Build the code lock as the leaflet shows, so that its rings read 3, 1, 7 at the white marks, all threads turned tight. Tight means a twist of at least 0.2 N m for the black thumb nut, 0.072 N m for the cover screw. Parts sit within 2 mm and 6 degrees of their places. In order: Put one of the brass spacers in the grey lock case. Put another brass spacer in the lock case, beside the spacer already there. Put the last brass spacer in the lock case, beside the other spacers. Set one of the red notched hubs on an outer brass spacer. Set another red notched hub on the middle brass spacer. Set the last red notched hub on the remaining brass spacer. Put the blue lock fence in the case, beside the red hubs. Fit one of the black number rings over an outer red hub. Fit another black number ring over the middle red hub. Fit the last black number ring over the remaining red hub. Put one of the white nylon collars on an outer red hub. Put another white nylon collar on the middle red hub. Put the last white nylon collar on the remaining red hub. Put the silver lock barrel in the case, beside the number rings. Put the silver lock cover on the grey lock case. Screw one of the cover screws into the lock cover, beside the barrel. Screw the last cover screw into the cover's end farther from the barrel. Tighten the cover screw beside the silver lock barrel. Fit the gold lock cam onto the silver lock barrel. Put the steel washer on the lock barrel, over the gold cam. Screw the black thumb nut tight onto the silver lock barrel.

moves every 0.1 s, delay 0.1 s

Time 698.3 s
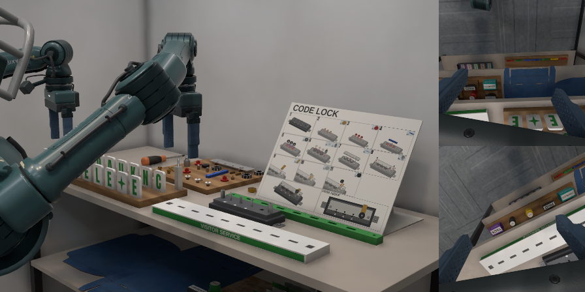C512 R481576577500600499451501587110e474534503 L404581630500600499451501587110e332544636

hold
R500497500 L500497500
R500491500e500491500 L500491500e500491500
R500483500e500482500 L500483500e500482500
R500476500e500477500 L500477500e500477500
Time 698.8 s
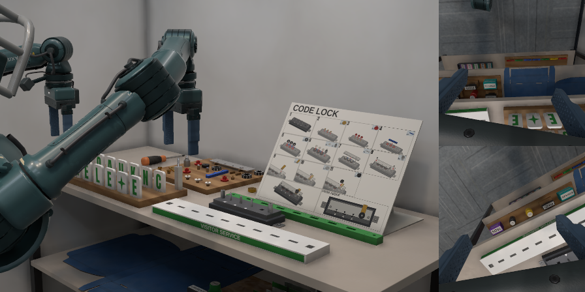C512 R481572577500600499451501587110e474530503 L404577630500600499451501587110e332540636

R500473500e499477501 L500474500e500476499
R500475500e499478501 L500475500e500477499
R500479500e500479500 L500478500e500479500
R500482500e501480500 L500481500e500480501
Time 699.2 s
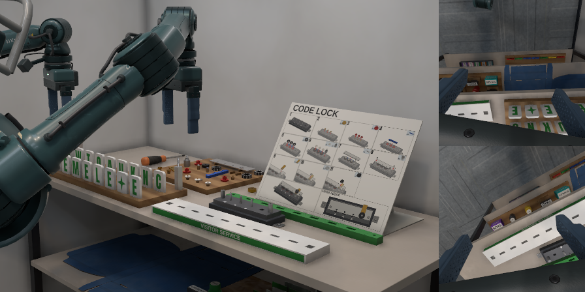C512 R481561577500600499451501587110e474521504 L404566630500600499451501587110e333530635

R500486500e502481499 L500486500e499482502
R500493500e502488499 L500493500
hold
hold
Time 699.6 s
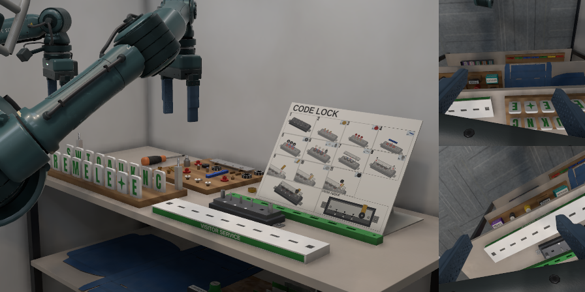C512 R481557577500600499451501587110e475515503 L404562630500600499451501587110e332525636

hold
hold
hold
B500502498
B500505493
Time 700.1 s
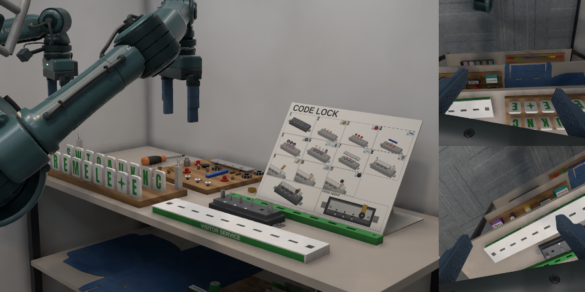C512 R481557577500600499451501587110e474515503 L404562630500600499452501587110e332525636

B501508488
B501511482
B501515477
B502519473
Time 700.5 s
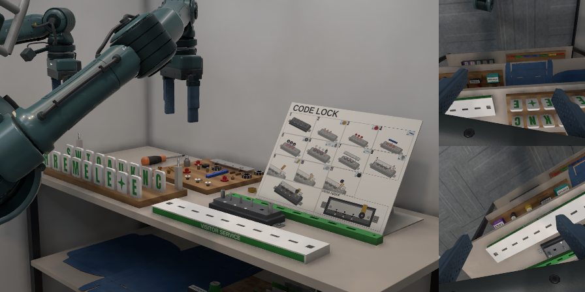C512 R482557576500600499455501589110e472515503 L408562632500600499455501589110e337525643

B502522468
B502524464
B503526460
B504529456
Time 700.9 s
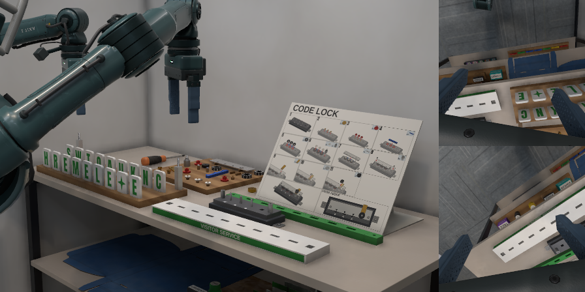C512 R484557575500600499464501593110e466515502 L415562638500600499465501594110e347525656

B504532452
B504534450
B504535447
B504536446
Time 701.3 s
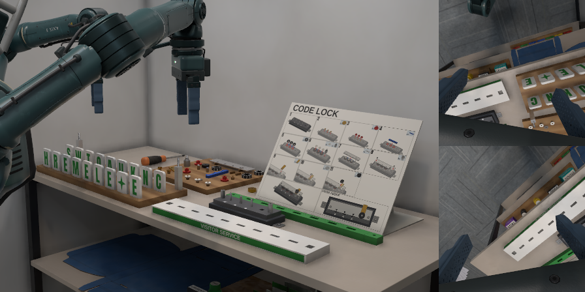C512 R486557572500600499478501598110e457515503 L428562645500600499479501598110e363525674

B504537444
B504537443
B505538443
B505538443
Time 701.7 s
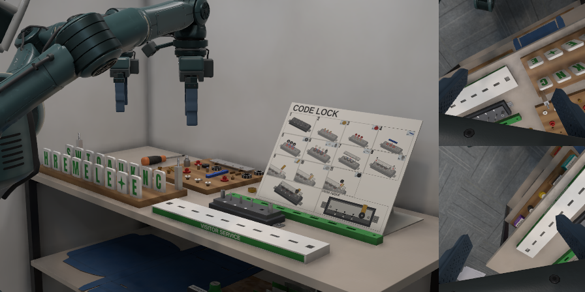C512 R488557568500600499495501600110e448515506 L443562650500600499496501600110e385525690

B505538443
B504537443
B504537445
B504535448
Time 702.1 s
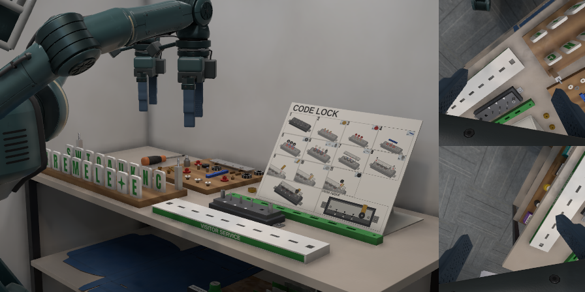C512 R490557564500600499513501599110e439515509 L460562653499600499514501599110e409525702

B504534449
B504532452
B503530455
B503527459
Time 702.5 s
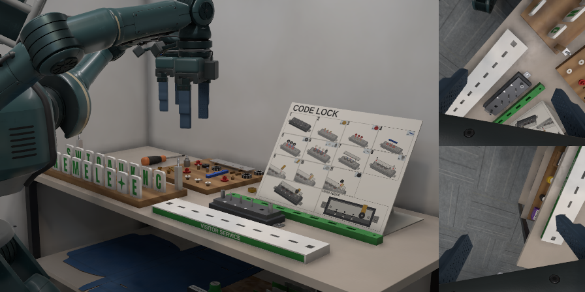C512 R490557561500600500528501596110e432515514 L474562653499600499528501596110e430525709

B503524463
B502521467
B502519472
B501516477
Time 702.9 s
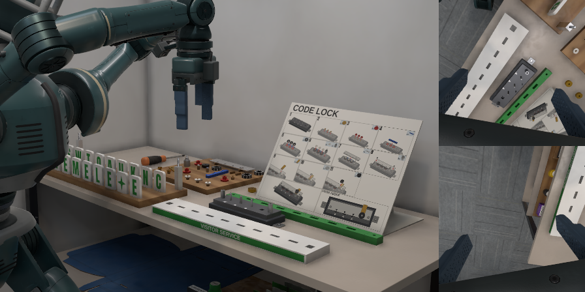C512 R491557558500600500538501593110e428515518 L485562651499600499539501592110e446525711

B501512482
B501509486
B500505492
hold
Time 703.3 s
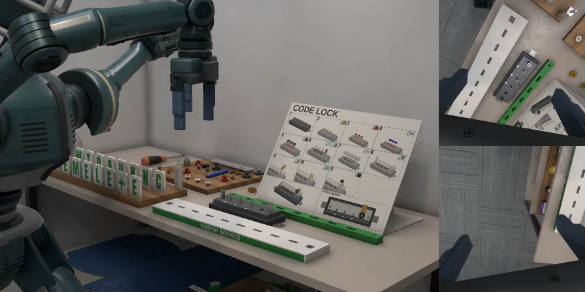C512 R491557557500600500543501590110e426515519 L489562650499600499543501590110e453525712

hold
hold
hold
hold
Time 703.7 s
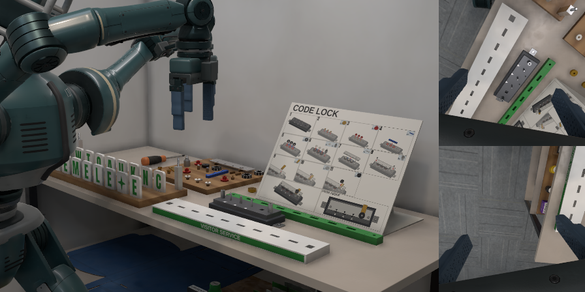C512 R490557557500600499543501590110e426515519 L489562650499600499543501590110e453525712

hold
L497502512500494500500
L494504524500488500500e492524516
L493505530500486500500e490530518
L493505530500486500500e494536516
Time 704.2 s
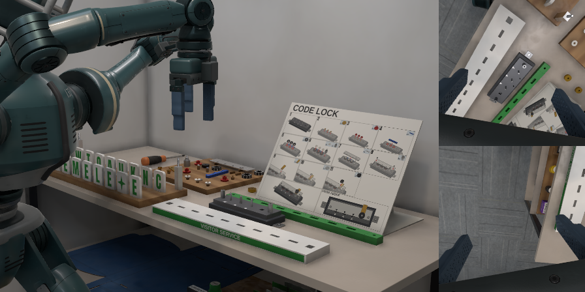C512 R490557557500600500543501590110e426515519 L488563656499600499533501594110e450534718

L493505527500486500500e495536513
L494505523501488500500e489520510
L495504521501490500500e480504509
L495503520501491500500e472491508
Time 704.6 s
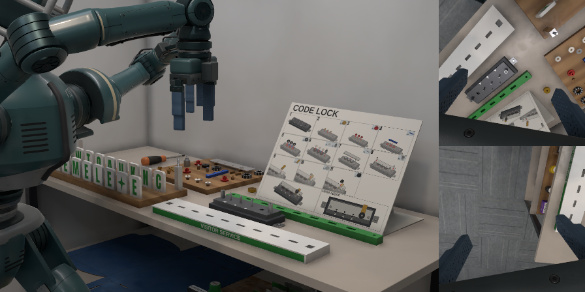C512 R490557557500600500543501590110e426515519 L485566667500600499515501599110e445544723

L495504520501491500500e468485506
L494505524500489500500e459479504
L491507536500483500500e442469500
L488509548501477500500e437472496
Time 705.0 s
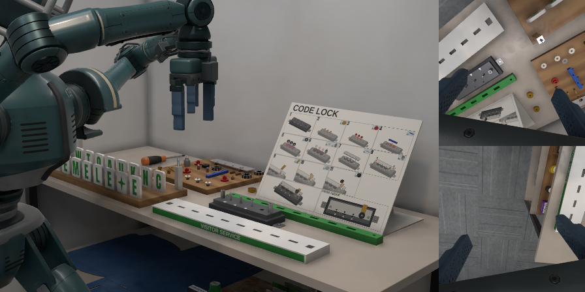C512 R491557557500600500543501590110e426515519 L483568677500600499499501600110e426534725

L487509552501475499500e447487495
L488509551500475499500e457496495
L489509549501476500500e467500496
L488508547501477500500e475505497
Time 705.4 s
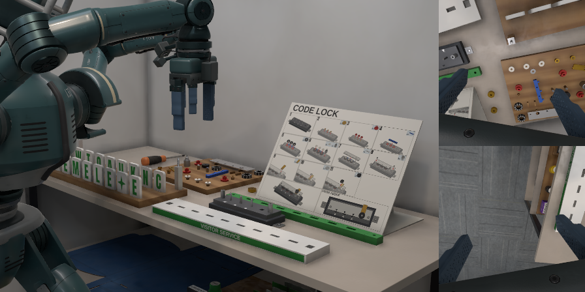C512 R490557557500600500543501590110e426515519 L478572699500600499462501593110e406531723

L489508544501479500500
L490507540501481500500
L492506534501484500500
L494504526501488500500
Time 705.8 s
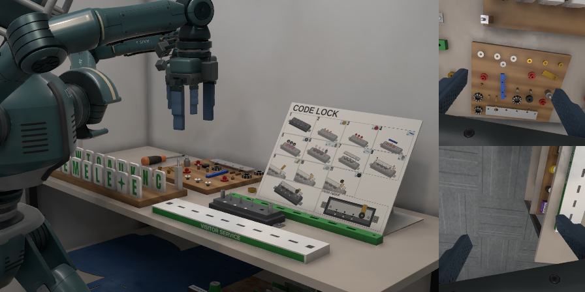C512 R490557557500600500543501590110e426516519 L473576717500600499436501576110e398533721

L497502513501493500500
hold
L500500500
hold
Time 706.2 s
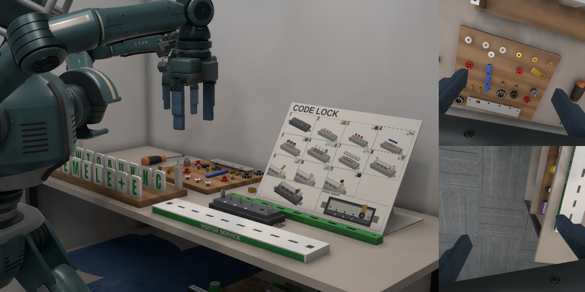C512 R490557557500600500543501590110e426516519 L472577722500600500429500570110e397532721

L499502502
L495508507500497500500
L490515513500494500460
L485522518499491500460
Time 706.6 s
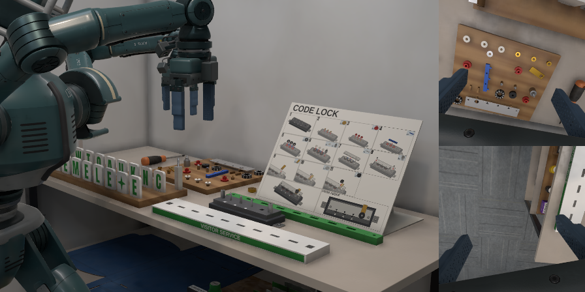C512 R490557557500600500543501590110e426516520 L471579724500600500427500568110e395533720

L481528522500489500460
L479535526500488500460
L478539527500487500460
L480542526500486500460
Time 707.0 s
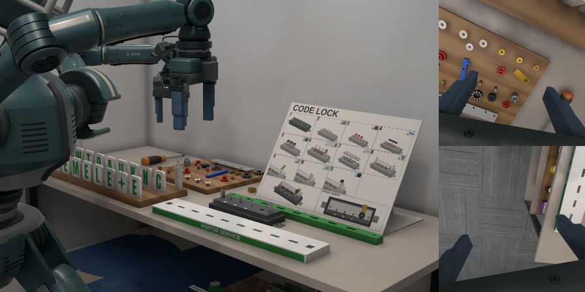C512 R490557557500600500543501590110e426516519 L463593734500600499417500555077e388537719

L482542523500486500460
L485542518500487500461
L489539513500488500500
L493534508500491500500e499513503
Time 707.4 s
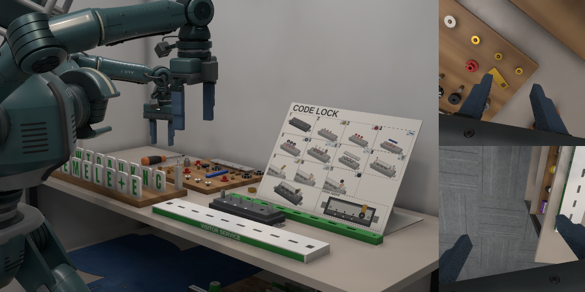C512 R490557557500600500543501590110e426516519 L456612743500600499407500537041e386542719

L496528505500493500500e500512503
L498521503500495500500e500508502
L499514501
L500507500
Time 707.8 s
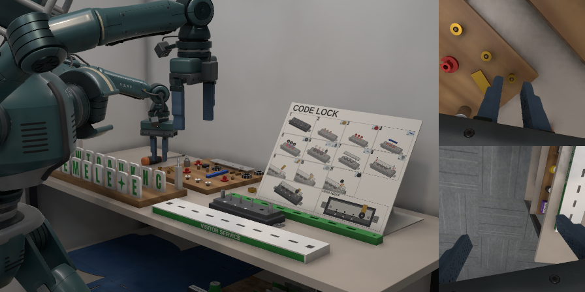C512 R490557557500600500543501590110e426515519 L454623745500600499404500528024e386546721

hold
hold
L500502501501499500500
L500504502
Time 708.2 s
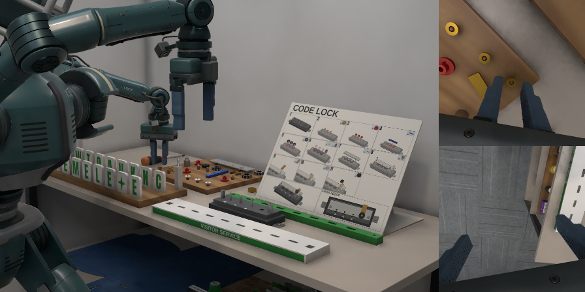C512 R490557557500600500543501590110e426515519 L454625746500600499404500527024e386547721

L501505501
L501505500
L500504500
L500503500
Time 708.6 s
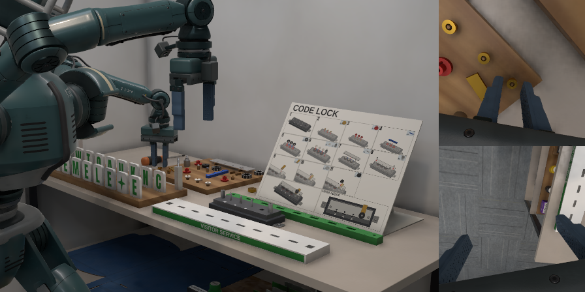C512 R490557557500600500543501590110e426515519 L454627746499600500404500527024e387547721

L500503500
hold
hold
L500500500500500499476
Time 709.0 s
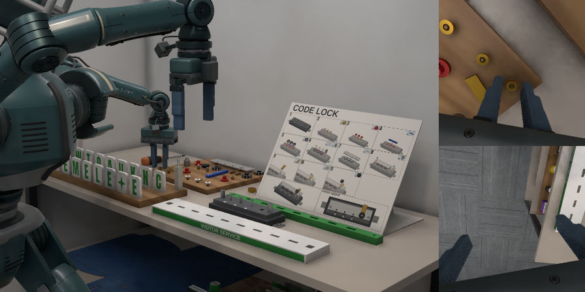C512 R490557557500600500543501590110e426515519 L454627746500600500404500527024e387547721

hold
hold
hold
hold
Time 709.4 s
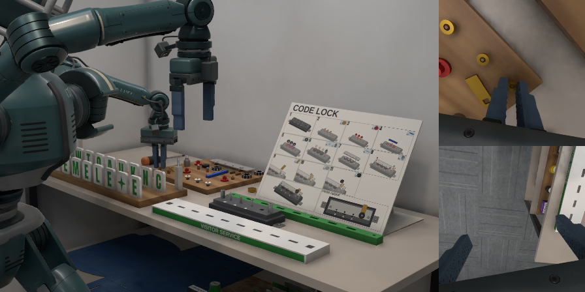C512 R490557557500600500543501590110e426515519 L454627746500600500404501527012e387548721

hold
L500490500
L501479499
L506473492500501500500
L513474482500502501500e503493500
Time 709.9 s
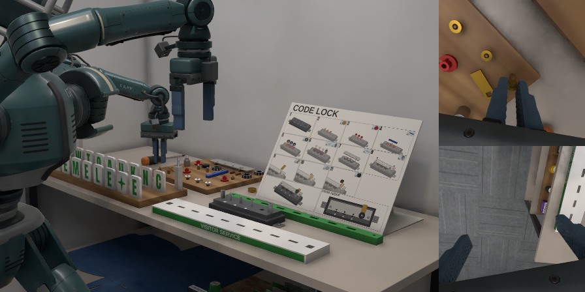C512 R490557557500600499543501590110e426515519 L455620744500600500404501527012e386544720

L522484470499503501500
L529495460499504500500
L532500455500504500500
L532501454500504500500
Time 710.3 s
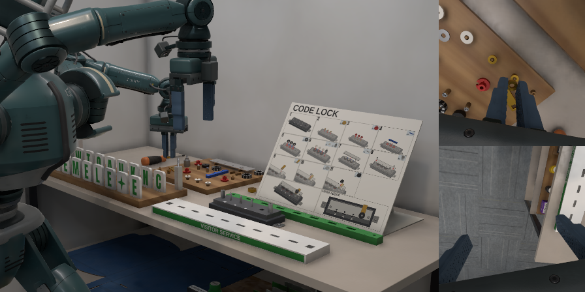C512 R490557557500600499543501590110e426515519 L466616729499600500405499532012e393542723

L531501454499504499500e528505510
L530501454499504499500e532506509
L530501454499504500500e536506509
L530501453499504500500e542508507
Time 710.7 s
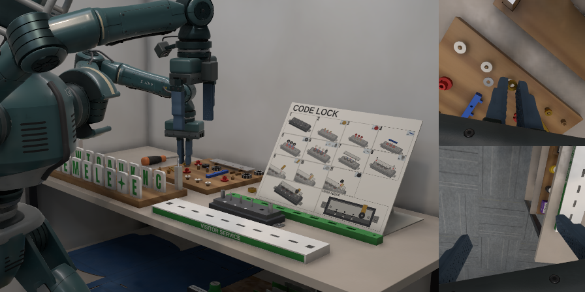C512 R490557557500600499543501590110e426515519 L479616708499600500407500538012e408544727

L529501453500504500500e545510505
L528501453500504500500e547512502
L528500452499504499500e549513498
L527501452499503500500e550515495
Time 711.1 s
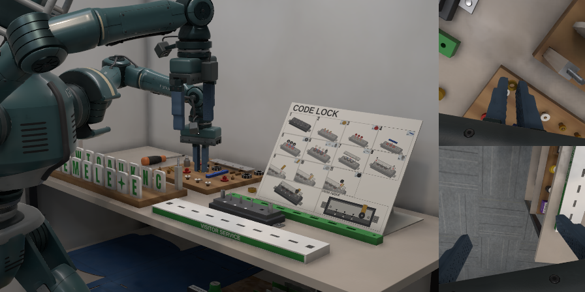C512 R490557557500600499543501590110e426515519 L492616688500600500410500544012e429549728

L527501452499503500500e553518490
L526501453500504500500e551521487
L524500455500504500500
L521501459500503499500
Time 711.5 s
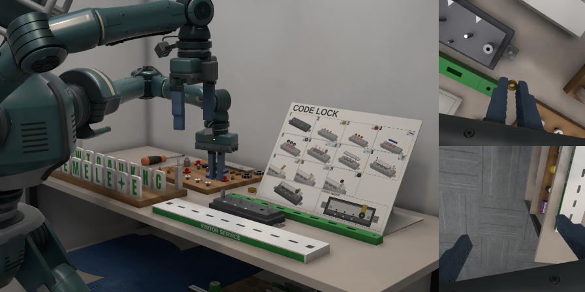C512 R490557557500600499543501590110e426515519 L503616667499600500412499548012e451558722

L517503465499503499500
L514505473
L510507482500501500500
L505508490500501500500
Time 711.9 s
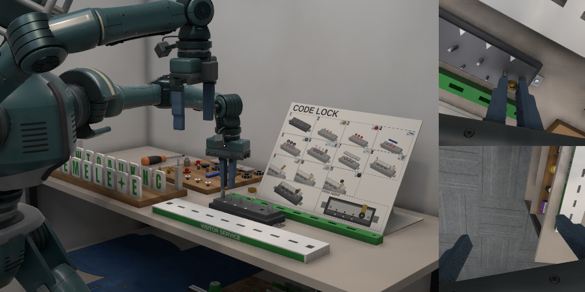C512 R490557557500600499543501590110e426515519 L509617655499600500414499551012e463562715

L502506496
hold
hold
hold
L501500501
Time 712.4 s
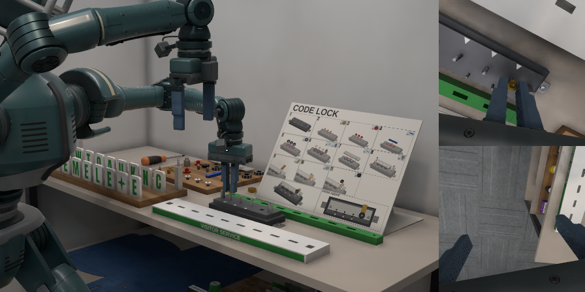C512 R490557557500600500543501590110e426515519 L510619654500600500414500551012e464563714

L502500502
L502500502
hold
hold
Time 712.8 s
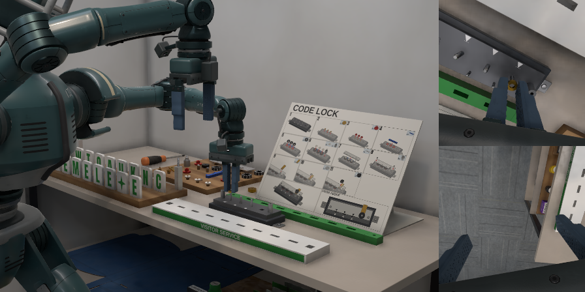C512 R490557557500600500543501590110e426515519 L510619655500600500414500551012e464563714

hold
L500502500
L500503500
L500503500
hold
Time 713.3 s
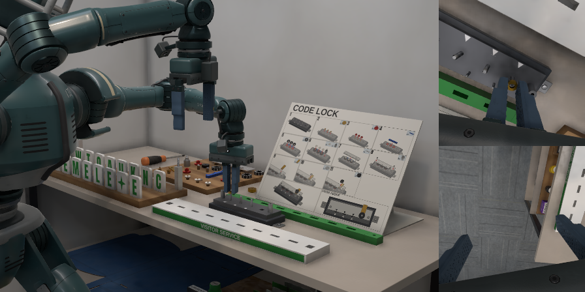C512 R490557557500600500543501590110e426515519 L510620655500600500414500551012e464563714

hold
hold
L499505500
L499509500
L500509500
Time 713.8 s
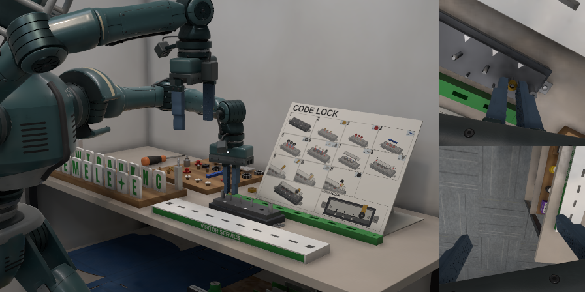C512 R490557557500600500543501590110e426515519 L510621655500600500414500551012e464563714

L500507500
L500504500
L500503500
L500503500
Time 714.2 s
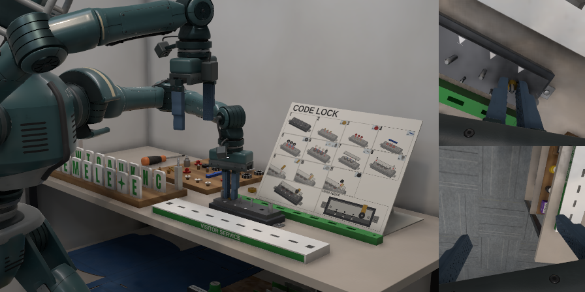C512 R490557557500600500543501590110e426515519 L510624655500600500414500551012e464564714

L500502500500500500510
L500500500500500500508
hold
hold
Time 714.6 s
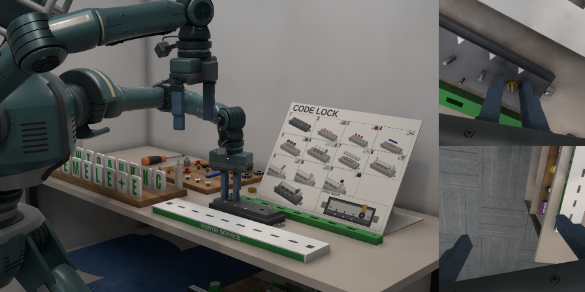C512 R490557557500600500543501590110e426515519 L510625655500600500414500551020e464564714

hold
hold
L500490500
L499480503500500500504
L493479515
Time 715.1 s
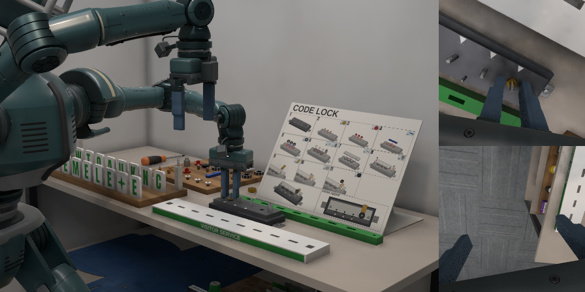C512 R490557557500600500543501590110e426515519 L510620655500600500414500551024e463563715

L486483529
L479488542
L476496548
L475500549
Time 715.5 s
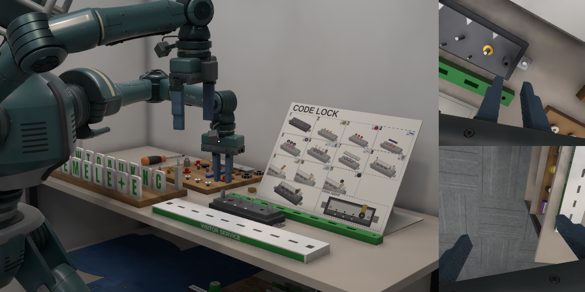C512 R490557557500600500543501590110e426515519 L502616671500600499414500551024e447556724

L474500549e448482514
L473500549
L473499548
L472499548
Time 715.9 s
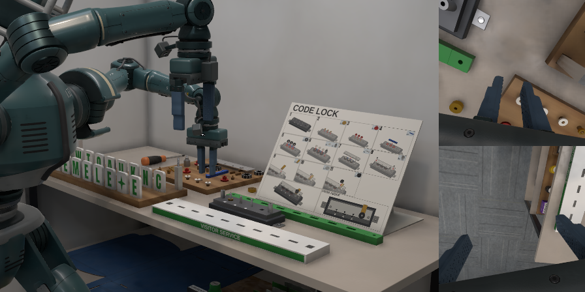C512 R490557557500600500543501590110e426515519 L491616693500600499414500551024e425548728

L471499548e454489498
L471499548e456493496
L471500547e460494494
L470500547e463494492
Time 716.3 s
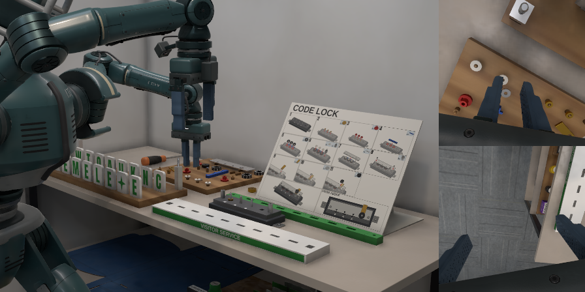C512 R490557557500600500543501590110e426515519 L478616714500600498414501551024e405544726

L469499545501500500500e467496491
L470499542e471499491
L473502538
L480510528
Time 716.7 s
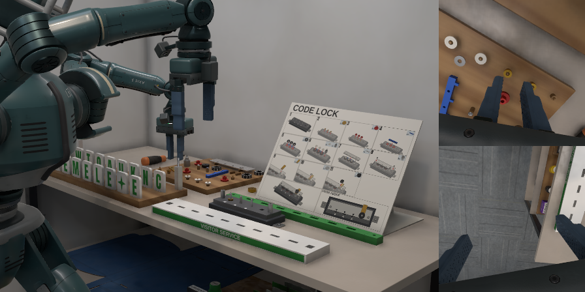C512 R490557557500600500543501590110e426516519 L465616732500600498414501551024e392543722

L487516518
L494517509
L499514503
L500508500
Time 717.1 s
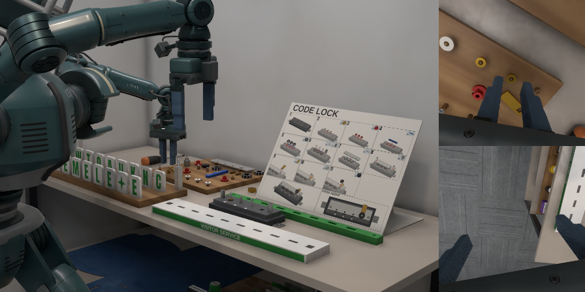C512 R490557557500600500543501590110e426516520 L462623737500600498414501551024e391545722

L500503499
hold
hold
L501503501
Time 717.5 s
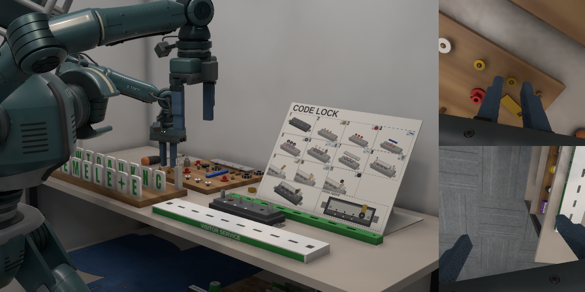C512 R490557557500600500543501590110e426516520 L462624737500600498414501551024e391545722

L501505501
L500506501
L500505500
L500504499
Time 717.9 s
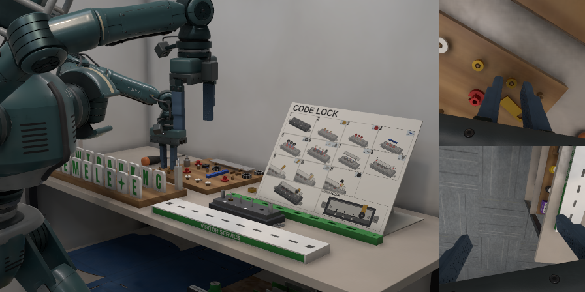C512 R490557557500600500543501590110e426516520 L462626737500600499414501551024e392545723

L500503500
L500503500
hold
hold
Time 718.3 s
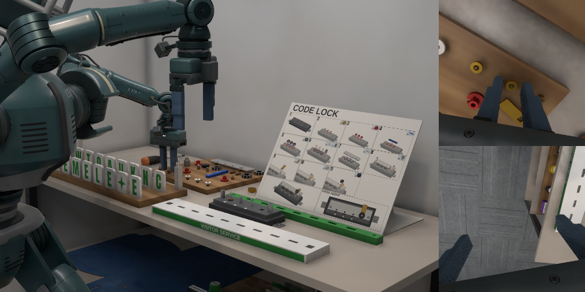C512 R490557557500600500543501590110e426516520 L462628737500600499414501551024e392546723

L500500500499500501476
hold
L500500500500500500500
hold
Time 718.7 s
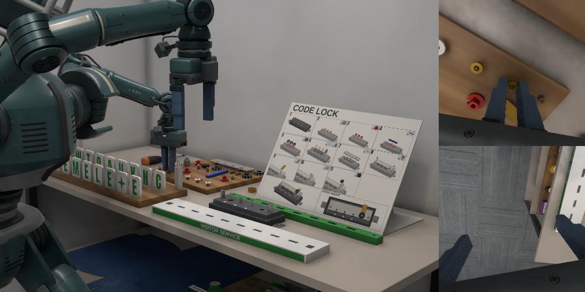C512 R490557557500600500543501590110e426516520 L462628737499600498414501551012e393546723

L500500500
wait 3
L500490500e497500499
L501479499e496497498
L504472493e496492497
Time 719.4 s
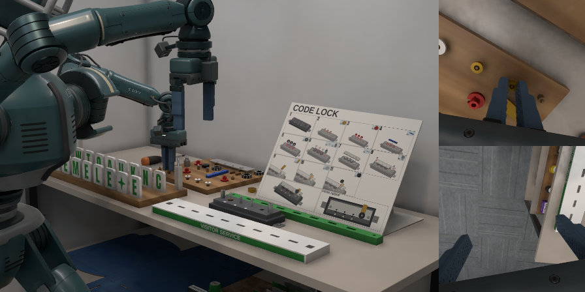C512 R490557557500600499543501590110e426515519 L462624737500600498414501551012e392545723

L509472485e500490498
L518482472e509493502
L526494459e520499507
L529500453
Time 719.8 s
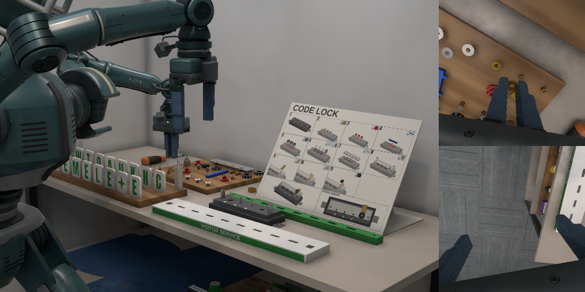C512 R490557557500600500543501590110e426515519 L468615728500600498414500551012e396542724

L529501453
L529501454
L529501453
L528501454e540511506
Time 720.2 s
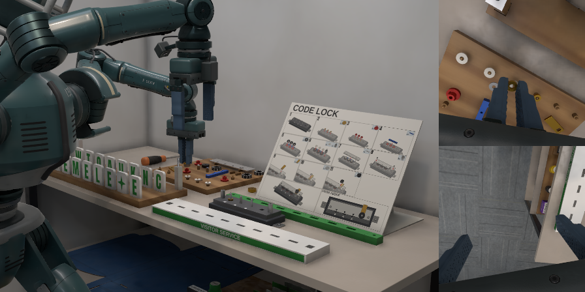C512 R490557557500600499543501590110e426515519 L480615707499600499414500551012e412543727

L528501454e543514504
L529500454e547516501
L529501454
L529501454
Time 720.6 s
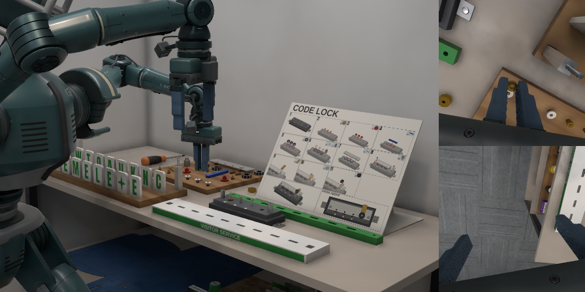C512 R490557557500600499543501590110e426515519 L492615687499600499414500551012e432550727

L529501453
L528500454
L527501456
L526501458
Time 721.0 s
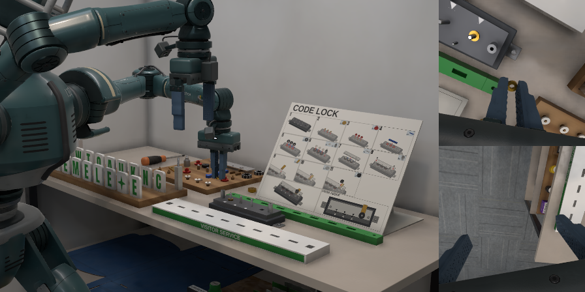C512 R490557557500600499543501590110e426515519 L505615667499600500414499551012e455559720

L524501462
L520502468
L515504475
L511507483
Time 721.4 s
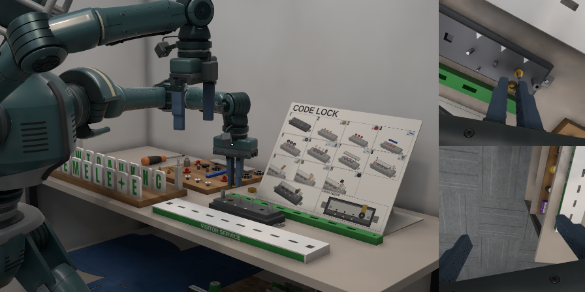C512 R490557557500600499543501590110e426515519 L514616651499600500414499551012e469565710

L506509491
L502507497
hold
L500500500
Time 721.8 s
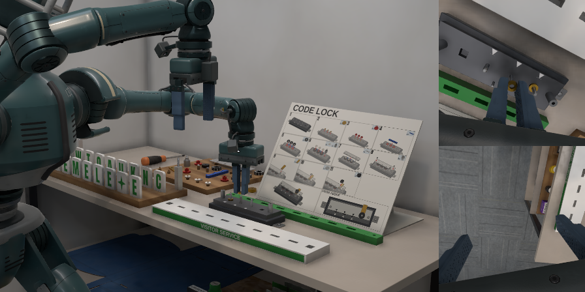C512 R490557557500600499543501590110e426515519 L517618648499600500414499551012e471567708

hold
L500500500
L501501500
L501502500
L500502500
L500501500
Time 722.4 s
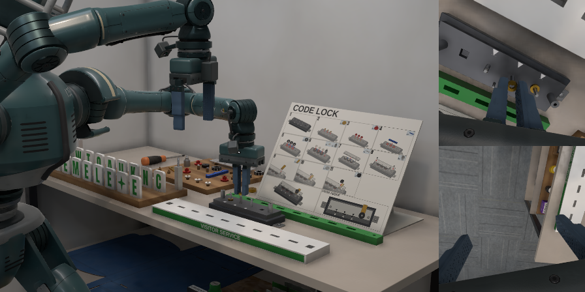C512 R490557557500600500543501590110e426515519 L517619648499600500414500551012e471567708

hold
hold
L500502500
L500504500
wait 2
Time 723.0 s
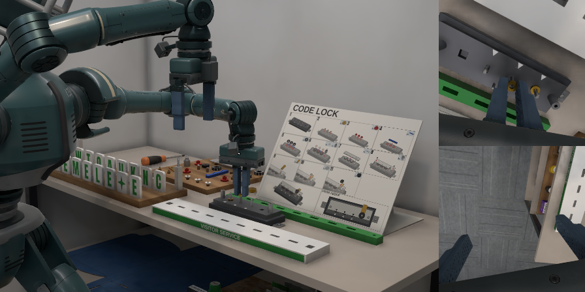C512 R490557557500600500543501590110e426515519 L517620648499600500414499551012e471567708

hold
L500504500
L500509500
L500509500
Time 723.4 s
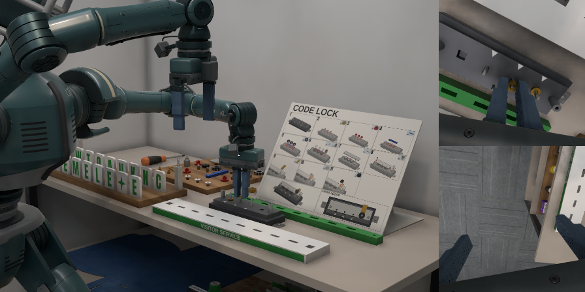C512 R490557557500600500543501590110e426515519 L517622648499600500414499551012e471568708

L500507500
L500505500
L500504500
hold
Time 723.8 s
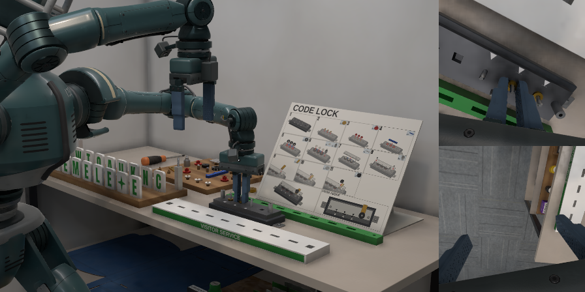C512 R490557557500600500543501590110e426515519 L517624648499600500414499551012e471568708

L500501500500500500510
L500500500500500500508
hold
hold
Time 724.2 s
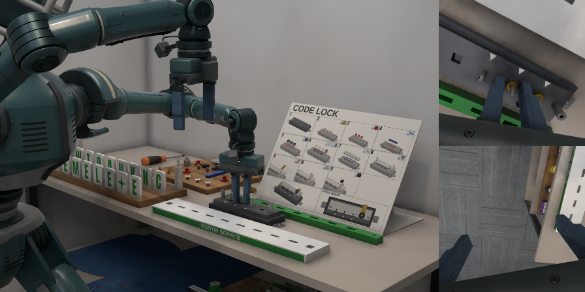C512 R490557557500600500543501590110e426515519 L517625648499600500414499551020e471568708

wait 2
L500490500
L499481502500500500504
L492479513
L485483526
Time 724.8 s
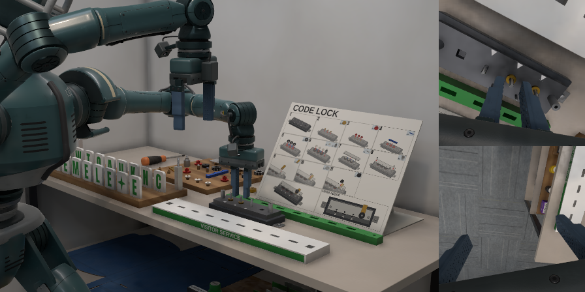C512 R490557556500600500543501590110e426515519 L515618650499600500414500551024e469566710

L478490538
L473496544
L472499546
L472499547e449479523
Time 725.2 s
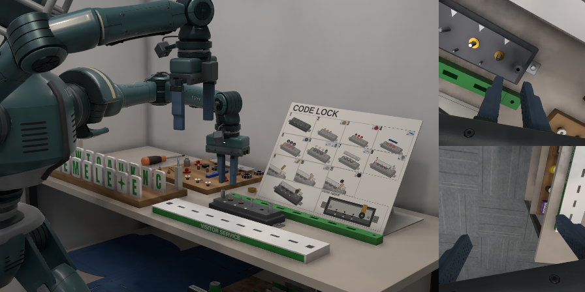C512 R490557557500600500543501590110e426515519 L505616668500600499414500551024e451557722

L472499548e447480518
L473499547
L472500547
L472500547500500500500
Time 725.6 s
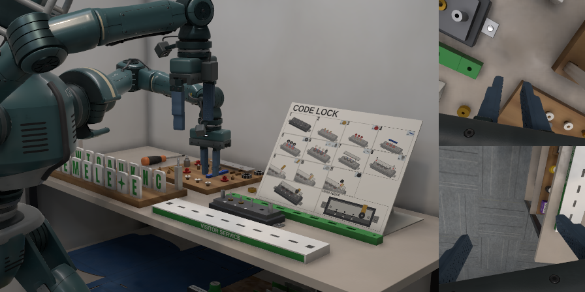C512 R490557557500600500543501590110e426515519 L493616689499600499414500551024e429548727

L472499548
L472499548e457489497
L473499547e459494496
L473500546e464495494
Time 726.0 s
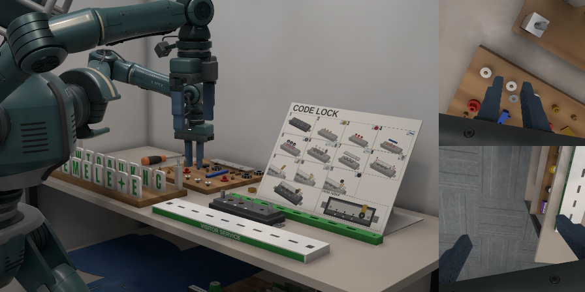C512 R490557557500600500543501590110e426515519 L481616709500600498414501551024e409542726

L474500543e470495493
L477502539e476498494
L483509529e486501497
L490516518e496504500
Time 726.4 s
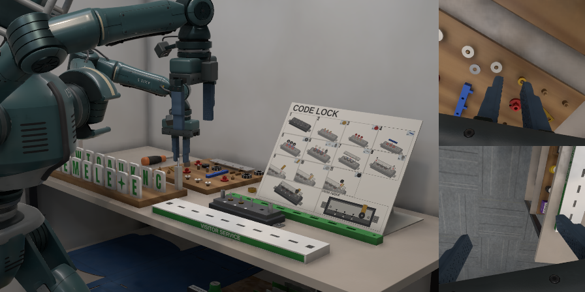C512 R490557557500600500543501590110e426515519 L471618726500600498414501551024e398542724

L495518508
L498515502
L500508500
hold
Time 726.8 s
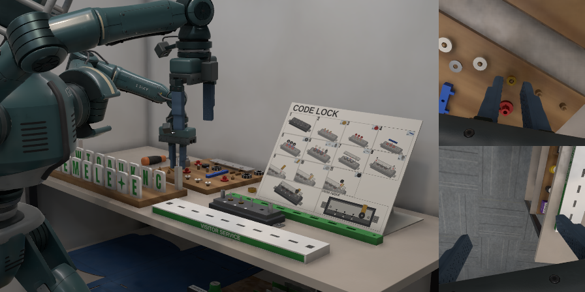C512 R490557557500600500543501590110e426515519 L470624728500600498414501551024e399543725

hold
hold
L501503500501500500500
L501506500
L500506500
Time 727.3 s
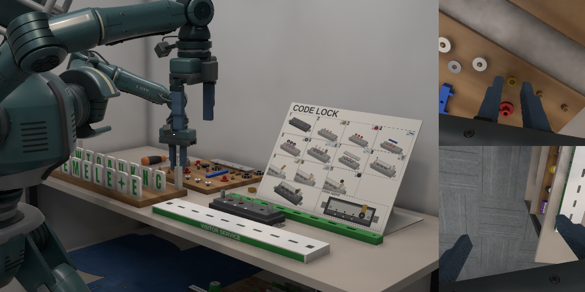C512 R490557557500600500543501590110e426515519 L470625728500600499414500551024e400543725

L500505500
L500504500
L500503500
L500502500
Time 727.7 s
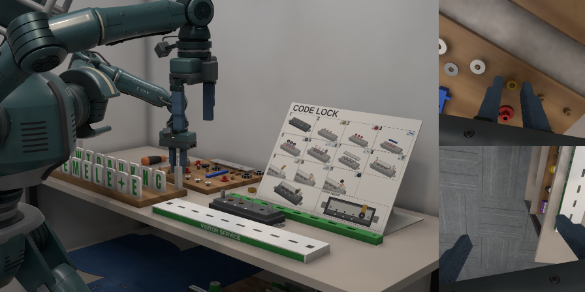C512 R490557557500600500543501590110e426515519 L470627728500600499414500551024e400543725

L500502499
hold
hold
L500500500500500500476
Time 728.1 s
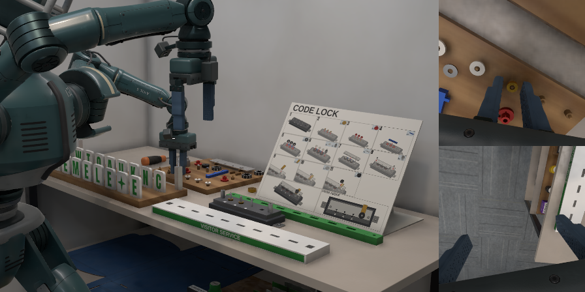C512 R490557557500600500543501590110e426515519 L470628728500600499414500551024e400543725

hold
hold
hold
hold
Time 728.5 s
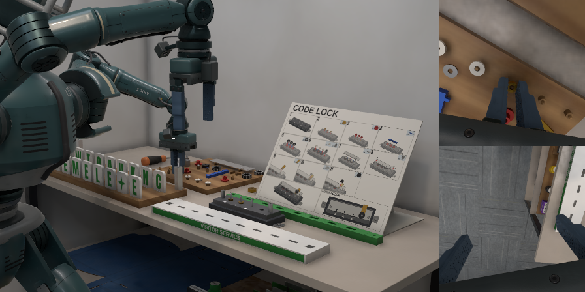C512 R490557557500600500543501590110e426515519 L470628728500600499414500551012e400543725

hold
L500490500
L501479499
L504472494e497496498
L508472487500501501500e501496499
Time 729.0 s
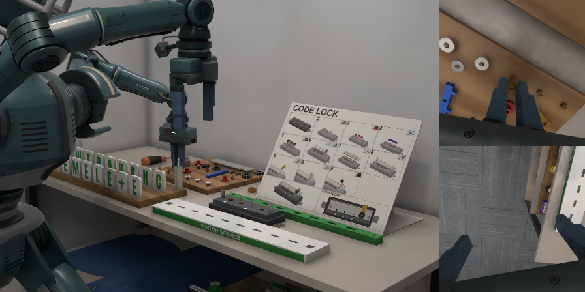C512 R490557557500600500543501590110e426515519 L471620727500600499414500551012e399542724

L517482473500503500500e513497502
L525494460500504500500e525502506
L529499455500504500500e532506508
L528501455500504500500
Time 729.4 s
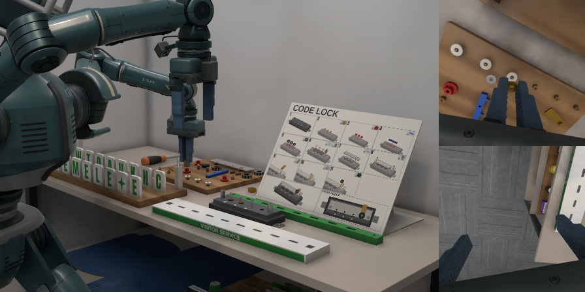C512 R490557557500600500543501590110e426515520 L480615712499600500417500555012e408542726

L528501454499504500500
L528501454499504500500
L528501454500504500500
L528501454500504499500
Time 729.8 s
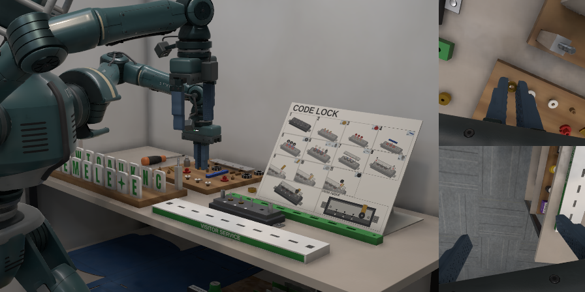C512 R490557557500600499543501590110e426515519 L492615692499600500420499560012e427546727

L528501455499504499500
L528501455499504500500
L528501455500504500500
L528501455500504500500
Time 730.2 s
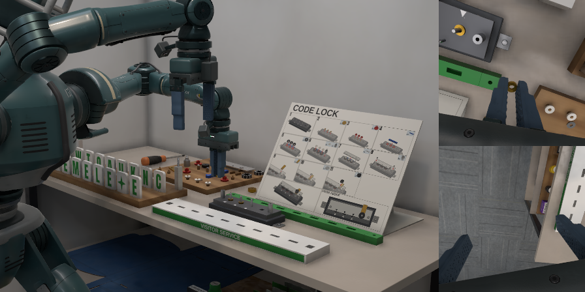C512 R490557557500600499543501590110e426515519 L504615672499600500424499565012e449556723

L527500455500504500500
L527500455500504499500
L526501459500503499500e539516471
L523501463499503500500
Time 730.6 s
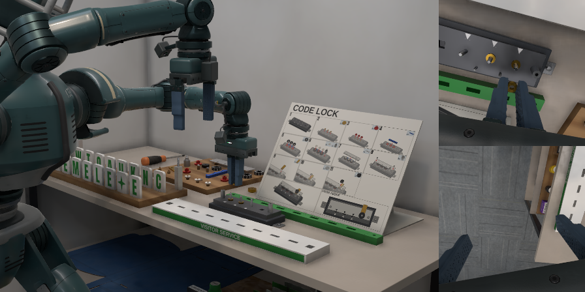C512 R490557557500600499543501590110e426515519 L516615653499600500428499569012e468565711

L519502469499503500500
L515505476500502500500
L510507484500501499500
L506509491500501499500
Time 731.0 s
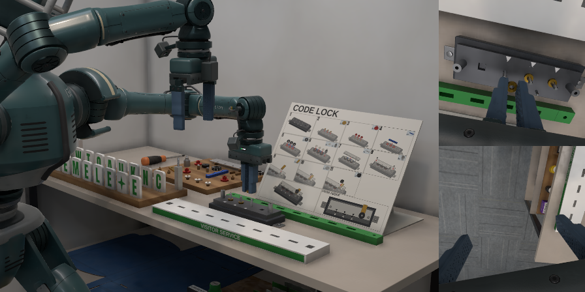C512 R490557557500600499543501590110e426515519 L523617641499600500430499572012e477569702

hold
L501502499
hold
hold
L500502500
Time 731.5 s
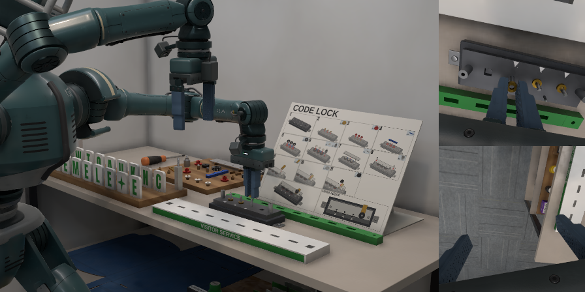C512 R490557557500600500543501590110e426515519 L523618640500600500431500572012e478569701

L500503500
hold
L499501500
hold
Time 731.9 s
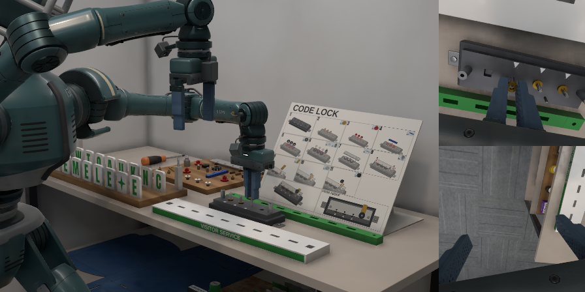C512 R490557557500600500543501590110e426515519 L523619640500600500431500572012e478570701

hold
L500500501
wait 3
L500501500
L500503500
hold
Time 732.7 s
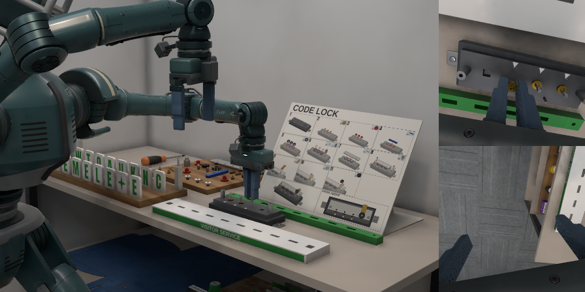C512 R490557557500600500543501590110e426515519 L523619641500600500431500572012e477570701

hold
hold
L500501500
L500503500
L500506500
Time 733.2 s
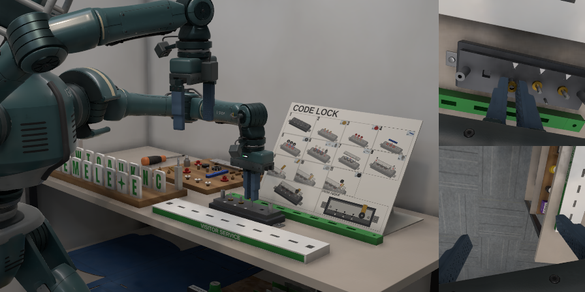C512 R490557557500600500543501590110e426515519 L523620641500600500431500572012e477570701

L500508501
L500507501
L500506500
L500505500
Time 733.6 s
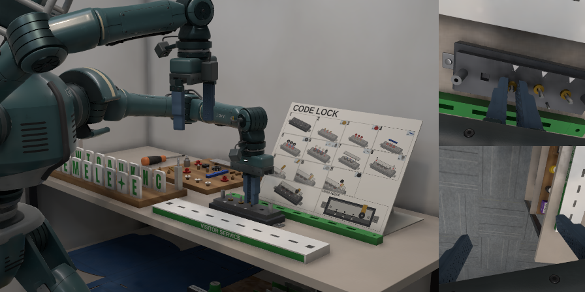C512 R490557557500600500543501590110e426515519 L523623641500600500431500572012e477571701

L500504500
L500502500
L500501500500500500510
L500501500500500500508
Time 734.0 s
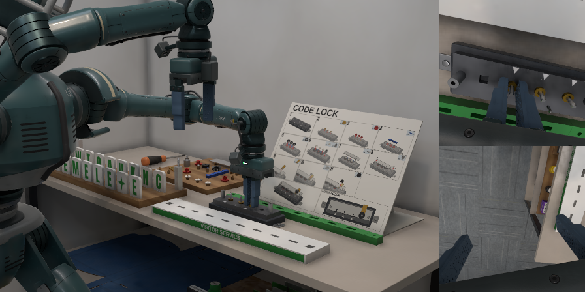C512 R490557557500600500543501590110e426515519 L523624641500600500431500572012e477571701

hold
hold
hold
hold
L500490500
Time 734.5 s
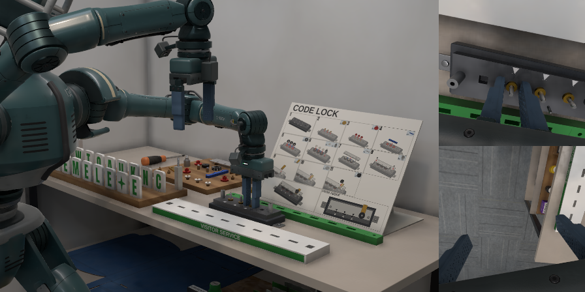C512 R490557557500600500543501590110e426515519 L523625641500600500431500572020e477571701

L500481502500499500503
L497479513500496500500
L494482526500494500500
L491489539500491500500
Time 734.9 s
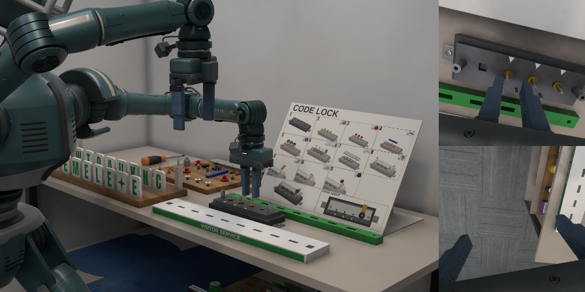C512 R490557557500600500543501590110e426515519 L522617646500600500427500568023e474568705

L489496548500490500500
L488499551500489501500
L488499552500489501500
L488499551500489500500
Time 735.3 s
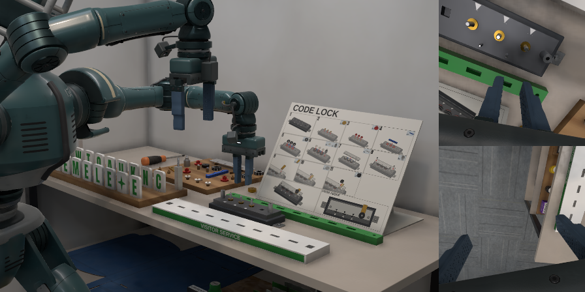C512 R490557557500600500543501590110e426515519 L517616668499600499417500556023e460561717

L488500551500489500500
L489500551500490500500
L489500552501490500500
L488499551501489500500e472489509
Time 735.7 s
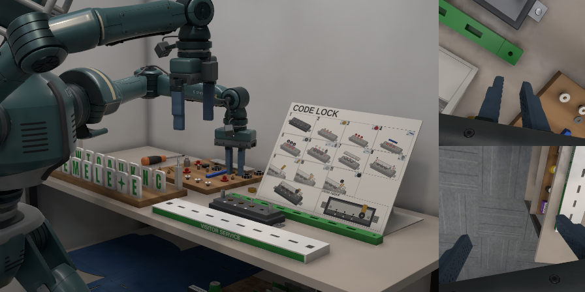C512 R490557557500600500543501590110e426515519 L512616690499600499409500541023e445553724

L488499550500489500500
L489500547500490500500
L490503541500491500500
L493509530500493500500
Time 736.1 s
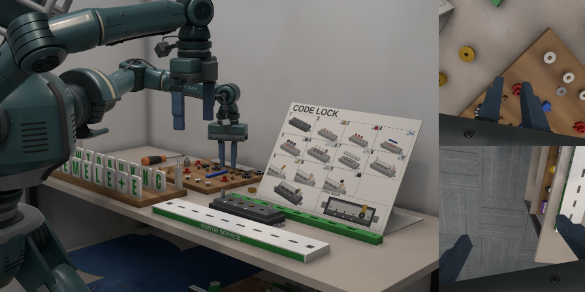C512 R490557557500600500543501590110e426515519 L508616710500600498404500527023e435549727

L496515520501495500500
L498516509
L499513502
L500508500
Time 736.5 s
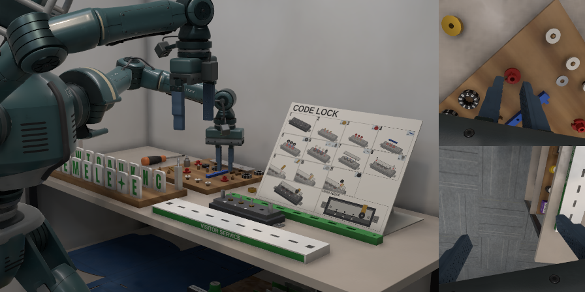C512 R490557557500600500543501590110e426515519 L506623716500600499403500522023e434549727

hold
hold
hold
L500503499499499500500
L500506499
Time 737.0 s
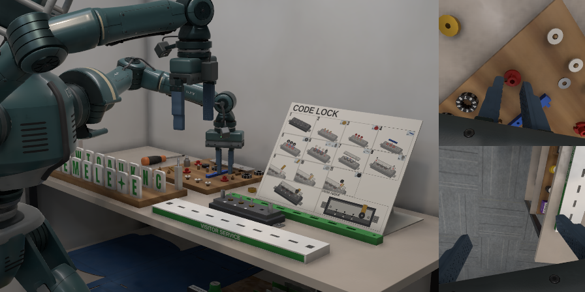C512 R490557557500600500543501590110e426515519 L507624716500600499402500522023e434549727

L499507499500499501500
L500506500
L500505500
L500504500
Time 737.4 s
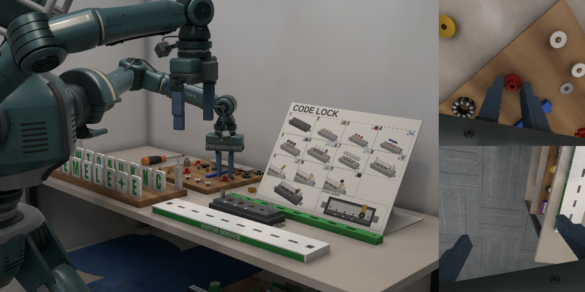C512 R490557557500600500543501590110e426515519 L506627715499600499402499521023e435549726

L500503500
hold
hold
L500500500500500500477
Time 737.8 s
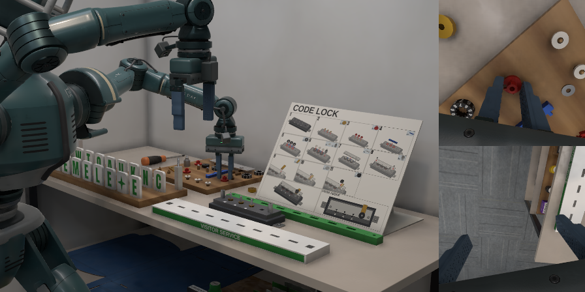C512 R490557557500600500543501590110e426515519 L506627715499600499402499521023e436549726

hold
hold
hold
hold
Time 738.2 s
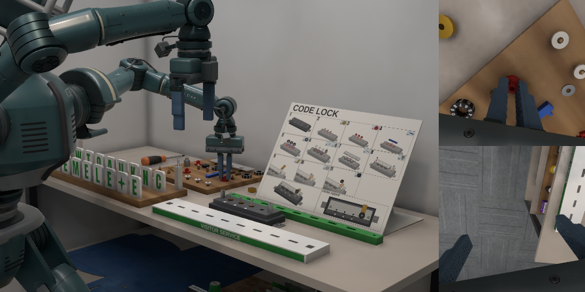C512 R490557557500600500543501590110e426515519 L506627715499600499402499521011e436549726

hold
L500491500
L500481500
L500472497500498499500
L501468492500497500500
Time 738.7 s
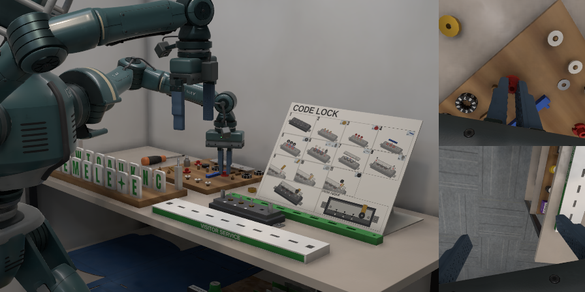C512 R490557557500600499543501590110e426515519 L506620715500600499402500520011e434548727

L502477475500493500500e502503500
L503489458500489500500e510508499
L504497450500487500500
L504500449499487500500
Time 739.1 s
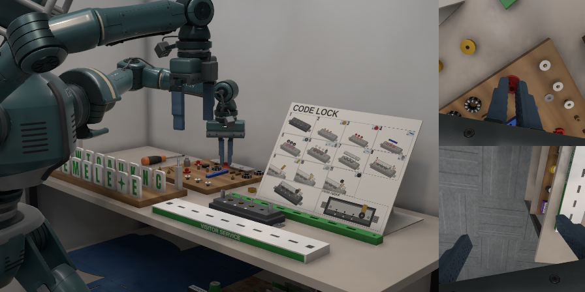C512 R490557557500600500543501590110e426515519 L507613700500600499400500506011e437550726

L503501449499487500500
L503501449500486500500
L503501449500486500500
L504501449499487500500
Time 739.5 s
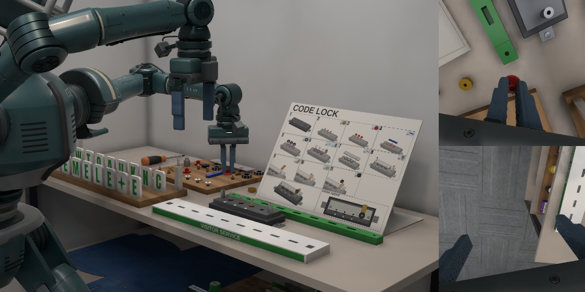C512 R490557557500600499543501590110e426515519 L509613677500600500401499485011e448555723

L503501454499488500500
L503501459499489501500
L503502466500491500500
L502504472500493500500
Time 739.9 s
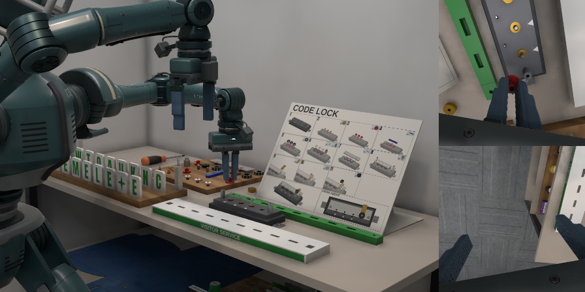C512 R490557557500600499543501590110e426515519 L510614659499600499405499470011e460562717

L501507482500495500500
L500509490
L500506496
L500502499
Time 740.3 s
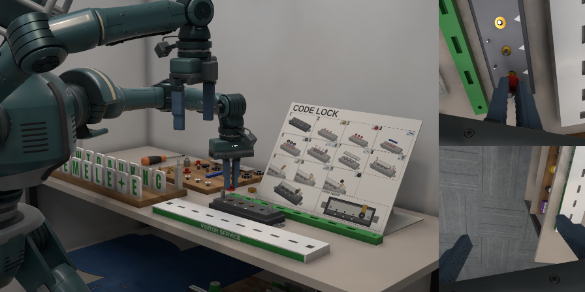C512 R490557557500600499543501590110e426515519 L510617654499600500406499466011e464564714

hold
hold
L500502501
L500503501
hold
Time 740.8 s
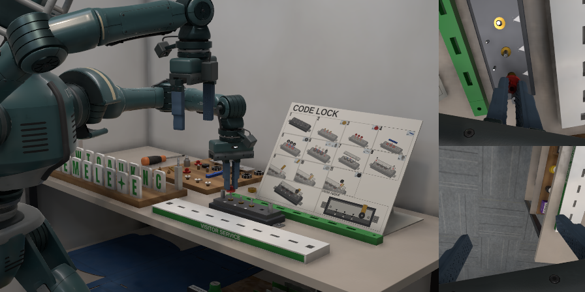C512 R490557557500600500543501590110e426515519 L510617654499600499406499466011e464564714

L500501500
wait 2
L500501500
L500503500
hold
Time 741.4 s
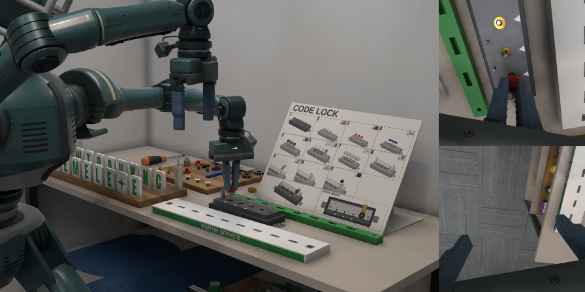C512 R490557557500600500543501590110e426515519 L510618654499600499406499466011e464564714

hold
hold
L500503500
L500507500
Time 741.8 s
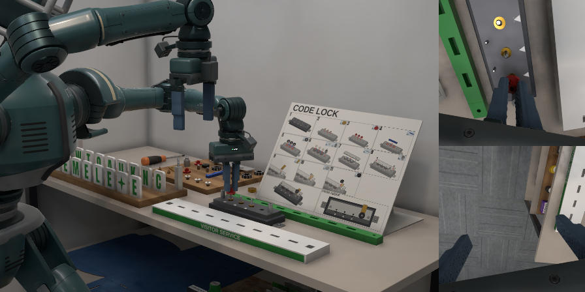C512 R490557557500600500543501590110e426515519 L510619654499600499406499466011e464564714

L500508500
L500506500
L500504500
L500503500
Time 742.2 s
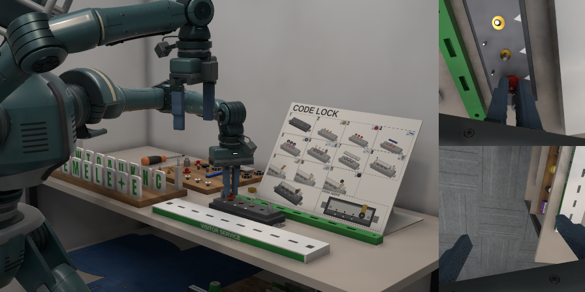C512 R490557557500600500543501590110e426515519 L510622654499600499406499466011e464565714

L500502500
L500501500500500500510
L500500500500500500508
L500500500
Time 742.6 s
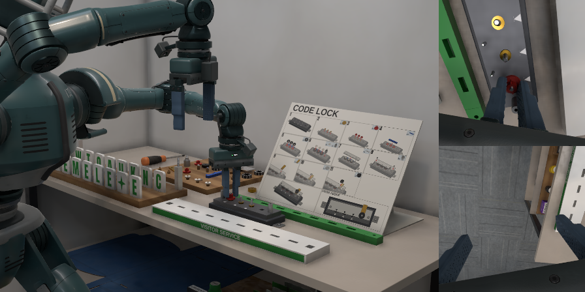C512 R490557557500600500543501590110e426515519 L510622654499600499406499466019e464565714

hold
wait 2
L500491502
L499482506500499500504
L496483519500496500500
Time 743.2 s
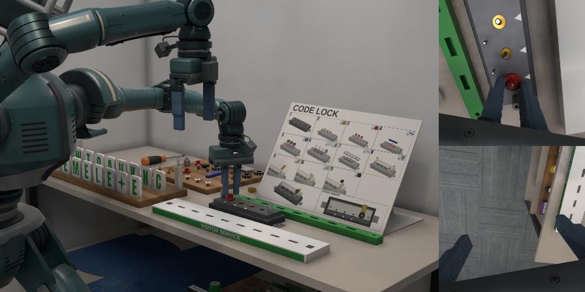C512 R490557557500600500543501590110e426515519 L510618655499600499406499465022e463564715

L492490533500494500500
L489495545500492500500
L488498550500491500500
L488499552500490500500e459480516
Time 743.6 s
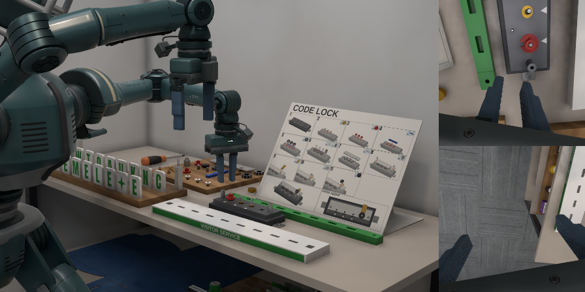C512 R490557557500600500543501590110e426515519 L506616673499600499411499455023e449555723

L488499552500490500500
L488499551500491500500
L488500552500491500500
L488500552500490500500
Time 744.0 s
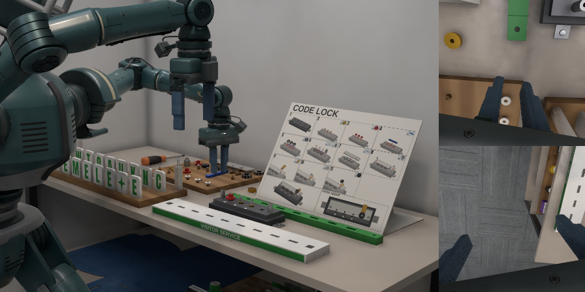C512 R490557557500600500543501590110e426515519 L501616696500600498418499442023e433547727

L488499552501490500500
L488499552501491500500
L488500552500491500500e482495500
L487500552500490501500e484498500
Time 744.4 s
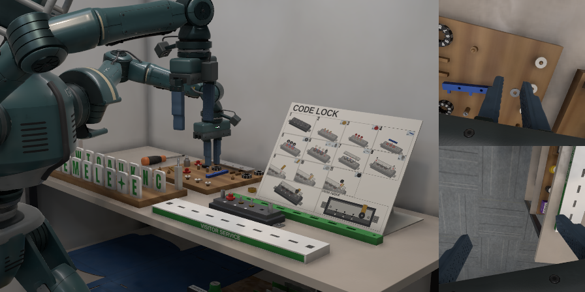C512 R490557557500600500543501590110e426515519 L496616718500600498428498431023e422543727

L488499552501490500500e488499500
L488499552501490500500e490499500
L487499552500490500500e494500500
L487500552500491500500e498504501
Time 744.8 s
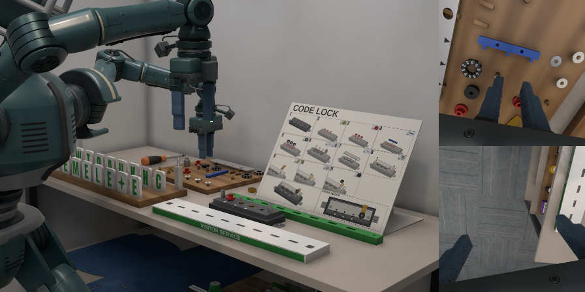C512 R490557557500600500543501590110e426515519 L490616741500600497439498421023e418543727

L488500551501491500500
L489501547501491500500
L490503541501492500500
L493510530501494500500
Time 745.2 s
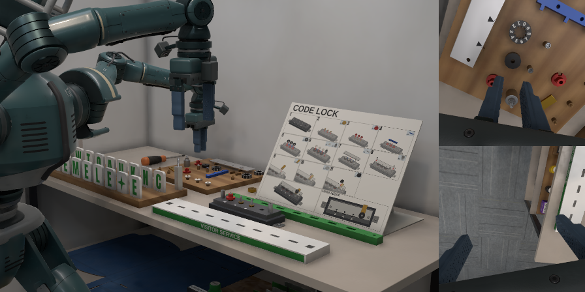C512 R490557557500600500543501590110e426515519 L486617762500600497450498413023e420545728

L496516518500496500500
L498517508
L500514502
L500508500
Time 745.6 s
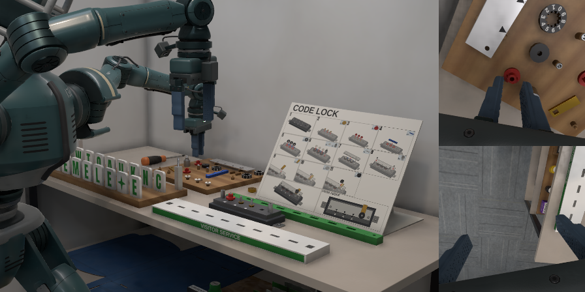C512 R490557557500600500543501590110e426515519 L485623766500600497453498412023e423548728

hold
hold
hold
L501491500
L501483500500497500500
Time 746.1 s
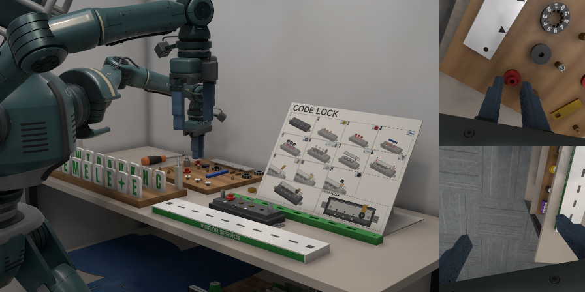C512 R490557557500600500543501590110e426515519 L485624766500600497453498412023e423548728

L500483499501484500500
L500488500501471500500e497495499
L500492500500464500500e499496499
L500496500500461500500e501495499
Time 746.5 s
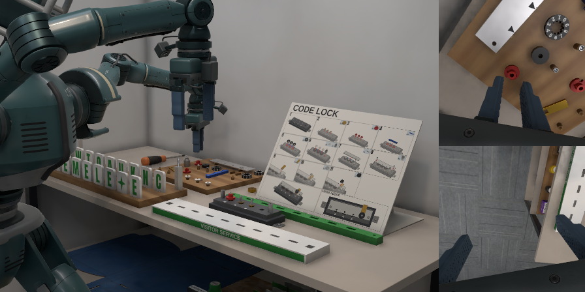C512 R490557557500600500543501590110e426515519 L485617766501600498481499402023e422545728

L500501500500460500500e502496499
L501506500499462500500
L500511500499466500500
L500513500500473500500
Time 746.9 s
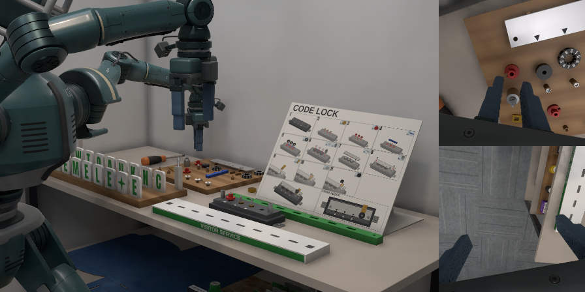C512 R490557557500600500543501590110e426515519 L485618766500600498538498408023e424544727

L500513500500484500500
L500513500
L500508500
hold
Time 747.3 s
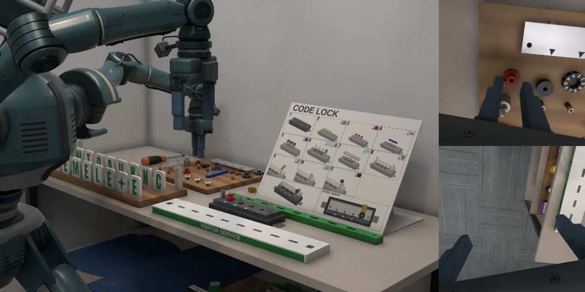C512 R490557557500600500543501590110e426515519 L485624766500600498556498417023e425545727

hold
L500503500501499500500
L499506500
L499507500500499500500
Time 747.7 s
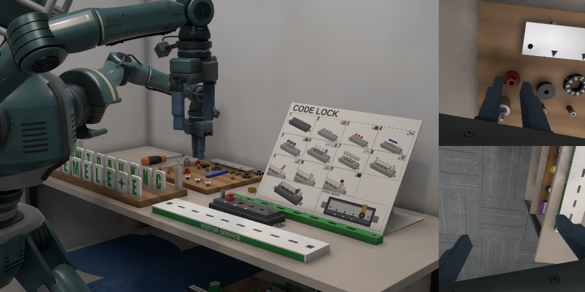C512 R490557557500600500543501590110e426515519 L485625766500600498557499418023e425545727

L500506500
L500505500
L500504499
L500503500
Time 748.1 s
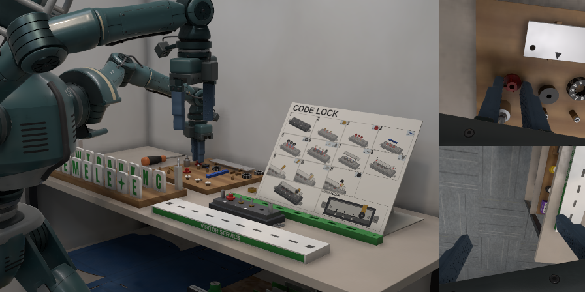C512 R490557557500600500543501590110e426515519 L485628766500600498557498418023e426546727

L500502500
hold
hold
L500500500500500500477
hold
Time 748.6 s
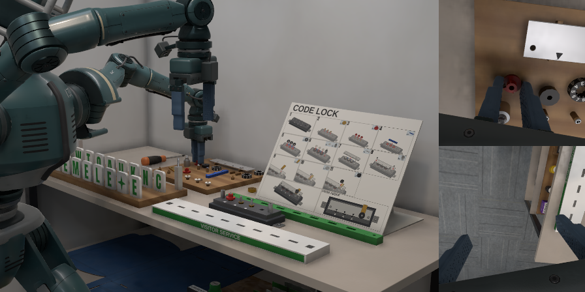C512 R490557557500600500543501590110e426515519 L485628766500600498557498418023e426546727

hold
hold
hold
hold
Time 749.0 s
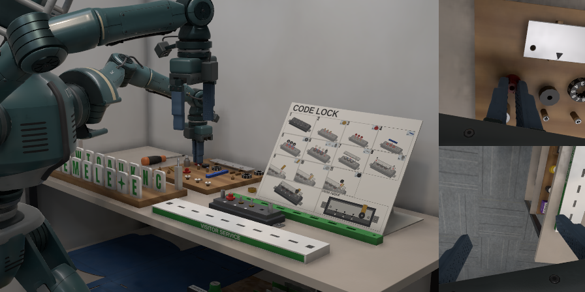C512 R490557557500600500543501590110e426515519 L485628766500600498557498418011e426546727

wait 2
L500490500
L501479500e493495499
L501469497500503500500e490493499
L503466490500506500500
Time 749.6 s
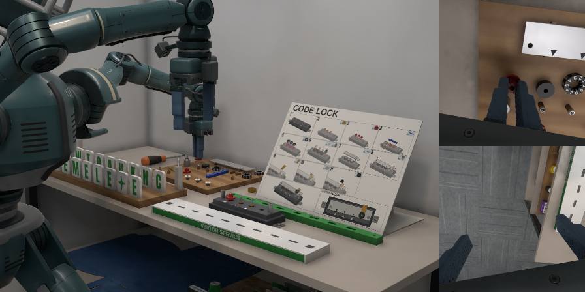C512 R490557557500600499543501590110e426515519 L485620766501600498556498417011e423544727

L507476474500513501500
L512489458500519501500
L515498450500522500500
L515500448499522500500e497497499
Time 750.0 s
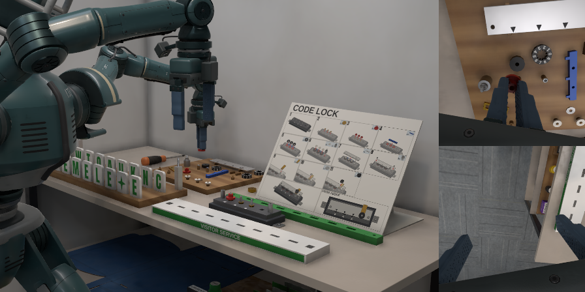C512 R490557557500600499543501590110e426515519 L489613750500600499533499406011e420539726

L514501448499523500500e501500500
L515501448499523500500e505503501
L515501448500522500500
L514501449500522500500
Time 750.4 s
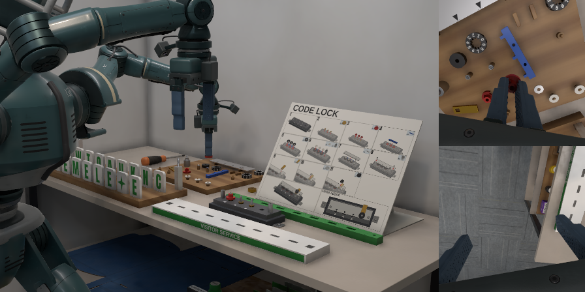C512 R490557557500600499543501590110e426515519 L495613727500600499499499400011e422540726

L514501448499523500500
L515501448499523500500
L515501449500522500500
L514501448500522500500
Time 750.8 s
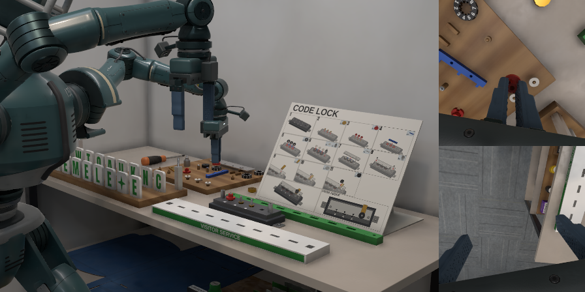C512 R490557557500600499543501590110e426515519 L501613705500600500465500406011e430542726

L514501448499522500500e528519498
L514501450499522500500
L515500448500523500500
L514500449500522500500
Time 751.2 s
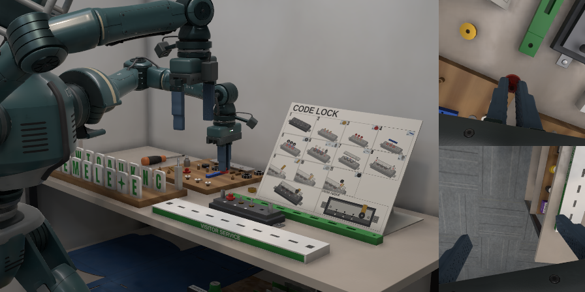C512 R490557557500600499543501590110e426515519 L507613683500600500436500423011e444551724

L514501449500522500500
L514501451499522500500
L513501454499520500500
L511501458500518500500
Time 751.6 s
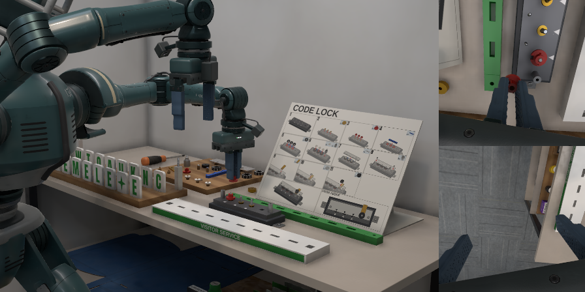C512 R490557557500600499543501590110e426515519 L513613661500600499414499448011e461563716

L509503465500515500500
L508505473500512499500
L506507482499507499500
L503508489499503500500
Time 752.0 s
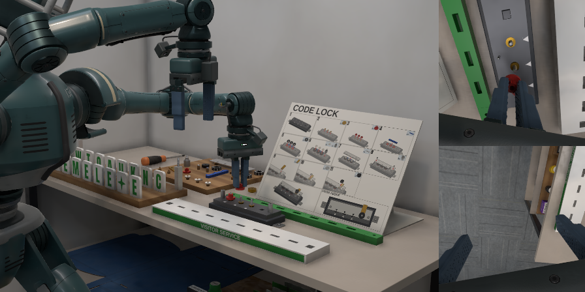C512 R490557557500600499543501590110e426515519 L516615649500600500406500465011e470569709

L501506496500501500500
hold
hold
hold
L499502500
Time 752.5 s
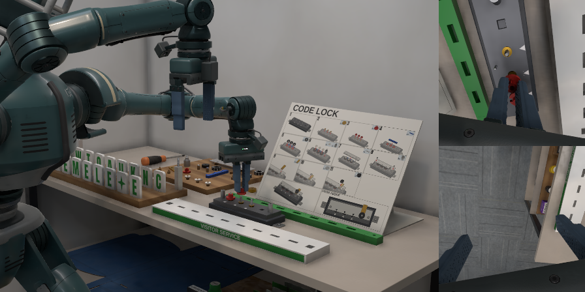C512 R490557557500600500543501590110e426515519 L517617648500600500406500466011e471570708

L499504500
hold
hold
hold
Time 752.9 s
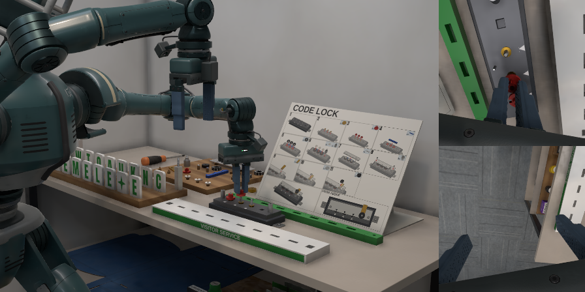C512 R490557557500600500543501590110e426515519 L517618648500600500406500466011e471570708

L500502500
L500503500
hold
hold
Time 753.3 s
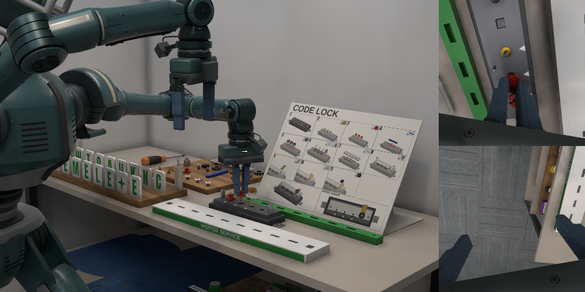C512 R490557557500600500543501590110e426515519 L517618648500600500406500466011e471570708

hold
L500504500
L500507500
L500507500
L500506500
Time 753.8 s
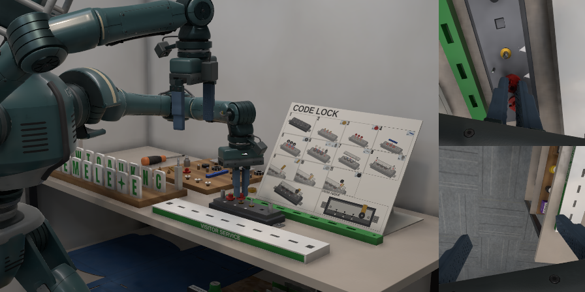C512 R490557557500600500543501590110e426515519 L517621648500600500406500466011e470571708

L500505500
L500503500
L500502500
L500501500500500500510
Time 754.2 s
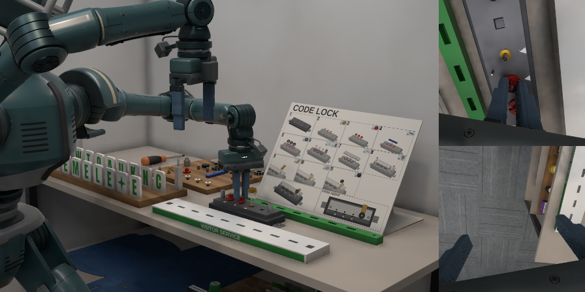C512 R490557557500600500543501590110e426515519 L517622648500600500406500466011e470571708

L500501500500500500508
hold
hold
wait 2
L499490502
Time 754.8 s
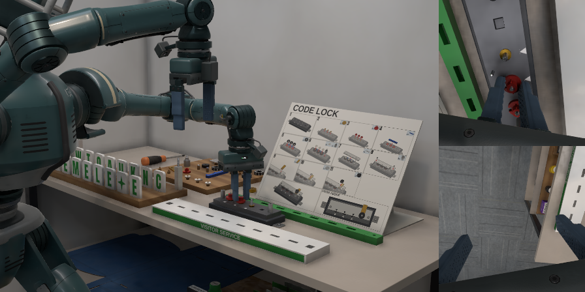C512 R490557557500600500543501590110e426515519 L517622648500600500406500466019e470571708

L497482505500501500504
L493484517500505500500
L487490530500509500500
L482495540500511500500
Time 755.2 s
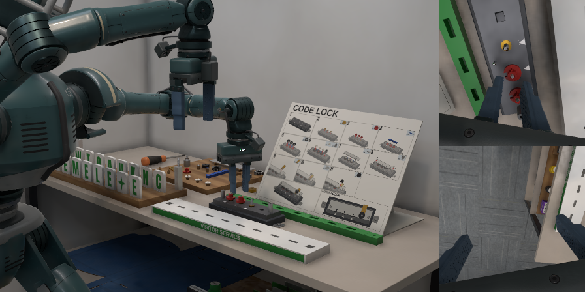C512 R490557556500600500543501590110e426515519 L514617653500600499404500471023e465566714

L480498545500513500500
L479499547500514500500
L479499548501514500500e456468518
L479499547501514500500e457473513
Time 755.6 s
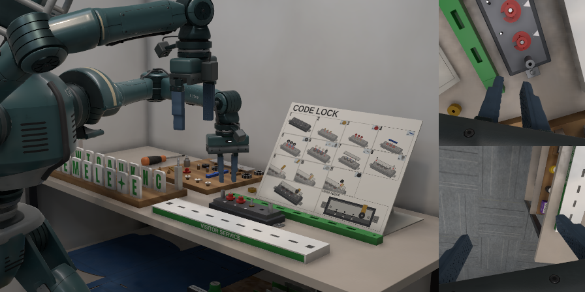C512 R490557557500600500543501590110e426515519 L506616673501600499401500490023e446552724

L479500546500514501500
L479500547500514501500
L479499548500514500500
L479499548500513500500
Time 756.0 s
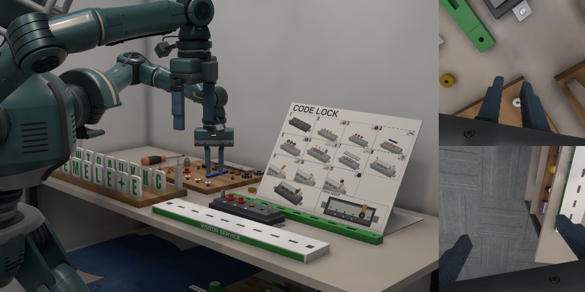C512 R490557557500600500543501590110e426515519 L497616693500600499401500510023e428541726

L479499548501514500500
L479499548501514500500e469494499
L479499548501514501500
L479500547500514501500
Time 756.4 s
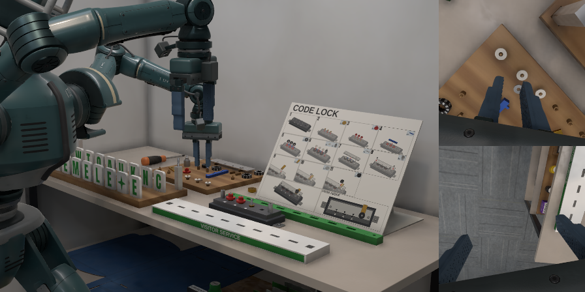C512 R490557557500600500543501590110e426515519 L487616714501600498405501530023e415537726

L479500546500514501500
L481500543501512500500
L483503538501511500500
L488510527500509501500
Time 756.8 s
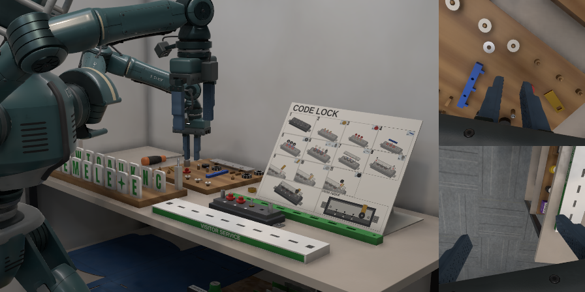C512 R490557557500600500543501590110e426515519 L479616734500600498412501548023e407537725

L493516516500506501500
L497516507501503500500
L499513502
L500508499
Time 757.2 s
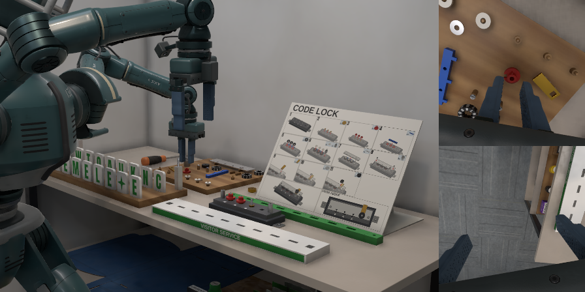C512 R490557557500600500543501590110e426515519 L476623740500600498416501555023e408539725

L500503500500500500500
L500500500
hold
hold
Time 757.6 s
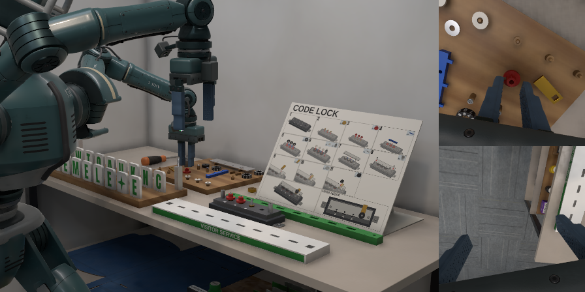C512 R490557557500600500543501590110e426515519 L476624740500600498416501555023e408539726

L500503500
L501506500
L501507500
L500506500
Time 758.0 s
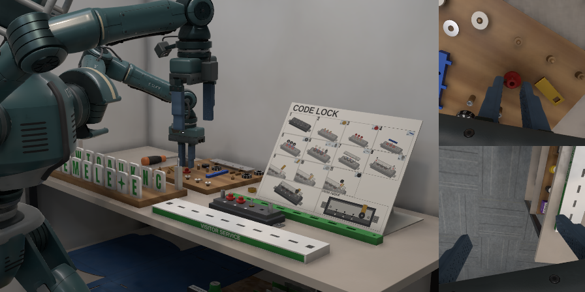C512 R490557557500600500543501590110e426515519 L477626740500600498416501555023e409540726

L500505500
L500504500
L500503500
hold
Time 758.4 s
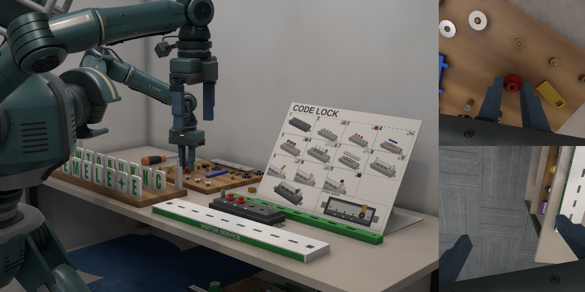C512 R490557557500600500543501590110e426515519 L476628740500600498416501555023e410540726

hold
L500500500500500500477
hold
hold
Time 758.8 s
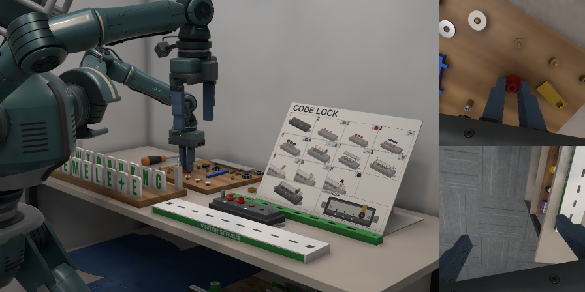C512 R490557557500600500543501590110e426515519 L476628740500600498416501555012e410540726

hold
hold
hold
L500490500e496502500
L500480499
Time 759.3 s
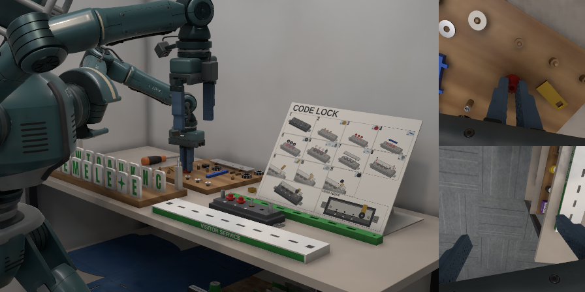C512 R490557557500600499543501590110e426515519 L477626740500600498416501555011e409540726

L501470497500498500500
L504467492500496500500
L511476477500492500500
L519489461500487500500
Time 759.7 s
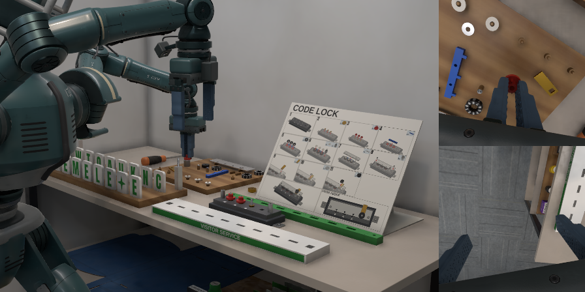C512 R490557557500600499543501590110e426515519 L479614735500600499413501549011e407536725

L523497454500485500500
L524500452499485499500e521503503
L523501452499484499500
L523501453499484500500
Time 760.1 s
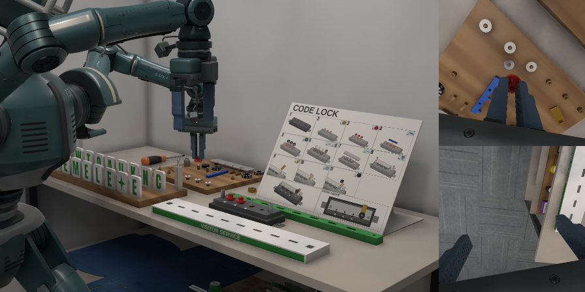C512 R490557557500600499543501590110e426515519 L488613714500600499404501528011e417536725

L523501453499484500500
L523501452500484499500
L523501452500484499500
L523501453500484500500
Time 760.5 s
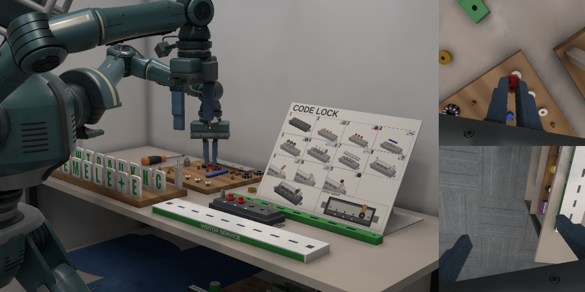C512 R490557557500600499543501590110e426515519 L498613694500600500400500504011e432541726

L523501453499484500500
L523501453499484500500
L523500452500484500500
L523501453500484500500
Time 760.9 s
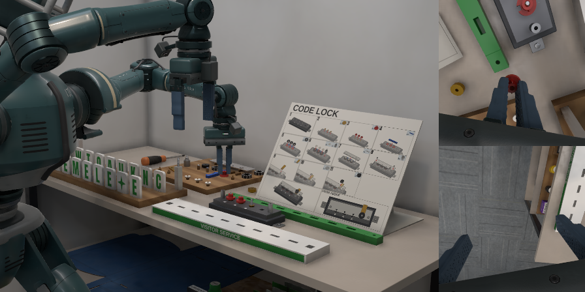C512 R490557557500600499543501590110e426515519 L508613673500600500402500481011e451554722

L523501454500484500500
L522501454500485499500e541534472
L520501457500486499500e536527470
L518501462500487500500e531521470
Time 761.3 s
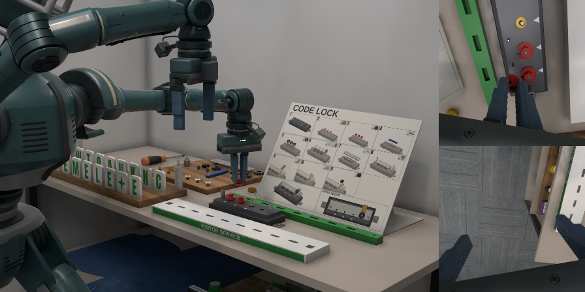C512 R490557557500600499543501590110e426515519 L517613653500600500409500459011e469569710

L515503469499489500500e524515474
L513505474499492500500e518511479
L508507483500495500500
L504508491
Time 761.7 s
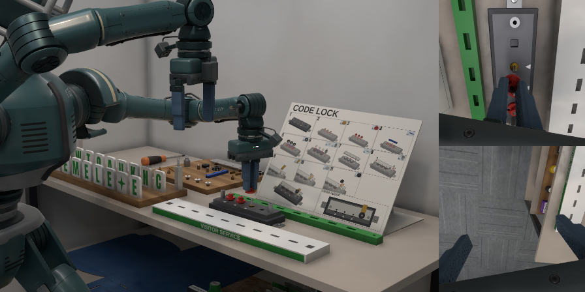C512 R490557557500600500543501590110e426516520 L523615642499600500415499448011e477575700

L502506497500499500500
hold
hold
hold
L499502500
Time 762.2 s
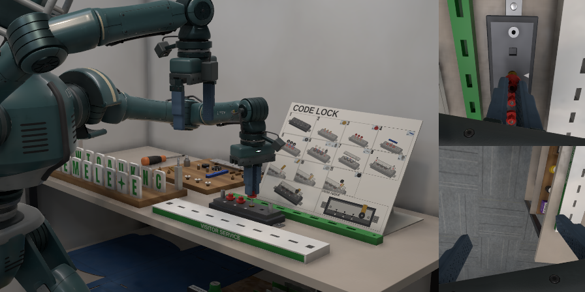C512 R490557557500600500543501590110e426516520 L523616641499600500415499447011e478575700

L499503500
hold
L500501500
hold
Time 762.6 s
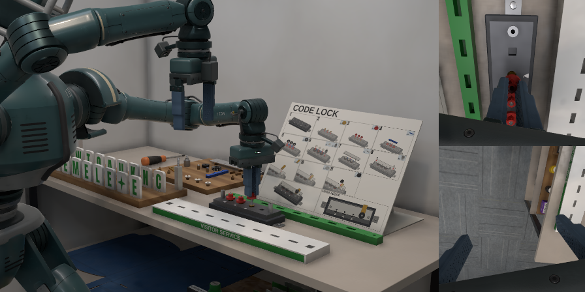C512 R490557557500600500543501590110e426516520 L523617641499600500415499447011e477575700

hold
hold
L501500500
hold
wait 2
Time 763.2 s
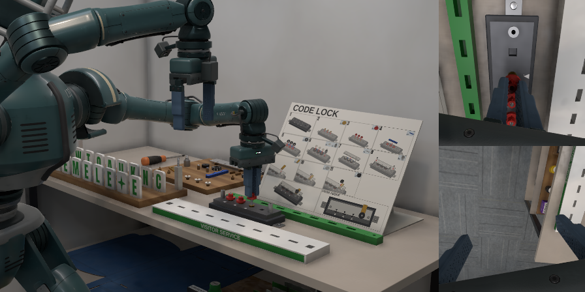C512 R490557557500600500543501590110e426516520 L523617641499600500415499447011e477575700

L500501500
L500502500
L500502500
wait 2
L500504500
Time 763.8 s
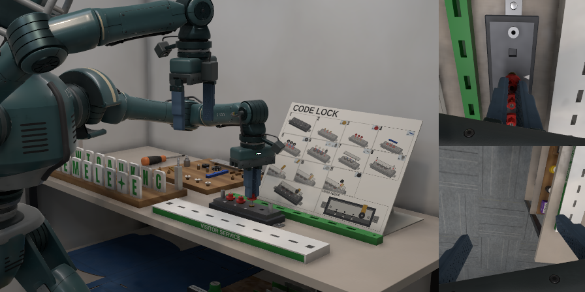C512 R490557557500600500543501590110e426516520 L523618641499600500415499447011e477576700

L500507500
L500508500
L500506500
L500505500
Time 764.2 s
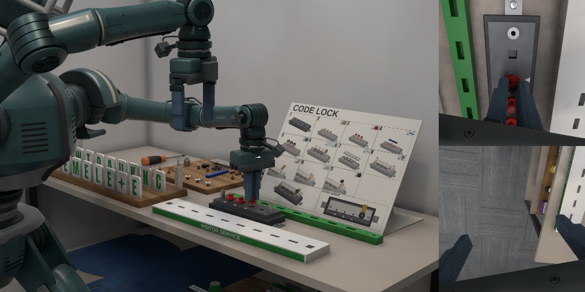C512 R490557557500600500543501590110e426516520 L523621641499600500415499447011e477576700

L500504500
hold
L500501500500500500510
L500500500500500500508
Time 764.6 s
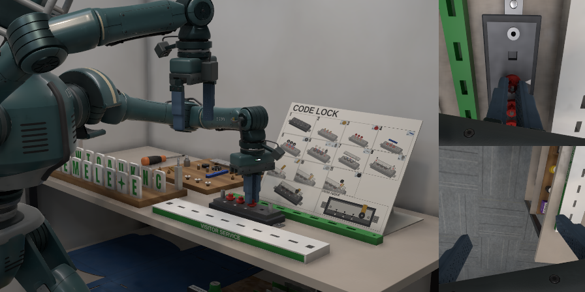C512 R490557557500600500543501590110e426516520 L523622641499600500415499447017e477577700

hold
hold
L500500500
hold
hold
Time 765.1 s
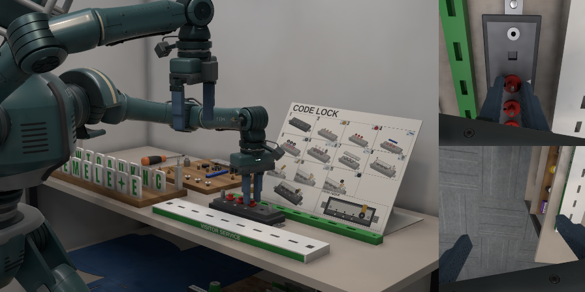C512 R490557557500600500543501590110e426516520 L523622641499600500415499447019e477577700

hold
hold
L499491502
L497482507500500500540
L493483520500498499540
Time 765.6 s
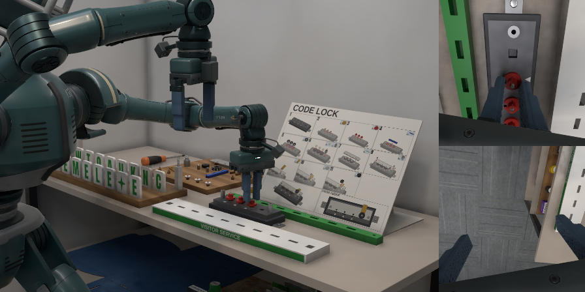C512 R490557557500600500543501590110e426516520 L523618642499600500415500447019e476575701

L488490534500497500540
L485496545500496500540
L484498549500496500540
L484499551500496500540
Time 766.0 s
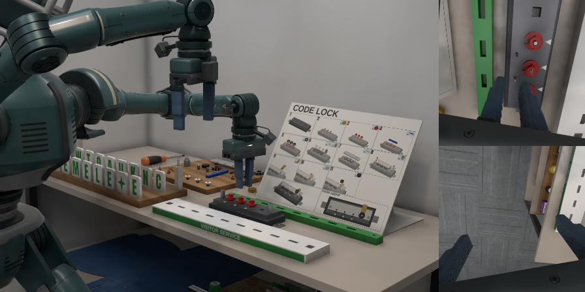C512 R490557557500600500543501590110e426516520 L517616660500600500418500442021e464566714

L484499552500496500540
L485499553500495500540
L486499552500495501540
L486500553500496501540
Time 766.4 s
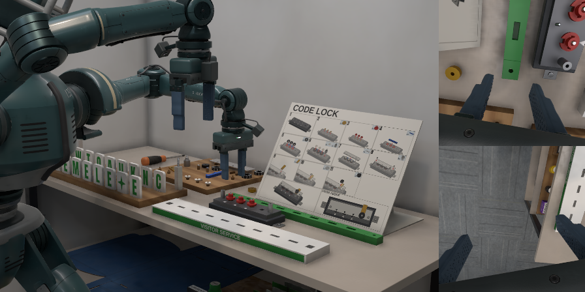C512 R490557557500600500543501590110e426516519 L510616683500600499423499436057e447551723

L487500553500496500540
L487499554500495500540
L488499554500495500500
L490499554500495500500e480491502
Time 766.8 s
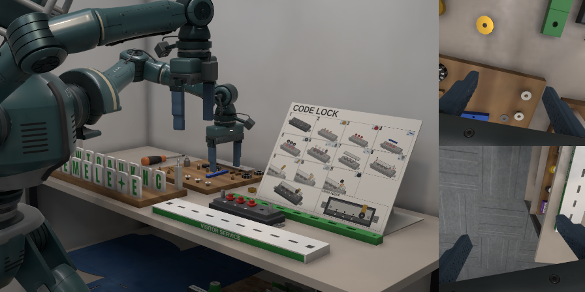C512 R490557557500600500543501590110e426516519 L505616706500600498428499431093e435541725

L490500553501496500500
L491501550501496500500
L492504543500496500500
L495512531500497500500
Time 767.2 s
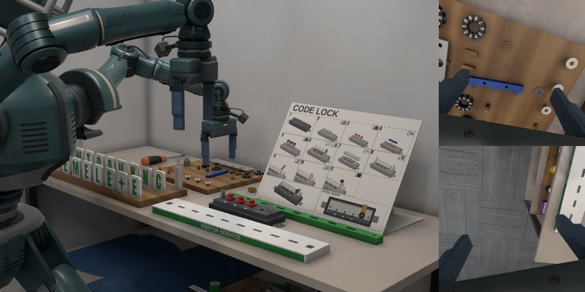C512 R490557557500600500543501590110e426516519 L501617728500600498432498427106e429539725

L498519517
L499519506
L500515502
L500508500500499500500
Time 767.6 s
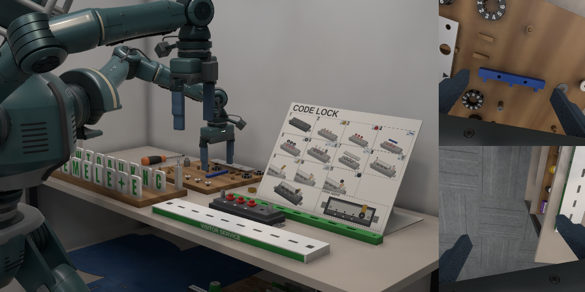C512 R490557557500600500543501590110e426516519 L501624732500600498433499426106e431541726

hold
hold
hold
L500503499
L500507499501501500500
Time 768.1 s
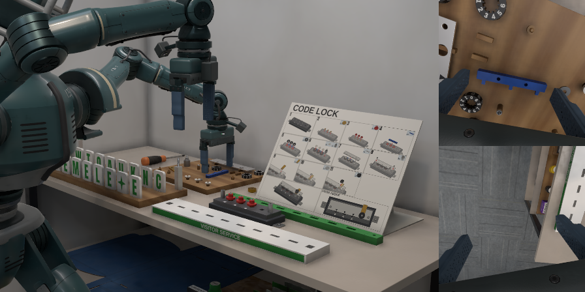C512 R490557557500600500543501590110e426516520 L501625732500600498434498425106e431541726

L500508500
L500506500
L500504500
L500504500
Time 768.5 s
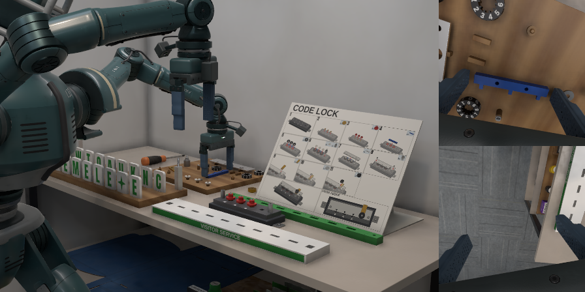C512 R490557557500600500543501590110e426516520 L501628732500600499433499426106e432541726

hold
L500502500
L500501500500500501460
L499500500500500501460
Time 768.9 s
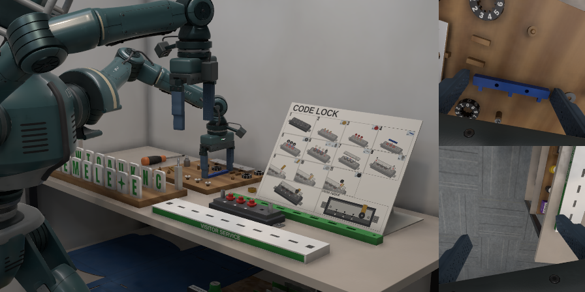C512 R490557557500600500543501590110e426516520 L501629732499600499433499426106e433542726

L500500500500500500460
hold
L500500500
hold
L500500500500500500460
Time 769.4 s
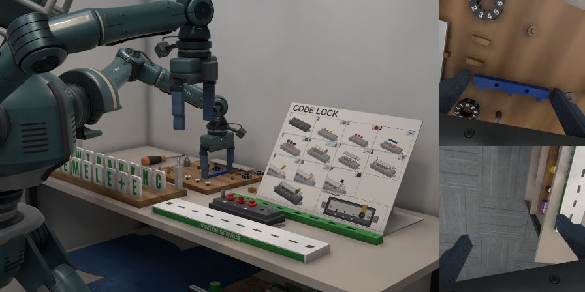C512 R490557557500600500543501590110e426516520 L501629732499600499433499426097e433542726

L500500500500500500490
L500500500500500500490
L500500500500500500490
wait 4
L500490500
L500480499
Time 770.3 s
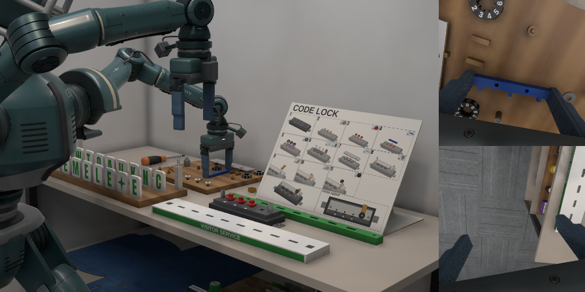C512 R490557557500600500543501590110e426516520 L501629732499600499433499426095e432541725

L501471497500497500500
L502467492500493500500e491495500
L507476476500486500500
L511488459500478499500
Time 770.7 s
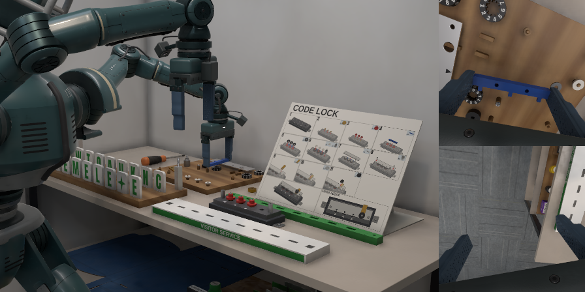C512 R490557557500600499543501590110e426516520 L501616729500600499439499421095e430539725

L513497450500475499500
L513500450500474500500
L513501449499474500500
L513501449499474499500
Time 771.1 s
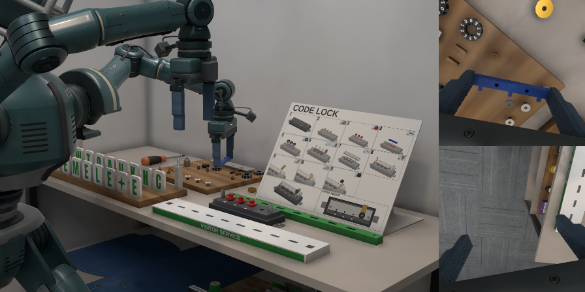C512 R490557557500600499543501590110e426516520 L507614708499600500472500404095e437541724

L513501449500474499500
L512501450500474500500
L513501449499473500500
L513501450499473500500
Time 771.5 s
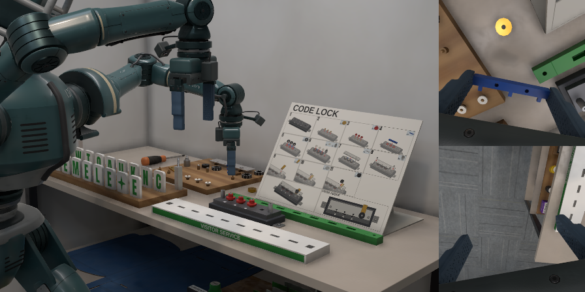C512 R490557557500600499543501590110e426516520 L512614686500600500511500401095e449551722

L513501450499474500500
L512501451500474500500
L511501454500476500500e533533477
L510502459500479500500
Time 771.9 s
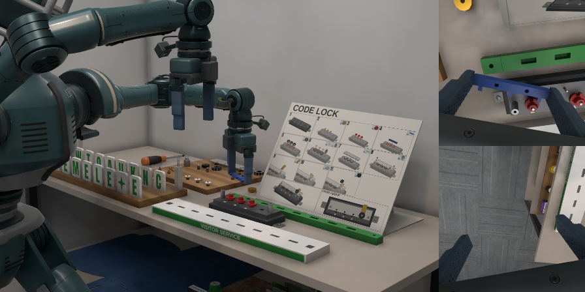C512 R490557557500600499543501590110e426515519 L517615664499600500547501412095e464567714

L508505467499482500500
L506510476499486500500
L504512487500491500500
L501512496500496500500
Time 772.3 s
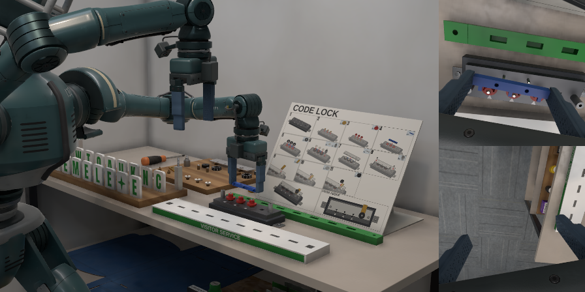C512 R490557557500600499543501590110e426515519 L520617651499600500567501426095e471574707

L500508500
hold
L499501500500500500500
L499500500
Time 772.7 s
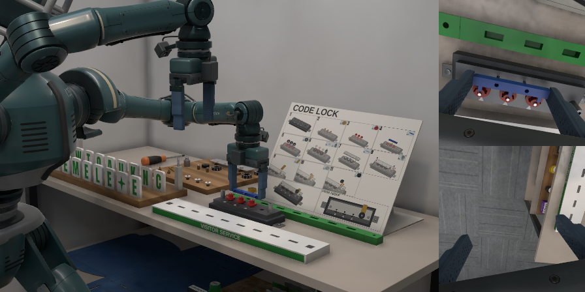C512 R490557557500600500543501590110e426515519 L521620651499600500569501427095e471575707

L500500500
L500501500
L499503500
L499503500
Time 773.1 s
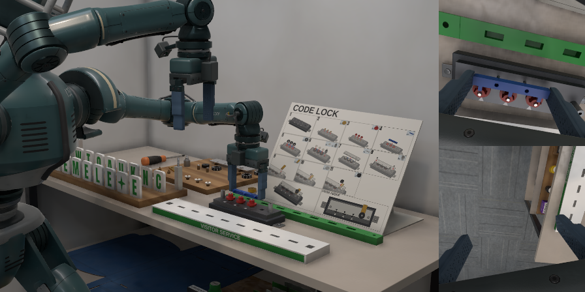C512 R490557557500600500543501590110e426515519 L520621651499600500569501427095e470575707

hold
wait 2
L501499500
hold
hold
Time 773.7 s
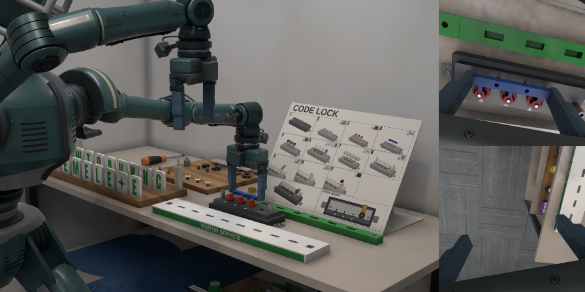C512 R490557557500600500543501590110e426515519 L520621651499600500569501427095e470575707

L500500500
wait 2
L500502500
L500503500
L500503500
hold
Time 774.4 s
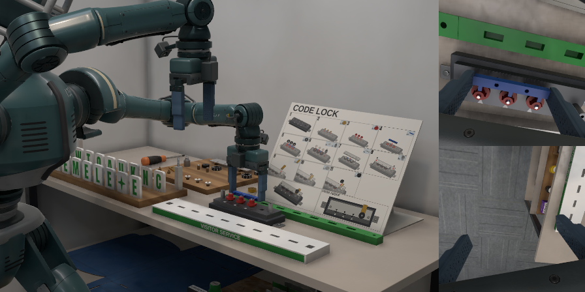C512 R490557557500600500543501590110e426515519 L520622651499600500569501427095e470575707

hold
hold
L500502500
L500504500
L500505500
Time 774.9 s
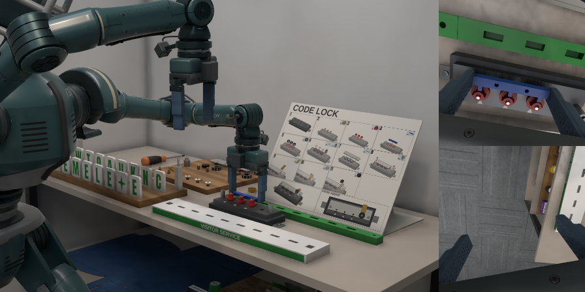C512 R490557557500600500543501590110e426515519 L520623651499600500569501427095e470575707

L500504500
hold
hold
hold
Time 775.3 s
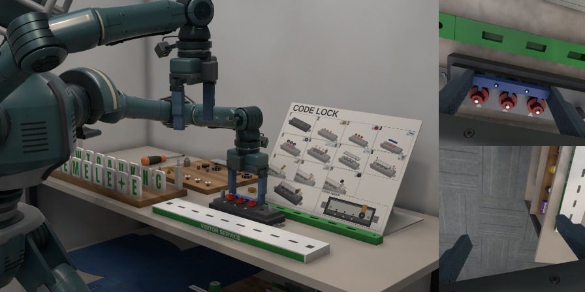C512 R490557557500600500543501590110e426515519 L520624651499600500569501427095e470575707

L500501500
hold
L500501500
L500501500500500500510
L500501500500500500507
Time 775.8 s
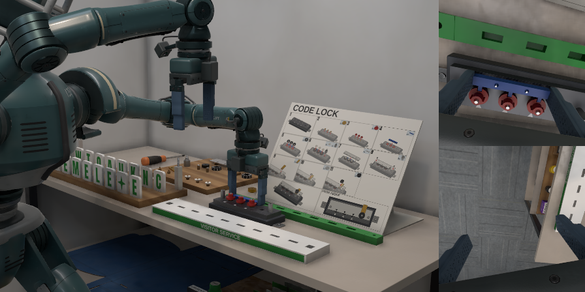C512 R490557557500600500543501590110e426515519 L520624651499600500569501427097e470576707

hold
hold
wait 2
L500490500
L499481503500501500460
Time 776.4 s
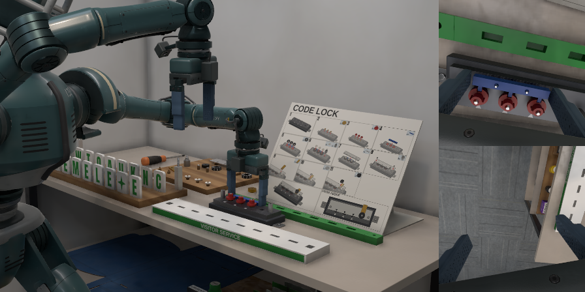C512 R490557557500600500543501590110e426515519 L520623651499600500569501427102e470575707

L496479515500509500460
L491484529500518500460
L488491541501523500460
L486496548501526500461
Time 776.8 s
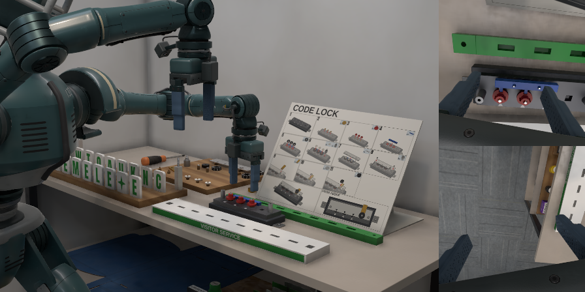C512 R490557557500600500543501590110e426515519 L517616663499600501551501414070e463567715

L486499551500527500500
L486499552500528500500
L487499552500528500500
L488499552500527500500e467468508
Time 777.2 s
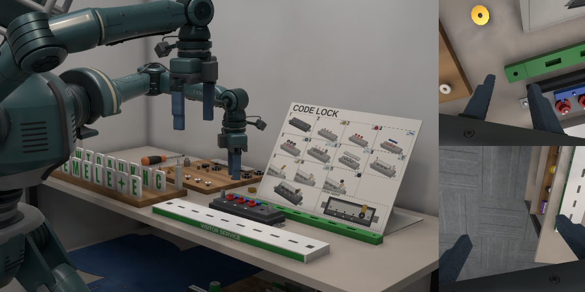C512 R490557557500600500543501590110e426515519 L511616685500600500512500401040e447548723

L488499552500527500500e471475505
L488499552501528500500e474480503
L489499552501528500500
L490500552500528500500
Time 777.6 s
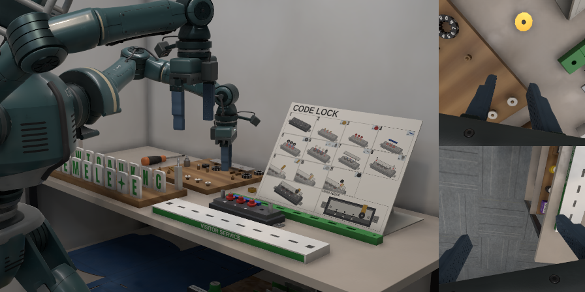C512 R490557557500600500543501590110e426515519 L506616708500600500472500404040e436539724

L491500553500528500500
L491499553500528500500
L491499552501527501500
L491500552501527501500
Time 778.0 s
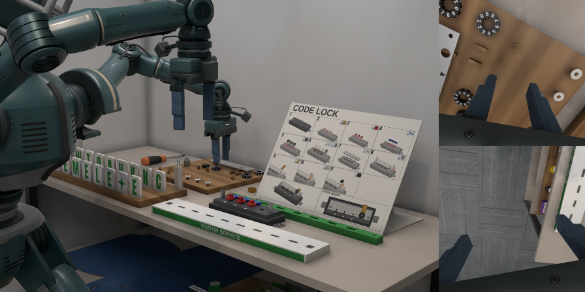C512 R490557557500600500543501590110e426515519 L503616731501600498436499423040e430538725

L492502549500526501500
L494504542500522501500
L496512528501517500500
L498519515501511500500
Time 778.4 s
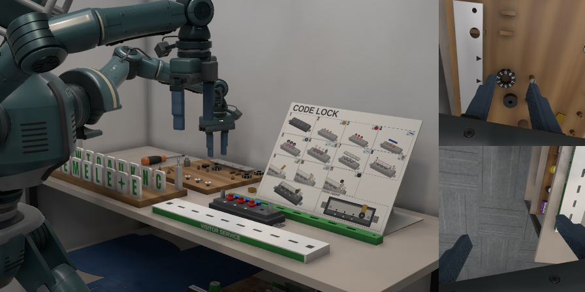C512 R490557557500600500543501590110e426515519 L500619748500600498414499448040e432541726

L500519507500506500500
L500515501
L500508499
hold
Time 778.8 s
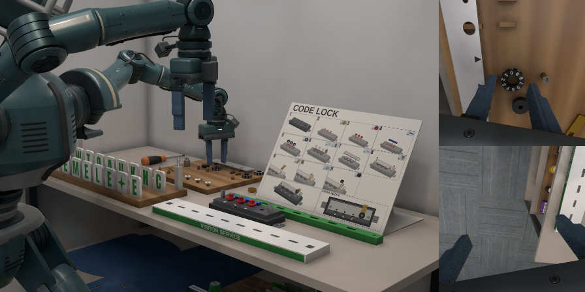C512 R490557557500600500543501590110e426515519 L500625750500600498412499453040e434543726

L500500500
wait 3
Le505491497
Le508486495
L500499500e508488495
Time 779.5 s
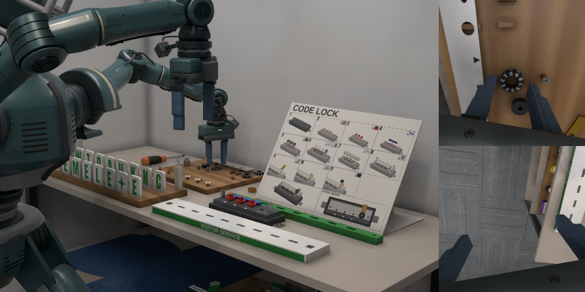C512 R490557557500600499543501590110e426515519 L500625750500600498412499453040e435540725

L501499500e508489495
Le509488494
Le509489494
Le509490494
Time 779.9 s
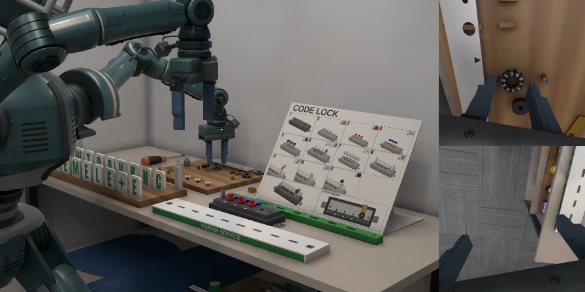C512 R490557557500600499543501590110e426515519 L500625750500600498412499452040e439535722

hold
hold
L500503500501500500500
L500506500501500501500
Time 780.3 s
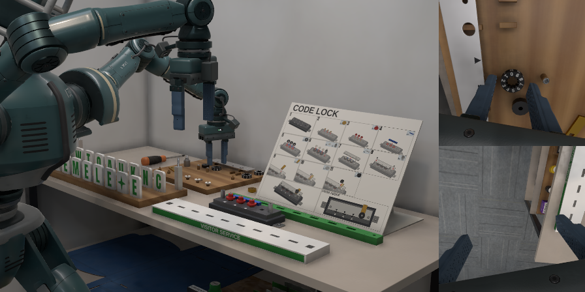C512 R490557557500600499543501590110e426515519 L500625750500600498412499452040e441534721

L500508499
L500506500
L499505500
L500504500
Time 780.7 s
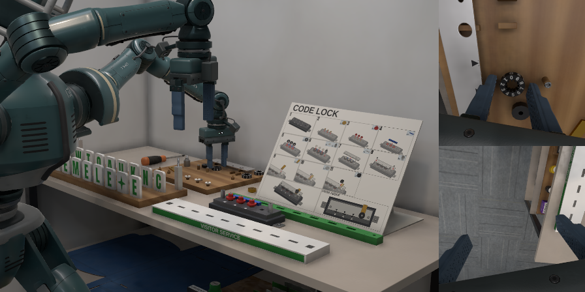C512 R490557557500600500543501590110e426515519 L500628750499600498412499452040e442535721

hold
L500502500
L500501500500500500460
hold
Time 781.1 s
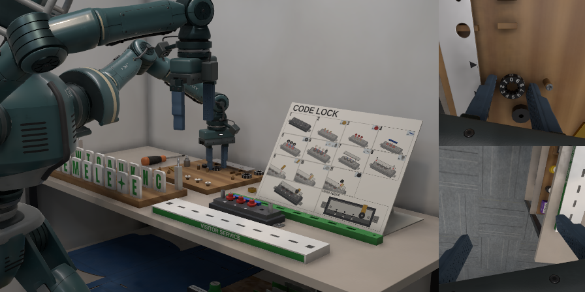C512 R490557557500600500543501590110e426515519 L500629750499600498412499452040e442536722

hold
hold
hold
hold
L500490500
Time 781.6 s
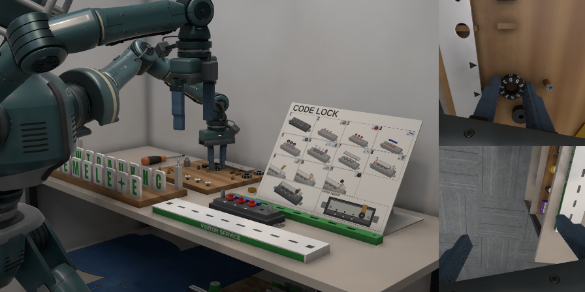C512 R490557557500600500543501590110e426515519 L500629750499600498412499452029e442536722

L500479499
L500469497
L502467491500499500500
L507476474500498500500
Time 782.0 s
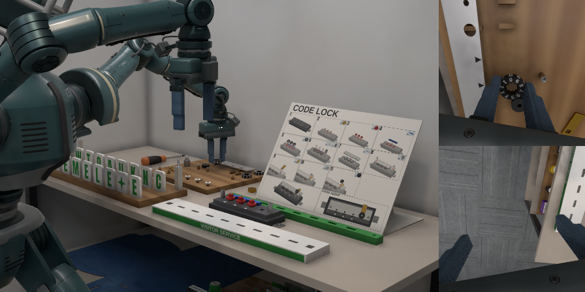C512 R490557557500600499543501590110e426515519 L500619749500600499412499452029e439530720

L510489457500496500500
L512497449500496500500
L512500448499496500500
L513501448499496499500
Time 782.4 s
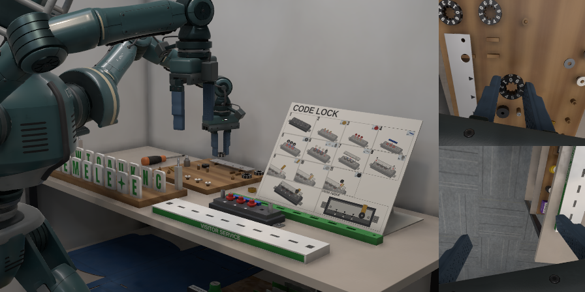C512 R490557557500600499543501590110e426515519 L504614731499600499415499448029e440523717

L513501448500496499500
L512501447500496500500
L511501448499496500500
L512501447499496500500
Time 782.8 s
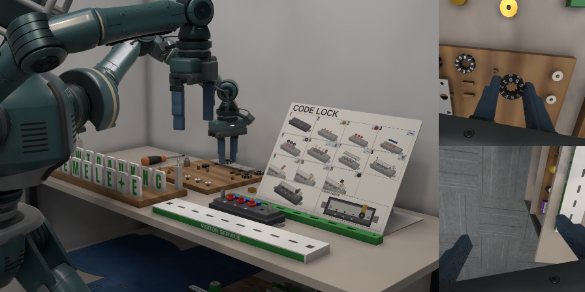C512 R490557557500600499543501590110e426515519 L509614708499600500418499442029e446521713

L512501448500496500500
L512501448500496500500
L512501447499495500500
L512501447499495500500e527500482
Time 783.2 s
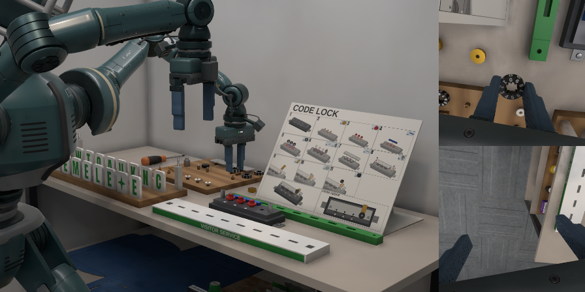C512 R490557557500600499543501590110e426515519 L514614686499600500422499437029e456522709

L512501448499496499500e528496476
L512500448499497499500
L511500448499496500500
L511501452500496500500
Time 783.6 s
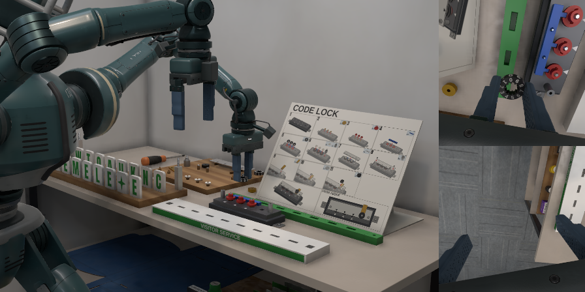C512 R490557557500600499543501590110e426515520 L519615663499600500426500432029e468520696

L510501457500497500500
L508502464499497500500
L506505472e514504482
L504508483e510508492
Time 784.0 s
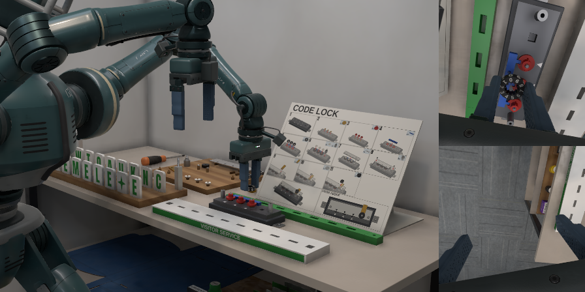C512 R490557557500600499543501590110e426515519 L523615646499600501430499429029e477520684

L502509491e508509497
L501506496e504505500
L500502499500499500500
hold
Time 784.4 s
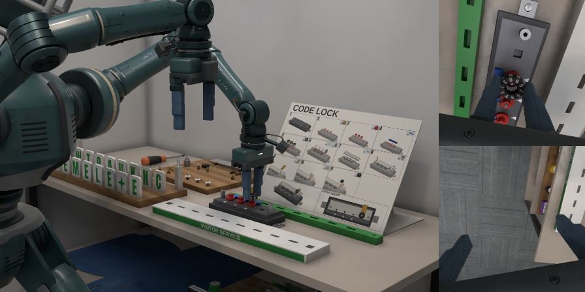C512 R490557557500600499543501590110e426515519 L524618642499600500430499428029e479522683

L500500501500500500500
hold
L500502500
L500503500
hold
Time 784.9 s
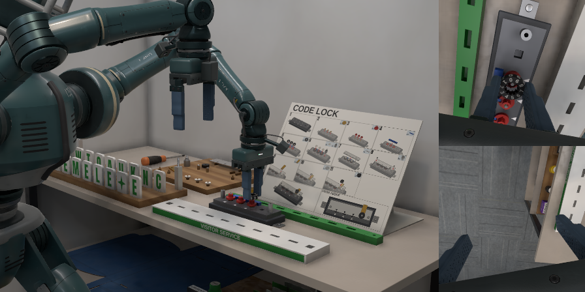C512 R490557557500600500543501590110e426515519 L524619642499600500430499428029e479522683

L500501500
hold
hold
L500502500
L500503500
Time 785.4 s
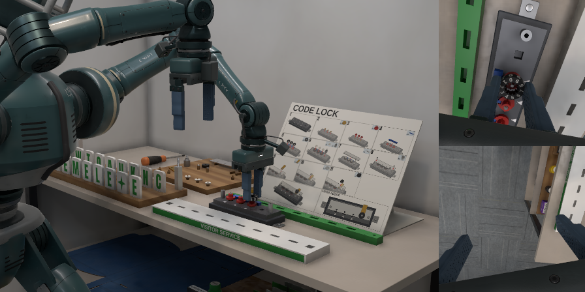C512 R490557557500600500543501590110e426515519 L524619642499600500430499428029e479523683

hold
hold
L500500500
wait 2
L500501500
L500503500
hold
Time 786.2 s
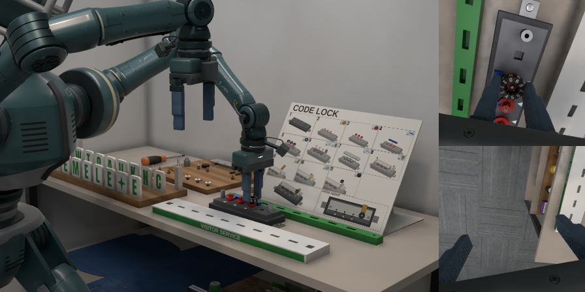C512 R490557557500600500543501590110e426515519 L524620642499600500430499428029e480523683

hold
hold
L500501500
L500503500
hold
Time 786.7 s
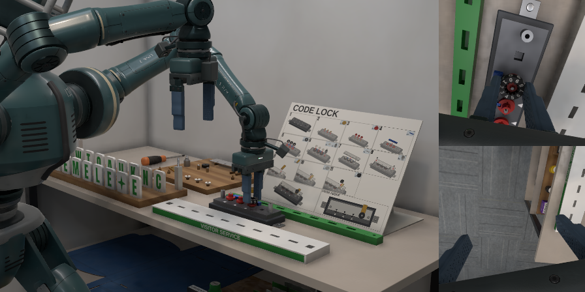C512 R490557557500600500543501590110e426515519 L524621642499600500430499428029e480523683

L500501500500500500510
L500500500500500500507
hold
hold
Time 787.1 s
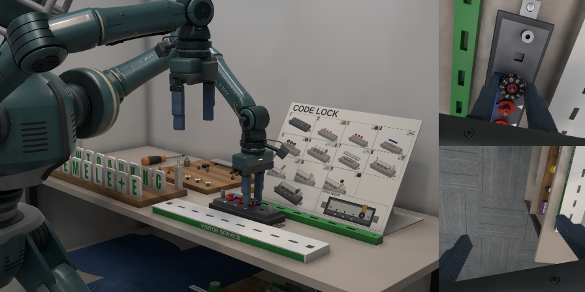C512 R490557557500600500543501590110e426515519 L524622642499600500430500428036e480524683

hold
hold
L498491503
L496483508500500500504
L490484521
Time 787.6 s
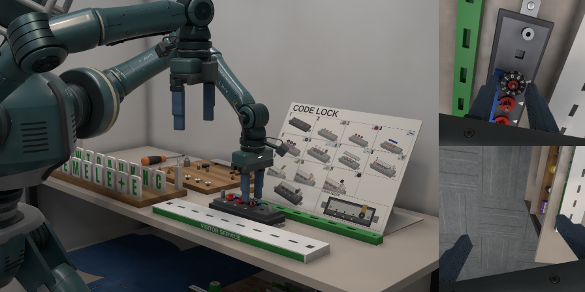C512 R490557557500600500543501590110e426515519 L523618644499600500430499428036e478522685

L483491534
L480496544500499500500
L479498550
L480499553
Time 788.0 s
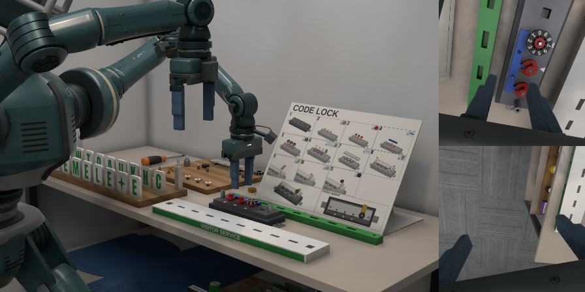C512 R490557557500600500543501590110e426515519 L515616661499600499431499428040e465523701

L482499554e463502530
L486499554501499500500e467496519
L489499555e470493513
L492499557e474494510
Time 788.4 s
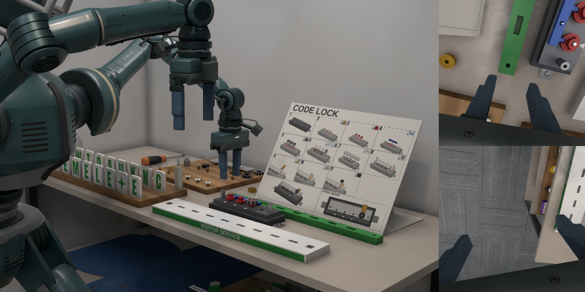C512 R490557557500600500543500590110e426515519 L508616684499600499431499428040e450523712

L495499558e480496507
L500499557501499500500
L505499556
L513499554
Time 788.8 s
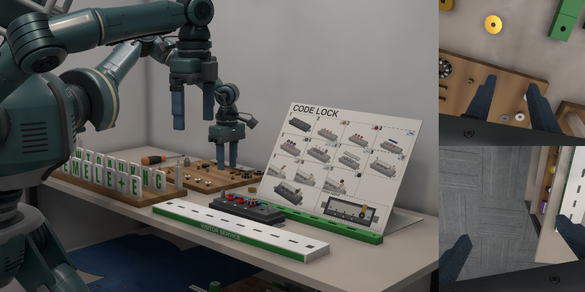C512 R490557557500600500543501590110e426515519 L508616708499600499431499427040e444523715

L522499551
L531499546
L535500539
L527501526
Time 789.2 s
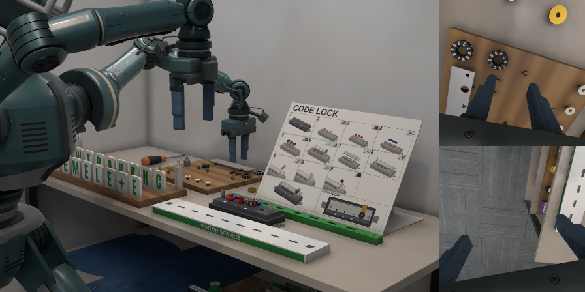C512 R490557557500600500543501590110e426515519 L520616728499600498431498427040e450536718

L517501515
L513500509e507522502
L513501508e506528503
L515501507500500499500e507535502
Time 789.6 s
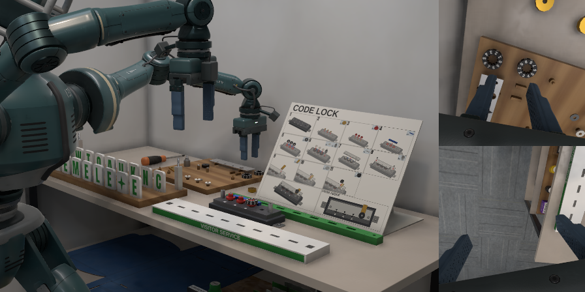C512 R490557557500600500543501590110e426515519 L527616733499600498431498427040e455547719

Re499500500 L513501509e508549501
L510506513501499499500e510562495
L509513512501498500500e515554487
L508517506e516533486
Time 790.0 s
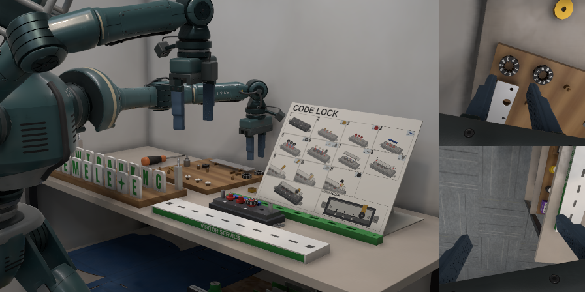C512 R490557557500600499543501590110e426515519 L531619737500600498432498427040e459569717

L506515502e509513492
L502512501
hold
hold
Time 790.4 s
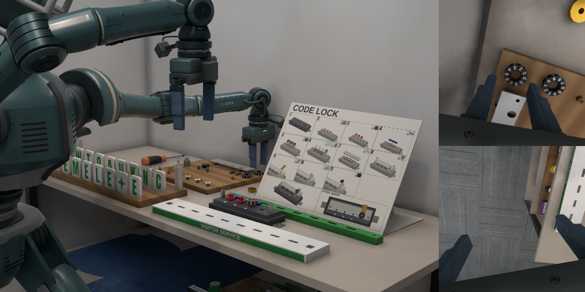C512 R490557557500600500543501590110e426515520 L533624737500600498432499427040e462573715

L501500500
hold
hold
L501504497499501500500
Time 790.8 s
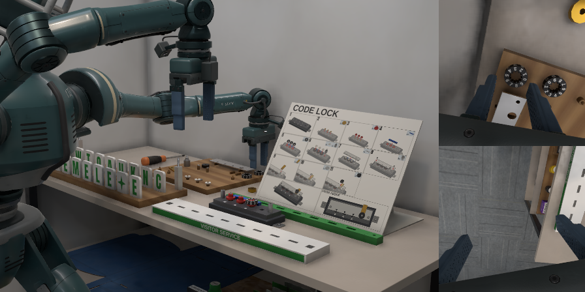C512 R490557557500600500543501590110e426515520 L533624737500600499432499427040e462573714

L502508494498501500500
L501509495
L500506498
L500504500
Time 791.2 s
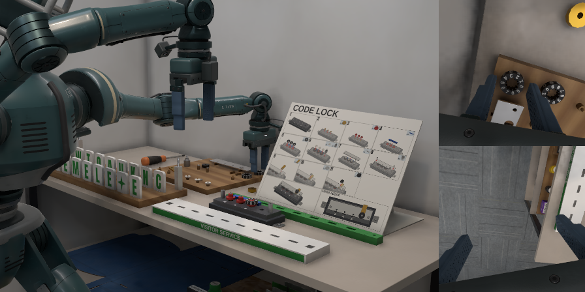C512 R490557557500600500543501590110e426515520 L533627736500600497431498427040e462575714

L500504500
hold
L500501500
hold
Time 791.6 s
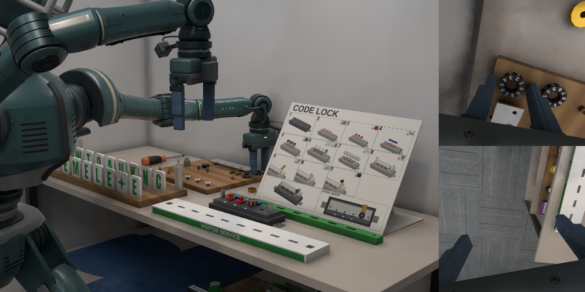C512 R490557557500600500543501590110e426515520 L533628736500600497431498427040e462575714

L500501500500500500460
hold
hold
hold
hold
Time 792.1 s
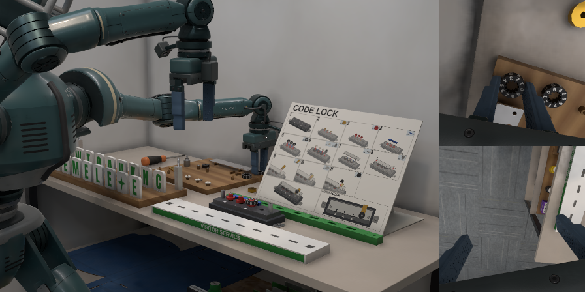C512 R490557557500600500543501590110e426515520 L533629736500600497431498427030e462575714

hold
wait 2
L500490500
L500479500
L497470497500502500500
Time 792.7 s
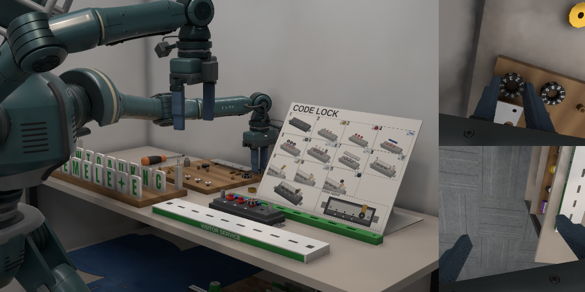C512 R490557557500600500543501590110e426515520 L534624736500600497431498427029e462573714

L494468495
L491479494500502501500e489489508
L491492492500503500500e488493509
L492499489499504500500e489499507
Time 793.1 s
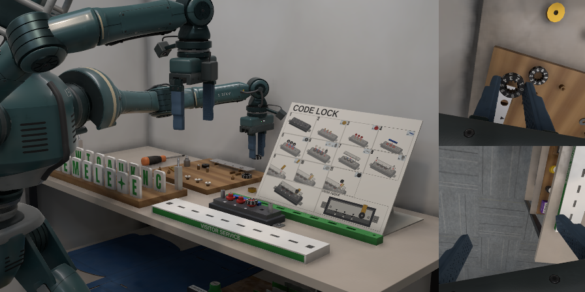C512 R490557557500600500543501590110e426515520 L530615734500600497429498430029e457568718

L491498489499503500500e490506505
L490499492500502501500
L490499494500502500500
L490499493500502500500
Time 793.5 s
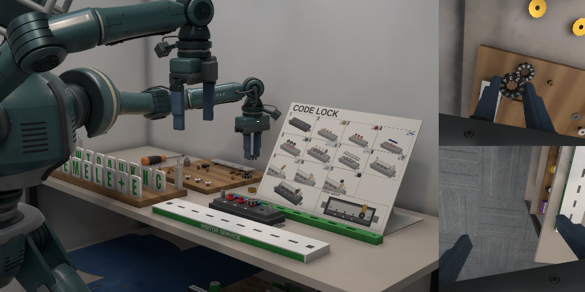C512 R490557557500600500543501590110e426515520 L526615730500600497426498433029e453573720

L489499492500503500500
L484499483500505500500e487517502
L474500470500508501500e477517505
L471501460500509501500e474511507
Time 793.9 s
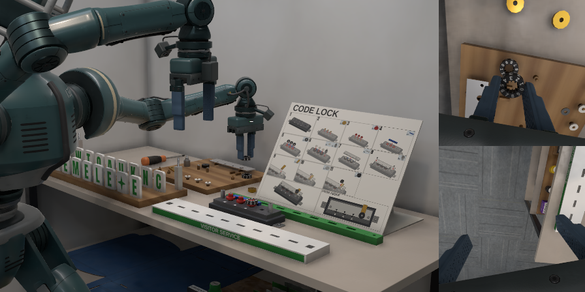C512 R490557557500600500543501590110e426515520 L518614722500600498421498439029e447581721

L474501454499510500500e479502507
L482501449499511501500e487494506
L488501446499511501500e500489503
L493501446499510501500e507489501
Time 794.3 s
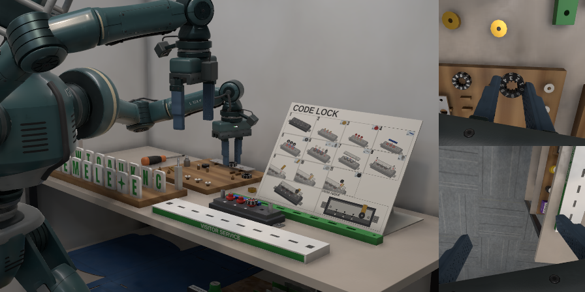C512 R490557557500600499543501590110e426515520 L509614702499600499413499451029e441579723

L497501445499510500500e514486499
L501501445499510500500
L503501445499511500500
L506501445499511500500
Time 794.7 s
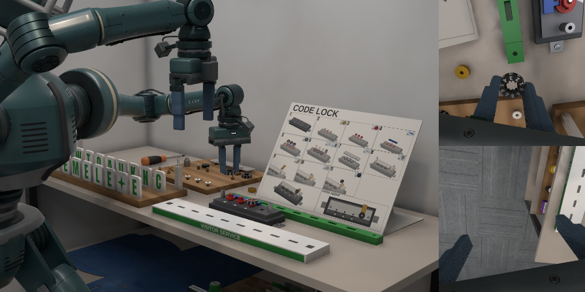C512 R490557557500600499543501590110e426515520 L509614679499600499406499465029e449570722

L508501447499510500500
L509501450499509501500
L510501455499509501500
L511503461499508500500
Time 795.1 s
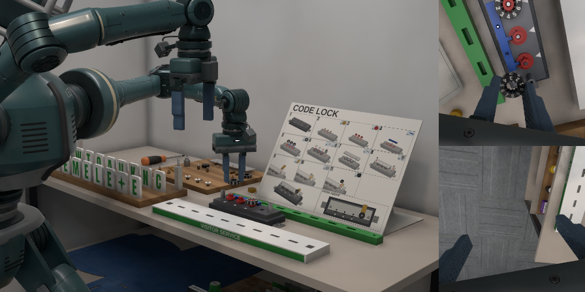C512 R490557557500600499543501590110e426515520 L513614658498600500402498479029e465548713

L510506468499506500500
L508508478499504500500
L505510488
L502508495499501499500
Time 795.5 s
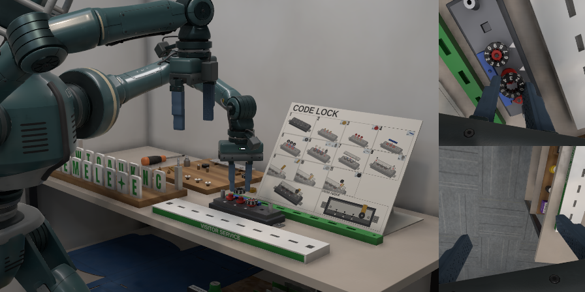C512 R490557557500600499543501590110e426515520 L516617648498600499401498486029e473541704

hold
hold
hold
hold
L501501502
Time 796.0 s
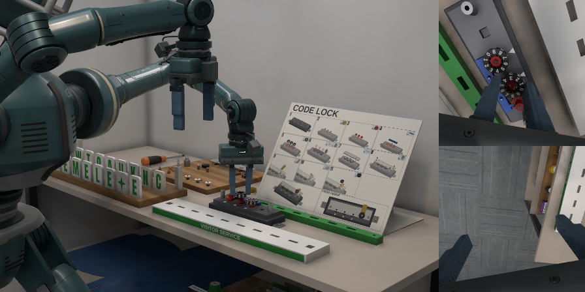C512 R490557557500600500543501590110e426515520 L516618648499600499401499486029e473541704

L501502503501499500500
L501502504501498500500
L501501504
L501501503500499500500
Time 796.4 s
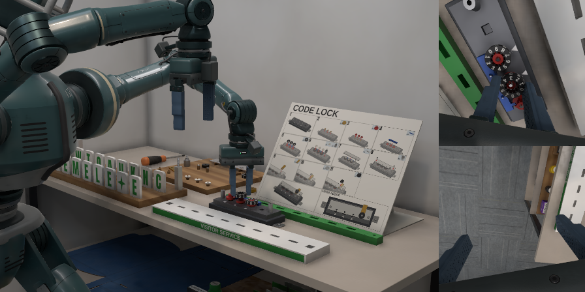C512 R490557557500600500543501590110e426515520 L517619649499600499401499484029e472542704

hold
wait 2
L500499499
hold
L500499499
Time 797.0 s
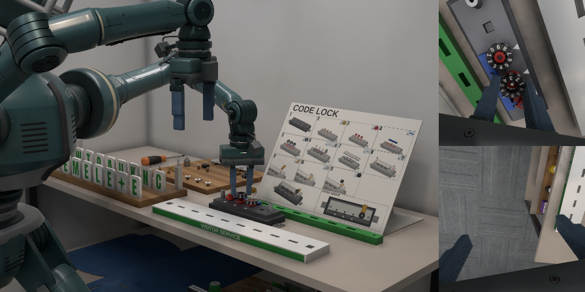C512 R490557557500600500543501590110e426515520 L517619649499600500401499484029e472542704

hold
hold
L500502500
L500504500
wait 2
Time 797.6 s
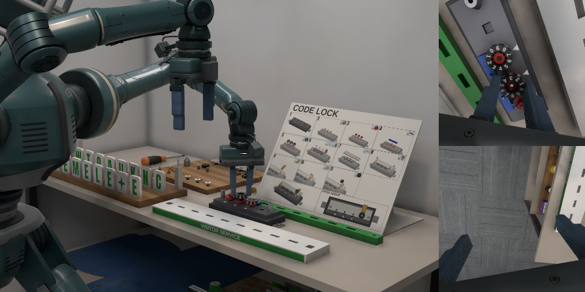C512 R490557557500600500543501590110e426515520 L517620649499600499401499484029e473542704

hold
L500501500
L500502500
L500502500
hold
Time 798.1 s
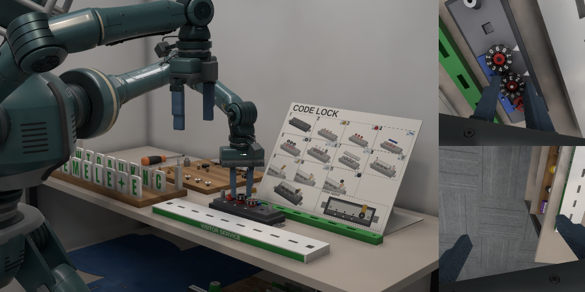C512 R490557557500600500543501590110e426515520 L517620649499600499401499484029e473542704

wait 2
L500501500
L500502500
L500503500
L500503500
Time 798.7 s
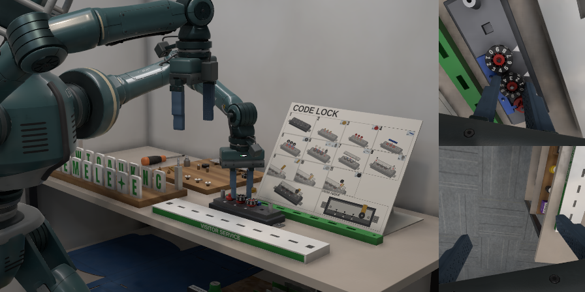C512 R490557557500600500543501590110e426515520 L517621649499600500401499484029e473542704

L500502500500500500510
L500500500500500500507
L500500500
hold
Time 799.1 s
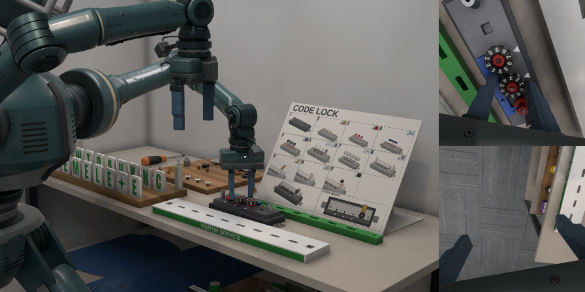C512 R490557557500600500543501590110e426515520 L517622649499600500401499484036e473542704

hold
hold
L500492503
L500484509
L500485522500503500500
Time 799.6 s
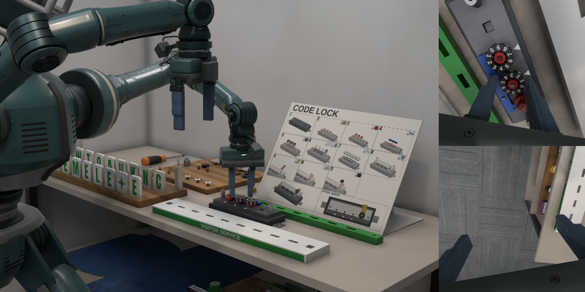C512 R490557557500600500543501590110e426515520 L517618651499600499401499484036e471542706

L500491535500506500500
L500496545500508500500
L500499551501509499500
L501500553501509499500
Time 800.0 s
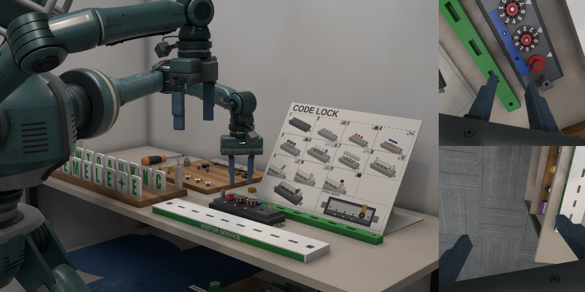C512 R490557557500600500543501590110e426515520 L517616669500600499400499495036e460555717

L502500553501509500500e474541515
L503500553501510500500e477535509
L504500554501510500500e483526505
L506499554501509500500
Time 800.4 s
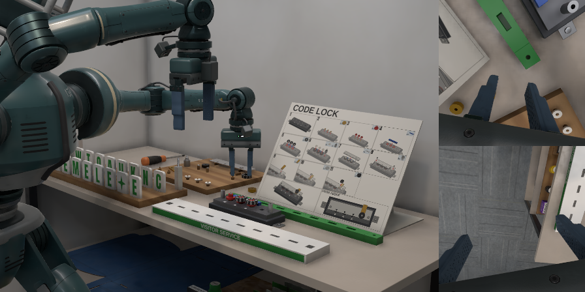C512 R490557557500600500543501590110e426515519 L518616691500600498401500510036e450571722

L506499554501509500500
L507498553501510500500
L508499552501509500500
L508501549501508500500
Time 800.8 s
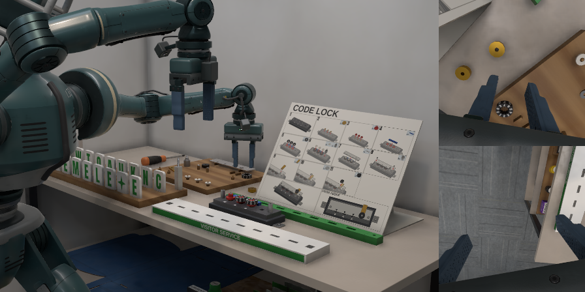C512 R490557557500600500543501590110e426515520 L520616714499600497403500524036e447574722

L508503542501508500500
L506510529501506500500
L504518516501504500500
L502518507
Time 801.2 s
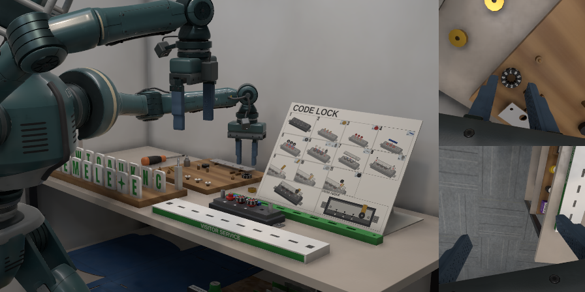C512 R490557557500600500543501590110e426515520 L522621726499600497405500533036e449572722

L501514503
L500508501
hold
hold
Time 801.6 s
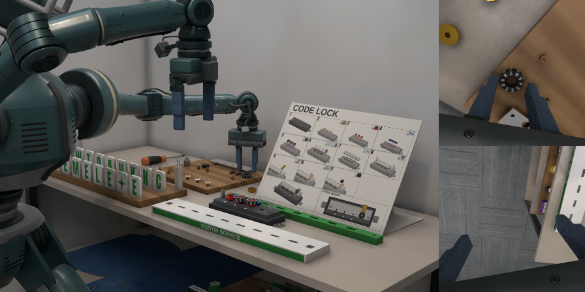C512 R490557557500600500543501590110e426515520 L523625727499600498406500533036e448573722

hold
L500503499
L501505499501501500500
L501506500
L500505500
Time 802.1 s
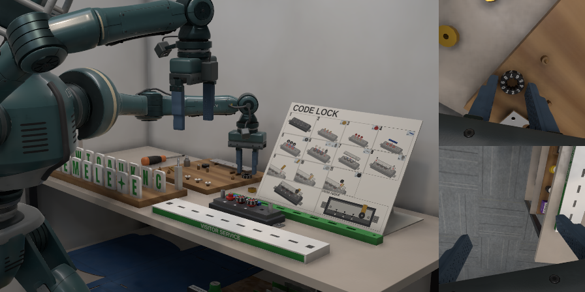C512 R490557557500600500543501590110e426515520 L523627727499600499406500534036e449572722

L500505500
L500504500
L500502500
L500502500
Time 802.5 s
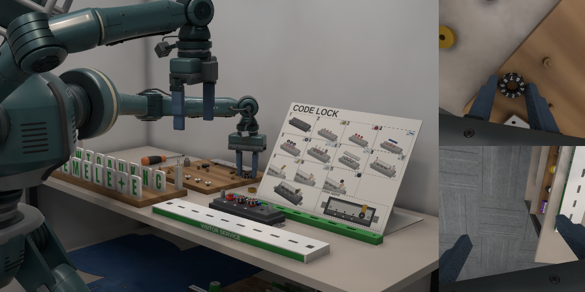C512 R490557557500600500543501590110e426515520 L523629727499600499406500534036e449573722

L500501500
hold
L500500500500500500464
L500500500
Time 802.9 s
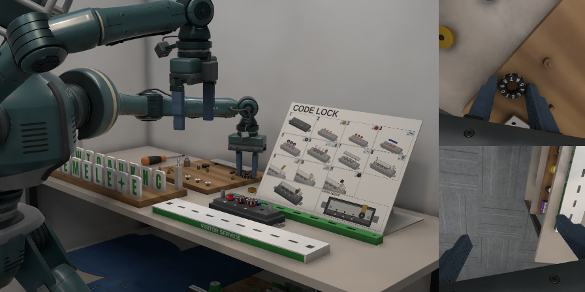C512 R490557557500600500543501590110e426515520 L523629727499600499406500534030e449573722

hold
hold
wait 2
L500491500
L500480499
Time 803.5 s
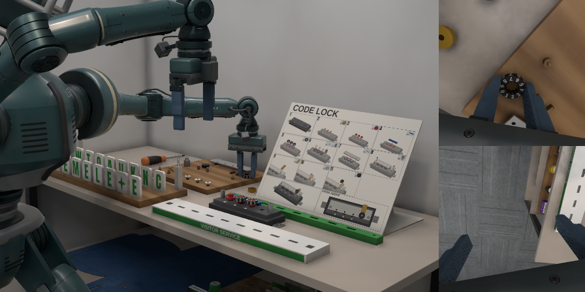C512 R490557557500600500543501590110e426515520 L523629727499600499406500534029e449573722

L500471497500497500500
L499468492500491500500
L496477476500481499500
L493488459500471499500
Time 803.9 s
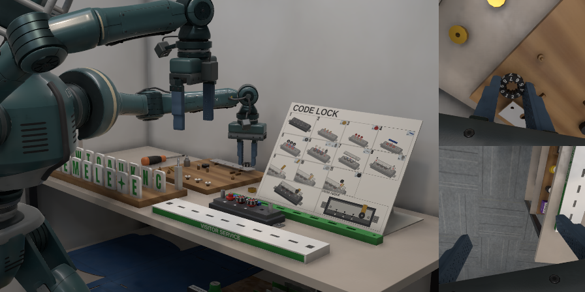C512 R490557557500600500543501590110e426515520 L522616724500600498403500524029e448573722

L491497451499466500500
L491500449499465500500e499501500
L490501448499465500500e502496500
L490501449499465500500
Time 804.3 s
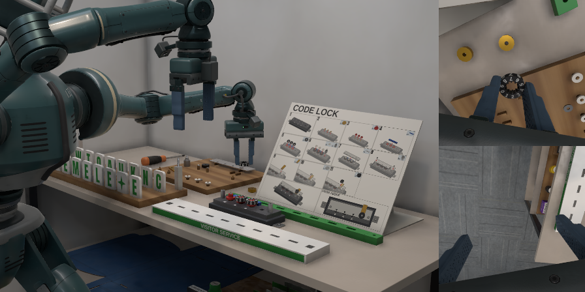C512 R490557557500600499543501590110e426515520 L519614703500600500403500475029e448574722

L491502448499464500500
L491501448499464500500
L491501448499465500500
L491501449498466500500
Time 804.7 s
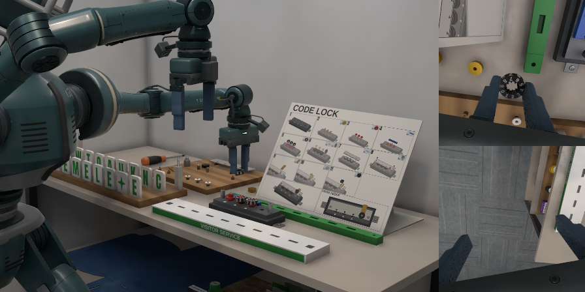C512 R490557557500600499543501590110e426515520 L515614681500600501430500429029e453566721

L491501453498468500500
L492502458499472501500
L493504465499476501500
L495507472499480501500
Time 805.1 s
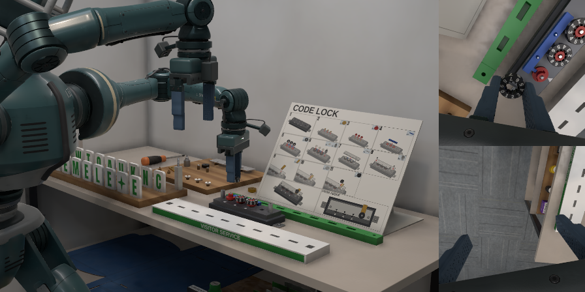C512 R490557557500600499543501590110e426515520 L511615662499600501468500405029e462551715

L497510482499487500500
L498511492499495500500
L499507497499498500500
hold
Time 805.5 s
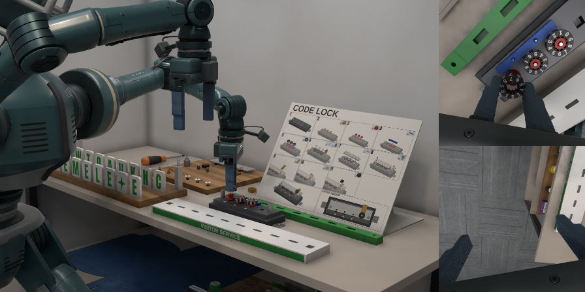C512 R490557557500600499543501590110e426515520 L510619656499600500483499401029e465547712

hold
hold
L500502500
L501504500
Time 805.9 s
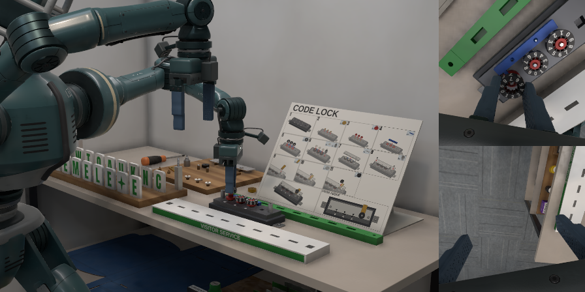C512 R490557557500600500543501590110e426515520 L510619656499600499484499401029e465547712

L500504500
L500503500
L500502500
hold
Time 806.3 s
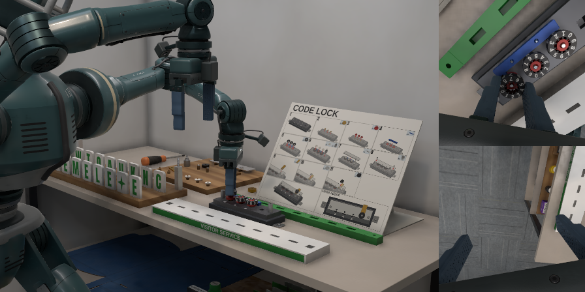C512 R490557557500600500543501590110e426515520 L510620656499600499484499401029e465547712

hold
L500502500
L500503500
hold
hold
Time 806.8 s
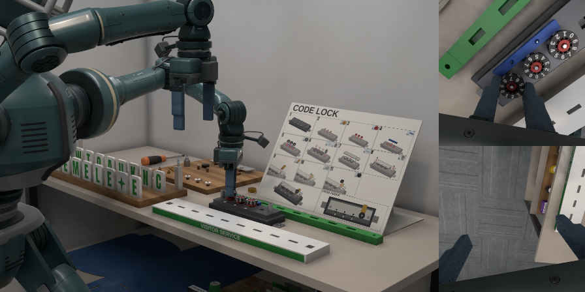C512 R490557557500600500543501590110e426515520 L510621656499600499484499401029e465547712

hold
L500502500
L500503500
hold
L500501500500500500510
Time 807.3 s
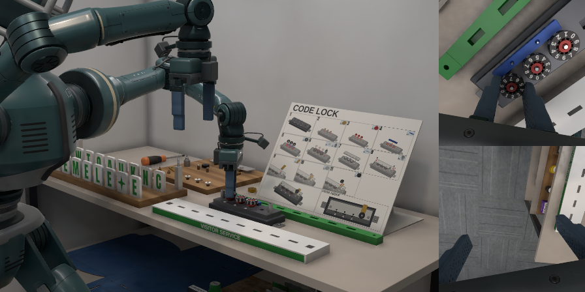C512 R490557557500600500543501590110e426515520 L510622656499600499484499401029e466547712

L500501500500500500507
hold
hold
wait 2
L499491503
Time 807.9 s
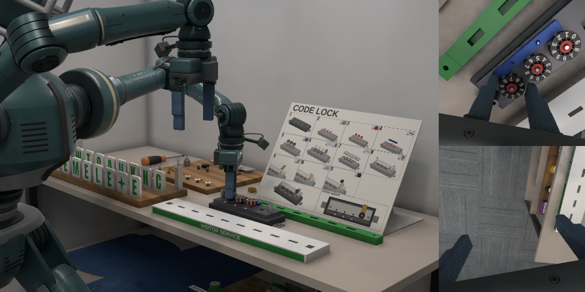C512 R490557557500600500543501590110e426515520 L510622656499600499484499401036e466547712

L497483508500500500492
L493485521500501500500
L488491535500502500500
L483496544500502500500e458576520
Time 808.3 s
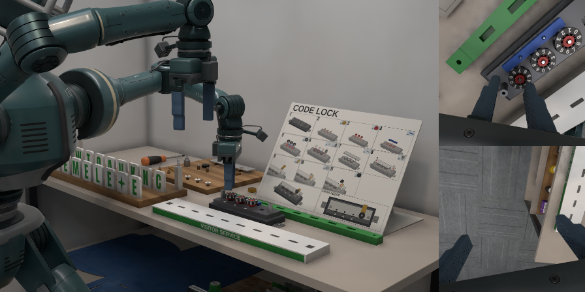C512 R490557556500600500543500590110e426515520 L508617662499600499482499402028e456561719

L480499549500502500500e456569510
L477500552501502500500e453547507
L475501551501502500500e453525507
L475501550501502501500e454510508
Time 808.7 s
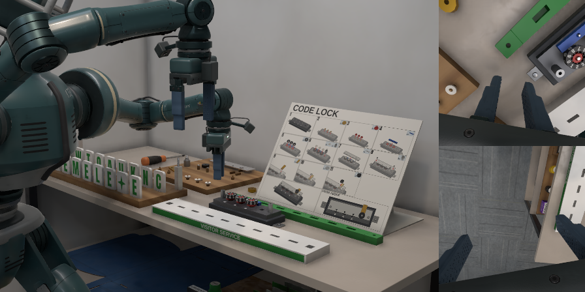C512 R490557557500600500543501590110e426515519 L499616682500600498479497402028e436583723

L474499550501503501500e457509504
L473499550501503500500e458512500
L472500549501502500500e462513497
L473500545501502500500e466510496
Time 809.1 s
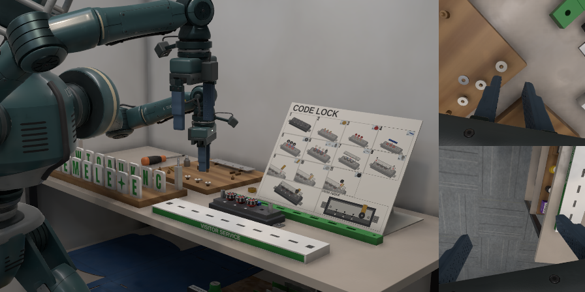C512 R490557557500600500543501590110e426515520 L487616704499600497475497403028e418588723

L476502539501502501500
L481509529501502501500
L487516519
L495517509
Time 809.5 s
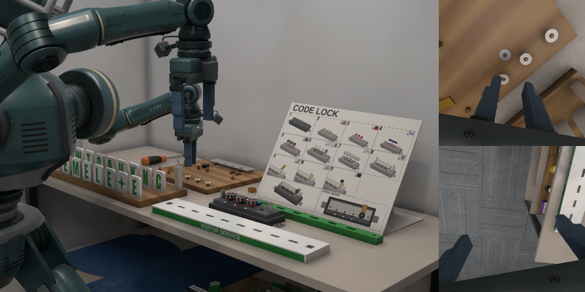C512 R490557557500600500543501590110e426515520 L478619718499600497473497404028e408591722

L499515503
L500509500
hold
hold
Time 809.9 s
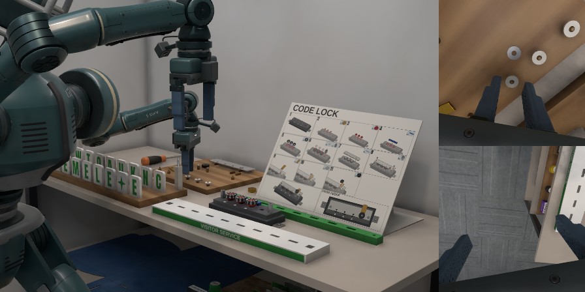C512 R490557557500600500543501590110e426515520 L477625720499600498473497404028e406592721

hold
Le498494502
Le496487505
Le495481507
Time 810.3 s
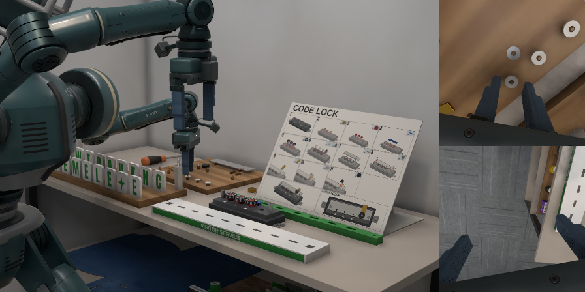C512 R490557557500600499543501590110e426515520 L477624720499600498473498404028e405589722

L500500499500501500500e495479507
Le496482505
hold
hold
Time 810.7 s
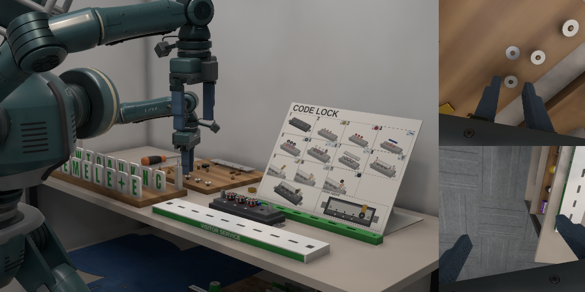C512 R490557557500600500543501590110e426515519 L477624719499600498472498404028e404582724

hold
hold
L500496501500508500500e502508498
L500492502500516500500e504515496
L500498501500516500500e503516495
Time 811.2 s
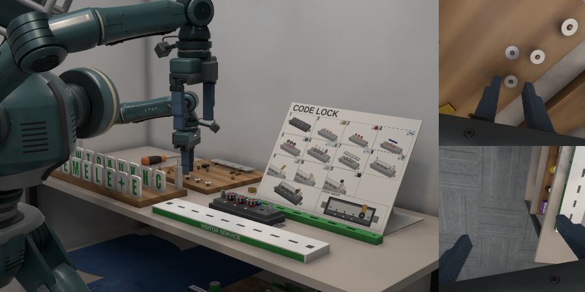C512 R490557557500600500543501590110e426515519 L477623720499600498464498407028e405585723

L499506501500514500500
L499506501500508500500
hold
hold
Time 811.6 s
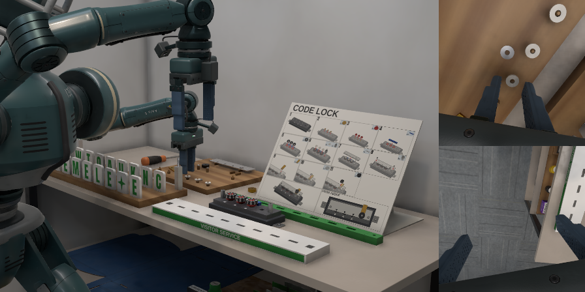C512 R490557557500600500543501590110e426515519 L477624720499600498449498414028e405587722

L500502499
L500505499500501499500
L500506499
L500505499
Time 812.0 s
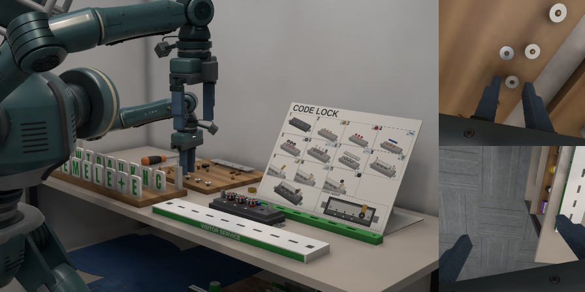C512 R490557557500600500543501590110e426515519 L477626720500600498449498414028e404588722

L500504500
L500503500
L500502500
L501502500
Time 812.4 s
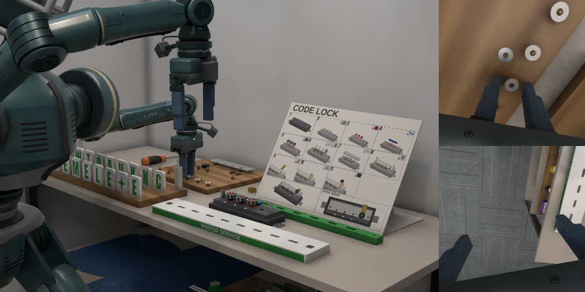C512 R490557557500600500543501590110e426515519 L477627720500600498449498414028e404588722

hold
L500500500
L500500500501500500472
hold
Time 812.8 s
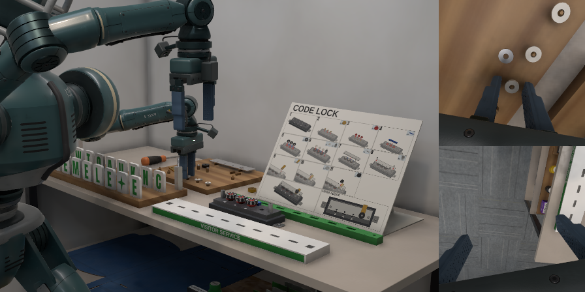C512 R490557557500600500543501590110e426515519 L477628720500600498449498414028e404588722

L500500500
hold
hold
hold
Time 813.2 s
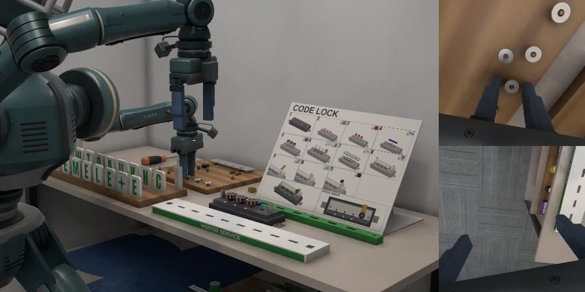C512 R490557557500600500543501590110e426515519 L477628720500600499449499414021e404588722

hold
hold
hold
hold
L500490500
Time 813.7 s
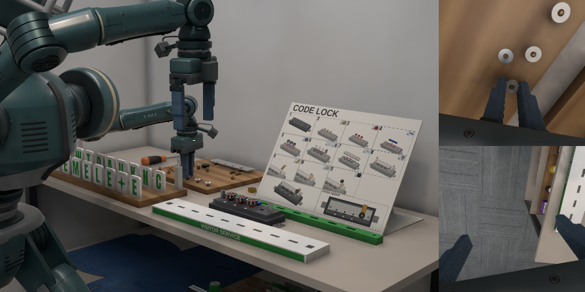C512 R490557557500600500543501590110e426515519 L477628720500600499449499414016e404588722

L501479499
L505472492500505500500
L511472483500510501500
L520482469500516501500
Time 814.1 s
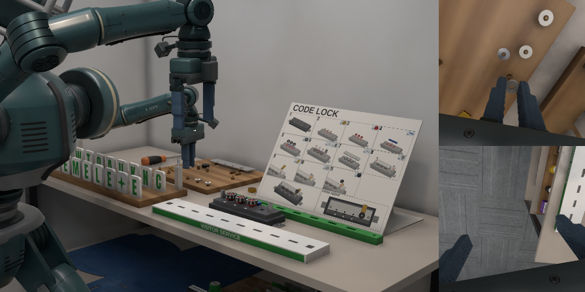C512 R490557557500600499543501590110e426515519 L479617716500600499443499418016e409585724

L527494458499521500500
L529500452499522500500
L529501451500522500500
L527501450500523500500e544485500
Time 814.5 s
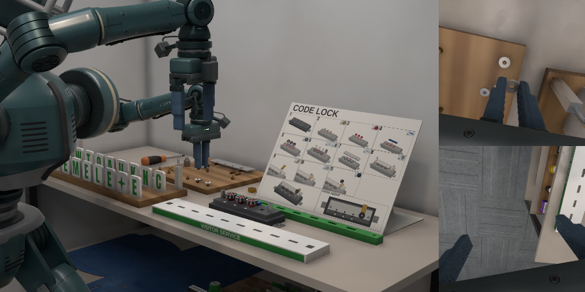C512 R490557557500600499543501590110e426515519 L491615697499600500420499441016e426579726

L526501450499523500500e544485497
L525500450499522500500
L524500449499522500500
L521501451499521499500
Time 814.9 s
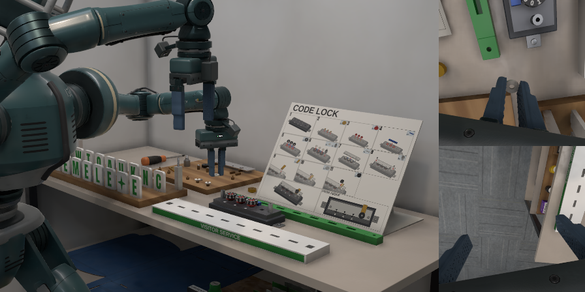C512 R490557557500600499543501590110e426515520 L502615675498600500404498471016e446569723

L518501456499519499500
L515502462499516500500
L512505469499514500500
L507508479499509500500e518480486
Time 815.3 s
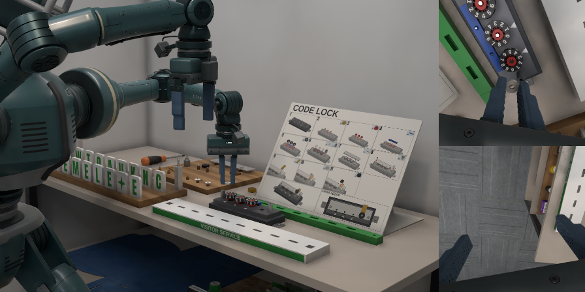C512 R490557557500600499543501590110e426515520 L509616659499600501400499496016e462555716

L504509489499504500500e510487492
L503505495e504494497
Le501498499
hold
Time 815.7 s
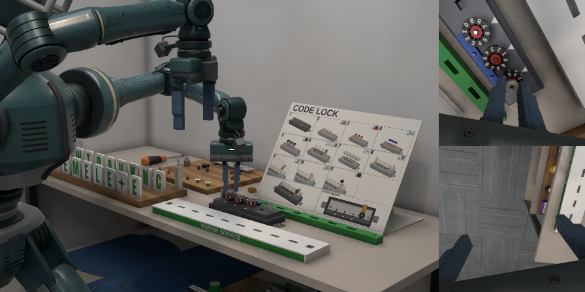C512 R490557557500600499543501590110e426515519 L510619656499600500400499499016e465551713

hold
L499502500
L500503500
L500502500
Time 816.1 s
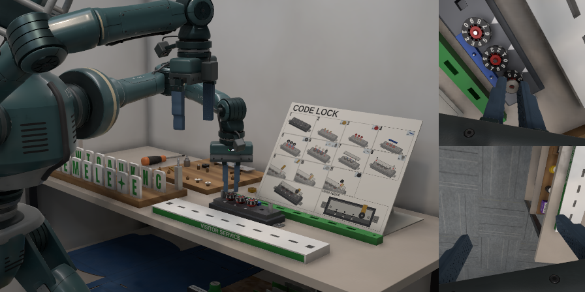C512 R490557557500600500543501590110e426515520 L510619655499600500400499499016e465551713

hold
hold
L500502501
L500503501
L500503500
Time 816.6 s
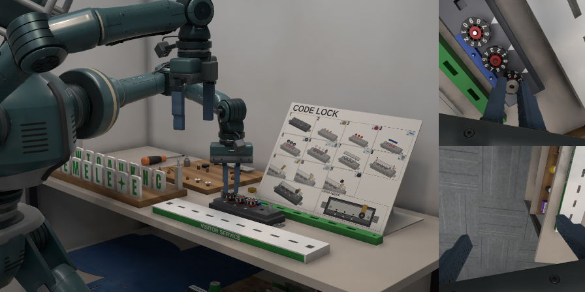C512 R490557557500600500543501590110e426515520 L510620656499600500400499499016e465551713

hold
hold
hold
hold
L500500500500500499510
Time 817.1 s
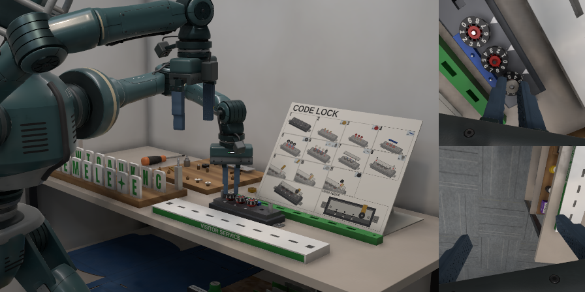C512 R490557557500600500543501590110e426515520 L510620656499600500400499499016e465551713

L500500500500500500508
L500500500500500500500
hold
hold
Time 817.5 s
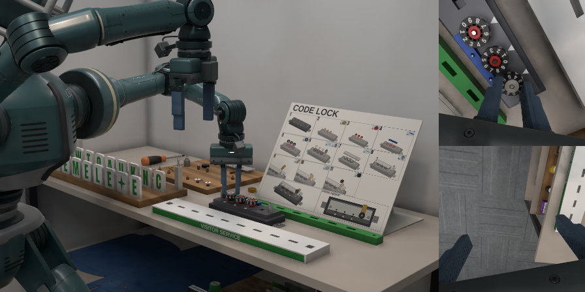C512 R490557557500600500543501590110e426515520 L510620656499600500400499499024e465551713

hold
L498493505
L495487512500500500504
L490488524
L485494535
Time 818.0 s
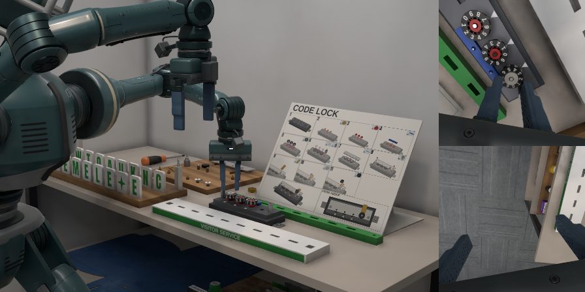C512 R490557557500600500543501590110e426515520 L508617659500600500400500500028e459557718

L481498543
L478499548e454551513
L478500550e455543507
L478500551e457535503
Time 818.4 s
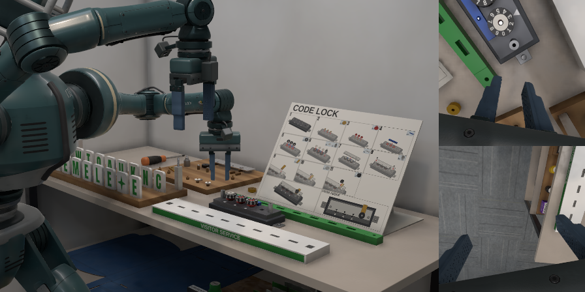C512 R490557557500600500543501590110e426515519 L500616678499600498400499500028e440579724

L477500550501501500500e458523502
L478500549e460511502
L480500547e465507501
L482502542
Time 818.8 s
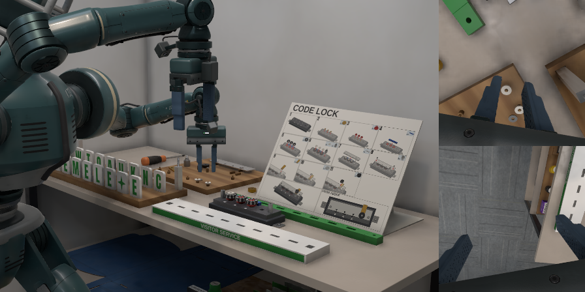C512 R490557557500600500543501590110e426515519 L490616699500600498400500501028e422586724

L486510531501501501500
L491516520
L496517510
L499515503
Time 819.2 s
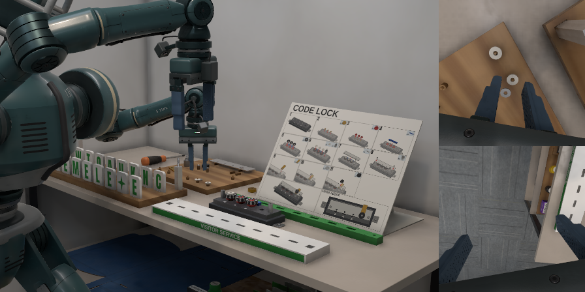C512 R490557557500600500543501590110e426515520 L485621711499600498400499502028e415589723

L500508500
L500503500
hold
hold
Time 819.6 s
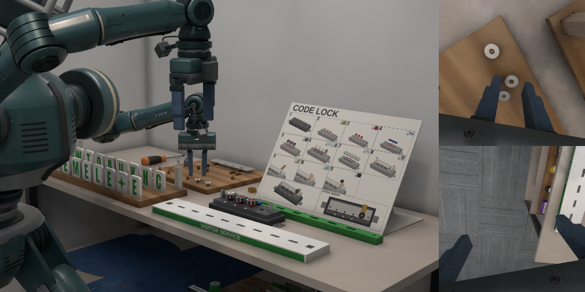C512 R490557557500600500543501590110e426515520 L485624711499600498400499502028e414589723

L500502500
L501504500
L500506500
L500505500
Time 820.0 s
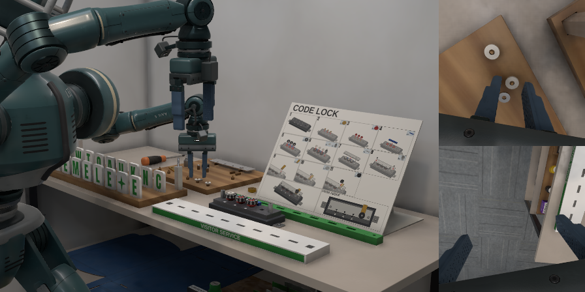C512 R490557557500600500543501590110e426515520 L485626711499600498400499502028e414589723

L500504500
L500503500
L500503500
hold
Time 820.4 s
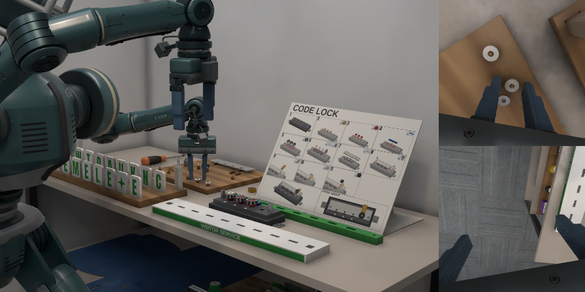C512 R490557557500600500543501590110e426515520 L485627711499600498400499502028e413590723

hold
L500500500500500500472
hold
hold
hold
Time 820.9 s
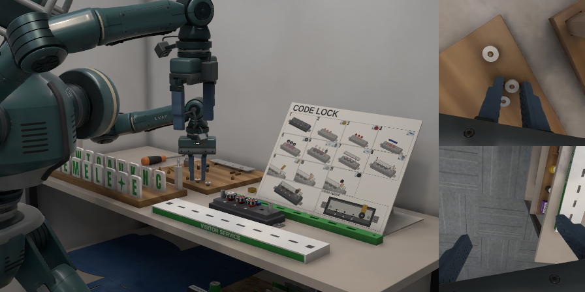C512 R490557557500600500543501590110e426515520 L485628711499600498400499502017e413590723

hold
hold
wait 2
L500490500
L501479499
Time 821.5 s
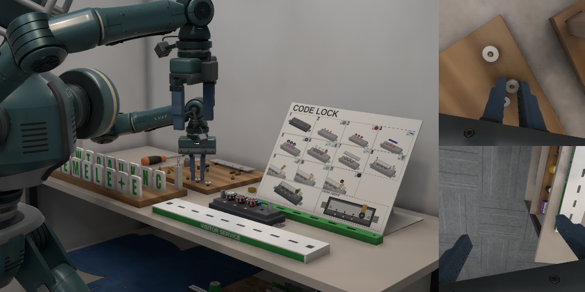C512 R490557557500600499543501590110e426515520 L485626711499600498400499502016e414590723

L504472492500502500500
L508472484500504500500
L515481470500507500500
L522493457500510500500
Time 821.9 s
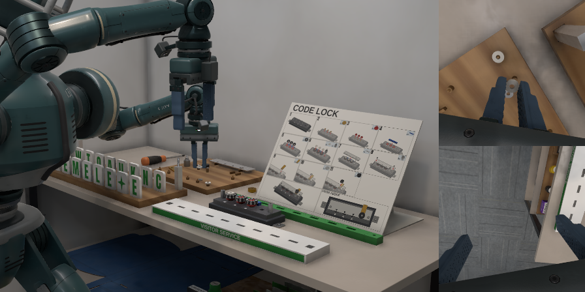C512 R490557557500600499543501590110e426515520 L488615704499600499400499508016e422586724

L525500451500512500500
L525501451499512500500
L525501451499511500500
L525501451499511500500
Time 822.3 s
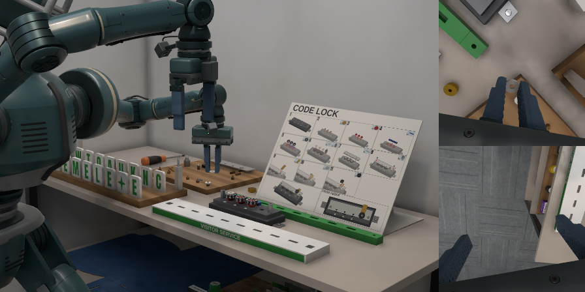C512 R490557557500600499543501590110e426515520 L499615683499600500403499525016e440576724

L524501451499511499500
L524501451499511499500
L523501454499511500500
L521502458499510500500
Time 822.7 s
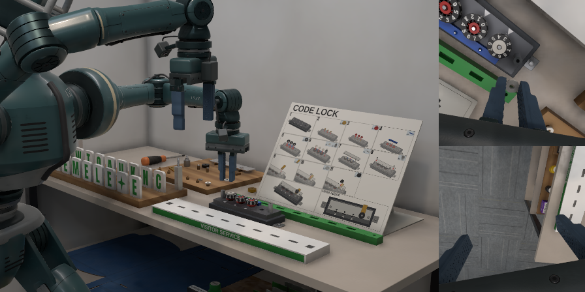C512 R490557557500600499543501590110e426515520 L510615663499600500408499540016e460556717

L518503465499508499500
L514505472499507499500
L510508481499505500500
L506509489e511489487
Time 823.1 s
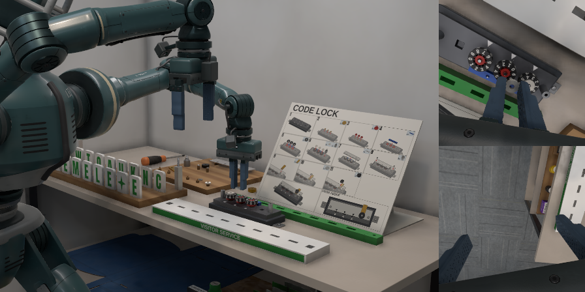C512 R490557557500600499543501590110e426515520 L516617650499600500413499549016e471546707

L503506495
hold
hold
hold
L500502501
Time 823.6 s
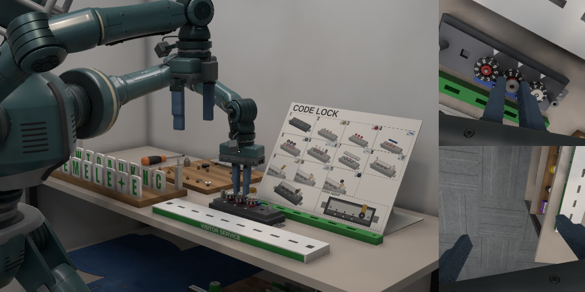C512 R490557557500600499543501590110e426515520 L517618649499600499413500549016e472544705

L500503501
L500503501e500497499
hold
hold
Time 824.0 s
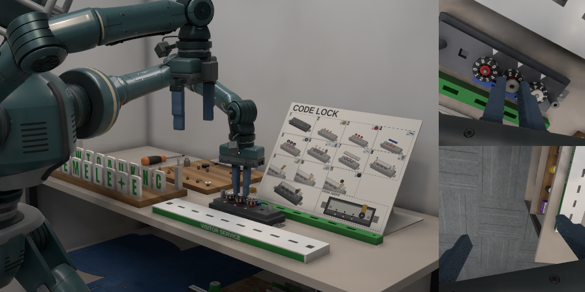C512 R490557557500600500543501590110e426515520 L517619649499600500413500549016e472543705

hold
L499499500
L499499499
hold
hold
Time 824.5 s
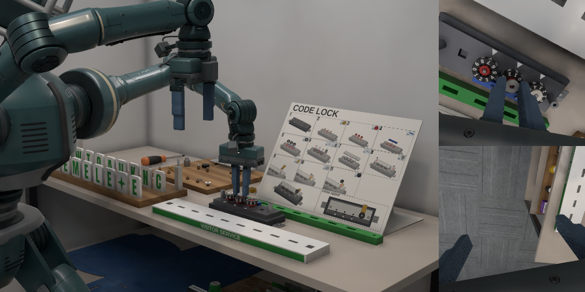C512 R490557557500600500543501590110e426515520 L517619649499600500413500549016e472543705

hold
hold
L501501500
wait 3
L499500500
hold
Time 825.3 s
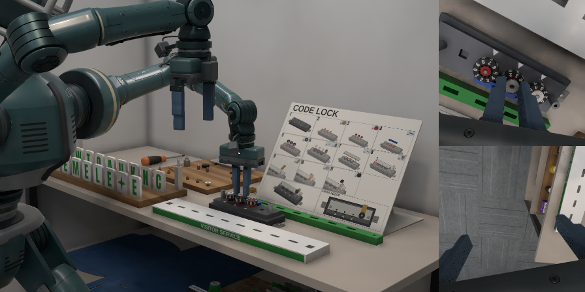C512 R490557557500600500543501590110e426515520 L517619649499600500413500549016e472543705

hold
hold
L500501500
L500502500
hold
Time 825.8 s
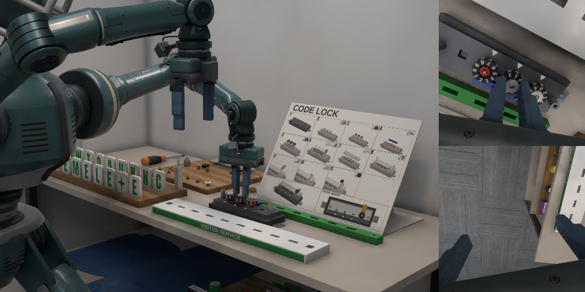C512 R490557557500600500543501590110e426515520 L517620649499600499413500549016e472543705

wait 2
L500501500
hold
L500501500
L499501500500500500510
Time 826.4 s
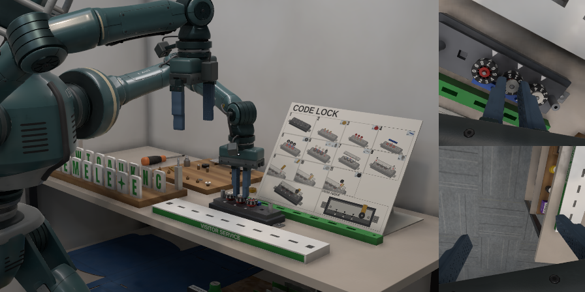C512 R490557557500600500543501590110e426515520 L517620649499600500413500549016e473543705

L499501500500500500507
hold
hold
hold
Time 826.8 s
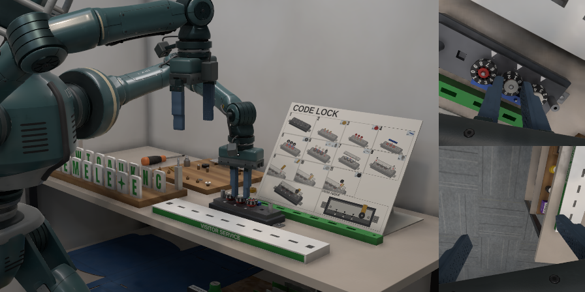C512 R490557557500600500543501590110e426515520 L517620649499600500413500549023e472544705

hold
L499493505
L496487511500500500505
L491488523500498500500
L486493534501496500500
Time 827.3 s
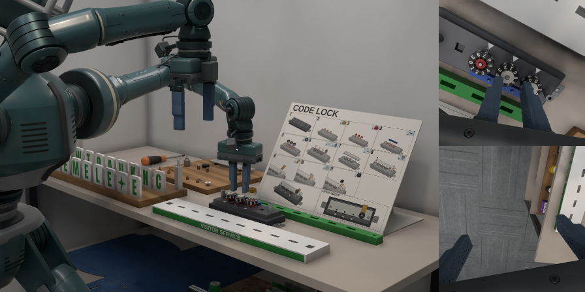C512 R490557556500600500543501590110e426515520 L514616654499600499413500549028e468546710

L482497542500494500500
L480499545500493500500
L479500548500493500500e455561519
L479499548501494500500e458552510
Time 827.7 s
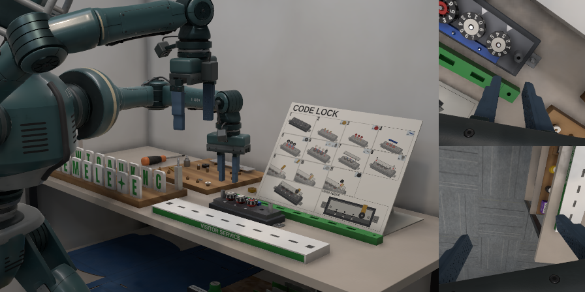C512 R490557557500600500543501590110e426515520 L506616673500600498409501541028e449570722

L478500550501493501500e459539506
L479500548501493501500e461525505
L481501546501494500500
L483502541501495500500
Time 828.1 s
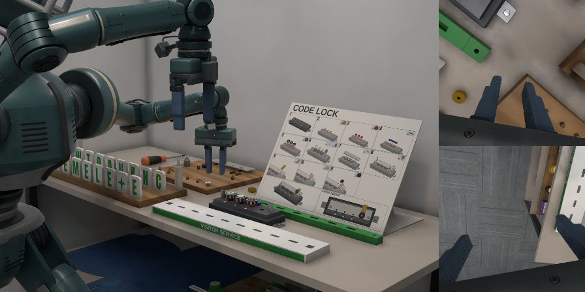C512 R490557557500600500543501590110e426515519 L497616693500600498405500532028e432584724

L488509529501496501500
L492516519501497501500
L496517509
L499514503
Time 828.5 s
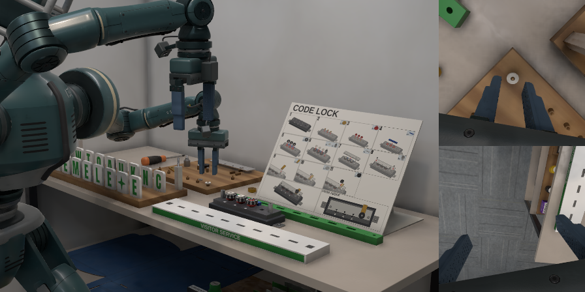C512 R490557557500600500543501590110e426515519 L493622702499600498404499527028e425588723

L500508500
hold
hold
hold
L501502501500500499500
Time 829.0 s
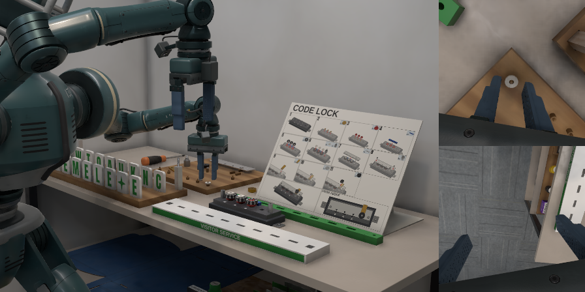C512 R490557557500600500543501590110e426515520 L493624702499600498404499527028e424589723

L501505501
L500506500
L500505500
L500504500
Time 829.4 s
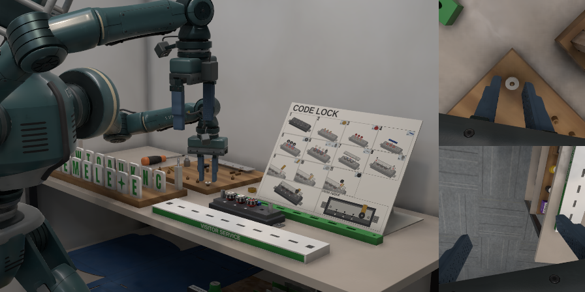C512 R490557557500600500543501590110e426515520 L493626702500600498404500527028e423589723

L500503500
L500502500
L500502500
hold
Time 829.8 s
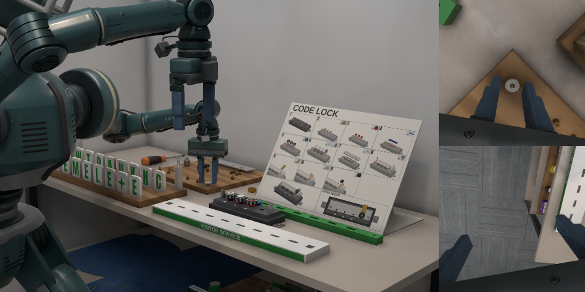C512 R490557557500600500543501590110e426515520 L493627702500600498404500527028e423589723

hold
L500500500500500500472
hold
hold
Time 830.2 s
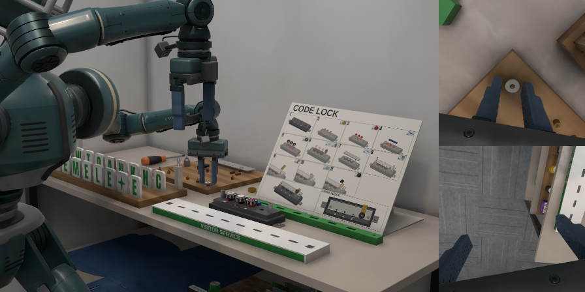C512 R490557557500600500543501590110e426515520 L493627702500600498404500527017e423589723

hold
hold
hold
L500490500
L500480499
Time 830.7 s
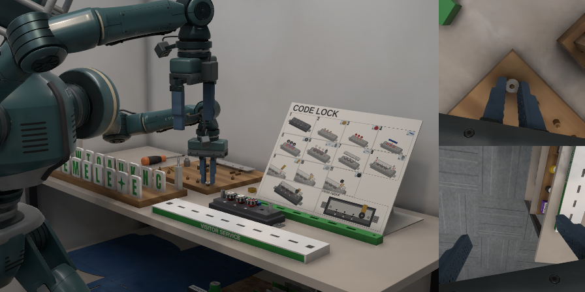C512 R490557557500600500543501590110e426515520 L493627702499600498404500527016e423589723

L503473494500501500500
L507471486500502500500e517482505
L515481471500503500500e526473506
L521493458500505500500e534470503
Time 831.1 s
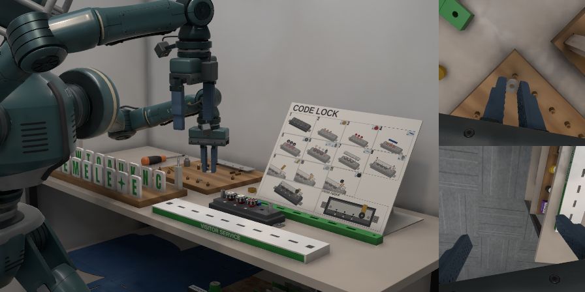C512 R490557557500600499543501590110e426515520 L495616698500600499404500529016e431582725

L524499452500506500500e540472498
L524500452499506500500e542469494
L524501452499505500500e543464490
L524501452499505500500
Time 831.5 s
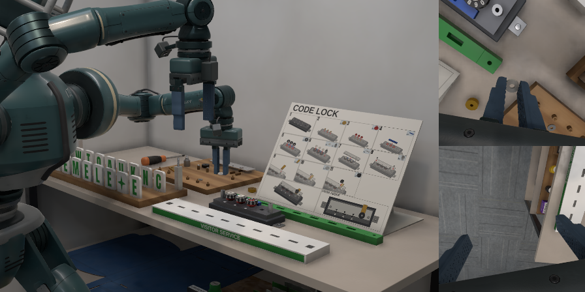C512 R490557557500600499543501590110e426515520 L505615678499600500407499537016e450567722

L524501452499506499500
L524502452499506499500
L522501455499505500500
L520501460500505500500
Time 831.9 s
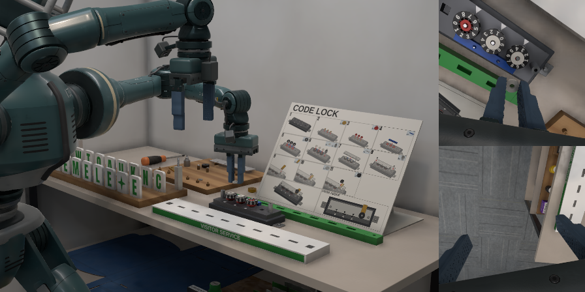C512 R490557557500600499543501590110e426515520 L516615658499600500410500544016e468547710

L518503467500504500500
L514505473499503499500e520482472
L509507482499502499500e513486479
L505508490e508492486
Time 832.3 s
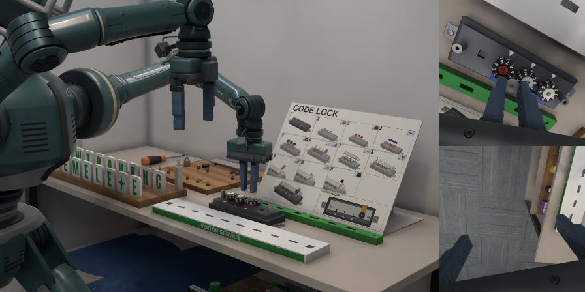C512 R490557557500600499543501590110e426515520 L523616644500600500413500549016e478538697

L502507496
hold
hold
hold
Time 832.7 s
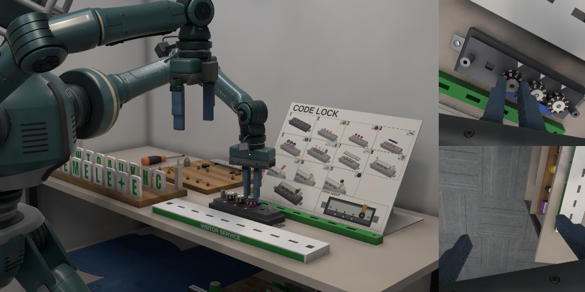C512 R490557557500600500543501590110e426515520 L524618643500600500413500549016e478538696

L501501501
L501502501
hold
hold
hold
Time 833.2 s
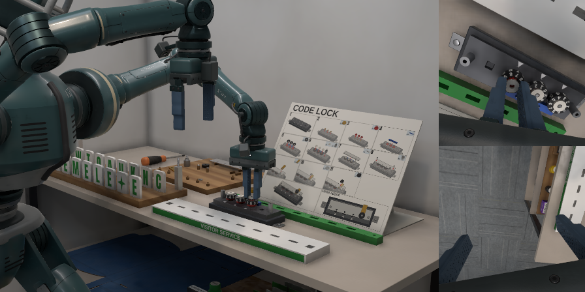C512 R490557557500600500543501590110e426515520 L524619643500600500413500549016e479538696

L499500500
L499501499
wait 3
L500501500
L500502500
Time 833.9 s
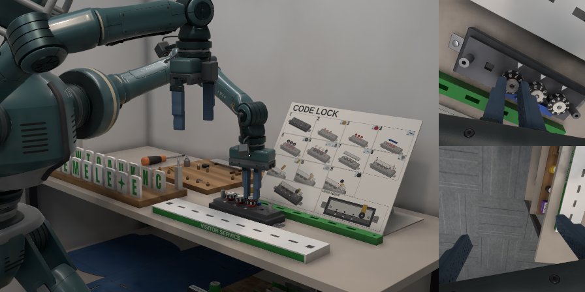C512 R490557557500600500543501590110e426515520 L524619643500600500413500549016e479538696

L500502500
hold
hold
L500501500
hold
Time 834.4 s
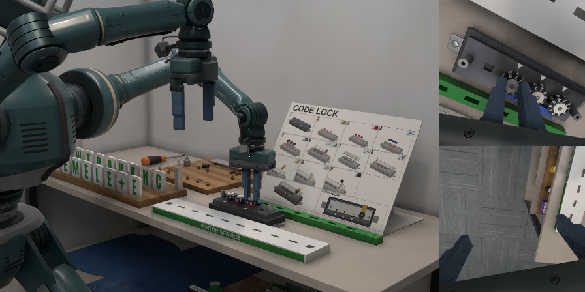C512 R490557557500600500543501590110e426515520 L524620643500600500413500549016e479538695

hold
L499501500500500500510
L499501500500500500508
hold
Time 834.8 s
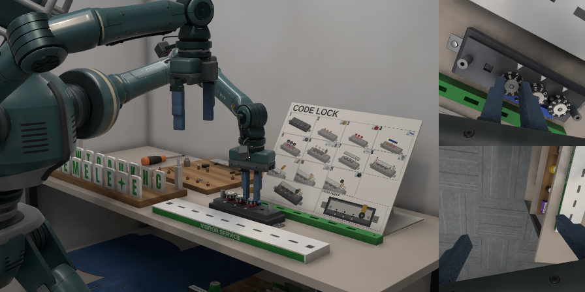C512 R490557557500600500543501590110e426515520 L523620643500600500413500549025e479538695

hold
hold
hold
hold
L498493506
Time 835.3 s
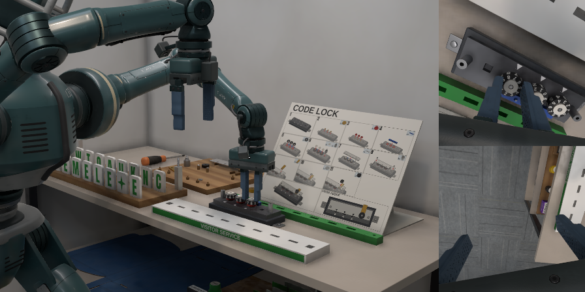C512 R490557557500600500543501590110e426515520 L523620643500600500413500549024e479538695

L495487515500499500508
L490489527500497500500
L486494538500494500500
L482497546500492500500
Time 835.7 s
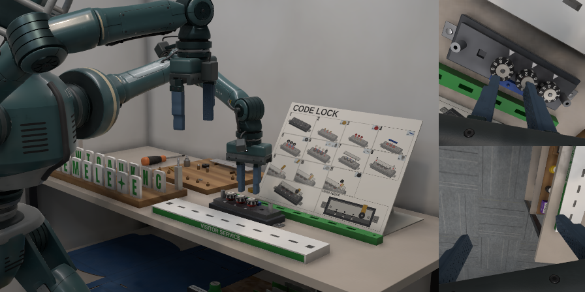C512 R490557557500600500543501590110e426515520 L520616651500600500411500547032e470542707

L480498550500491500500
L479499552500490500500
L479500552501490501500e456574522
L479500552501490501500e459563510
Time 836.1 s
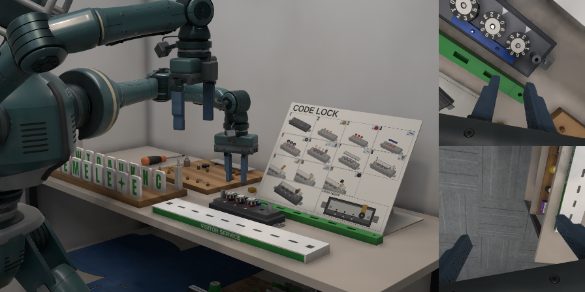C512 R490557557500600500543501590110e426515520 L511616672500600498406501534032e451570721

L478500553501490501500e460543506
L478500553501490500500e460524506
L478500554501491500500e462512506
L478499554501491501500
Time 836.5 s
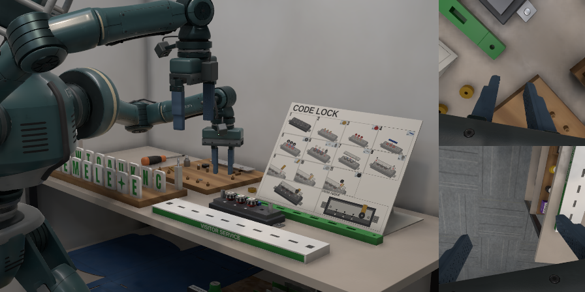C512 R490557557500600500543501590110e426515519 L502616694500600498402501520032e434583724

L479499554501490501500
L479498553501490500500
L479498554501491500500
L479499553501491501500
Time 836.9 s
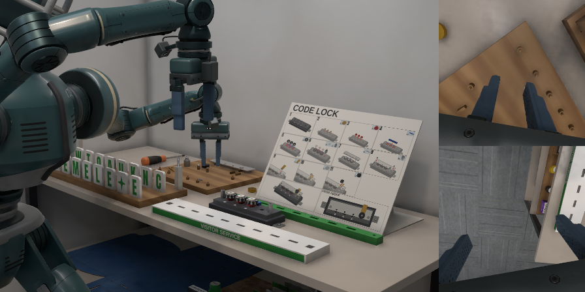C512 R490557557500600500543501590110e426515520 L492616717500600497400500506032e422589723

L479499553501491501500
L478499554501491500500
L479498553501491500500
L480498550501491500500
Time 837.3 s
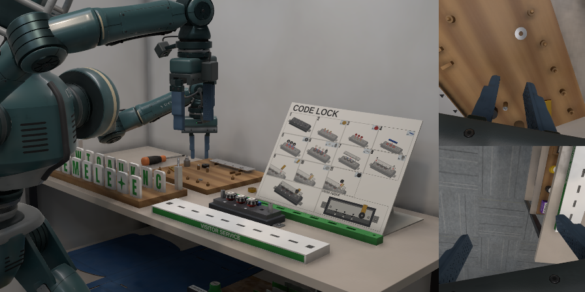C512 R490557557500600500543501590110e426515520 L483616739500600497400500493032e416589723

L483499544501492500500
L486500537501493500500
L489501530501495500500
L492503522501497500500
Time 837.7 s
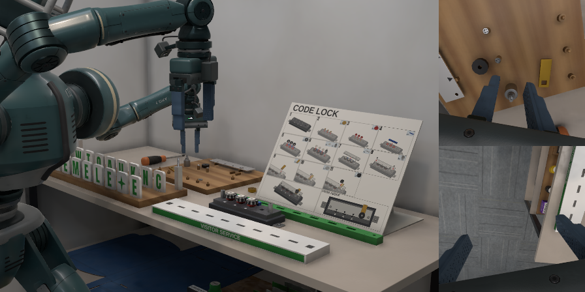C512 R490557557500600500543501590110e426515520 L476617757500600496402500481032e414586724

L495505514
L498504507
hold
hold
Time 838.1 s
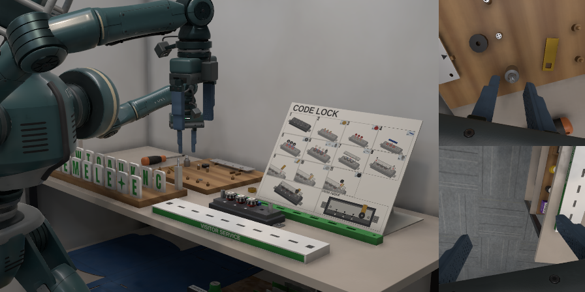C512 R490557557500600500543501590110e426515520 L474619762500600497402500480032e414585724

hold
L500504500
L500507499500499501500
L501509499
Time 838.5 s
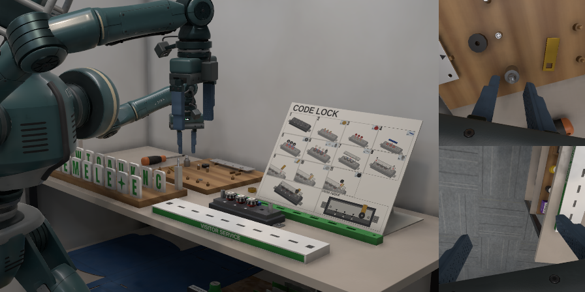C512 R490557557500600500543501590110e426515520 L473620762500600497402499479032e414586724

L501509500
L500510500
L500512500
L500511500
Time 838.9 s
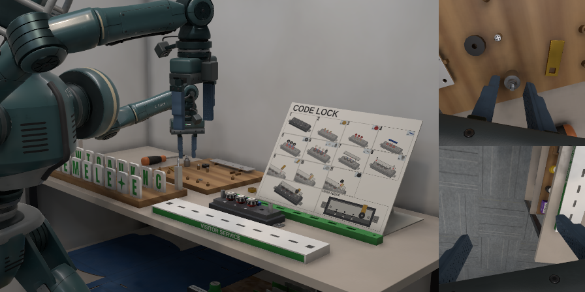C512 R490557557500600500543501590110e426515520 L474625762499600497402499479032e413587724

L499509500
L499507500
L500504500
hold
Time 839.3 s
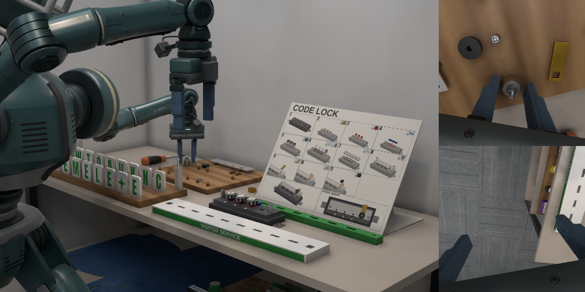C512 R490557557500600500543501590110e426515520 L474628762499600497402499479032e413588723

hold
L500500500501500500468
hold
L500500500500500500500
hold
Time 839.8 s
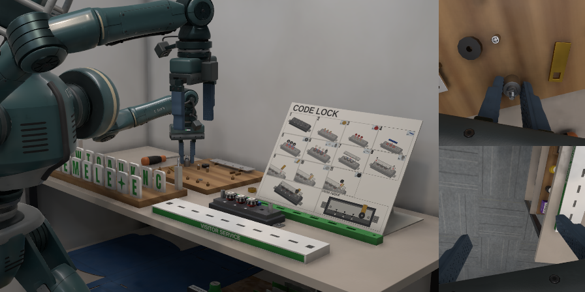C512 R490557557500600500543501590110e426515520 L474628762499600498402499479021e413588723

hold
hold
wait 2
L500490500
L500479499
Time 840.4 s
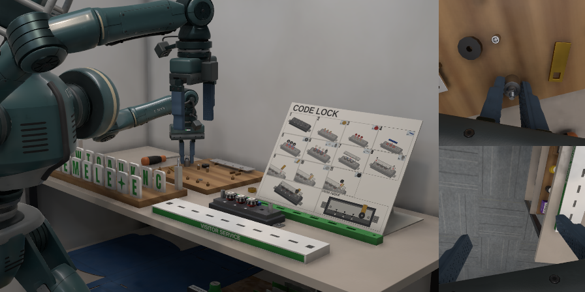C512 R490557557500600499543501590110e426515520 L474626762500600498402499479020e413588724

L501468499
L502463496
L508469482
L515481466
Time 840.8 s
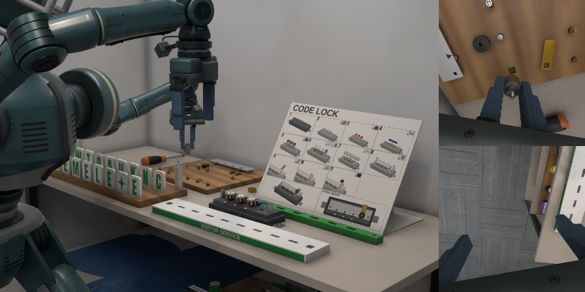C512 R490557557500600499543501590110e426515520 L475612758500600498402499479020e415583725

L520491456500499500500e504501500
L522498452e505500500
L522501450e508501500
L522501450499499499500
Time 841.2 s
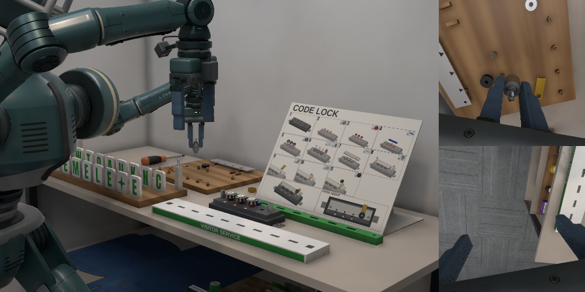C512 R490557557500600499543501590110e426515520 L484610738499600499402499478020e417584725

L522501451
L522501451
L522501450
L522501450
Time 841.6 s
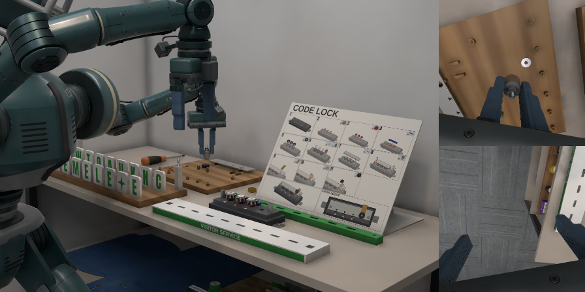C512 R490557557500600499543501590110e426515520 L494610717499600499403499477020e425583725

L522501451499499500500
L522501451
L522501451
L522501451
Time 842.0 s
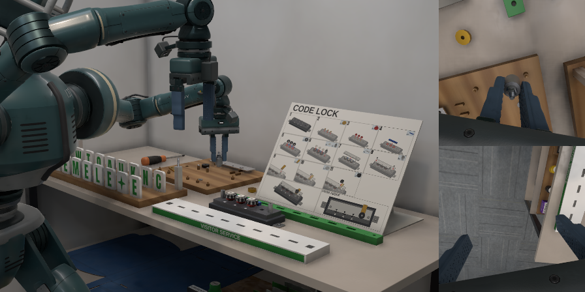C512 R490557557500600499543501590110e426515520 L503610696499600500403499476020e438576725

L522501451500499499500
L522501450
L522501450499499500500
L523500450
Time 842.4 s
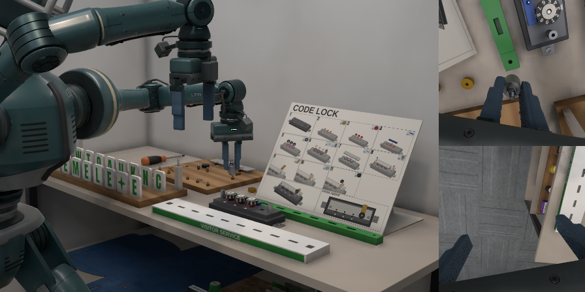C512 R490557557500600499543501590110e426515520 L513610675499600501403499475020e455562720

L522500451
L522501451
L522501451e537461461
L522501452500499500500e534460455
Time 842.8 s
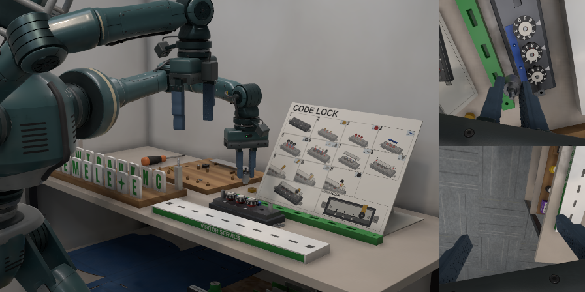C512 R490557557500600499543501590110e426515520 L522610654499600501403499474020e472544706

L521502456e529469455
L518505462e523479459
L513512473e516487468
L508518485e511496479
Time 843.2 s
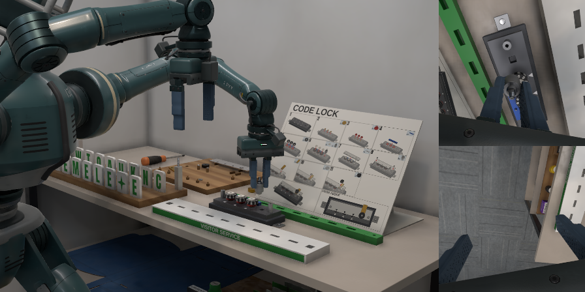C512 R490557557500600499543501590110e426515520 L529612638499600501404499473020e482534688

L504518493e507502489
L501514498e503501495
L500507500e501500498
Le500499499
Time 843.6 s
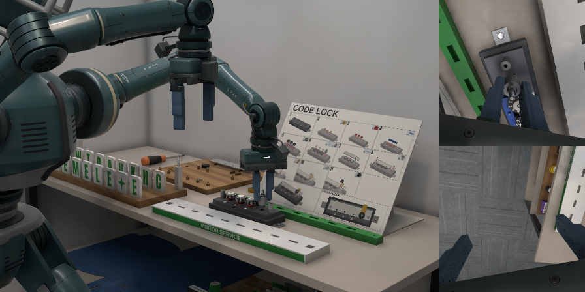C512 R490557557500600499543501590110e426515520 L530619636499600501404500473020e484534685

hold
hold
L499502501
L499503501
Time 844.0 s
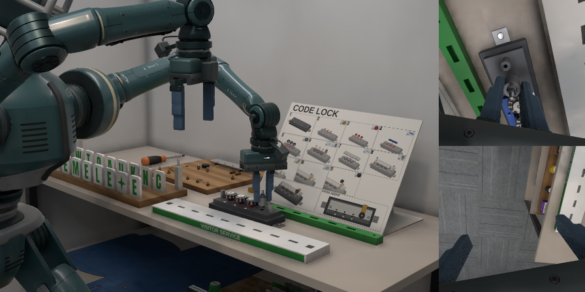C512 R490557557500600500543501590110e426515520 L530619636499600501404500473020e484534685

hold
L500501500
hold
hold
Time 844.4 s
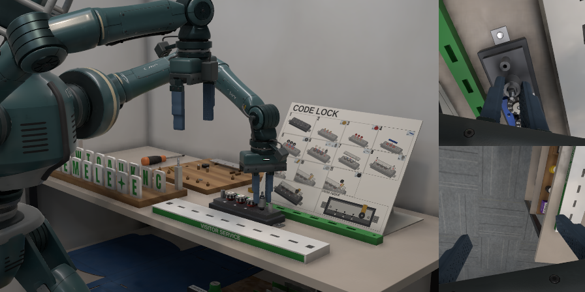C512 R490557557500600500543501590110e426515520 L530620636499600501404500473020e484535685

L500501500
L500502500
hold
hold
hold
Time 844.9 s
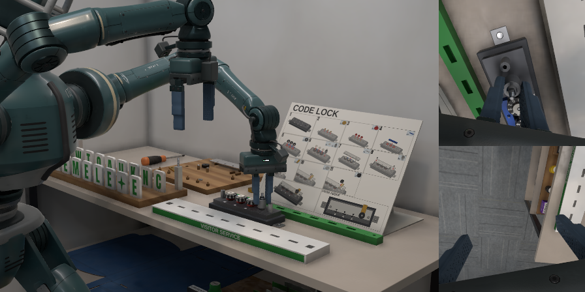C512 R490557557500600500543501590110e426515520 L530620636499600501404500473020e484535685

L500501500
L500503500
L500504500
L500503500
L500502500
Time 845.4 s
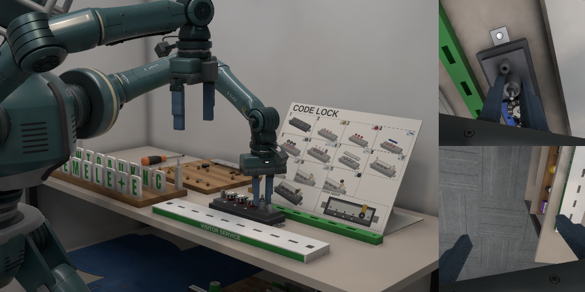C512 R490557557500600500543501590110e426515520 L530622636499600501404500473020e484535685

L500501500500500500510
L500500500500500500507
hold
hold
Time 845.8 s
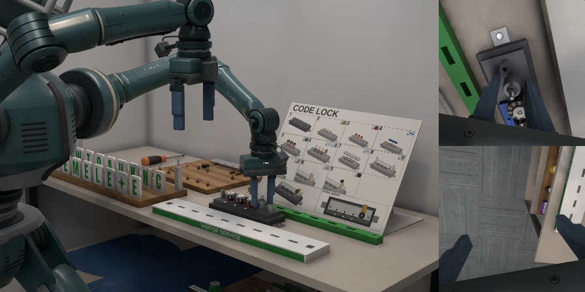C512 R490557557500600500543501590110e426515520 L530622636499600501404500473030e484535684

hold
hold
hold
hold
L500490500
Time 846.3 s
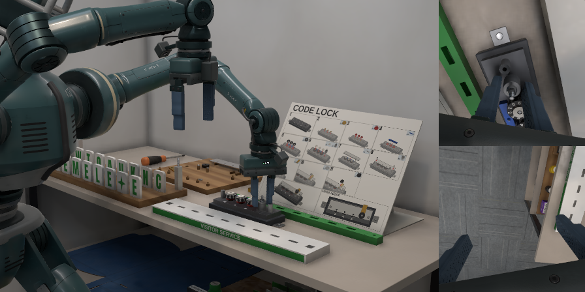C512 R490557557500600500543501590110e426515520 L530622636499600501404500473027e484535685

L499480503500500500521
L496477514500498500500
L492481528500496500500
L489489542500495500500
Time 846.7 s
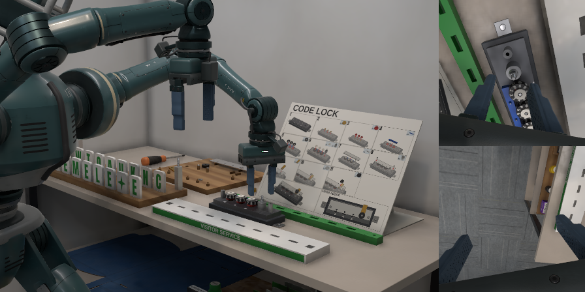C512 R490557556500600500543501590110e426515520 L528613642499600501404500470048e479533691

L487495550500494500500
L486498554500494500500e468524545
L487499555500494500500e466536544
L488500555500494500500e465548539
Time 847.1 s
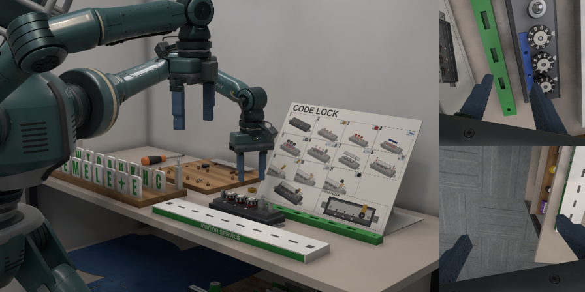C512 R490557557500600500543501590110e426515519 L522612664500600499407499462048e466543711

L488500555501494500500
L489499554501494500500e469572520
L490499555501494501500e473565509
L490500557501493501500e477546503
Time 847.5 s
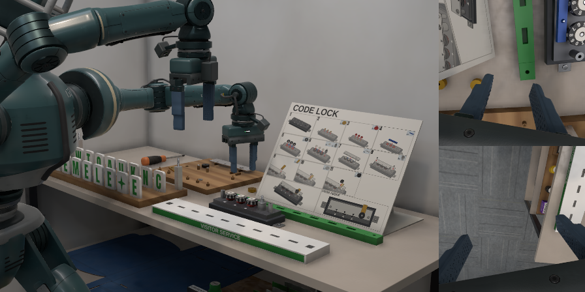C512 R490557557500600500543501590110e426515520 L517612687499600498411499455048e452572721

L491500556501494501500e478524504
L492500556501494501500e480507506
L493499556501494500500e484500506
L494499557501494500500e487498505
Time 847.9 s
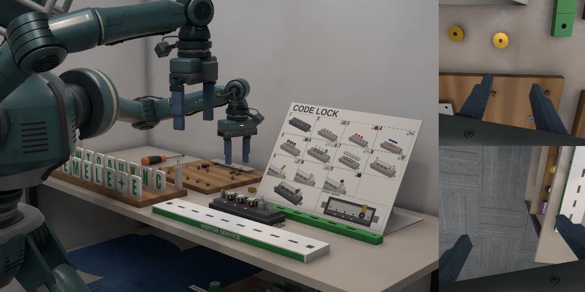C512 R490557557500600500543501590110e426515519 L514613711499600497415498447048e443579722

L495499557501494500500e492496504
L497498556501494500500e497496502
L497498557501494500500
L498498556501495500500
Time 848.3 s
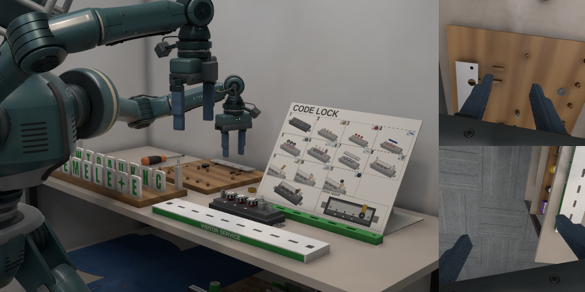C512 R490557557500600500543501590110e426515519 L511613735499600497420497440048e441578723

L499499555501495500500
L500504550501495500500
L500511542501495500500
L500519526
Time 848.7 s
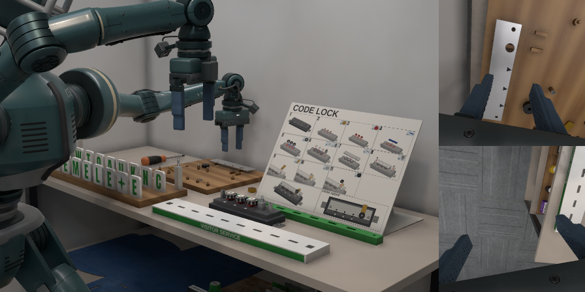C512 R490557557500600500543501590110e426515520 L511615755499600496425496434048e446572723

L501524510
L501521503
L500515501
L500508501
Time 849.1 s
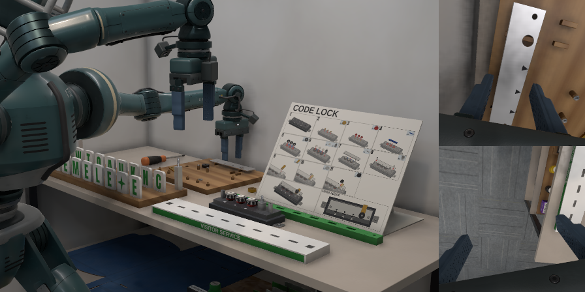C512 R490557557500600500543501590110e426515520 L511624758499600497426497433048e446573723

hold
hold
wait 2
L500502500
L500504500501500500500
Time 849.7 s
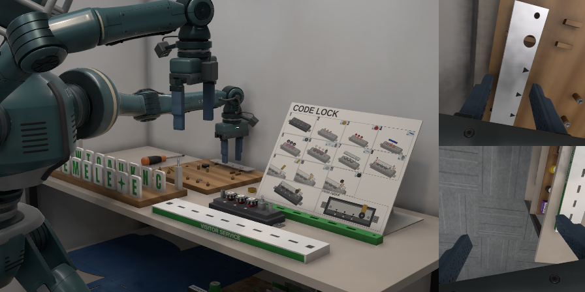C512 R490557557500600500543501590110e426515520 L511625758499600497426497433048e446573723

L500505500
L500505500
L500504500
L500503500
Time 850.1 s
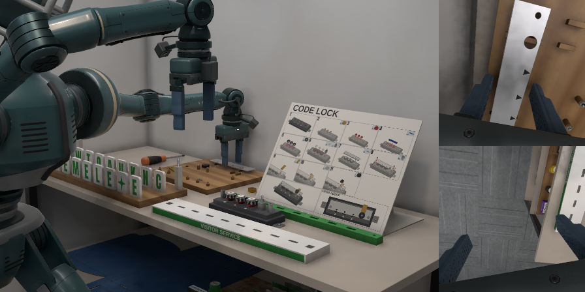C512 R490557557500600500543501590110e426515520 L511627758499600498426498433048e446573723

L500503500
hold
hold
L500500500500500500460
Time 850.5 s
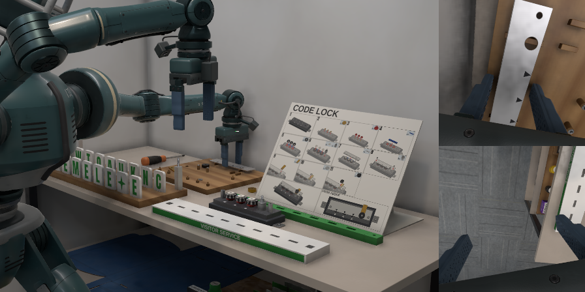C512 R490557557500600500543501590110e426515520 L511628758499600498426498433048e446574723

L500500500500500500460
L500500500500500500460
L500500500500500500462
hold
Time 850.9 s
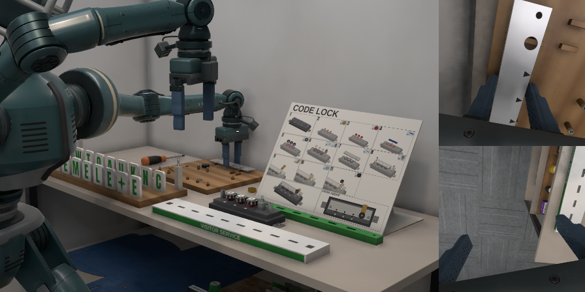C512 R490557557500600500543501590110e426515520 L511628758499600498426498433037e446574723

hold
L500490500
L500478500
L500466499
L500462495
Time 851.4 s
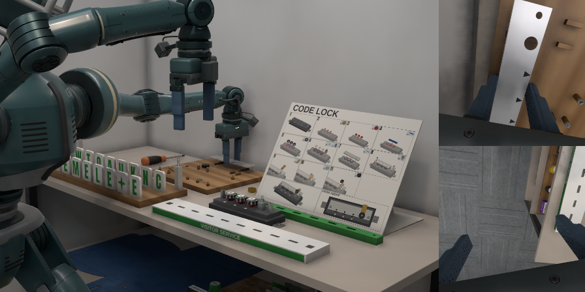C512 R490557557500600500543501590110e426515520 L511622758500600498426498433037e446572723

L498471477500499500500
L494484458500498500500
L493494449500498500500
L494499445499498500500e483509503
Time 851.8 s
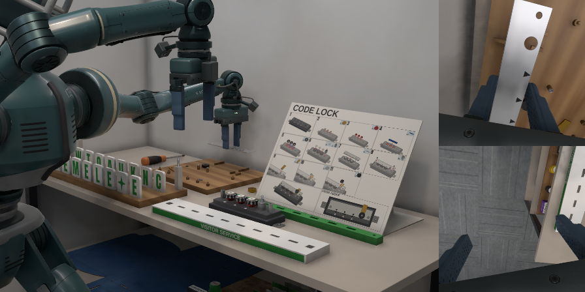C512 R490557557500600499543501590110e426515520 L509611746500600499427499432037e441578724

L496501443
L497502443499499500500
L499502443499498500500
L500502443
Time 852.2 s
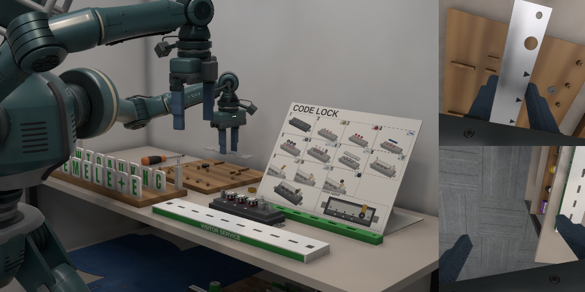C512 R490557557500600499543501590110e426515520 L508610722500600500428500430037e437580724

L501502442499498500500
L503502443
L505501443499499500500
L506502444499498501500
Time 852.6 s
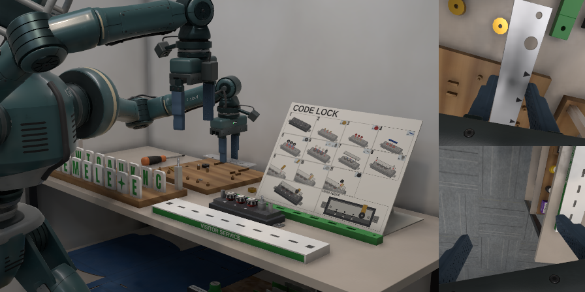C512 R490557557500600499543501590110e426515520 L509610698500600500430500429037e443576723

L508502444
L509502444498499500500
L510502445498499500500
L511501446499498501500
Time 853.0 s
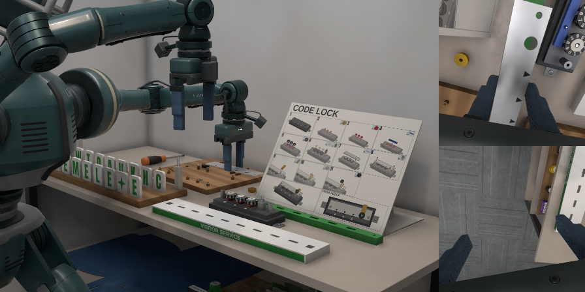C512 R490557557500600499543501590110e426515520 L513611675499600500432500427037e456560719

L512501449
L512502454499499500500e532464470
L511504462499499500500e526477473
L509506470499499500500
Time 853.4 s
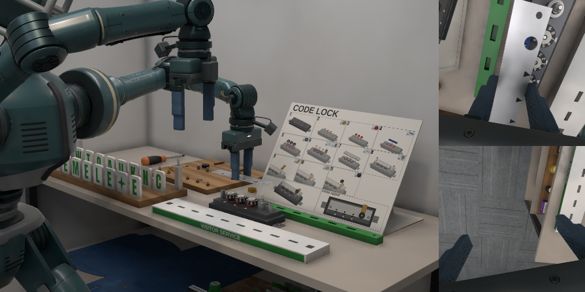C512 R490557557500600499543501590110e426515520 L518611655499600501433500426037e470544707

L507508479
L504509488
L502506495
hold
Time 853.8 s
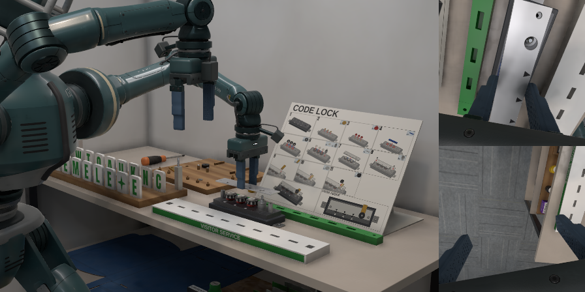C512 R490557557500600499543501590110e426515520 L521614647499600500434500425037e475541702

hold
L500502501
L500503501
L500505501
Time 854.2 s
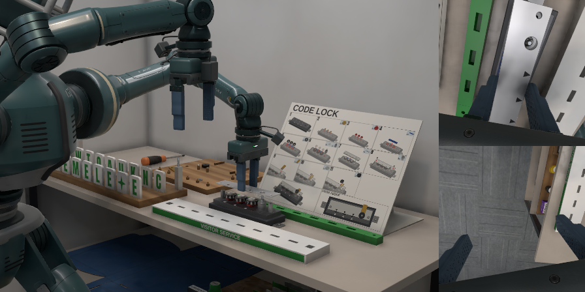C512 R490557557500600500543501590110e426515520 L521615647499600500434500425037e475541702

L500506501e501497498
L500507500e502495496
L500506500e502496496
L500504500
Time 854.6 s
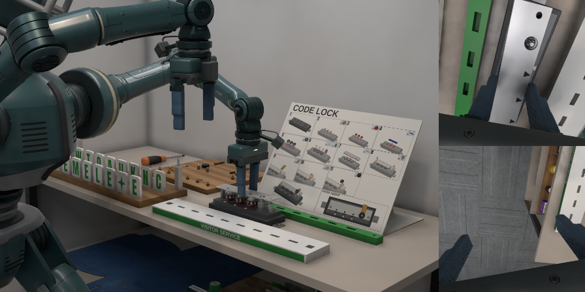C512 R490557557500600500543501590110e426515519 L521618647499600500434500425037e475540701

L500501500
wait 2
L499501500
hold
L499501500
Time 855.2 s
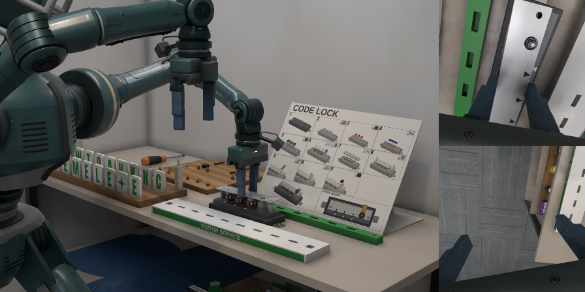C512 R490557557500600500543501590110e426515520 L521618647499600500434500425037e475540701

hold
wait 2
L501499500
hold
hold
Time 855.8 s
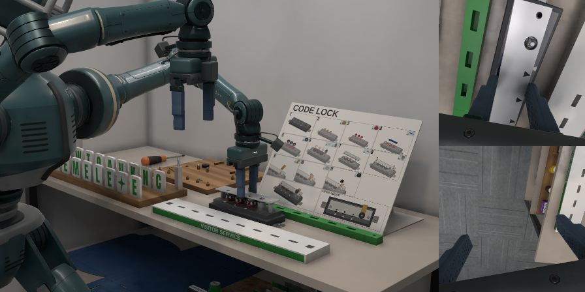C512 R490557557500600500543501590110e426515520 L521618647499600500434500425037e475540701

hold
L500501500
L500503500
hold
hold
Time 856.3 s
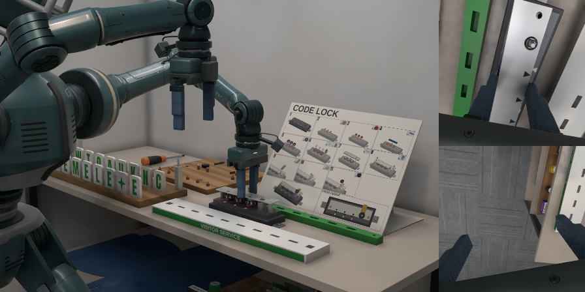C512 R490557557500600500543501590110e426515520 L521619647499600500434500425037e476540700

hold
L500500500500499500500
L500500499
hold
hold
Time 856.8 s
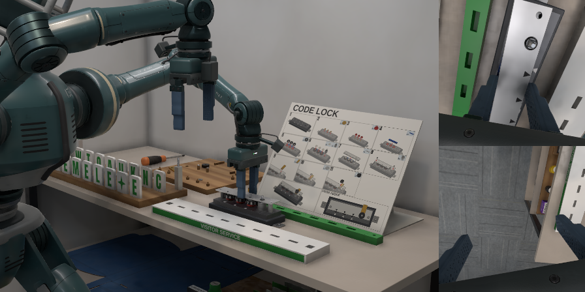C512 R490557557500600500543501590110e426515520 L521619647499600500434500425037e476540700

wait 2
L500501500
hold
L500501500500500500510
L500500500500500500509
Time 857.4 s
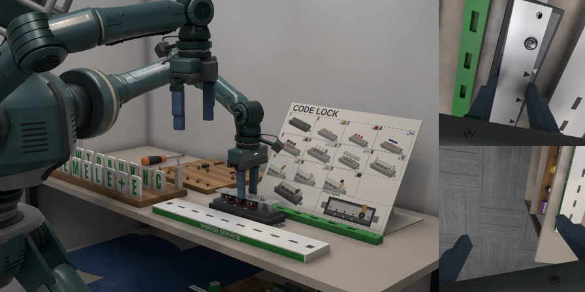C512 R490557557500600500543501590110e426515520 L521619647499600500434500425037e476540700

hold
hold
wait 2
L499493504
L497486511500500500474
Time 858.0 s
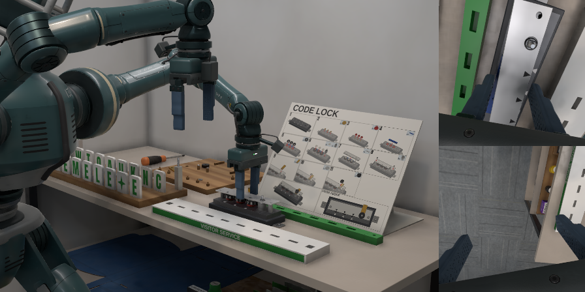C512 R490557557500600500543501590110e426515520 L521619647499600500434500425046e475540701

L493487523500499500500
L490493534500498500500
L488497543500497500500
L487498548500497500500
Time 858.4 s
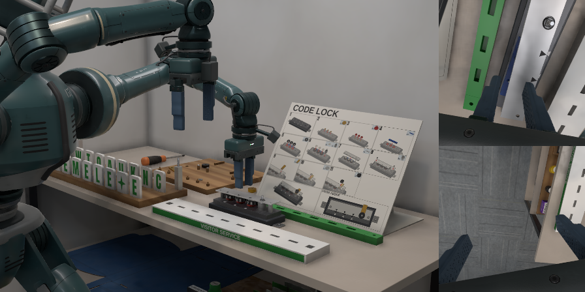C512 R490557557500600500543501590110e426515520 L517615658499600500436499423021e464548713

L485499549500497500500
L485500549501497500500e462561519
L485500550501497500500e465553510
L485500551501497501500e468541505
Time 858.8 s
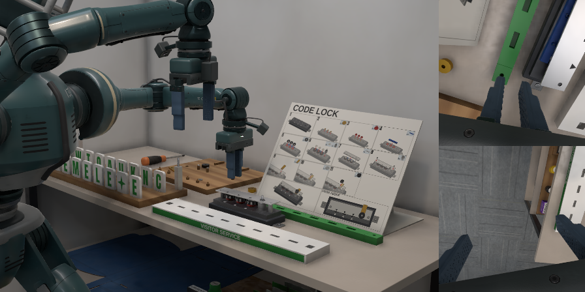C512 R490557557500600500543501590110e426515519 L511615679500600498439499421020e448574722

L485500551501497501500e470524505
L485500551e469510507
L485499551501498500500e472507505
L486498551501497500500
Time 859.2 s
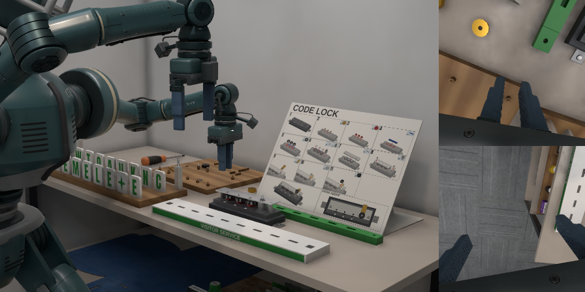C512 R490557557500600500543501590110e426515519 L504615701499600498442498419020e435582724

L485499552501497500500
L485499550501497500500
L485499550501497500500
L486499548501498501500
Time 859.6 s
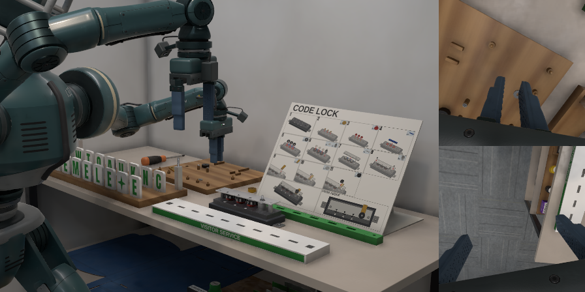C512 R490557557500600500543501590110e426515519 L497615722500600497445498416020e427586724

L487501545501498501500
L489504539501498500500
L493512526
L496518515501499500500
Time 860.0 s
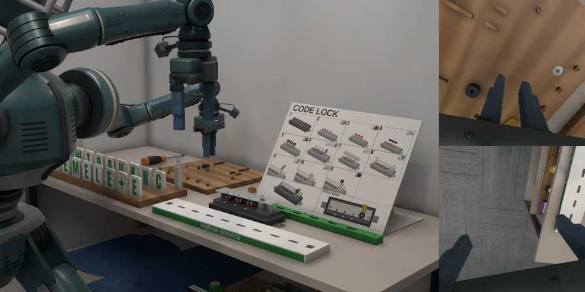C512 R490557557500600500543501590110e426515519 L492616740500600497448498415020e423586724

L498518506
L500514501
L500507500500500500500
L500502500
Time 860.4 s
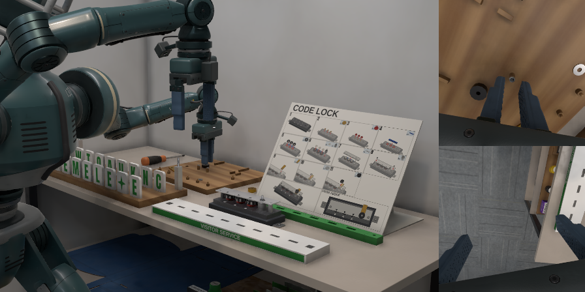C512 R490557557500600500543501590110e426515519 L491623742499600498449498414020e422587724

hold
hold
L501503500
L501505500
L501506500
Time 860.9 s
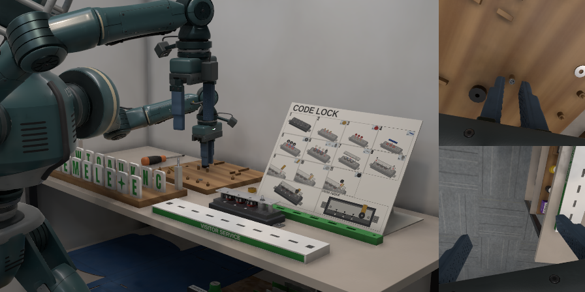C512 R490557557500600500543501590110e426515519 L491624742499600498449498414020e422587724

L500505500
L500504500
L500503500
L500502500
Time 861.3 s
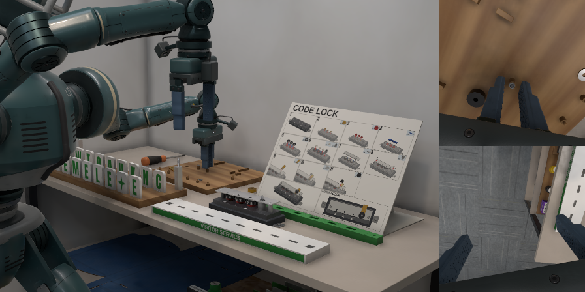C512 R490557557500600500543501590110e426515519 L492626742499600498449498414020e422587724

L500502500
hold
hold
hold
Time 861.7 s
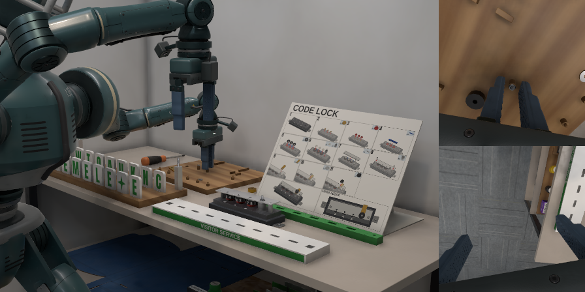C512 R490557557500600500543501590110e426515519 L492627742499600498449498414020e422588724

L500500500500500500480
hold
hold
L500500500
hold
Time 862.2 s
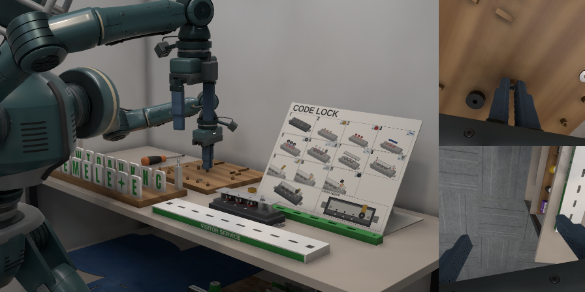C512 R490557557500600500543501590110e426515519 L492627742499600498449498414008e422588724

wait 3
L500490500
L500478499
L500467499
L501462497500498500500
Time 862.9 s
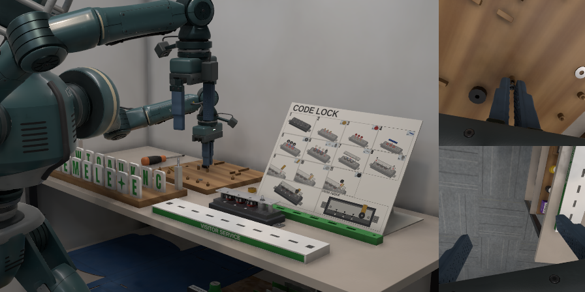C512 R490557557500600500543501590110e426515519 L491621742499600498449498414008e423585724

L508468482500489500500
L515479464499479499500e513495501
L519490454500474499500e513496500
L519498451499473500500e515496499
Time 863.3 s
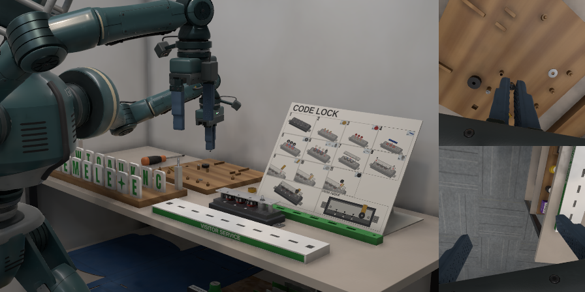C512 R490557557500600500543501590110e426515520 L496609732500600498468498405008e428583725

L520501449499473499500e515489501
L520502449499473499500e517486501
L520501448499472499500e522485499
L521501449499473499500
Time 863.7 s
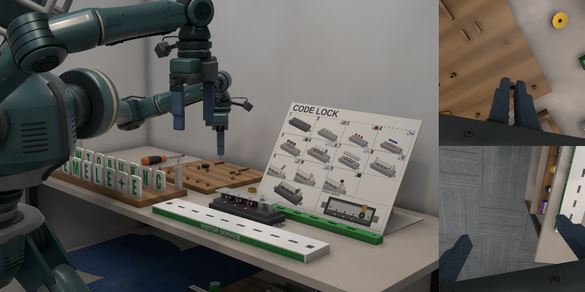C512 R490557557500600499543501590110e426515520 L504608710500600499508499400008e436577725

L520501449499473500500
L520501449499473500500
L520501449499473499500
L520501449499472499500
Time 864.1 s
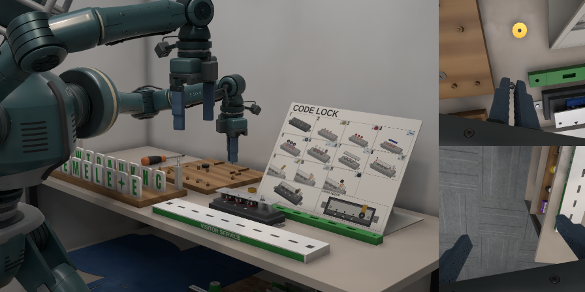C512 R490557557500600499543501590110e426515519 L513608689500600500547500412008e450566722

L520501448499472500500
L520501448499473500500
L520502449498473500500
L520502449498473500500
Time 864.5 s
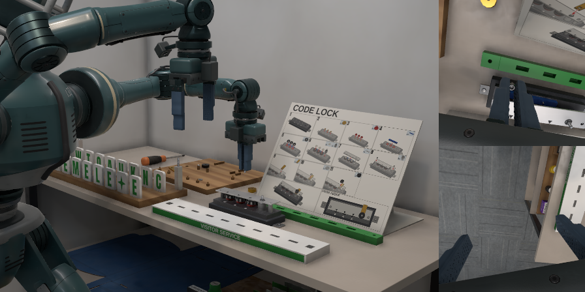C512 R490557557500600499543501590110e426515519 L522608666500600501578500438008e466549712

L521501449499473500500e534464458
L520501450500473500500e531467454
L519500453500475499500e526472453
L517503458499477499500e521481457
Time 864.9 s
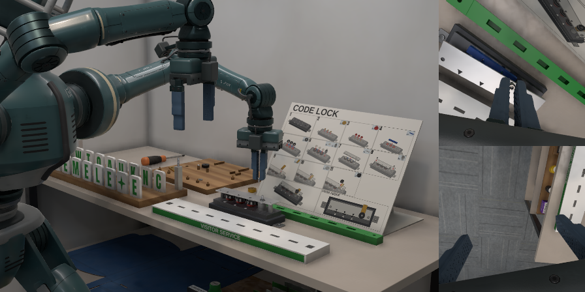C512 R490557557500600499543501590110e426515520 L530608645499600501596501474008e480535692

L513507467499481499500
L509512476499485500500
L505514487499492500500
L501513497
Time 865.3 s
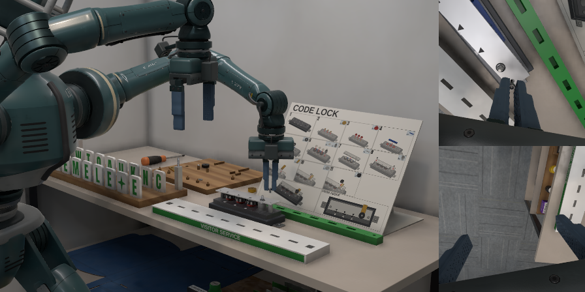C512 R490557557500600499543501590110e426515520 L535612632500600500600500500008e486533681

L500508501
L500503501500500500500
hold
hold
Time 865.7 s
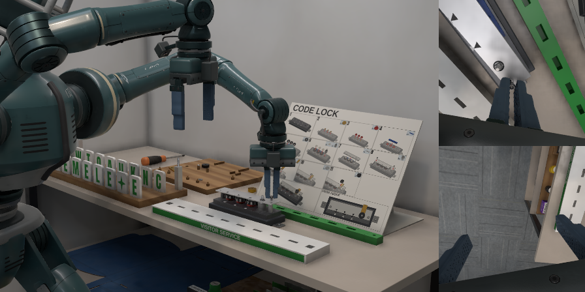C512 R490557557500600500543501590110e426515520 L536615632500600500600500500008e486534680

L500501499
L500503499
hold
hold
hold
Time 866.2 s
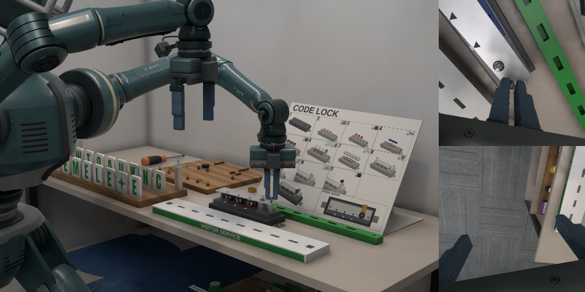C512 R490557557500600500543501590110e426515520 L536616632500600500600500500008e486534680

L500500499
L499500499
L499500499
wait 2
L500502500
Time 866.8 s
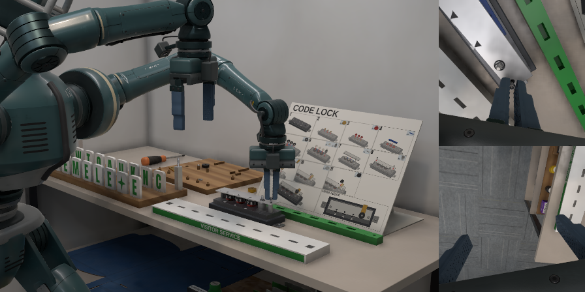C512 R490557557500600500543501590110e426515520 L535616631500600500600500500008e486534680

L500503500
L500503500
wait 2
L500501500
L500500500
L500499501
hold
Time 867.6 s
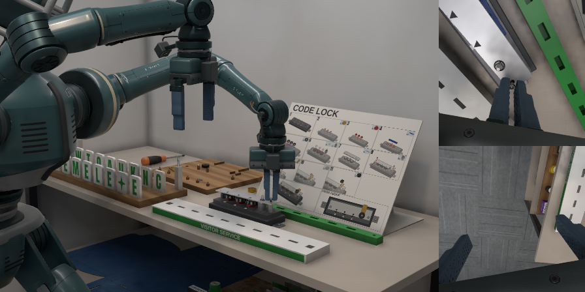C512 R490557557500600500543501590110e426515520 L535616631500600500600500500008e486534680

hold
hold
L500502500
L500503500
hold
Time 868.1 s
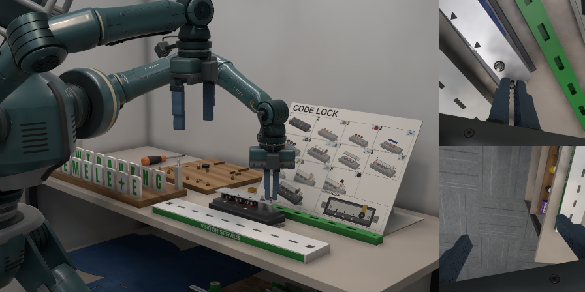C512 R490557557500600500543501590110e426515520 L535616632500600500600500500008e486534680

hold
hold
L499500499
hold
L499500499
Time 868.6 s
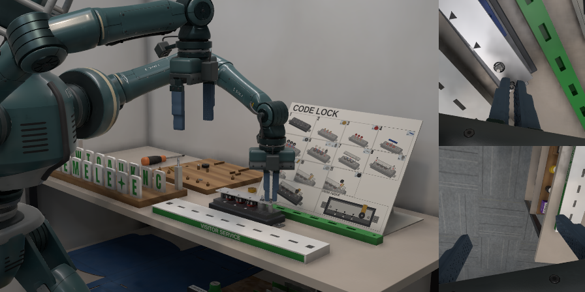C512 R490557557500600500543501590110e426515520 L535617631500600500600500500008e486534680

hold
hold
hold
L500502500
L500503500
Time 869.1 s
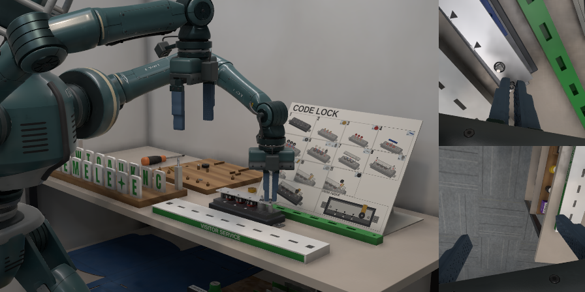C512 R490557557500600500543501590110e426515520 L535617631500600500600500500008e486534680

hold
hold
L500501500500522500500
L500501500500545500500
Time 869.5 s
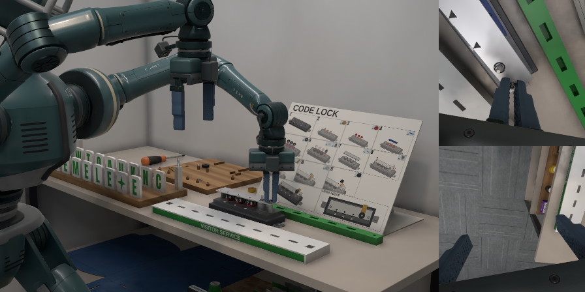C512 R490557557500600500543501590110e426515520 L535617631500600500600500496008e486535680

L500501500500554500500
L499501500500554500500
L499501500500554500500e500497498
L499501500500555500500
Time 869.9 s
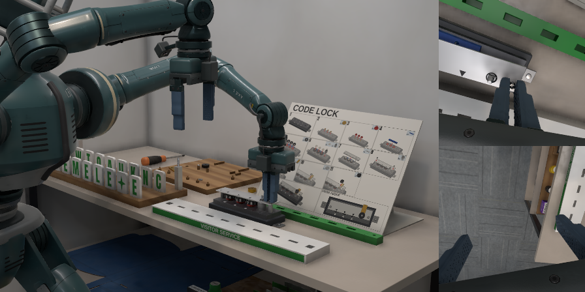C512 R490557557500600500543501590110e426515520 L535617631500600500567500426008e486535680

L500501500500555500500
L500501500501554501500e500498498
L500500500501554500500
L500500500500554500500
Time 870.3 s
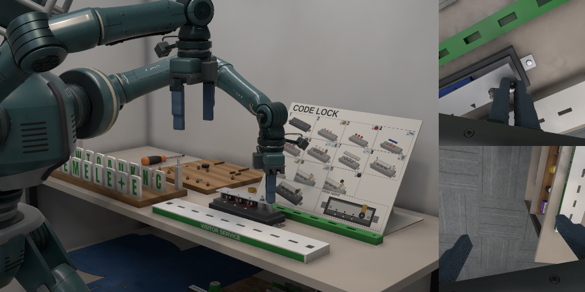C512 R490557557500600499543501590110e426515519 L535617631500600500491500400008e487535680

L500500500500555500500e500499499
L500500500500555500500
L500500500500555500500
L500500500500554500500e500499499
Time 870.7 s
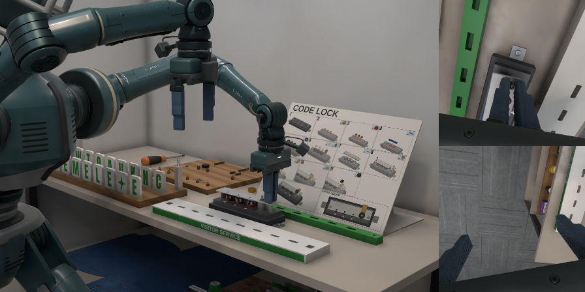C512 R490557556500600500543501590110e426515520 L535617631500600500422500438008e486536681

L500500500501555500500
L500500500501554500500
L500500500500554501500e500500500
L500500500500554501500
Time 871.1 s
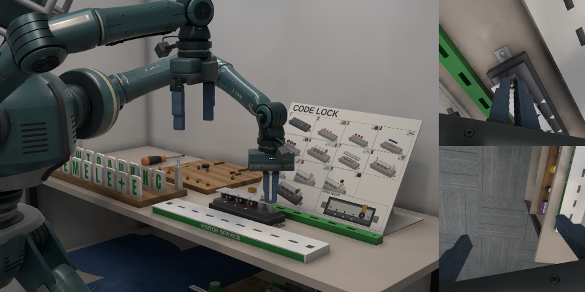C512 R490557557500600500543501590110e426515520 L535617631501600500401501515008e486535680

L500500500500555500500e500499500
L500500500500554500500
L500500500501555500500
L500500500500555500500e500499499
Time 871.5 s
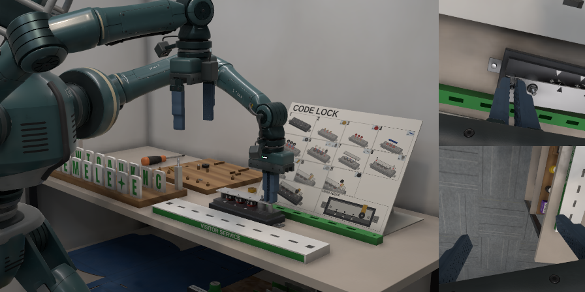C512 R490557557500600499543501590110e426515520 L535617631500600500443500582008e486536681

L500500500500555500500
L500500500501554500500
L500500500501554500500
L500500499500550500500
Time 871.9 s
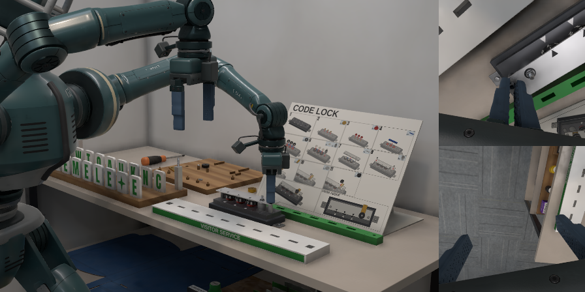C512 R490557557500600500543501590110e426515520 L535618631500600500522500598008e486537681

L500500500500532500500
hold
L500500500500502500500
hold
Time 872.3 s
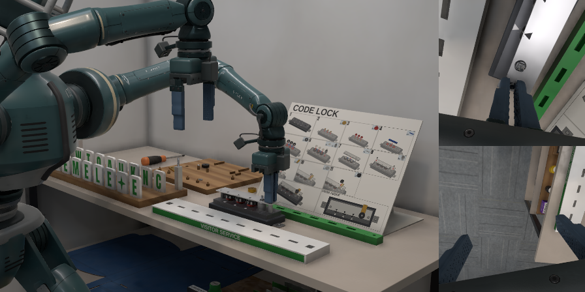C512 R490557557500600500543501590110e426515520 L535618631500600500557500582008e487537682

hold
L500500500500500500510
L500500500500500500507
hold
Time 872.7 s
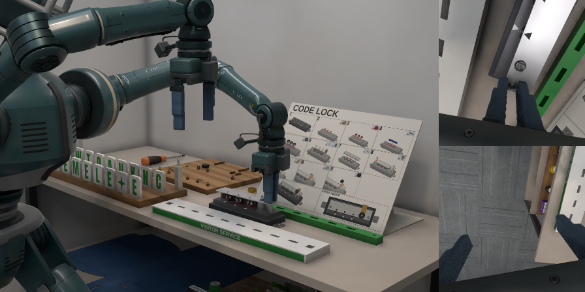C512 R490557557500600500543501590110e426515520 L535618631500600500557500582015e487537682

hold
L500500500500496500500
L500500500500477500500
L500500500500457500500
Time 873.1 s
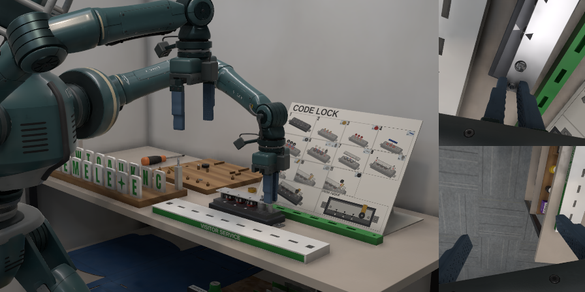C512 R490557557500600499543501590110e426515520 L535618631500600500544500590015e486537681

L500500500500447500500
L500499500500445500500
L500500500500445500500
L500500500500446500500e500495496
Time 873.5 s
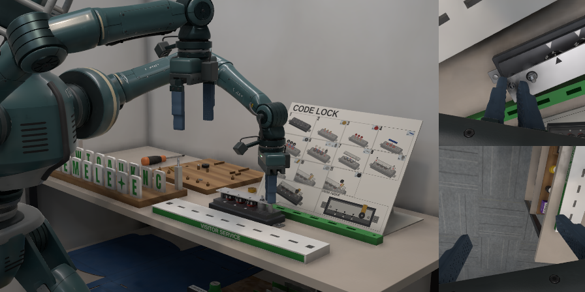C512 R490557557500600499543501590110e426515520 L535617631500600500466500594015e486533679

L500500500500445500500
L500500500500445500500
L500500500500445499500
L500499501500445499500
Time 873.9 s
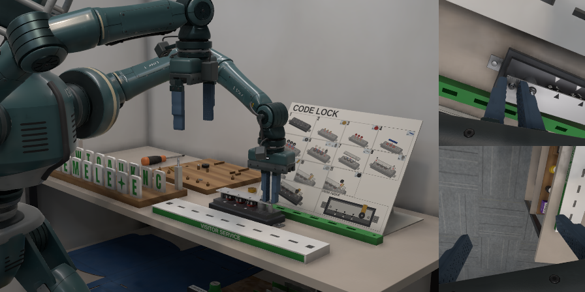C512 R490557557500600499543501590110e426515520 L535617631500600500408500538015e486530676

L500500501500446500500
L501500500500446500500
L500500500500445499500e499498499
L500500500500445499500
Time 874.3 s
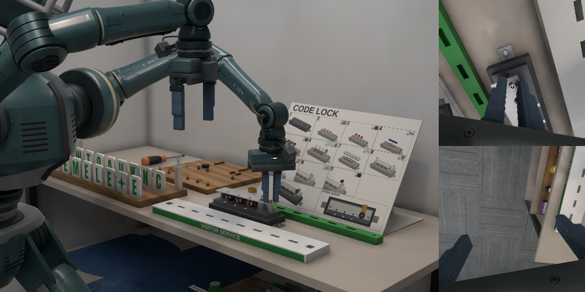C512 R490557556500600500543501590110e426515519 L535617631500600501409500459015e486527673

L500500501499445500500e500501502
L501499500500446500500e500501501
L500500500500445500500e500501501
L500500500500446499500e500501501
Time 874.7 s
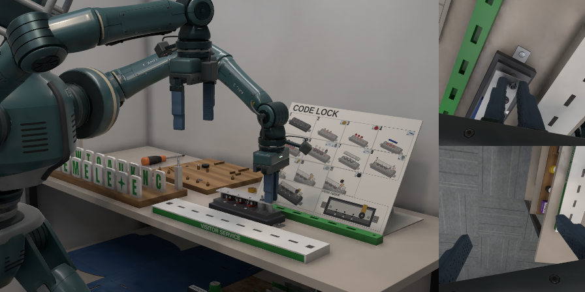C512 R490557557500600500543501590110e426515520 L535617631500600500469500405015e486527673

L500500500500445499500e500500500
L500500500500445500500e500500500
L500500500500445500500e500499499
L500500500500445500500e500501501
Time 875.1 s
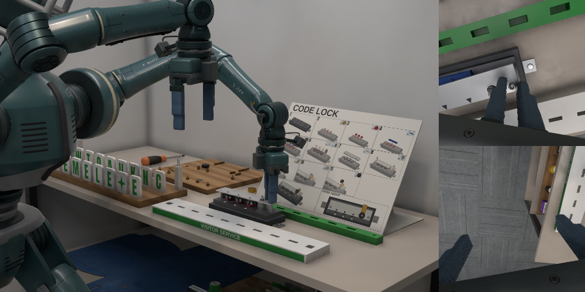C512 R490557557500600500543501590110e426515520 L535617631500600500548500412015e486527673

L500500500500445500500
L500500500500446500500e500500501
L500499500500445499500e500501502
L500500501500445499500e500501502
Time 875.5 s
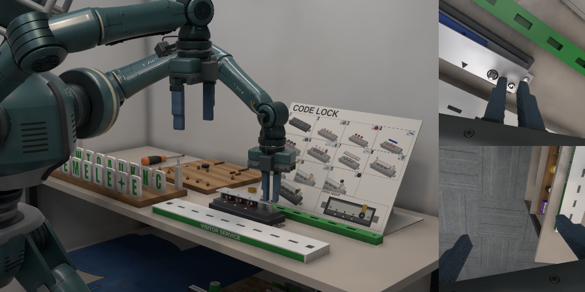C512 R490557557500600500543501590110e426515519 L535617631500600500597500477015e486527673

L500500500500445500500
L500500500499449500500
L501500500500468500500
L500500500500489500500
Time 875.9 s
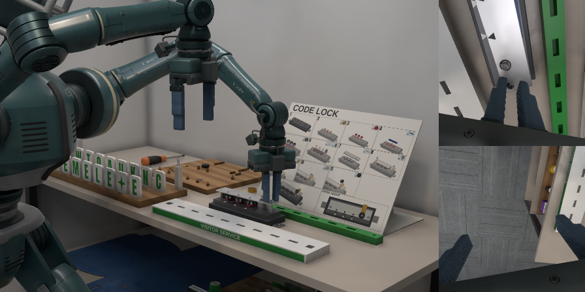C512 R490557557500600500543501590110e426515519 L535617631500600500590500543015e485524671

hold
hold
L499500499
L499500499500500500485
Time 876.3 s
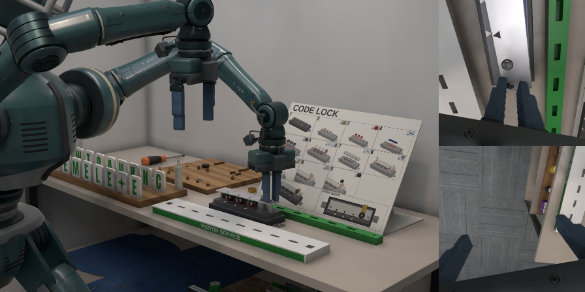C512 R490557557500600500543501590110e426515519 L535617631500600500590500544015e485524671

hold
hold
hold
L500500500500504500500e501504503
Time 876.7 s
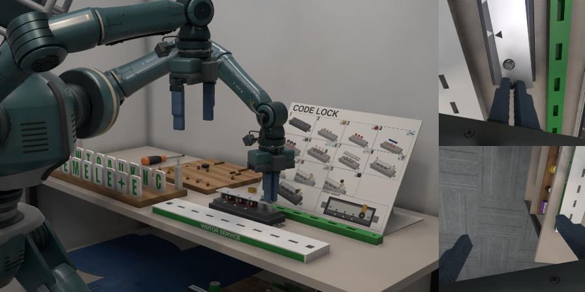C512 R490557557500600500543501590110e426515519 L535617631500600500590500545007e485524671

L500500500500523500500e501507507
L500500500500543500500
L500500500500551500500
L500500499500553501500
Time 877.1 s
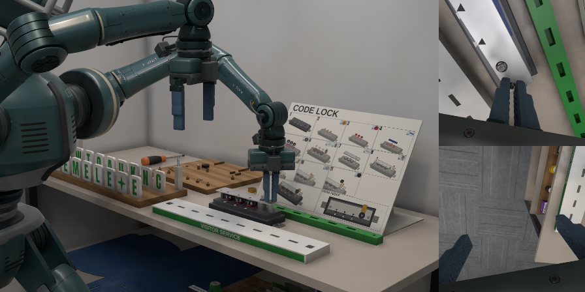C512 R490557557500600500543501590110e426515520 L535617631500600500600500493007e485527674

L500500499500553501500e502511509
L500500499500553500500
L500500499500553500500
L500500499500554500500
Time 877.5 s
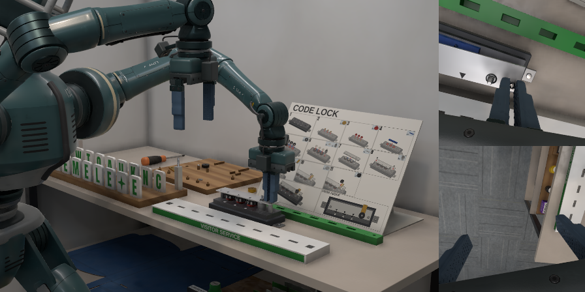C512 R490557557500600499543501590110e426515520 L535617631500600500564500423007e486531677

L500500499500554500500e501510508
L500500499500553500500
L500500499500553500500
L500500499500553500500
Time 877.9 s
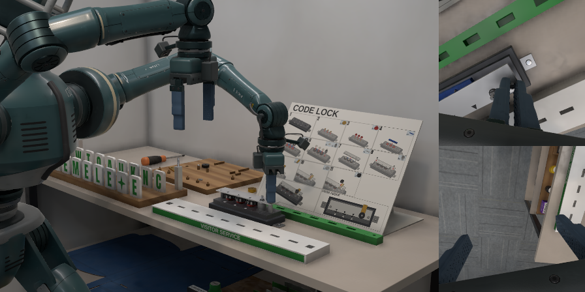C512 R490557557500600499543501590110e426515519 L535617631500600500489500401007e487535680

L500500500500554501500e500501500
L500499500500554501500
L500499500500554500500
L500499500500554500500e500498499
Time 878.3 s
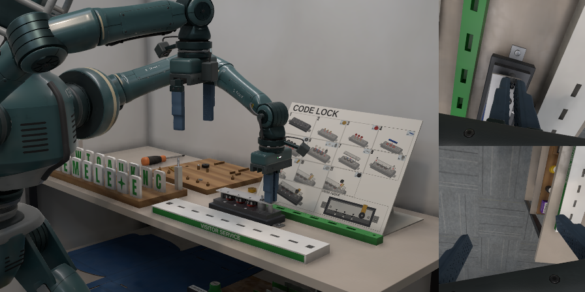C512 R490557556500600500543501590110e426515519 L535617631500600500420500440007e487536680

L500499500500554500500
L500499500500554500500
L500499500500554500500e500499499
L500499500500553500500
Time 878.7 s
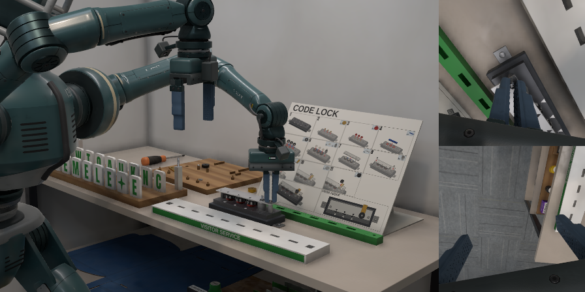C512 R490557557500600499543501590110e426515519 L535617631500600500401500516007e486535680

L500499500500554500500
L500499500500554500500e500498499
L500499500500554500500
L500499499501553500500
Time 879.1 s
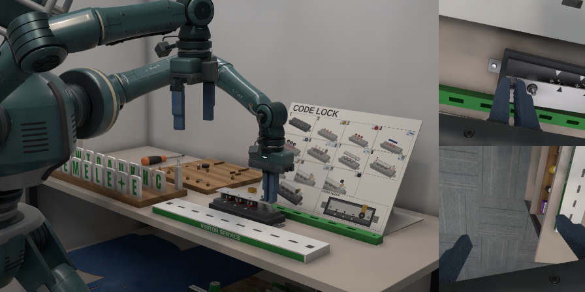C512 R490557557500600500543501590110e426515520 L535617631500600500444500583007e486535681

L500499500500553500500e500499499
L500499499500554500500
L501499499500554500500
L501499499500550500500
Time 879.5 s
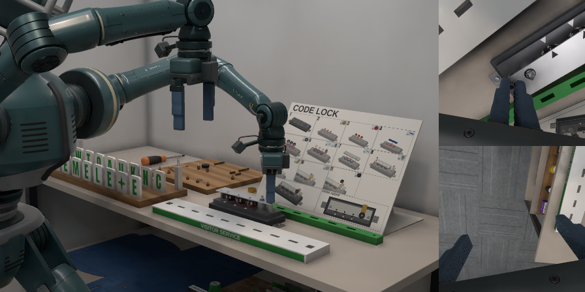C512 R490557557500600500543501590110e426515520 L535617631500600500521500598007e486536681

L500499499500531500500
hold
L500499499500502500500
hold
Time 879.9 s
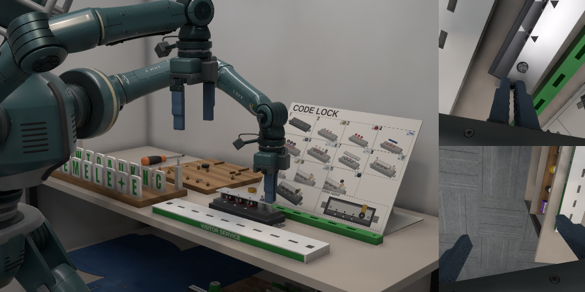C512 R490557557500600499543501590110e426515520 L535617631500600500547500588007e487537681

hold
L500499499500500500510
L500499499500500500507
hold
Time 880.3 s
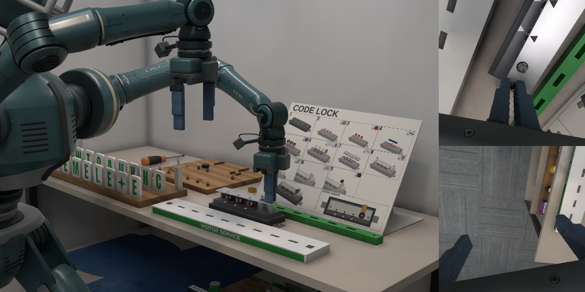C512 R490557557500600500543501590110e426515520 L535617631500600500548500588016e487537681

L500500500500499500500
L500501500500496500500
L500501501500477500500
L500500501500457500500
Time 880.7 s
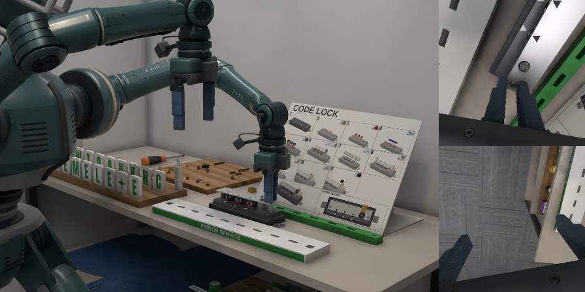C512 R490557557500600500543501590110e426515520 L535617631500600500534500594014e487536681

L500500500500449499500e499495498
L500500500500447499500
L500500500499446500500
L500500500499446500500
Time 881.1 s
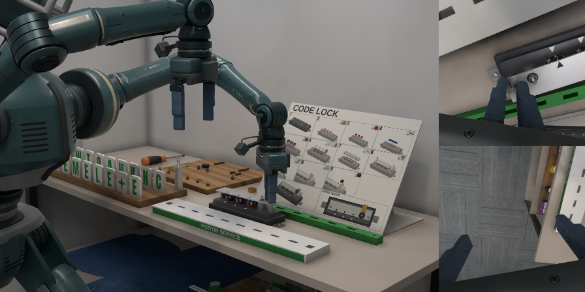C512 R490557557500600500543501590110e426515520 L535617631500600500457500590014e486533679

L500500501500446500500
L500500500500447500500
L501500500500447500500e499493494
L500500500500447500500
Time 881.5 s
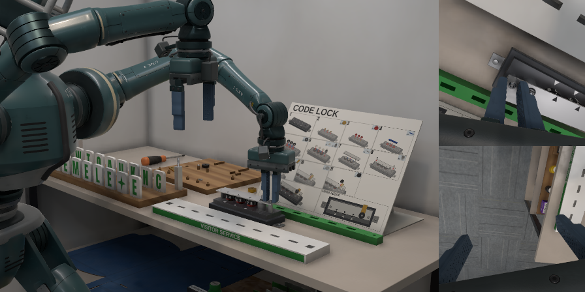C512 R490557557500600500543501590110e426515520 L535617631500600500405500532014e486530676

L500500501500445500500
L500500500500446499500
L500500500500446499500e500497497
L500500500500446500500e501502501
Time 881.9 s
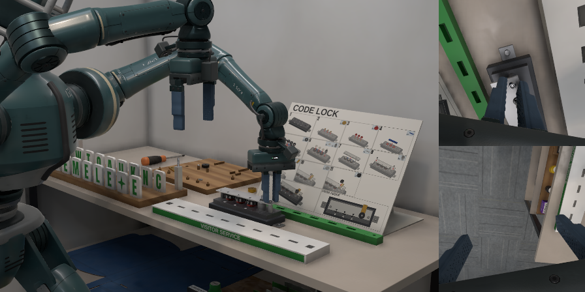C512 R490557557500600500543501590110e426515520 L535617631501600500412501452014e486527673

L500501501500447500500e501502501
L500500500500446500500e500500499
L500500500500446500500e500500500
L500500500500446500500e500499499
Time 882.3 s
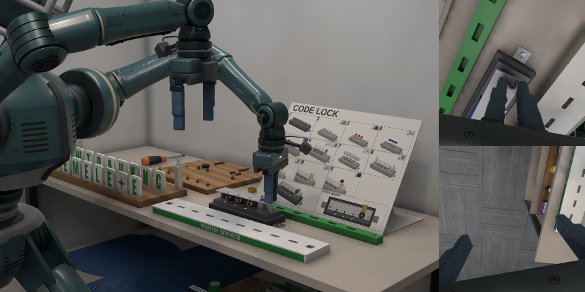C512 R490557557500600500543501590110e426515520 L535617631500600500473500404014e486527673

L500500500500446499500e500500500
L501500500500447499500e500501501
L500500500500447500500e500500500
L500500500500446500500e500500500
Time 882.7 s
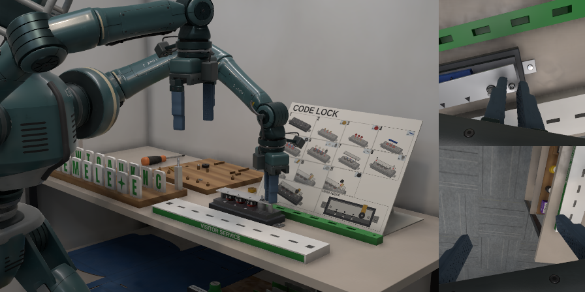C512 R490557557500600500543501590110e426515519 L535617631500600500552500414014e486527673

L500500500500446500500e500500499
L500500500500446500500e500500500
L500500500500447499500e500499499
L500501500500446499500e500499500
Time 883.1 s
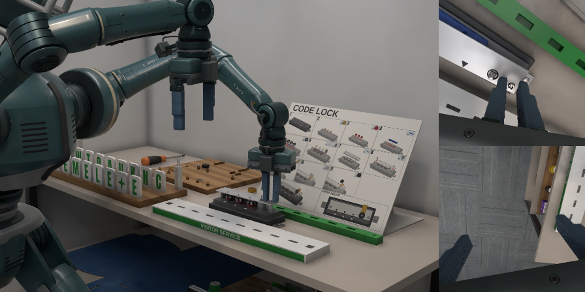C512 R490557557500600500543501590110e426515520 L535617631500600500598500478014e486527673

L500500500500446500500e500499499
L500500500500450500500
L500500500500468500500
hold
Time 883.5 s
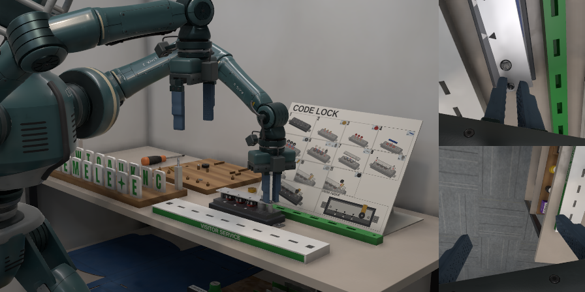C512 R490557557500600500543501590110e426515519 L535618631500600500590500544014e485525671

hold
hold
hold
L499500499500500500486
hold
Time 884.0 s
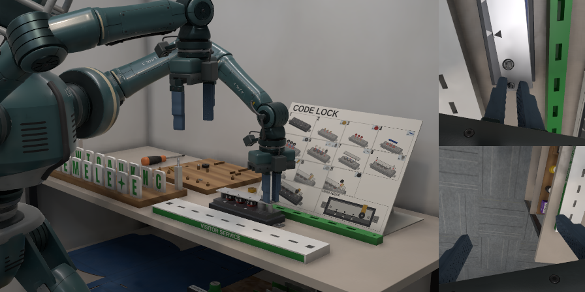C512 R490557557500600500543501590110e426515519 L535617631500600500589500545011e485525671

L500500500
hold
L500500500500504500500
L500500500500523500500
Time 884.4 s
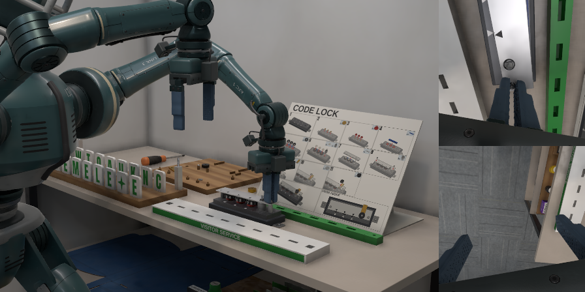C512 R490557557500600500543501590110e426515519 L535617631500600500590500543007e485525671

L500500500500543500500
L500500500500552500500e501511511
L500500500500553500500
L500500500500554500500
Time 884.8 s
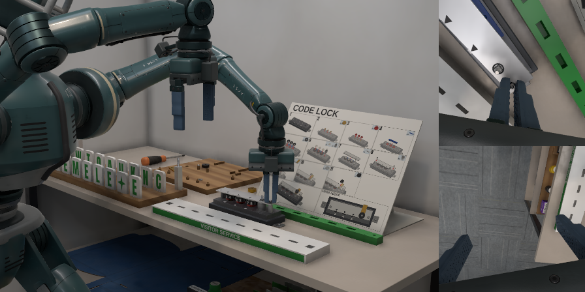C512 R490557557500600500543501590110e426515520 L535618631500600500596500473007e486529675

L500500499500554501500
L500500499500554501500e502511508
L500500499500554500500
L500500499499553500500
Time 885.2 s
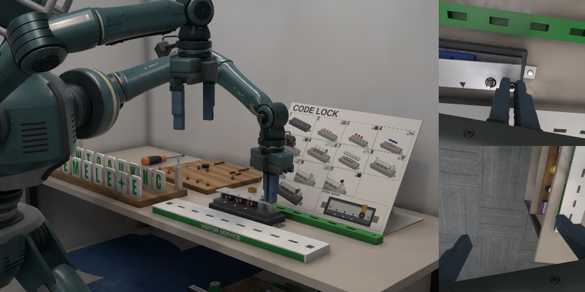C512 R490557557500600499543501590110e426515520 L535618631500600501547501412007e486533678

L500500499499554500500
L500500499500554500500e501508505
L500500499500554500500e500504503
L500500499500554500500
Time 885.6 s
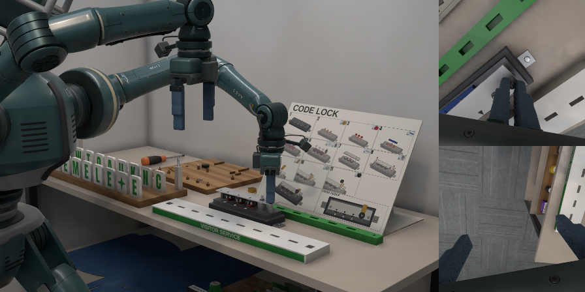C512 R490557557500600499543501590110e426515520 L535618631500600501469501405007e487535680

L500500499500554500500
L500500499500553501500e500499499
L500500499500554501500
L500500499500554500500
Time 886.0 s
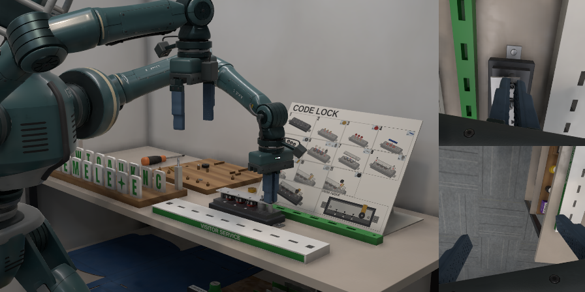C512 R490557557500600500543501590110e426515520 L535618631500600501410500457007e487536680

L500500499500554500500e500500500
L500500499500554500500e500497498
L500500499500554500500
L500500499500555501500e500500500
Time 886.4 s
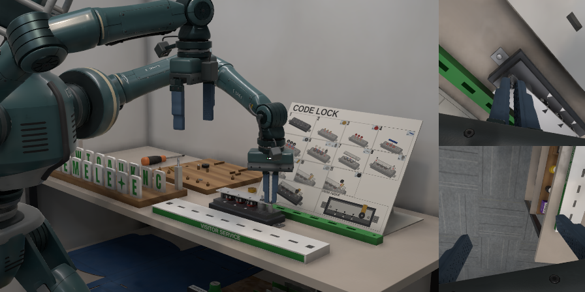C512 R490557557500600499543501590110e426515520 L535618631501600501407500537007e487536680

L500500499500554501500
L500500499500553500500
L500500499500553500500e499497499
L500500499500554500500
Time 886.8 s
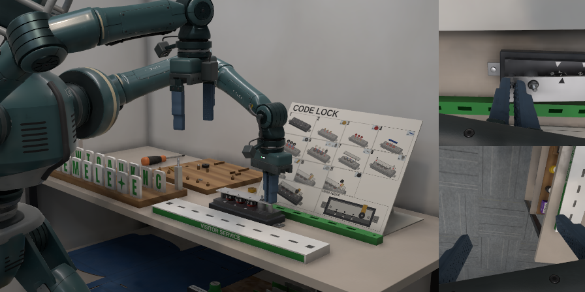C512 R490557557500600499543501590110e426515519 L535618631501600500462500592007e487536680

L500499499500554501500
L500499499500554501500
L500499499500551500500
L500499499500532500500
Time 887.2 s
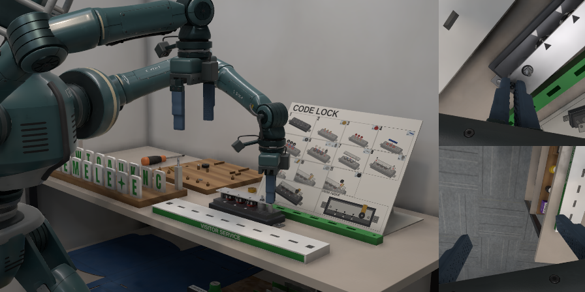C512 R490557557500600500543501590110e426515520 L535618631500600500539500592007e487537681

hold
hold
hold
L500499499499500500510
L500499499499500500507
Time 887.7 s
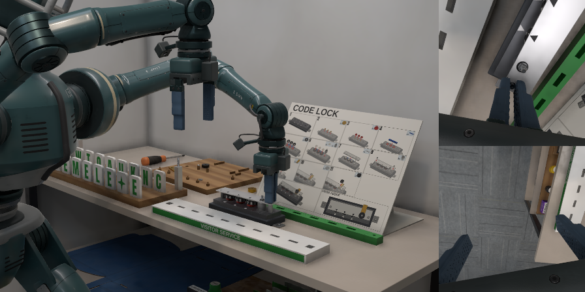C512 R490557557500600499543501590110e426515520 L535618631500600500548500588007e487537681

hold
hold
L500501500500488500500
L500501501500467500500
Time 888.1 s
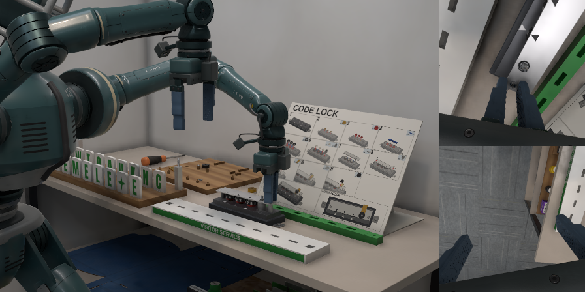C512 R490557557500600499543501590110e426515520 L535617631500600499546501589014e487537681

L500500500500453500500
L500500501500449500500
L500500501500448500500e500495496
L500500500500447500500
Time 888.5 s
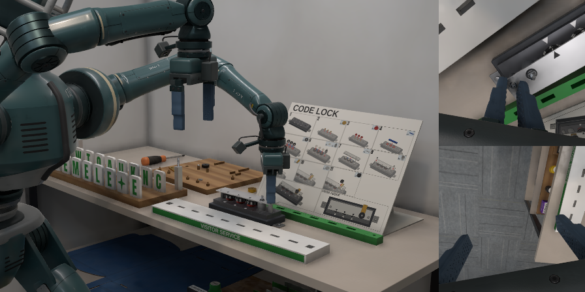C512 R490557557500600500543501590110e426515520 L535617631500600499480501598014e486534680

L500500500500447500500
L500500500500448500500
L500500501500448500500
L500499501500448500500e499493495
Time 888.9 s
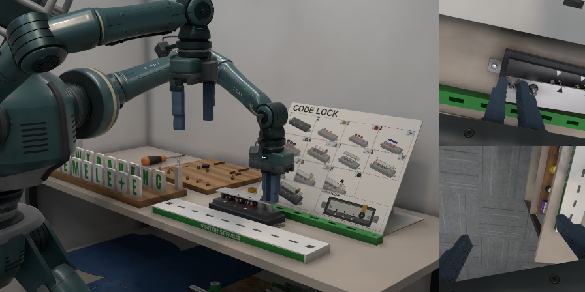C512 R490557557500600500543501590110e426515520 L535618631500600500416500554014e486531677

L500500500500448500500
L500501500500448500500
L500500500500447499500
L500499500500448499500e499496497
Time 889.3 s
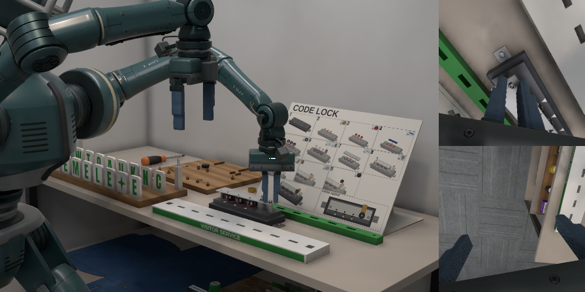C512 R490557557500600499543501590110e426515520 L535618631500600500402500478014e486527673

L500500500500448500500
L500501501500448500500e501502501
L501499500500448500500
L500500500500448500500e500501501
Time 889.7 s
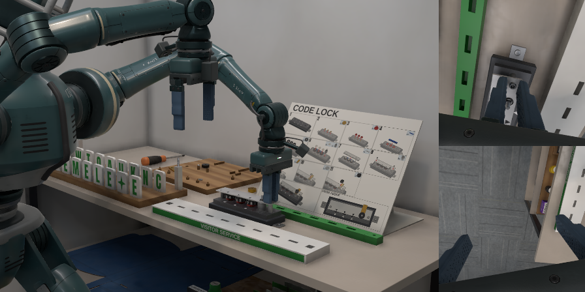C512 R490557557500600500543501590110e426515520 L535618631500600500446500416014e486527673

L500500500500447499500
L500500501500448499500e500501502
L500499500500448500500e500502502
L500501500500448500500e501503502
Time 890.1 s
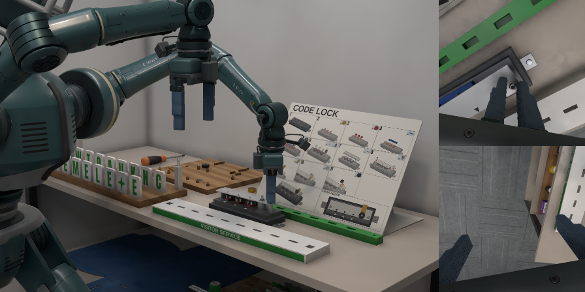C512 R490557557500600500543501590110e426515520 L535617631500600500522500402014e486527673

L500500500500448500500
L500500500500447500500e500500501
L501500500500459499500
L500500501500481500500
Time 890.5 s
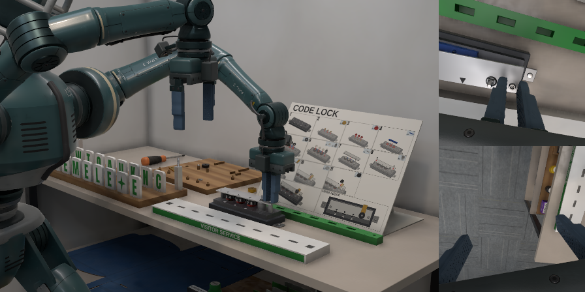C512 R490557557500600500543501590110e426515519 L535617631500600500584500445014e486527673

L500500500
L500500500500500500500
hold
hold
hold
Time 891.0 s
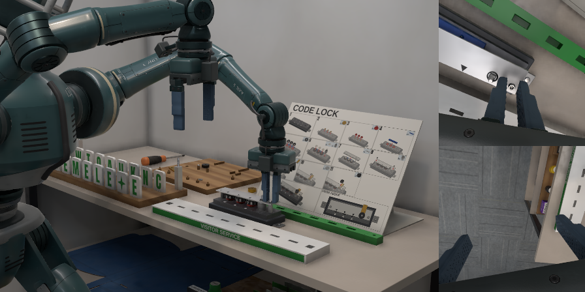C512 R490557557500600500543501590110e426515519 L535618632500600500588500453014e486527673

L499500499500500500486
hold
hold
hold
L499500500500504500500
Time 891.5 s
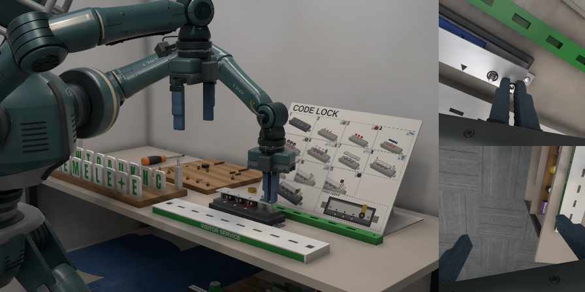C512 R490557557500600500543501590110e426515519 L535618631500600500588500453007e486527673

L499500500500521500500
L499500499500540501500
L499500499500550501500e501511509
L499500499500552501500
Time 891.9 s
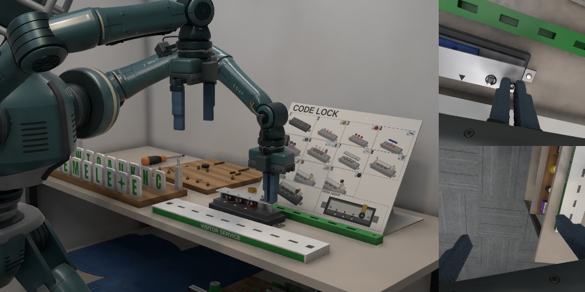C512 R490557557500600499543501590110e426515520 L535618631500600500563500422007e486529675

L499500499500552501500
L499500500500552500500
L499500500500552500500
L499500500500551501500e501510508
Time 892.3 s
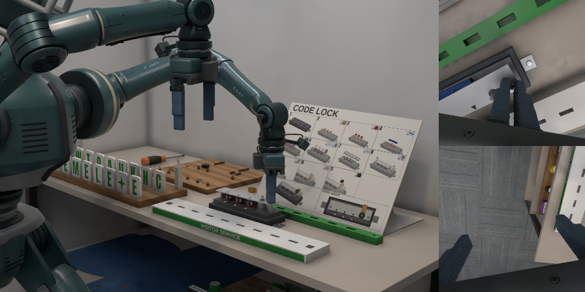C512 R490557557500600500543501590110e426515520 L535618631501600500491500400007e486532678

L499500500500552501500
L499500500500552501500
L499500500501551500500
L499499500501551500500e500500500
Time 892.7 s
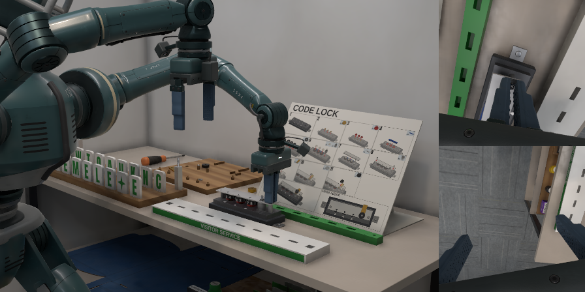C512 R490557557500600500543501590110e426515520 L535618631500600500424500435007e487535680

L499499500500551500500
L499499500500551500500
L499499500500552500500e500497498
L500499500501552500500
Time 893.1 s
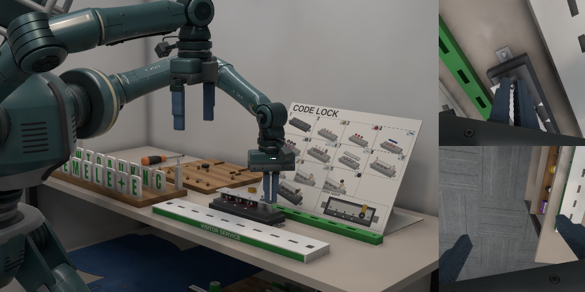C512 R490557557500600500543501590110e426515520 L535618631501600500400501507007e486535680

L500499500501551500500
L500499500500551500500e500499500
L500499500500551500500
L500499500500551500500
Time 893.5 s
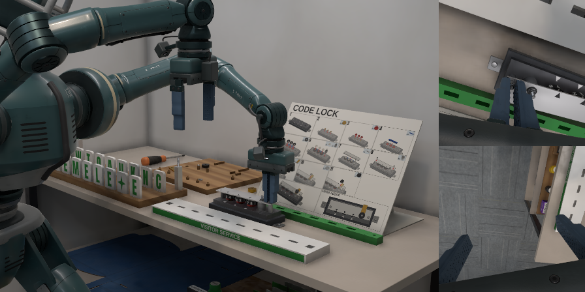C512 R490557557500600499543501590110e426515519 L535618631500600500433500574007e486535680

L500499500500551500500e500499499
L500499500500551500500
L500499500500551500500
L500499500500548500500
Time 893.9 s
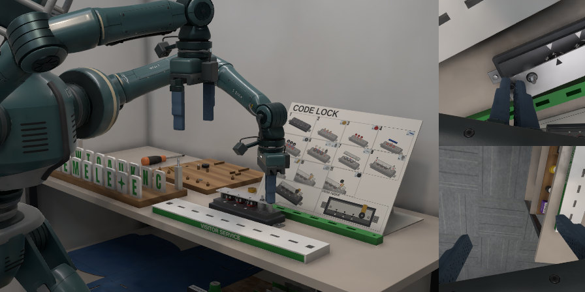C512 R490557557500600500543501590110e426515519 L535618631500600500503500600007e486536681

L501499500500530500500
L501499499500511500500
hold
hold
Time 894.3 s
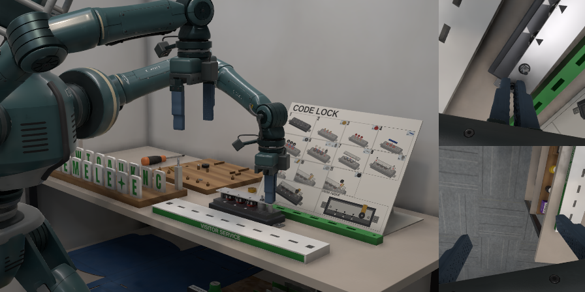C512 R490557557500600500543501590110e426515520 L535618631500600500539500592007e487537681

L500499499500500500510
L500499499500499500508
hold
hold
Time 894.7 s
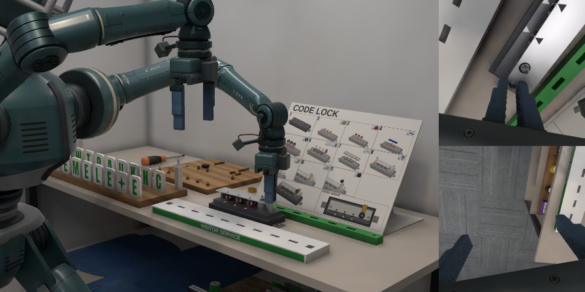C512 R490557557500600500543501590110e426515519 L535617631500600500539500592015e487537681

hold
hold
L498492504
L496485511500499500505
L491486523500493500500
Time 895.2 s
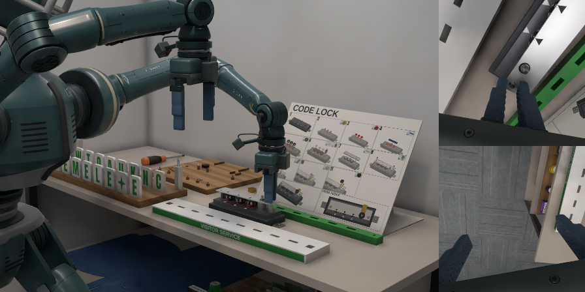C512 R490557557500600500543501590110e426515520 L534615632500600500539500592015e485535684

L486492536500486500500
L482496546500481500500
L480498550500480500500e470515546
L479499551501480500500e467524546
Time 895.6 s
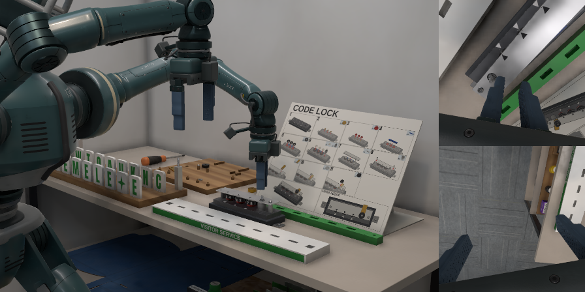C512 R490557557500600500543501590110e426515519 L528612649500600499518501598020e474538701

L479499552501479500500
L479499552500478500500
L479499552500479501500
L479500551501479501500
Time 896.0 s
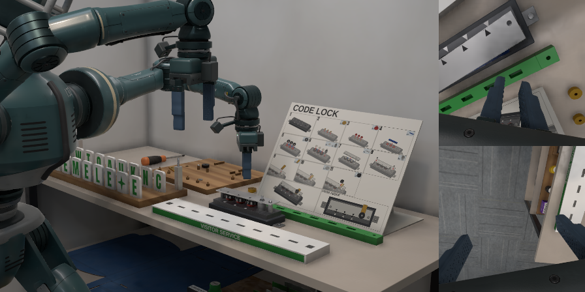C512 R490557557500600500543501590110e426515519 L518612670500600499487501599020e457558719

L479500552501479500500e464567511
L478500552501479501500e466548506
L477499553501479501500e466527506
L478499552501479501500e467511507
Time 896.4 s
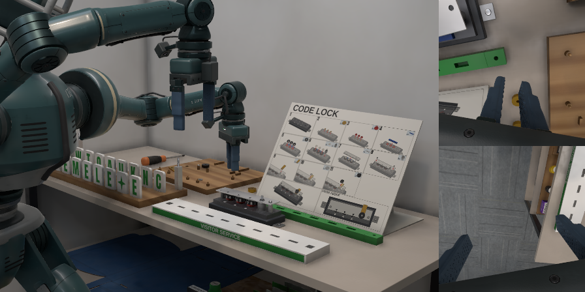C512 R490557557500600500543501590110e426515520 L509613692500600498457502590020e442581722

L478499553501479501500e469506506
L479499553501479501500e471504505
L479499552501479500500e473502504
L479498553501479500500e476503502
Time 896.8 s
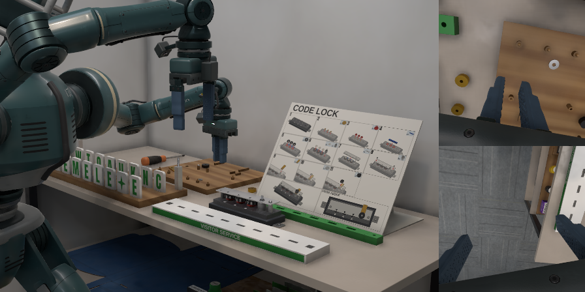C512 R490557557500600500543501590110e426515520 L499613714499600498431501572020e428583725

L479498552501480500500
L478499552501479501500
L478500551501479501500
L480503548500481500500
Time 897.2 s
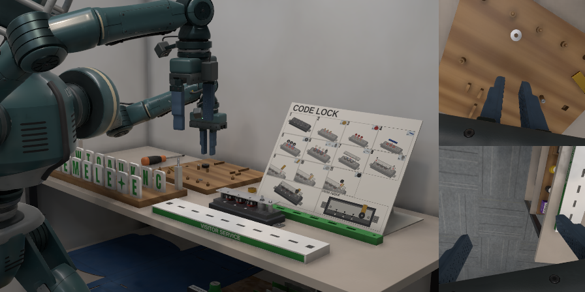C512 R490557557500600500543501590110e426515519 L490612736499600497412501547020e421585725

L484507540500484500500
L490516526501489500500
L496523511501494500500
L499522503
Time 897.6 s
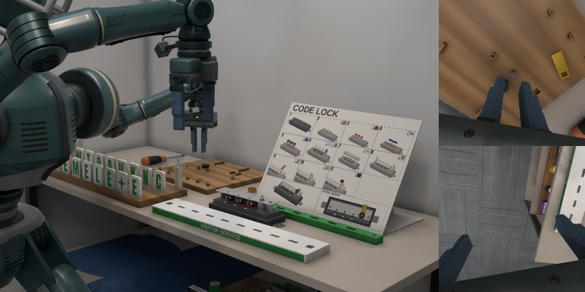C512 R490557557500600500543501590110e426515519 L484618750500600497404500528020e418586724

L500516500
L500508500
hold
hold
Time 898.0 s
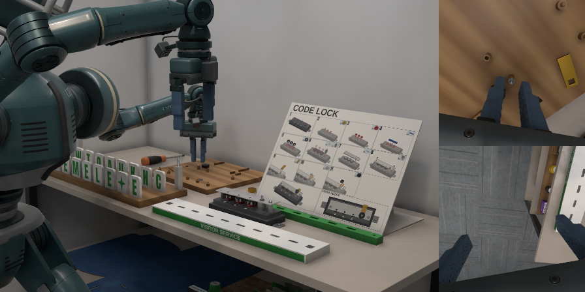C512 R490557557500600500543501590110e426515519 L484624751500600497404500527020e418587724

L500502499
L501505499
L501506500
L500505500
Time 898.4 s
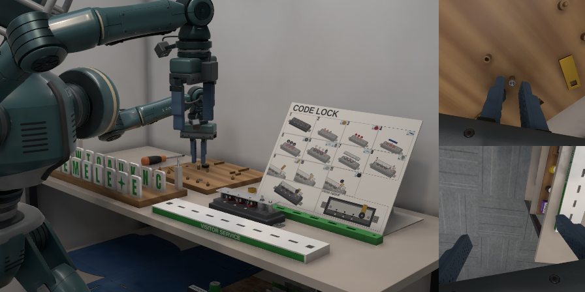C512 R490557557500600500543501590110e426515519 L484625751500600497404500527020e417588724

L499504500
L500503500
L500502500
L500502500
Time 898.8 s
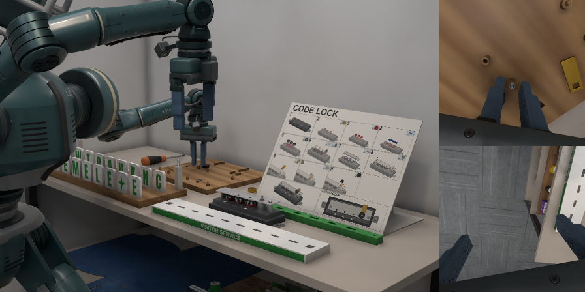C512 R490557557500600500543501590110e426515519 L484627750500600497404500527020e417588723

hold
hold
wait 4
L500500500501501500480
hold
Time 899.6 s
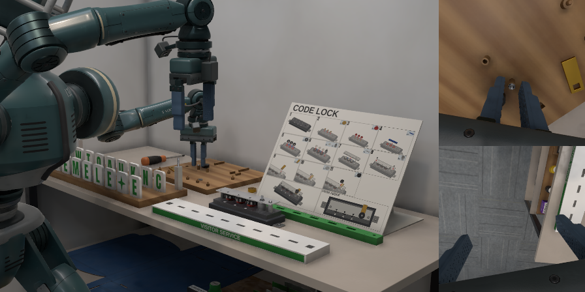C512 R490557557500600500543501590110e426515519 L484627750500600498404500527020e417588723

L500501500500500500500
hold
L500500500
hold
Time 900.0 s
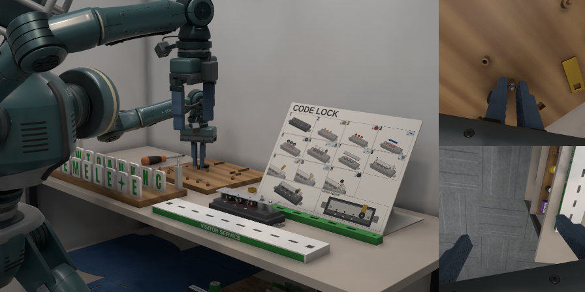C512 R490557557500600500543501590110e426515519 L484627751500600498404500527009e417588723

hold
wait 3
L500490499
L501479499500499500500
L502468497500495499500
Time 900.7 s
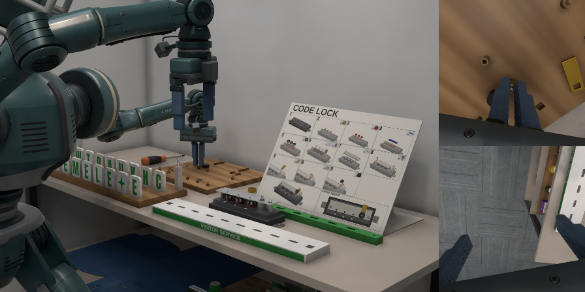C512 R491557557500600499543501590110e426515520 L484625750499600498404500527008e417587724

L501467493500489500500
L504477482500477500500
L507489470500465499500e503506498
L508496463500460499500e500505498
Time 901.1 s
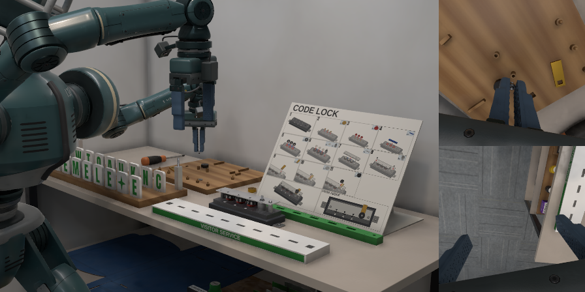C512 R490557557500600499543501590110e426515519 L485613745500600498400500502008e420587724

L508500461499460499500e500503499
L508501462499459498500e502502499
L508501462499459498500e504502499
L508501461499459499500e508502499
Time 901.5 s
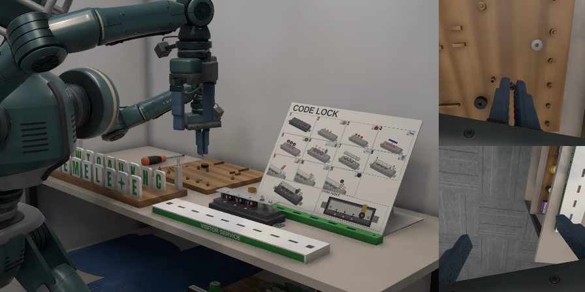C512 R490557557500600499543501590110e426515520 L489612728501600500417501444008e420588724

L509501461499458499500e508495502
L509500462499459499500e509491503
L507500462499459499500e512494501
L508501462499459499500e515497500
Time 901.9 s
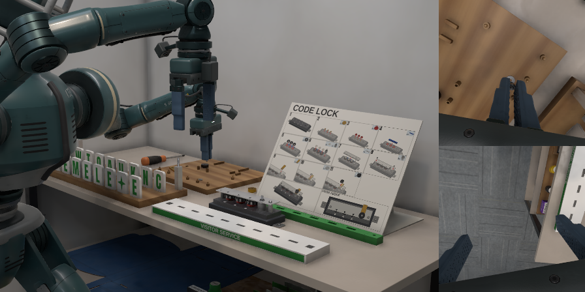C512 R490557557500600499543501590110e426515520 L492613712501600501465501407008e425586724

L508501462498459500500e516489502
L508500461498458500500e518485503
L507501461499458500500e521486501
L508501462499459500500
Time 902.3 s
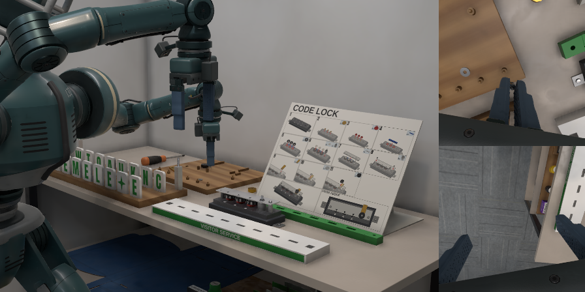C512 R490557557500600499543501590110e426515520 L496613695500600501526501403008e433580725

L508500462499459499500
L508500462499458499500
L508500461498459500500
L508501462498459500500
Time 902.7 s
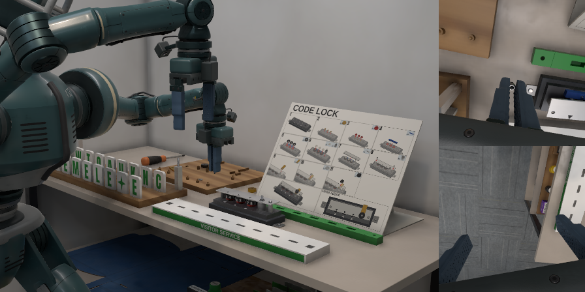C512 R490557557500600499543501590110e426515520 L499613678500600501577501436008e445573723

L507501463499460500500
L506502467499464500500
L506504473499470500500
L504507482499481500500
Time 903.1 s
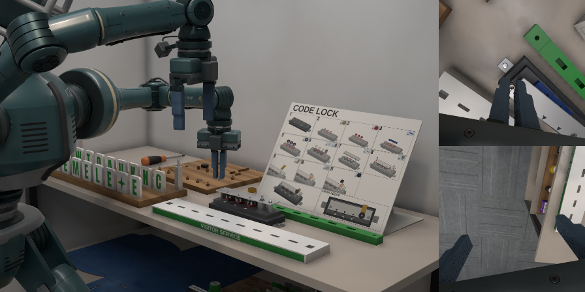C512 R490557557500600499543501590110e426515520 L502613663499600500599501486008e456561719

L502508489499490500500
L500506495
L500502499
hold
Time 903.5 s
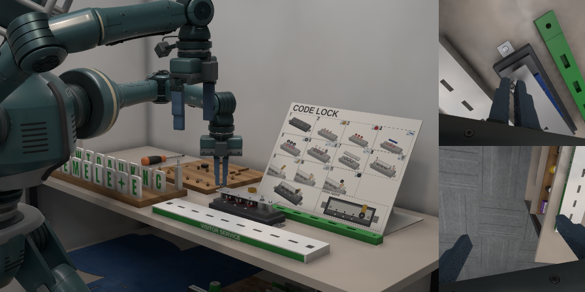C512 R490557557500600499543501590110e426515520 L503616659499600500600501500008e458558718

hold
L501501501
L501502501
L501502501
hold
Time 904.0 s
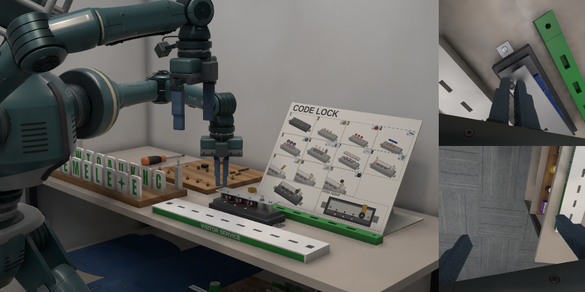C512 R490557557500600500543501590110e426515520 L504616659499600499600501500008e458558718

hold
hold
L499501500
hold
hold
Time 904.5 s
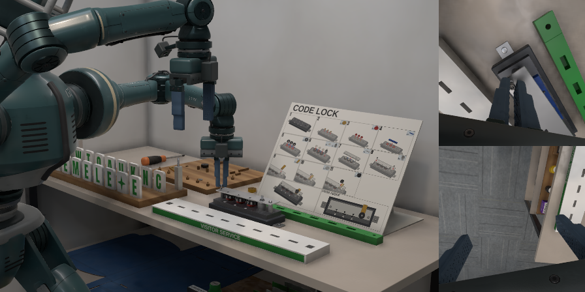C512 R490557557500600500543501590110e426515520 L503617660499600500600501500008e458559718

hold
L500500499
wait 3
L500501500
L500502500
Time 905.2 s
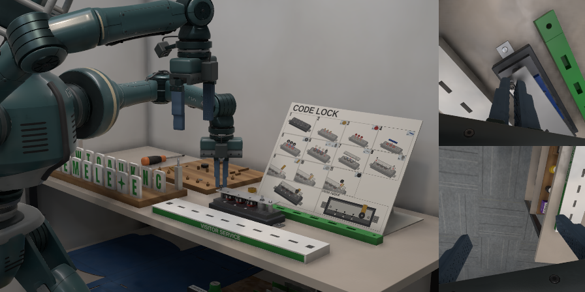C512 R490557557500600500543501590110e426515520 L503617659499600499600501500008e458558718

L500502500
hold
hold
L501500501
L501500502
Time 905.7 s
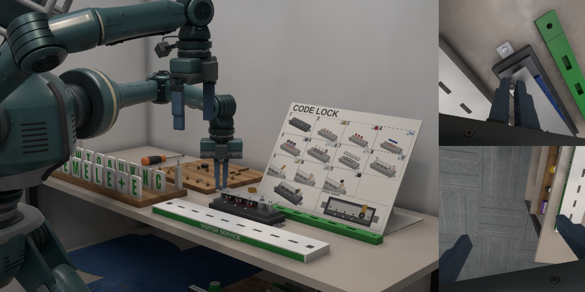C512 R490557557500600500543501590110e426515520 L504617659499600500600501500008e458558718

L502500502
L502500502
L502500502
L502500502
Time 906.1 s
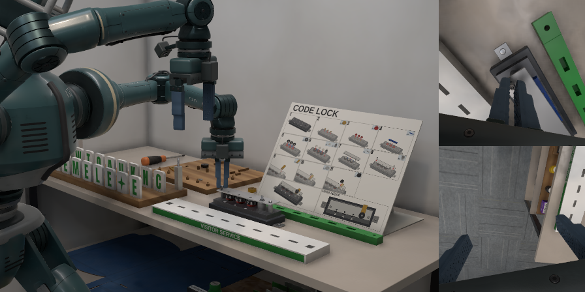C512 R490557557500600500543501590110e426515520 L504618660499600499600501500008e458559718

hold
L500500501
hold
hold
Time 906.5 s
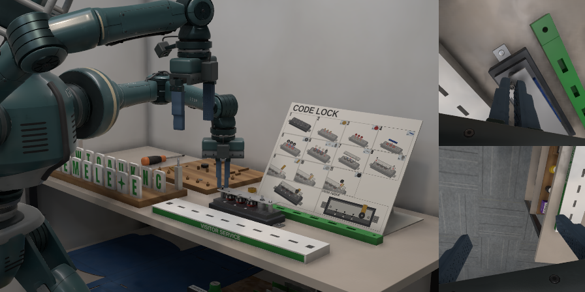C512 R490557557500600500543501590110e426515520 L504618661499600499600501500008e458559719

L500502500
L500503500
hold
hold
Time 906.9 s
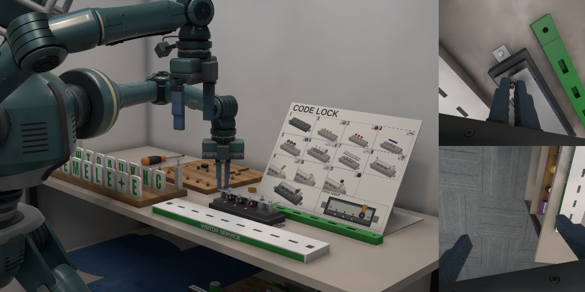C512 R490557557500600500543501590110e426515520 L505618661499600499600501500008e458559719

L500500500500521500500
L500500500500543500500
L500500500500551500500
L500500500501551500500
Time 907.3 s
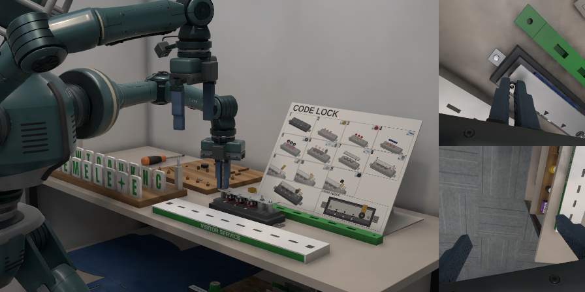C512 R490557557500600500543501590110e426515520 L505618661499600499587501451008e458559719

L500500500501551500500
L500500500500552500500
L500500500500552500500
L500500500501551500500
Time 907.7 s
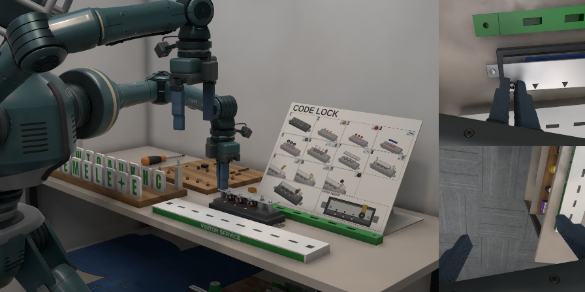C512 R490557557500600500543501590110e426515520 L504618661499600500529500404008e458559718

L500500500501551500500
L500500500500551500500
L500500500500551500500
L500500500501552500500
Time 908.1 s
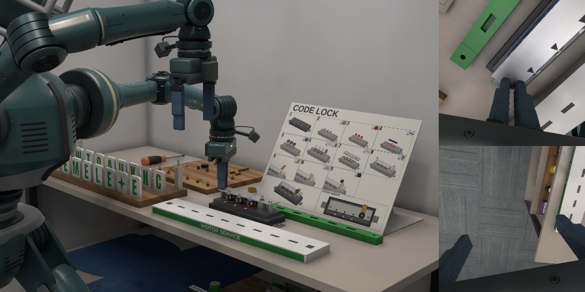C512 R490557557500600500543501590110e426515520 L504618661500600501454501411008e457559719

L501500499501552500500
L501500499501552501500
L501500499500551500500
L500500499500551500500
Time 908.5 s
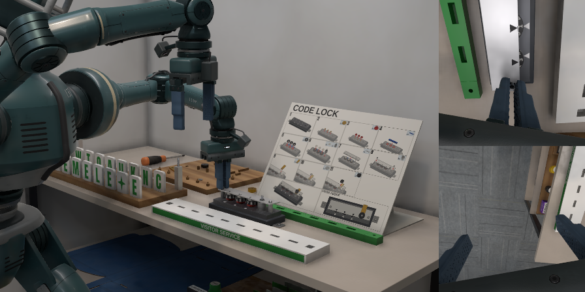C512 R490557557500600499543501590110e426515520 L505618661500600501405501469008e458559718

L500500499500551500500
L500500499500551500500
L500500499500551501500
L500500499500552501500
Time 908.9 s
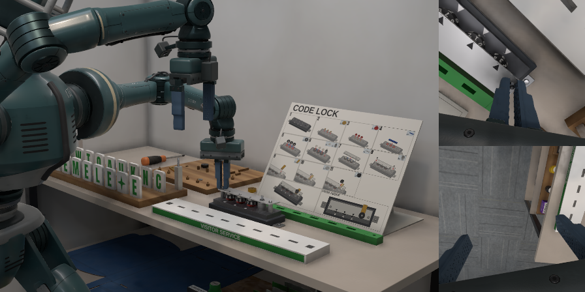C512 R490557557500600499543501590110e426515520 L505618661501600500410501545008e457559719

L500500499500551501500
L500500499500551500500
L500500499500551500500
L500500499500551500500
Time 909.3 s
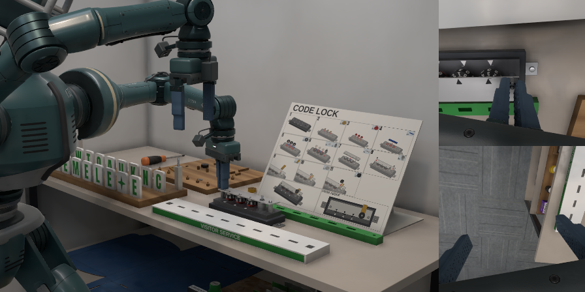C512 R490557557500600499543501590110e426515520 L505619661501600499466501594008e457560719

L500500499501552500500
L500500499501552501500
L500500499500551501500
L500500499500548500500
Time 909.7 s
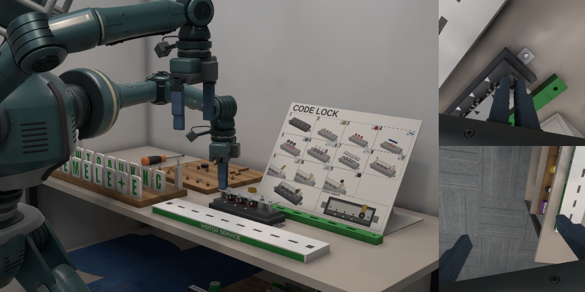C512 R490557557500600500543501590110e426515520 L505619661500600499542501591008e457559719

L500500499500530500500
hold
hold
hold
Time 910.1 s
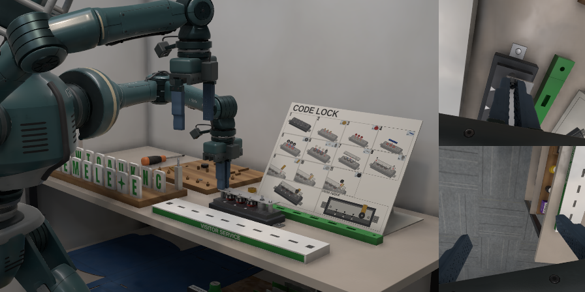C512 R490557557500600499543501590110e426515520 L505619661500600499565501576008e457559719

L500500499500499500510
L500500499500499500507
hold
hold
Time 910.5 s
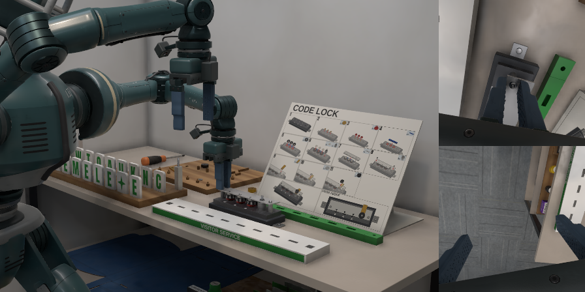C512 R490557557500600500543501590110e426515520 L505619660500600499565501576015e458558718

L500500501500488500500
L500500500499466500500
L500500500499450499500
L500499500500446499500
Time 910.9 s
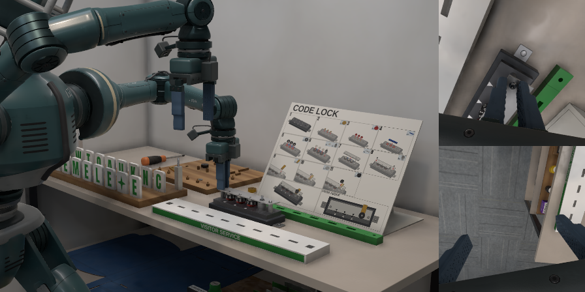C512 R490557557500600500543501590110e426515520 L505619660501600499526501597015e457559719

L500499500500445500500
L500500500499445500500
L500500500499445500500
L500500500499445500500
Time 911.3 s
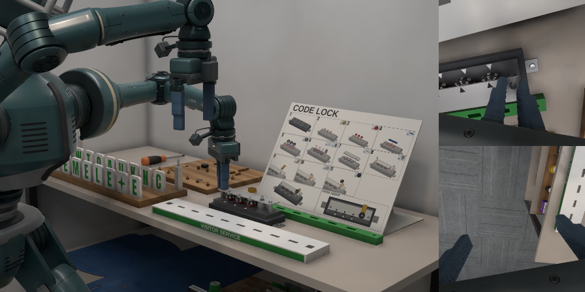C512 R490557557500600499543501590110e426515520 L505618660501600499446501584015e457559719

L500500500500445500500
L500500500500445500500
L500500500500445499500
L500500500499445499500
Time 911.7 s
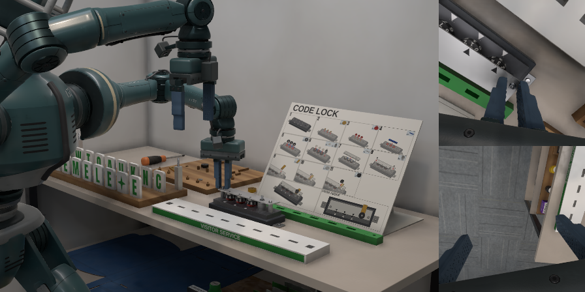C512 R490557557500600500543501590110e426515520 L505618660501600501402501518015e458558718

L500500500499445500500
L500500500499445500500
L500500500500444500500
L500500500500445500500
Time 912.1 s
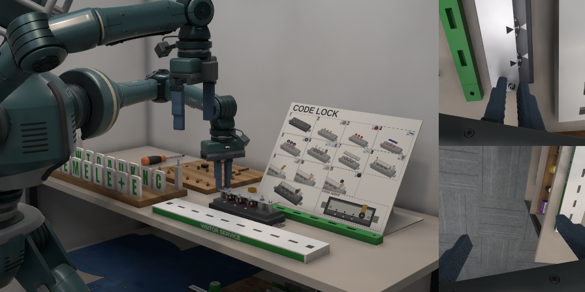C512 R490557557500600500543501590110e426515520 L505618660500600501421500439015e458557718

L500500500500445499500e500502501
L500500500500445499500
L500500501500445500500
L500499500499445500500
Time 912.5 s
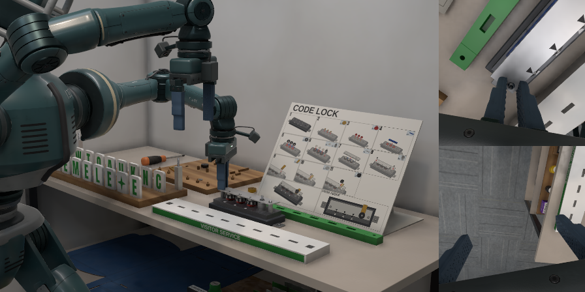C512 R490557557500600500543501590110e426516520 L505618661499600501491501400015e458557718

L500500500499445500500
L500500500500445500500
L500500500500445500500
L500500500500445499500
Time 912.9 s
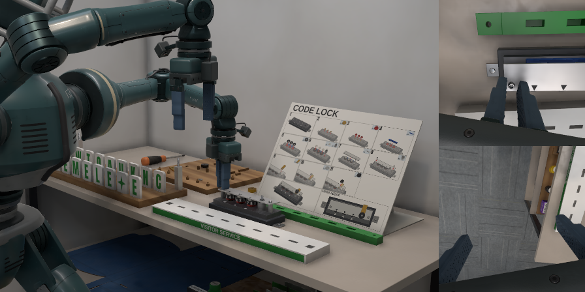C512 R490557557500600500543501590110e426516520 L505618660499600500567501426015e458557718

L500500500500445499500
L500500500499445500500
L500500500499445500500
L500500500500445500500
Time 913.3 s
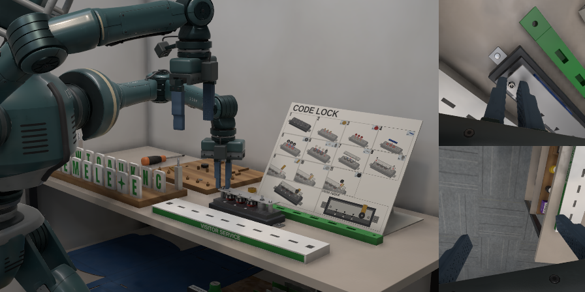C512 R490557557500600500543501590110e426516520 L505618660499600499600501500015e458558719

L500500499500458500500
L500500499500479500500
hold
hold
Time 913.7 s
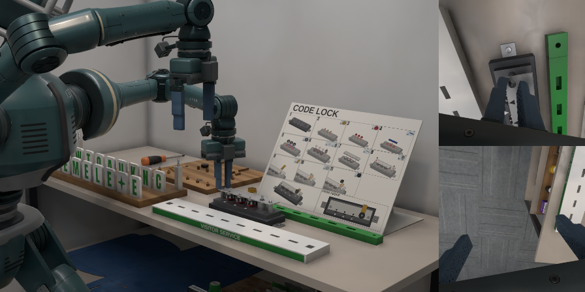C512 R490557557500600500543501590110e426516520 L505618660499600499592501538015e458557718

L499500501
L499500502500500500485
hold
hold
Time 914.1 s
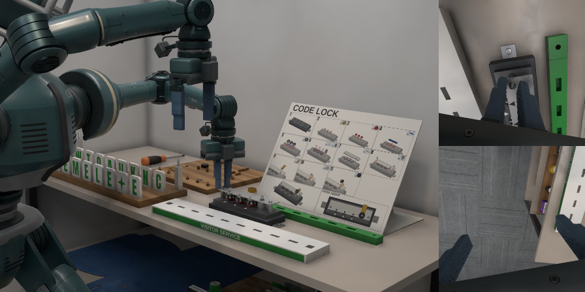C512 R490557557500600500543501590110e426516520 L505618661499600499592501538008e457559719

hold
L499499500500504500500
L499499500500522500500
L499499500500541500500
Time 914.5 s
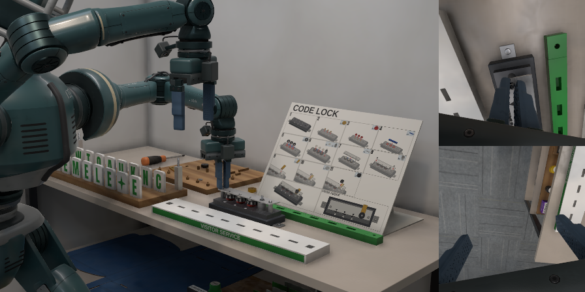C512 R491557557500600500543501590110e426516520 L505618661499600499597501525007e457559719

L499499500500549501500
L499499500501552501500
L499499500501552500500
L499499500501553500500
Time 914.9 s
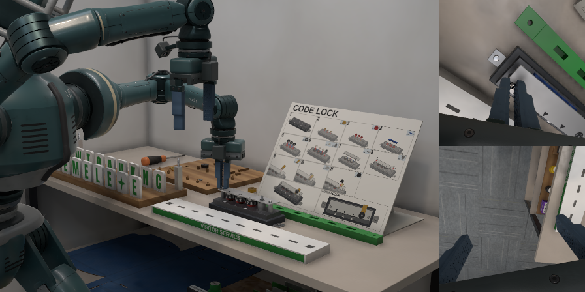C512 R491557557500600500543501590110e426516520 L505618661499600500588500452007e457558719

L499499500501553501500
L499499500501552501500
L499499501500552501500
L499499501500552501500
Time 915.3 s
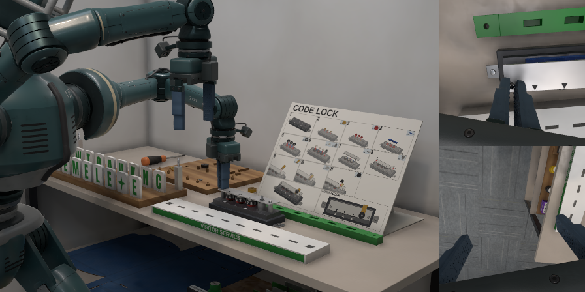C512 R490557557500600500543501590110e426516520 L505618661500600500528500404008e458557718

L499499501501552501500
L499499501501552500500
L499499501501552500500
L499499501501552500500
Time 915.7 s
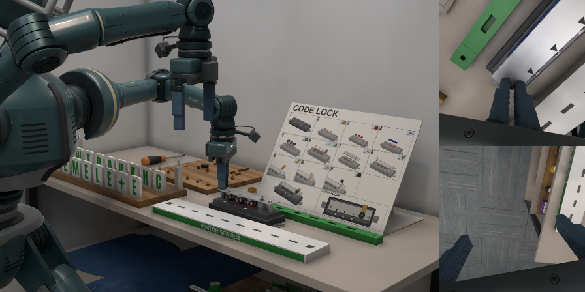C512 R491557557500600500543501590110e426516520 L505618660500600500454500411008e457558719

L499499501502552501500
L499499501502552501500e501502501
L499499501501552500500
L499499502501552500500
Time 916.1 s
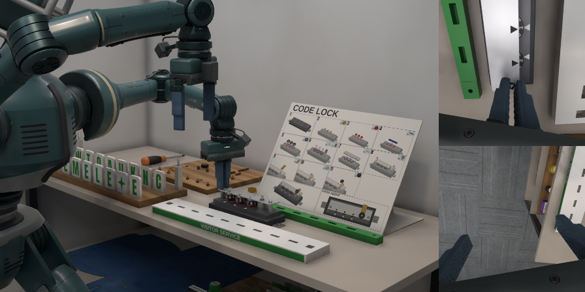C512 R491557556499600500543501590110e426516520 L505618660501600500405501469008e457560719

L499499501501552500500
L500499501501552500500
L500499501501552501500
L500499501501552501500
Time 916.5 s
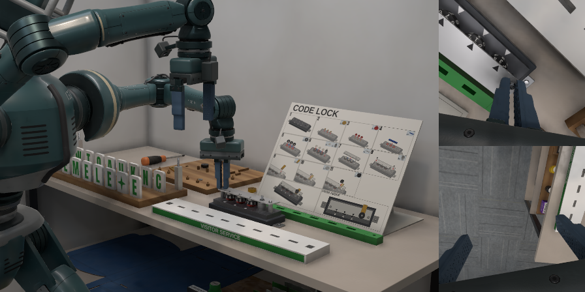C512 R490557557500600499543501590110e426516520 L505618660501600499411501545008e457561719

L500499501501552500500e500498500
L500499501501552500500
L500499501501552500500
L500499501501551500500
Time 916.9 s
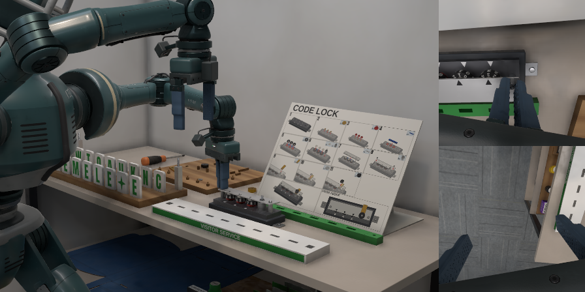C512 R490557557500600500543501590110e426516520 L504618660501600499468501595008e457561719

L500499501501551500500
L500499501501551500500
L500499501501552500500
L500499500501548500500
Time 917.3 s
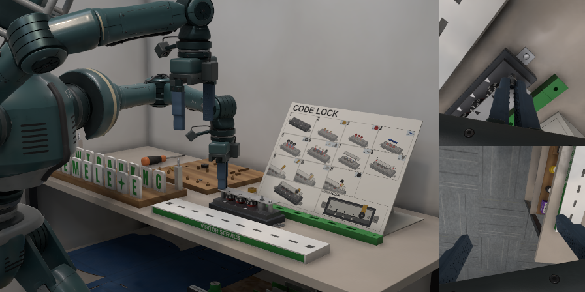C512 R490557557500600500543501590110e426516520 L504618660500600498543501590008e457561719

L500499500501530500500
hold
hold
L500499500500500500500
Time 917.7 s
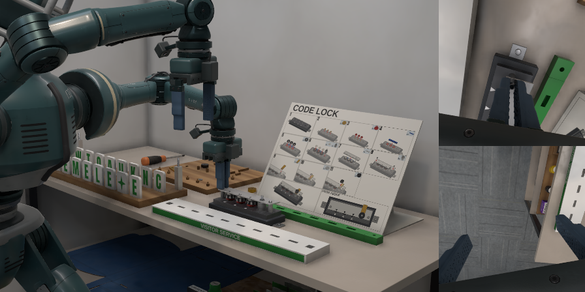C512 R490557557500600499543501590110e426516520 L504618661500600499565501576008e457559719

hold
L500499500500500500510
L500499500500500500507
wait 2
L500500500500496500500
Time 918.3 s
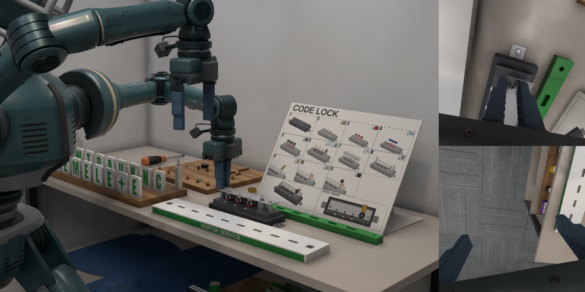C512 R490557557500600500543501590110e426516520 L504618661500600499565501576015e457559719

L500500500500477500500
L500500500500457500500
L500500500499447499500
L500500500499445499500
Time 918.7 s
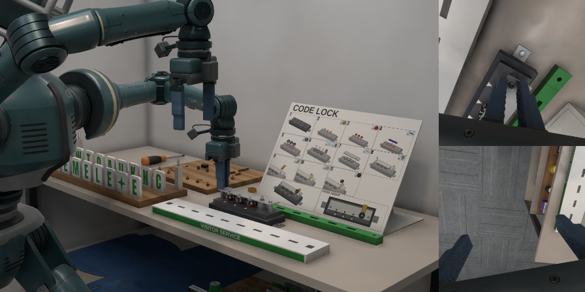C512 R490557557500600500543501590110e426516520 L505618661500600499527501596015e457561719

L500501500499445500500
L500500500500445500500
L500500500500445500500
L500500500499445500500
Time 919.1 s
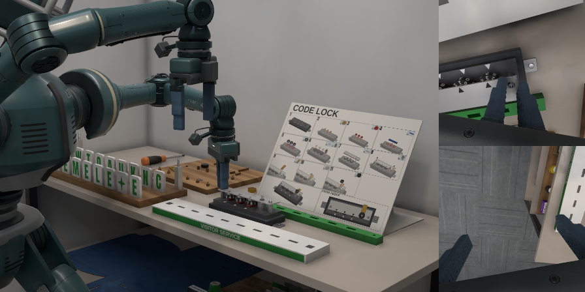C512 R490557557500600500543501590110e426516520 L505618661501600500448501585015e457559719

L500500500499445500500
L500500500500444500500e501498501
L500500500500444499500
L500500500499444499500
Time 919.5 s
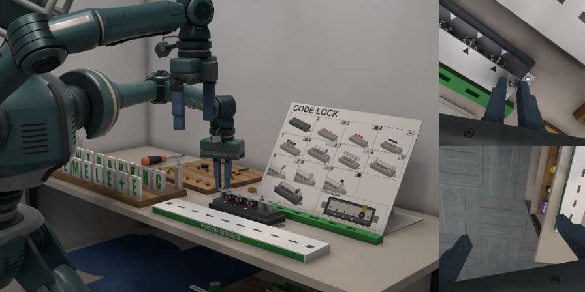C512 R490557557500600500543501590110e426516520 L505618661501600501402501518015e457559719

L500500500499445500500
L500501500500445500500
L500500500500445500500
L500500499499445499500e501500500
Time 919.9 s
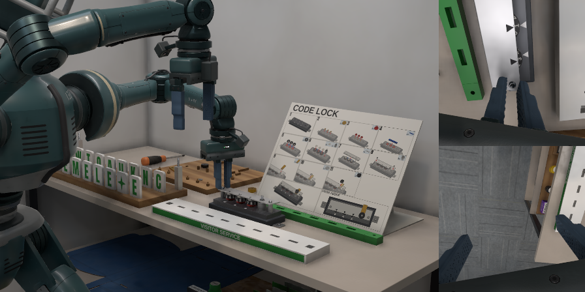C512 R490557557500600500543501590110e426516520 L505618661500600501420501440015e458556718

L500500500499445499500
L499501500500445500500
L500500500500444500500
L500500500500445500500e501502501
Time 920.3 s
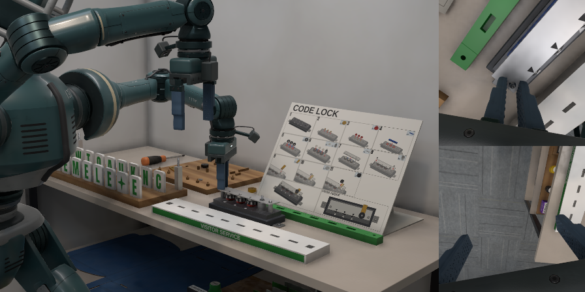C512 R490557557500600500543501590110e426516520 L504618661499600501490501400015e458556718

L500500500499445500500
L500501500499445500500
L501500499500445499500
L500500499500445499500
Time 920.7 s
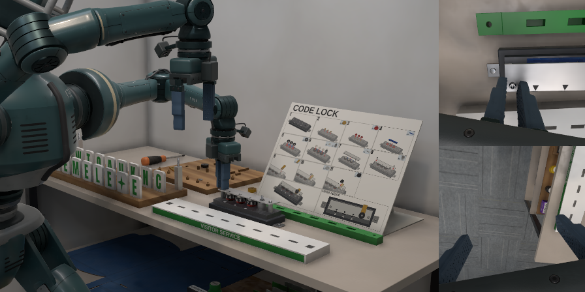C512 R490557557500600499543501590110e426516520 L505619661499600500567501426015e458557718

L500500500500445500500
L500500500499445500500
L500499500499445500500
L500500500500449500500
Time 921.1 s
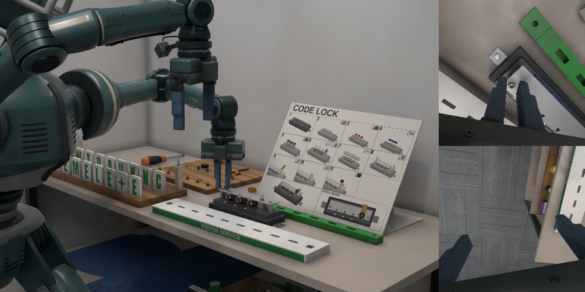C512 R490557557500600500543501590110e426516520 L505618660499600499600501499015e457558719

L500500500500467500500
L500500500
hold
hold
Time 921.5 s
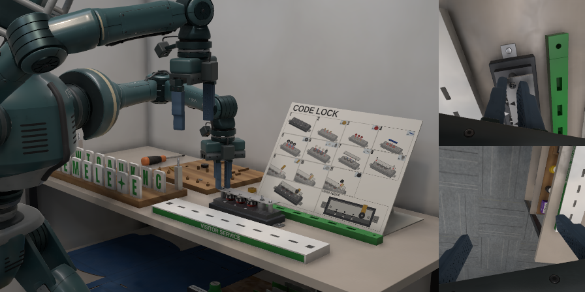C512 R490557557500600500543501590110e426516520 L505618660499600499593501537015e457558719

L500500500500500500485
hold
hold
hold
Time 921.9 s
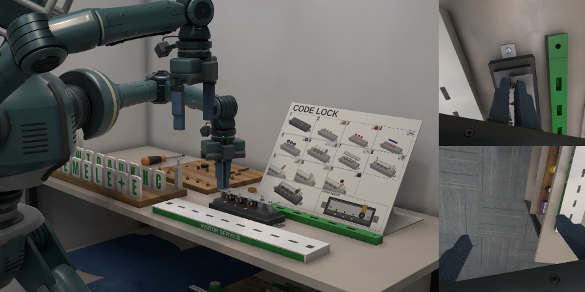C512 R490557557500600500543501590110e426516520 L505618660499600499593501537007e457558719

L500500500500513500500
L500500500501535500500
L500500500501549500500
L500500500500554500500
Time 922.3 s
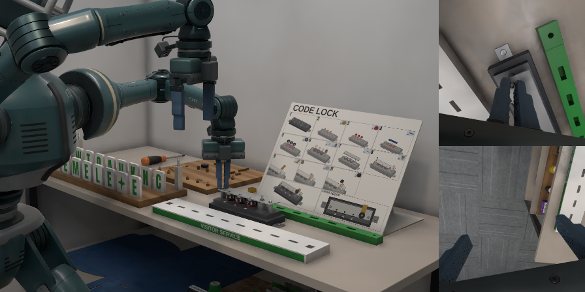C512 R490557557500600500543501590110e426516520 L505618660499600500600501494007e458557718

L500500500500555501500
L500500500501555500500
L500500500501555500500e501501500
L500500500500554500500
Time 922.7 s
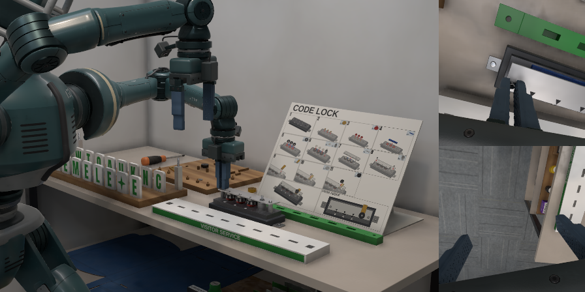C512 R490557557500600500543501590110e426516520 L504618660499600500563501423007e458556718

L500500500500555501500
L500500500501555500500
L500500500501555500500
L500500500500555500500
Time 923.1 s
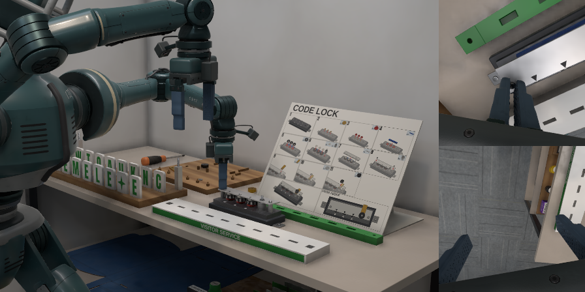C512 R490557557500600500543501590110e426516520 L504619661500600501486501401007e458557718

L500500500500555501500
L500500500501555501500
L500500500501555500500
L500500499500555500500
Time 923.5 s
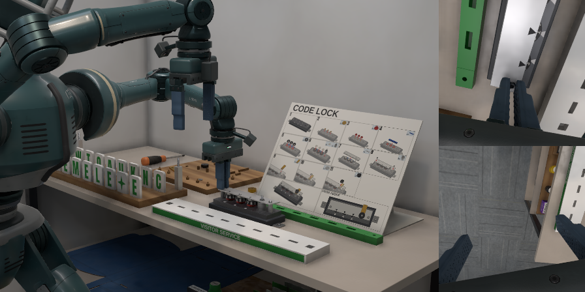C512 R490557557500600500543501590110e426516520 L505619661500600501417501444007e458557718

L500500499500554500500
L500500499500555500500
L500500499500555500500
L500500499501555501500
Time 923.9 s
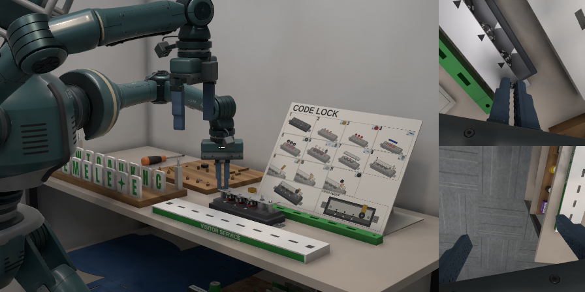C512 R490557557500600499543501590110e426516520 L505619661501600500403501522007e457559719

L500500499501556501500
L500500499500555501500
L500500499500555500500
L500499499500555500500
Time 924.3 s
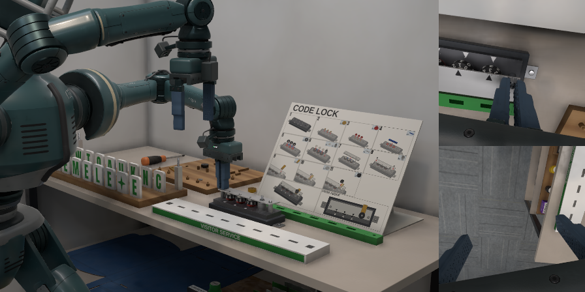C512 R490557557500600499543501590110e426516520 L505619660501600500451501587007e457559719

L500499499500555501500
L500499499500555501500
L500499499500554500500
L500499499500555500500
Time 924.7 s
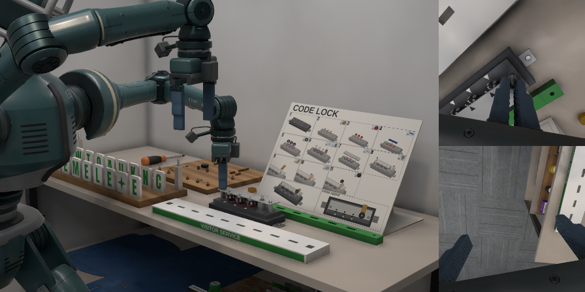C512 R490557557500600499543501590110e426516520 L505619660500600499531501595007e457559719

L500499499500543500500
L500499500500521500500
hold
hold
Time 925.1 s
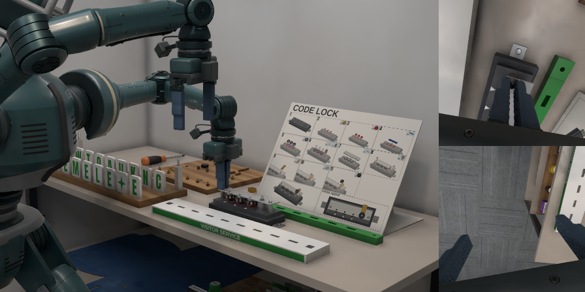C512 R490557557500600500543501590110e426516520 L505619660500600499565501576007e457559719

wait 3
L500498500
hold
hold
L500498500500500500510
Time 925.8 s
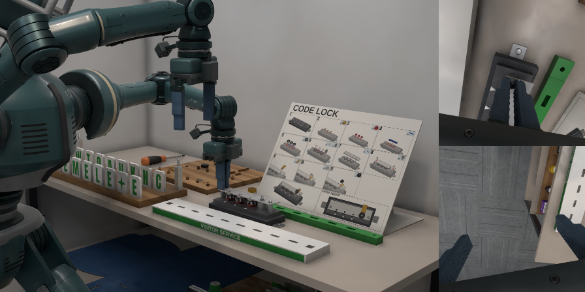C512 R490557557500600500543501590110e426516520 L505619660500600499565501576007e457559719

L500498500500500500507
hold
hold
L499501500500488500500
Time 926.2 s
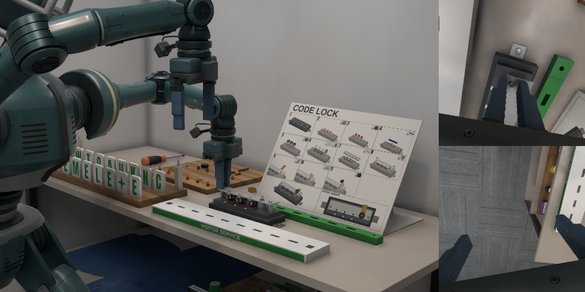C512 R490557557500600500543501590110e426516520 L505618660500600499565501576014e457559719

L499501500500466500500
L500500500500450500500
L500500500500446500500
L500500500499445499500
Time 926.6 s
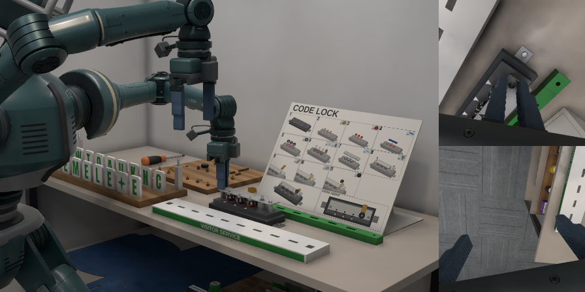C512 R490557557500600500543501590110e426516520 L505618660500600499516501599014e457558719

L501500500499445499500
L500500500499445500500
L500500500500445500500
L500500500500445500500
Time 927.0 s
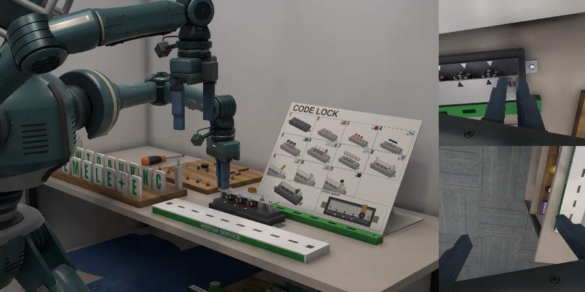C512 R490557557500600500543501590110e426516520 L505618660501600499439501579014e457558719

L500499500499445500500e500498500
L500500500499445499500e500504500
L500501500500445499500
L500500500500445500500
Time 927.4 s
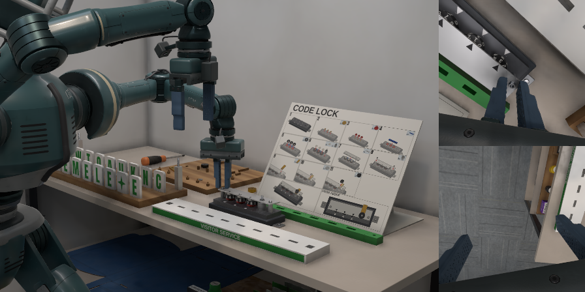C512 R490557557500600499543501590110e426516520 L505618661501600500400501508014e458556718

L500499500499445500500e501498499
L500500500499444499500
L500501500500444499500
L500500500500445500500
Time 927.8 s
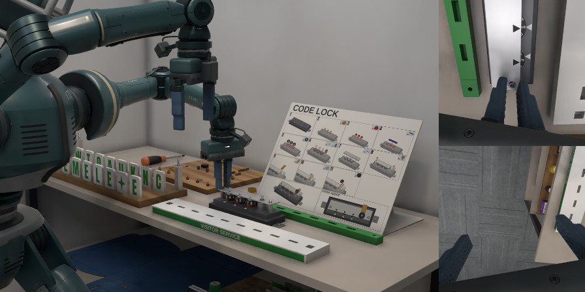C512 R490557557500600499543501590110e426516520 L505618661501600501427501432014e458554718

L500500500499445500500e500500500
L500500500499445499500
L500500500500445500500
L499500500500445500500e501502500
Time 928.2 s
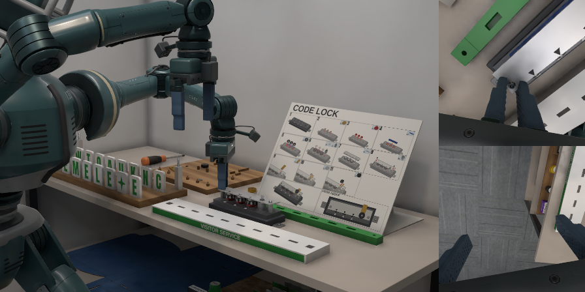C512 R490557557500600499543501590110e426516520 L505618661500600501501501400014e458553718

L500500500500445499500
L500500500499444499500
L500500500499445500500
L500500500499445500500
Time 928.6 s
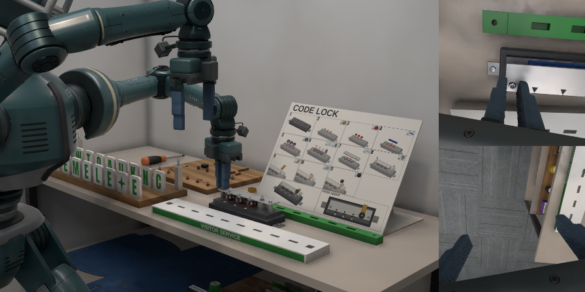C512 R490557557500600499543501590110e426515520 L505618660499600500574501433014e458555718

L500500500500445500500
L500500500500445500500
L500500500500445500500
L500500500500457499500
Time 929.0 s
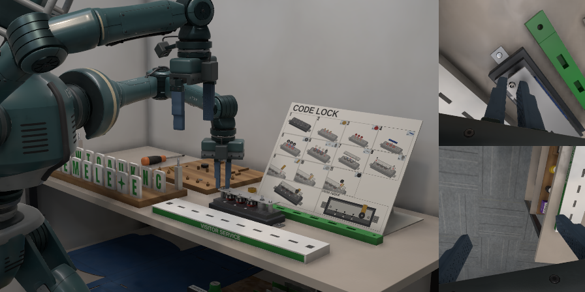C512 R490557557500600500543501590110e426515520 L505618660499600499600501509014e458555718

L500500500500479500500
hold
hold
hold
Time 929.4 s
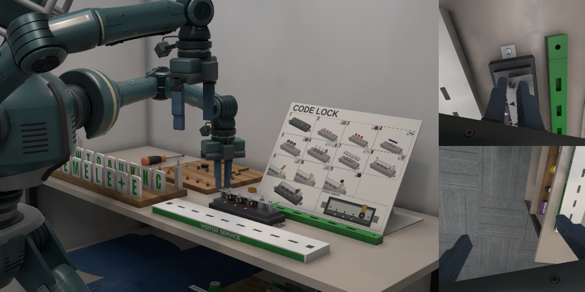C512 R490557557500600500543501590110e426515520 L505618660499600499593501538014e458555718

hold
hold
L500501499
hold
hold
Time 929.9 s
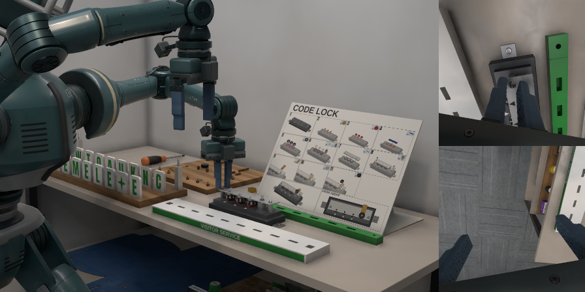C512 R490557557500600500543501590110e426515520 L505619660499600499593501537014e458554718

hold
L500500501
L500500501500500499486
L500500501
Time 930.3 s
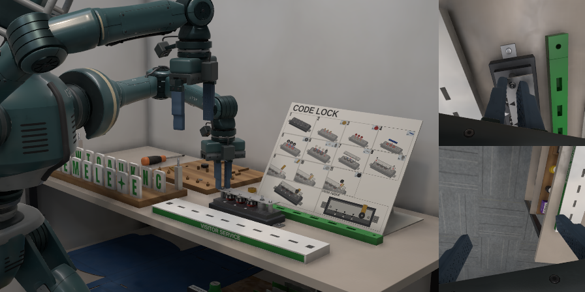C512 R490557557500600500543501590110e426515520 L505619660500600500593501537012e457556718

hold
hold
L500500500500504501500
L499500500500523501500
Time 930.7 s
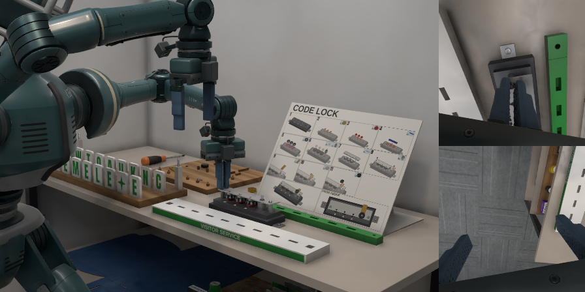C512 R490557557500600500543501590110e426515520 L505619660499600499594501535007e457556718

L499500500500543500500e499501500
L500500500500553500500e500500500
L499500500501555500500
L499500501501555500500
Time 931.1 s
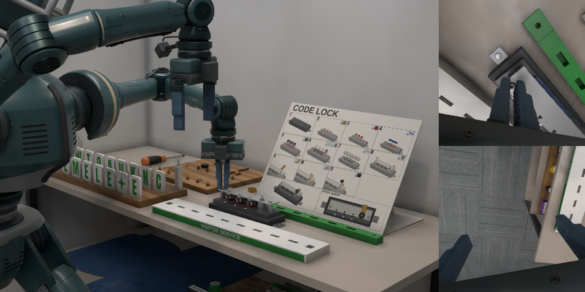C512 R490557557500600500543501590110e426516520 L505619660499600499593500464007e458556718

L499500501501555501500e502498499
L499500501501555501500
L500500501501555501500
L500500500501556501500
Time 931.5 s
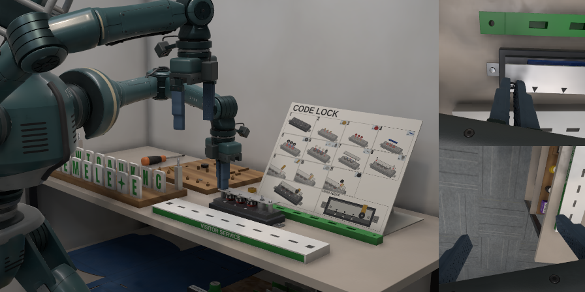C512 R490557557500600499543501590110e426515520 L505619661499600500537501407007e458554718

L500500501501556500500
L500500501500555500500
L500500501501555500500
L500500501501555500500
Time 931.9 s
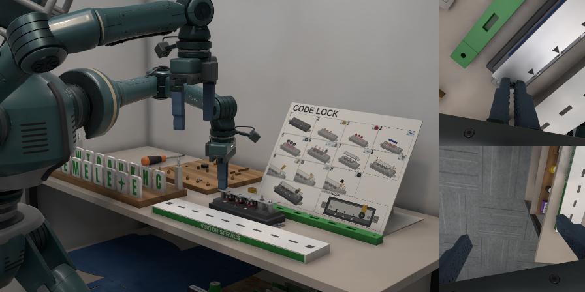C512 R490557557500600500543501590110e426515520 L505619660500600501456501410007e458555718

L500500501501556501500
L500499501501555501500e499505501
L500499501501555500500
L500499501501555500500
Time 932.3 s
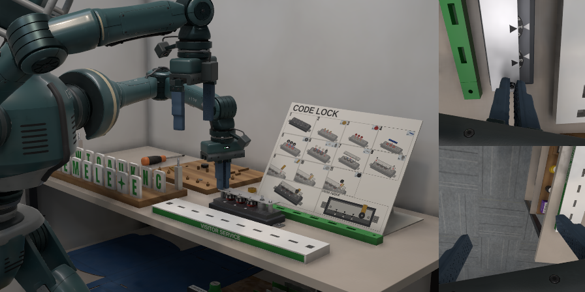C512 R491557556500600500543501590110e426516520 L505619660501600501404501472007e457557719

L500499501501555500500
L500499501501555500500
L500499501501555500500
L500499501501556500500
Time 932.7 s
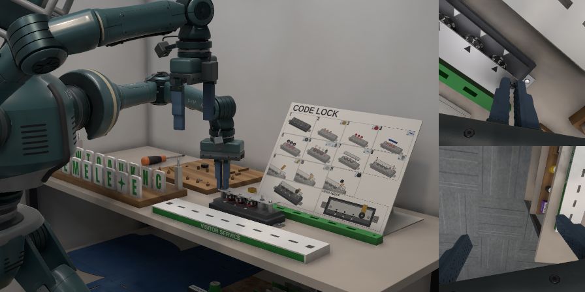C512 R490557557500600500543501590110e426516520 L505619660501600500414501551007e457560719

L500499501501556500500
L500499501501555500500
L500499501501555501500
L500499500501555501500
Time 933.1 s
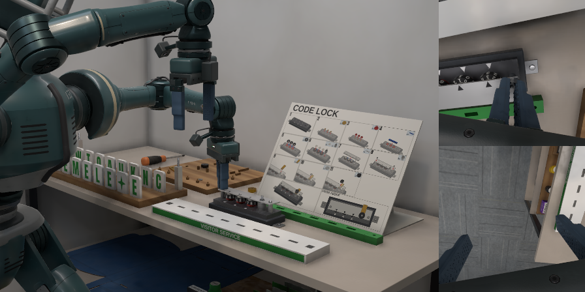C512 R490557557500600500543501590110e426516520 L505619660501600499480501598007e457562719

L500499500501555500500
L500499501501555500500
L500499501501552500500
L500499501501533500500
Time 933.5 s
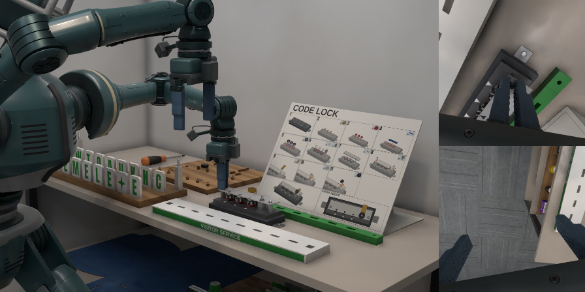C512 R490557557500600500543501590110e426516520 L505619660500600499557501582007e457559719

hold
hold
hold
L500499500500500500510
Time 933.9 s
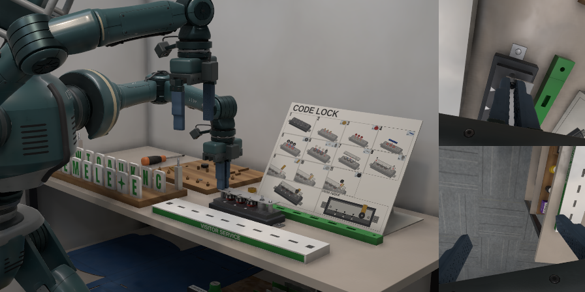C512 R490557557500600500543501590110e426516520 L505619660500600499565501576007e457558719

L500499500500500500507
hold
hold
L500500500500487500500
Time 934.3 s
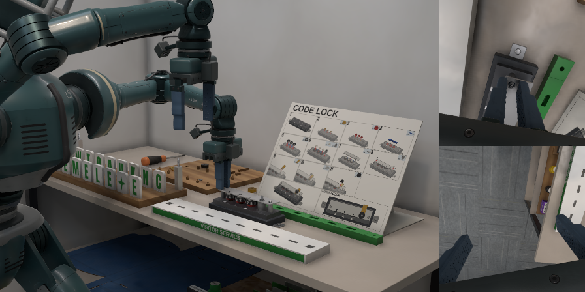C512 R490557557500600500543501590110e426516520 L505618660500600499565501576014e457558719

L500500500500466500500
L500500500500452500500
L500500500500447499500
L500500500499447499500
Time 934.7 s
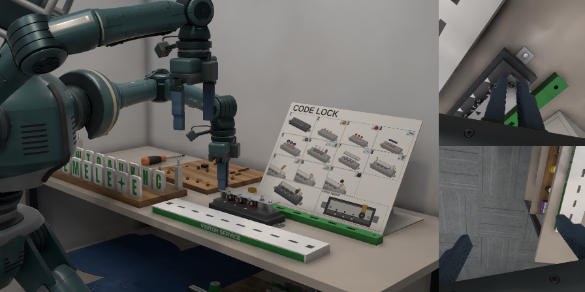C512 R490557557500600500543501590110e426516520 L505618660501600499508500600014e457558719

L500501500499447500500
L500501500499446500500
Re500500499 L500500500500447500500e501496499
L500500500500447500500
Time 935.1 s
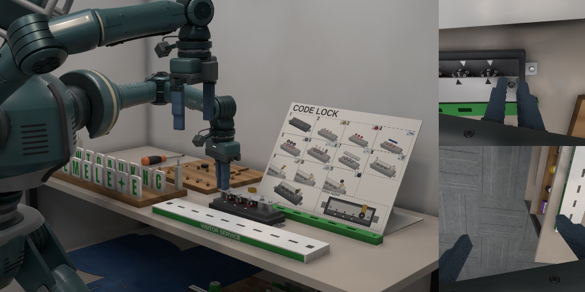C512 R490557557500600500543501590110e426516520 L505618660501600500434501575014e457559719

L500501500500447500500
L501499499499446499500
L500500500499446499500
L499500500500447500500
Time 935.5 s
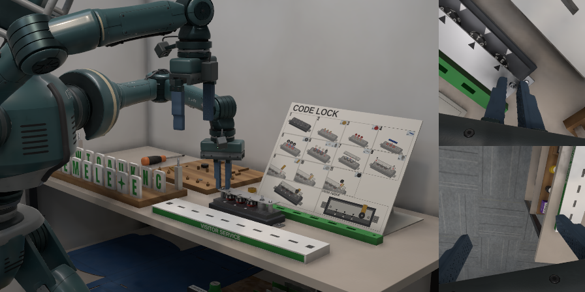C512 R490557557500600500543501590110e426516520 L505619661501600500400501503014e457558719

L499500500500447500500
L500500500500446499500
L501500500499446499500
L500500500499447500500
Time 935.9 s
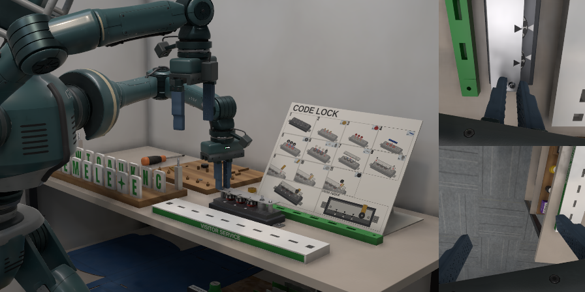C512 R490557557500600500543501590110e426516520 L505619661500600501428501430014e458555718

L500500500499447500500
L500500500500459500500
L500500500500480500500
hold
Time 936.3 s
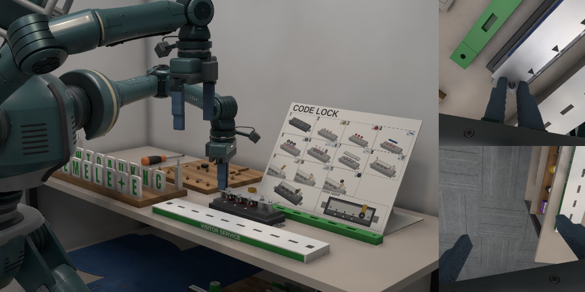C512 R490557557500600500543501590110e426516520 L505619660499600501478501403014e458553718

hold
L500500500500500500486
hold
hold
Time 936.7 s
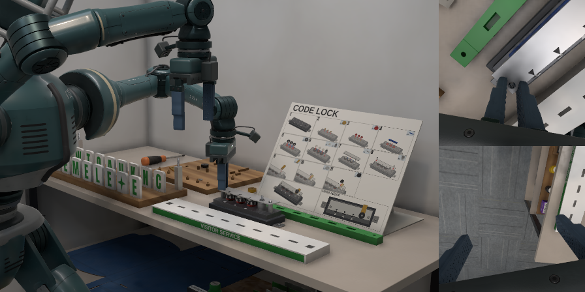C512 R490557557500600500543501590110e426516520 L505619660499600501478501402008e458554718

hold
L500500500500504500500
L500500500500522500500
L500500500501541500500
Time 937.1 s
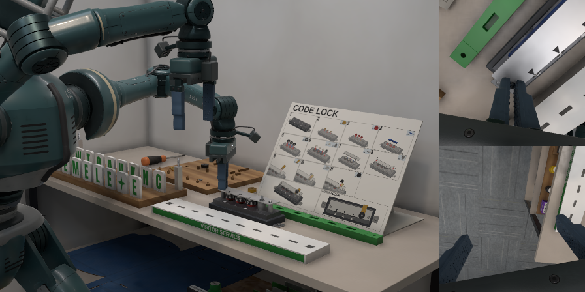C512 R490557557500600500543501590110e426516520 L505619660500600501464501407007e458554718

L500500500501550500500
L500500500500552500500
L500500500500552500500
L500500500501552500500e499504501
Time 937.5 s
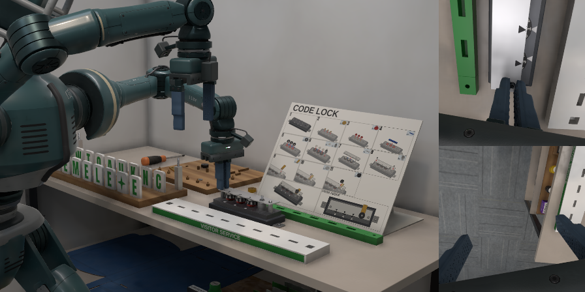C512 R490557557500600500543501590110e426516520 L505619660501600501409501457007e458555718

L500500500501552500500
L500500500500552501500
L501500500500552501500
L501500500501552500500e500505501
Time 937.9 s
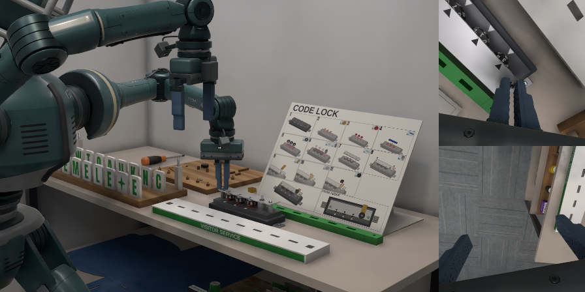C512 R490557557500600500543501590110e426516520 L505619660501600500406501534007e457556719

L500500500501552500500
L500500500500552500500
L500500500500552500500
L500500500501552500500
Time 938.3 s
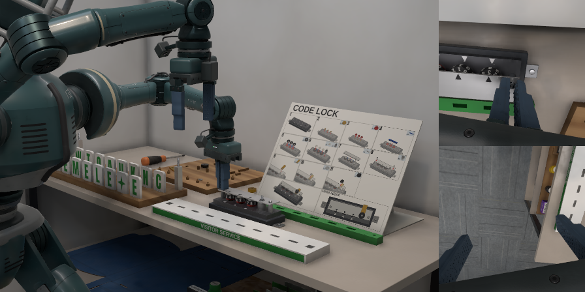C512 R490557557500600499543501590110e426516520 L505619660501600499457501590007e457561719

L500500500501553500500
L500500500501552501500
L500500500500552501500
L500500500500549501500
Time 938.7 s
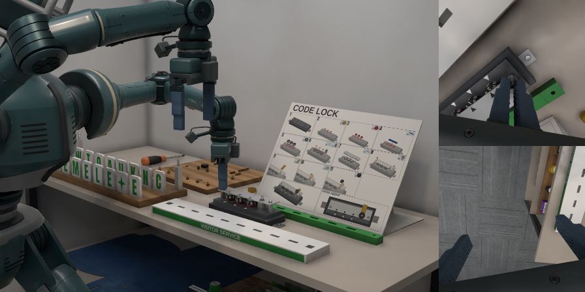C512 R490557557500600500543501590110e426516520 L505619660500600499533501595007e457559719

L500500500500531500500
L500500500501512500500
hold
L500500500500500500500
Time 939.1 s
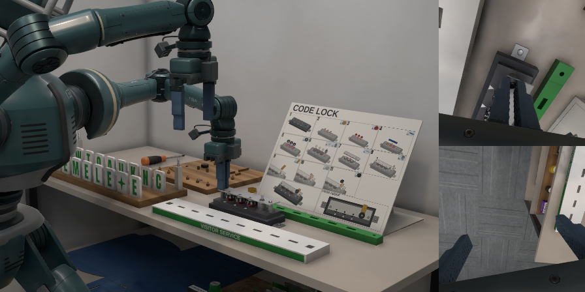C512 R490557557500600500543501590110e426516520 L505619660500600499558501582007e458556718

hold
hold
L500500500500500500510
L500500500500500500507
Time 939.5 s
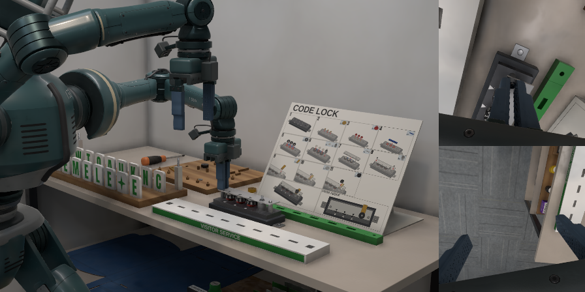C512 R490557557500600500543501590110e426516520 L505619660500600499558501582013e457557719

hold
hold
L500500500500496500500
L500500500500480500500
L500500500500463499500
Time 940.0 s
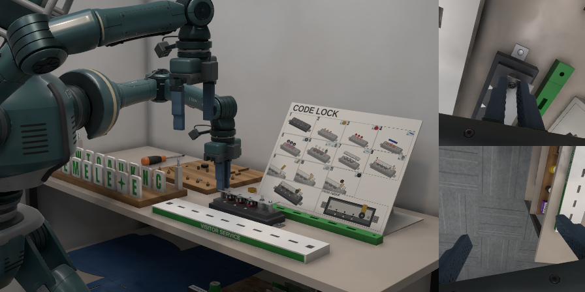C512 R490557557500600500543501590110e426516520 L505619660500600499552501585014e457557719

L500500500500455499500e499508502
L500500500499454500500
L500500500499454500500
L500500500500454500500
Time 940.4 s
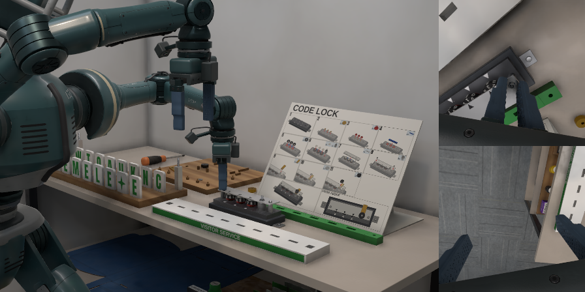C512 R490557557500600500543501590110e426516520 L505619660501600499488501599014e457560719

L500500500500454500500
L500500500499454500500
L500500500499453499500
L500500500500454499500e502498499
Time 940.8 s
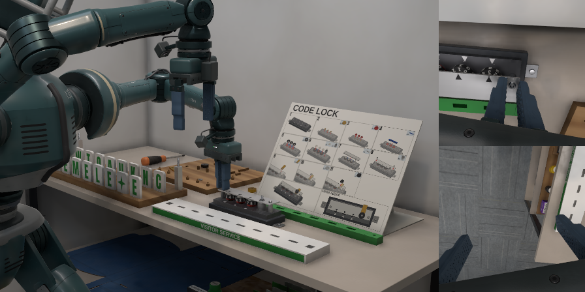C512 R490557557500600500543501590110e426516520 L505619660501600500427501568014e457559719

L500500500500454500500
L500501500499456500500
L500500500499473500500
L500500500500491500500
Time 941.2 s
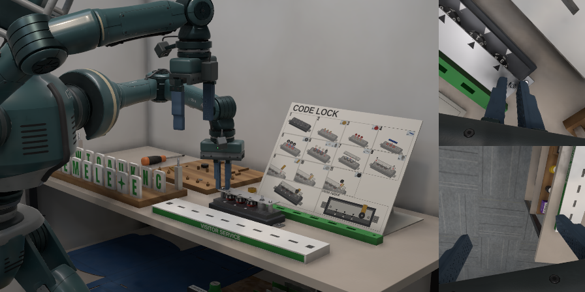C512 R490557557500600500543501590110e426516520 L505619660501600500401501511014e457558719

hold
hold
L500500500500500500486
hold
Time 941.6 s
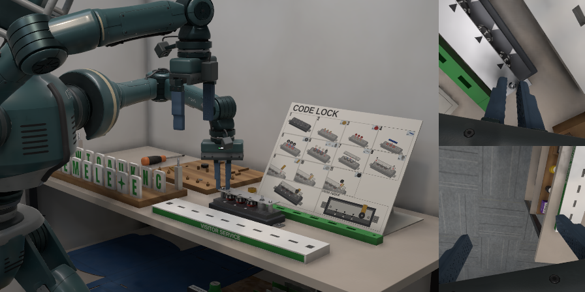C512 R490557557500600500543501590110e426516520 L505619660501600501400501508014e458557718

hold
hold
L500500500500504500500
L500500500500522500500
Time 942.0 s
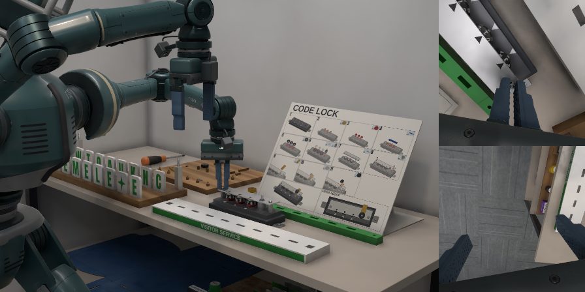C512 R490557557500600500543501590110e426516520 L505619660501600501400501508007e458557718

L500500500500542500500
L500500500500551500500
L500500500501553500500
L500500500501554500500
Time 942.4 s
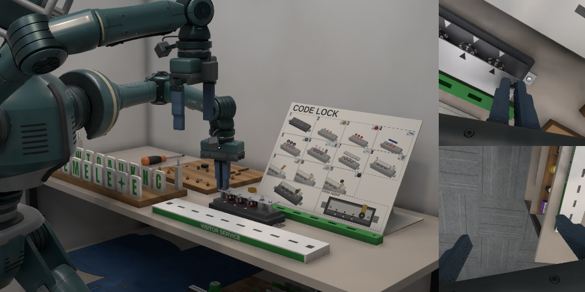C512 R490557557500600500543501590110e426516520 L505619660501600499423501564008e457559719

L500500499501554500500
L500500500500554501500
L500500500500554501500
L500500500501554500500
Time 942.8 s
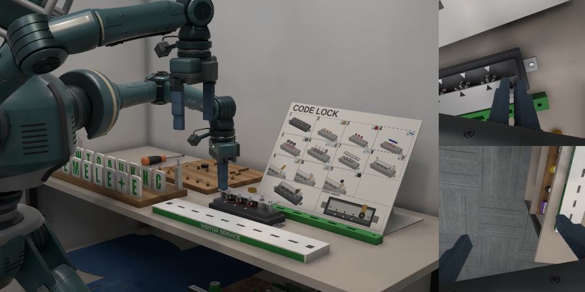C512 R490557557500600500543501590110e426516520 L505619660500600499493501600007e457559719

L500500500501550500500
L500500500500532500500e500498499
Le500504500
L500500500500502500500e501503500
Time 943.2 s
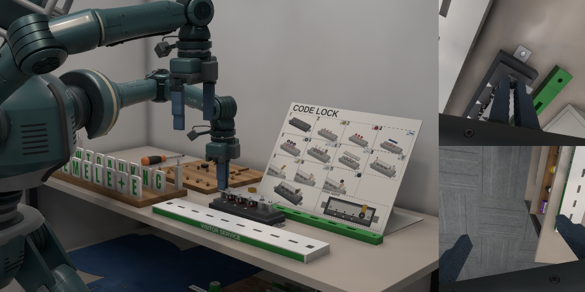C512 R490557557500600500543501590110e426516520 L505619660500600499548501588007e457558719

hold
hold
L500500500500500500510
L500500500500500500507
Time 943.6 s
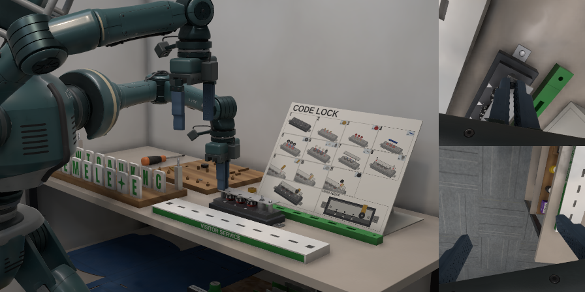C512 R490557557500600500543501590110e426516520 L505619660500600499549501587007e457558719

hold
hold
hold
hold
L500490500
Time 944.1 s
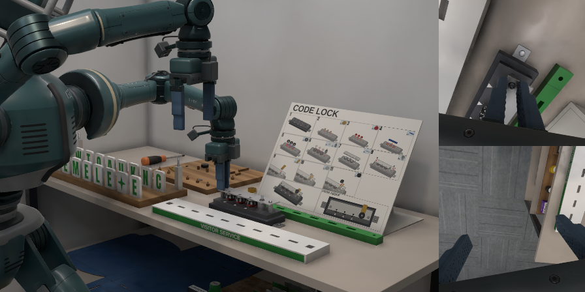C512 R490557557500600500543501590110e426516520 L505619660500600499549501587014e457558719

L501481499500496500500
L502482498500481500500
L504487496500465500500
L506492494499457500500
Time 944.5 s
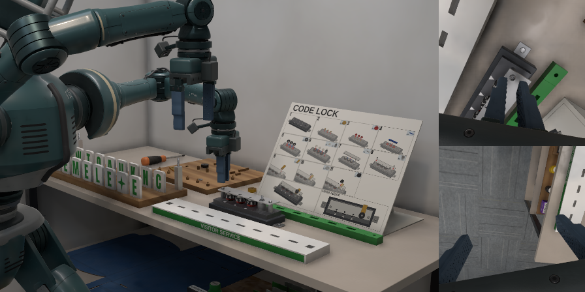C512 R490557557500600500543501590110e426516520 L505612660500600499531501595014e458552718

L508496492499457500500
L508498491500457500500
L508498491500456500500
L509499491499456499500
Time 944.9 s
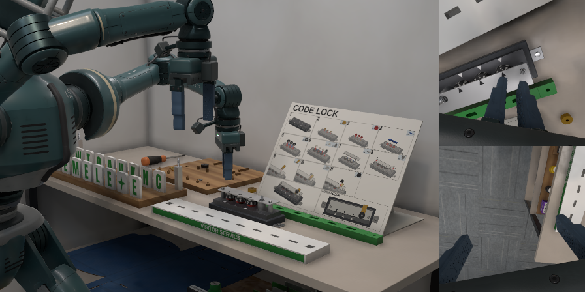C512 R490557557500600499543501590110e426516520 L509610657500600500466500594014e462539712

L509500491499456499500
L509500491500456500500e511487486
L509500491500457500500e510488486
L509501491499457499500
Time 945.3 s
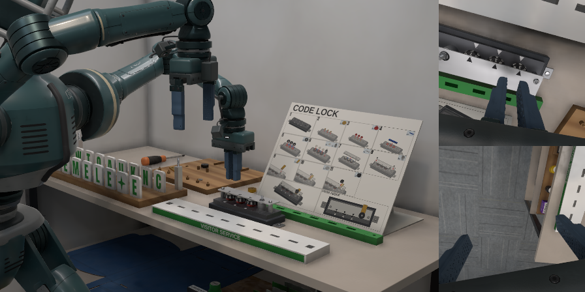C512 R490557557500600499543501590110e426516520 L513610653501600501415500553014e466533706

L508500491499456499500
L509500492500456500500
L509500492500457500500
L509500491499456499500
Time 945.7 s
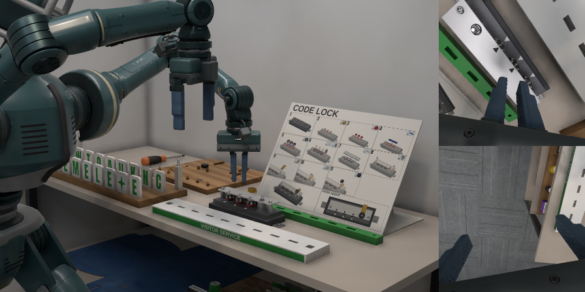C512 R490557557500600499543501590110e426516520 L517610649500600501400501490014e470527699

L508500491499456499500
L508501492500457500500
L509501492500457500500
L509500491500456500500
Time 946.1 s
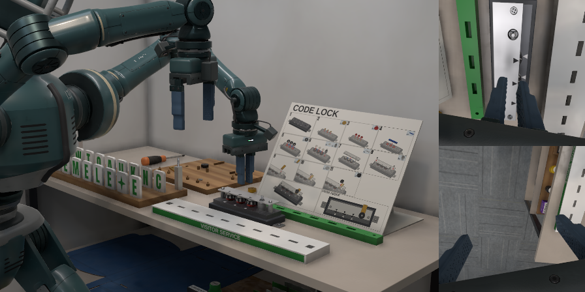C512 R490557557500600499543501590110e426516520 L520610645500600501427501431014e473522691

L509500491499456500500
L508500492500457499500
L508500491500457499500e507499489
L509500491500456500500e508505494
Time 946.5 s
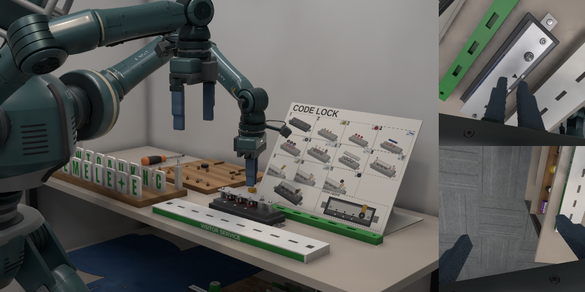C512 R490557557500600499543501590110e426516520 L524610642500600501485501401014e476519684

L509501492499456500500e507506494
L509501491500457499500e506506495
L509500491500456499500e507506494
L508500491500456500500e507506494
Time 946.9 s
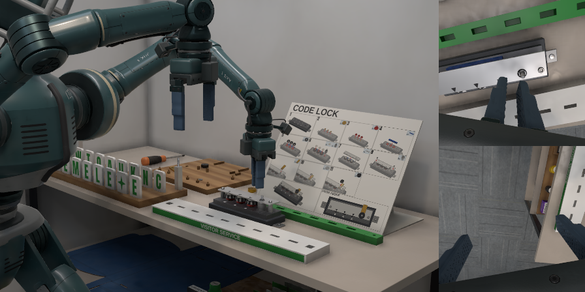C512 R490557557500600500543501590110e426516520 L528610638499600501549501413014e479522681

L508501491500457500500e506504492
L509502492500457499500e506504492
L509502491499456499500e506503491
L508503492499456500500e506505493
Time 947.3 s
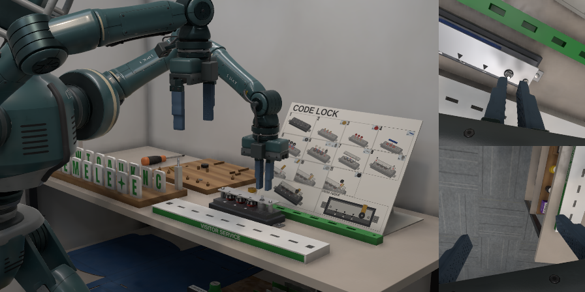C512 R490557557500600500543501590110e426516520 L532611634499600500592501461014e482524677

L507505492500458500500e506504491
L506509495500469500500
L504510497500481499500
L501507499500491500500
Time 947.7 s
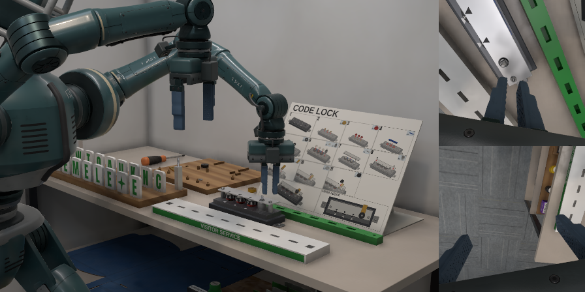C512 R490557557500600500543501590110e426516520 L535614631499600499599501513014e484525673

L500502499
hold
hold
L500502501
L500505501
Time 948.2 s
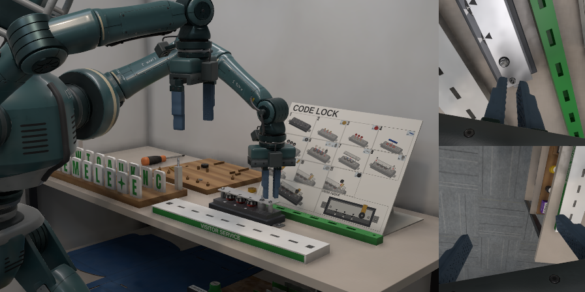C512 R490557557500600500543501590110e426516520 L535615631499600499598501518014e485526673

L499506501
L499506500
L500505500
L500503500
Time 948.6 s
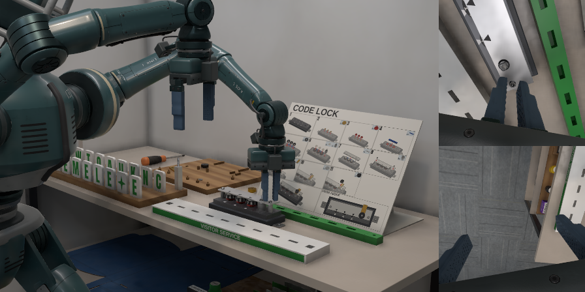C512 R490557557500600500543501590110e426516520 L535617631499600499598501518014e485527673

L500501500
hold
hold
L500500500500501500486
hold
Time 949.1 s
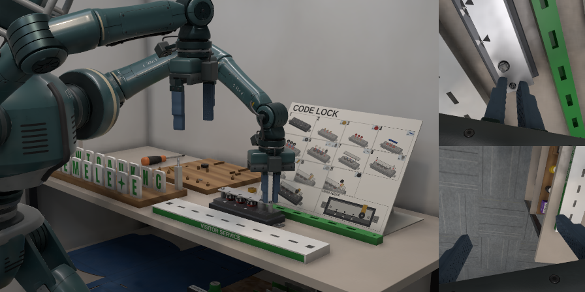C512 R490557557500600500543501590110e426516520 L535618631499600500598501517010e485527673

hold
hold
L499500500500511500500
L499500500500532500500
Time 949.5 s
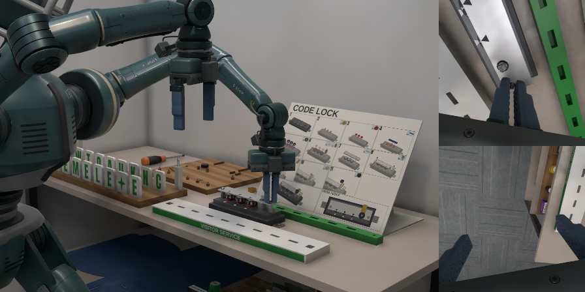C512 R490557557500600500543501590110e426516520 L535618631500600500599500511007e485527673

L499500500500547500500
L499500500500551500500e502511509
L499500499500552501500
L499500499500552501500
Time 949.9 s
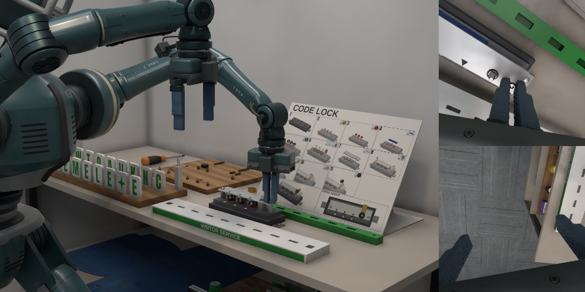C512 R490557557500600500543501590110e426516520 L535618631500600500581500442007e486531676

L499500499500552500500
L499500499500552500500e501509507
L499500499500552501500
L499500499500551501500
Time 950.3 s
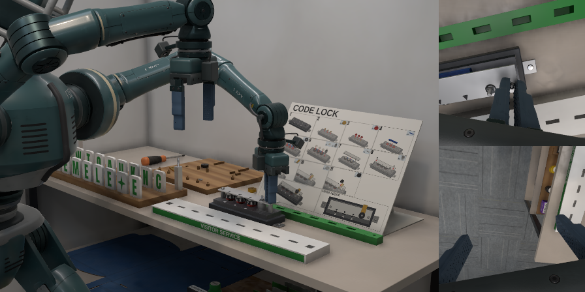C512 R490557557500600499543501590110e426516520 L535618631500600500517501401007e486534679

L499500499500553501500
L499500499500553500500
L499500499500552500500
L499500499500552501500
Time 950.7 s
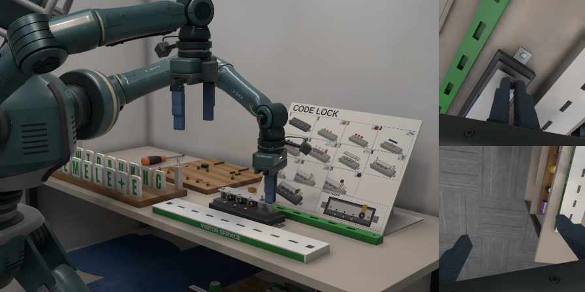C512 R490557557500600499543501590110e426516520 L535618631500600501443501418007e487536680

L499500499500552501500
L499500500500551501500e499496498
L499500499500552500500
L499500499500552500500
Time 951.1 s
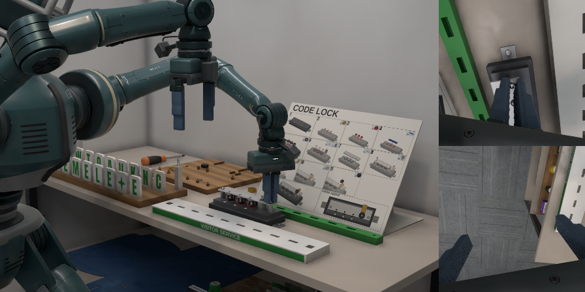C512 R490557556500600500543501590110e426516520 L535618631501600501402501482007e486536680

L499500499500552501500e500499500
L499499499500551501500
L499499499500551501500
L499499499500553501500e499499500
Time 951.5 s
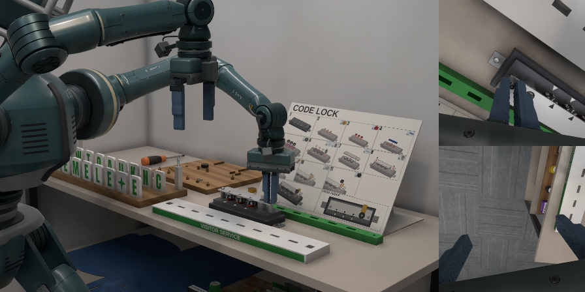C512 R490557557500600499543501590110e426516520 L535618631501600500417500556007e486536681

L500499500500552500500
L500499500500552500500
L500499500500552500500e500498499
L500500500500552500500
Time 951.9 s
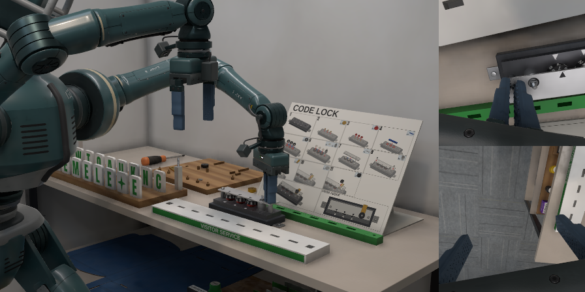C512 R490557557500600499543501590110e426516520 L535618631500600500481500598007e486536681

L500500499500540500500
L500500499500520500500
hold
hold
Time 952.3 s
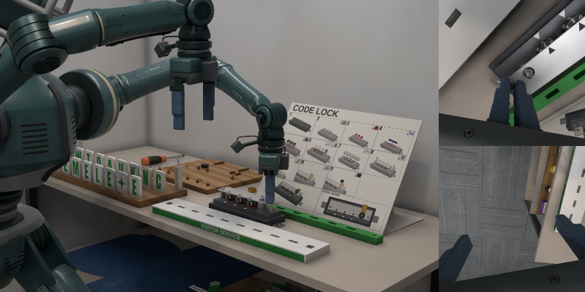C512 R490557557500600499543501590110e426516520 L535618631500600500517500598007e486536681

L501500499500500500510
L501500499500500500507
hold
hold
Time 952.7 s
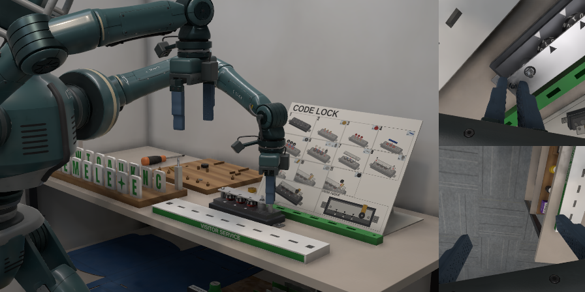C512 R490557557500600500543501590110e426516520 L535618631500600500518500598014e487536680

L500500500499497500500
L500500500500480500500
L500500501500463500500
L500500500500455499500
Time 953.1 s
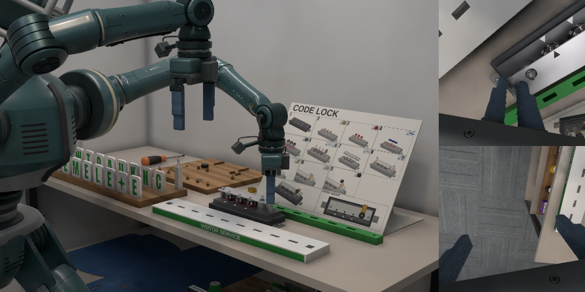C512 R490557557500600500543501590110e426516520 L535618631500600500489500599014e486535680

L500500500500454499500
L500500500500454500500
L500500500500453500500
L500500500500453500500
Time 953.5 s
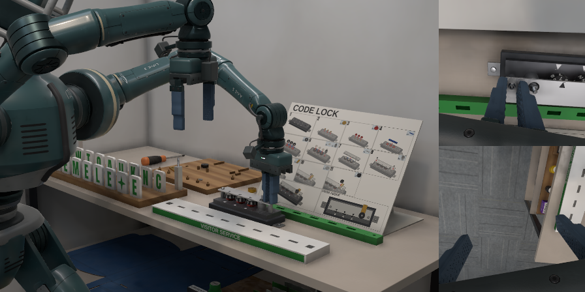C512 R490557557500600500543501590110e426516520 L535618631500600501428500569014e486532677

L500500500500453500500e499495496
L500500500500453500500
L500500501500454499500
L500500500500454499500
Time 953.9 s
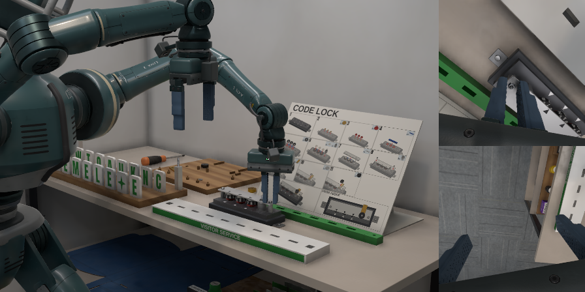C512 R490557557500600500543501590110e426516520 L535618631500600501400500505014e486529674

L499501500500457500500e499496496
L500500500500473500500
L500500500500490500500
hold
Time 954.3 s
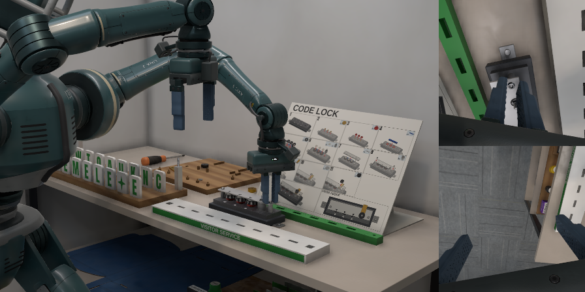C512 R490557557500600499543501590110e426516520 L535618631500600501407500464014e486528673

hold
L500500500500500500486
hold
hold
hold
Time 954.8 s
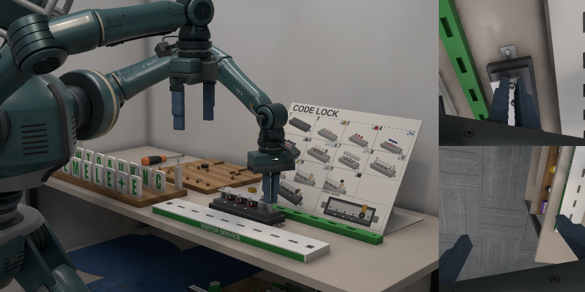C512 R490557557500600499543501590110e426516520 L535618631500600501407500464008e486528673

L499500500500504500500
L499500500500523500500
L499500500500543500500
L499501500500552501500
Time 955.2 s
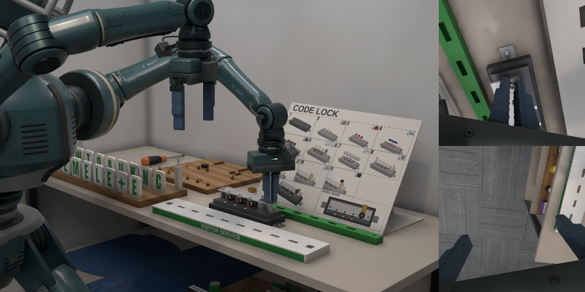C512 R490557557500600500543501590110e426516520 L535618631501600501401501486007e486529675

L499501500500554501500
L499501499500553501500
L499501500500553501500
L500501500500554500500
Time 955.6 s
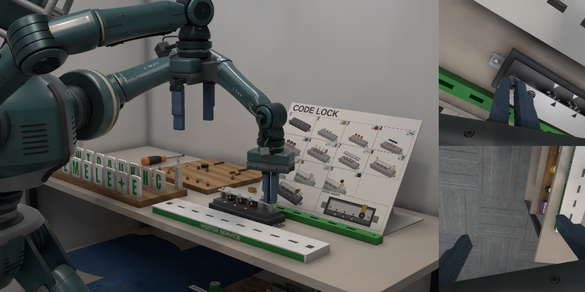C512 R490557557500600500543501590110e426516520 L535618631501600500421500561008e486533678

L500501500500554500500
L500501500500554500500e501510507
L501501500500550500500
L501501500500531500500
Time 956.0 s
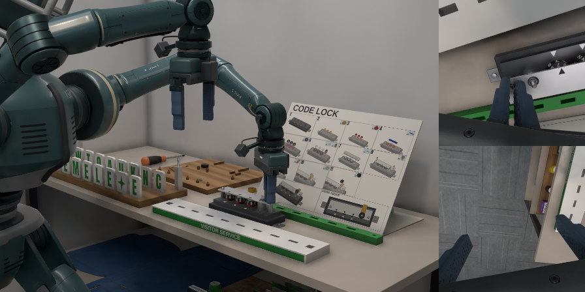C512 R490557557500600500543501590110e426516520 L535618631500600500489500599007e486536681

L501501499500511500500
hold
hold
L501501499500500500510
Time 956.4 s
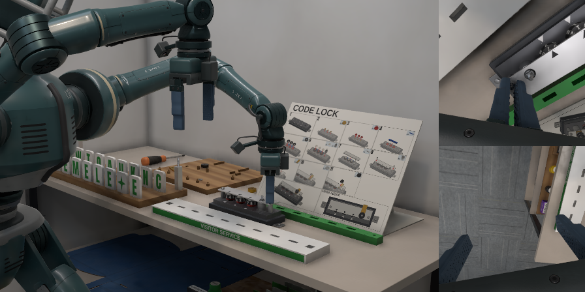C512 R490557557500600499543501590110e426516520 L535618631500600500507500600007e486536681

L501501499500500500507
hold
hold
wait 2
L498491503
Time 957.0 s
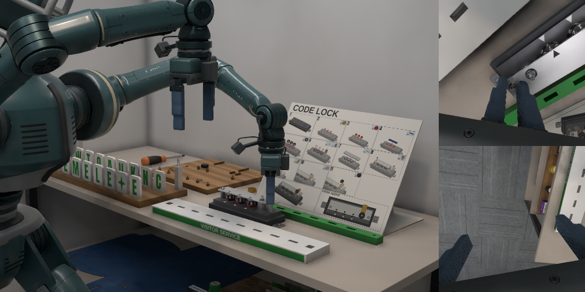C512 R490557557500600500543501590110e426516520 L535618631500600500508500600014e486536680

L495483509500498500514
L488485521500491500500
L481492533500484500500
L476496542500480500500e474507544
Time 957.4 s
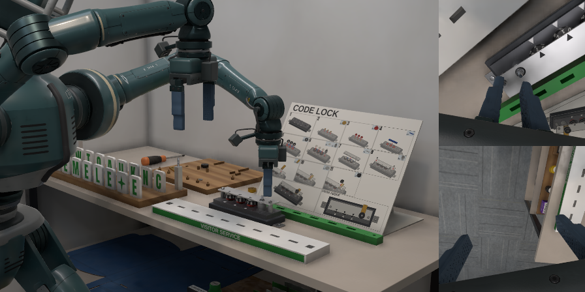C512 R490557557500600500543501590110e426516520 L531613637500600500499500600028e481534690

L474498547500477500500e469517549
L472499548500476500500
L472499548501477500500
L473499546501478500500
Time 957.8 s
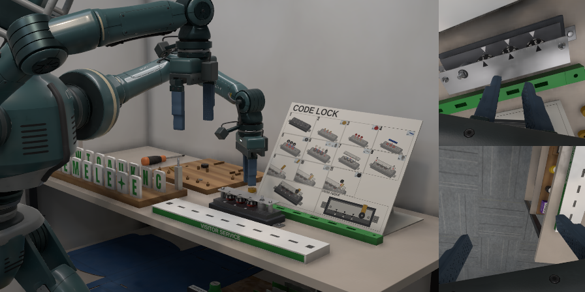C512 R490557557500600500543501590110e426516520 L519612657501600499466501594028e465545712

L474500544500478501500
L474500544500478501500e460580520
L473500547501476501500e460566510
L471500550502475501500e458544507
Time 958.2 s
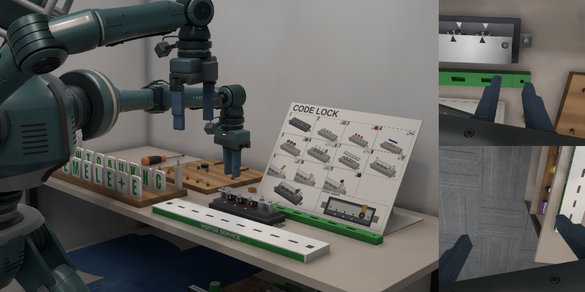C512 R490557557500600500543501590110e426516520 L508613676500600498437501578028e447577722

L471499549501476501500e457525507
L471499550501477501500e456511508
L471499549501477501500e458506506
L472499549501476501500e461509502
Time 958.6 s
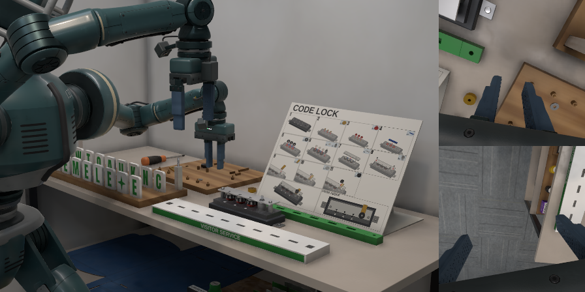C512 R490557557500600500543501590110e426516520 L495613697500600499414500551028e428585724

L472499549501477501500e464507500
L472499549501477501500e465503500
L472499549501476500500e466498500
L472499549500476500500e469496499
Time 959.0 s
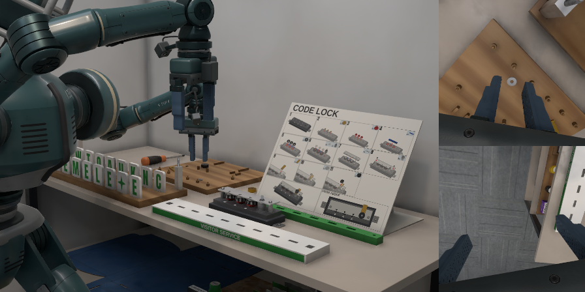C512 R490557557500600500543501590110e426516520 L483613717499600498402499518028e413587724

L471499548500477500500e473498497
L472499547500477500500e479498497
L473500546501478500500e483499497
L476507541501480500500
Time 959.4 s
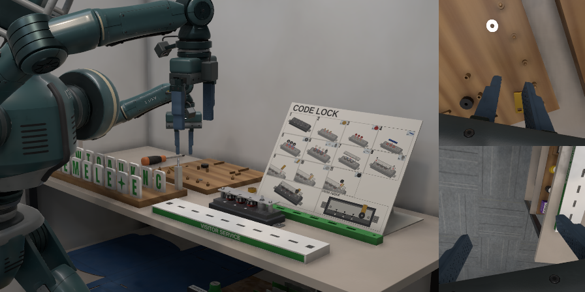C512 R490557557500600500543501590110e426516520 L470613738500600497402499482028e403587723

L481515533500482500500
L489523519500489500500
L496527507501496500500e497514493
L499523501e499514494
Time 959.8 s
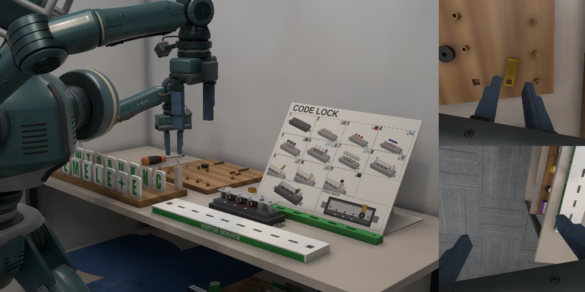C512 R490557557500600500543501590110e426516520 L463620749500600497408499462028e399590720

L500517500
L500510500
hold
hold
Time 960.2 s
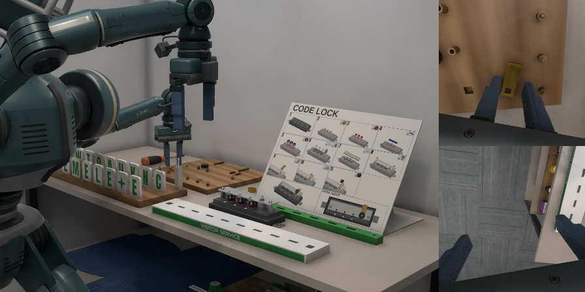C512 R490557557500600500543501590110e426516520 L463627749500600498408499462028e399592719

hold
L501502500
L501505500
L501506500499499501500
L501505500
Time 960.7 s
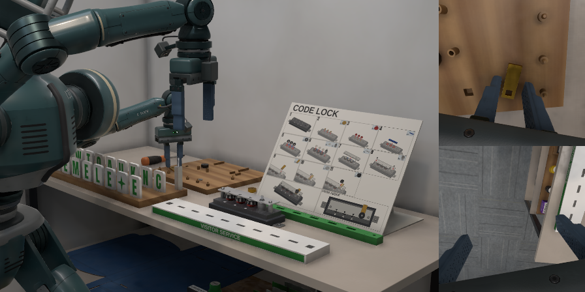C512 R490557557500600500543501590110e426516520 L464628749500600498408499461028e399592719

L501503500500500500500
L500503500
L500503499
hold
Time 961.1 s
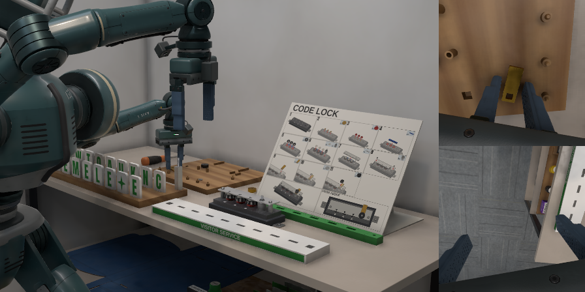C512 R490557557500600500543501590110e426516520 L464630749499600497408498461028e399593719

hold
hold
L500500500500500500472
hold
hold
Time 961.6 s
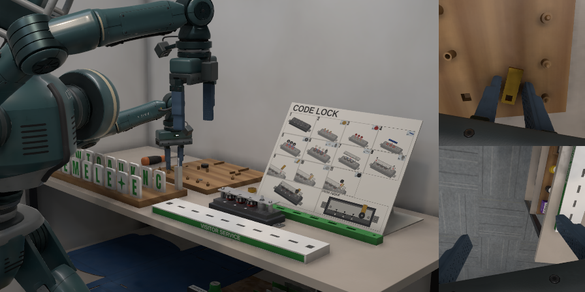C512 R490557557500600500543501590110e426516520 L464630749499600497408498461019e399593719

hold
hold
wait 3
L500490500
L500479500
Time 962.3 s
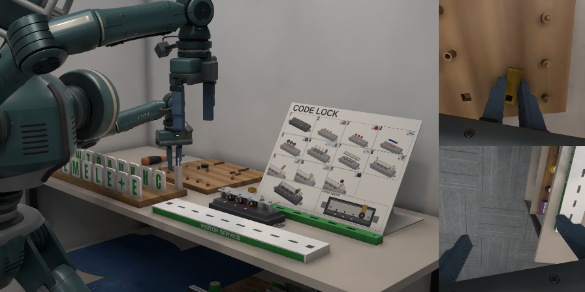C512 R490557557500600500543501590110e426516520 L464630749499600497408498461017e399592719

L500468500
L501463497500499500500
L509466486500492500500e508486507
L517474473500484500500e508486507
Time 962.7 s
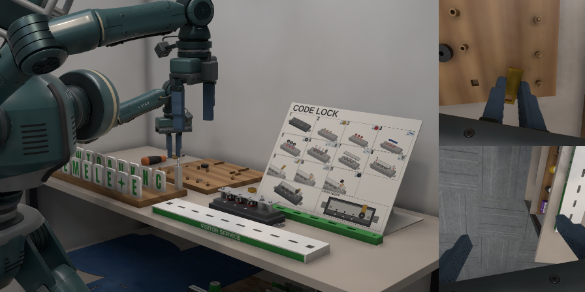C512 R490557557500600499543501590110e426516520 L464616748500600497409499459017e402587722

L524486463500480499500e511490506
L527496457499478499500e515498504
L528500454499477499500
L529501454499477499500
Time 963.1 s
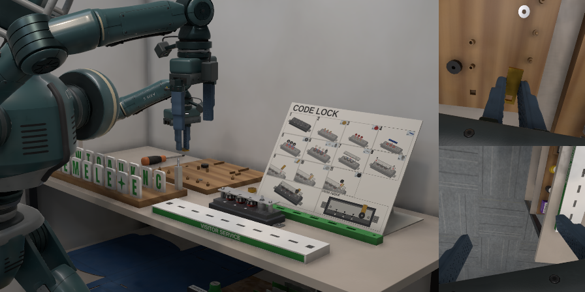C512 R490557557500600499543501590110e426516520 L475610732500600498425499434017e408585724

L529501454499477499500
L528501454499476499500
L528500454499476499500
L528500455499477500500
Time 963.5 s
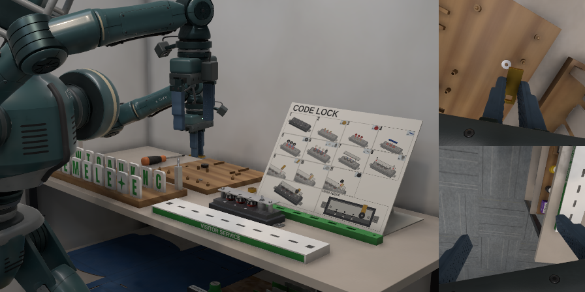C512 R490557557500600499543501590110e426516520 L487610712501600498452499412017e421584725

L528501455499477500500
L528501454499476500500
L528500454499476499500
L528500455499477499500
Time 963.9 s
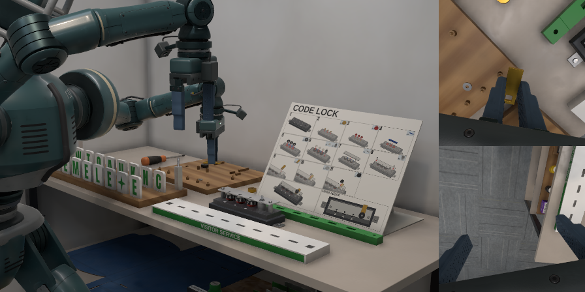C512 R490557557500600499543501590110e426516520 L500610692500600499485499401017e438576725

L528501454499477500500
L529501454499477500500
L529501455499476500500
L528501454499476500500
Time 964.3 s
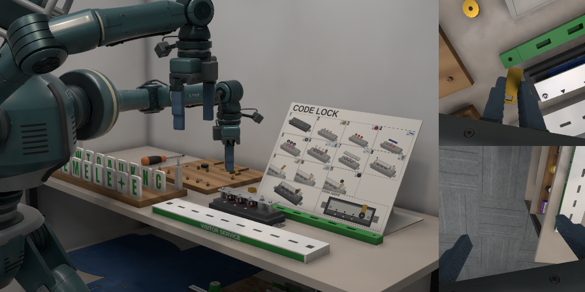C512 R490557557500600499543501590110e426516520 L512610672500600500520500402017e457560719

L528501454499477500500
L528501456499478499500e538461463
L526501459499479499500e533464460
L524500463499481499500e528470460
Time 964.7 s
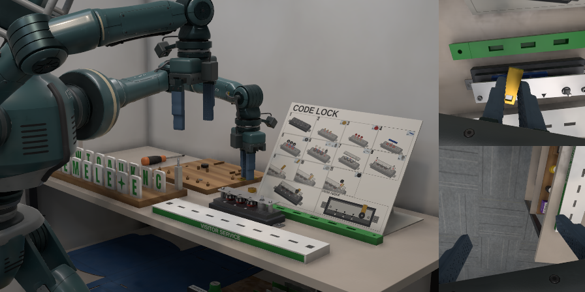C512 R490557557500600499543501590110e426516520 L524610653500600500552500414017e474542703

L520502469499484500500e522478464
L516504476499488500500e516485470
L511507484500492500500
L506509490500496500500
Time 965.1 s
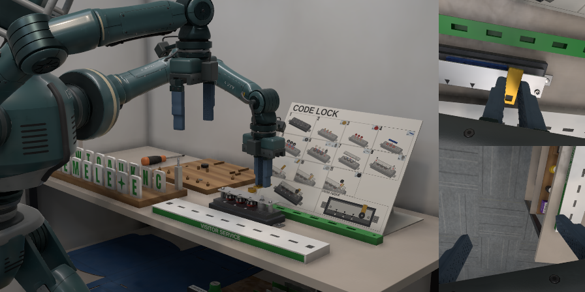C512 R490557557500600499543501590110e426516520 L532611641500600500569500428017e481535690

hold
L500501499
hold
hold
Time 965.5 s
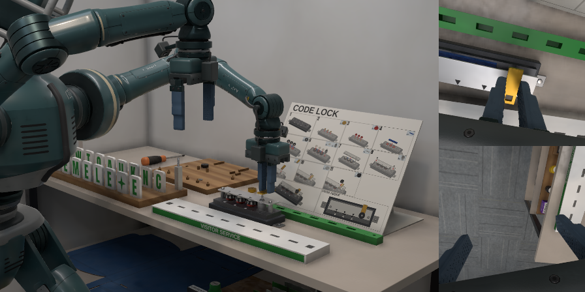C512 R490557557500600500543501590110e426516520 L533613639500600500571500429017e482536689

L501502501
L501504501e500497498
L501505501e500494496
L501504500e500495496
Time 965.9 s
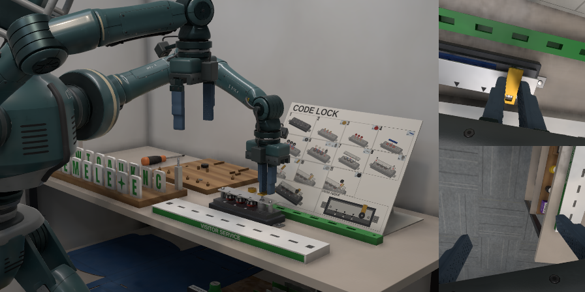C512 R490557557500600499543501590110e426516520 L533615639500600499571499429017e482535688

L500505500
L500505500
hold
hold
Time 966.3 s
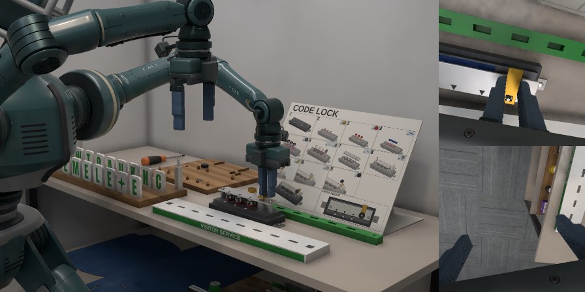C512 R490557557500600500543501590110e426516520 L533617639500600500571500429017e483535687

hold
L499500500
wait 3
L500502500
L500504500
hold
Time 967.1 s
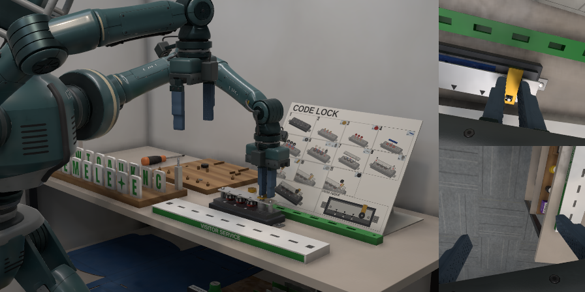C512 R490557557500600500543501590110e426516520 L533617639500600500571500429017e483535687

hold
hold
L500500500
L500500500500500500510
L500500500500500500507
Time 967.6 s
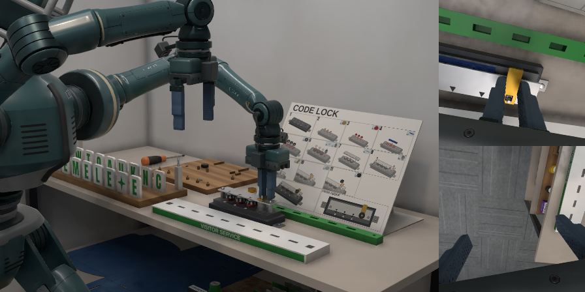C512 R490557557500600500543501590110e426516520 L533618639500600500571500429017e483535687

hold
hold
hold
hold
L498492503
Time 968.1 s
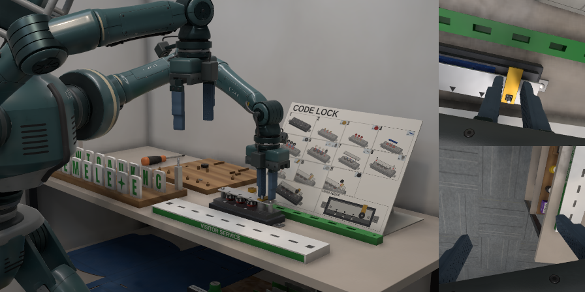C512 R490557557500600500543501590110e426516520 L533618639500600500571500429024e483535687

L495484509500499500504
L488485521500498500500
L481491534500497500500
L476496543500496500500
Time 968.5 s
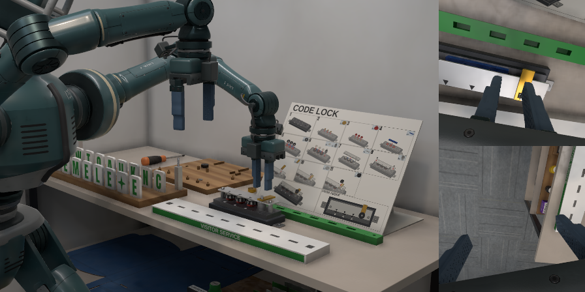C512 R490557556500600500543501590110e426516520 L528612648500600499572499431028e476534697

L474498547500496500500e465529549
L474499545500496500500
L476500543500496501500
L477500540501496501500
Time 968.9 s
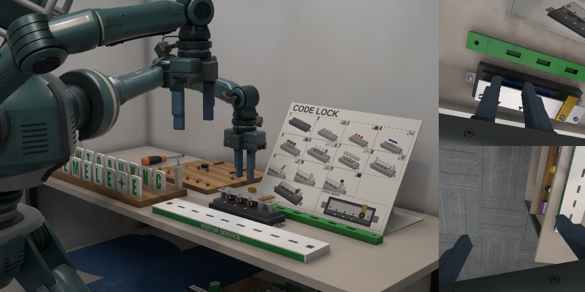C512 R490557557500600500543501590110e426516520 L517612667500600498576498435028e460552717

L477500539501496500500e467580516
L476500541501496500500e467566507
L473500547501496501500e464544505
L472499549501496501500e460526507
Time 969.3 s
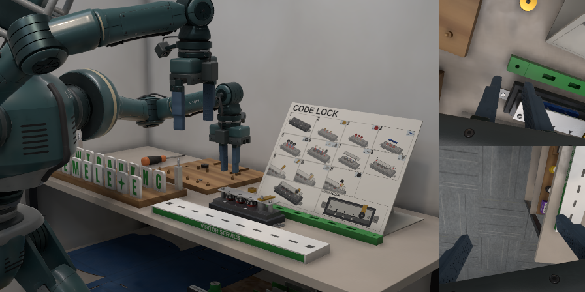C512 R490557557500600500543501590110e426516520 L506612684501600498579498439028e445581721

L471500550501495501500e458513508
L471499551501495501500e459506507
L472499550501496501500e461501506
L473502547501496501500e463500504
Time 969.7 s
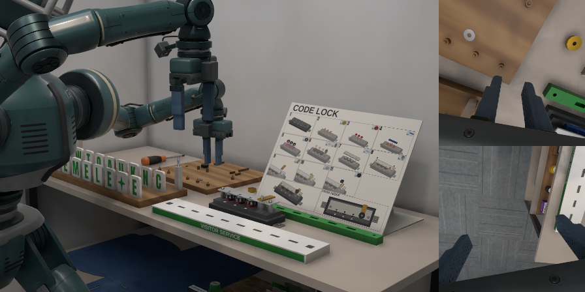C512 R490557557500600500543501590110e426516520 L494612705500600497583499445028e427586724

L477509541501497501500
L483518531501497501500
L491525516
L497527505
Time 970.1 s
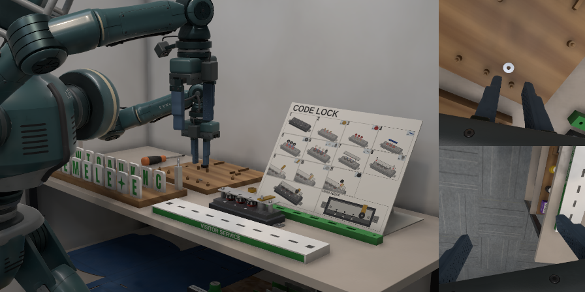C512 R490557557500600500543501590110e426516520 L486620718499600498586499449028e416588724

L500522501
L500515500
L500507500
hold
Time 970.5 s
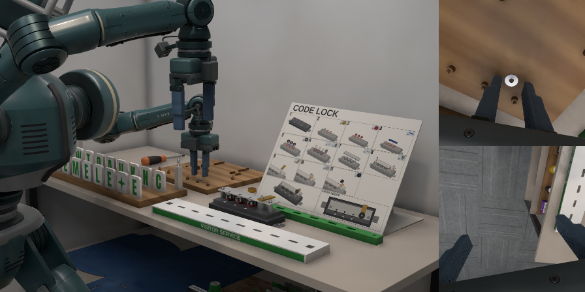C512 R490557557500600500543501590110e426516520 L486627718499600498586500449028e414590723

hold
L500502500
L500505501
L500506501
L500505500
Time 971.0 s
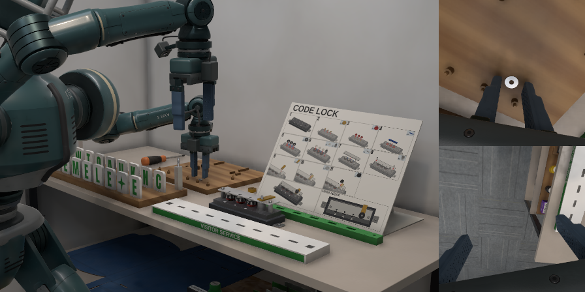C512 R490557557500600500543501590110e426516520 L486628719499600498586500449028e414590723

L500504500
L500503500
L500502500
hold
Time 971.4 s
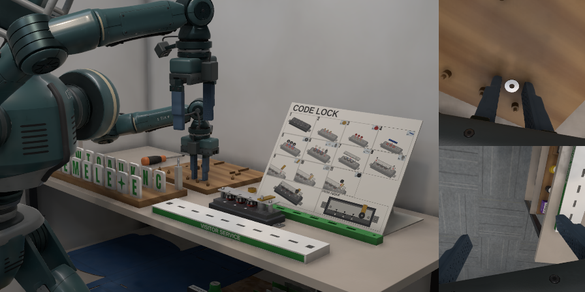C512 R490557557500600500543501590110e426516520 L486630719499600498586500449028e414590723

L500501500
hold
hold
L500501500500500500472
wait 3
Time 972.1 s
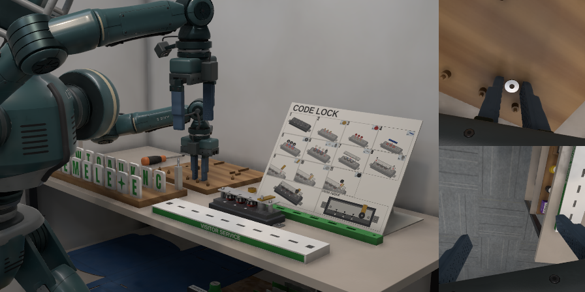C512 R490557557500600500543501590110e426516520 L486630719499600498586500449016e414590723

hold
hold
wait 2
L500491500
L500481500
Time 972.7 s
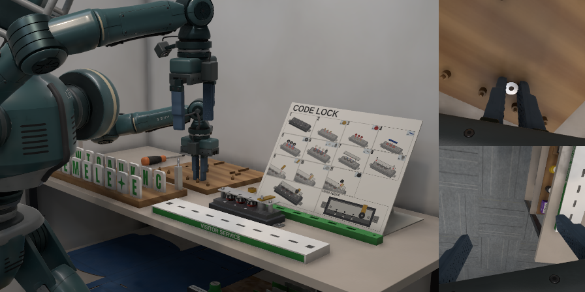C512 R490557557500600500543501590110e426516520 L486628719499600498586500449016e414590723

L501470499
L502464497
L507466486500497500500
L514474474500494500500
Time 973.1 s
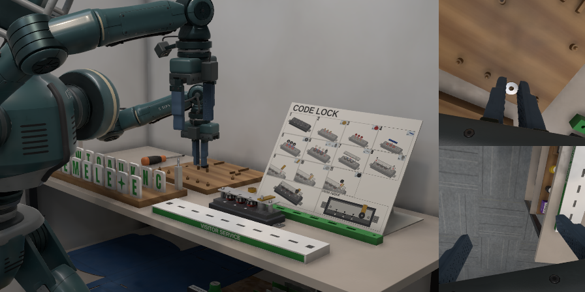C512 R490557557500600499543501590110e426516520 L487614716499600498587500450016e419587724

L520485463500492500500
L523496456499492500500
L525501453499492499500
L525501453500491499500
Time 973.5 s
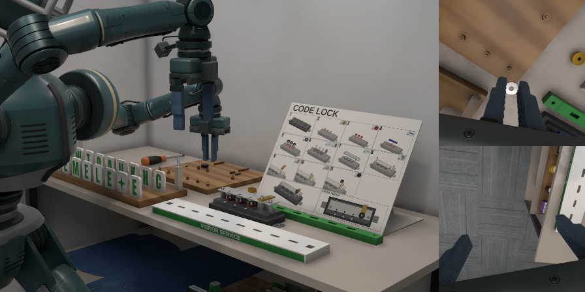C512 R490557557500600499543501590110e426516520 L497611699500600499592500461016e432582725

L524501453500491500500
L524501453499491500500
L525501453499491499500
L525501453499492499500
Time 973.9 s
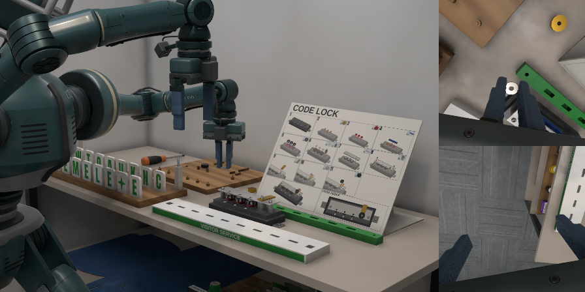C512 R490557557500600499543501590110e426516520 L508610678500600500596500474016e449569722

L525501453499492500500
L525502453499491500500
L525502453499491500500
L524501454499492500500
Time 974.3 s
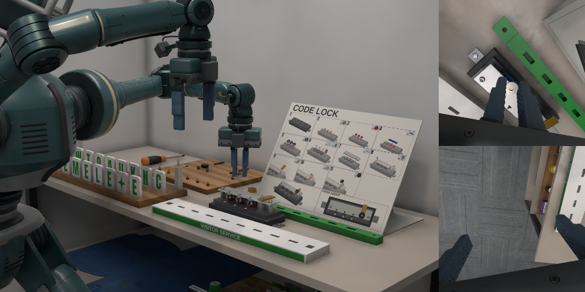C512 R490557557500600499543501590110e426516520 L519610658499600500599501487016e467549711

L522501458499493499500e531469462
L520502462499493499500e526472462
L517503469500494500500e521477464
L514505475500495500500e516483469
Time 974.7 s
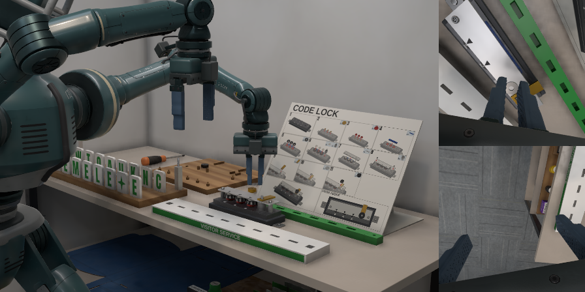C512 R490557557500600499543501590110e426516520 L527611642499600500600501497016e479537694

L509507483e510490479
L505508491e506495487
L502506496
hold
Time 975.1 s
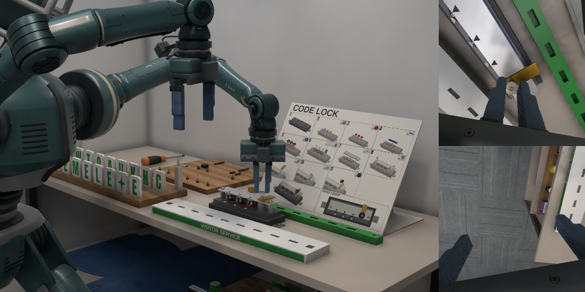C512 R490557557500600499543501590110e426516520 L530614637500600500600500500016e482534688

L500500500
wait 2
L500502500
L500504500
L500504500
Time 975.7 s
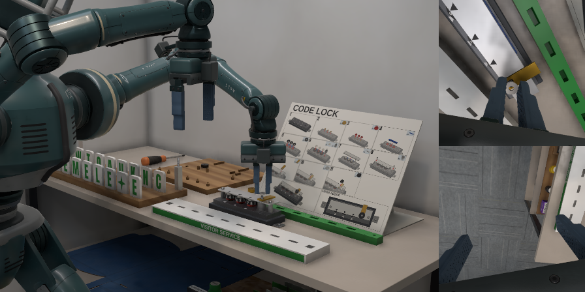C512 R490557557500600500543501590110e426516520 L530614637500600500600500500016e482534687

L500503500
L500502500
hold
hold
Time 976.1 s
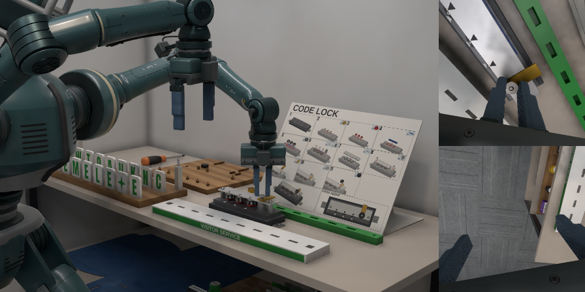C512 R490557557500600500543501590110e426516520 L530616637500600500600500500016e482534687

L500502500
L500504500e500497497
L500504500e500495496
L500503500e500495497
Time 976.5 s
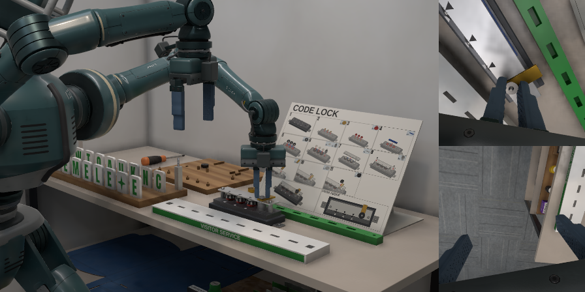C512 R490557557500600500543501590110e426516520 L530617637500600500600500500016e483534686

Le500497498
L500501500500499500510
L500501500500499500508
hold
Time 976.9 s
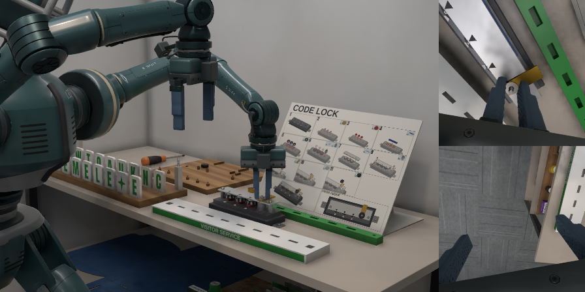C512 R490557557500600500543501590110e426516520 L530617637500600500600500500024e483533686

hold
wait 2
L498493505
L496486512500500500511
L493487524
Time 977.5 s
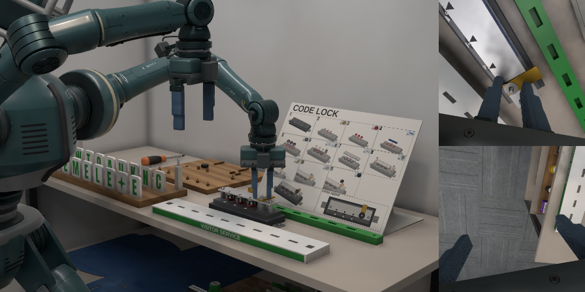C512 R490557557500600500543501590110e426516520 L529615638500600500600500500024e481532688

L489493536
L486497546
L484498551e468524546
L483498553
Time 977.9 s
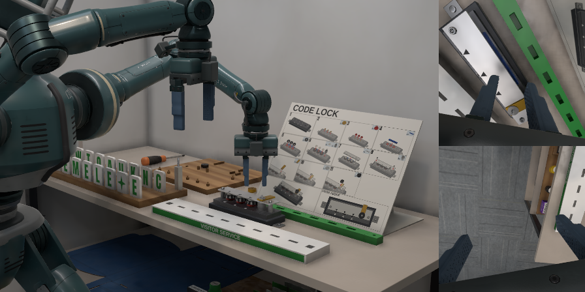C512 R490557557500600500543501590110e426516520 L524612655500600499600500500035e469538706

L483499552
L484499547
L486500542501500500500e471584519
L486500543e472571508
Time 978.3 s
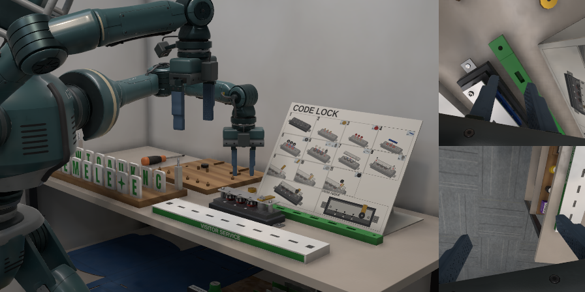C512 R490557557500600500543501590110e426516520 L517612675500600498600500499035e455568720

L483500550e471546505
L482500552e469524507
L482500554e469511508
L482499554e469502509
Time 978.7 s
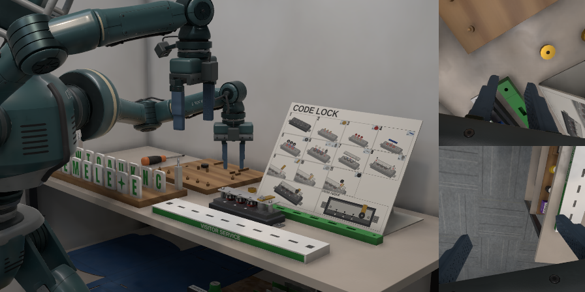C512 R490557557500600500543501590110e426516520 L510613696500600498600500499035e441582722

L483498553e472498508
L483498553501501500500e475499506
L483498553
L482499553
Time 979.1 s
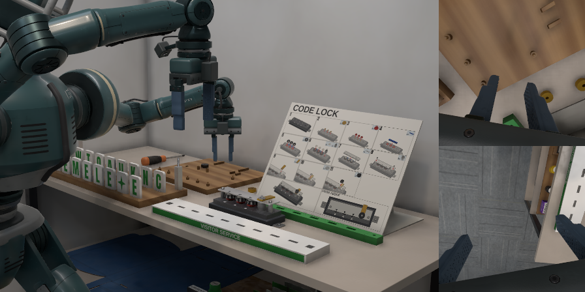C512 R490557557500600500543501590110e426516520 L502613718500600498600500499035e430583725

L482499552
L483499552500500501500
L483499553
L484502549
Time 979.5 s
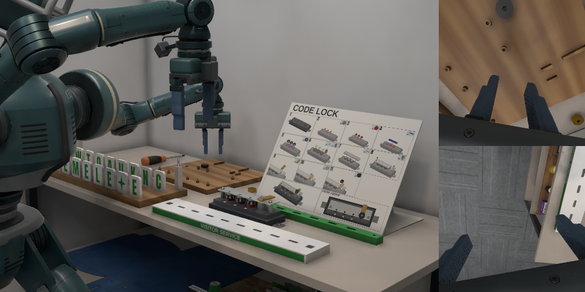C512 R490557557500600500543501590110e426516520 L494613741500600496600500499035e426583725

L486507542
L490515531
L496522515
L500523504
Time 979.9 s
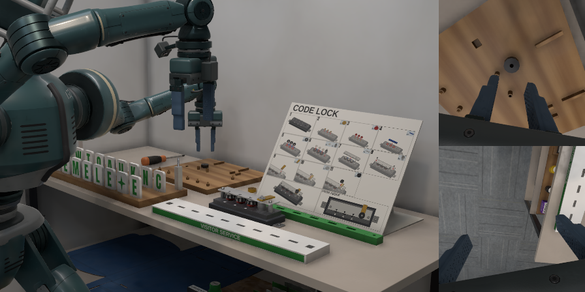C512 R490557557500600500543501590110e426516520 L489618756500600496600500499035e425583725

L501519500501500500500
L500512500
hold
hold
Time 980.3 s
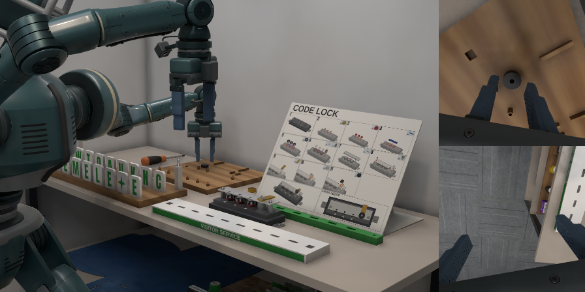C512 R490557557500600500543501590110e426516520 L489625756500600497600500499035e424585725

hold
hold
L500503500500496500500
L500506500500491500500
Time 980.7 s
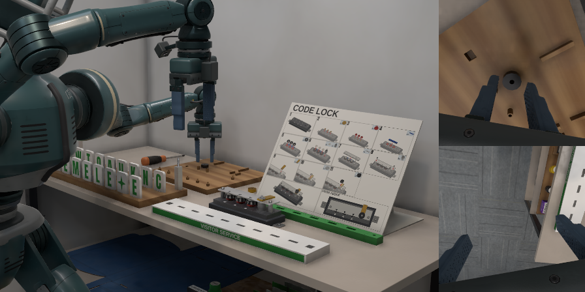C512 R490557557500600500543501590110e426516520 L489625756500600497600500501035e424585725

L500507501
L500507501
L500506500
L500504500
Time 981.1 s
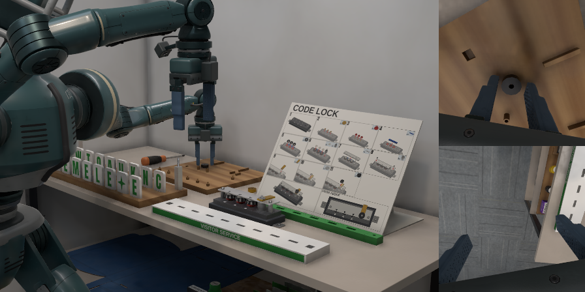C512 R490557557500600500543501590110e426516520 L489628756500600497600501507035e424586725

L500503500
hold
hold
L500500500500499500465
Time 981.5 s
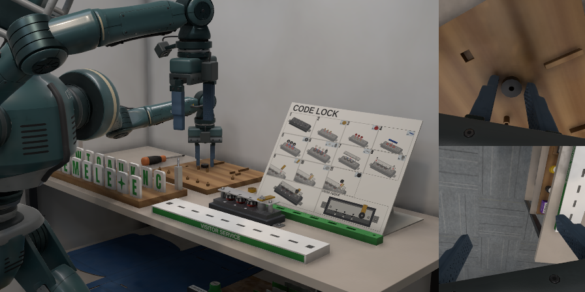C512 R490557557500600500543501590110e426516520 L489629756500600497600501506035e423586725

hold
hold
hold
hold
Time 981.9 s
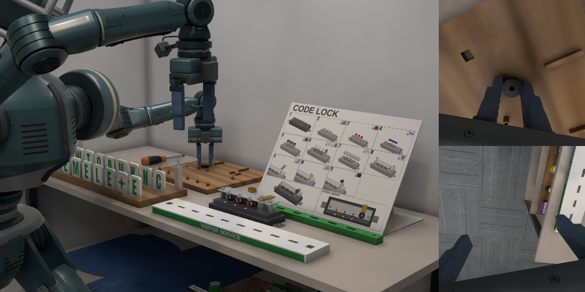C512 R490557557500600500543501590110e426516520 L489629756500600497600501507025e423586725

hold
L500491500
L500480499
L500469499
L501463497
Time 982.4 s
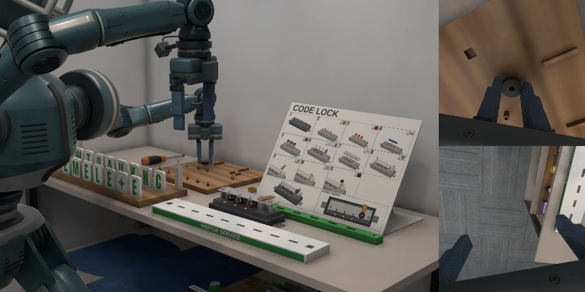C512 R490557557500600500543501590110e426516520 L489623756500600497600500507025e424584725

L506465485
L510473472500501500500
L514485460
L516496453500501500500
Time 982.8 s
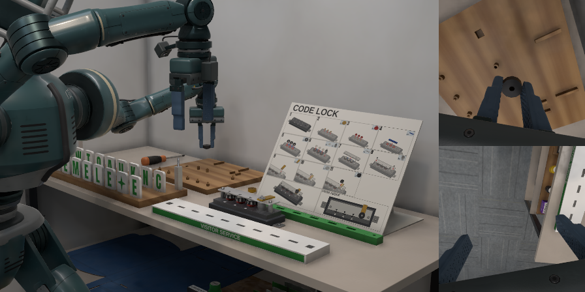C512 R490557557500600500543501590110e426516520 L492610748500600498600500506025e427582725

L516501450
L517501449
L517501449499501500500
L517501449
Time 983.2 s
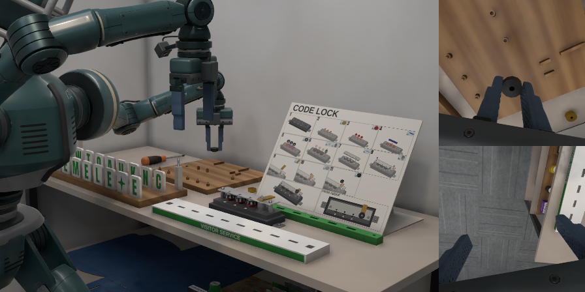C512 R490557557500600499543501590110e426516520 L499609727499600499600501506025e431582725

L517502450
L518501449499501499500
L517501449
L517501449499501500500
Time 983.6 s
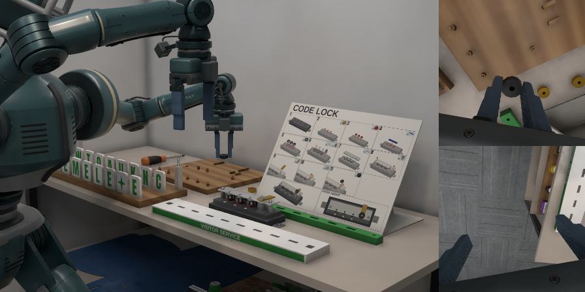C512 R490557557500600499543501590110e426516520 L506609705500600499600500504025e440578724

L517501450499501500500
L518501449
L517501449499501500500
L517501449
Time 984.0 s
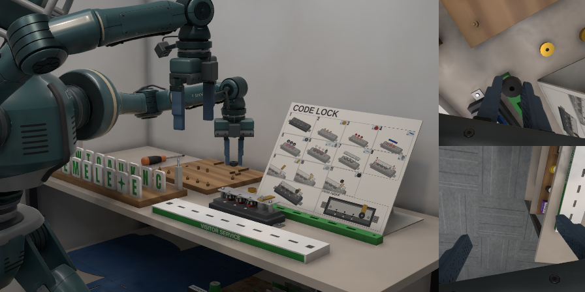C512 R490557557500600499543501590110e426516520 L514609683499600500600501503025e453565721

L517502449499501500500
L517502449
L518501450499501499500
L517501451
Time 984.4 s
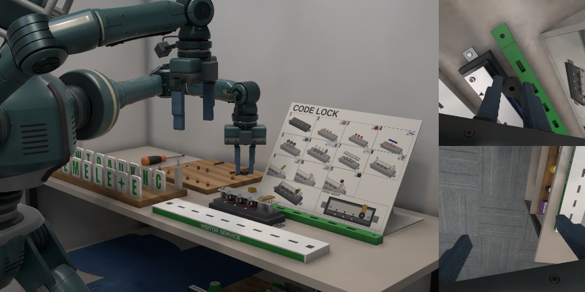C512 R490557557500600499543501590110e426516520 L521609662499600500600501502025e468547710

L516501455499501500500
L515501459e525476463
L512503465500501500500e520478465
L509504473e514483471
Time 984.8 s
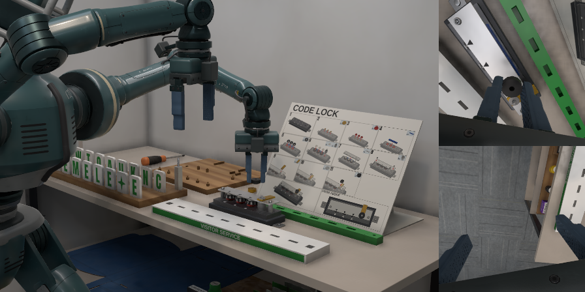C512 R490557557500600499543501590110e426516520 L528610643499600500600501501025e479536694

L506507482e509491480
L504508490e505494487
L502506496
hold
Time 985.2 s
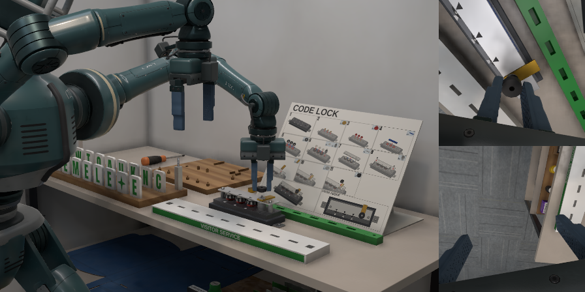C512 R490557557500600499543501590110e426516520 L530613636499600500600501501025e482533687

hold
hold
L500501501
L500502501
L500502501
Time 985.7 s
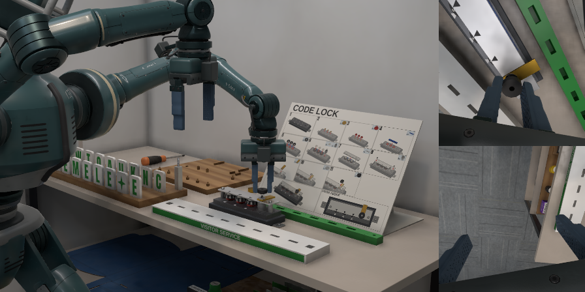C512 R490557557500600500543501590110e426516520 L530613636500600500600500501025e482534687

hold
hold
L500501499
hold
hold
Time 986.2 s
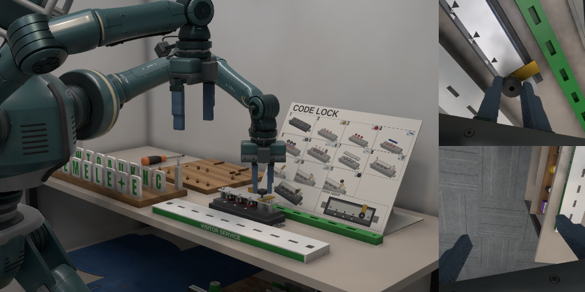C512 R490557557500600500543501590110e426516520 L530614636500600500600500500025e482534687

hold
L500501500
hold
L500502500
L500503500
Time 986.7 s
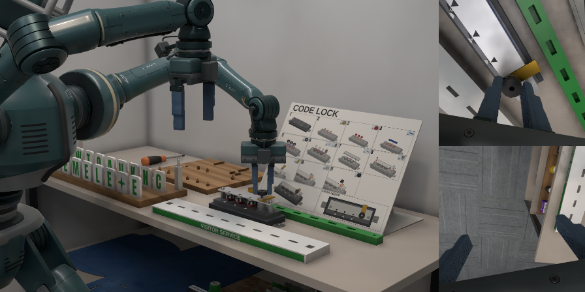C512 R490557557500600500543501590110e426516520 L530614636500600500600500500025e482534687

hold
L500501500
hold
hold
L500501500500523500500
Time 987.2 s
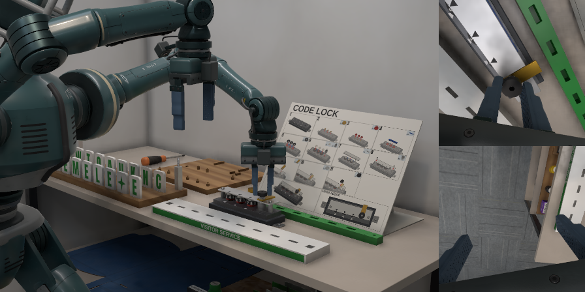C512 R490557557500600500543501590110e426516520 L530615636500600500600500500025e483534687

L500501500500546500500e500500500
L500501500500555500500
L500501500500555500500
L500501500500554500500e500498498
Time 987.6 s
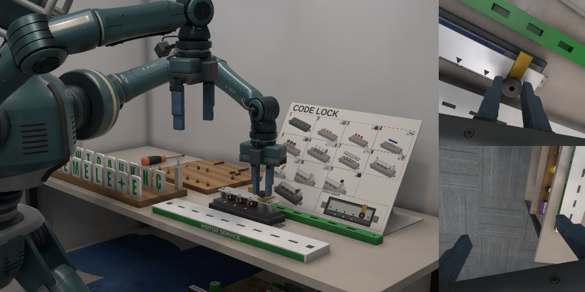C512 R490557557500600500543501590110e426516520 L530615636500600500574500433025e483535687

L500501500500555500500
L500501500500555500500
L500501500500555500500
L500501500501555500500e500498499
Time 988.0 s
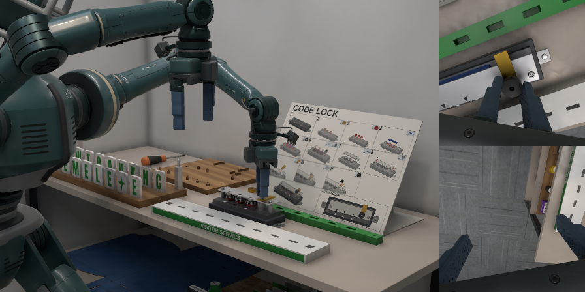C512 R490557557500600500543501590110e426516520 L530615636500600500500500400025e483535687

L500501500501555500500
L500501500500555500500e500499499
L500501500500554500500
L500501500500554500500
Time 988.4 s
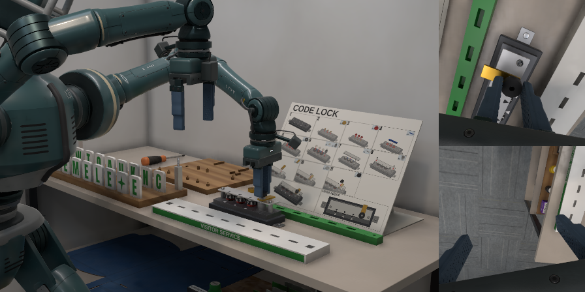C512 R490557557500600500543501590110e426516520 L530615636500600500427500432025e482534687

L500501500500555500500
L500501500500555500500e500497498
L500501500501555500500
L500501500501555500500
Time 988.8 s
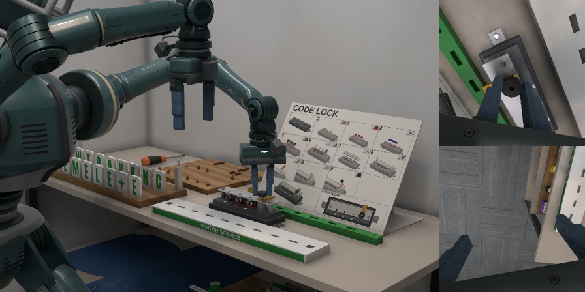C512 R490557557500600500543501590110e426516520 L530615636501600500400501507025e482534687

L500501500500555501500e500499499
L501501500500554501500
L500501500500554500500
L500501500500554500500e500500501
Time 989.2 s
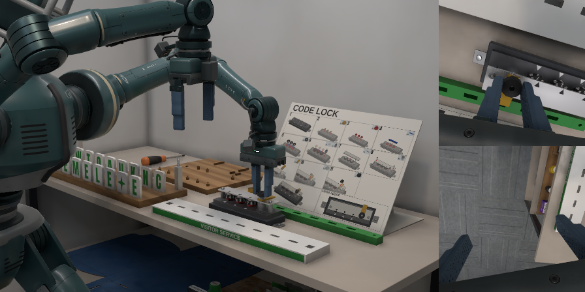C512 R490557557500600500543501590110e426516520 L530615636500600500437500578025e482535687

L500501500500555500500
L500501500500556500500
L500501500500555500500
L500501500500554500500
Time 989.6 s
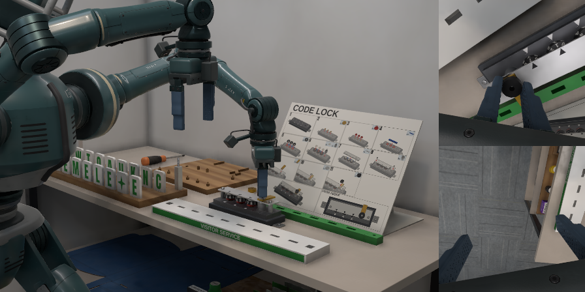C512 R490557557500600499543501590110e426516520 L530615636500600500515500599025e482536688

L500501499500551500500
L500501499500532500500
L500501500500512500500
hold
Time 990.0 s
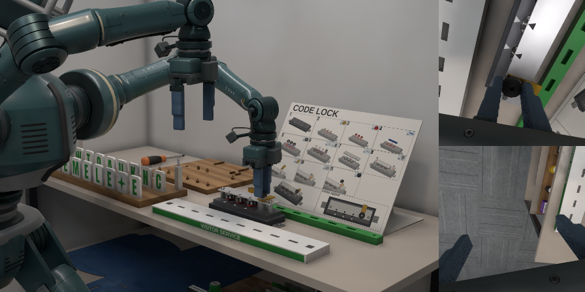C512 R490557557500600500543501590110e426516520 L530615636500600500560500580025e483537689

hold
L500501499500499500510
L500501499500499500507
hold
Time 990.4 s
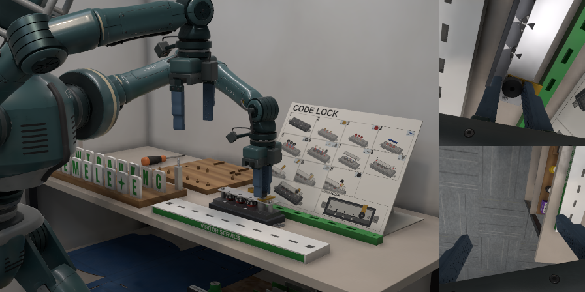C512 R490557557500600500543501590110e426516520 L530615636500600500560500580032e483537688

hold
L501499500500496500500
L501500500500477500500
L500500500500457500500
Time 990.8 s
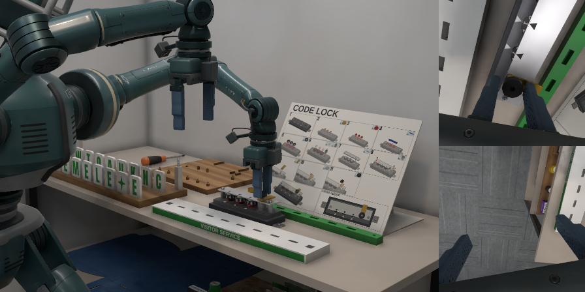C512 R490557557500600500543501590110e426516520 L530615636500600500548500588032e483536688

L500500501500447500500e498488494
L500500501500445500500
L500500500500445500500
L500500500499446499500
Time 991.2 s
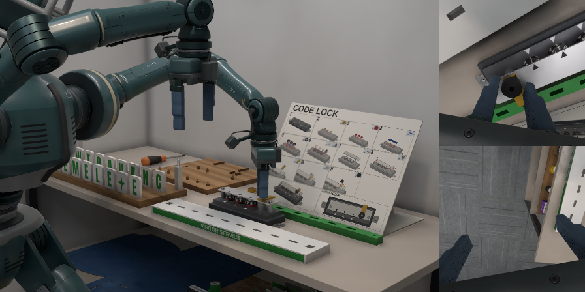C512 R490557557500600500543501590110e426516520 L530615636500600500469500595032e482531685

L500500501500446499500
L500500500500445500500e500494495
L500500500500444500500
L500500500499445500500
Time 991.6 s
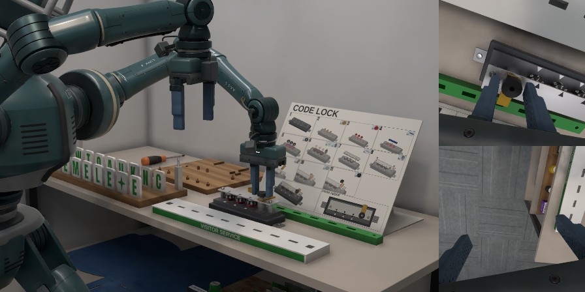C512 R490557557500600500543501590110e426516520 L530615636500600500409500542032e482528683

L500499500500445499500
L500500500500445500500
L500500500500445500500e499493493
L500500500500445500500e500500500
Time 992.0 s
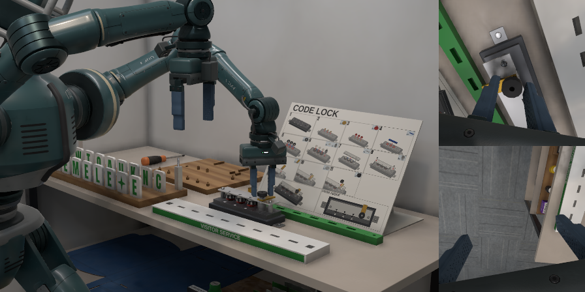C512 R490557557500600500543501590110e426516520 L530615636500600500408500462032e482524679

L500500500500445499500e500501501
L500500500500445499500e500500500
L500500500500445500500e500499499
L500500500500445500500e500501501
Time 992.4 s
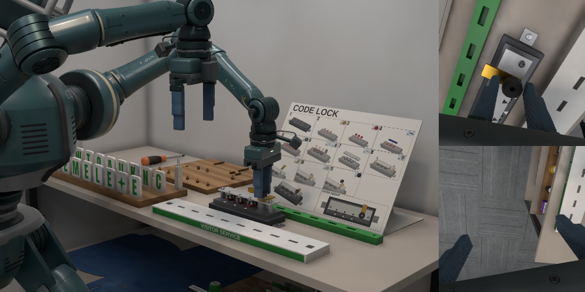C512 R490557557500600500543501590110e426516520 L530615636500600500466500406032e482524679

L500501500500445500500
L499501500500445500500e500500501
L500499500500445499500e500501502
L500500501500446499500e499501502
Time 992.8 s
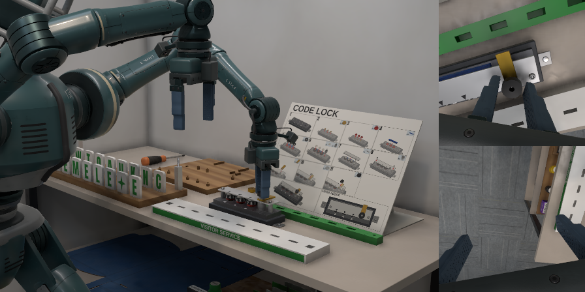C512 R490557557500600500543501590110e426516520 L530615636499600500546500411032e482524679

L500500500500445500500e499499499
L500500499499445500500e500499500
L500500500500445499500e500500501
L500500500500446500500e500500500
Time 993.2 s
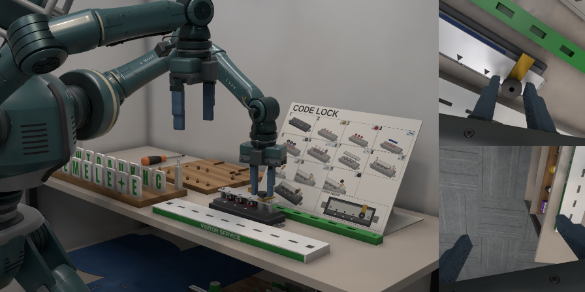C512 R490557557500600500543501590110e426516520 L530615636500600500596500474032e481524679

L500500500500445500500
L500500500500449500500
L500500500500468500500
hold
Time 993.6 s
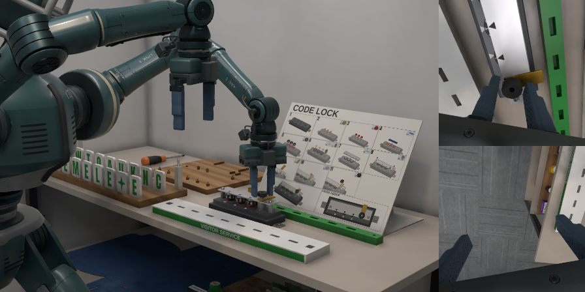C512 R490557556500600500543501590110e426516520 L530615636500600500591500541032e481521676

hold
hold
L500500500500500500468
hold
hold
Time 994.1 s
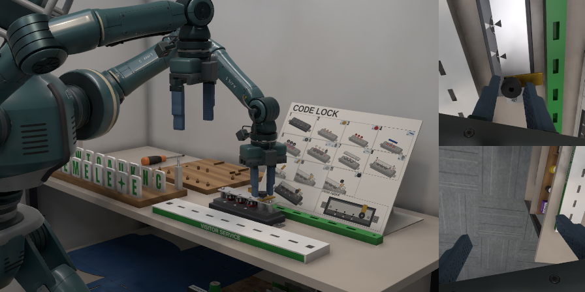C512 R490557557500600500543501590110e426516520 L530615636500600500591501542024e481521676

hold
L500500500500504500500
L500500500500523500500e501507508
L500500500500542500500
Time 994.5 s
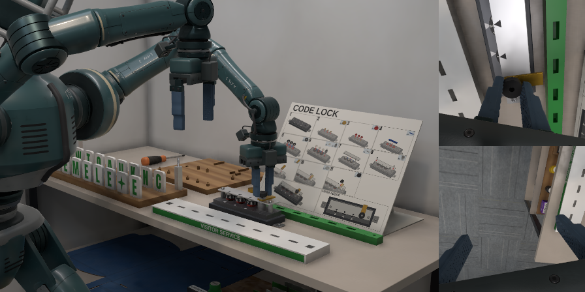C512 R490557557500600500543501590110e426516520 L530615636500600500593500536023e481522677

L500500500500551500500
L500500500500553500500
L499500500500554500500
L499500500500554500500e502512510
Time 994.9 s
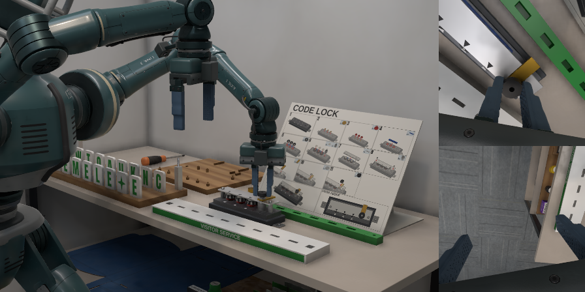C512 R490557557500600500543501590110e426516520 L530615636500600500592500461023e482526681

L500500500501553501500
L500500500501553501500
L499500500500554500500
L499500500500554500500e500510508
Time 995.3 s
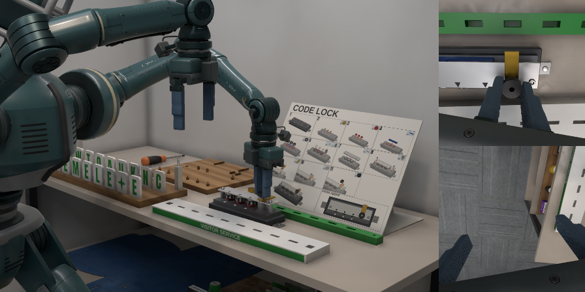C512 R490557557500600500543501590110e426516520 L530615636500600500536500407023e482530684

L500500500501553501500
L500500500501553501500
L500500501500554500500
L500500501500553500500
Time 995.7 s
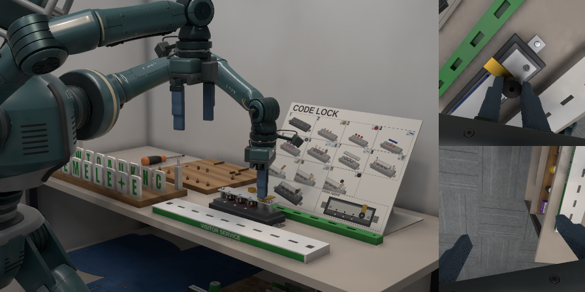C512 R490557557500600500543501590110e426516520 L530615636500600500457500410023e483534686

L500500501500553500500e500501501
L500500501501553500500
L500500500501554500500
L500500500501554500500e500498498
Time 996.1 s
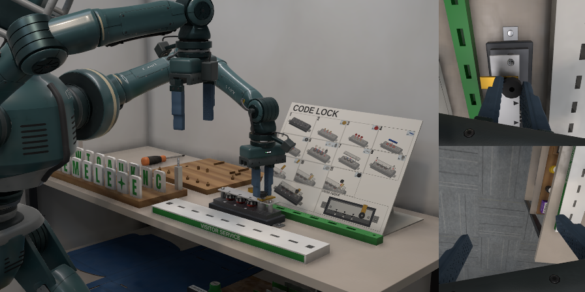C512 R490557557500600500543501590110e426516520 L530615636500600500405500468023e483535687

L501500501500553500500
L501500500500553500500
L501500500500553500500e500498499
L501500500500554499500
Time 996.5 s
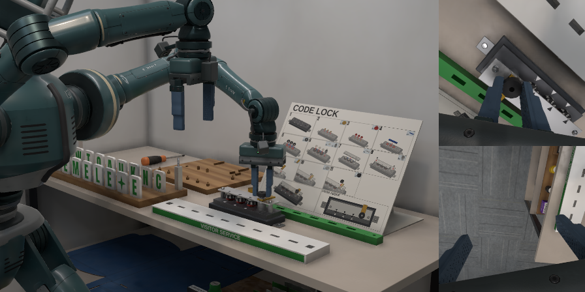C512 R490557557500600500543501590110e426516520 L530615636500600500411500546023e483534687

L501500500500554499500
L501500500500553499500e500500500
L501500500500553500500
L501500499500554500500
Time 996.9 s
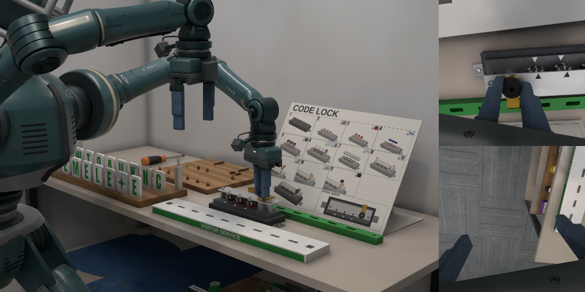C512 R490557557500600499543501590110e426516520 L530615636500600500471500596023e483535687

L501500499500554499500
L500500499500550499500
L500500499500531500500
L500500499499512500500
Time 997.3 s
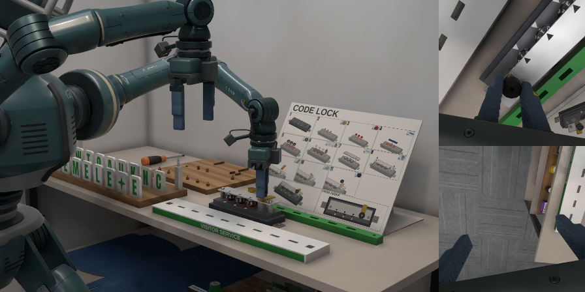C512 R490557557500600500543501590110e426516520 L530615636500600500544500590023e483536688

hold
hold
L500500499500499500510
L500500499500500500509
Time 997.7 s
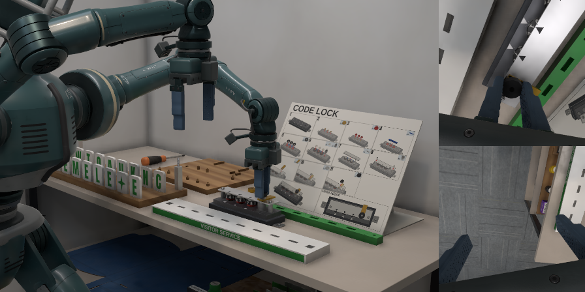C512 R490557557500600499543501590110e426516520 L530615636500600500548500588023e483536688

hold
hold
L500501501499496500500
L500501500500477500500
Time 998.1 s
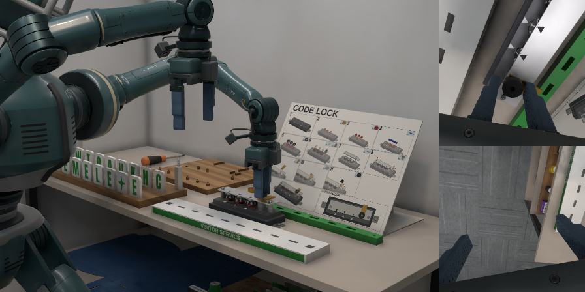C512 R490557557500600500543501590110e426516520 L530615636500600500548500588032e483536688

L500500500500457500500
L500499500500448500500
L500499500500447500500
L500500500500447499500
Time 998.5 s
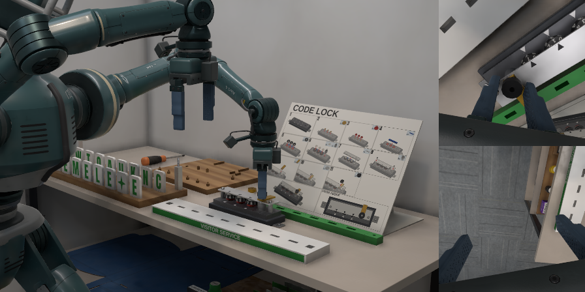C512 R490557557500600500543501590110e426516520 L530615636500600500486500599032e483533686

L500500500500447499500e499494497
L500500500500446500500
L500500501500447500500
L500500500500447499500
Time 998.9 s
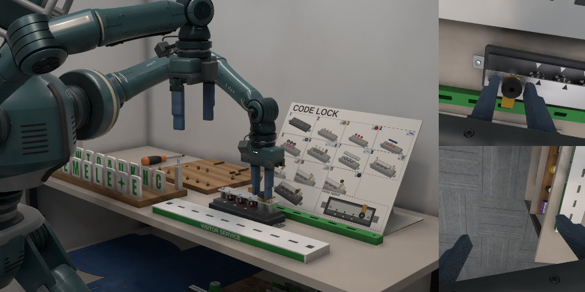C512 R490557557500600499543501590110e426516520 L530616636500600501419500559032e482530684

L500500500499447500500
L500500500499447500500
L500500500500447500500e499492493
L500500500500447500500
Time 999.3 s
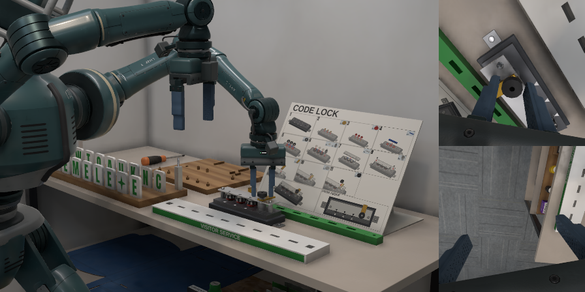C512 R490557557500600499543501590110e426516520 L530615636500600500402500483032e482526680

L500500501500446499500e499494495
L500500501500446499500e500498498
L500500500500447500500e500500499
L500500500500446500500e501500498
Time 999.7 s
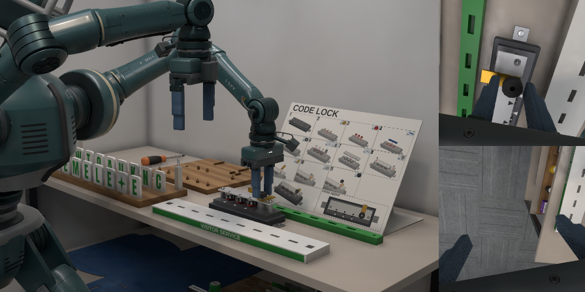C512 R490557557500600499543501590110e426516520 L530615636500600500444500417032e482524679

L500500500500447500500e500499499
L500500500500446500500e500499499
L500500500500447500500e500502502
L500500500500446500500
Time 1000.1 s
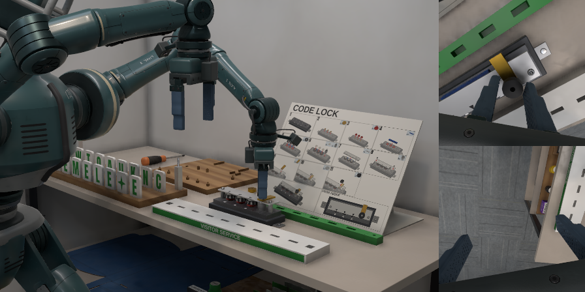C512 R490557557500600500543501590110e426516520 L530615636499600500521500402032e482524679

L500500500500446499500e500500500
L500500499500447499500e500501502
L499501500500447500500e500502502
L500500500500447500500e500499499
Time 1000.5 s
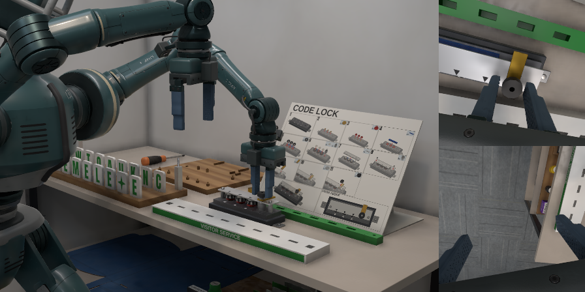C512 R490557557500600499543501590110e426516520 L530616636500600500585500448032e482524679

L500500500500447500500e500499500
L500500500500446499500
L500500500500449500500
L500499500499469500500e499496495
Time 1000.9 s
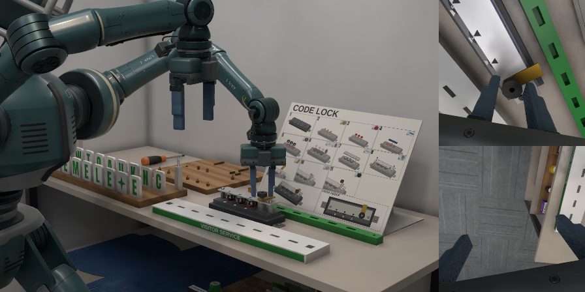C512 R490557557500600499543501590110e426516520 L530616636500600500597500525032e481522676

L501500500500489500500
hold
L500500500500500500500
hold
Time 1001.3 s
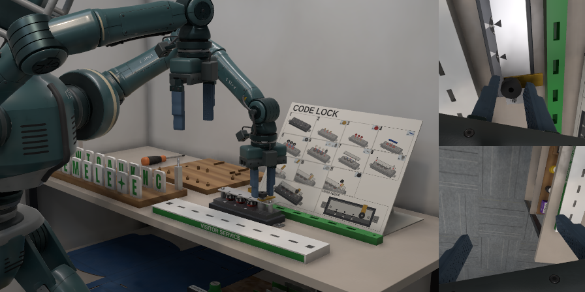C512 R490557557500600500543501590110e426516520 L530616636500600500591500542032e481522676

L500499500
L500499499500500500468
L500499499
hold
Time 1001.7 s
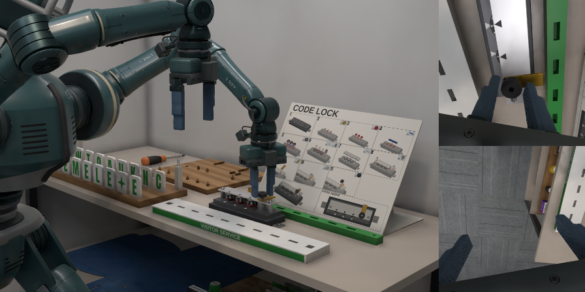C512 R490557557500600500543501590110e426516520 L530615636500600500591500543032e481522676

hold
hold
hold
hold
hold
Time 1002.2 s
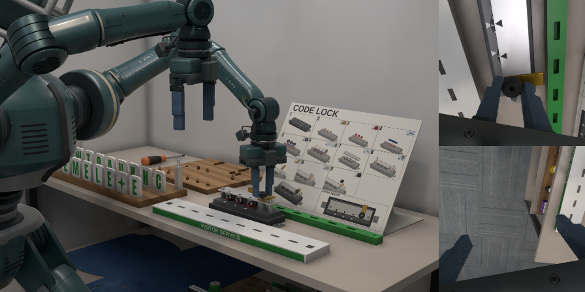C512 R490557557500600500543501590110e426516520 L530615636500600500591500542024e481522676

L500500500500504500500
L500500500500523500500
L500500500500543500500
L500500500500551500500
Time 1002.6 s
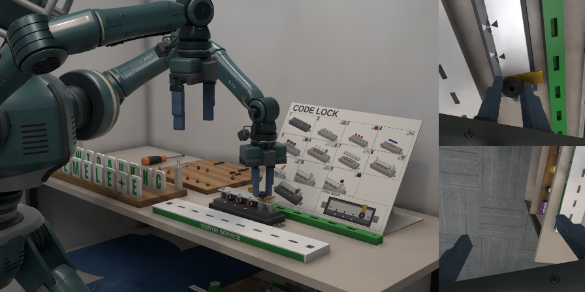C512 R490557557500600500543501590110e426516520 L530615636500600500598500520024e481523678

L500500500500553500500e502513512
L500500500500553500500
L500500500500554500500
L500500499500554500500
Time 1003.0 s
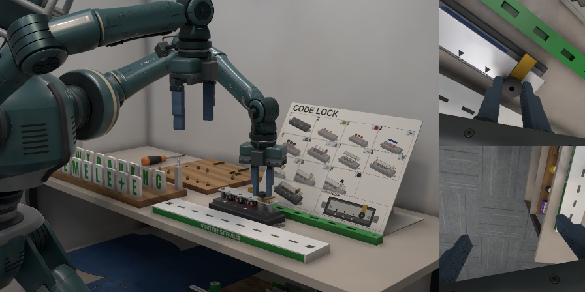C512 R490557557500600500543501590110e426516520 L530615636500600500583500444024e482528682

L500500499500554500500
L500500499500553501500e501511508
L500500499500554501500
L500500500500554500500
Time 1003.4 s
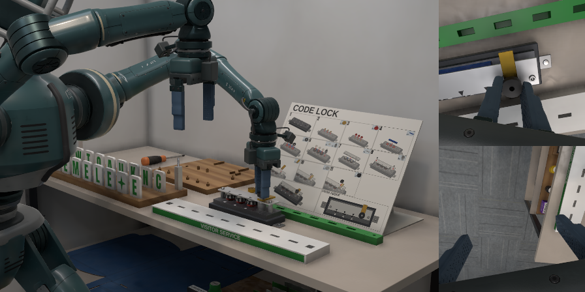C512 R490557557500600500543501590110e426516520 L530615636499600501517501401024e483532685

L500500499499554500500
L500500499500554500500
L500500499500554500500
L500500499500554500500e500501501
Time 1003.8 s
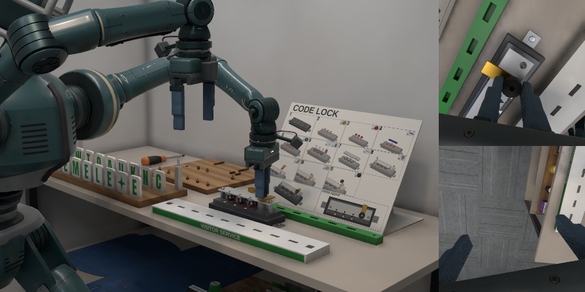C512 R490557557500600499543501590110e426516520 L530615636500600501440501420024e483534686

L500500499499554500500
L500500499499554501500e500500500
L500500500500554501500
L500500499500554500500
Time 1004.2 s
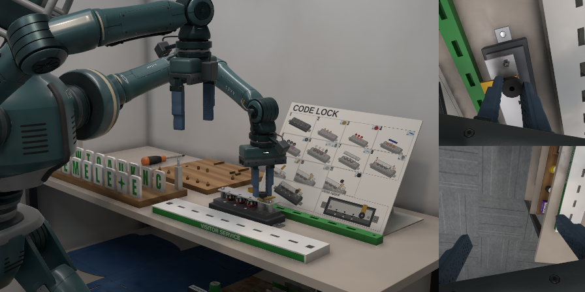C512 R490557557500600499543501590110e426516520 L530615636500600501401500488024e483534687

L500500499500553500500e500500500
L500500500500554500500e500497498
L500500500500554500500
L501500499500554500500
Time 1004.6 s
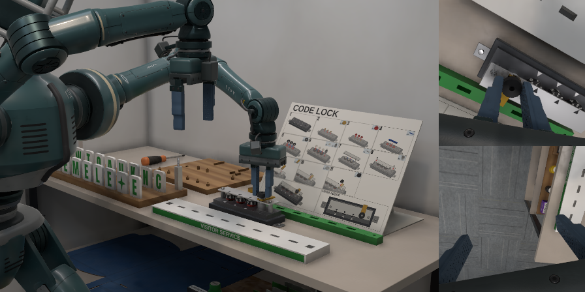C512 R490557557500600500543501590110e426516520 L530615636500600500423500564024e483534687

L501500499500554500500e500499499
L501500499500554500500
L501500499500554500500
L501500499499554500500
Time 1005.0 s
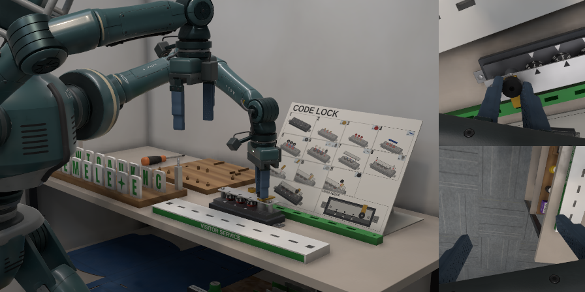C512 R490557557500600500543501590110e426516520 L530615636500600501493499600024e483535687

L501500499499550500500
L500500499499532500500
hold
hold
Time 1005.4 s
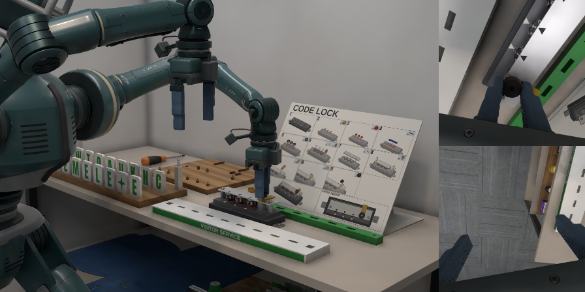C512 R490557557500600499543501590110e426516520 L530615636500600500549500587024e483536688

hold
L500500499499500500510
L500500499499500500508
hold
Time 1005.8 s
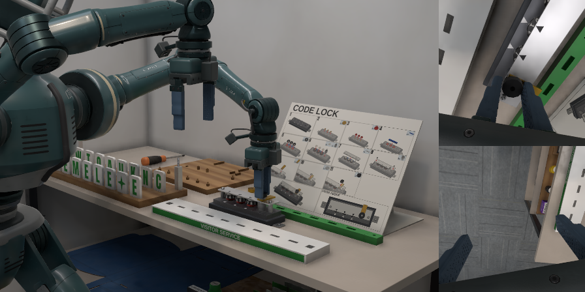C512 R490557557500600500543501590110e426516520 L530615636500600500549500587032e483536688

hold
L500501500500487500500
L500501500500466500500
L500500500500451500500
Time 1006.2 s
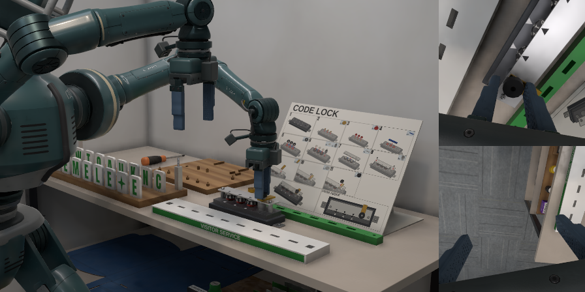C512 R490557557500600500543501590110e426516520 L530616636500600500528500596032e483535687

L500499500500447500500e499495498
L500499500500447499500
L500501501500446500500
L500500501500446500500
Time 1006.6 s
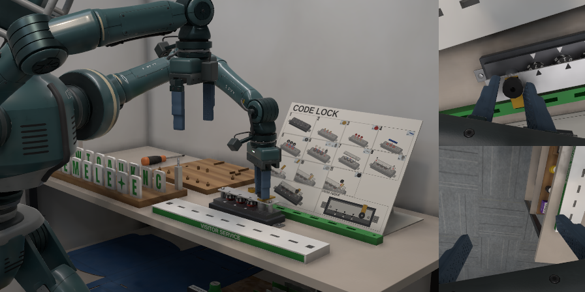C512 R490557557500600500543501590110e426516520 L530616636500600500450500586032e483533686

L500500500500447500500
L500500500500447500500e499494496
L500500500500446499500
L500500500500447499500
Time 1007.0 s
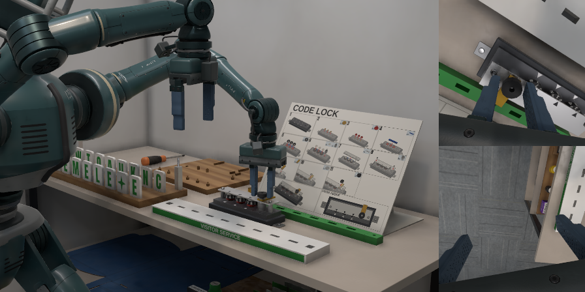C512 R490557557500600499543501590110e426516520 L530616636500600500403500524032e482529683

L500500501500447500500
L500500501500446500500
L500500500500446500500
L500500500500446499500e499494495
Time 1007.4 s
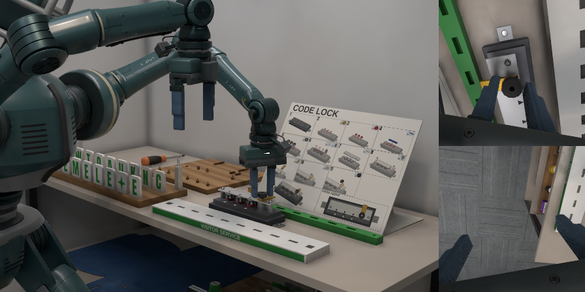C512 R490557557500600499543501590110e426516520 L530616636500600501416500446032e482525679

L500500500500447499500e500499500
L500501500499447500500e500499500
L500500500499447500500e500499499
L500500500500446500500e500501501
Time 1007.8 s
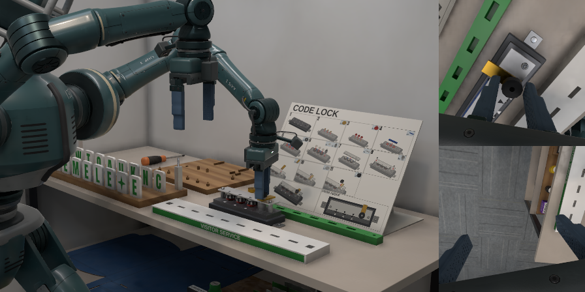C512 R490557557500600499543501590110e426516520 L530616636500600500480500402032e482524679

L499500500500446500500e500500500
L500500500500447500500e500500500
L500500500500447500500e500499499
L500500500500446500500e500501501
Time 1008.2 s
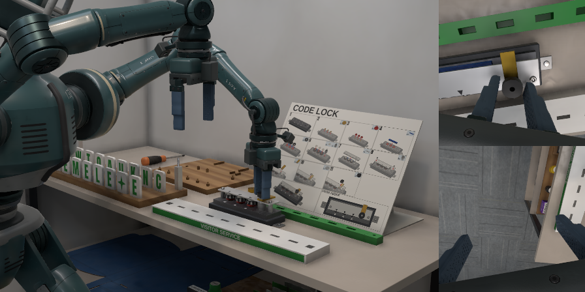C512 R490557557500600500543501590110e426516520 L530616636499600500557500418032e482524679

L500500500500446500500e500500500
L500501500500446500500e500501501
L500500500500446500500e500498498
L499500500500447500500e500500500
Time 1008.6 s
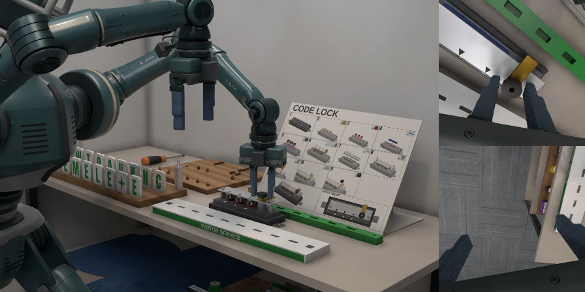C512 R490557557500600500543501590110e426516520 L530616636499600499599500485032e482524679

L500500500500446500500
L500501501500458500500
L501499500500479499500
L500499500500495500500
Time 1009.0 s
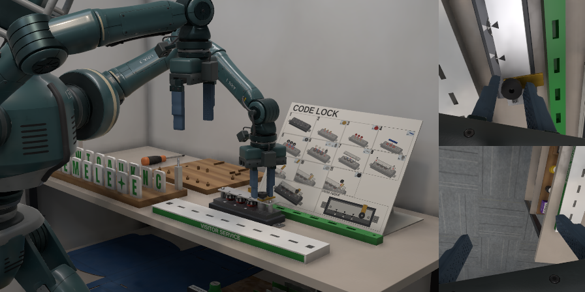C512 R490557557500600500543501590110e426516520 L530616636500600499591500542032e481522677

hold
hold
L500500499
L501500499500500500468
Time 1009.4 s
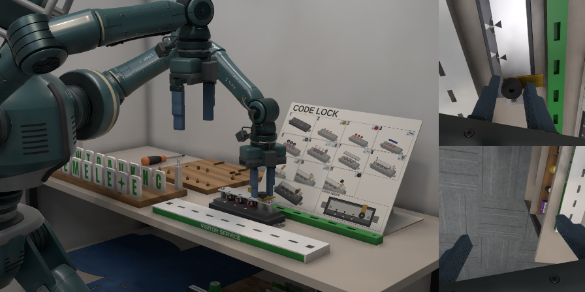C512 R490557557500600500543501590110e426516520 L530616636500600499591501542032e481522677

hold
hold
hold
L500500500500504500500
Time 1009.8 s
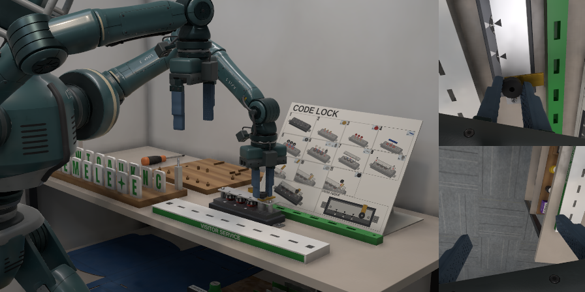C512 R490557557500600500543501590110e426516520 L530616636500600499591501542024e481522676

L500500500500523500500e501507507
L500500500500543500500
L500500500500552500500
L500500500500553500500
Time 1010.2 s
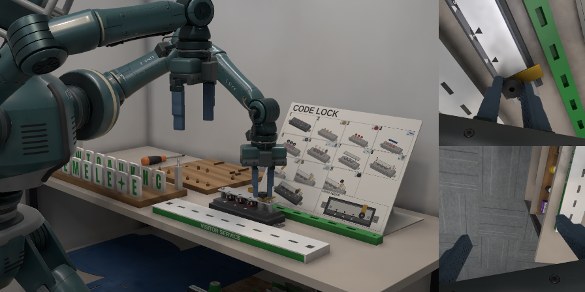C512 R490557557500600500543501590110e426516520 L530616636500600499599500489024e482526680

L500500500500553500500e502511509
L500500500500554500500
L500500500500553500500
L500500500501554500500e501510507
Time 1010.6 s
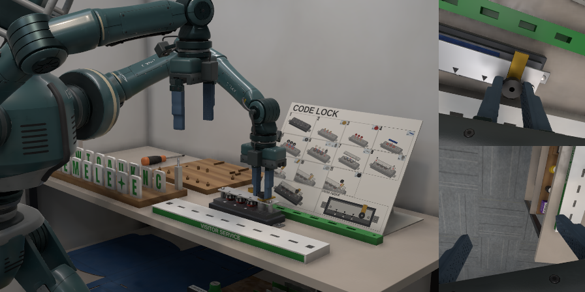C512 R490557557500600500543501590110e426516520 L530616636499600500562500421024e482530683

L500500500501554500500
L500500500500553500500
L500500500500554500500
L500500500500553500500
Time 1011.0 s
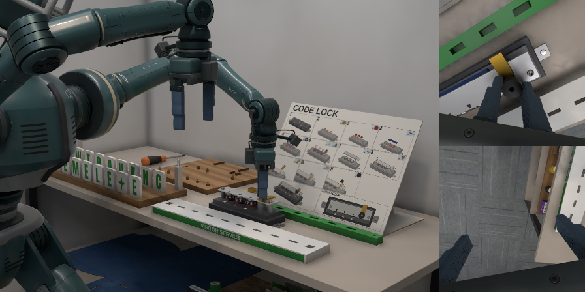C512 R490557557500600500543501590110e426516520 L530616636499600500485500401024e483533686

L501500500500553500500
L501500500500554500500
L501500500500554499500
L501500499500554499500e499499501
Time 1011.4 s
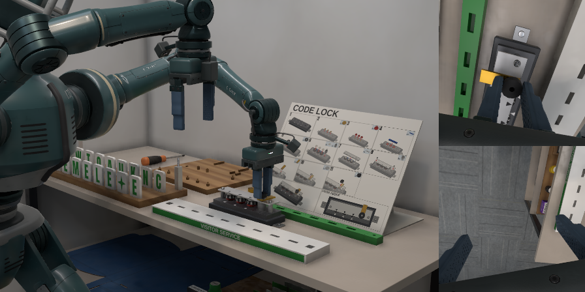C512 R490557557500600500543501590110e426516520 L530616636500600501419500442024e483535687

L501500499500554500500e499494497
L501500499500554500500
L501500499500553500500
L501500499499554500500e499500502
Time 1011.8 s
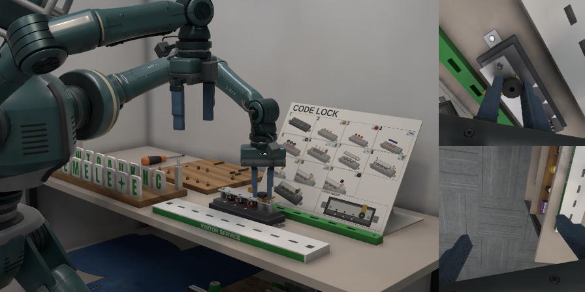C512 R490557557500600500543501590110e426516520 L530616636500600501402499518024e483535686

L501500499499554500500
L501500499499554499500
L501500499499554499500e499498500
L501500499499554500500
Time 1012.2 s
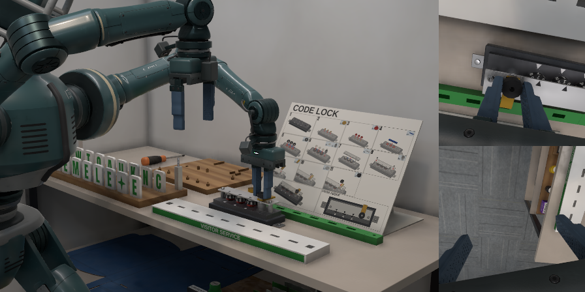C512 R490557557500600499543501590110e426516520 L530616636500600500446500584024e483534687

L501500499500554500500
L500500499500554500500e500498499
L500500499499554500500
L500500499499550500500
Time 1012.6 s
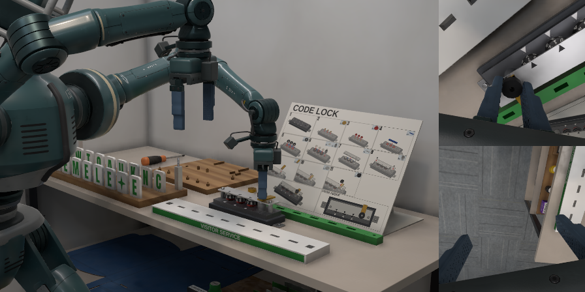C512 R490557557500600499543501590110e426516520 L530616636500600500523500597024e483534687

L500500499500531500500
L500500499500511500500
hold
hold
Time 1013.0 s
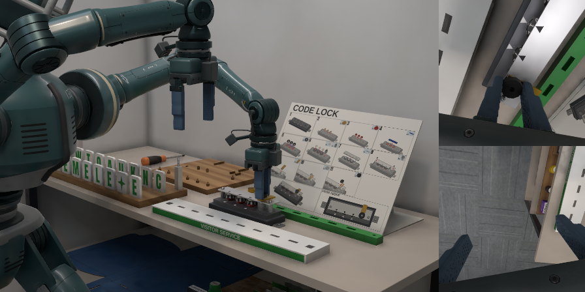C512 R490557557500600499543501590110e426516520 L530616636500600500549500587024e483535687

L500500499499500500510
L500500499499500500507
hold
hold
L500500500500497500500
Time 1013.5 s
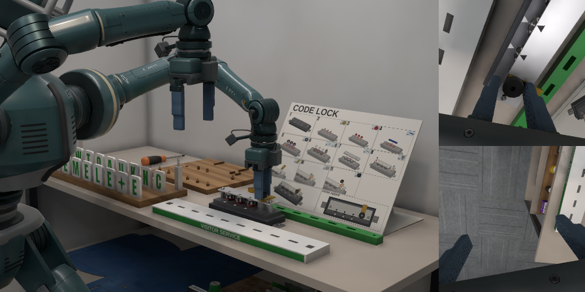C512 R490557557500600500543501590110e426516520 L530616636500600499549501587031e483535687

L500500500500478500500
L500500500500458500500
L500500500500449500500
L500500501500447500500
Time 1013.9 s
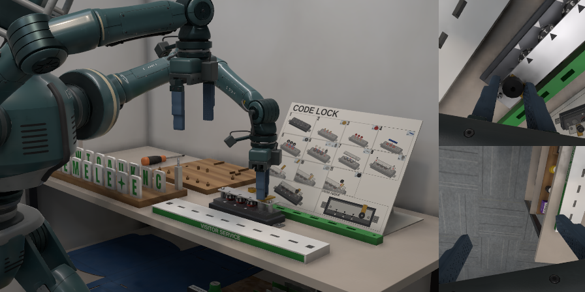C512 R490557557500600500543501590110e426516520 L530616636500600500510500600031e483533686

L500500501500447499500
L500500500500448500500
L500500500500447500500
L500499500500447500500e499493495
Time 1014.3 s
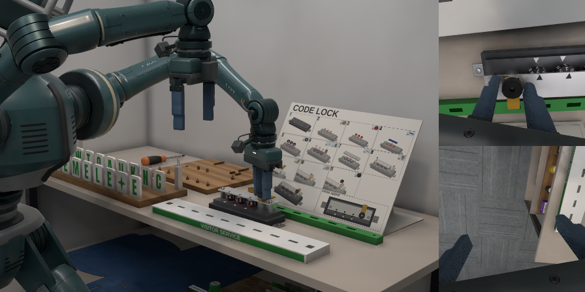C512 R490557557500600499543501590110e426516520 L530616636500600500436500576031e482529683

L499500500500447500500
L500500501500447499500
L500500500500448499500
L500500500500448500500e499495495
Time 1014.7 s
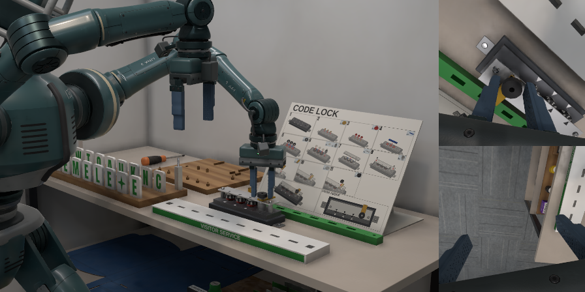C512 R490557557500600499543501590110e426516520 L530616636501600500400501507031e482525679

L500500500500447500500e500498498
L500500501500446500500e500500500
L500500500500447499500e500499499
L500500500500447499500e500500500
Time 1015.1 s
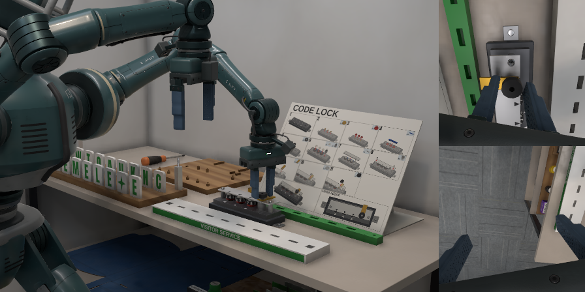C512 R490557557500600499543501590110e426516520 L530616636500600501425500433031e482525679

L500500500499447500500e500500500
L500500500499447500500e500502502
L500500500500447500500
L499500500500447500500e500500500
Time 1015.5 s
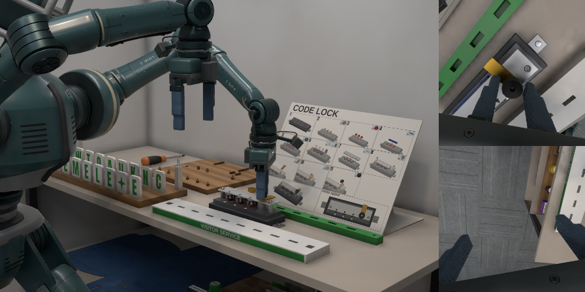C512 R490557557500600500543501590110e426516520 L530616636500600500495500400031e482524678

L500499500500447499500e500501502
L500501501500447500500e500502502
L500500500500447500500e500500499
L500500500500447500500e500500500
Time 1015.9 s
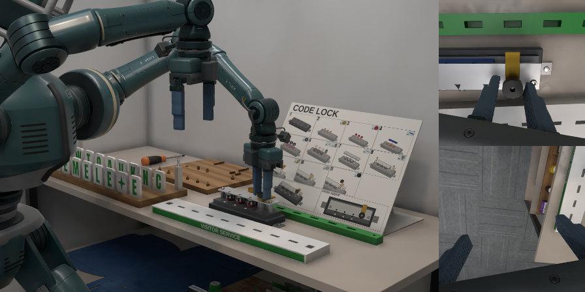C512 R490557557500600500543501590110e426516520 L530616636500600500568500427031e482525679

L500500500500448500500e500498499
L500500500500451500500e500500501
L500500500500469500500
hold
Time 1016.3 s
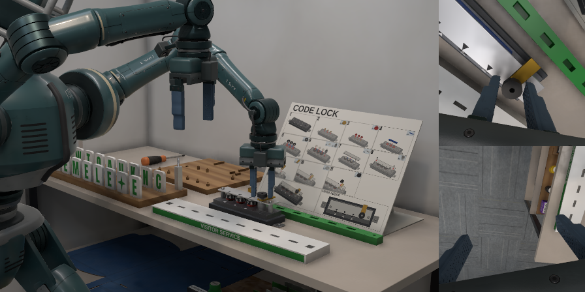C512 R490557557500600500543501590110e426516520 L530616636500600500600500492031e482524679

hold
hold
L500499499500500500500
L500499499500500500468
hold
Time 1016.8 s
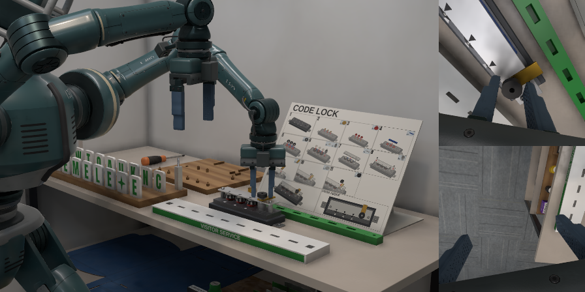C512 R490557557500600500543501590110e426516520 L530616636500600500600500495031e482524679

hold
hold
L500500500500504500500
L500500500500522500500
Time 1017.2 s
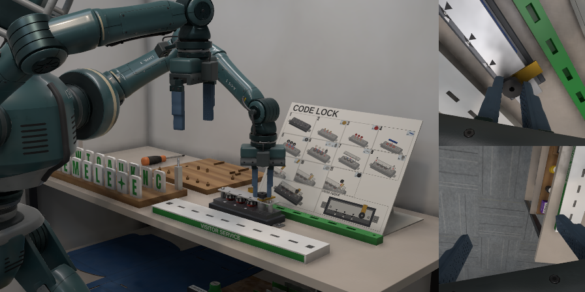C512 R490557557500600500543501590110e426516520 L530616636500600500600500495023e482524679

L500500500500541500500
L500500500500549500500e501511510
L500500499500552500500
L500500499500552500500
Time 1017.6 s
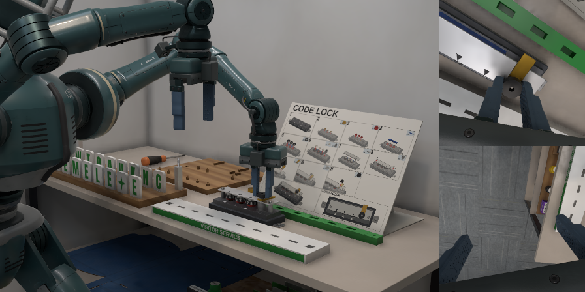C512 R490557557500600500543501590110e426516520 L530616636500600500579500439023e482528682

L500500499500551500500
L500500500500552500500e501510508
L500500500500553500500
L500500499499552501500
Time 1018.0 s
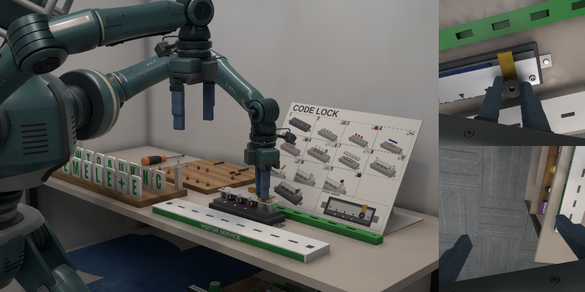C512 R490557557500600500543501590110e426516520 L530616636500600501513501401023e483532685

L500500499500551501500
L500500499500551500500e500508506
L500500499500552500500
L500500500499552500500e499500501
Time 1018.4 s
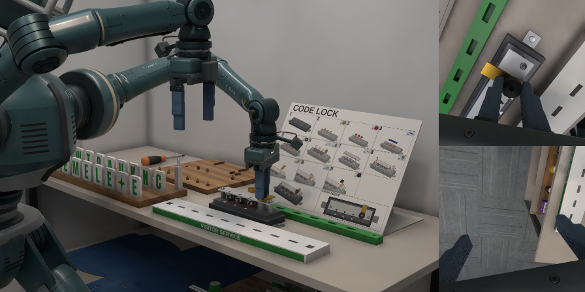C512 R490557557500600500543501590110e426516520 L530616636500600501440501420023e483535687

L500500500499552501500
L500500499500553500500
L500500499500552500500e500499500
L500500499500552500500
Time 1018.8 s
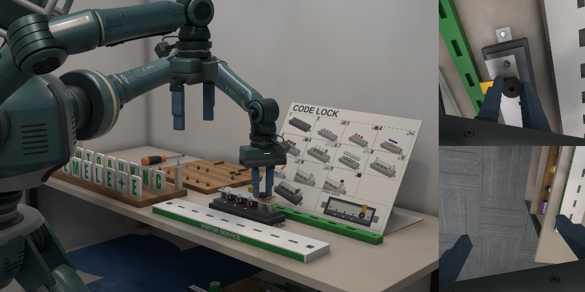C512 R490557557500600500543501590110e426516520 L530616636500600500401500486023e483534687

L500500499500553500500
L500500500500553500500e499497499
L500500500500554500500
L500500499500553500500
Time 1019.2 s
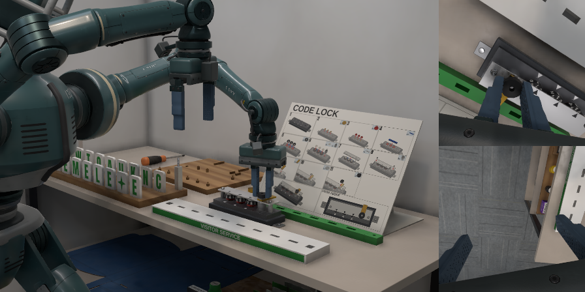C512 R490557557500600499543501590110e426516520 L530616636500600500419500559023e483534687

L500500499500554500500e500500500
L500500499501555500500
L500500499501555500500
L501500500500555500500
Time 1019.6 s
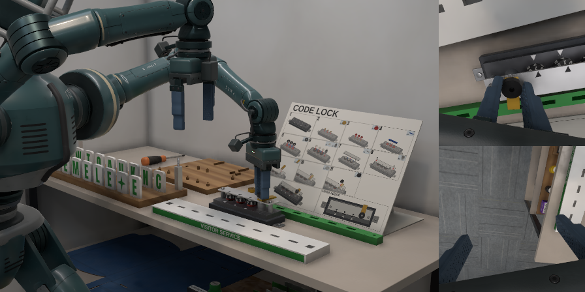C512 R490557557500600500543501590110e426516520 L530616636500600500483500599025e483535687

L501500499499551500500
L501500499500532500500
L500500499500512500500
hold
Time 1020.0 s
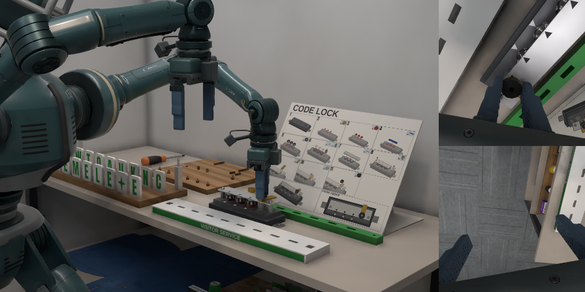C512 R490557557500600499543501590110e426516520 L530616636500600500538500592024e483536688

hold
L500500499500502500510
hold
L500501500500502500500
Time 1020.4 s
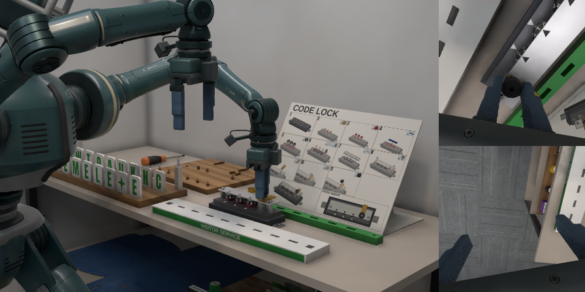C512 R490557557500600500543501590110e426516520 L530616636500600500540500592034e483536687

hold
hold
hold
L500496500
L500492500
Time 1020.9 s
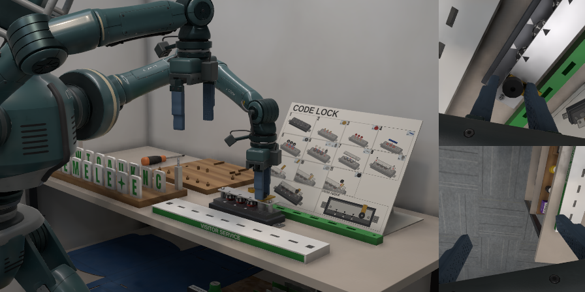C512 R490557557500600500543501590110e426516520 L530616636500600500541500591034e483536688

L500487500
L499484499500500500540
L495480494500500500540
L489478489500500500540
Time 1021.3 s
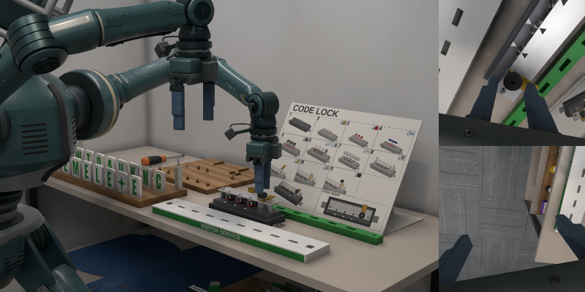C512 R490557557500600500543501590110e426516520 L529610636500600500541500591041e481533688

L487476487500500500540
L487476487500499500540
L487477486500499500540
L487478487500500500537
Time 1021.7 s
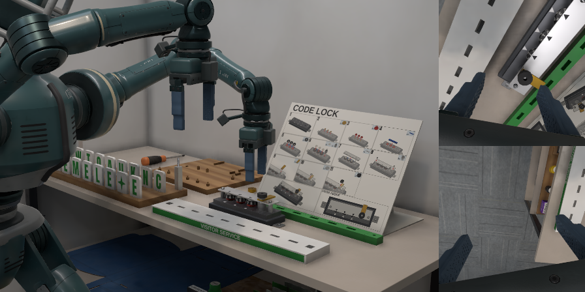C512 R490557557500600500543501590110e426516520 L524599630500600500540500592077e479528687

L492487493
L498496498
hold
hold
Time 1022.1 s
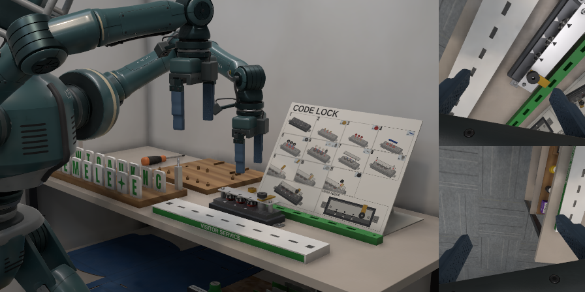C512 R490557557500600500543501590110e426516520 L521595627501600500540500591110e479526687

hold
L500500500
hold
hold
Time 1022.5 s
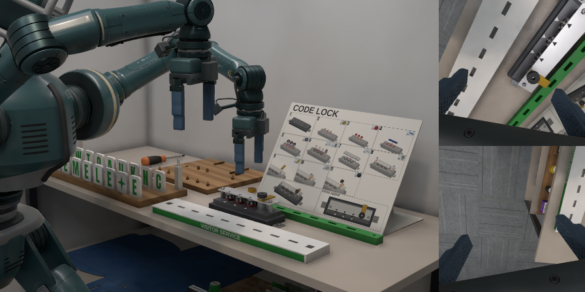C512 R490557557500600500543501590110e426516520 L521595627500600500541500591110e479526687

hold
hold
hold
hold
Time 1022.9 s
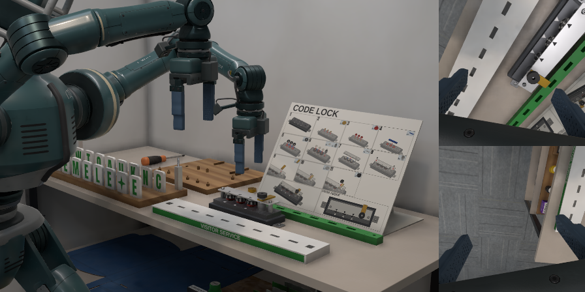C512 R490557557500600500543501590110e426516520 L521595627500600500541500591110e479526687

done
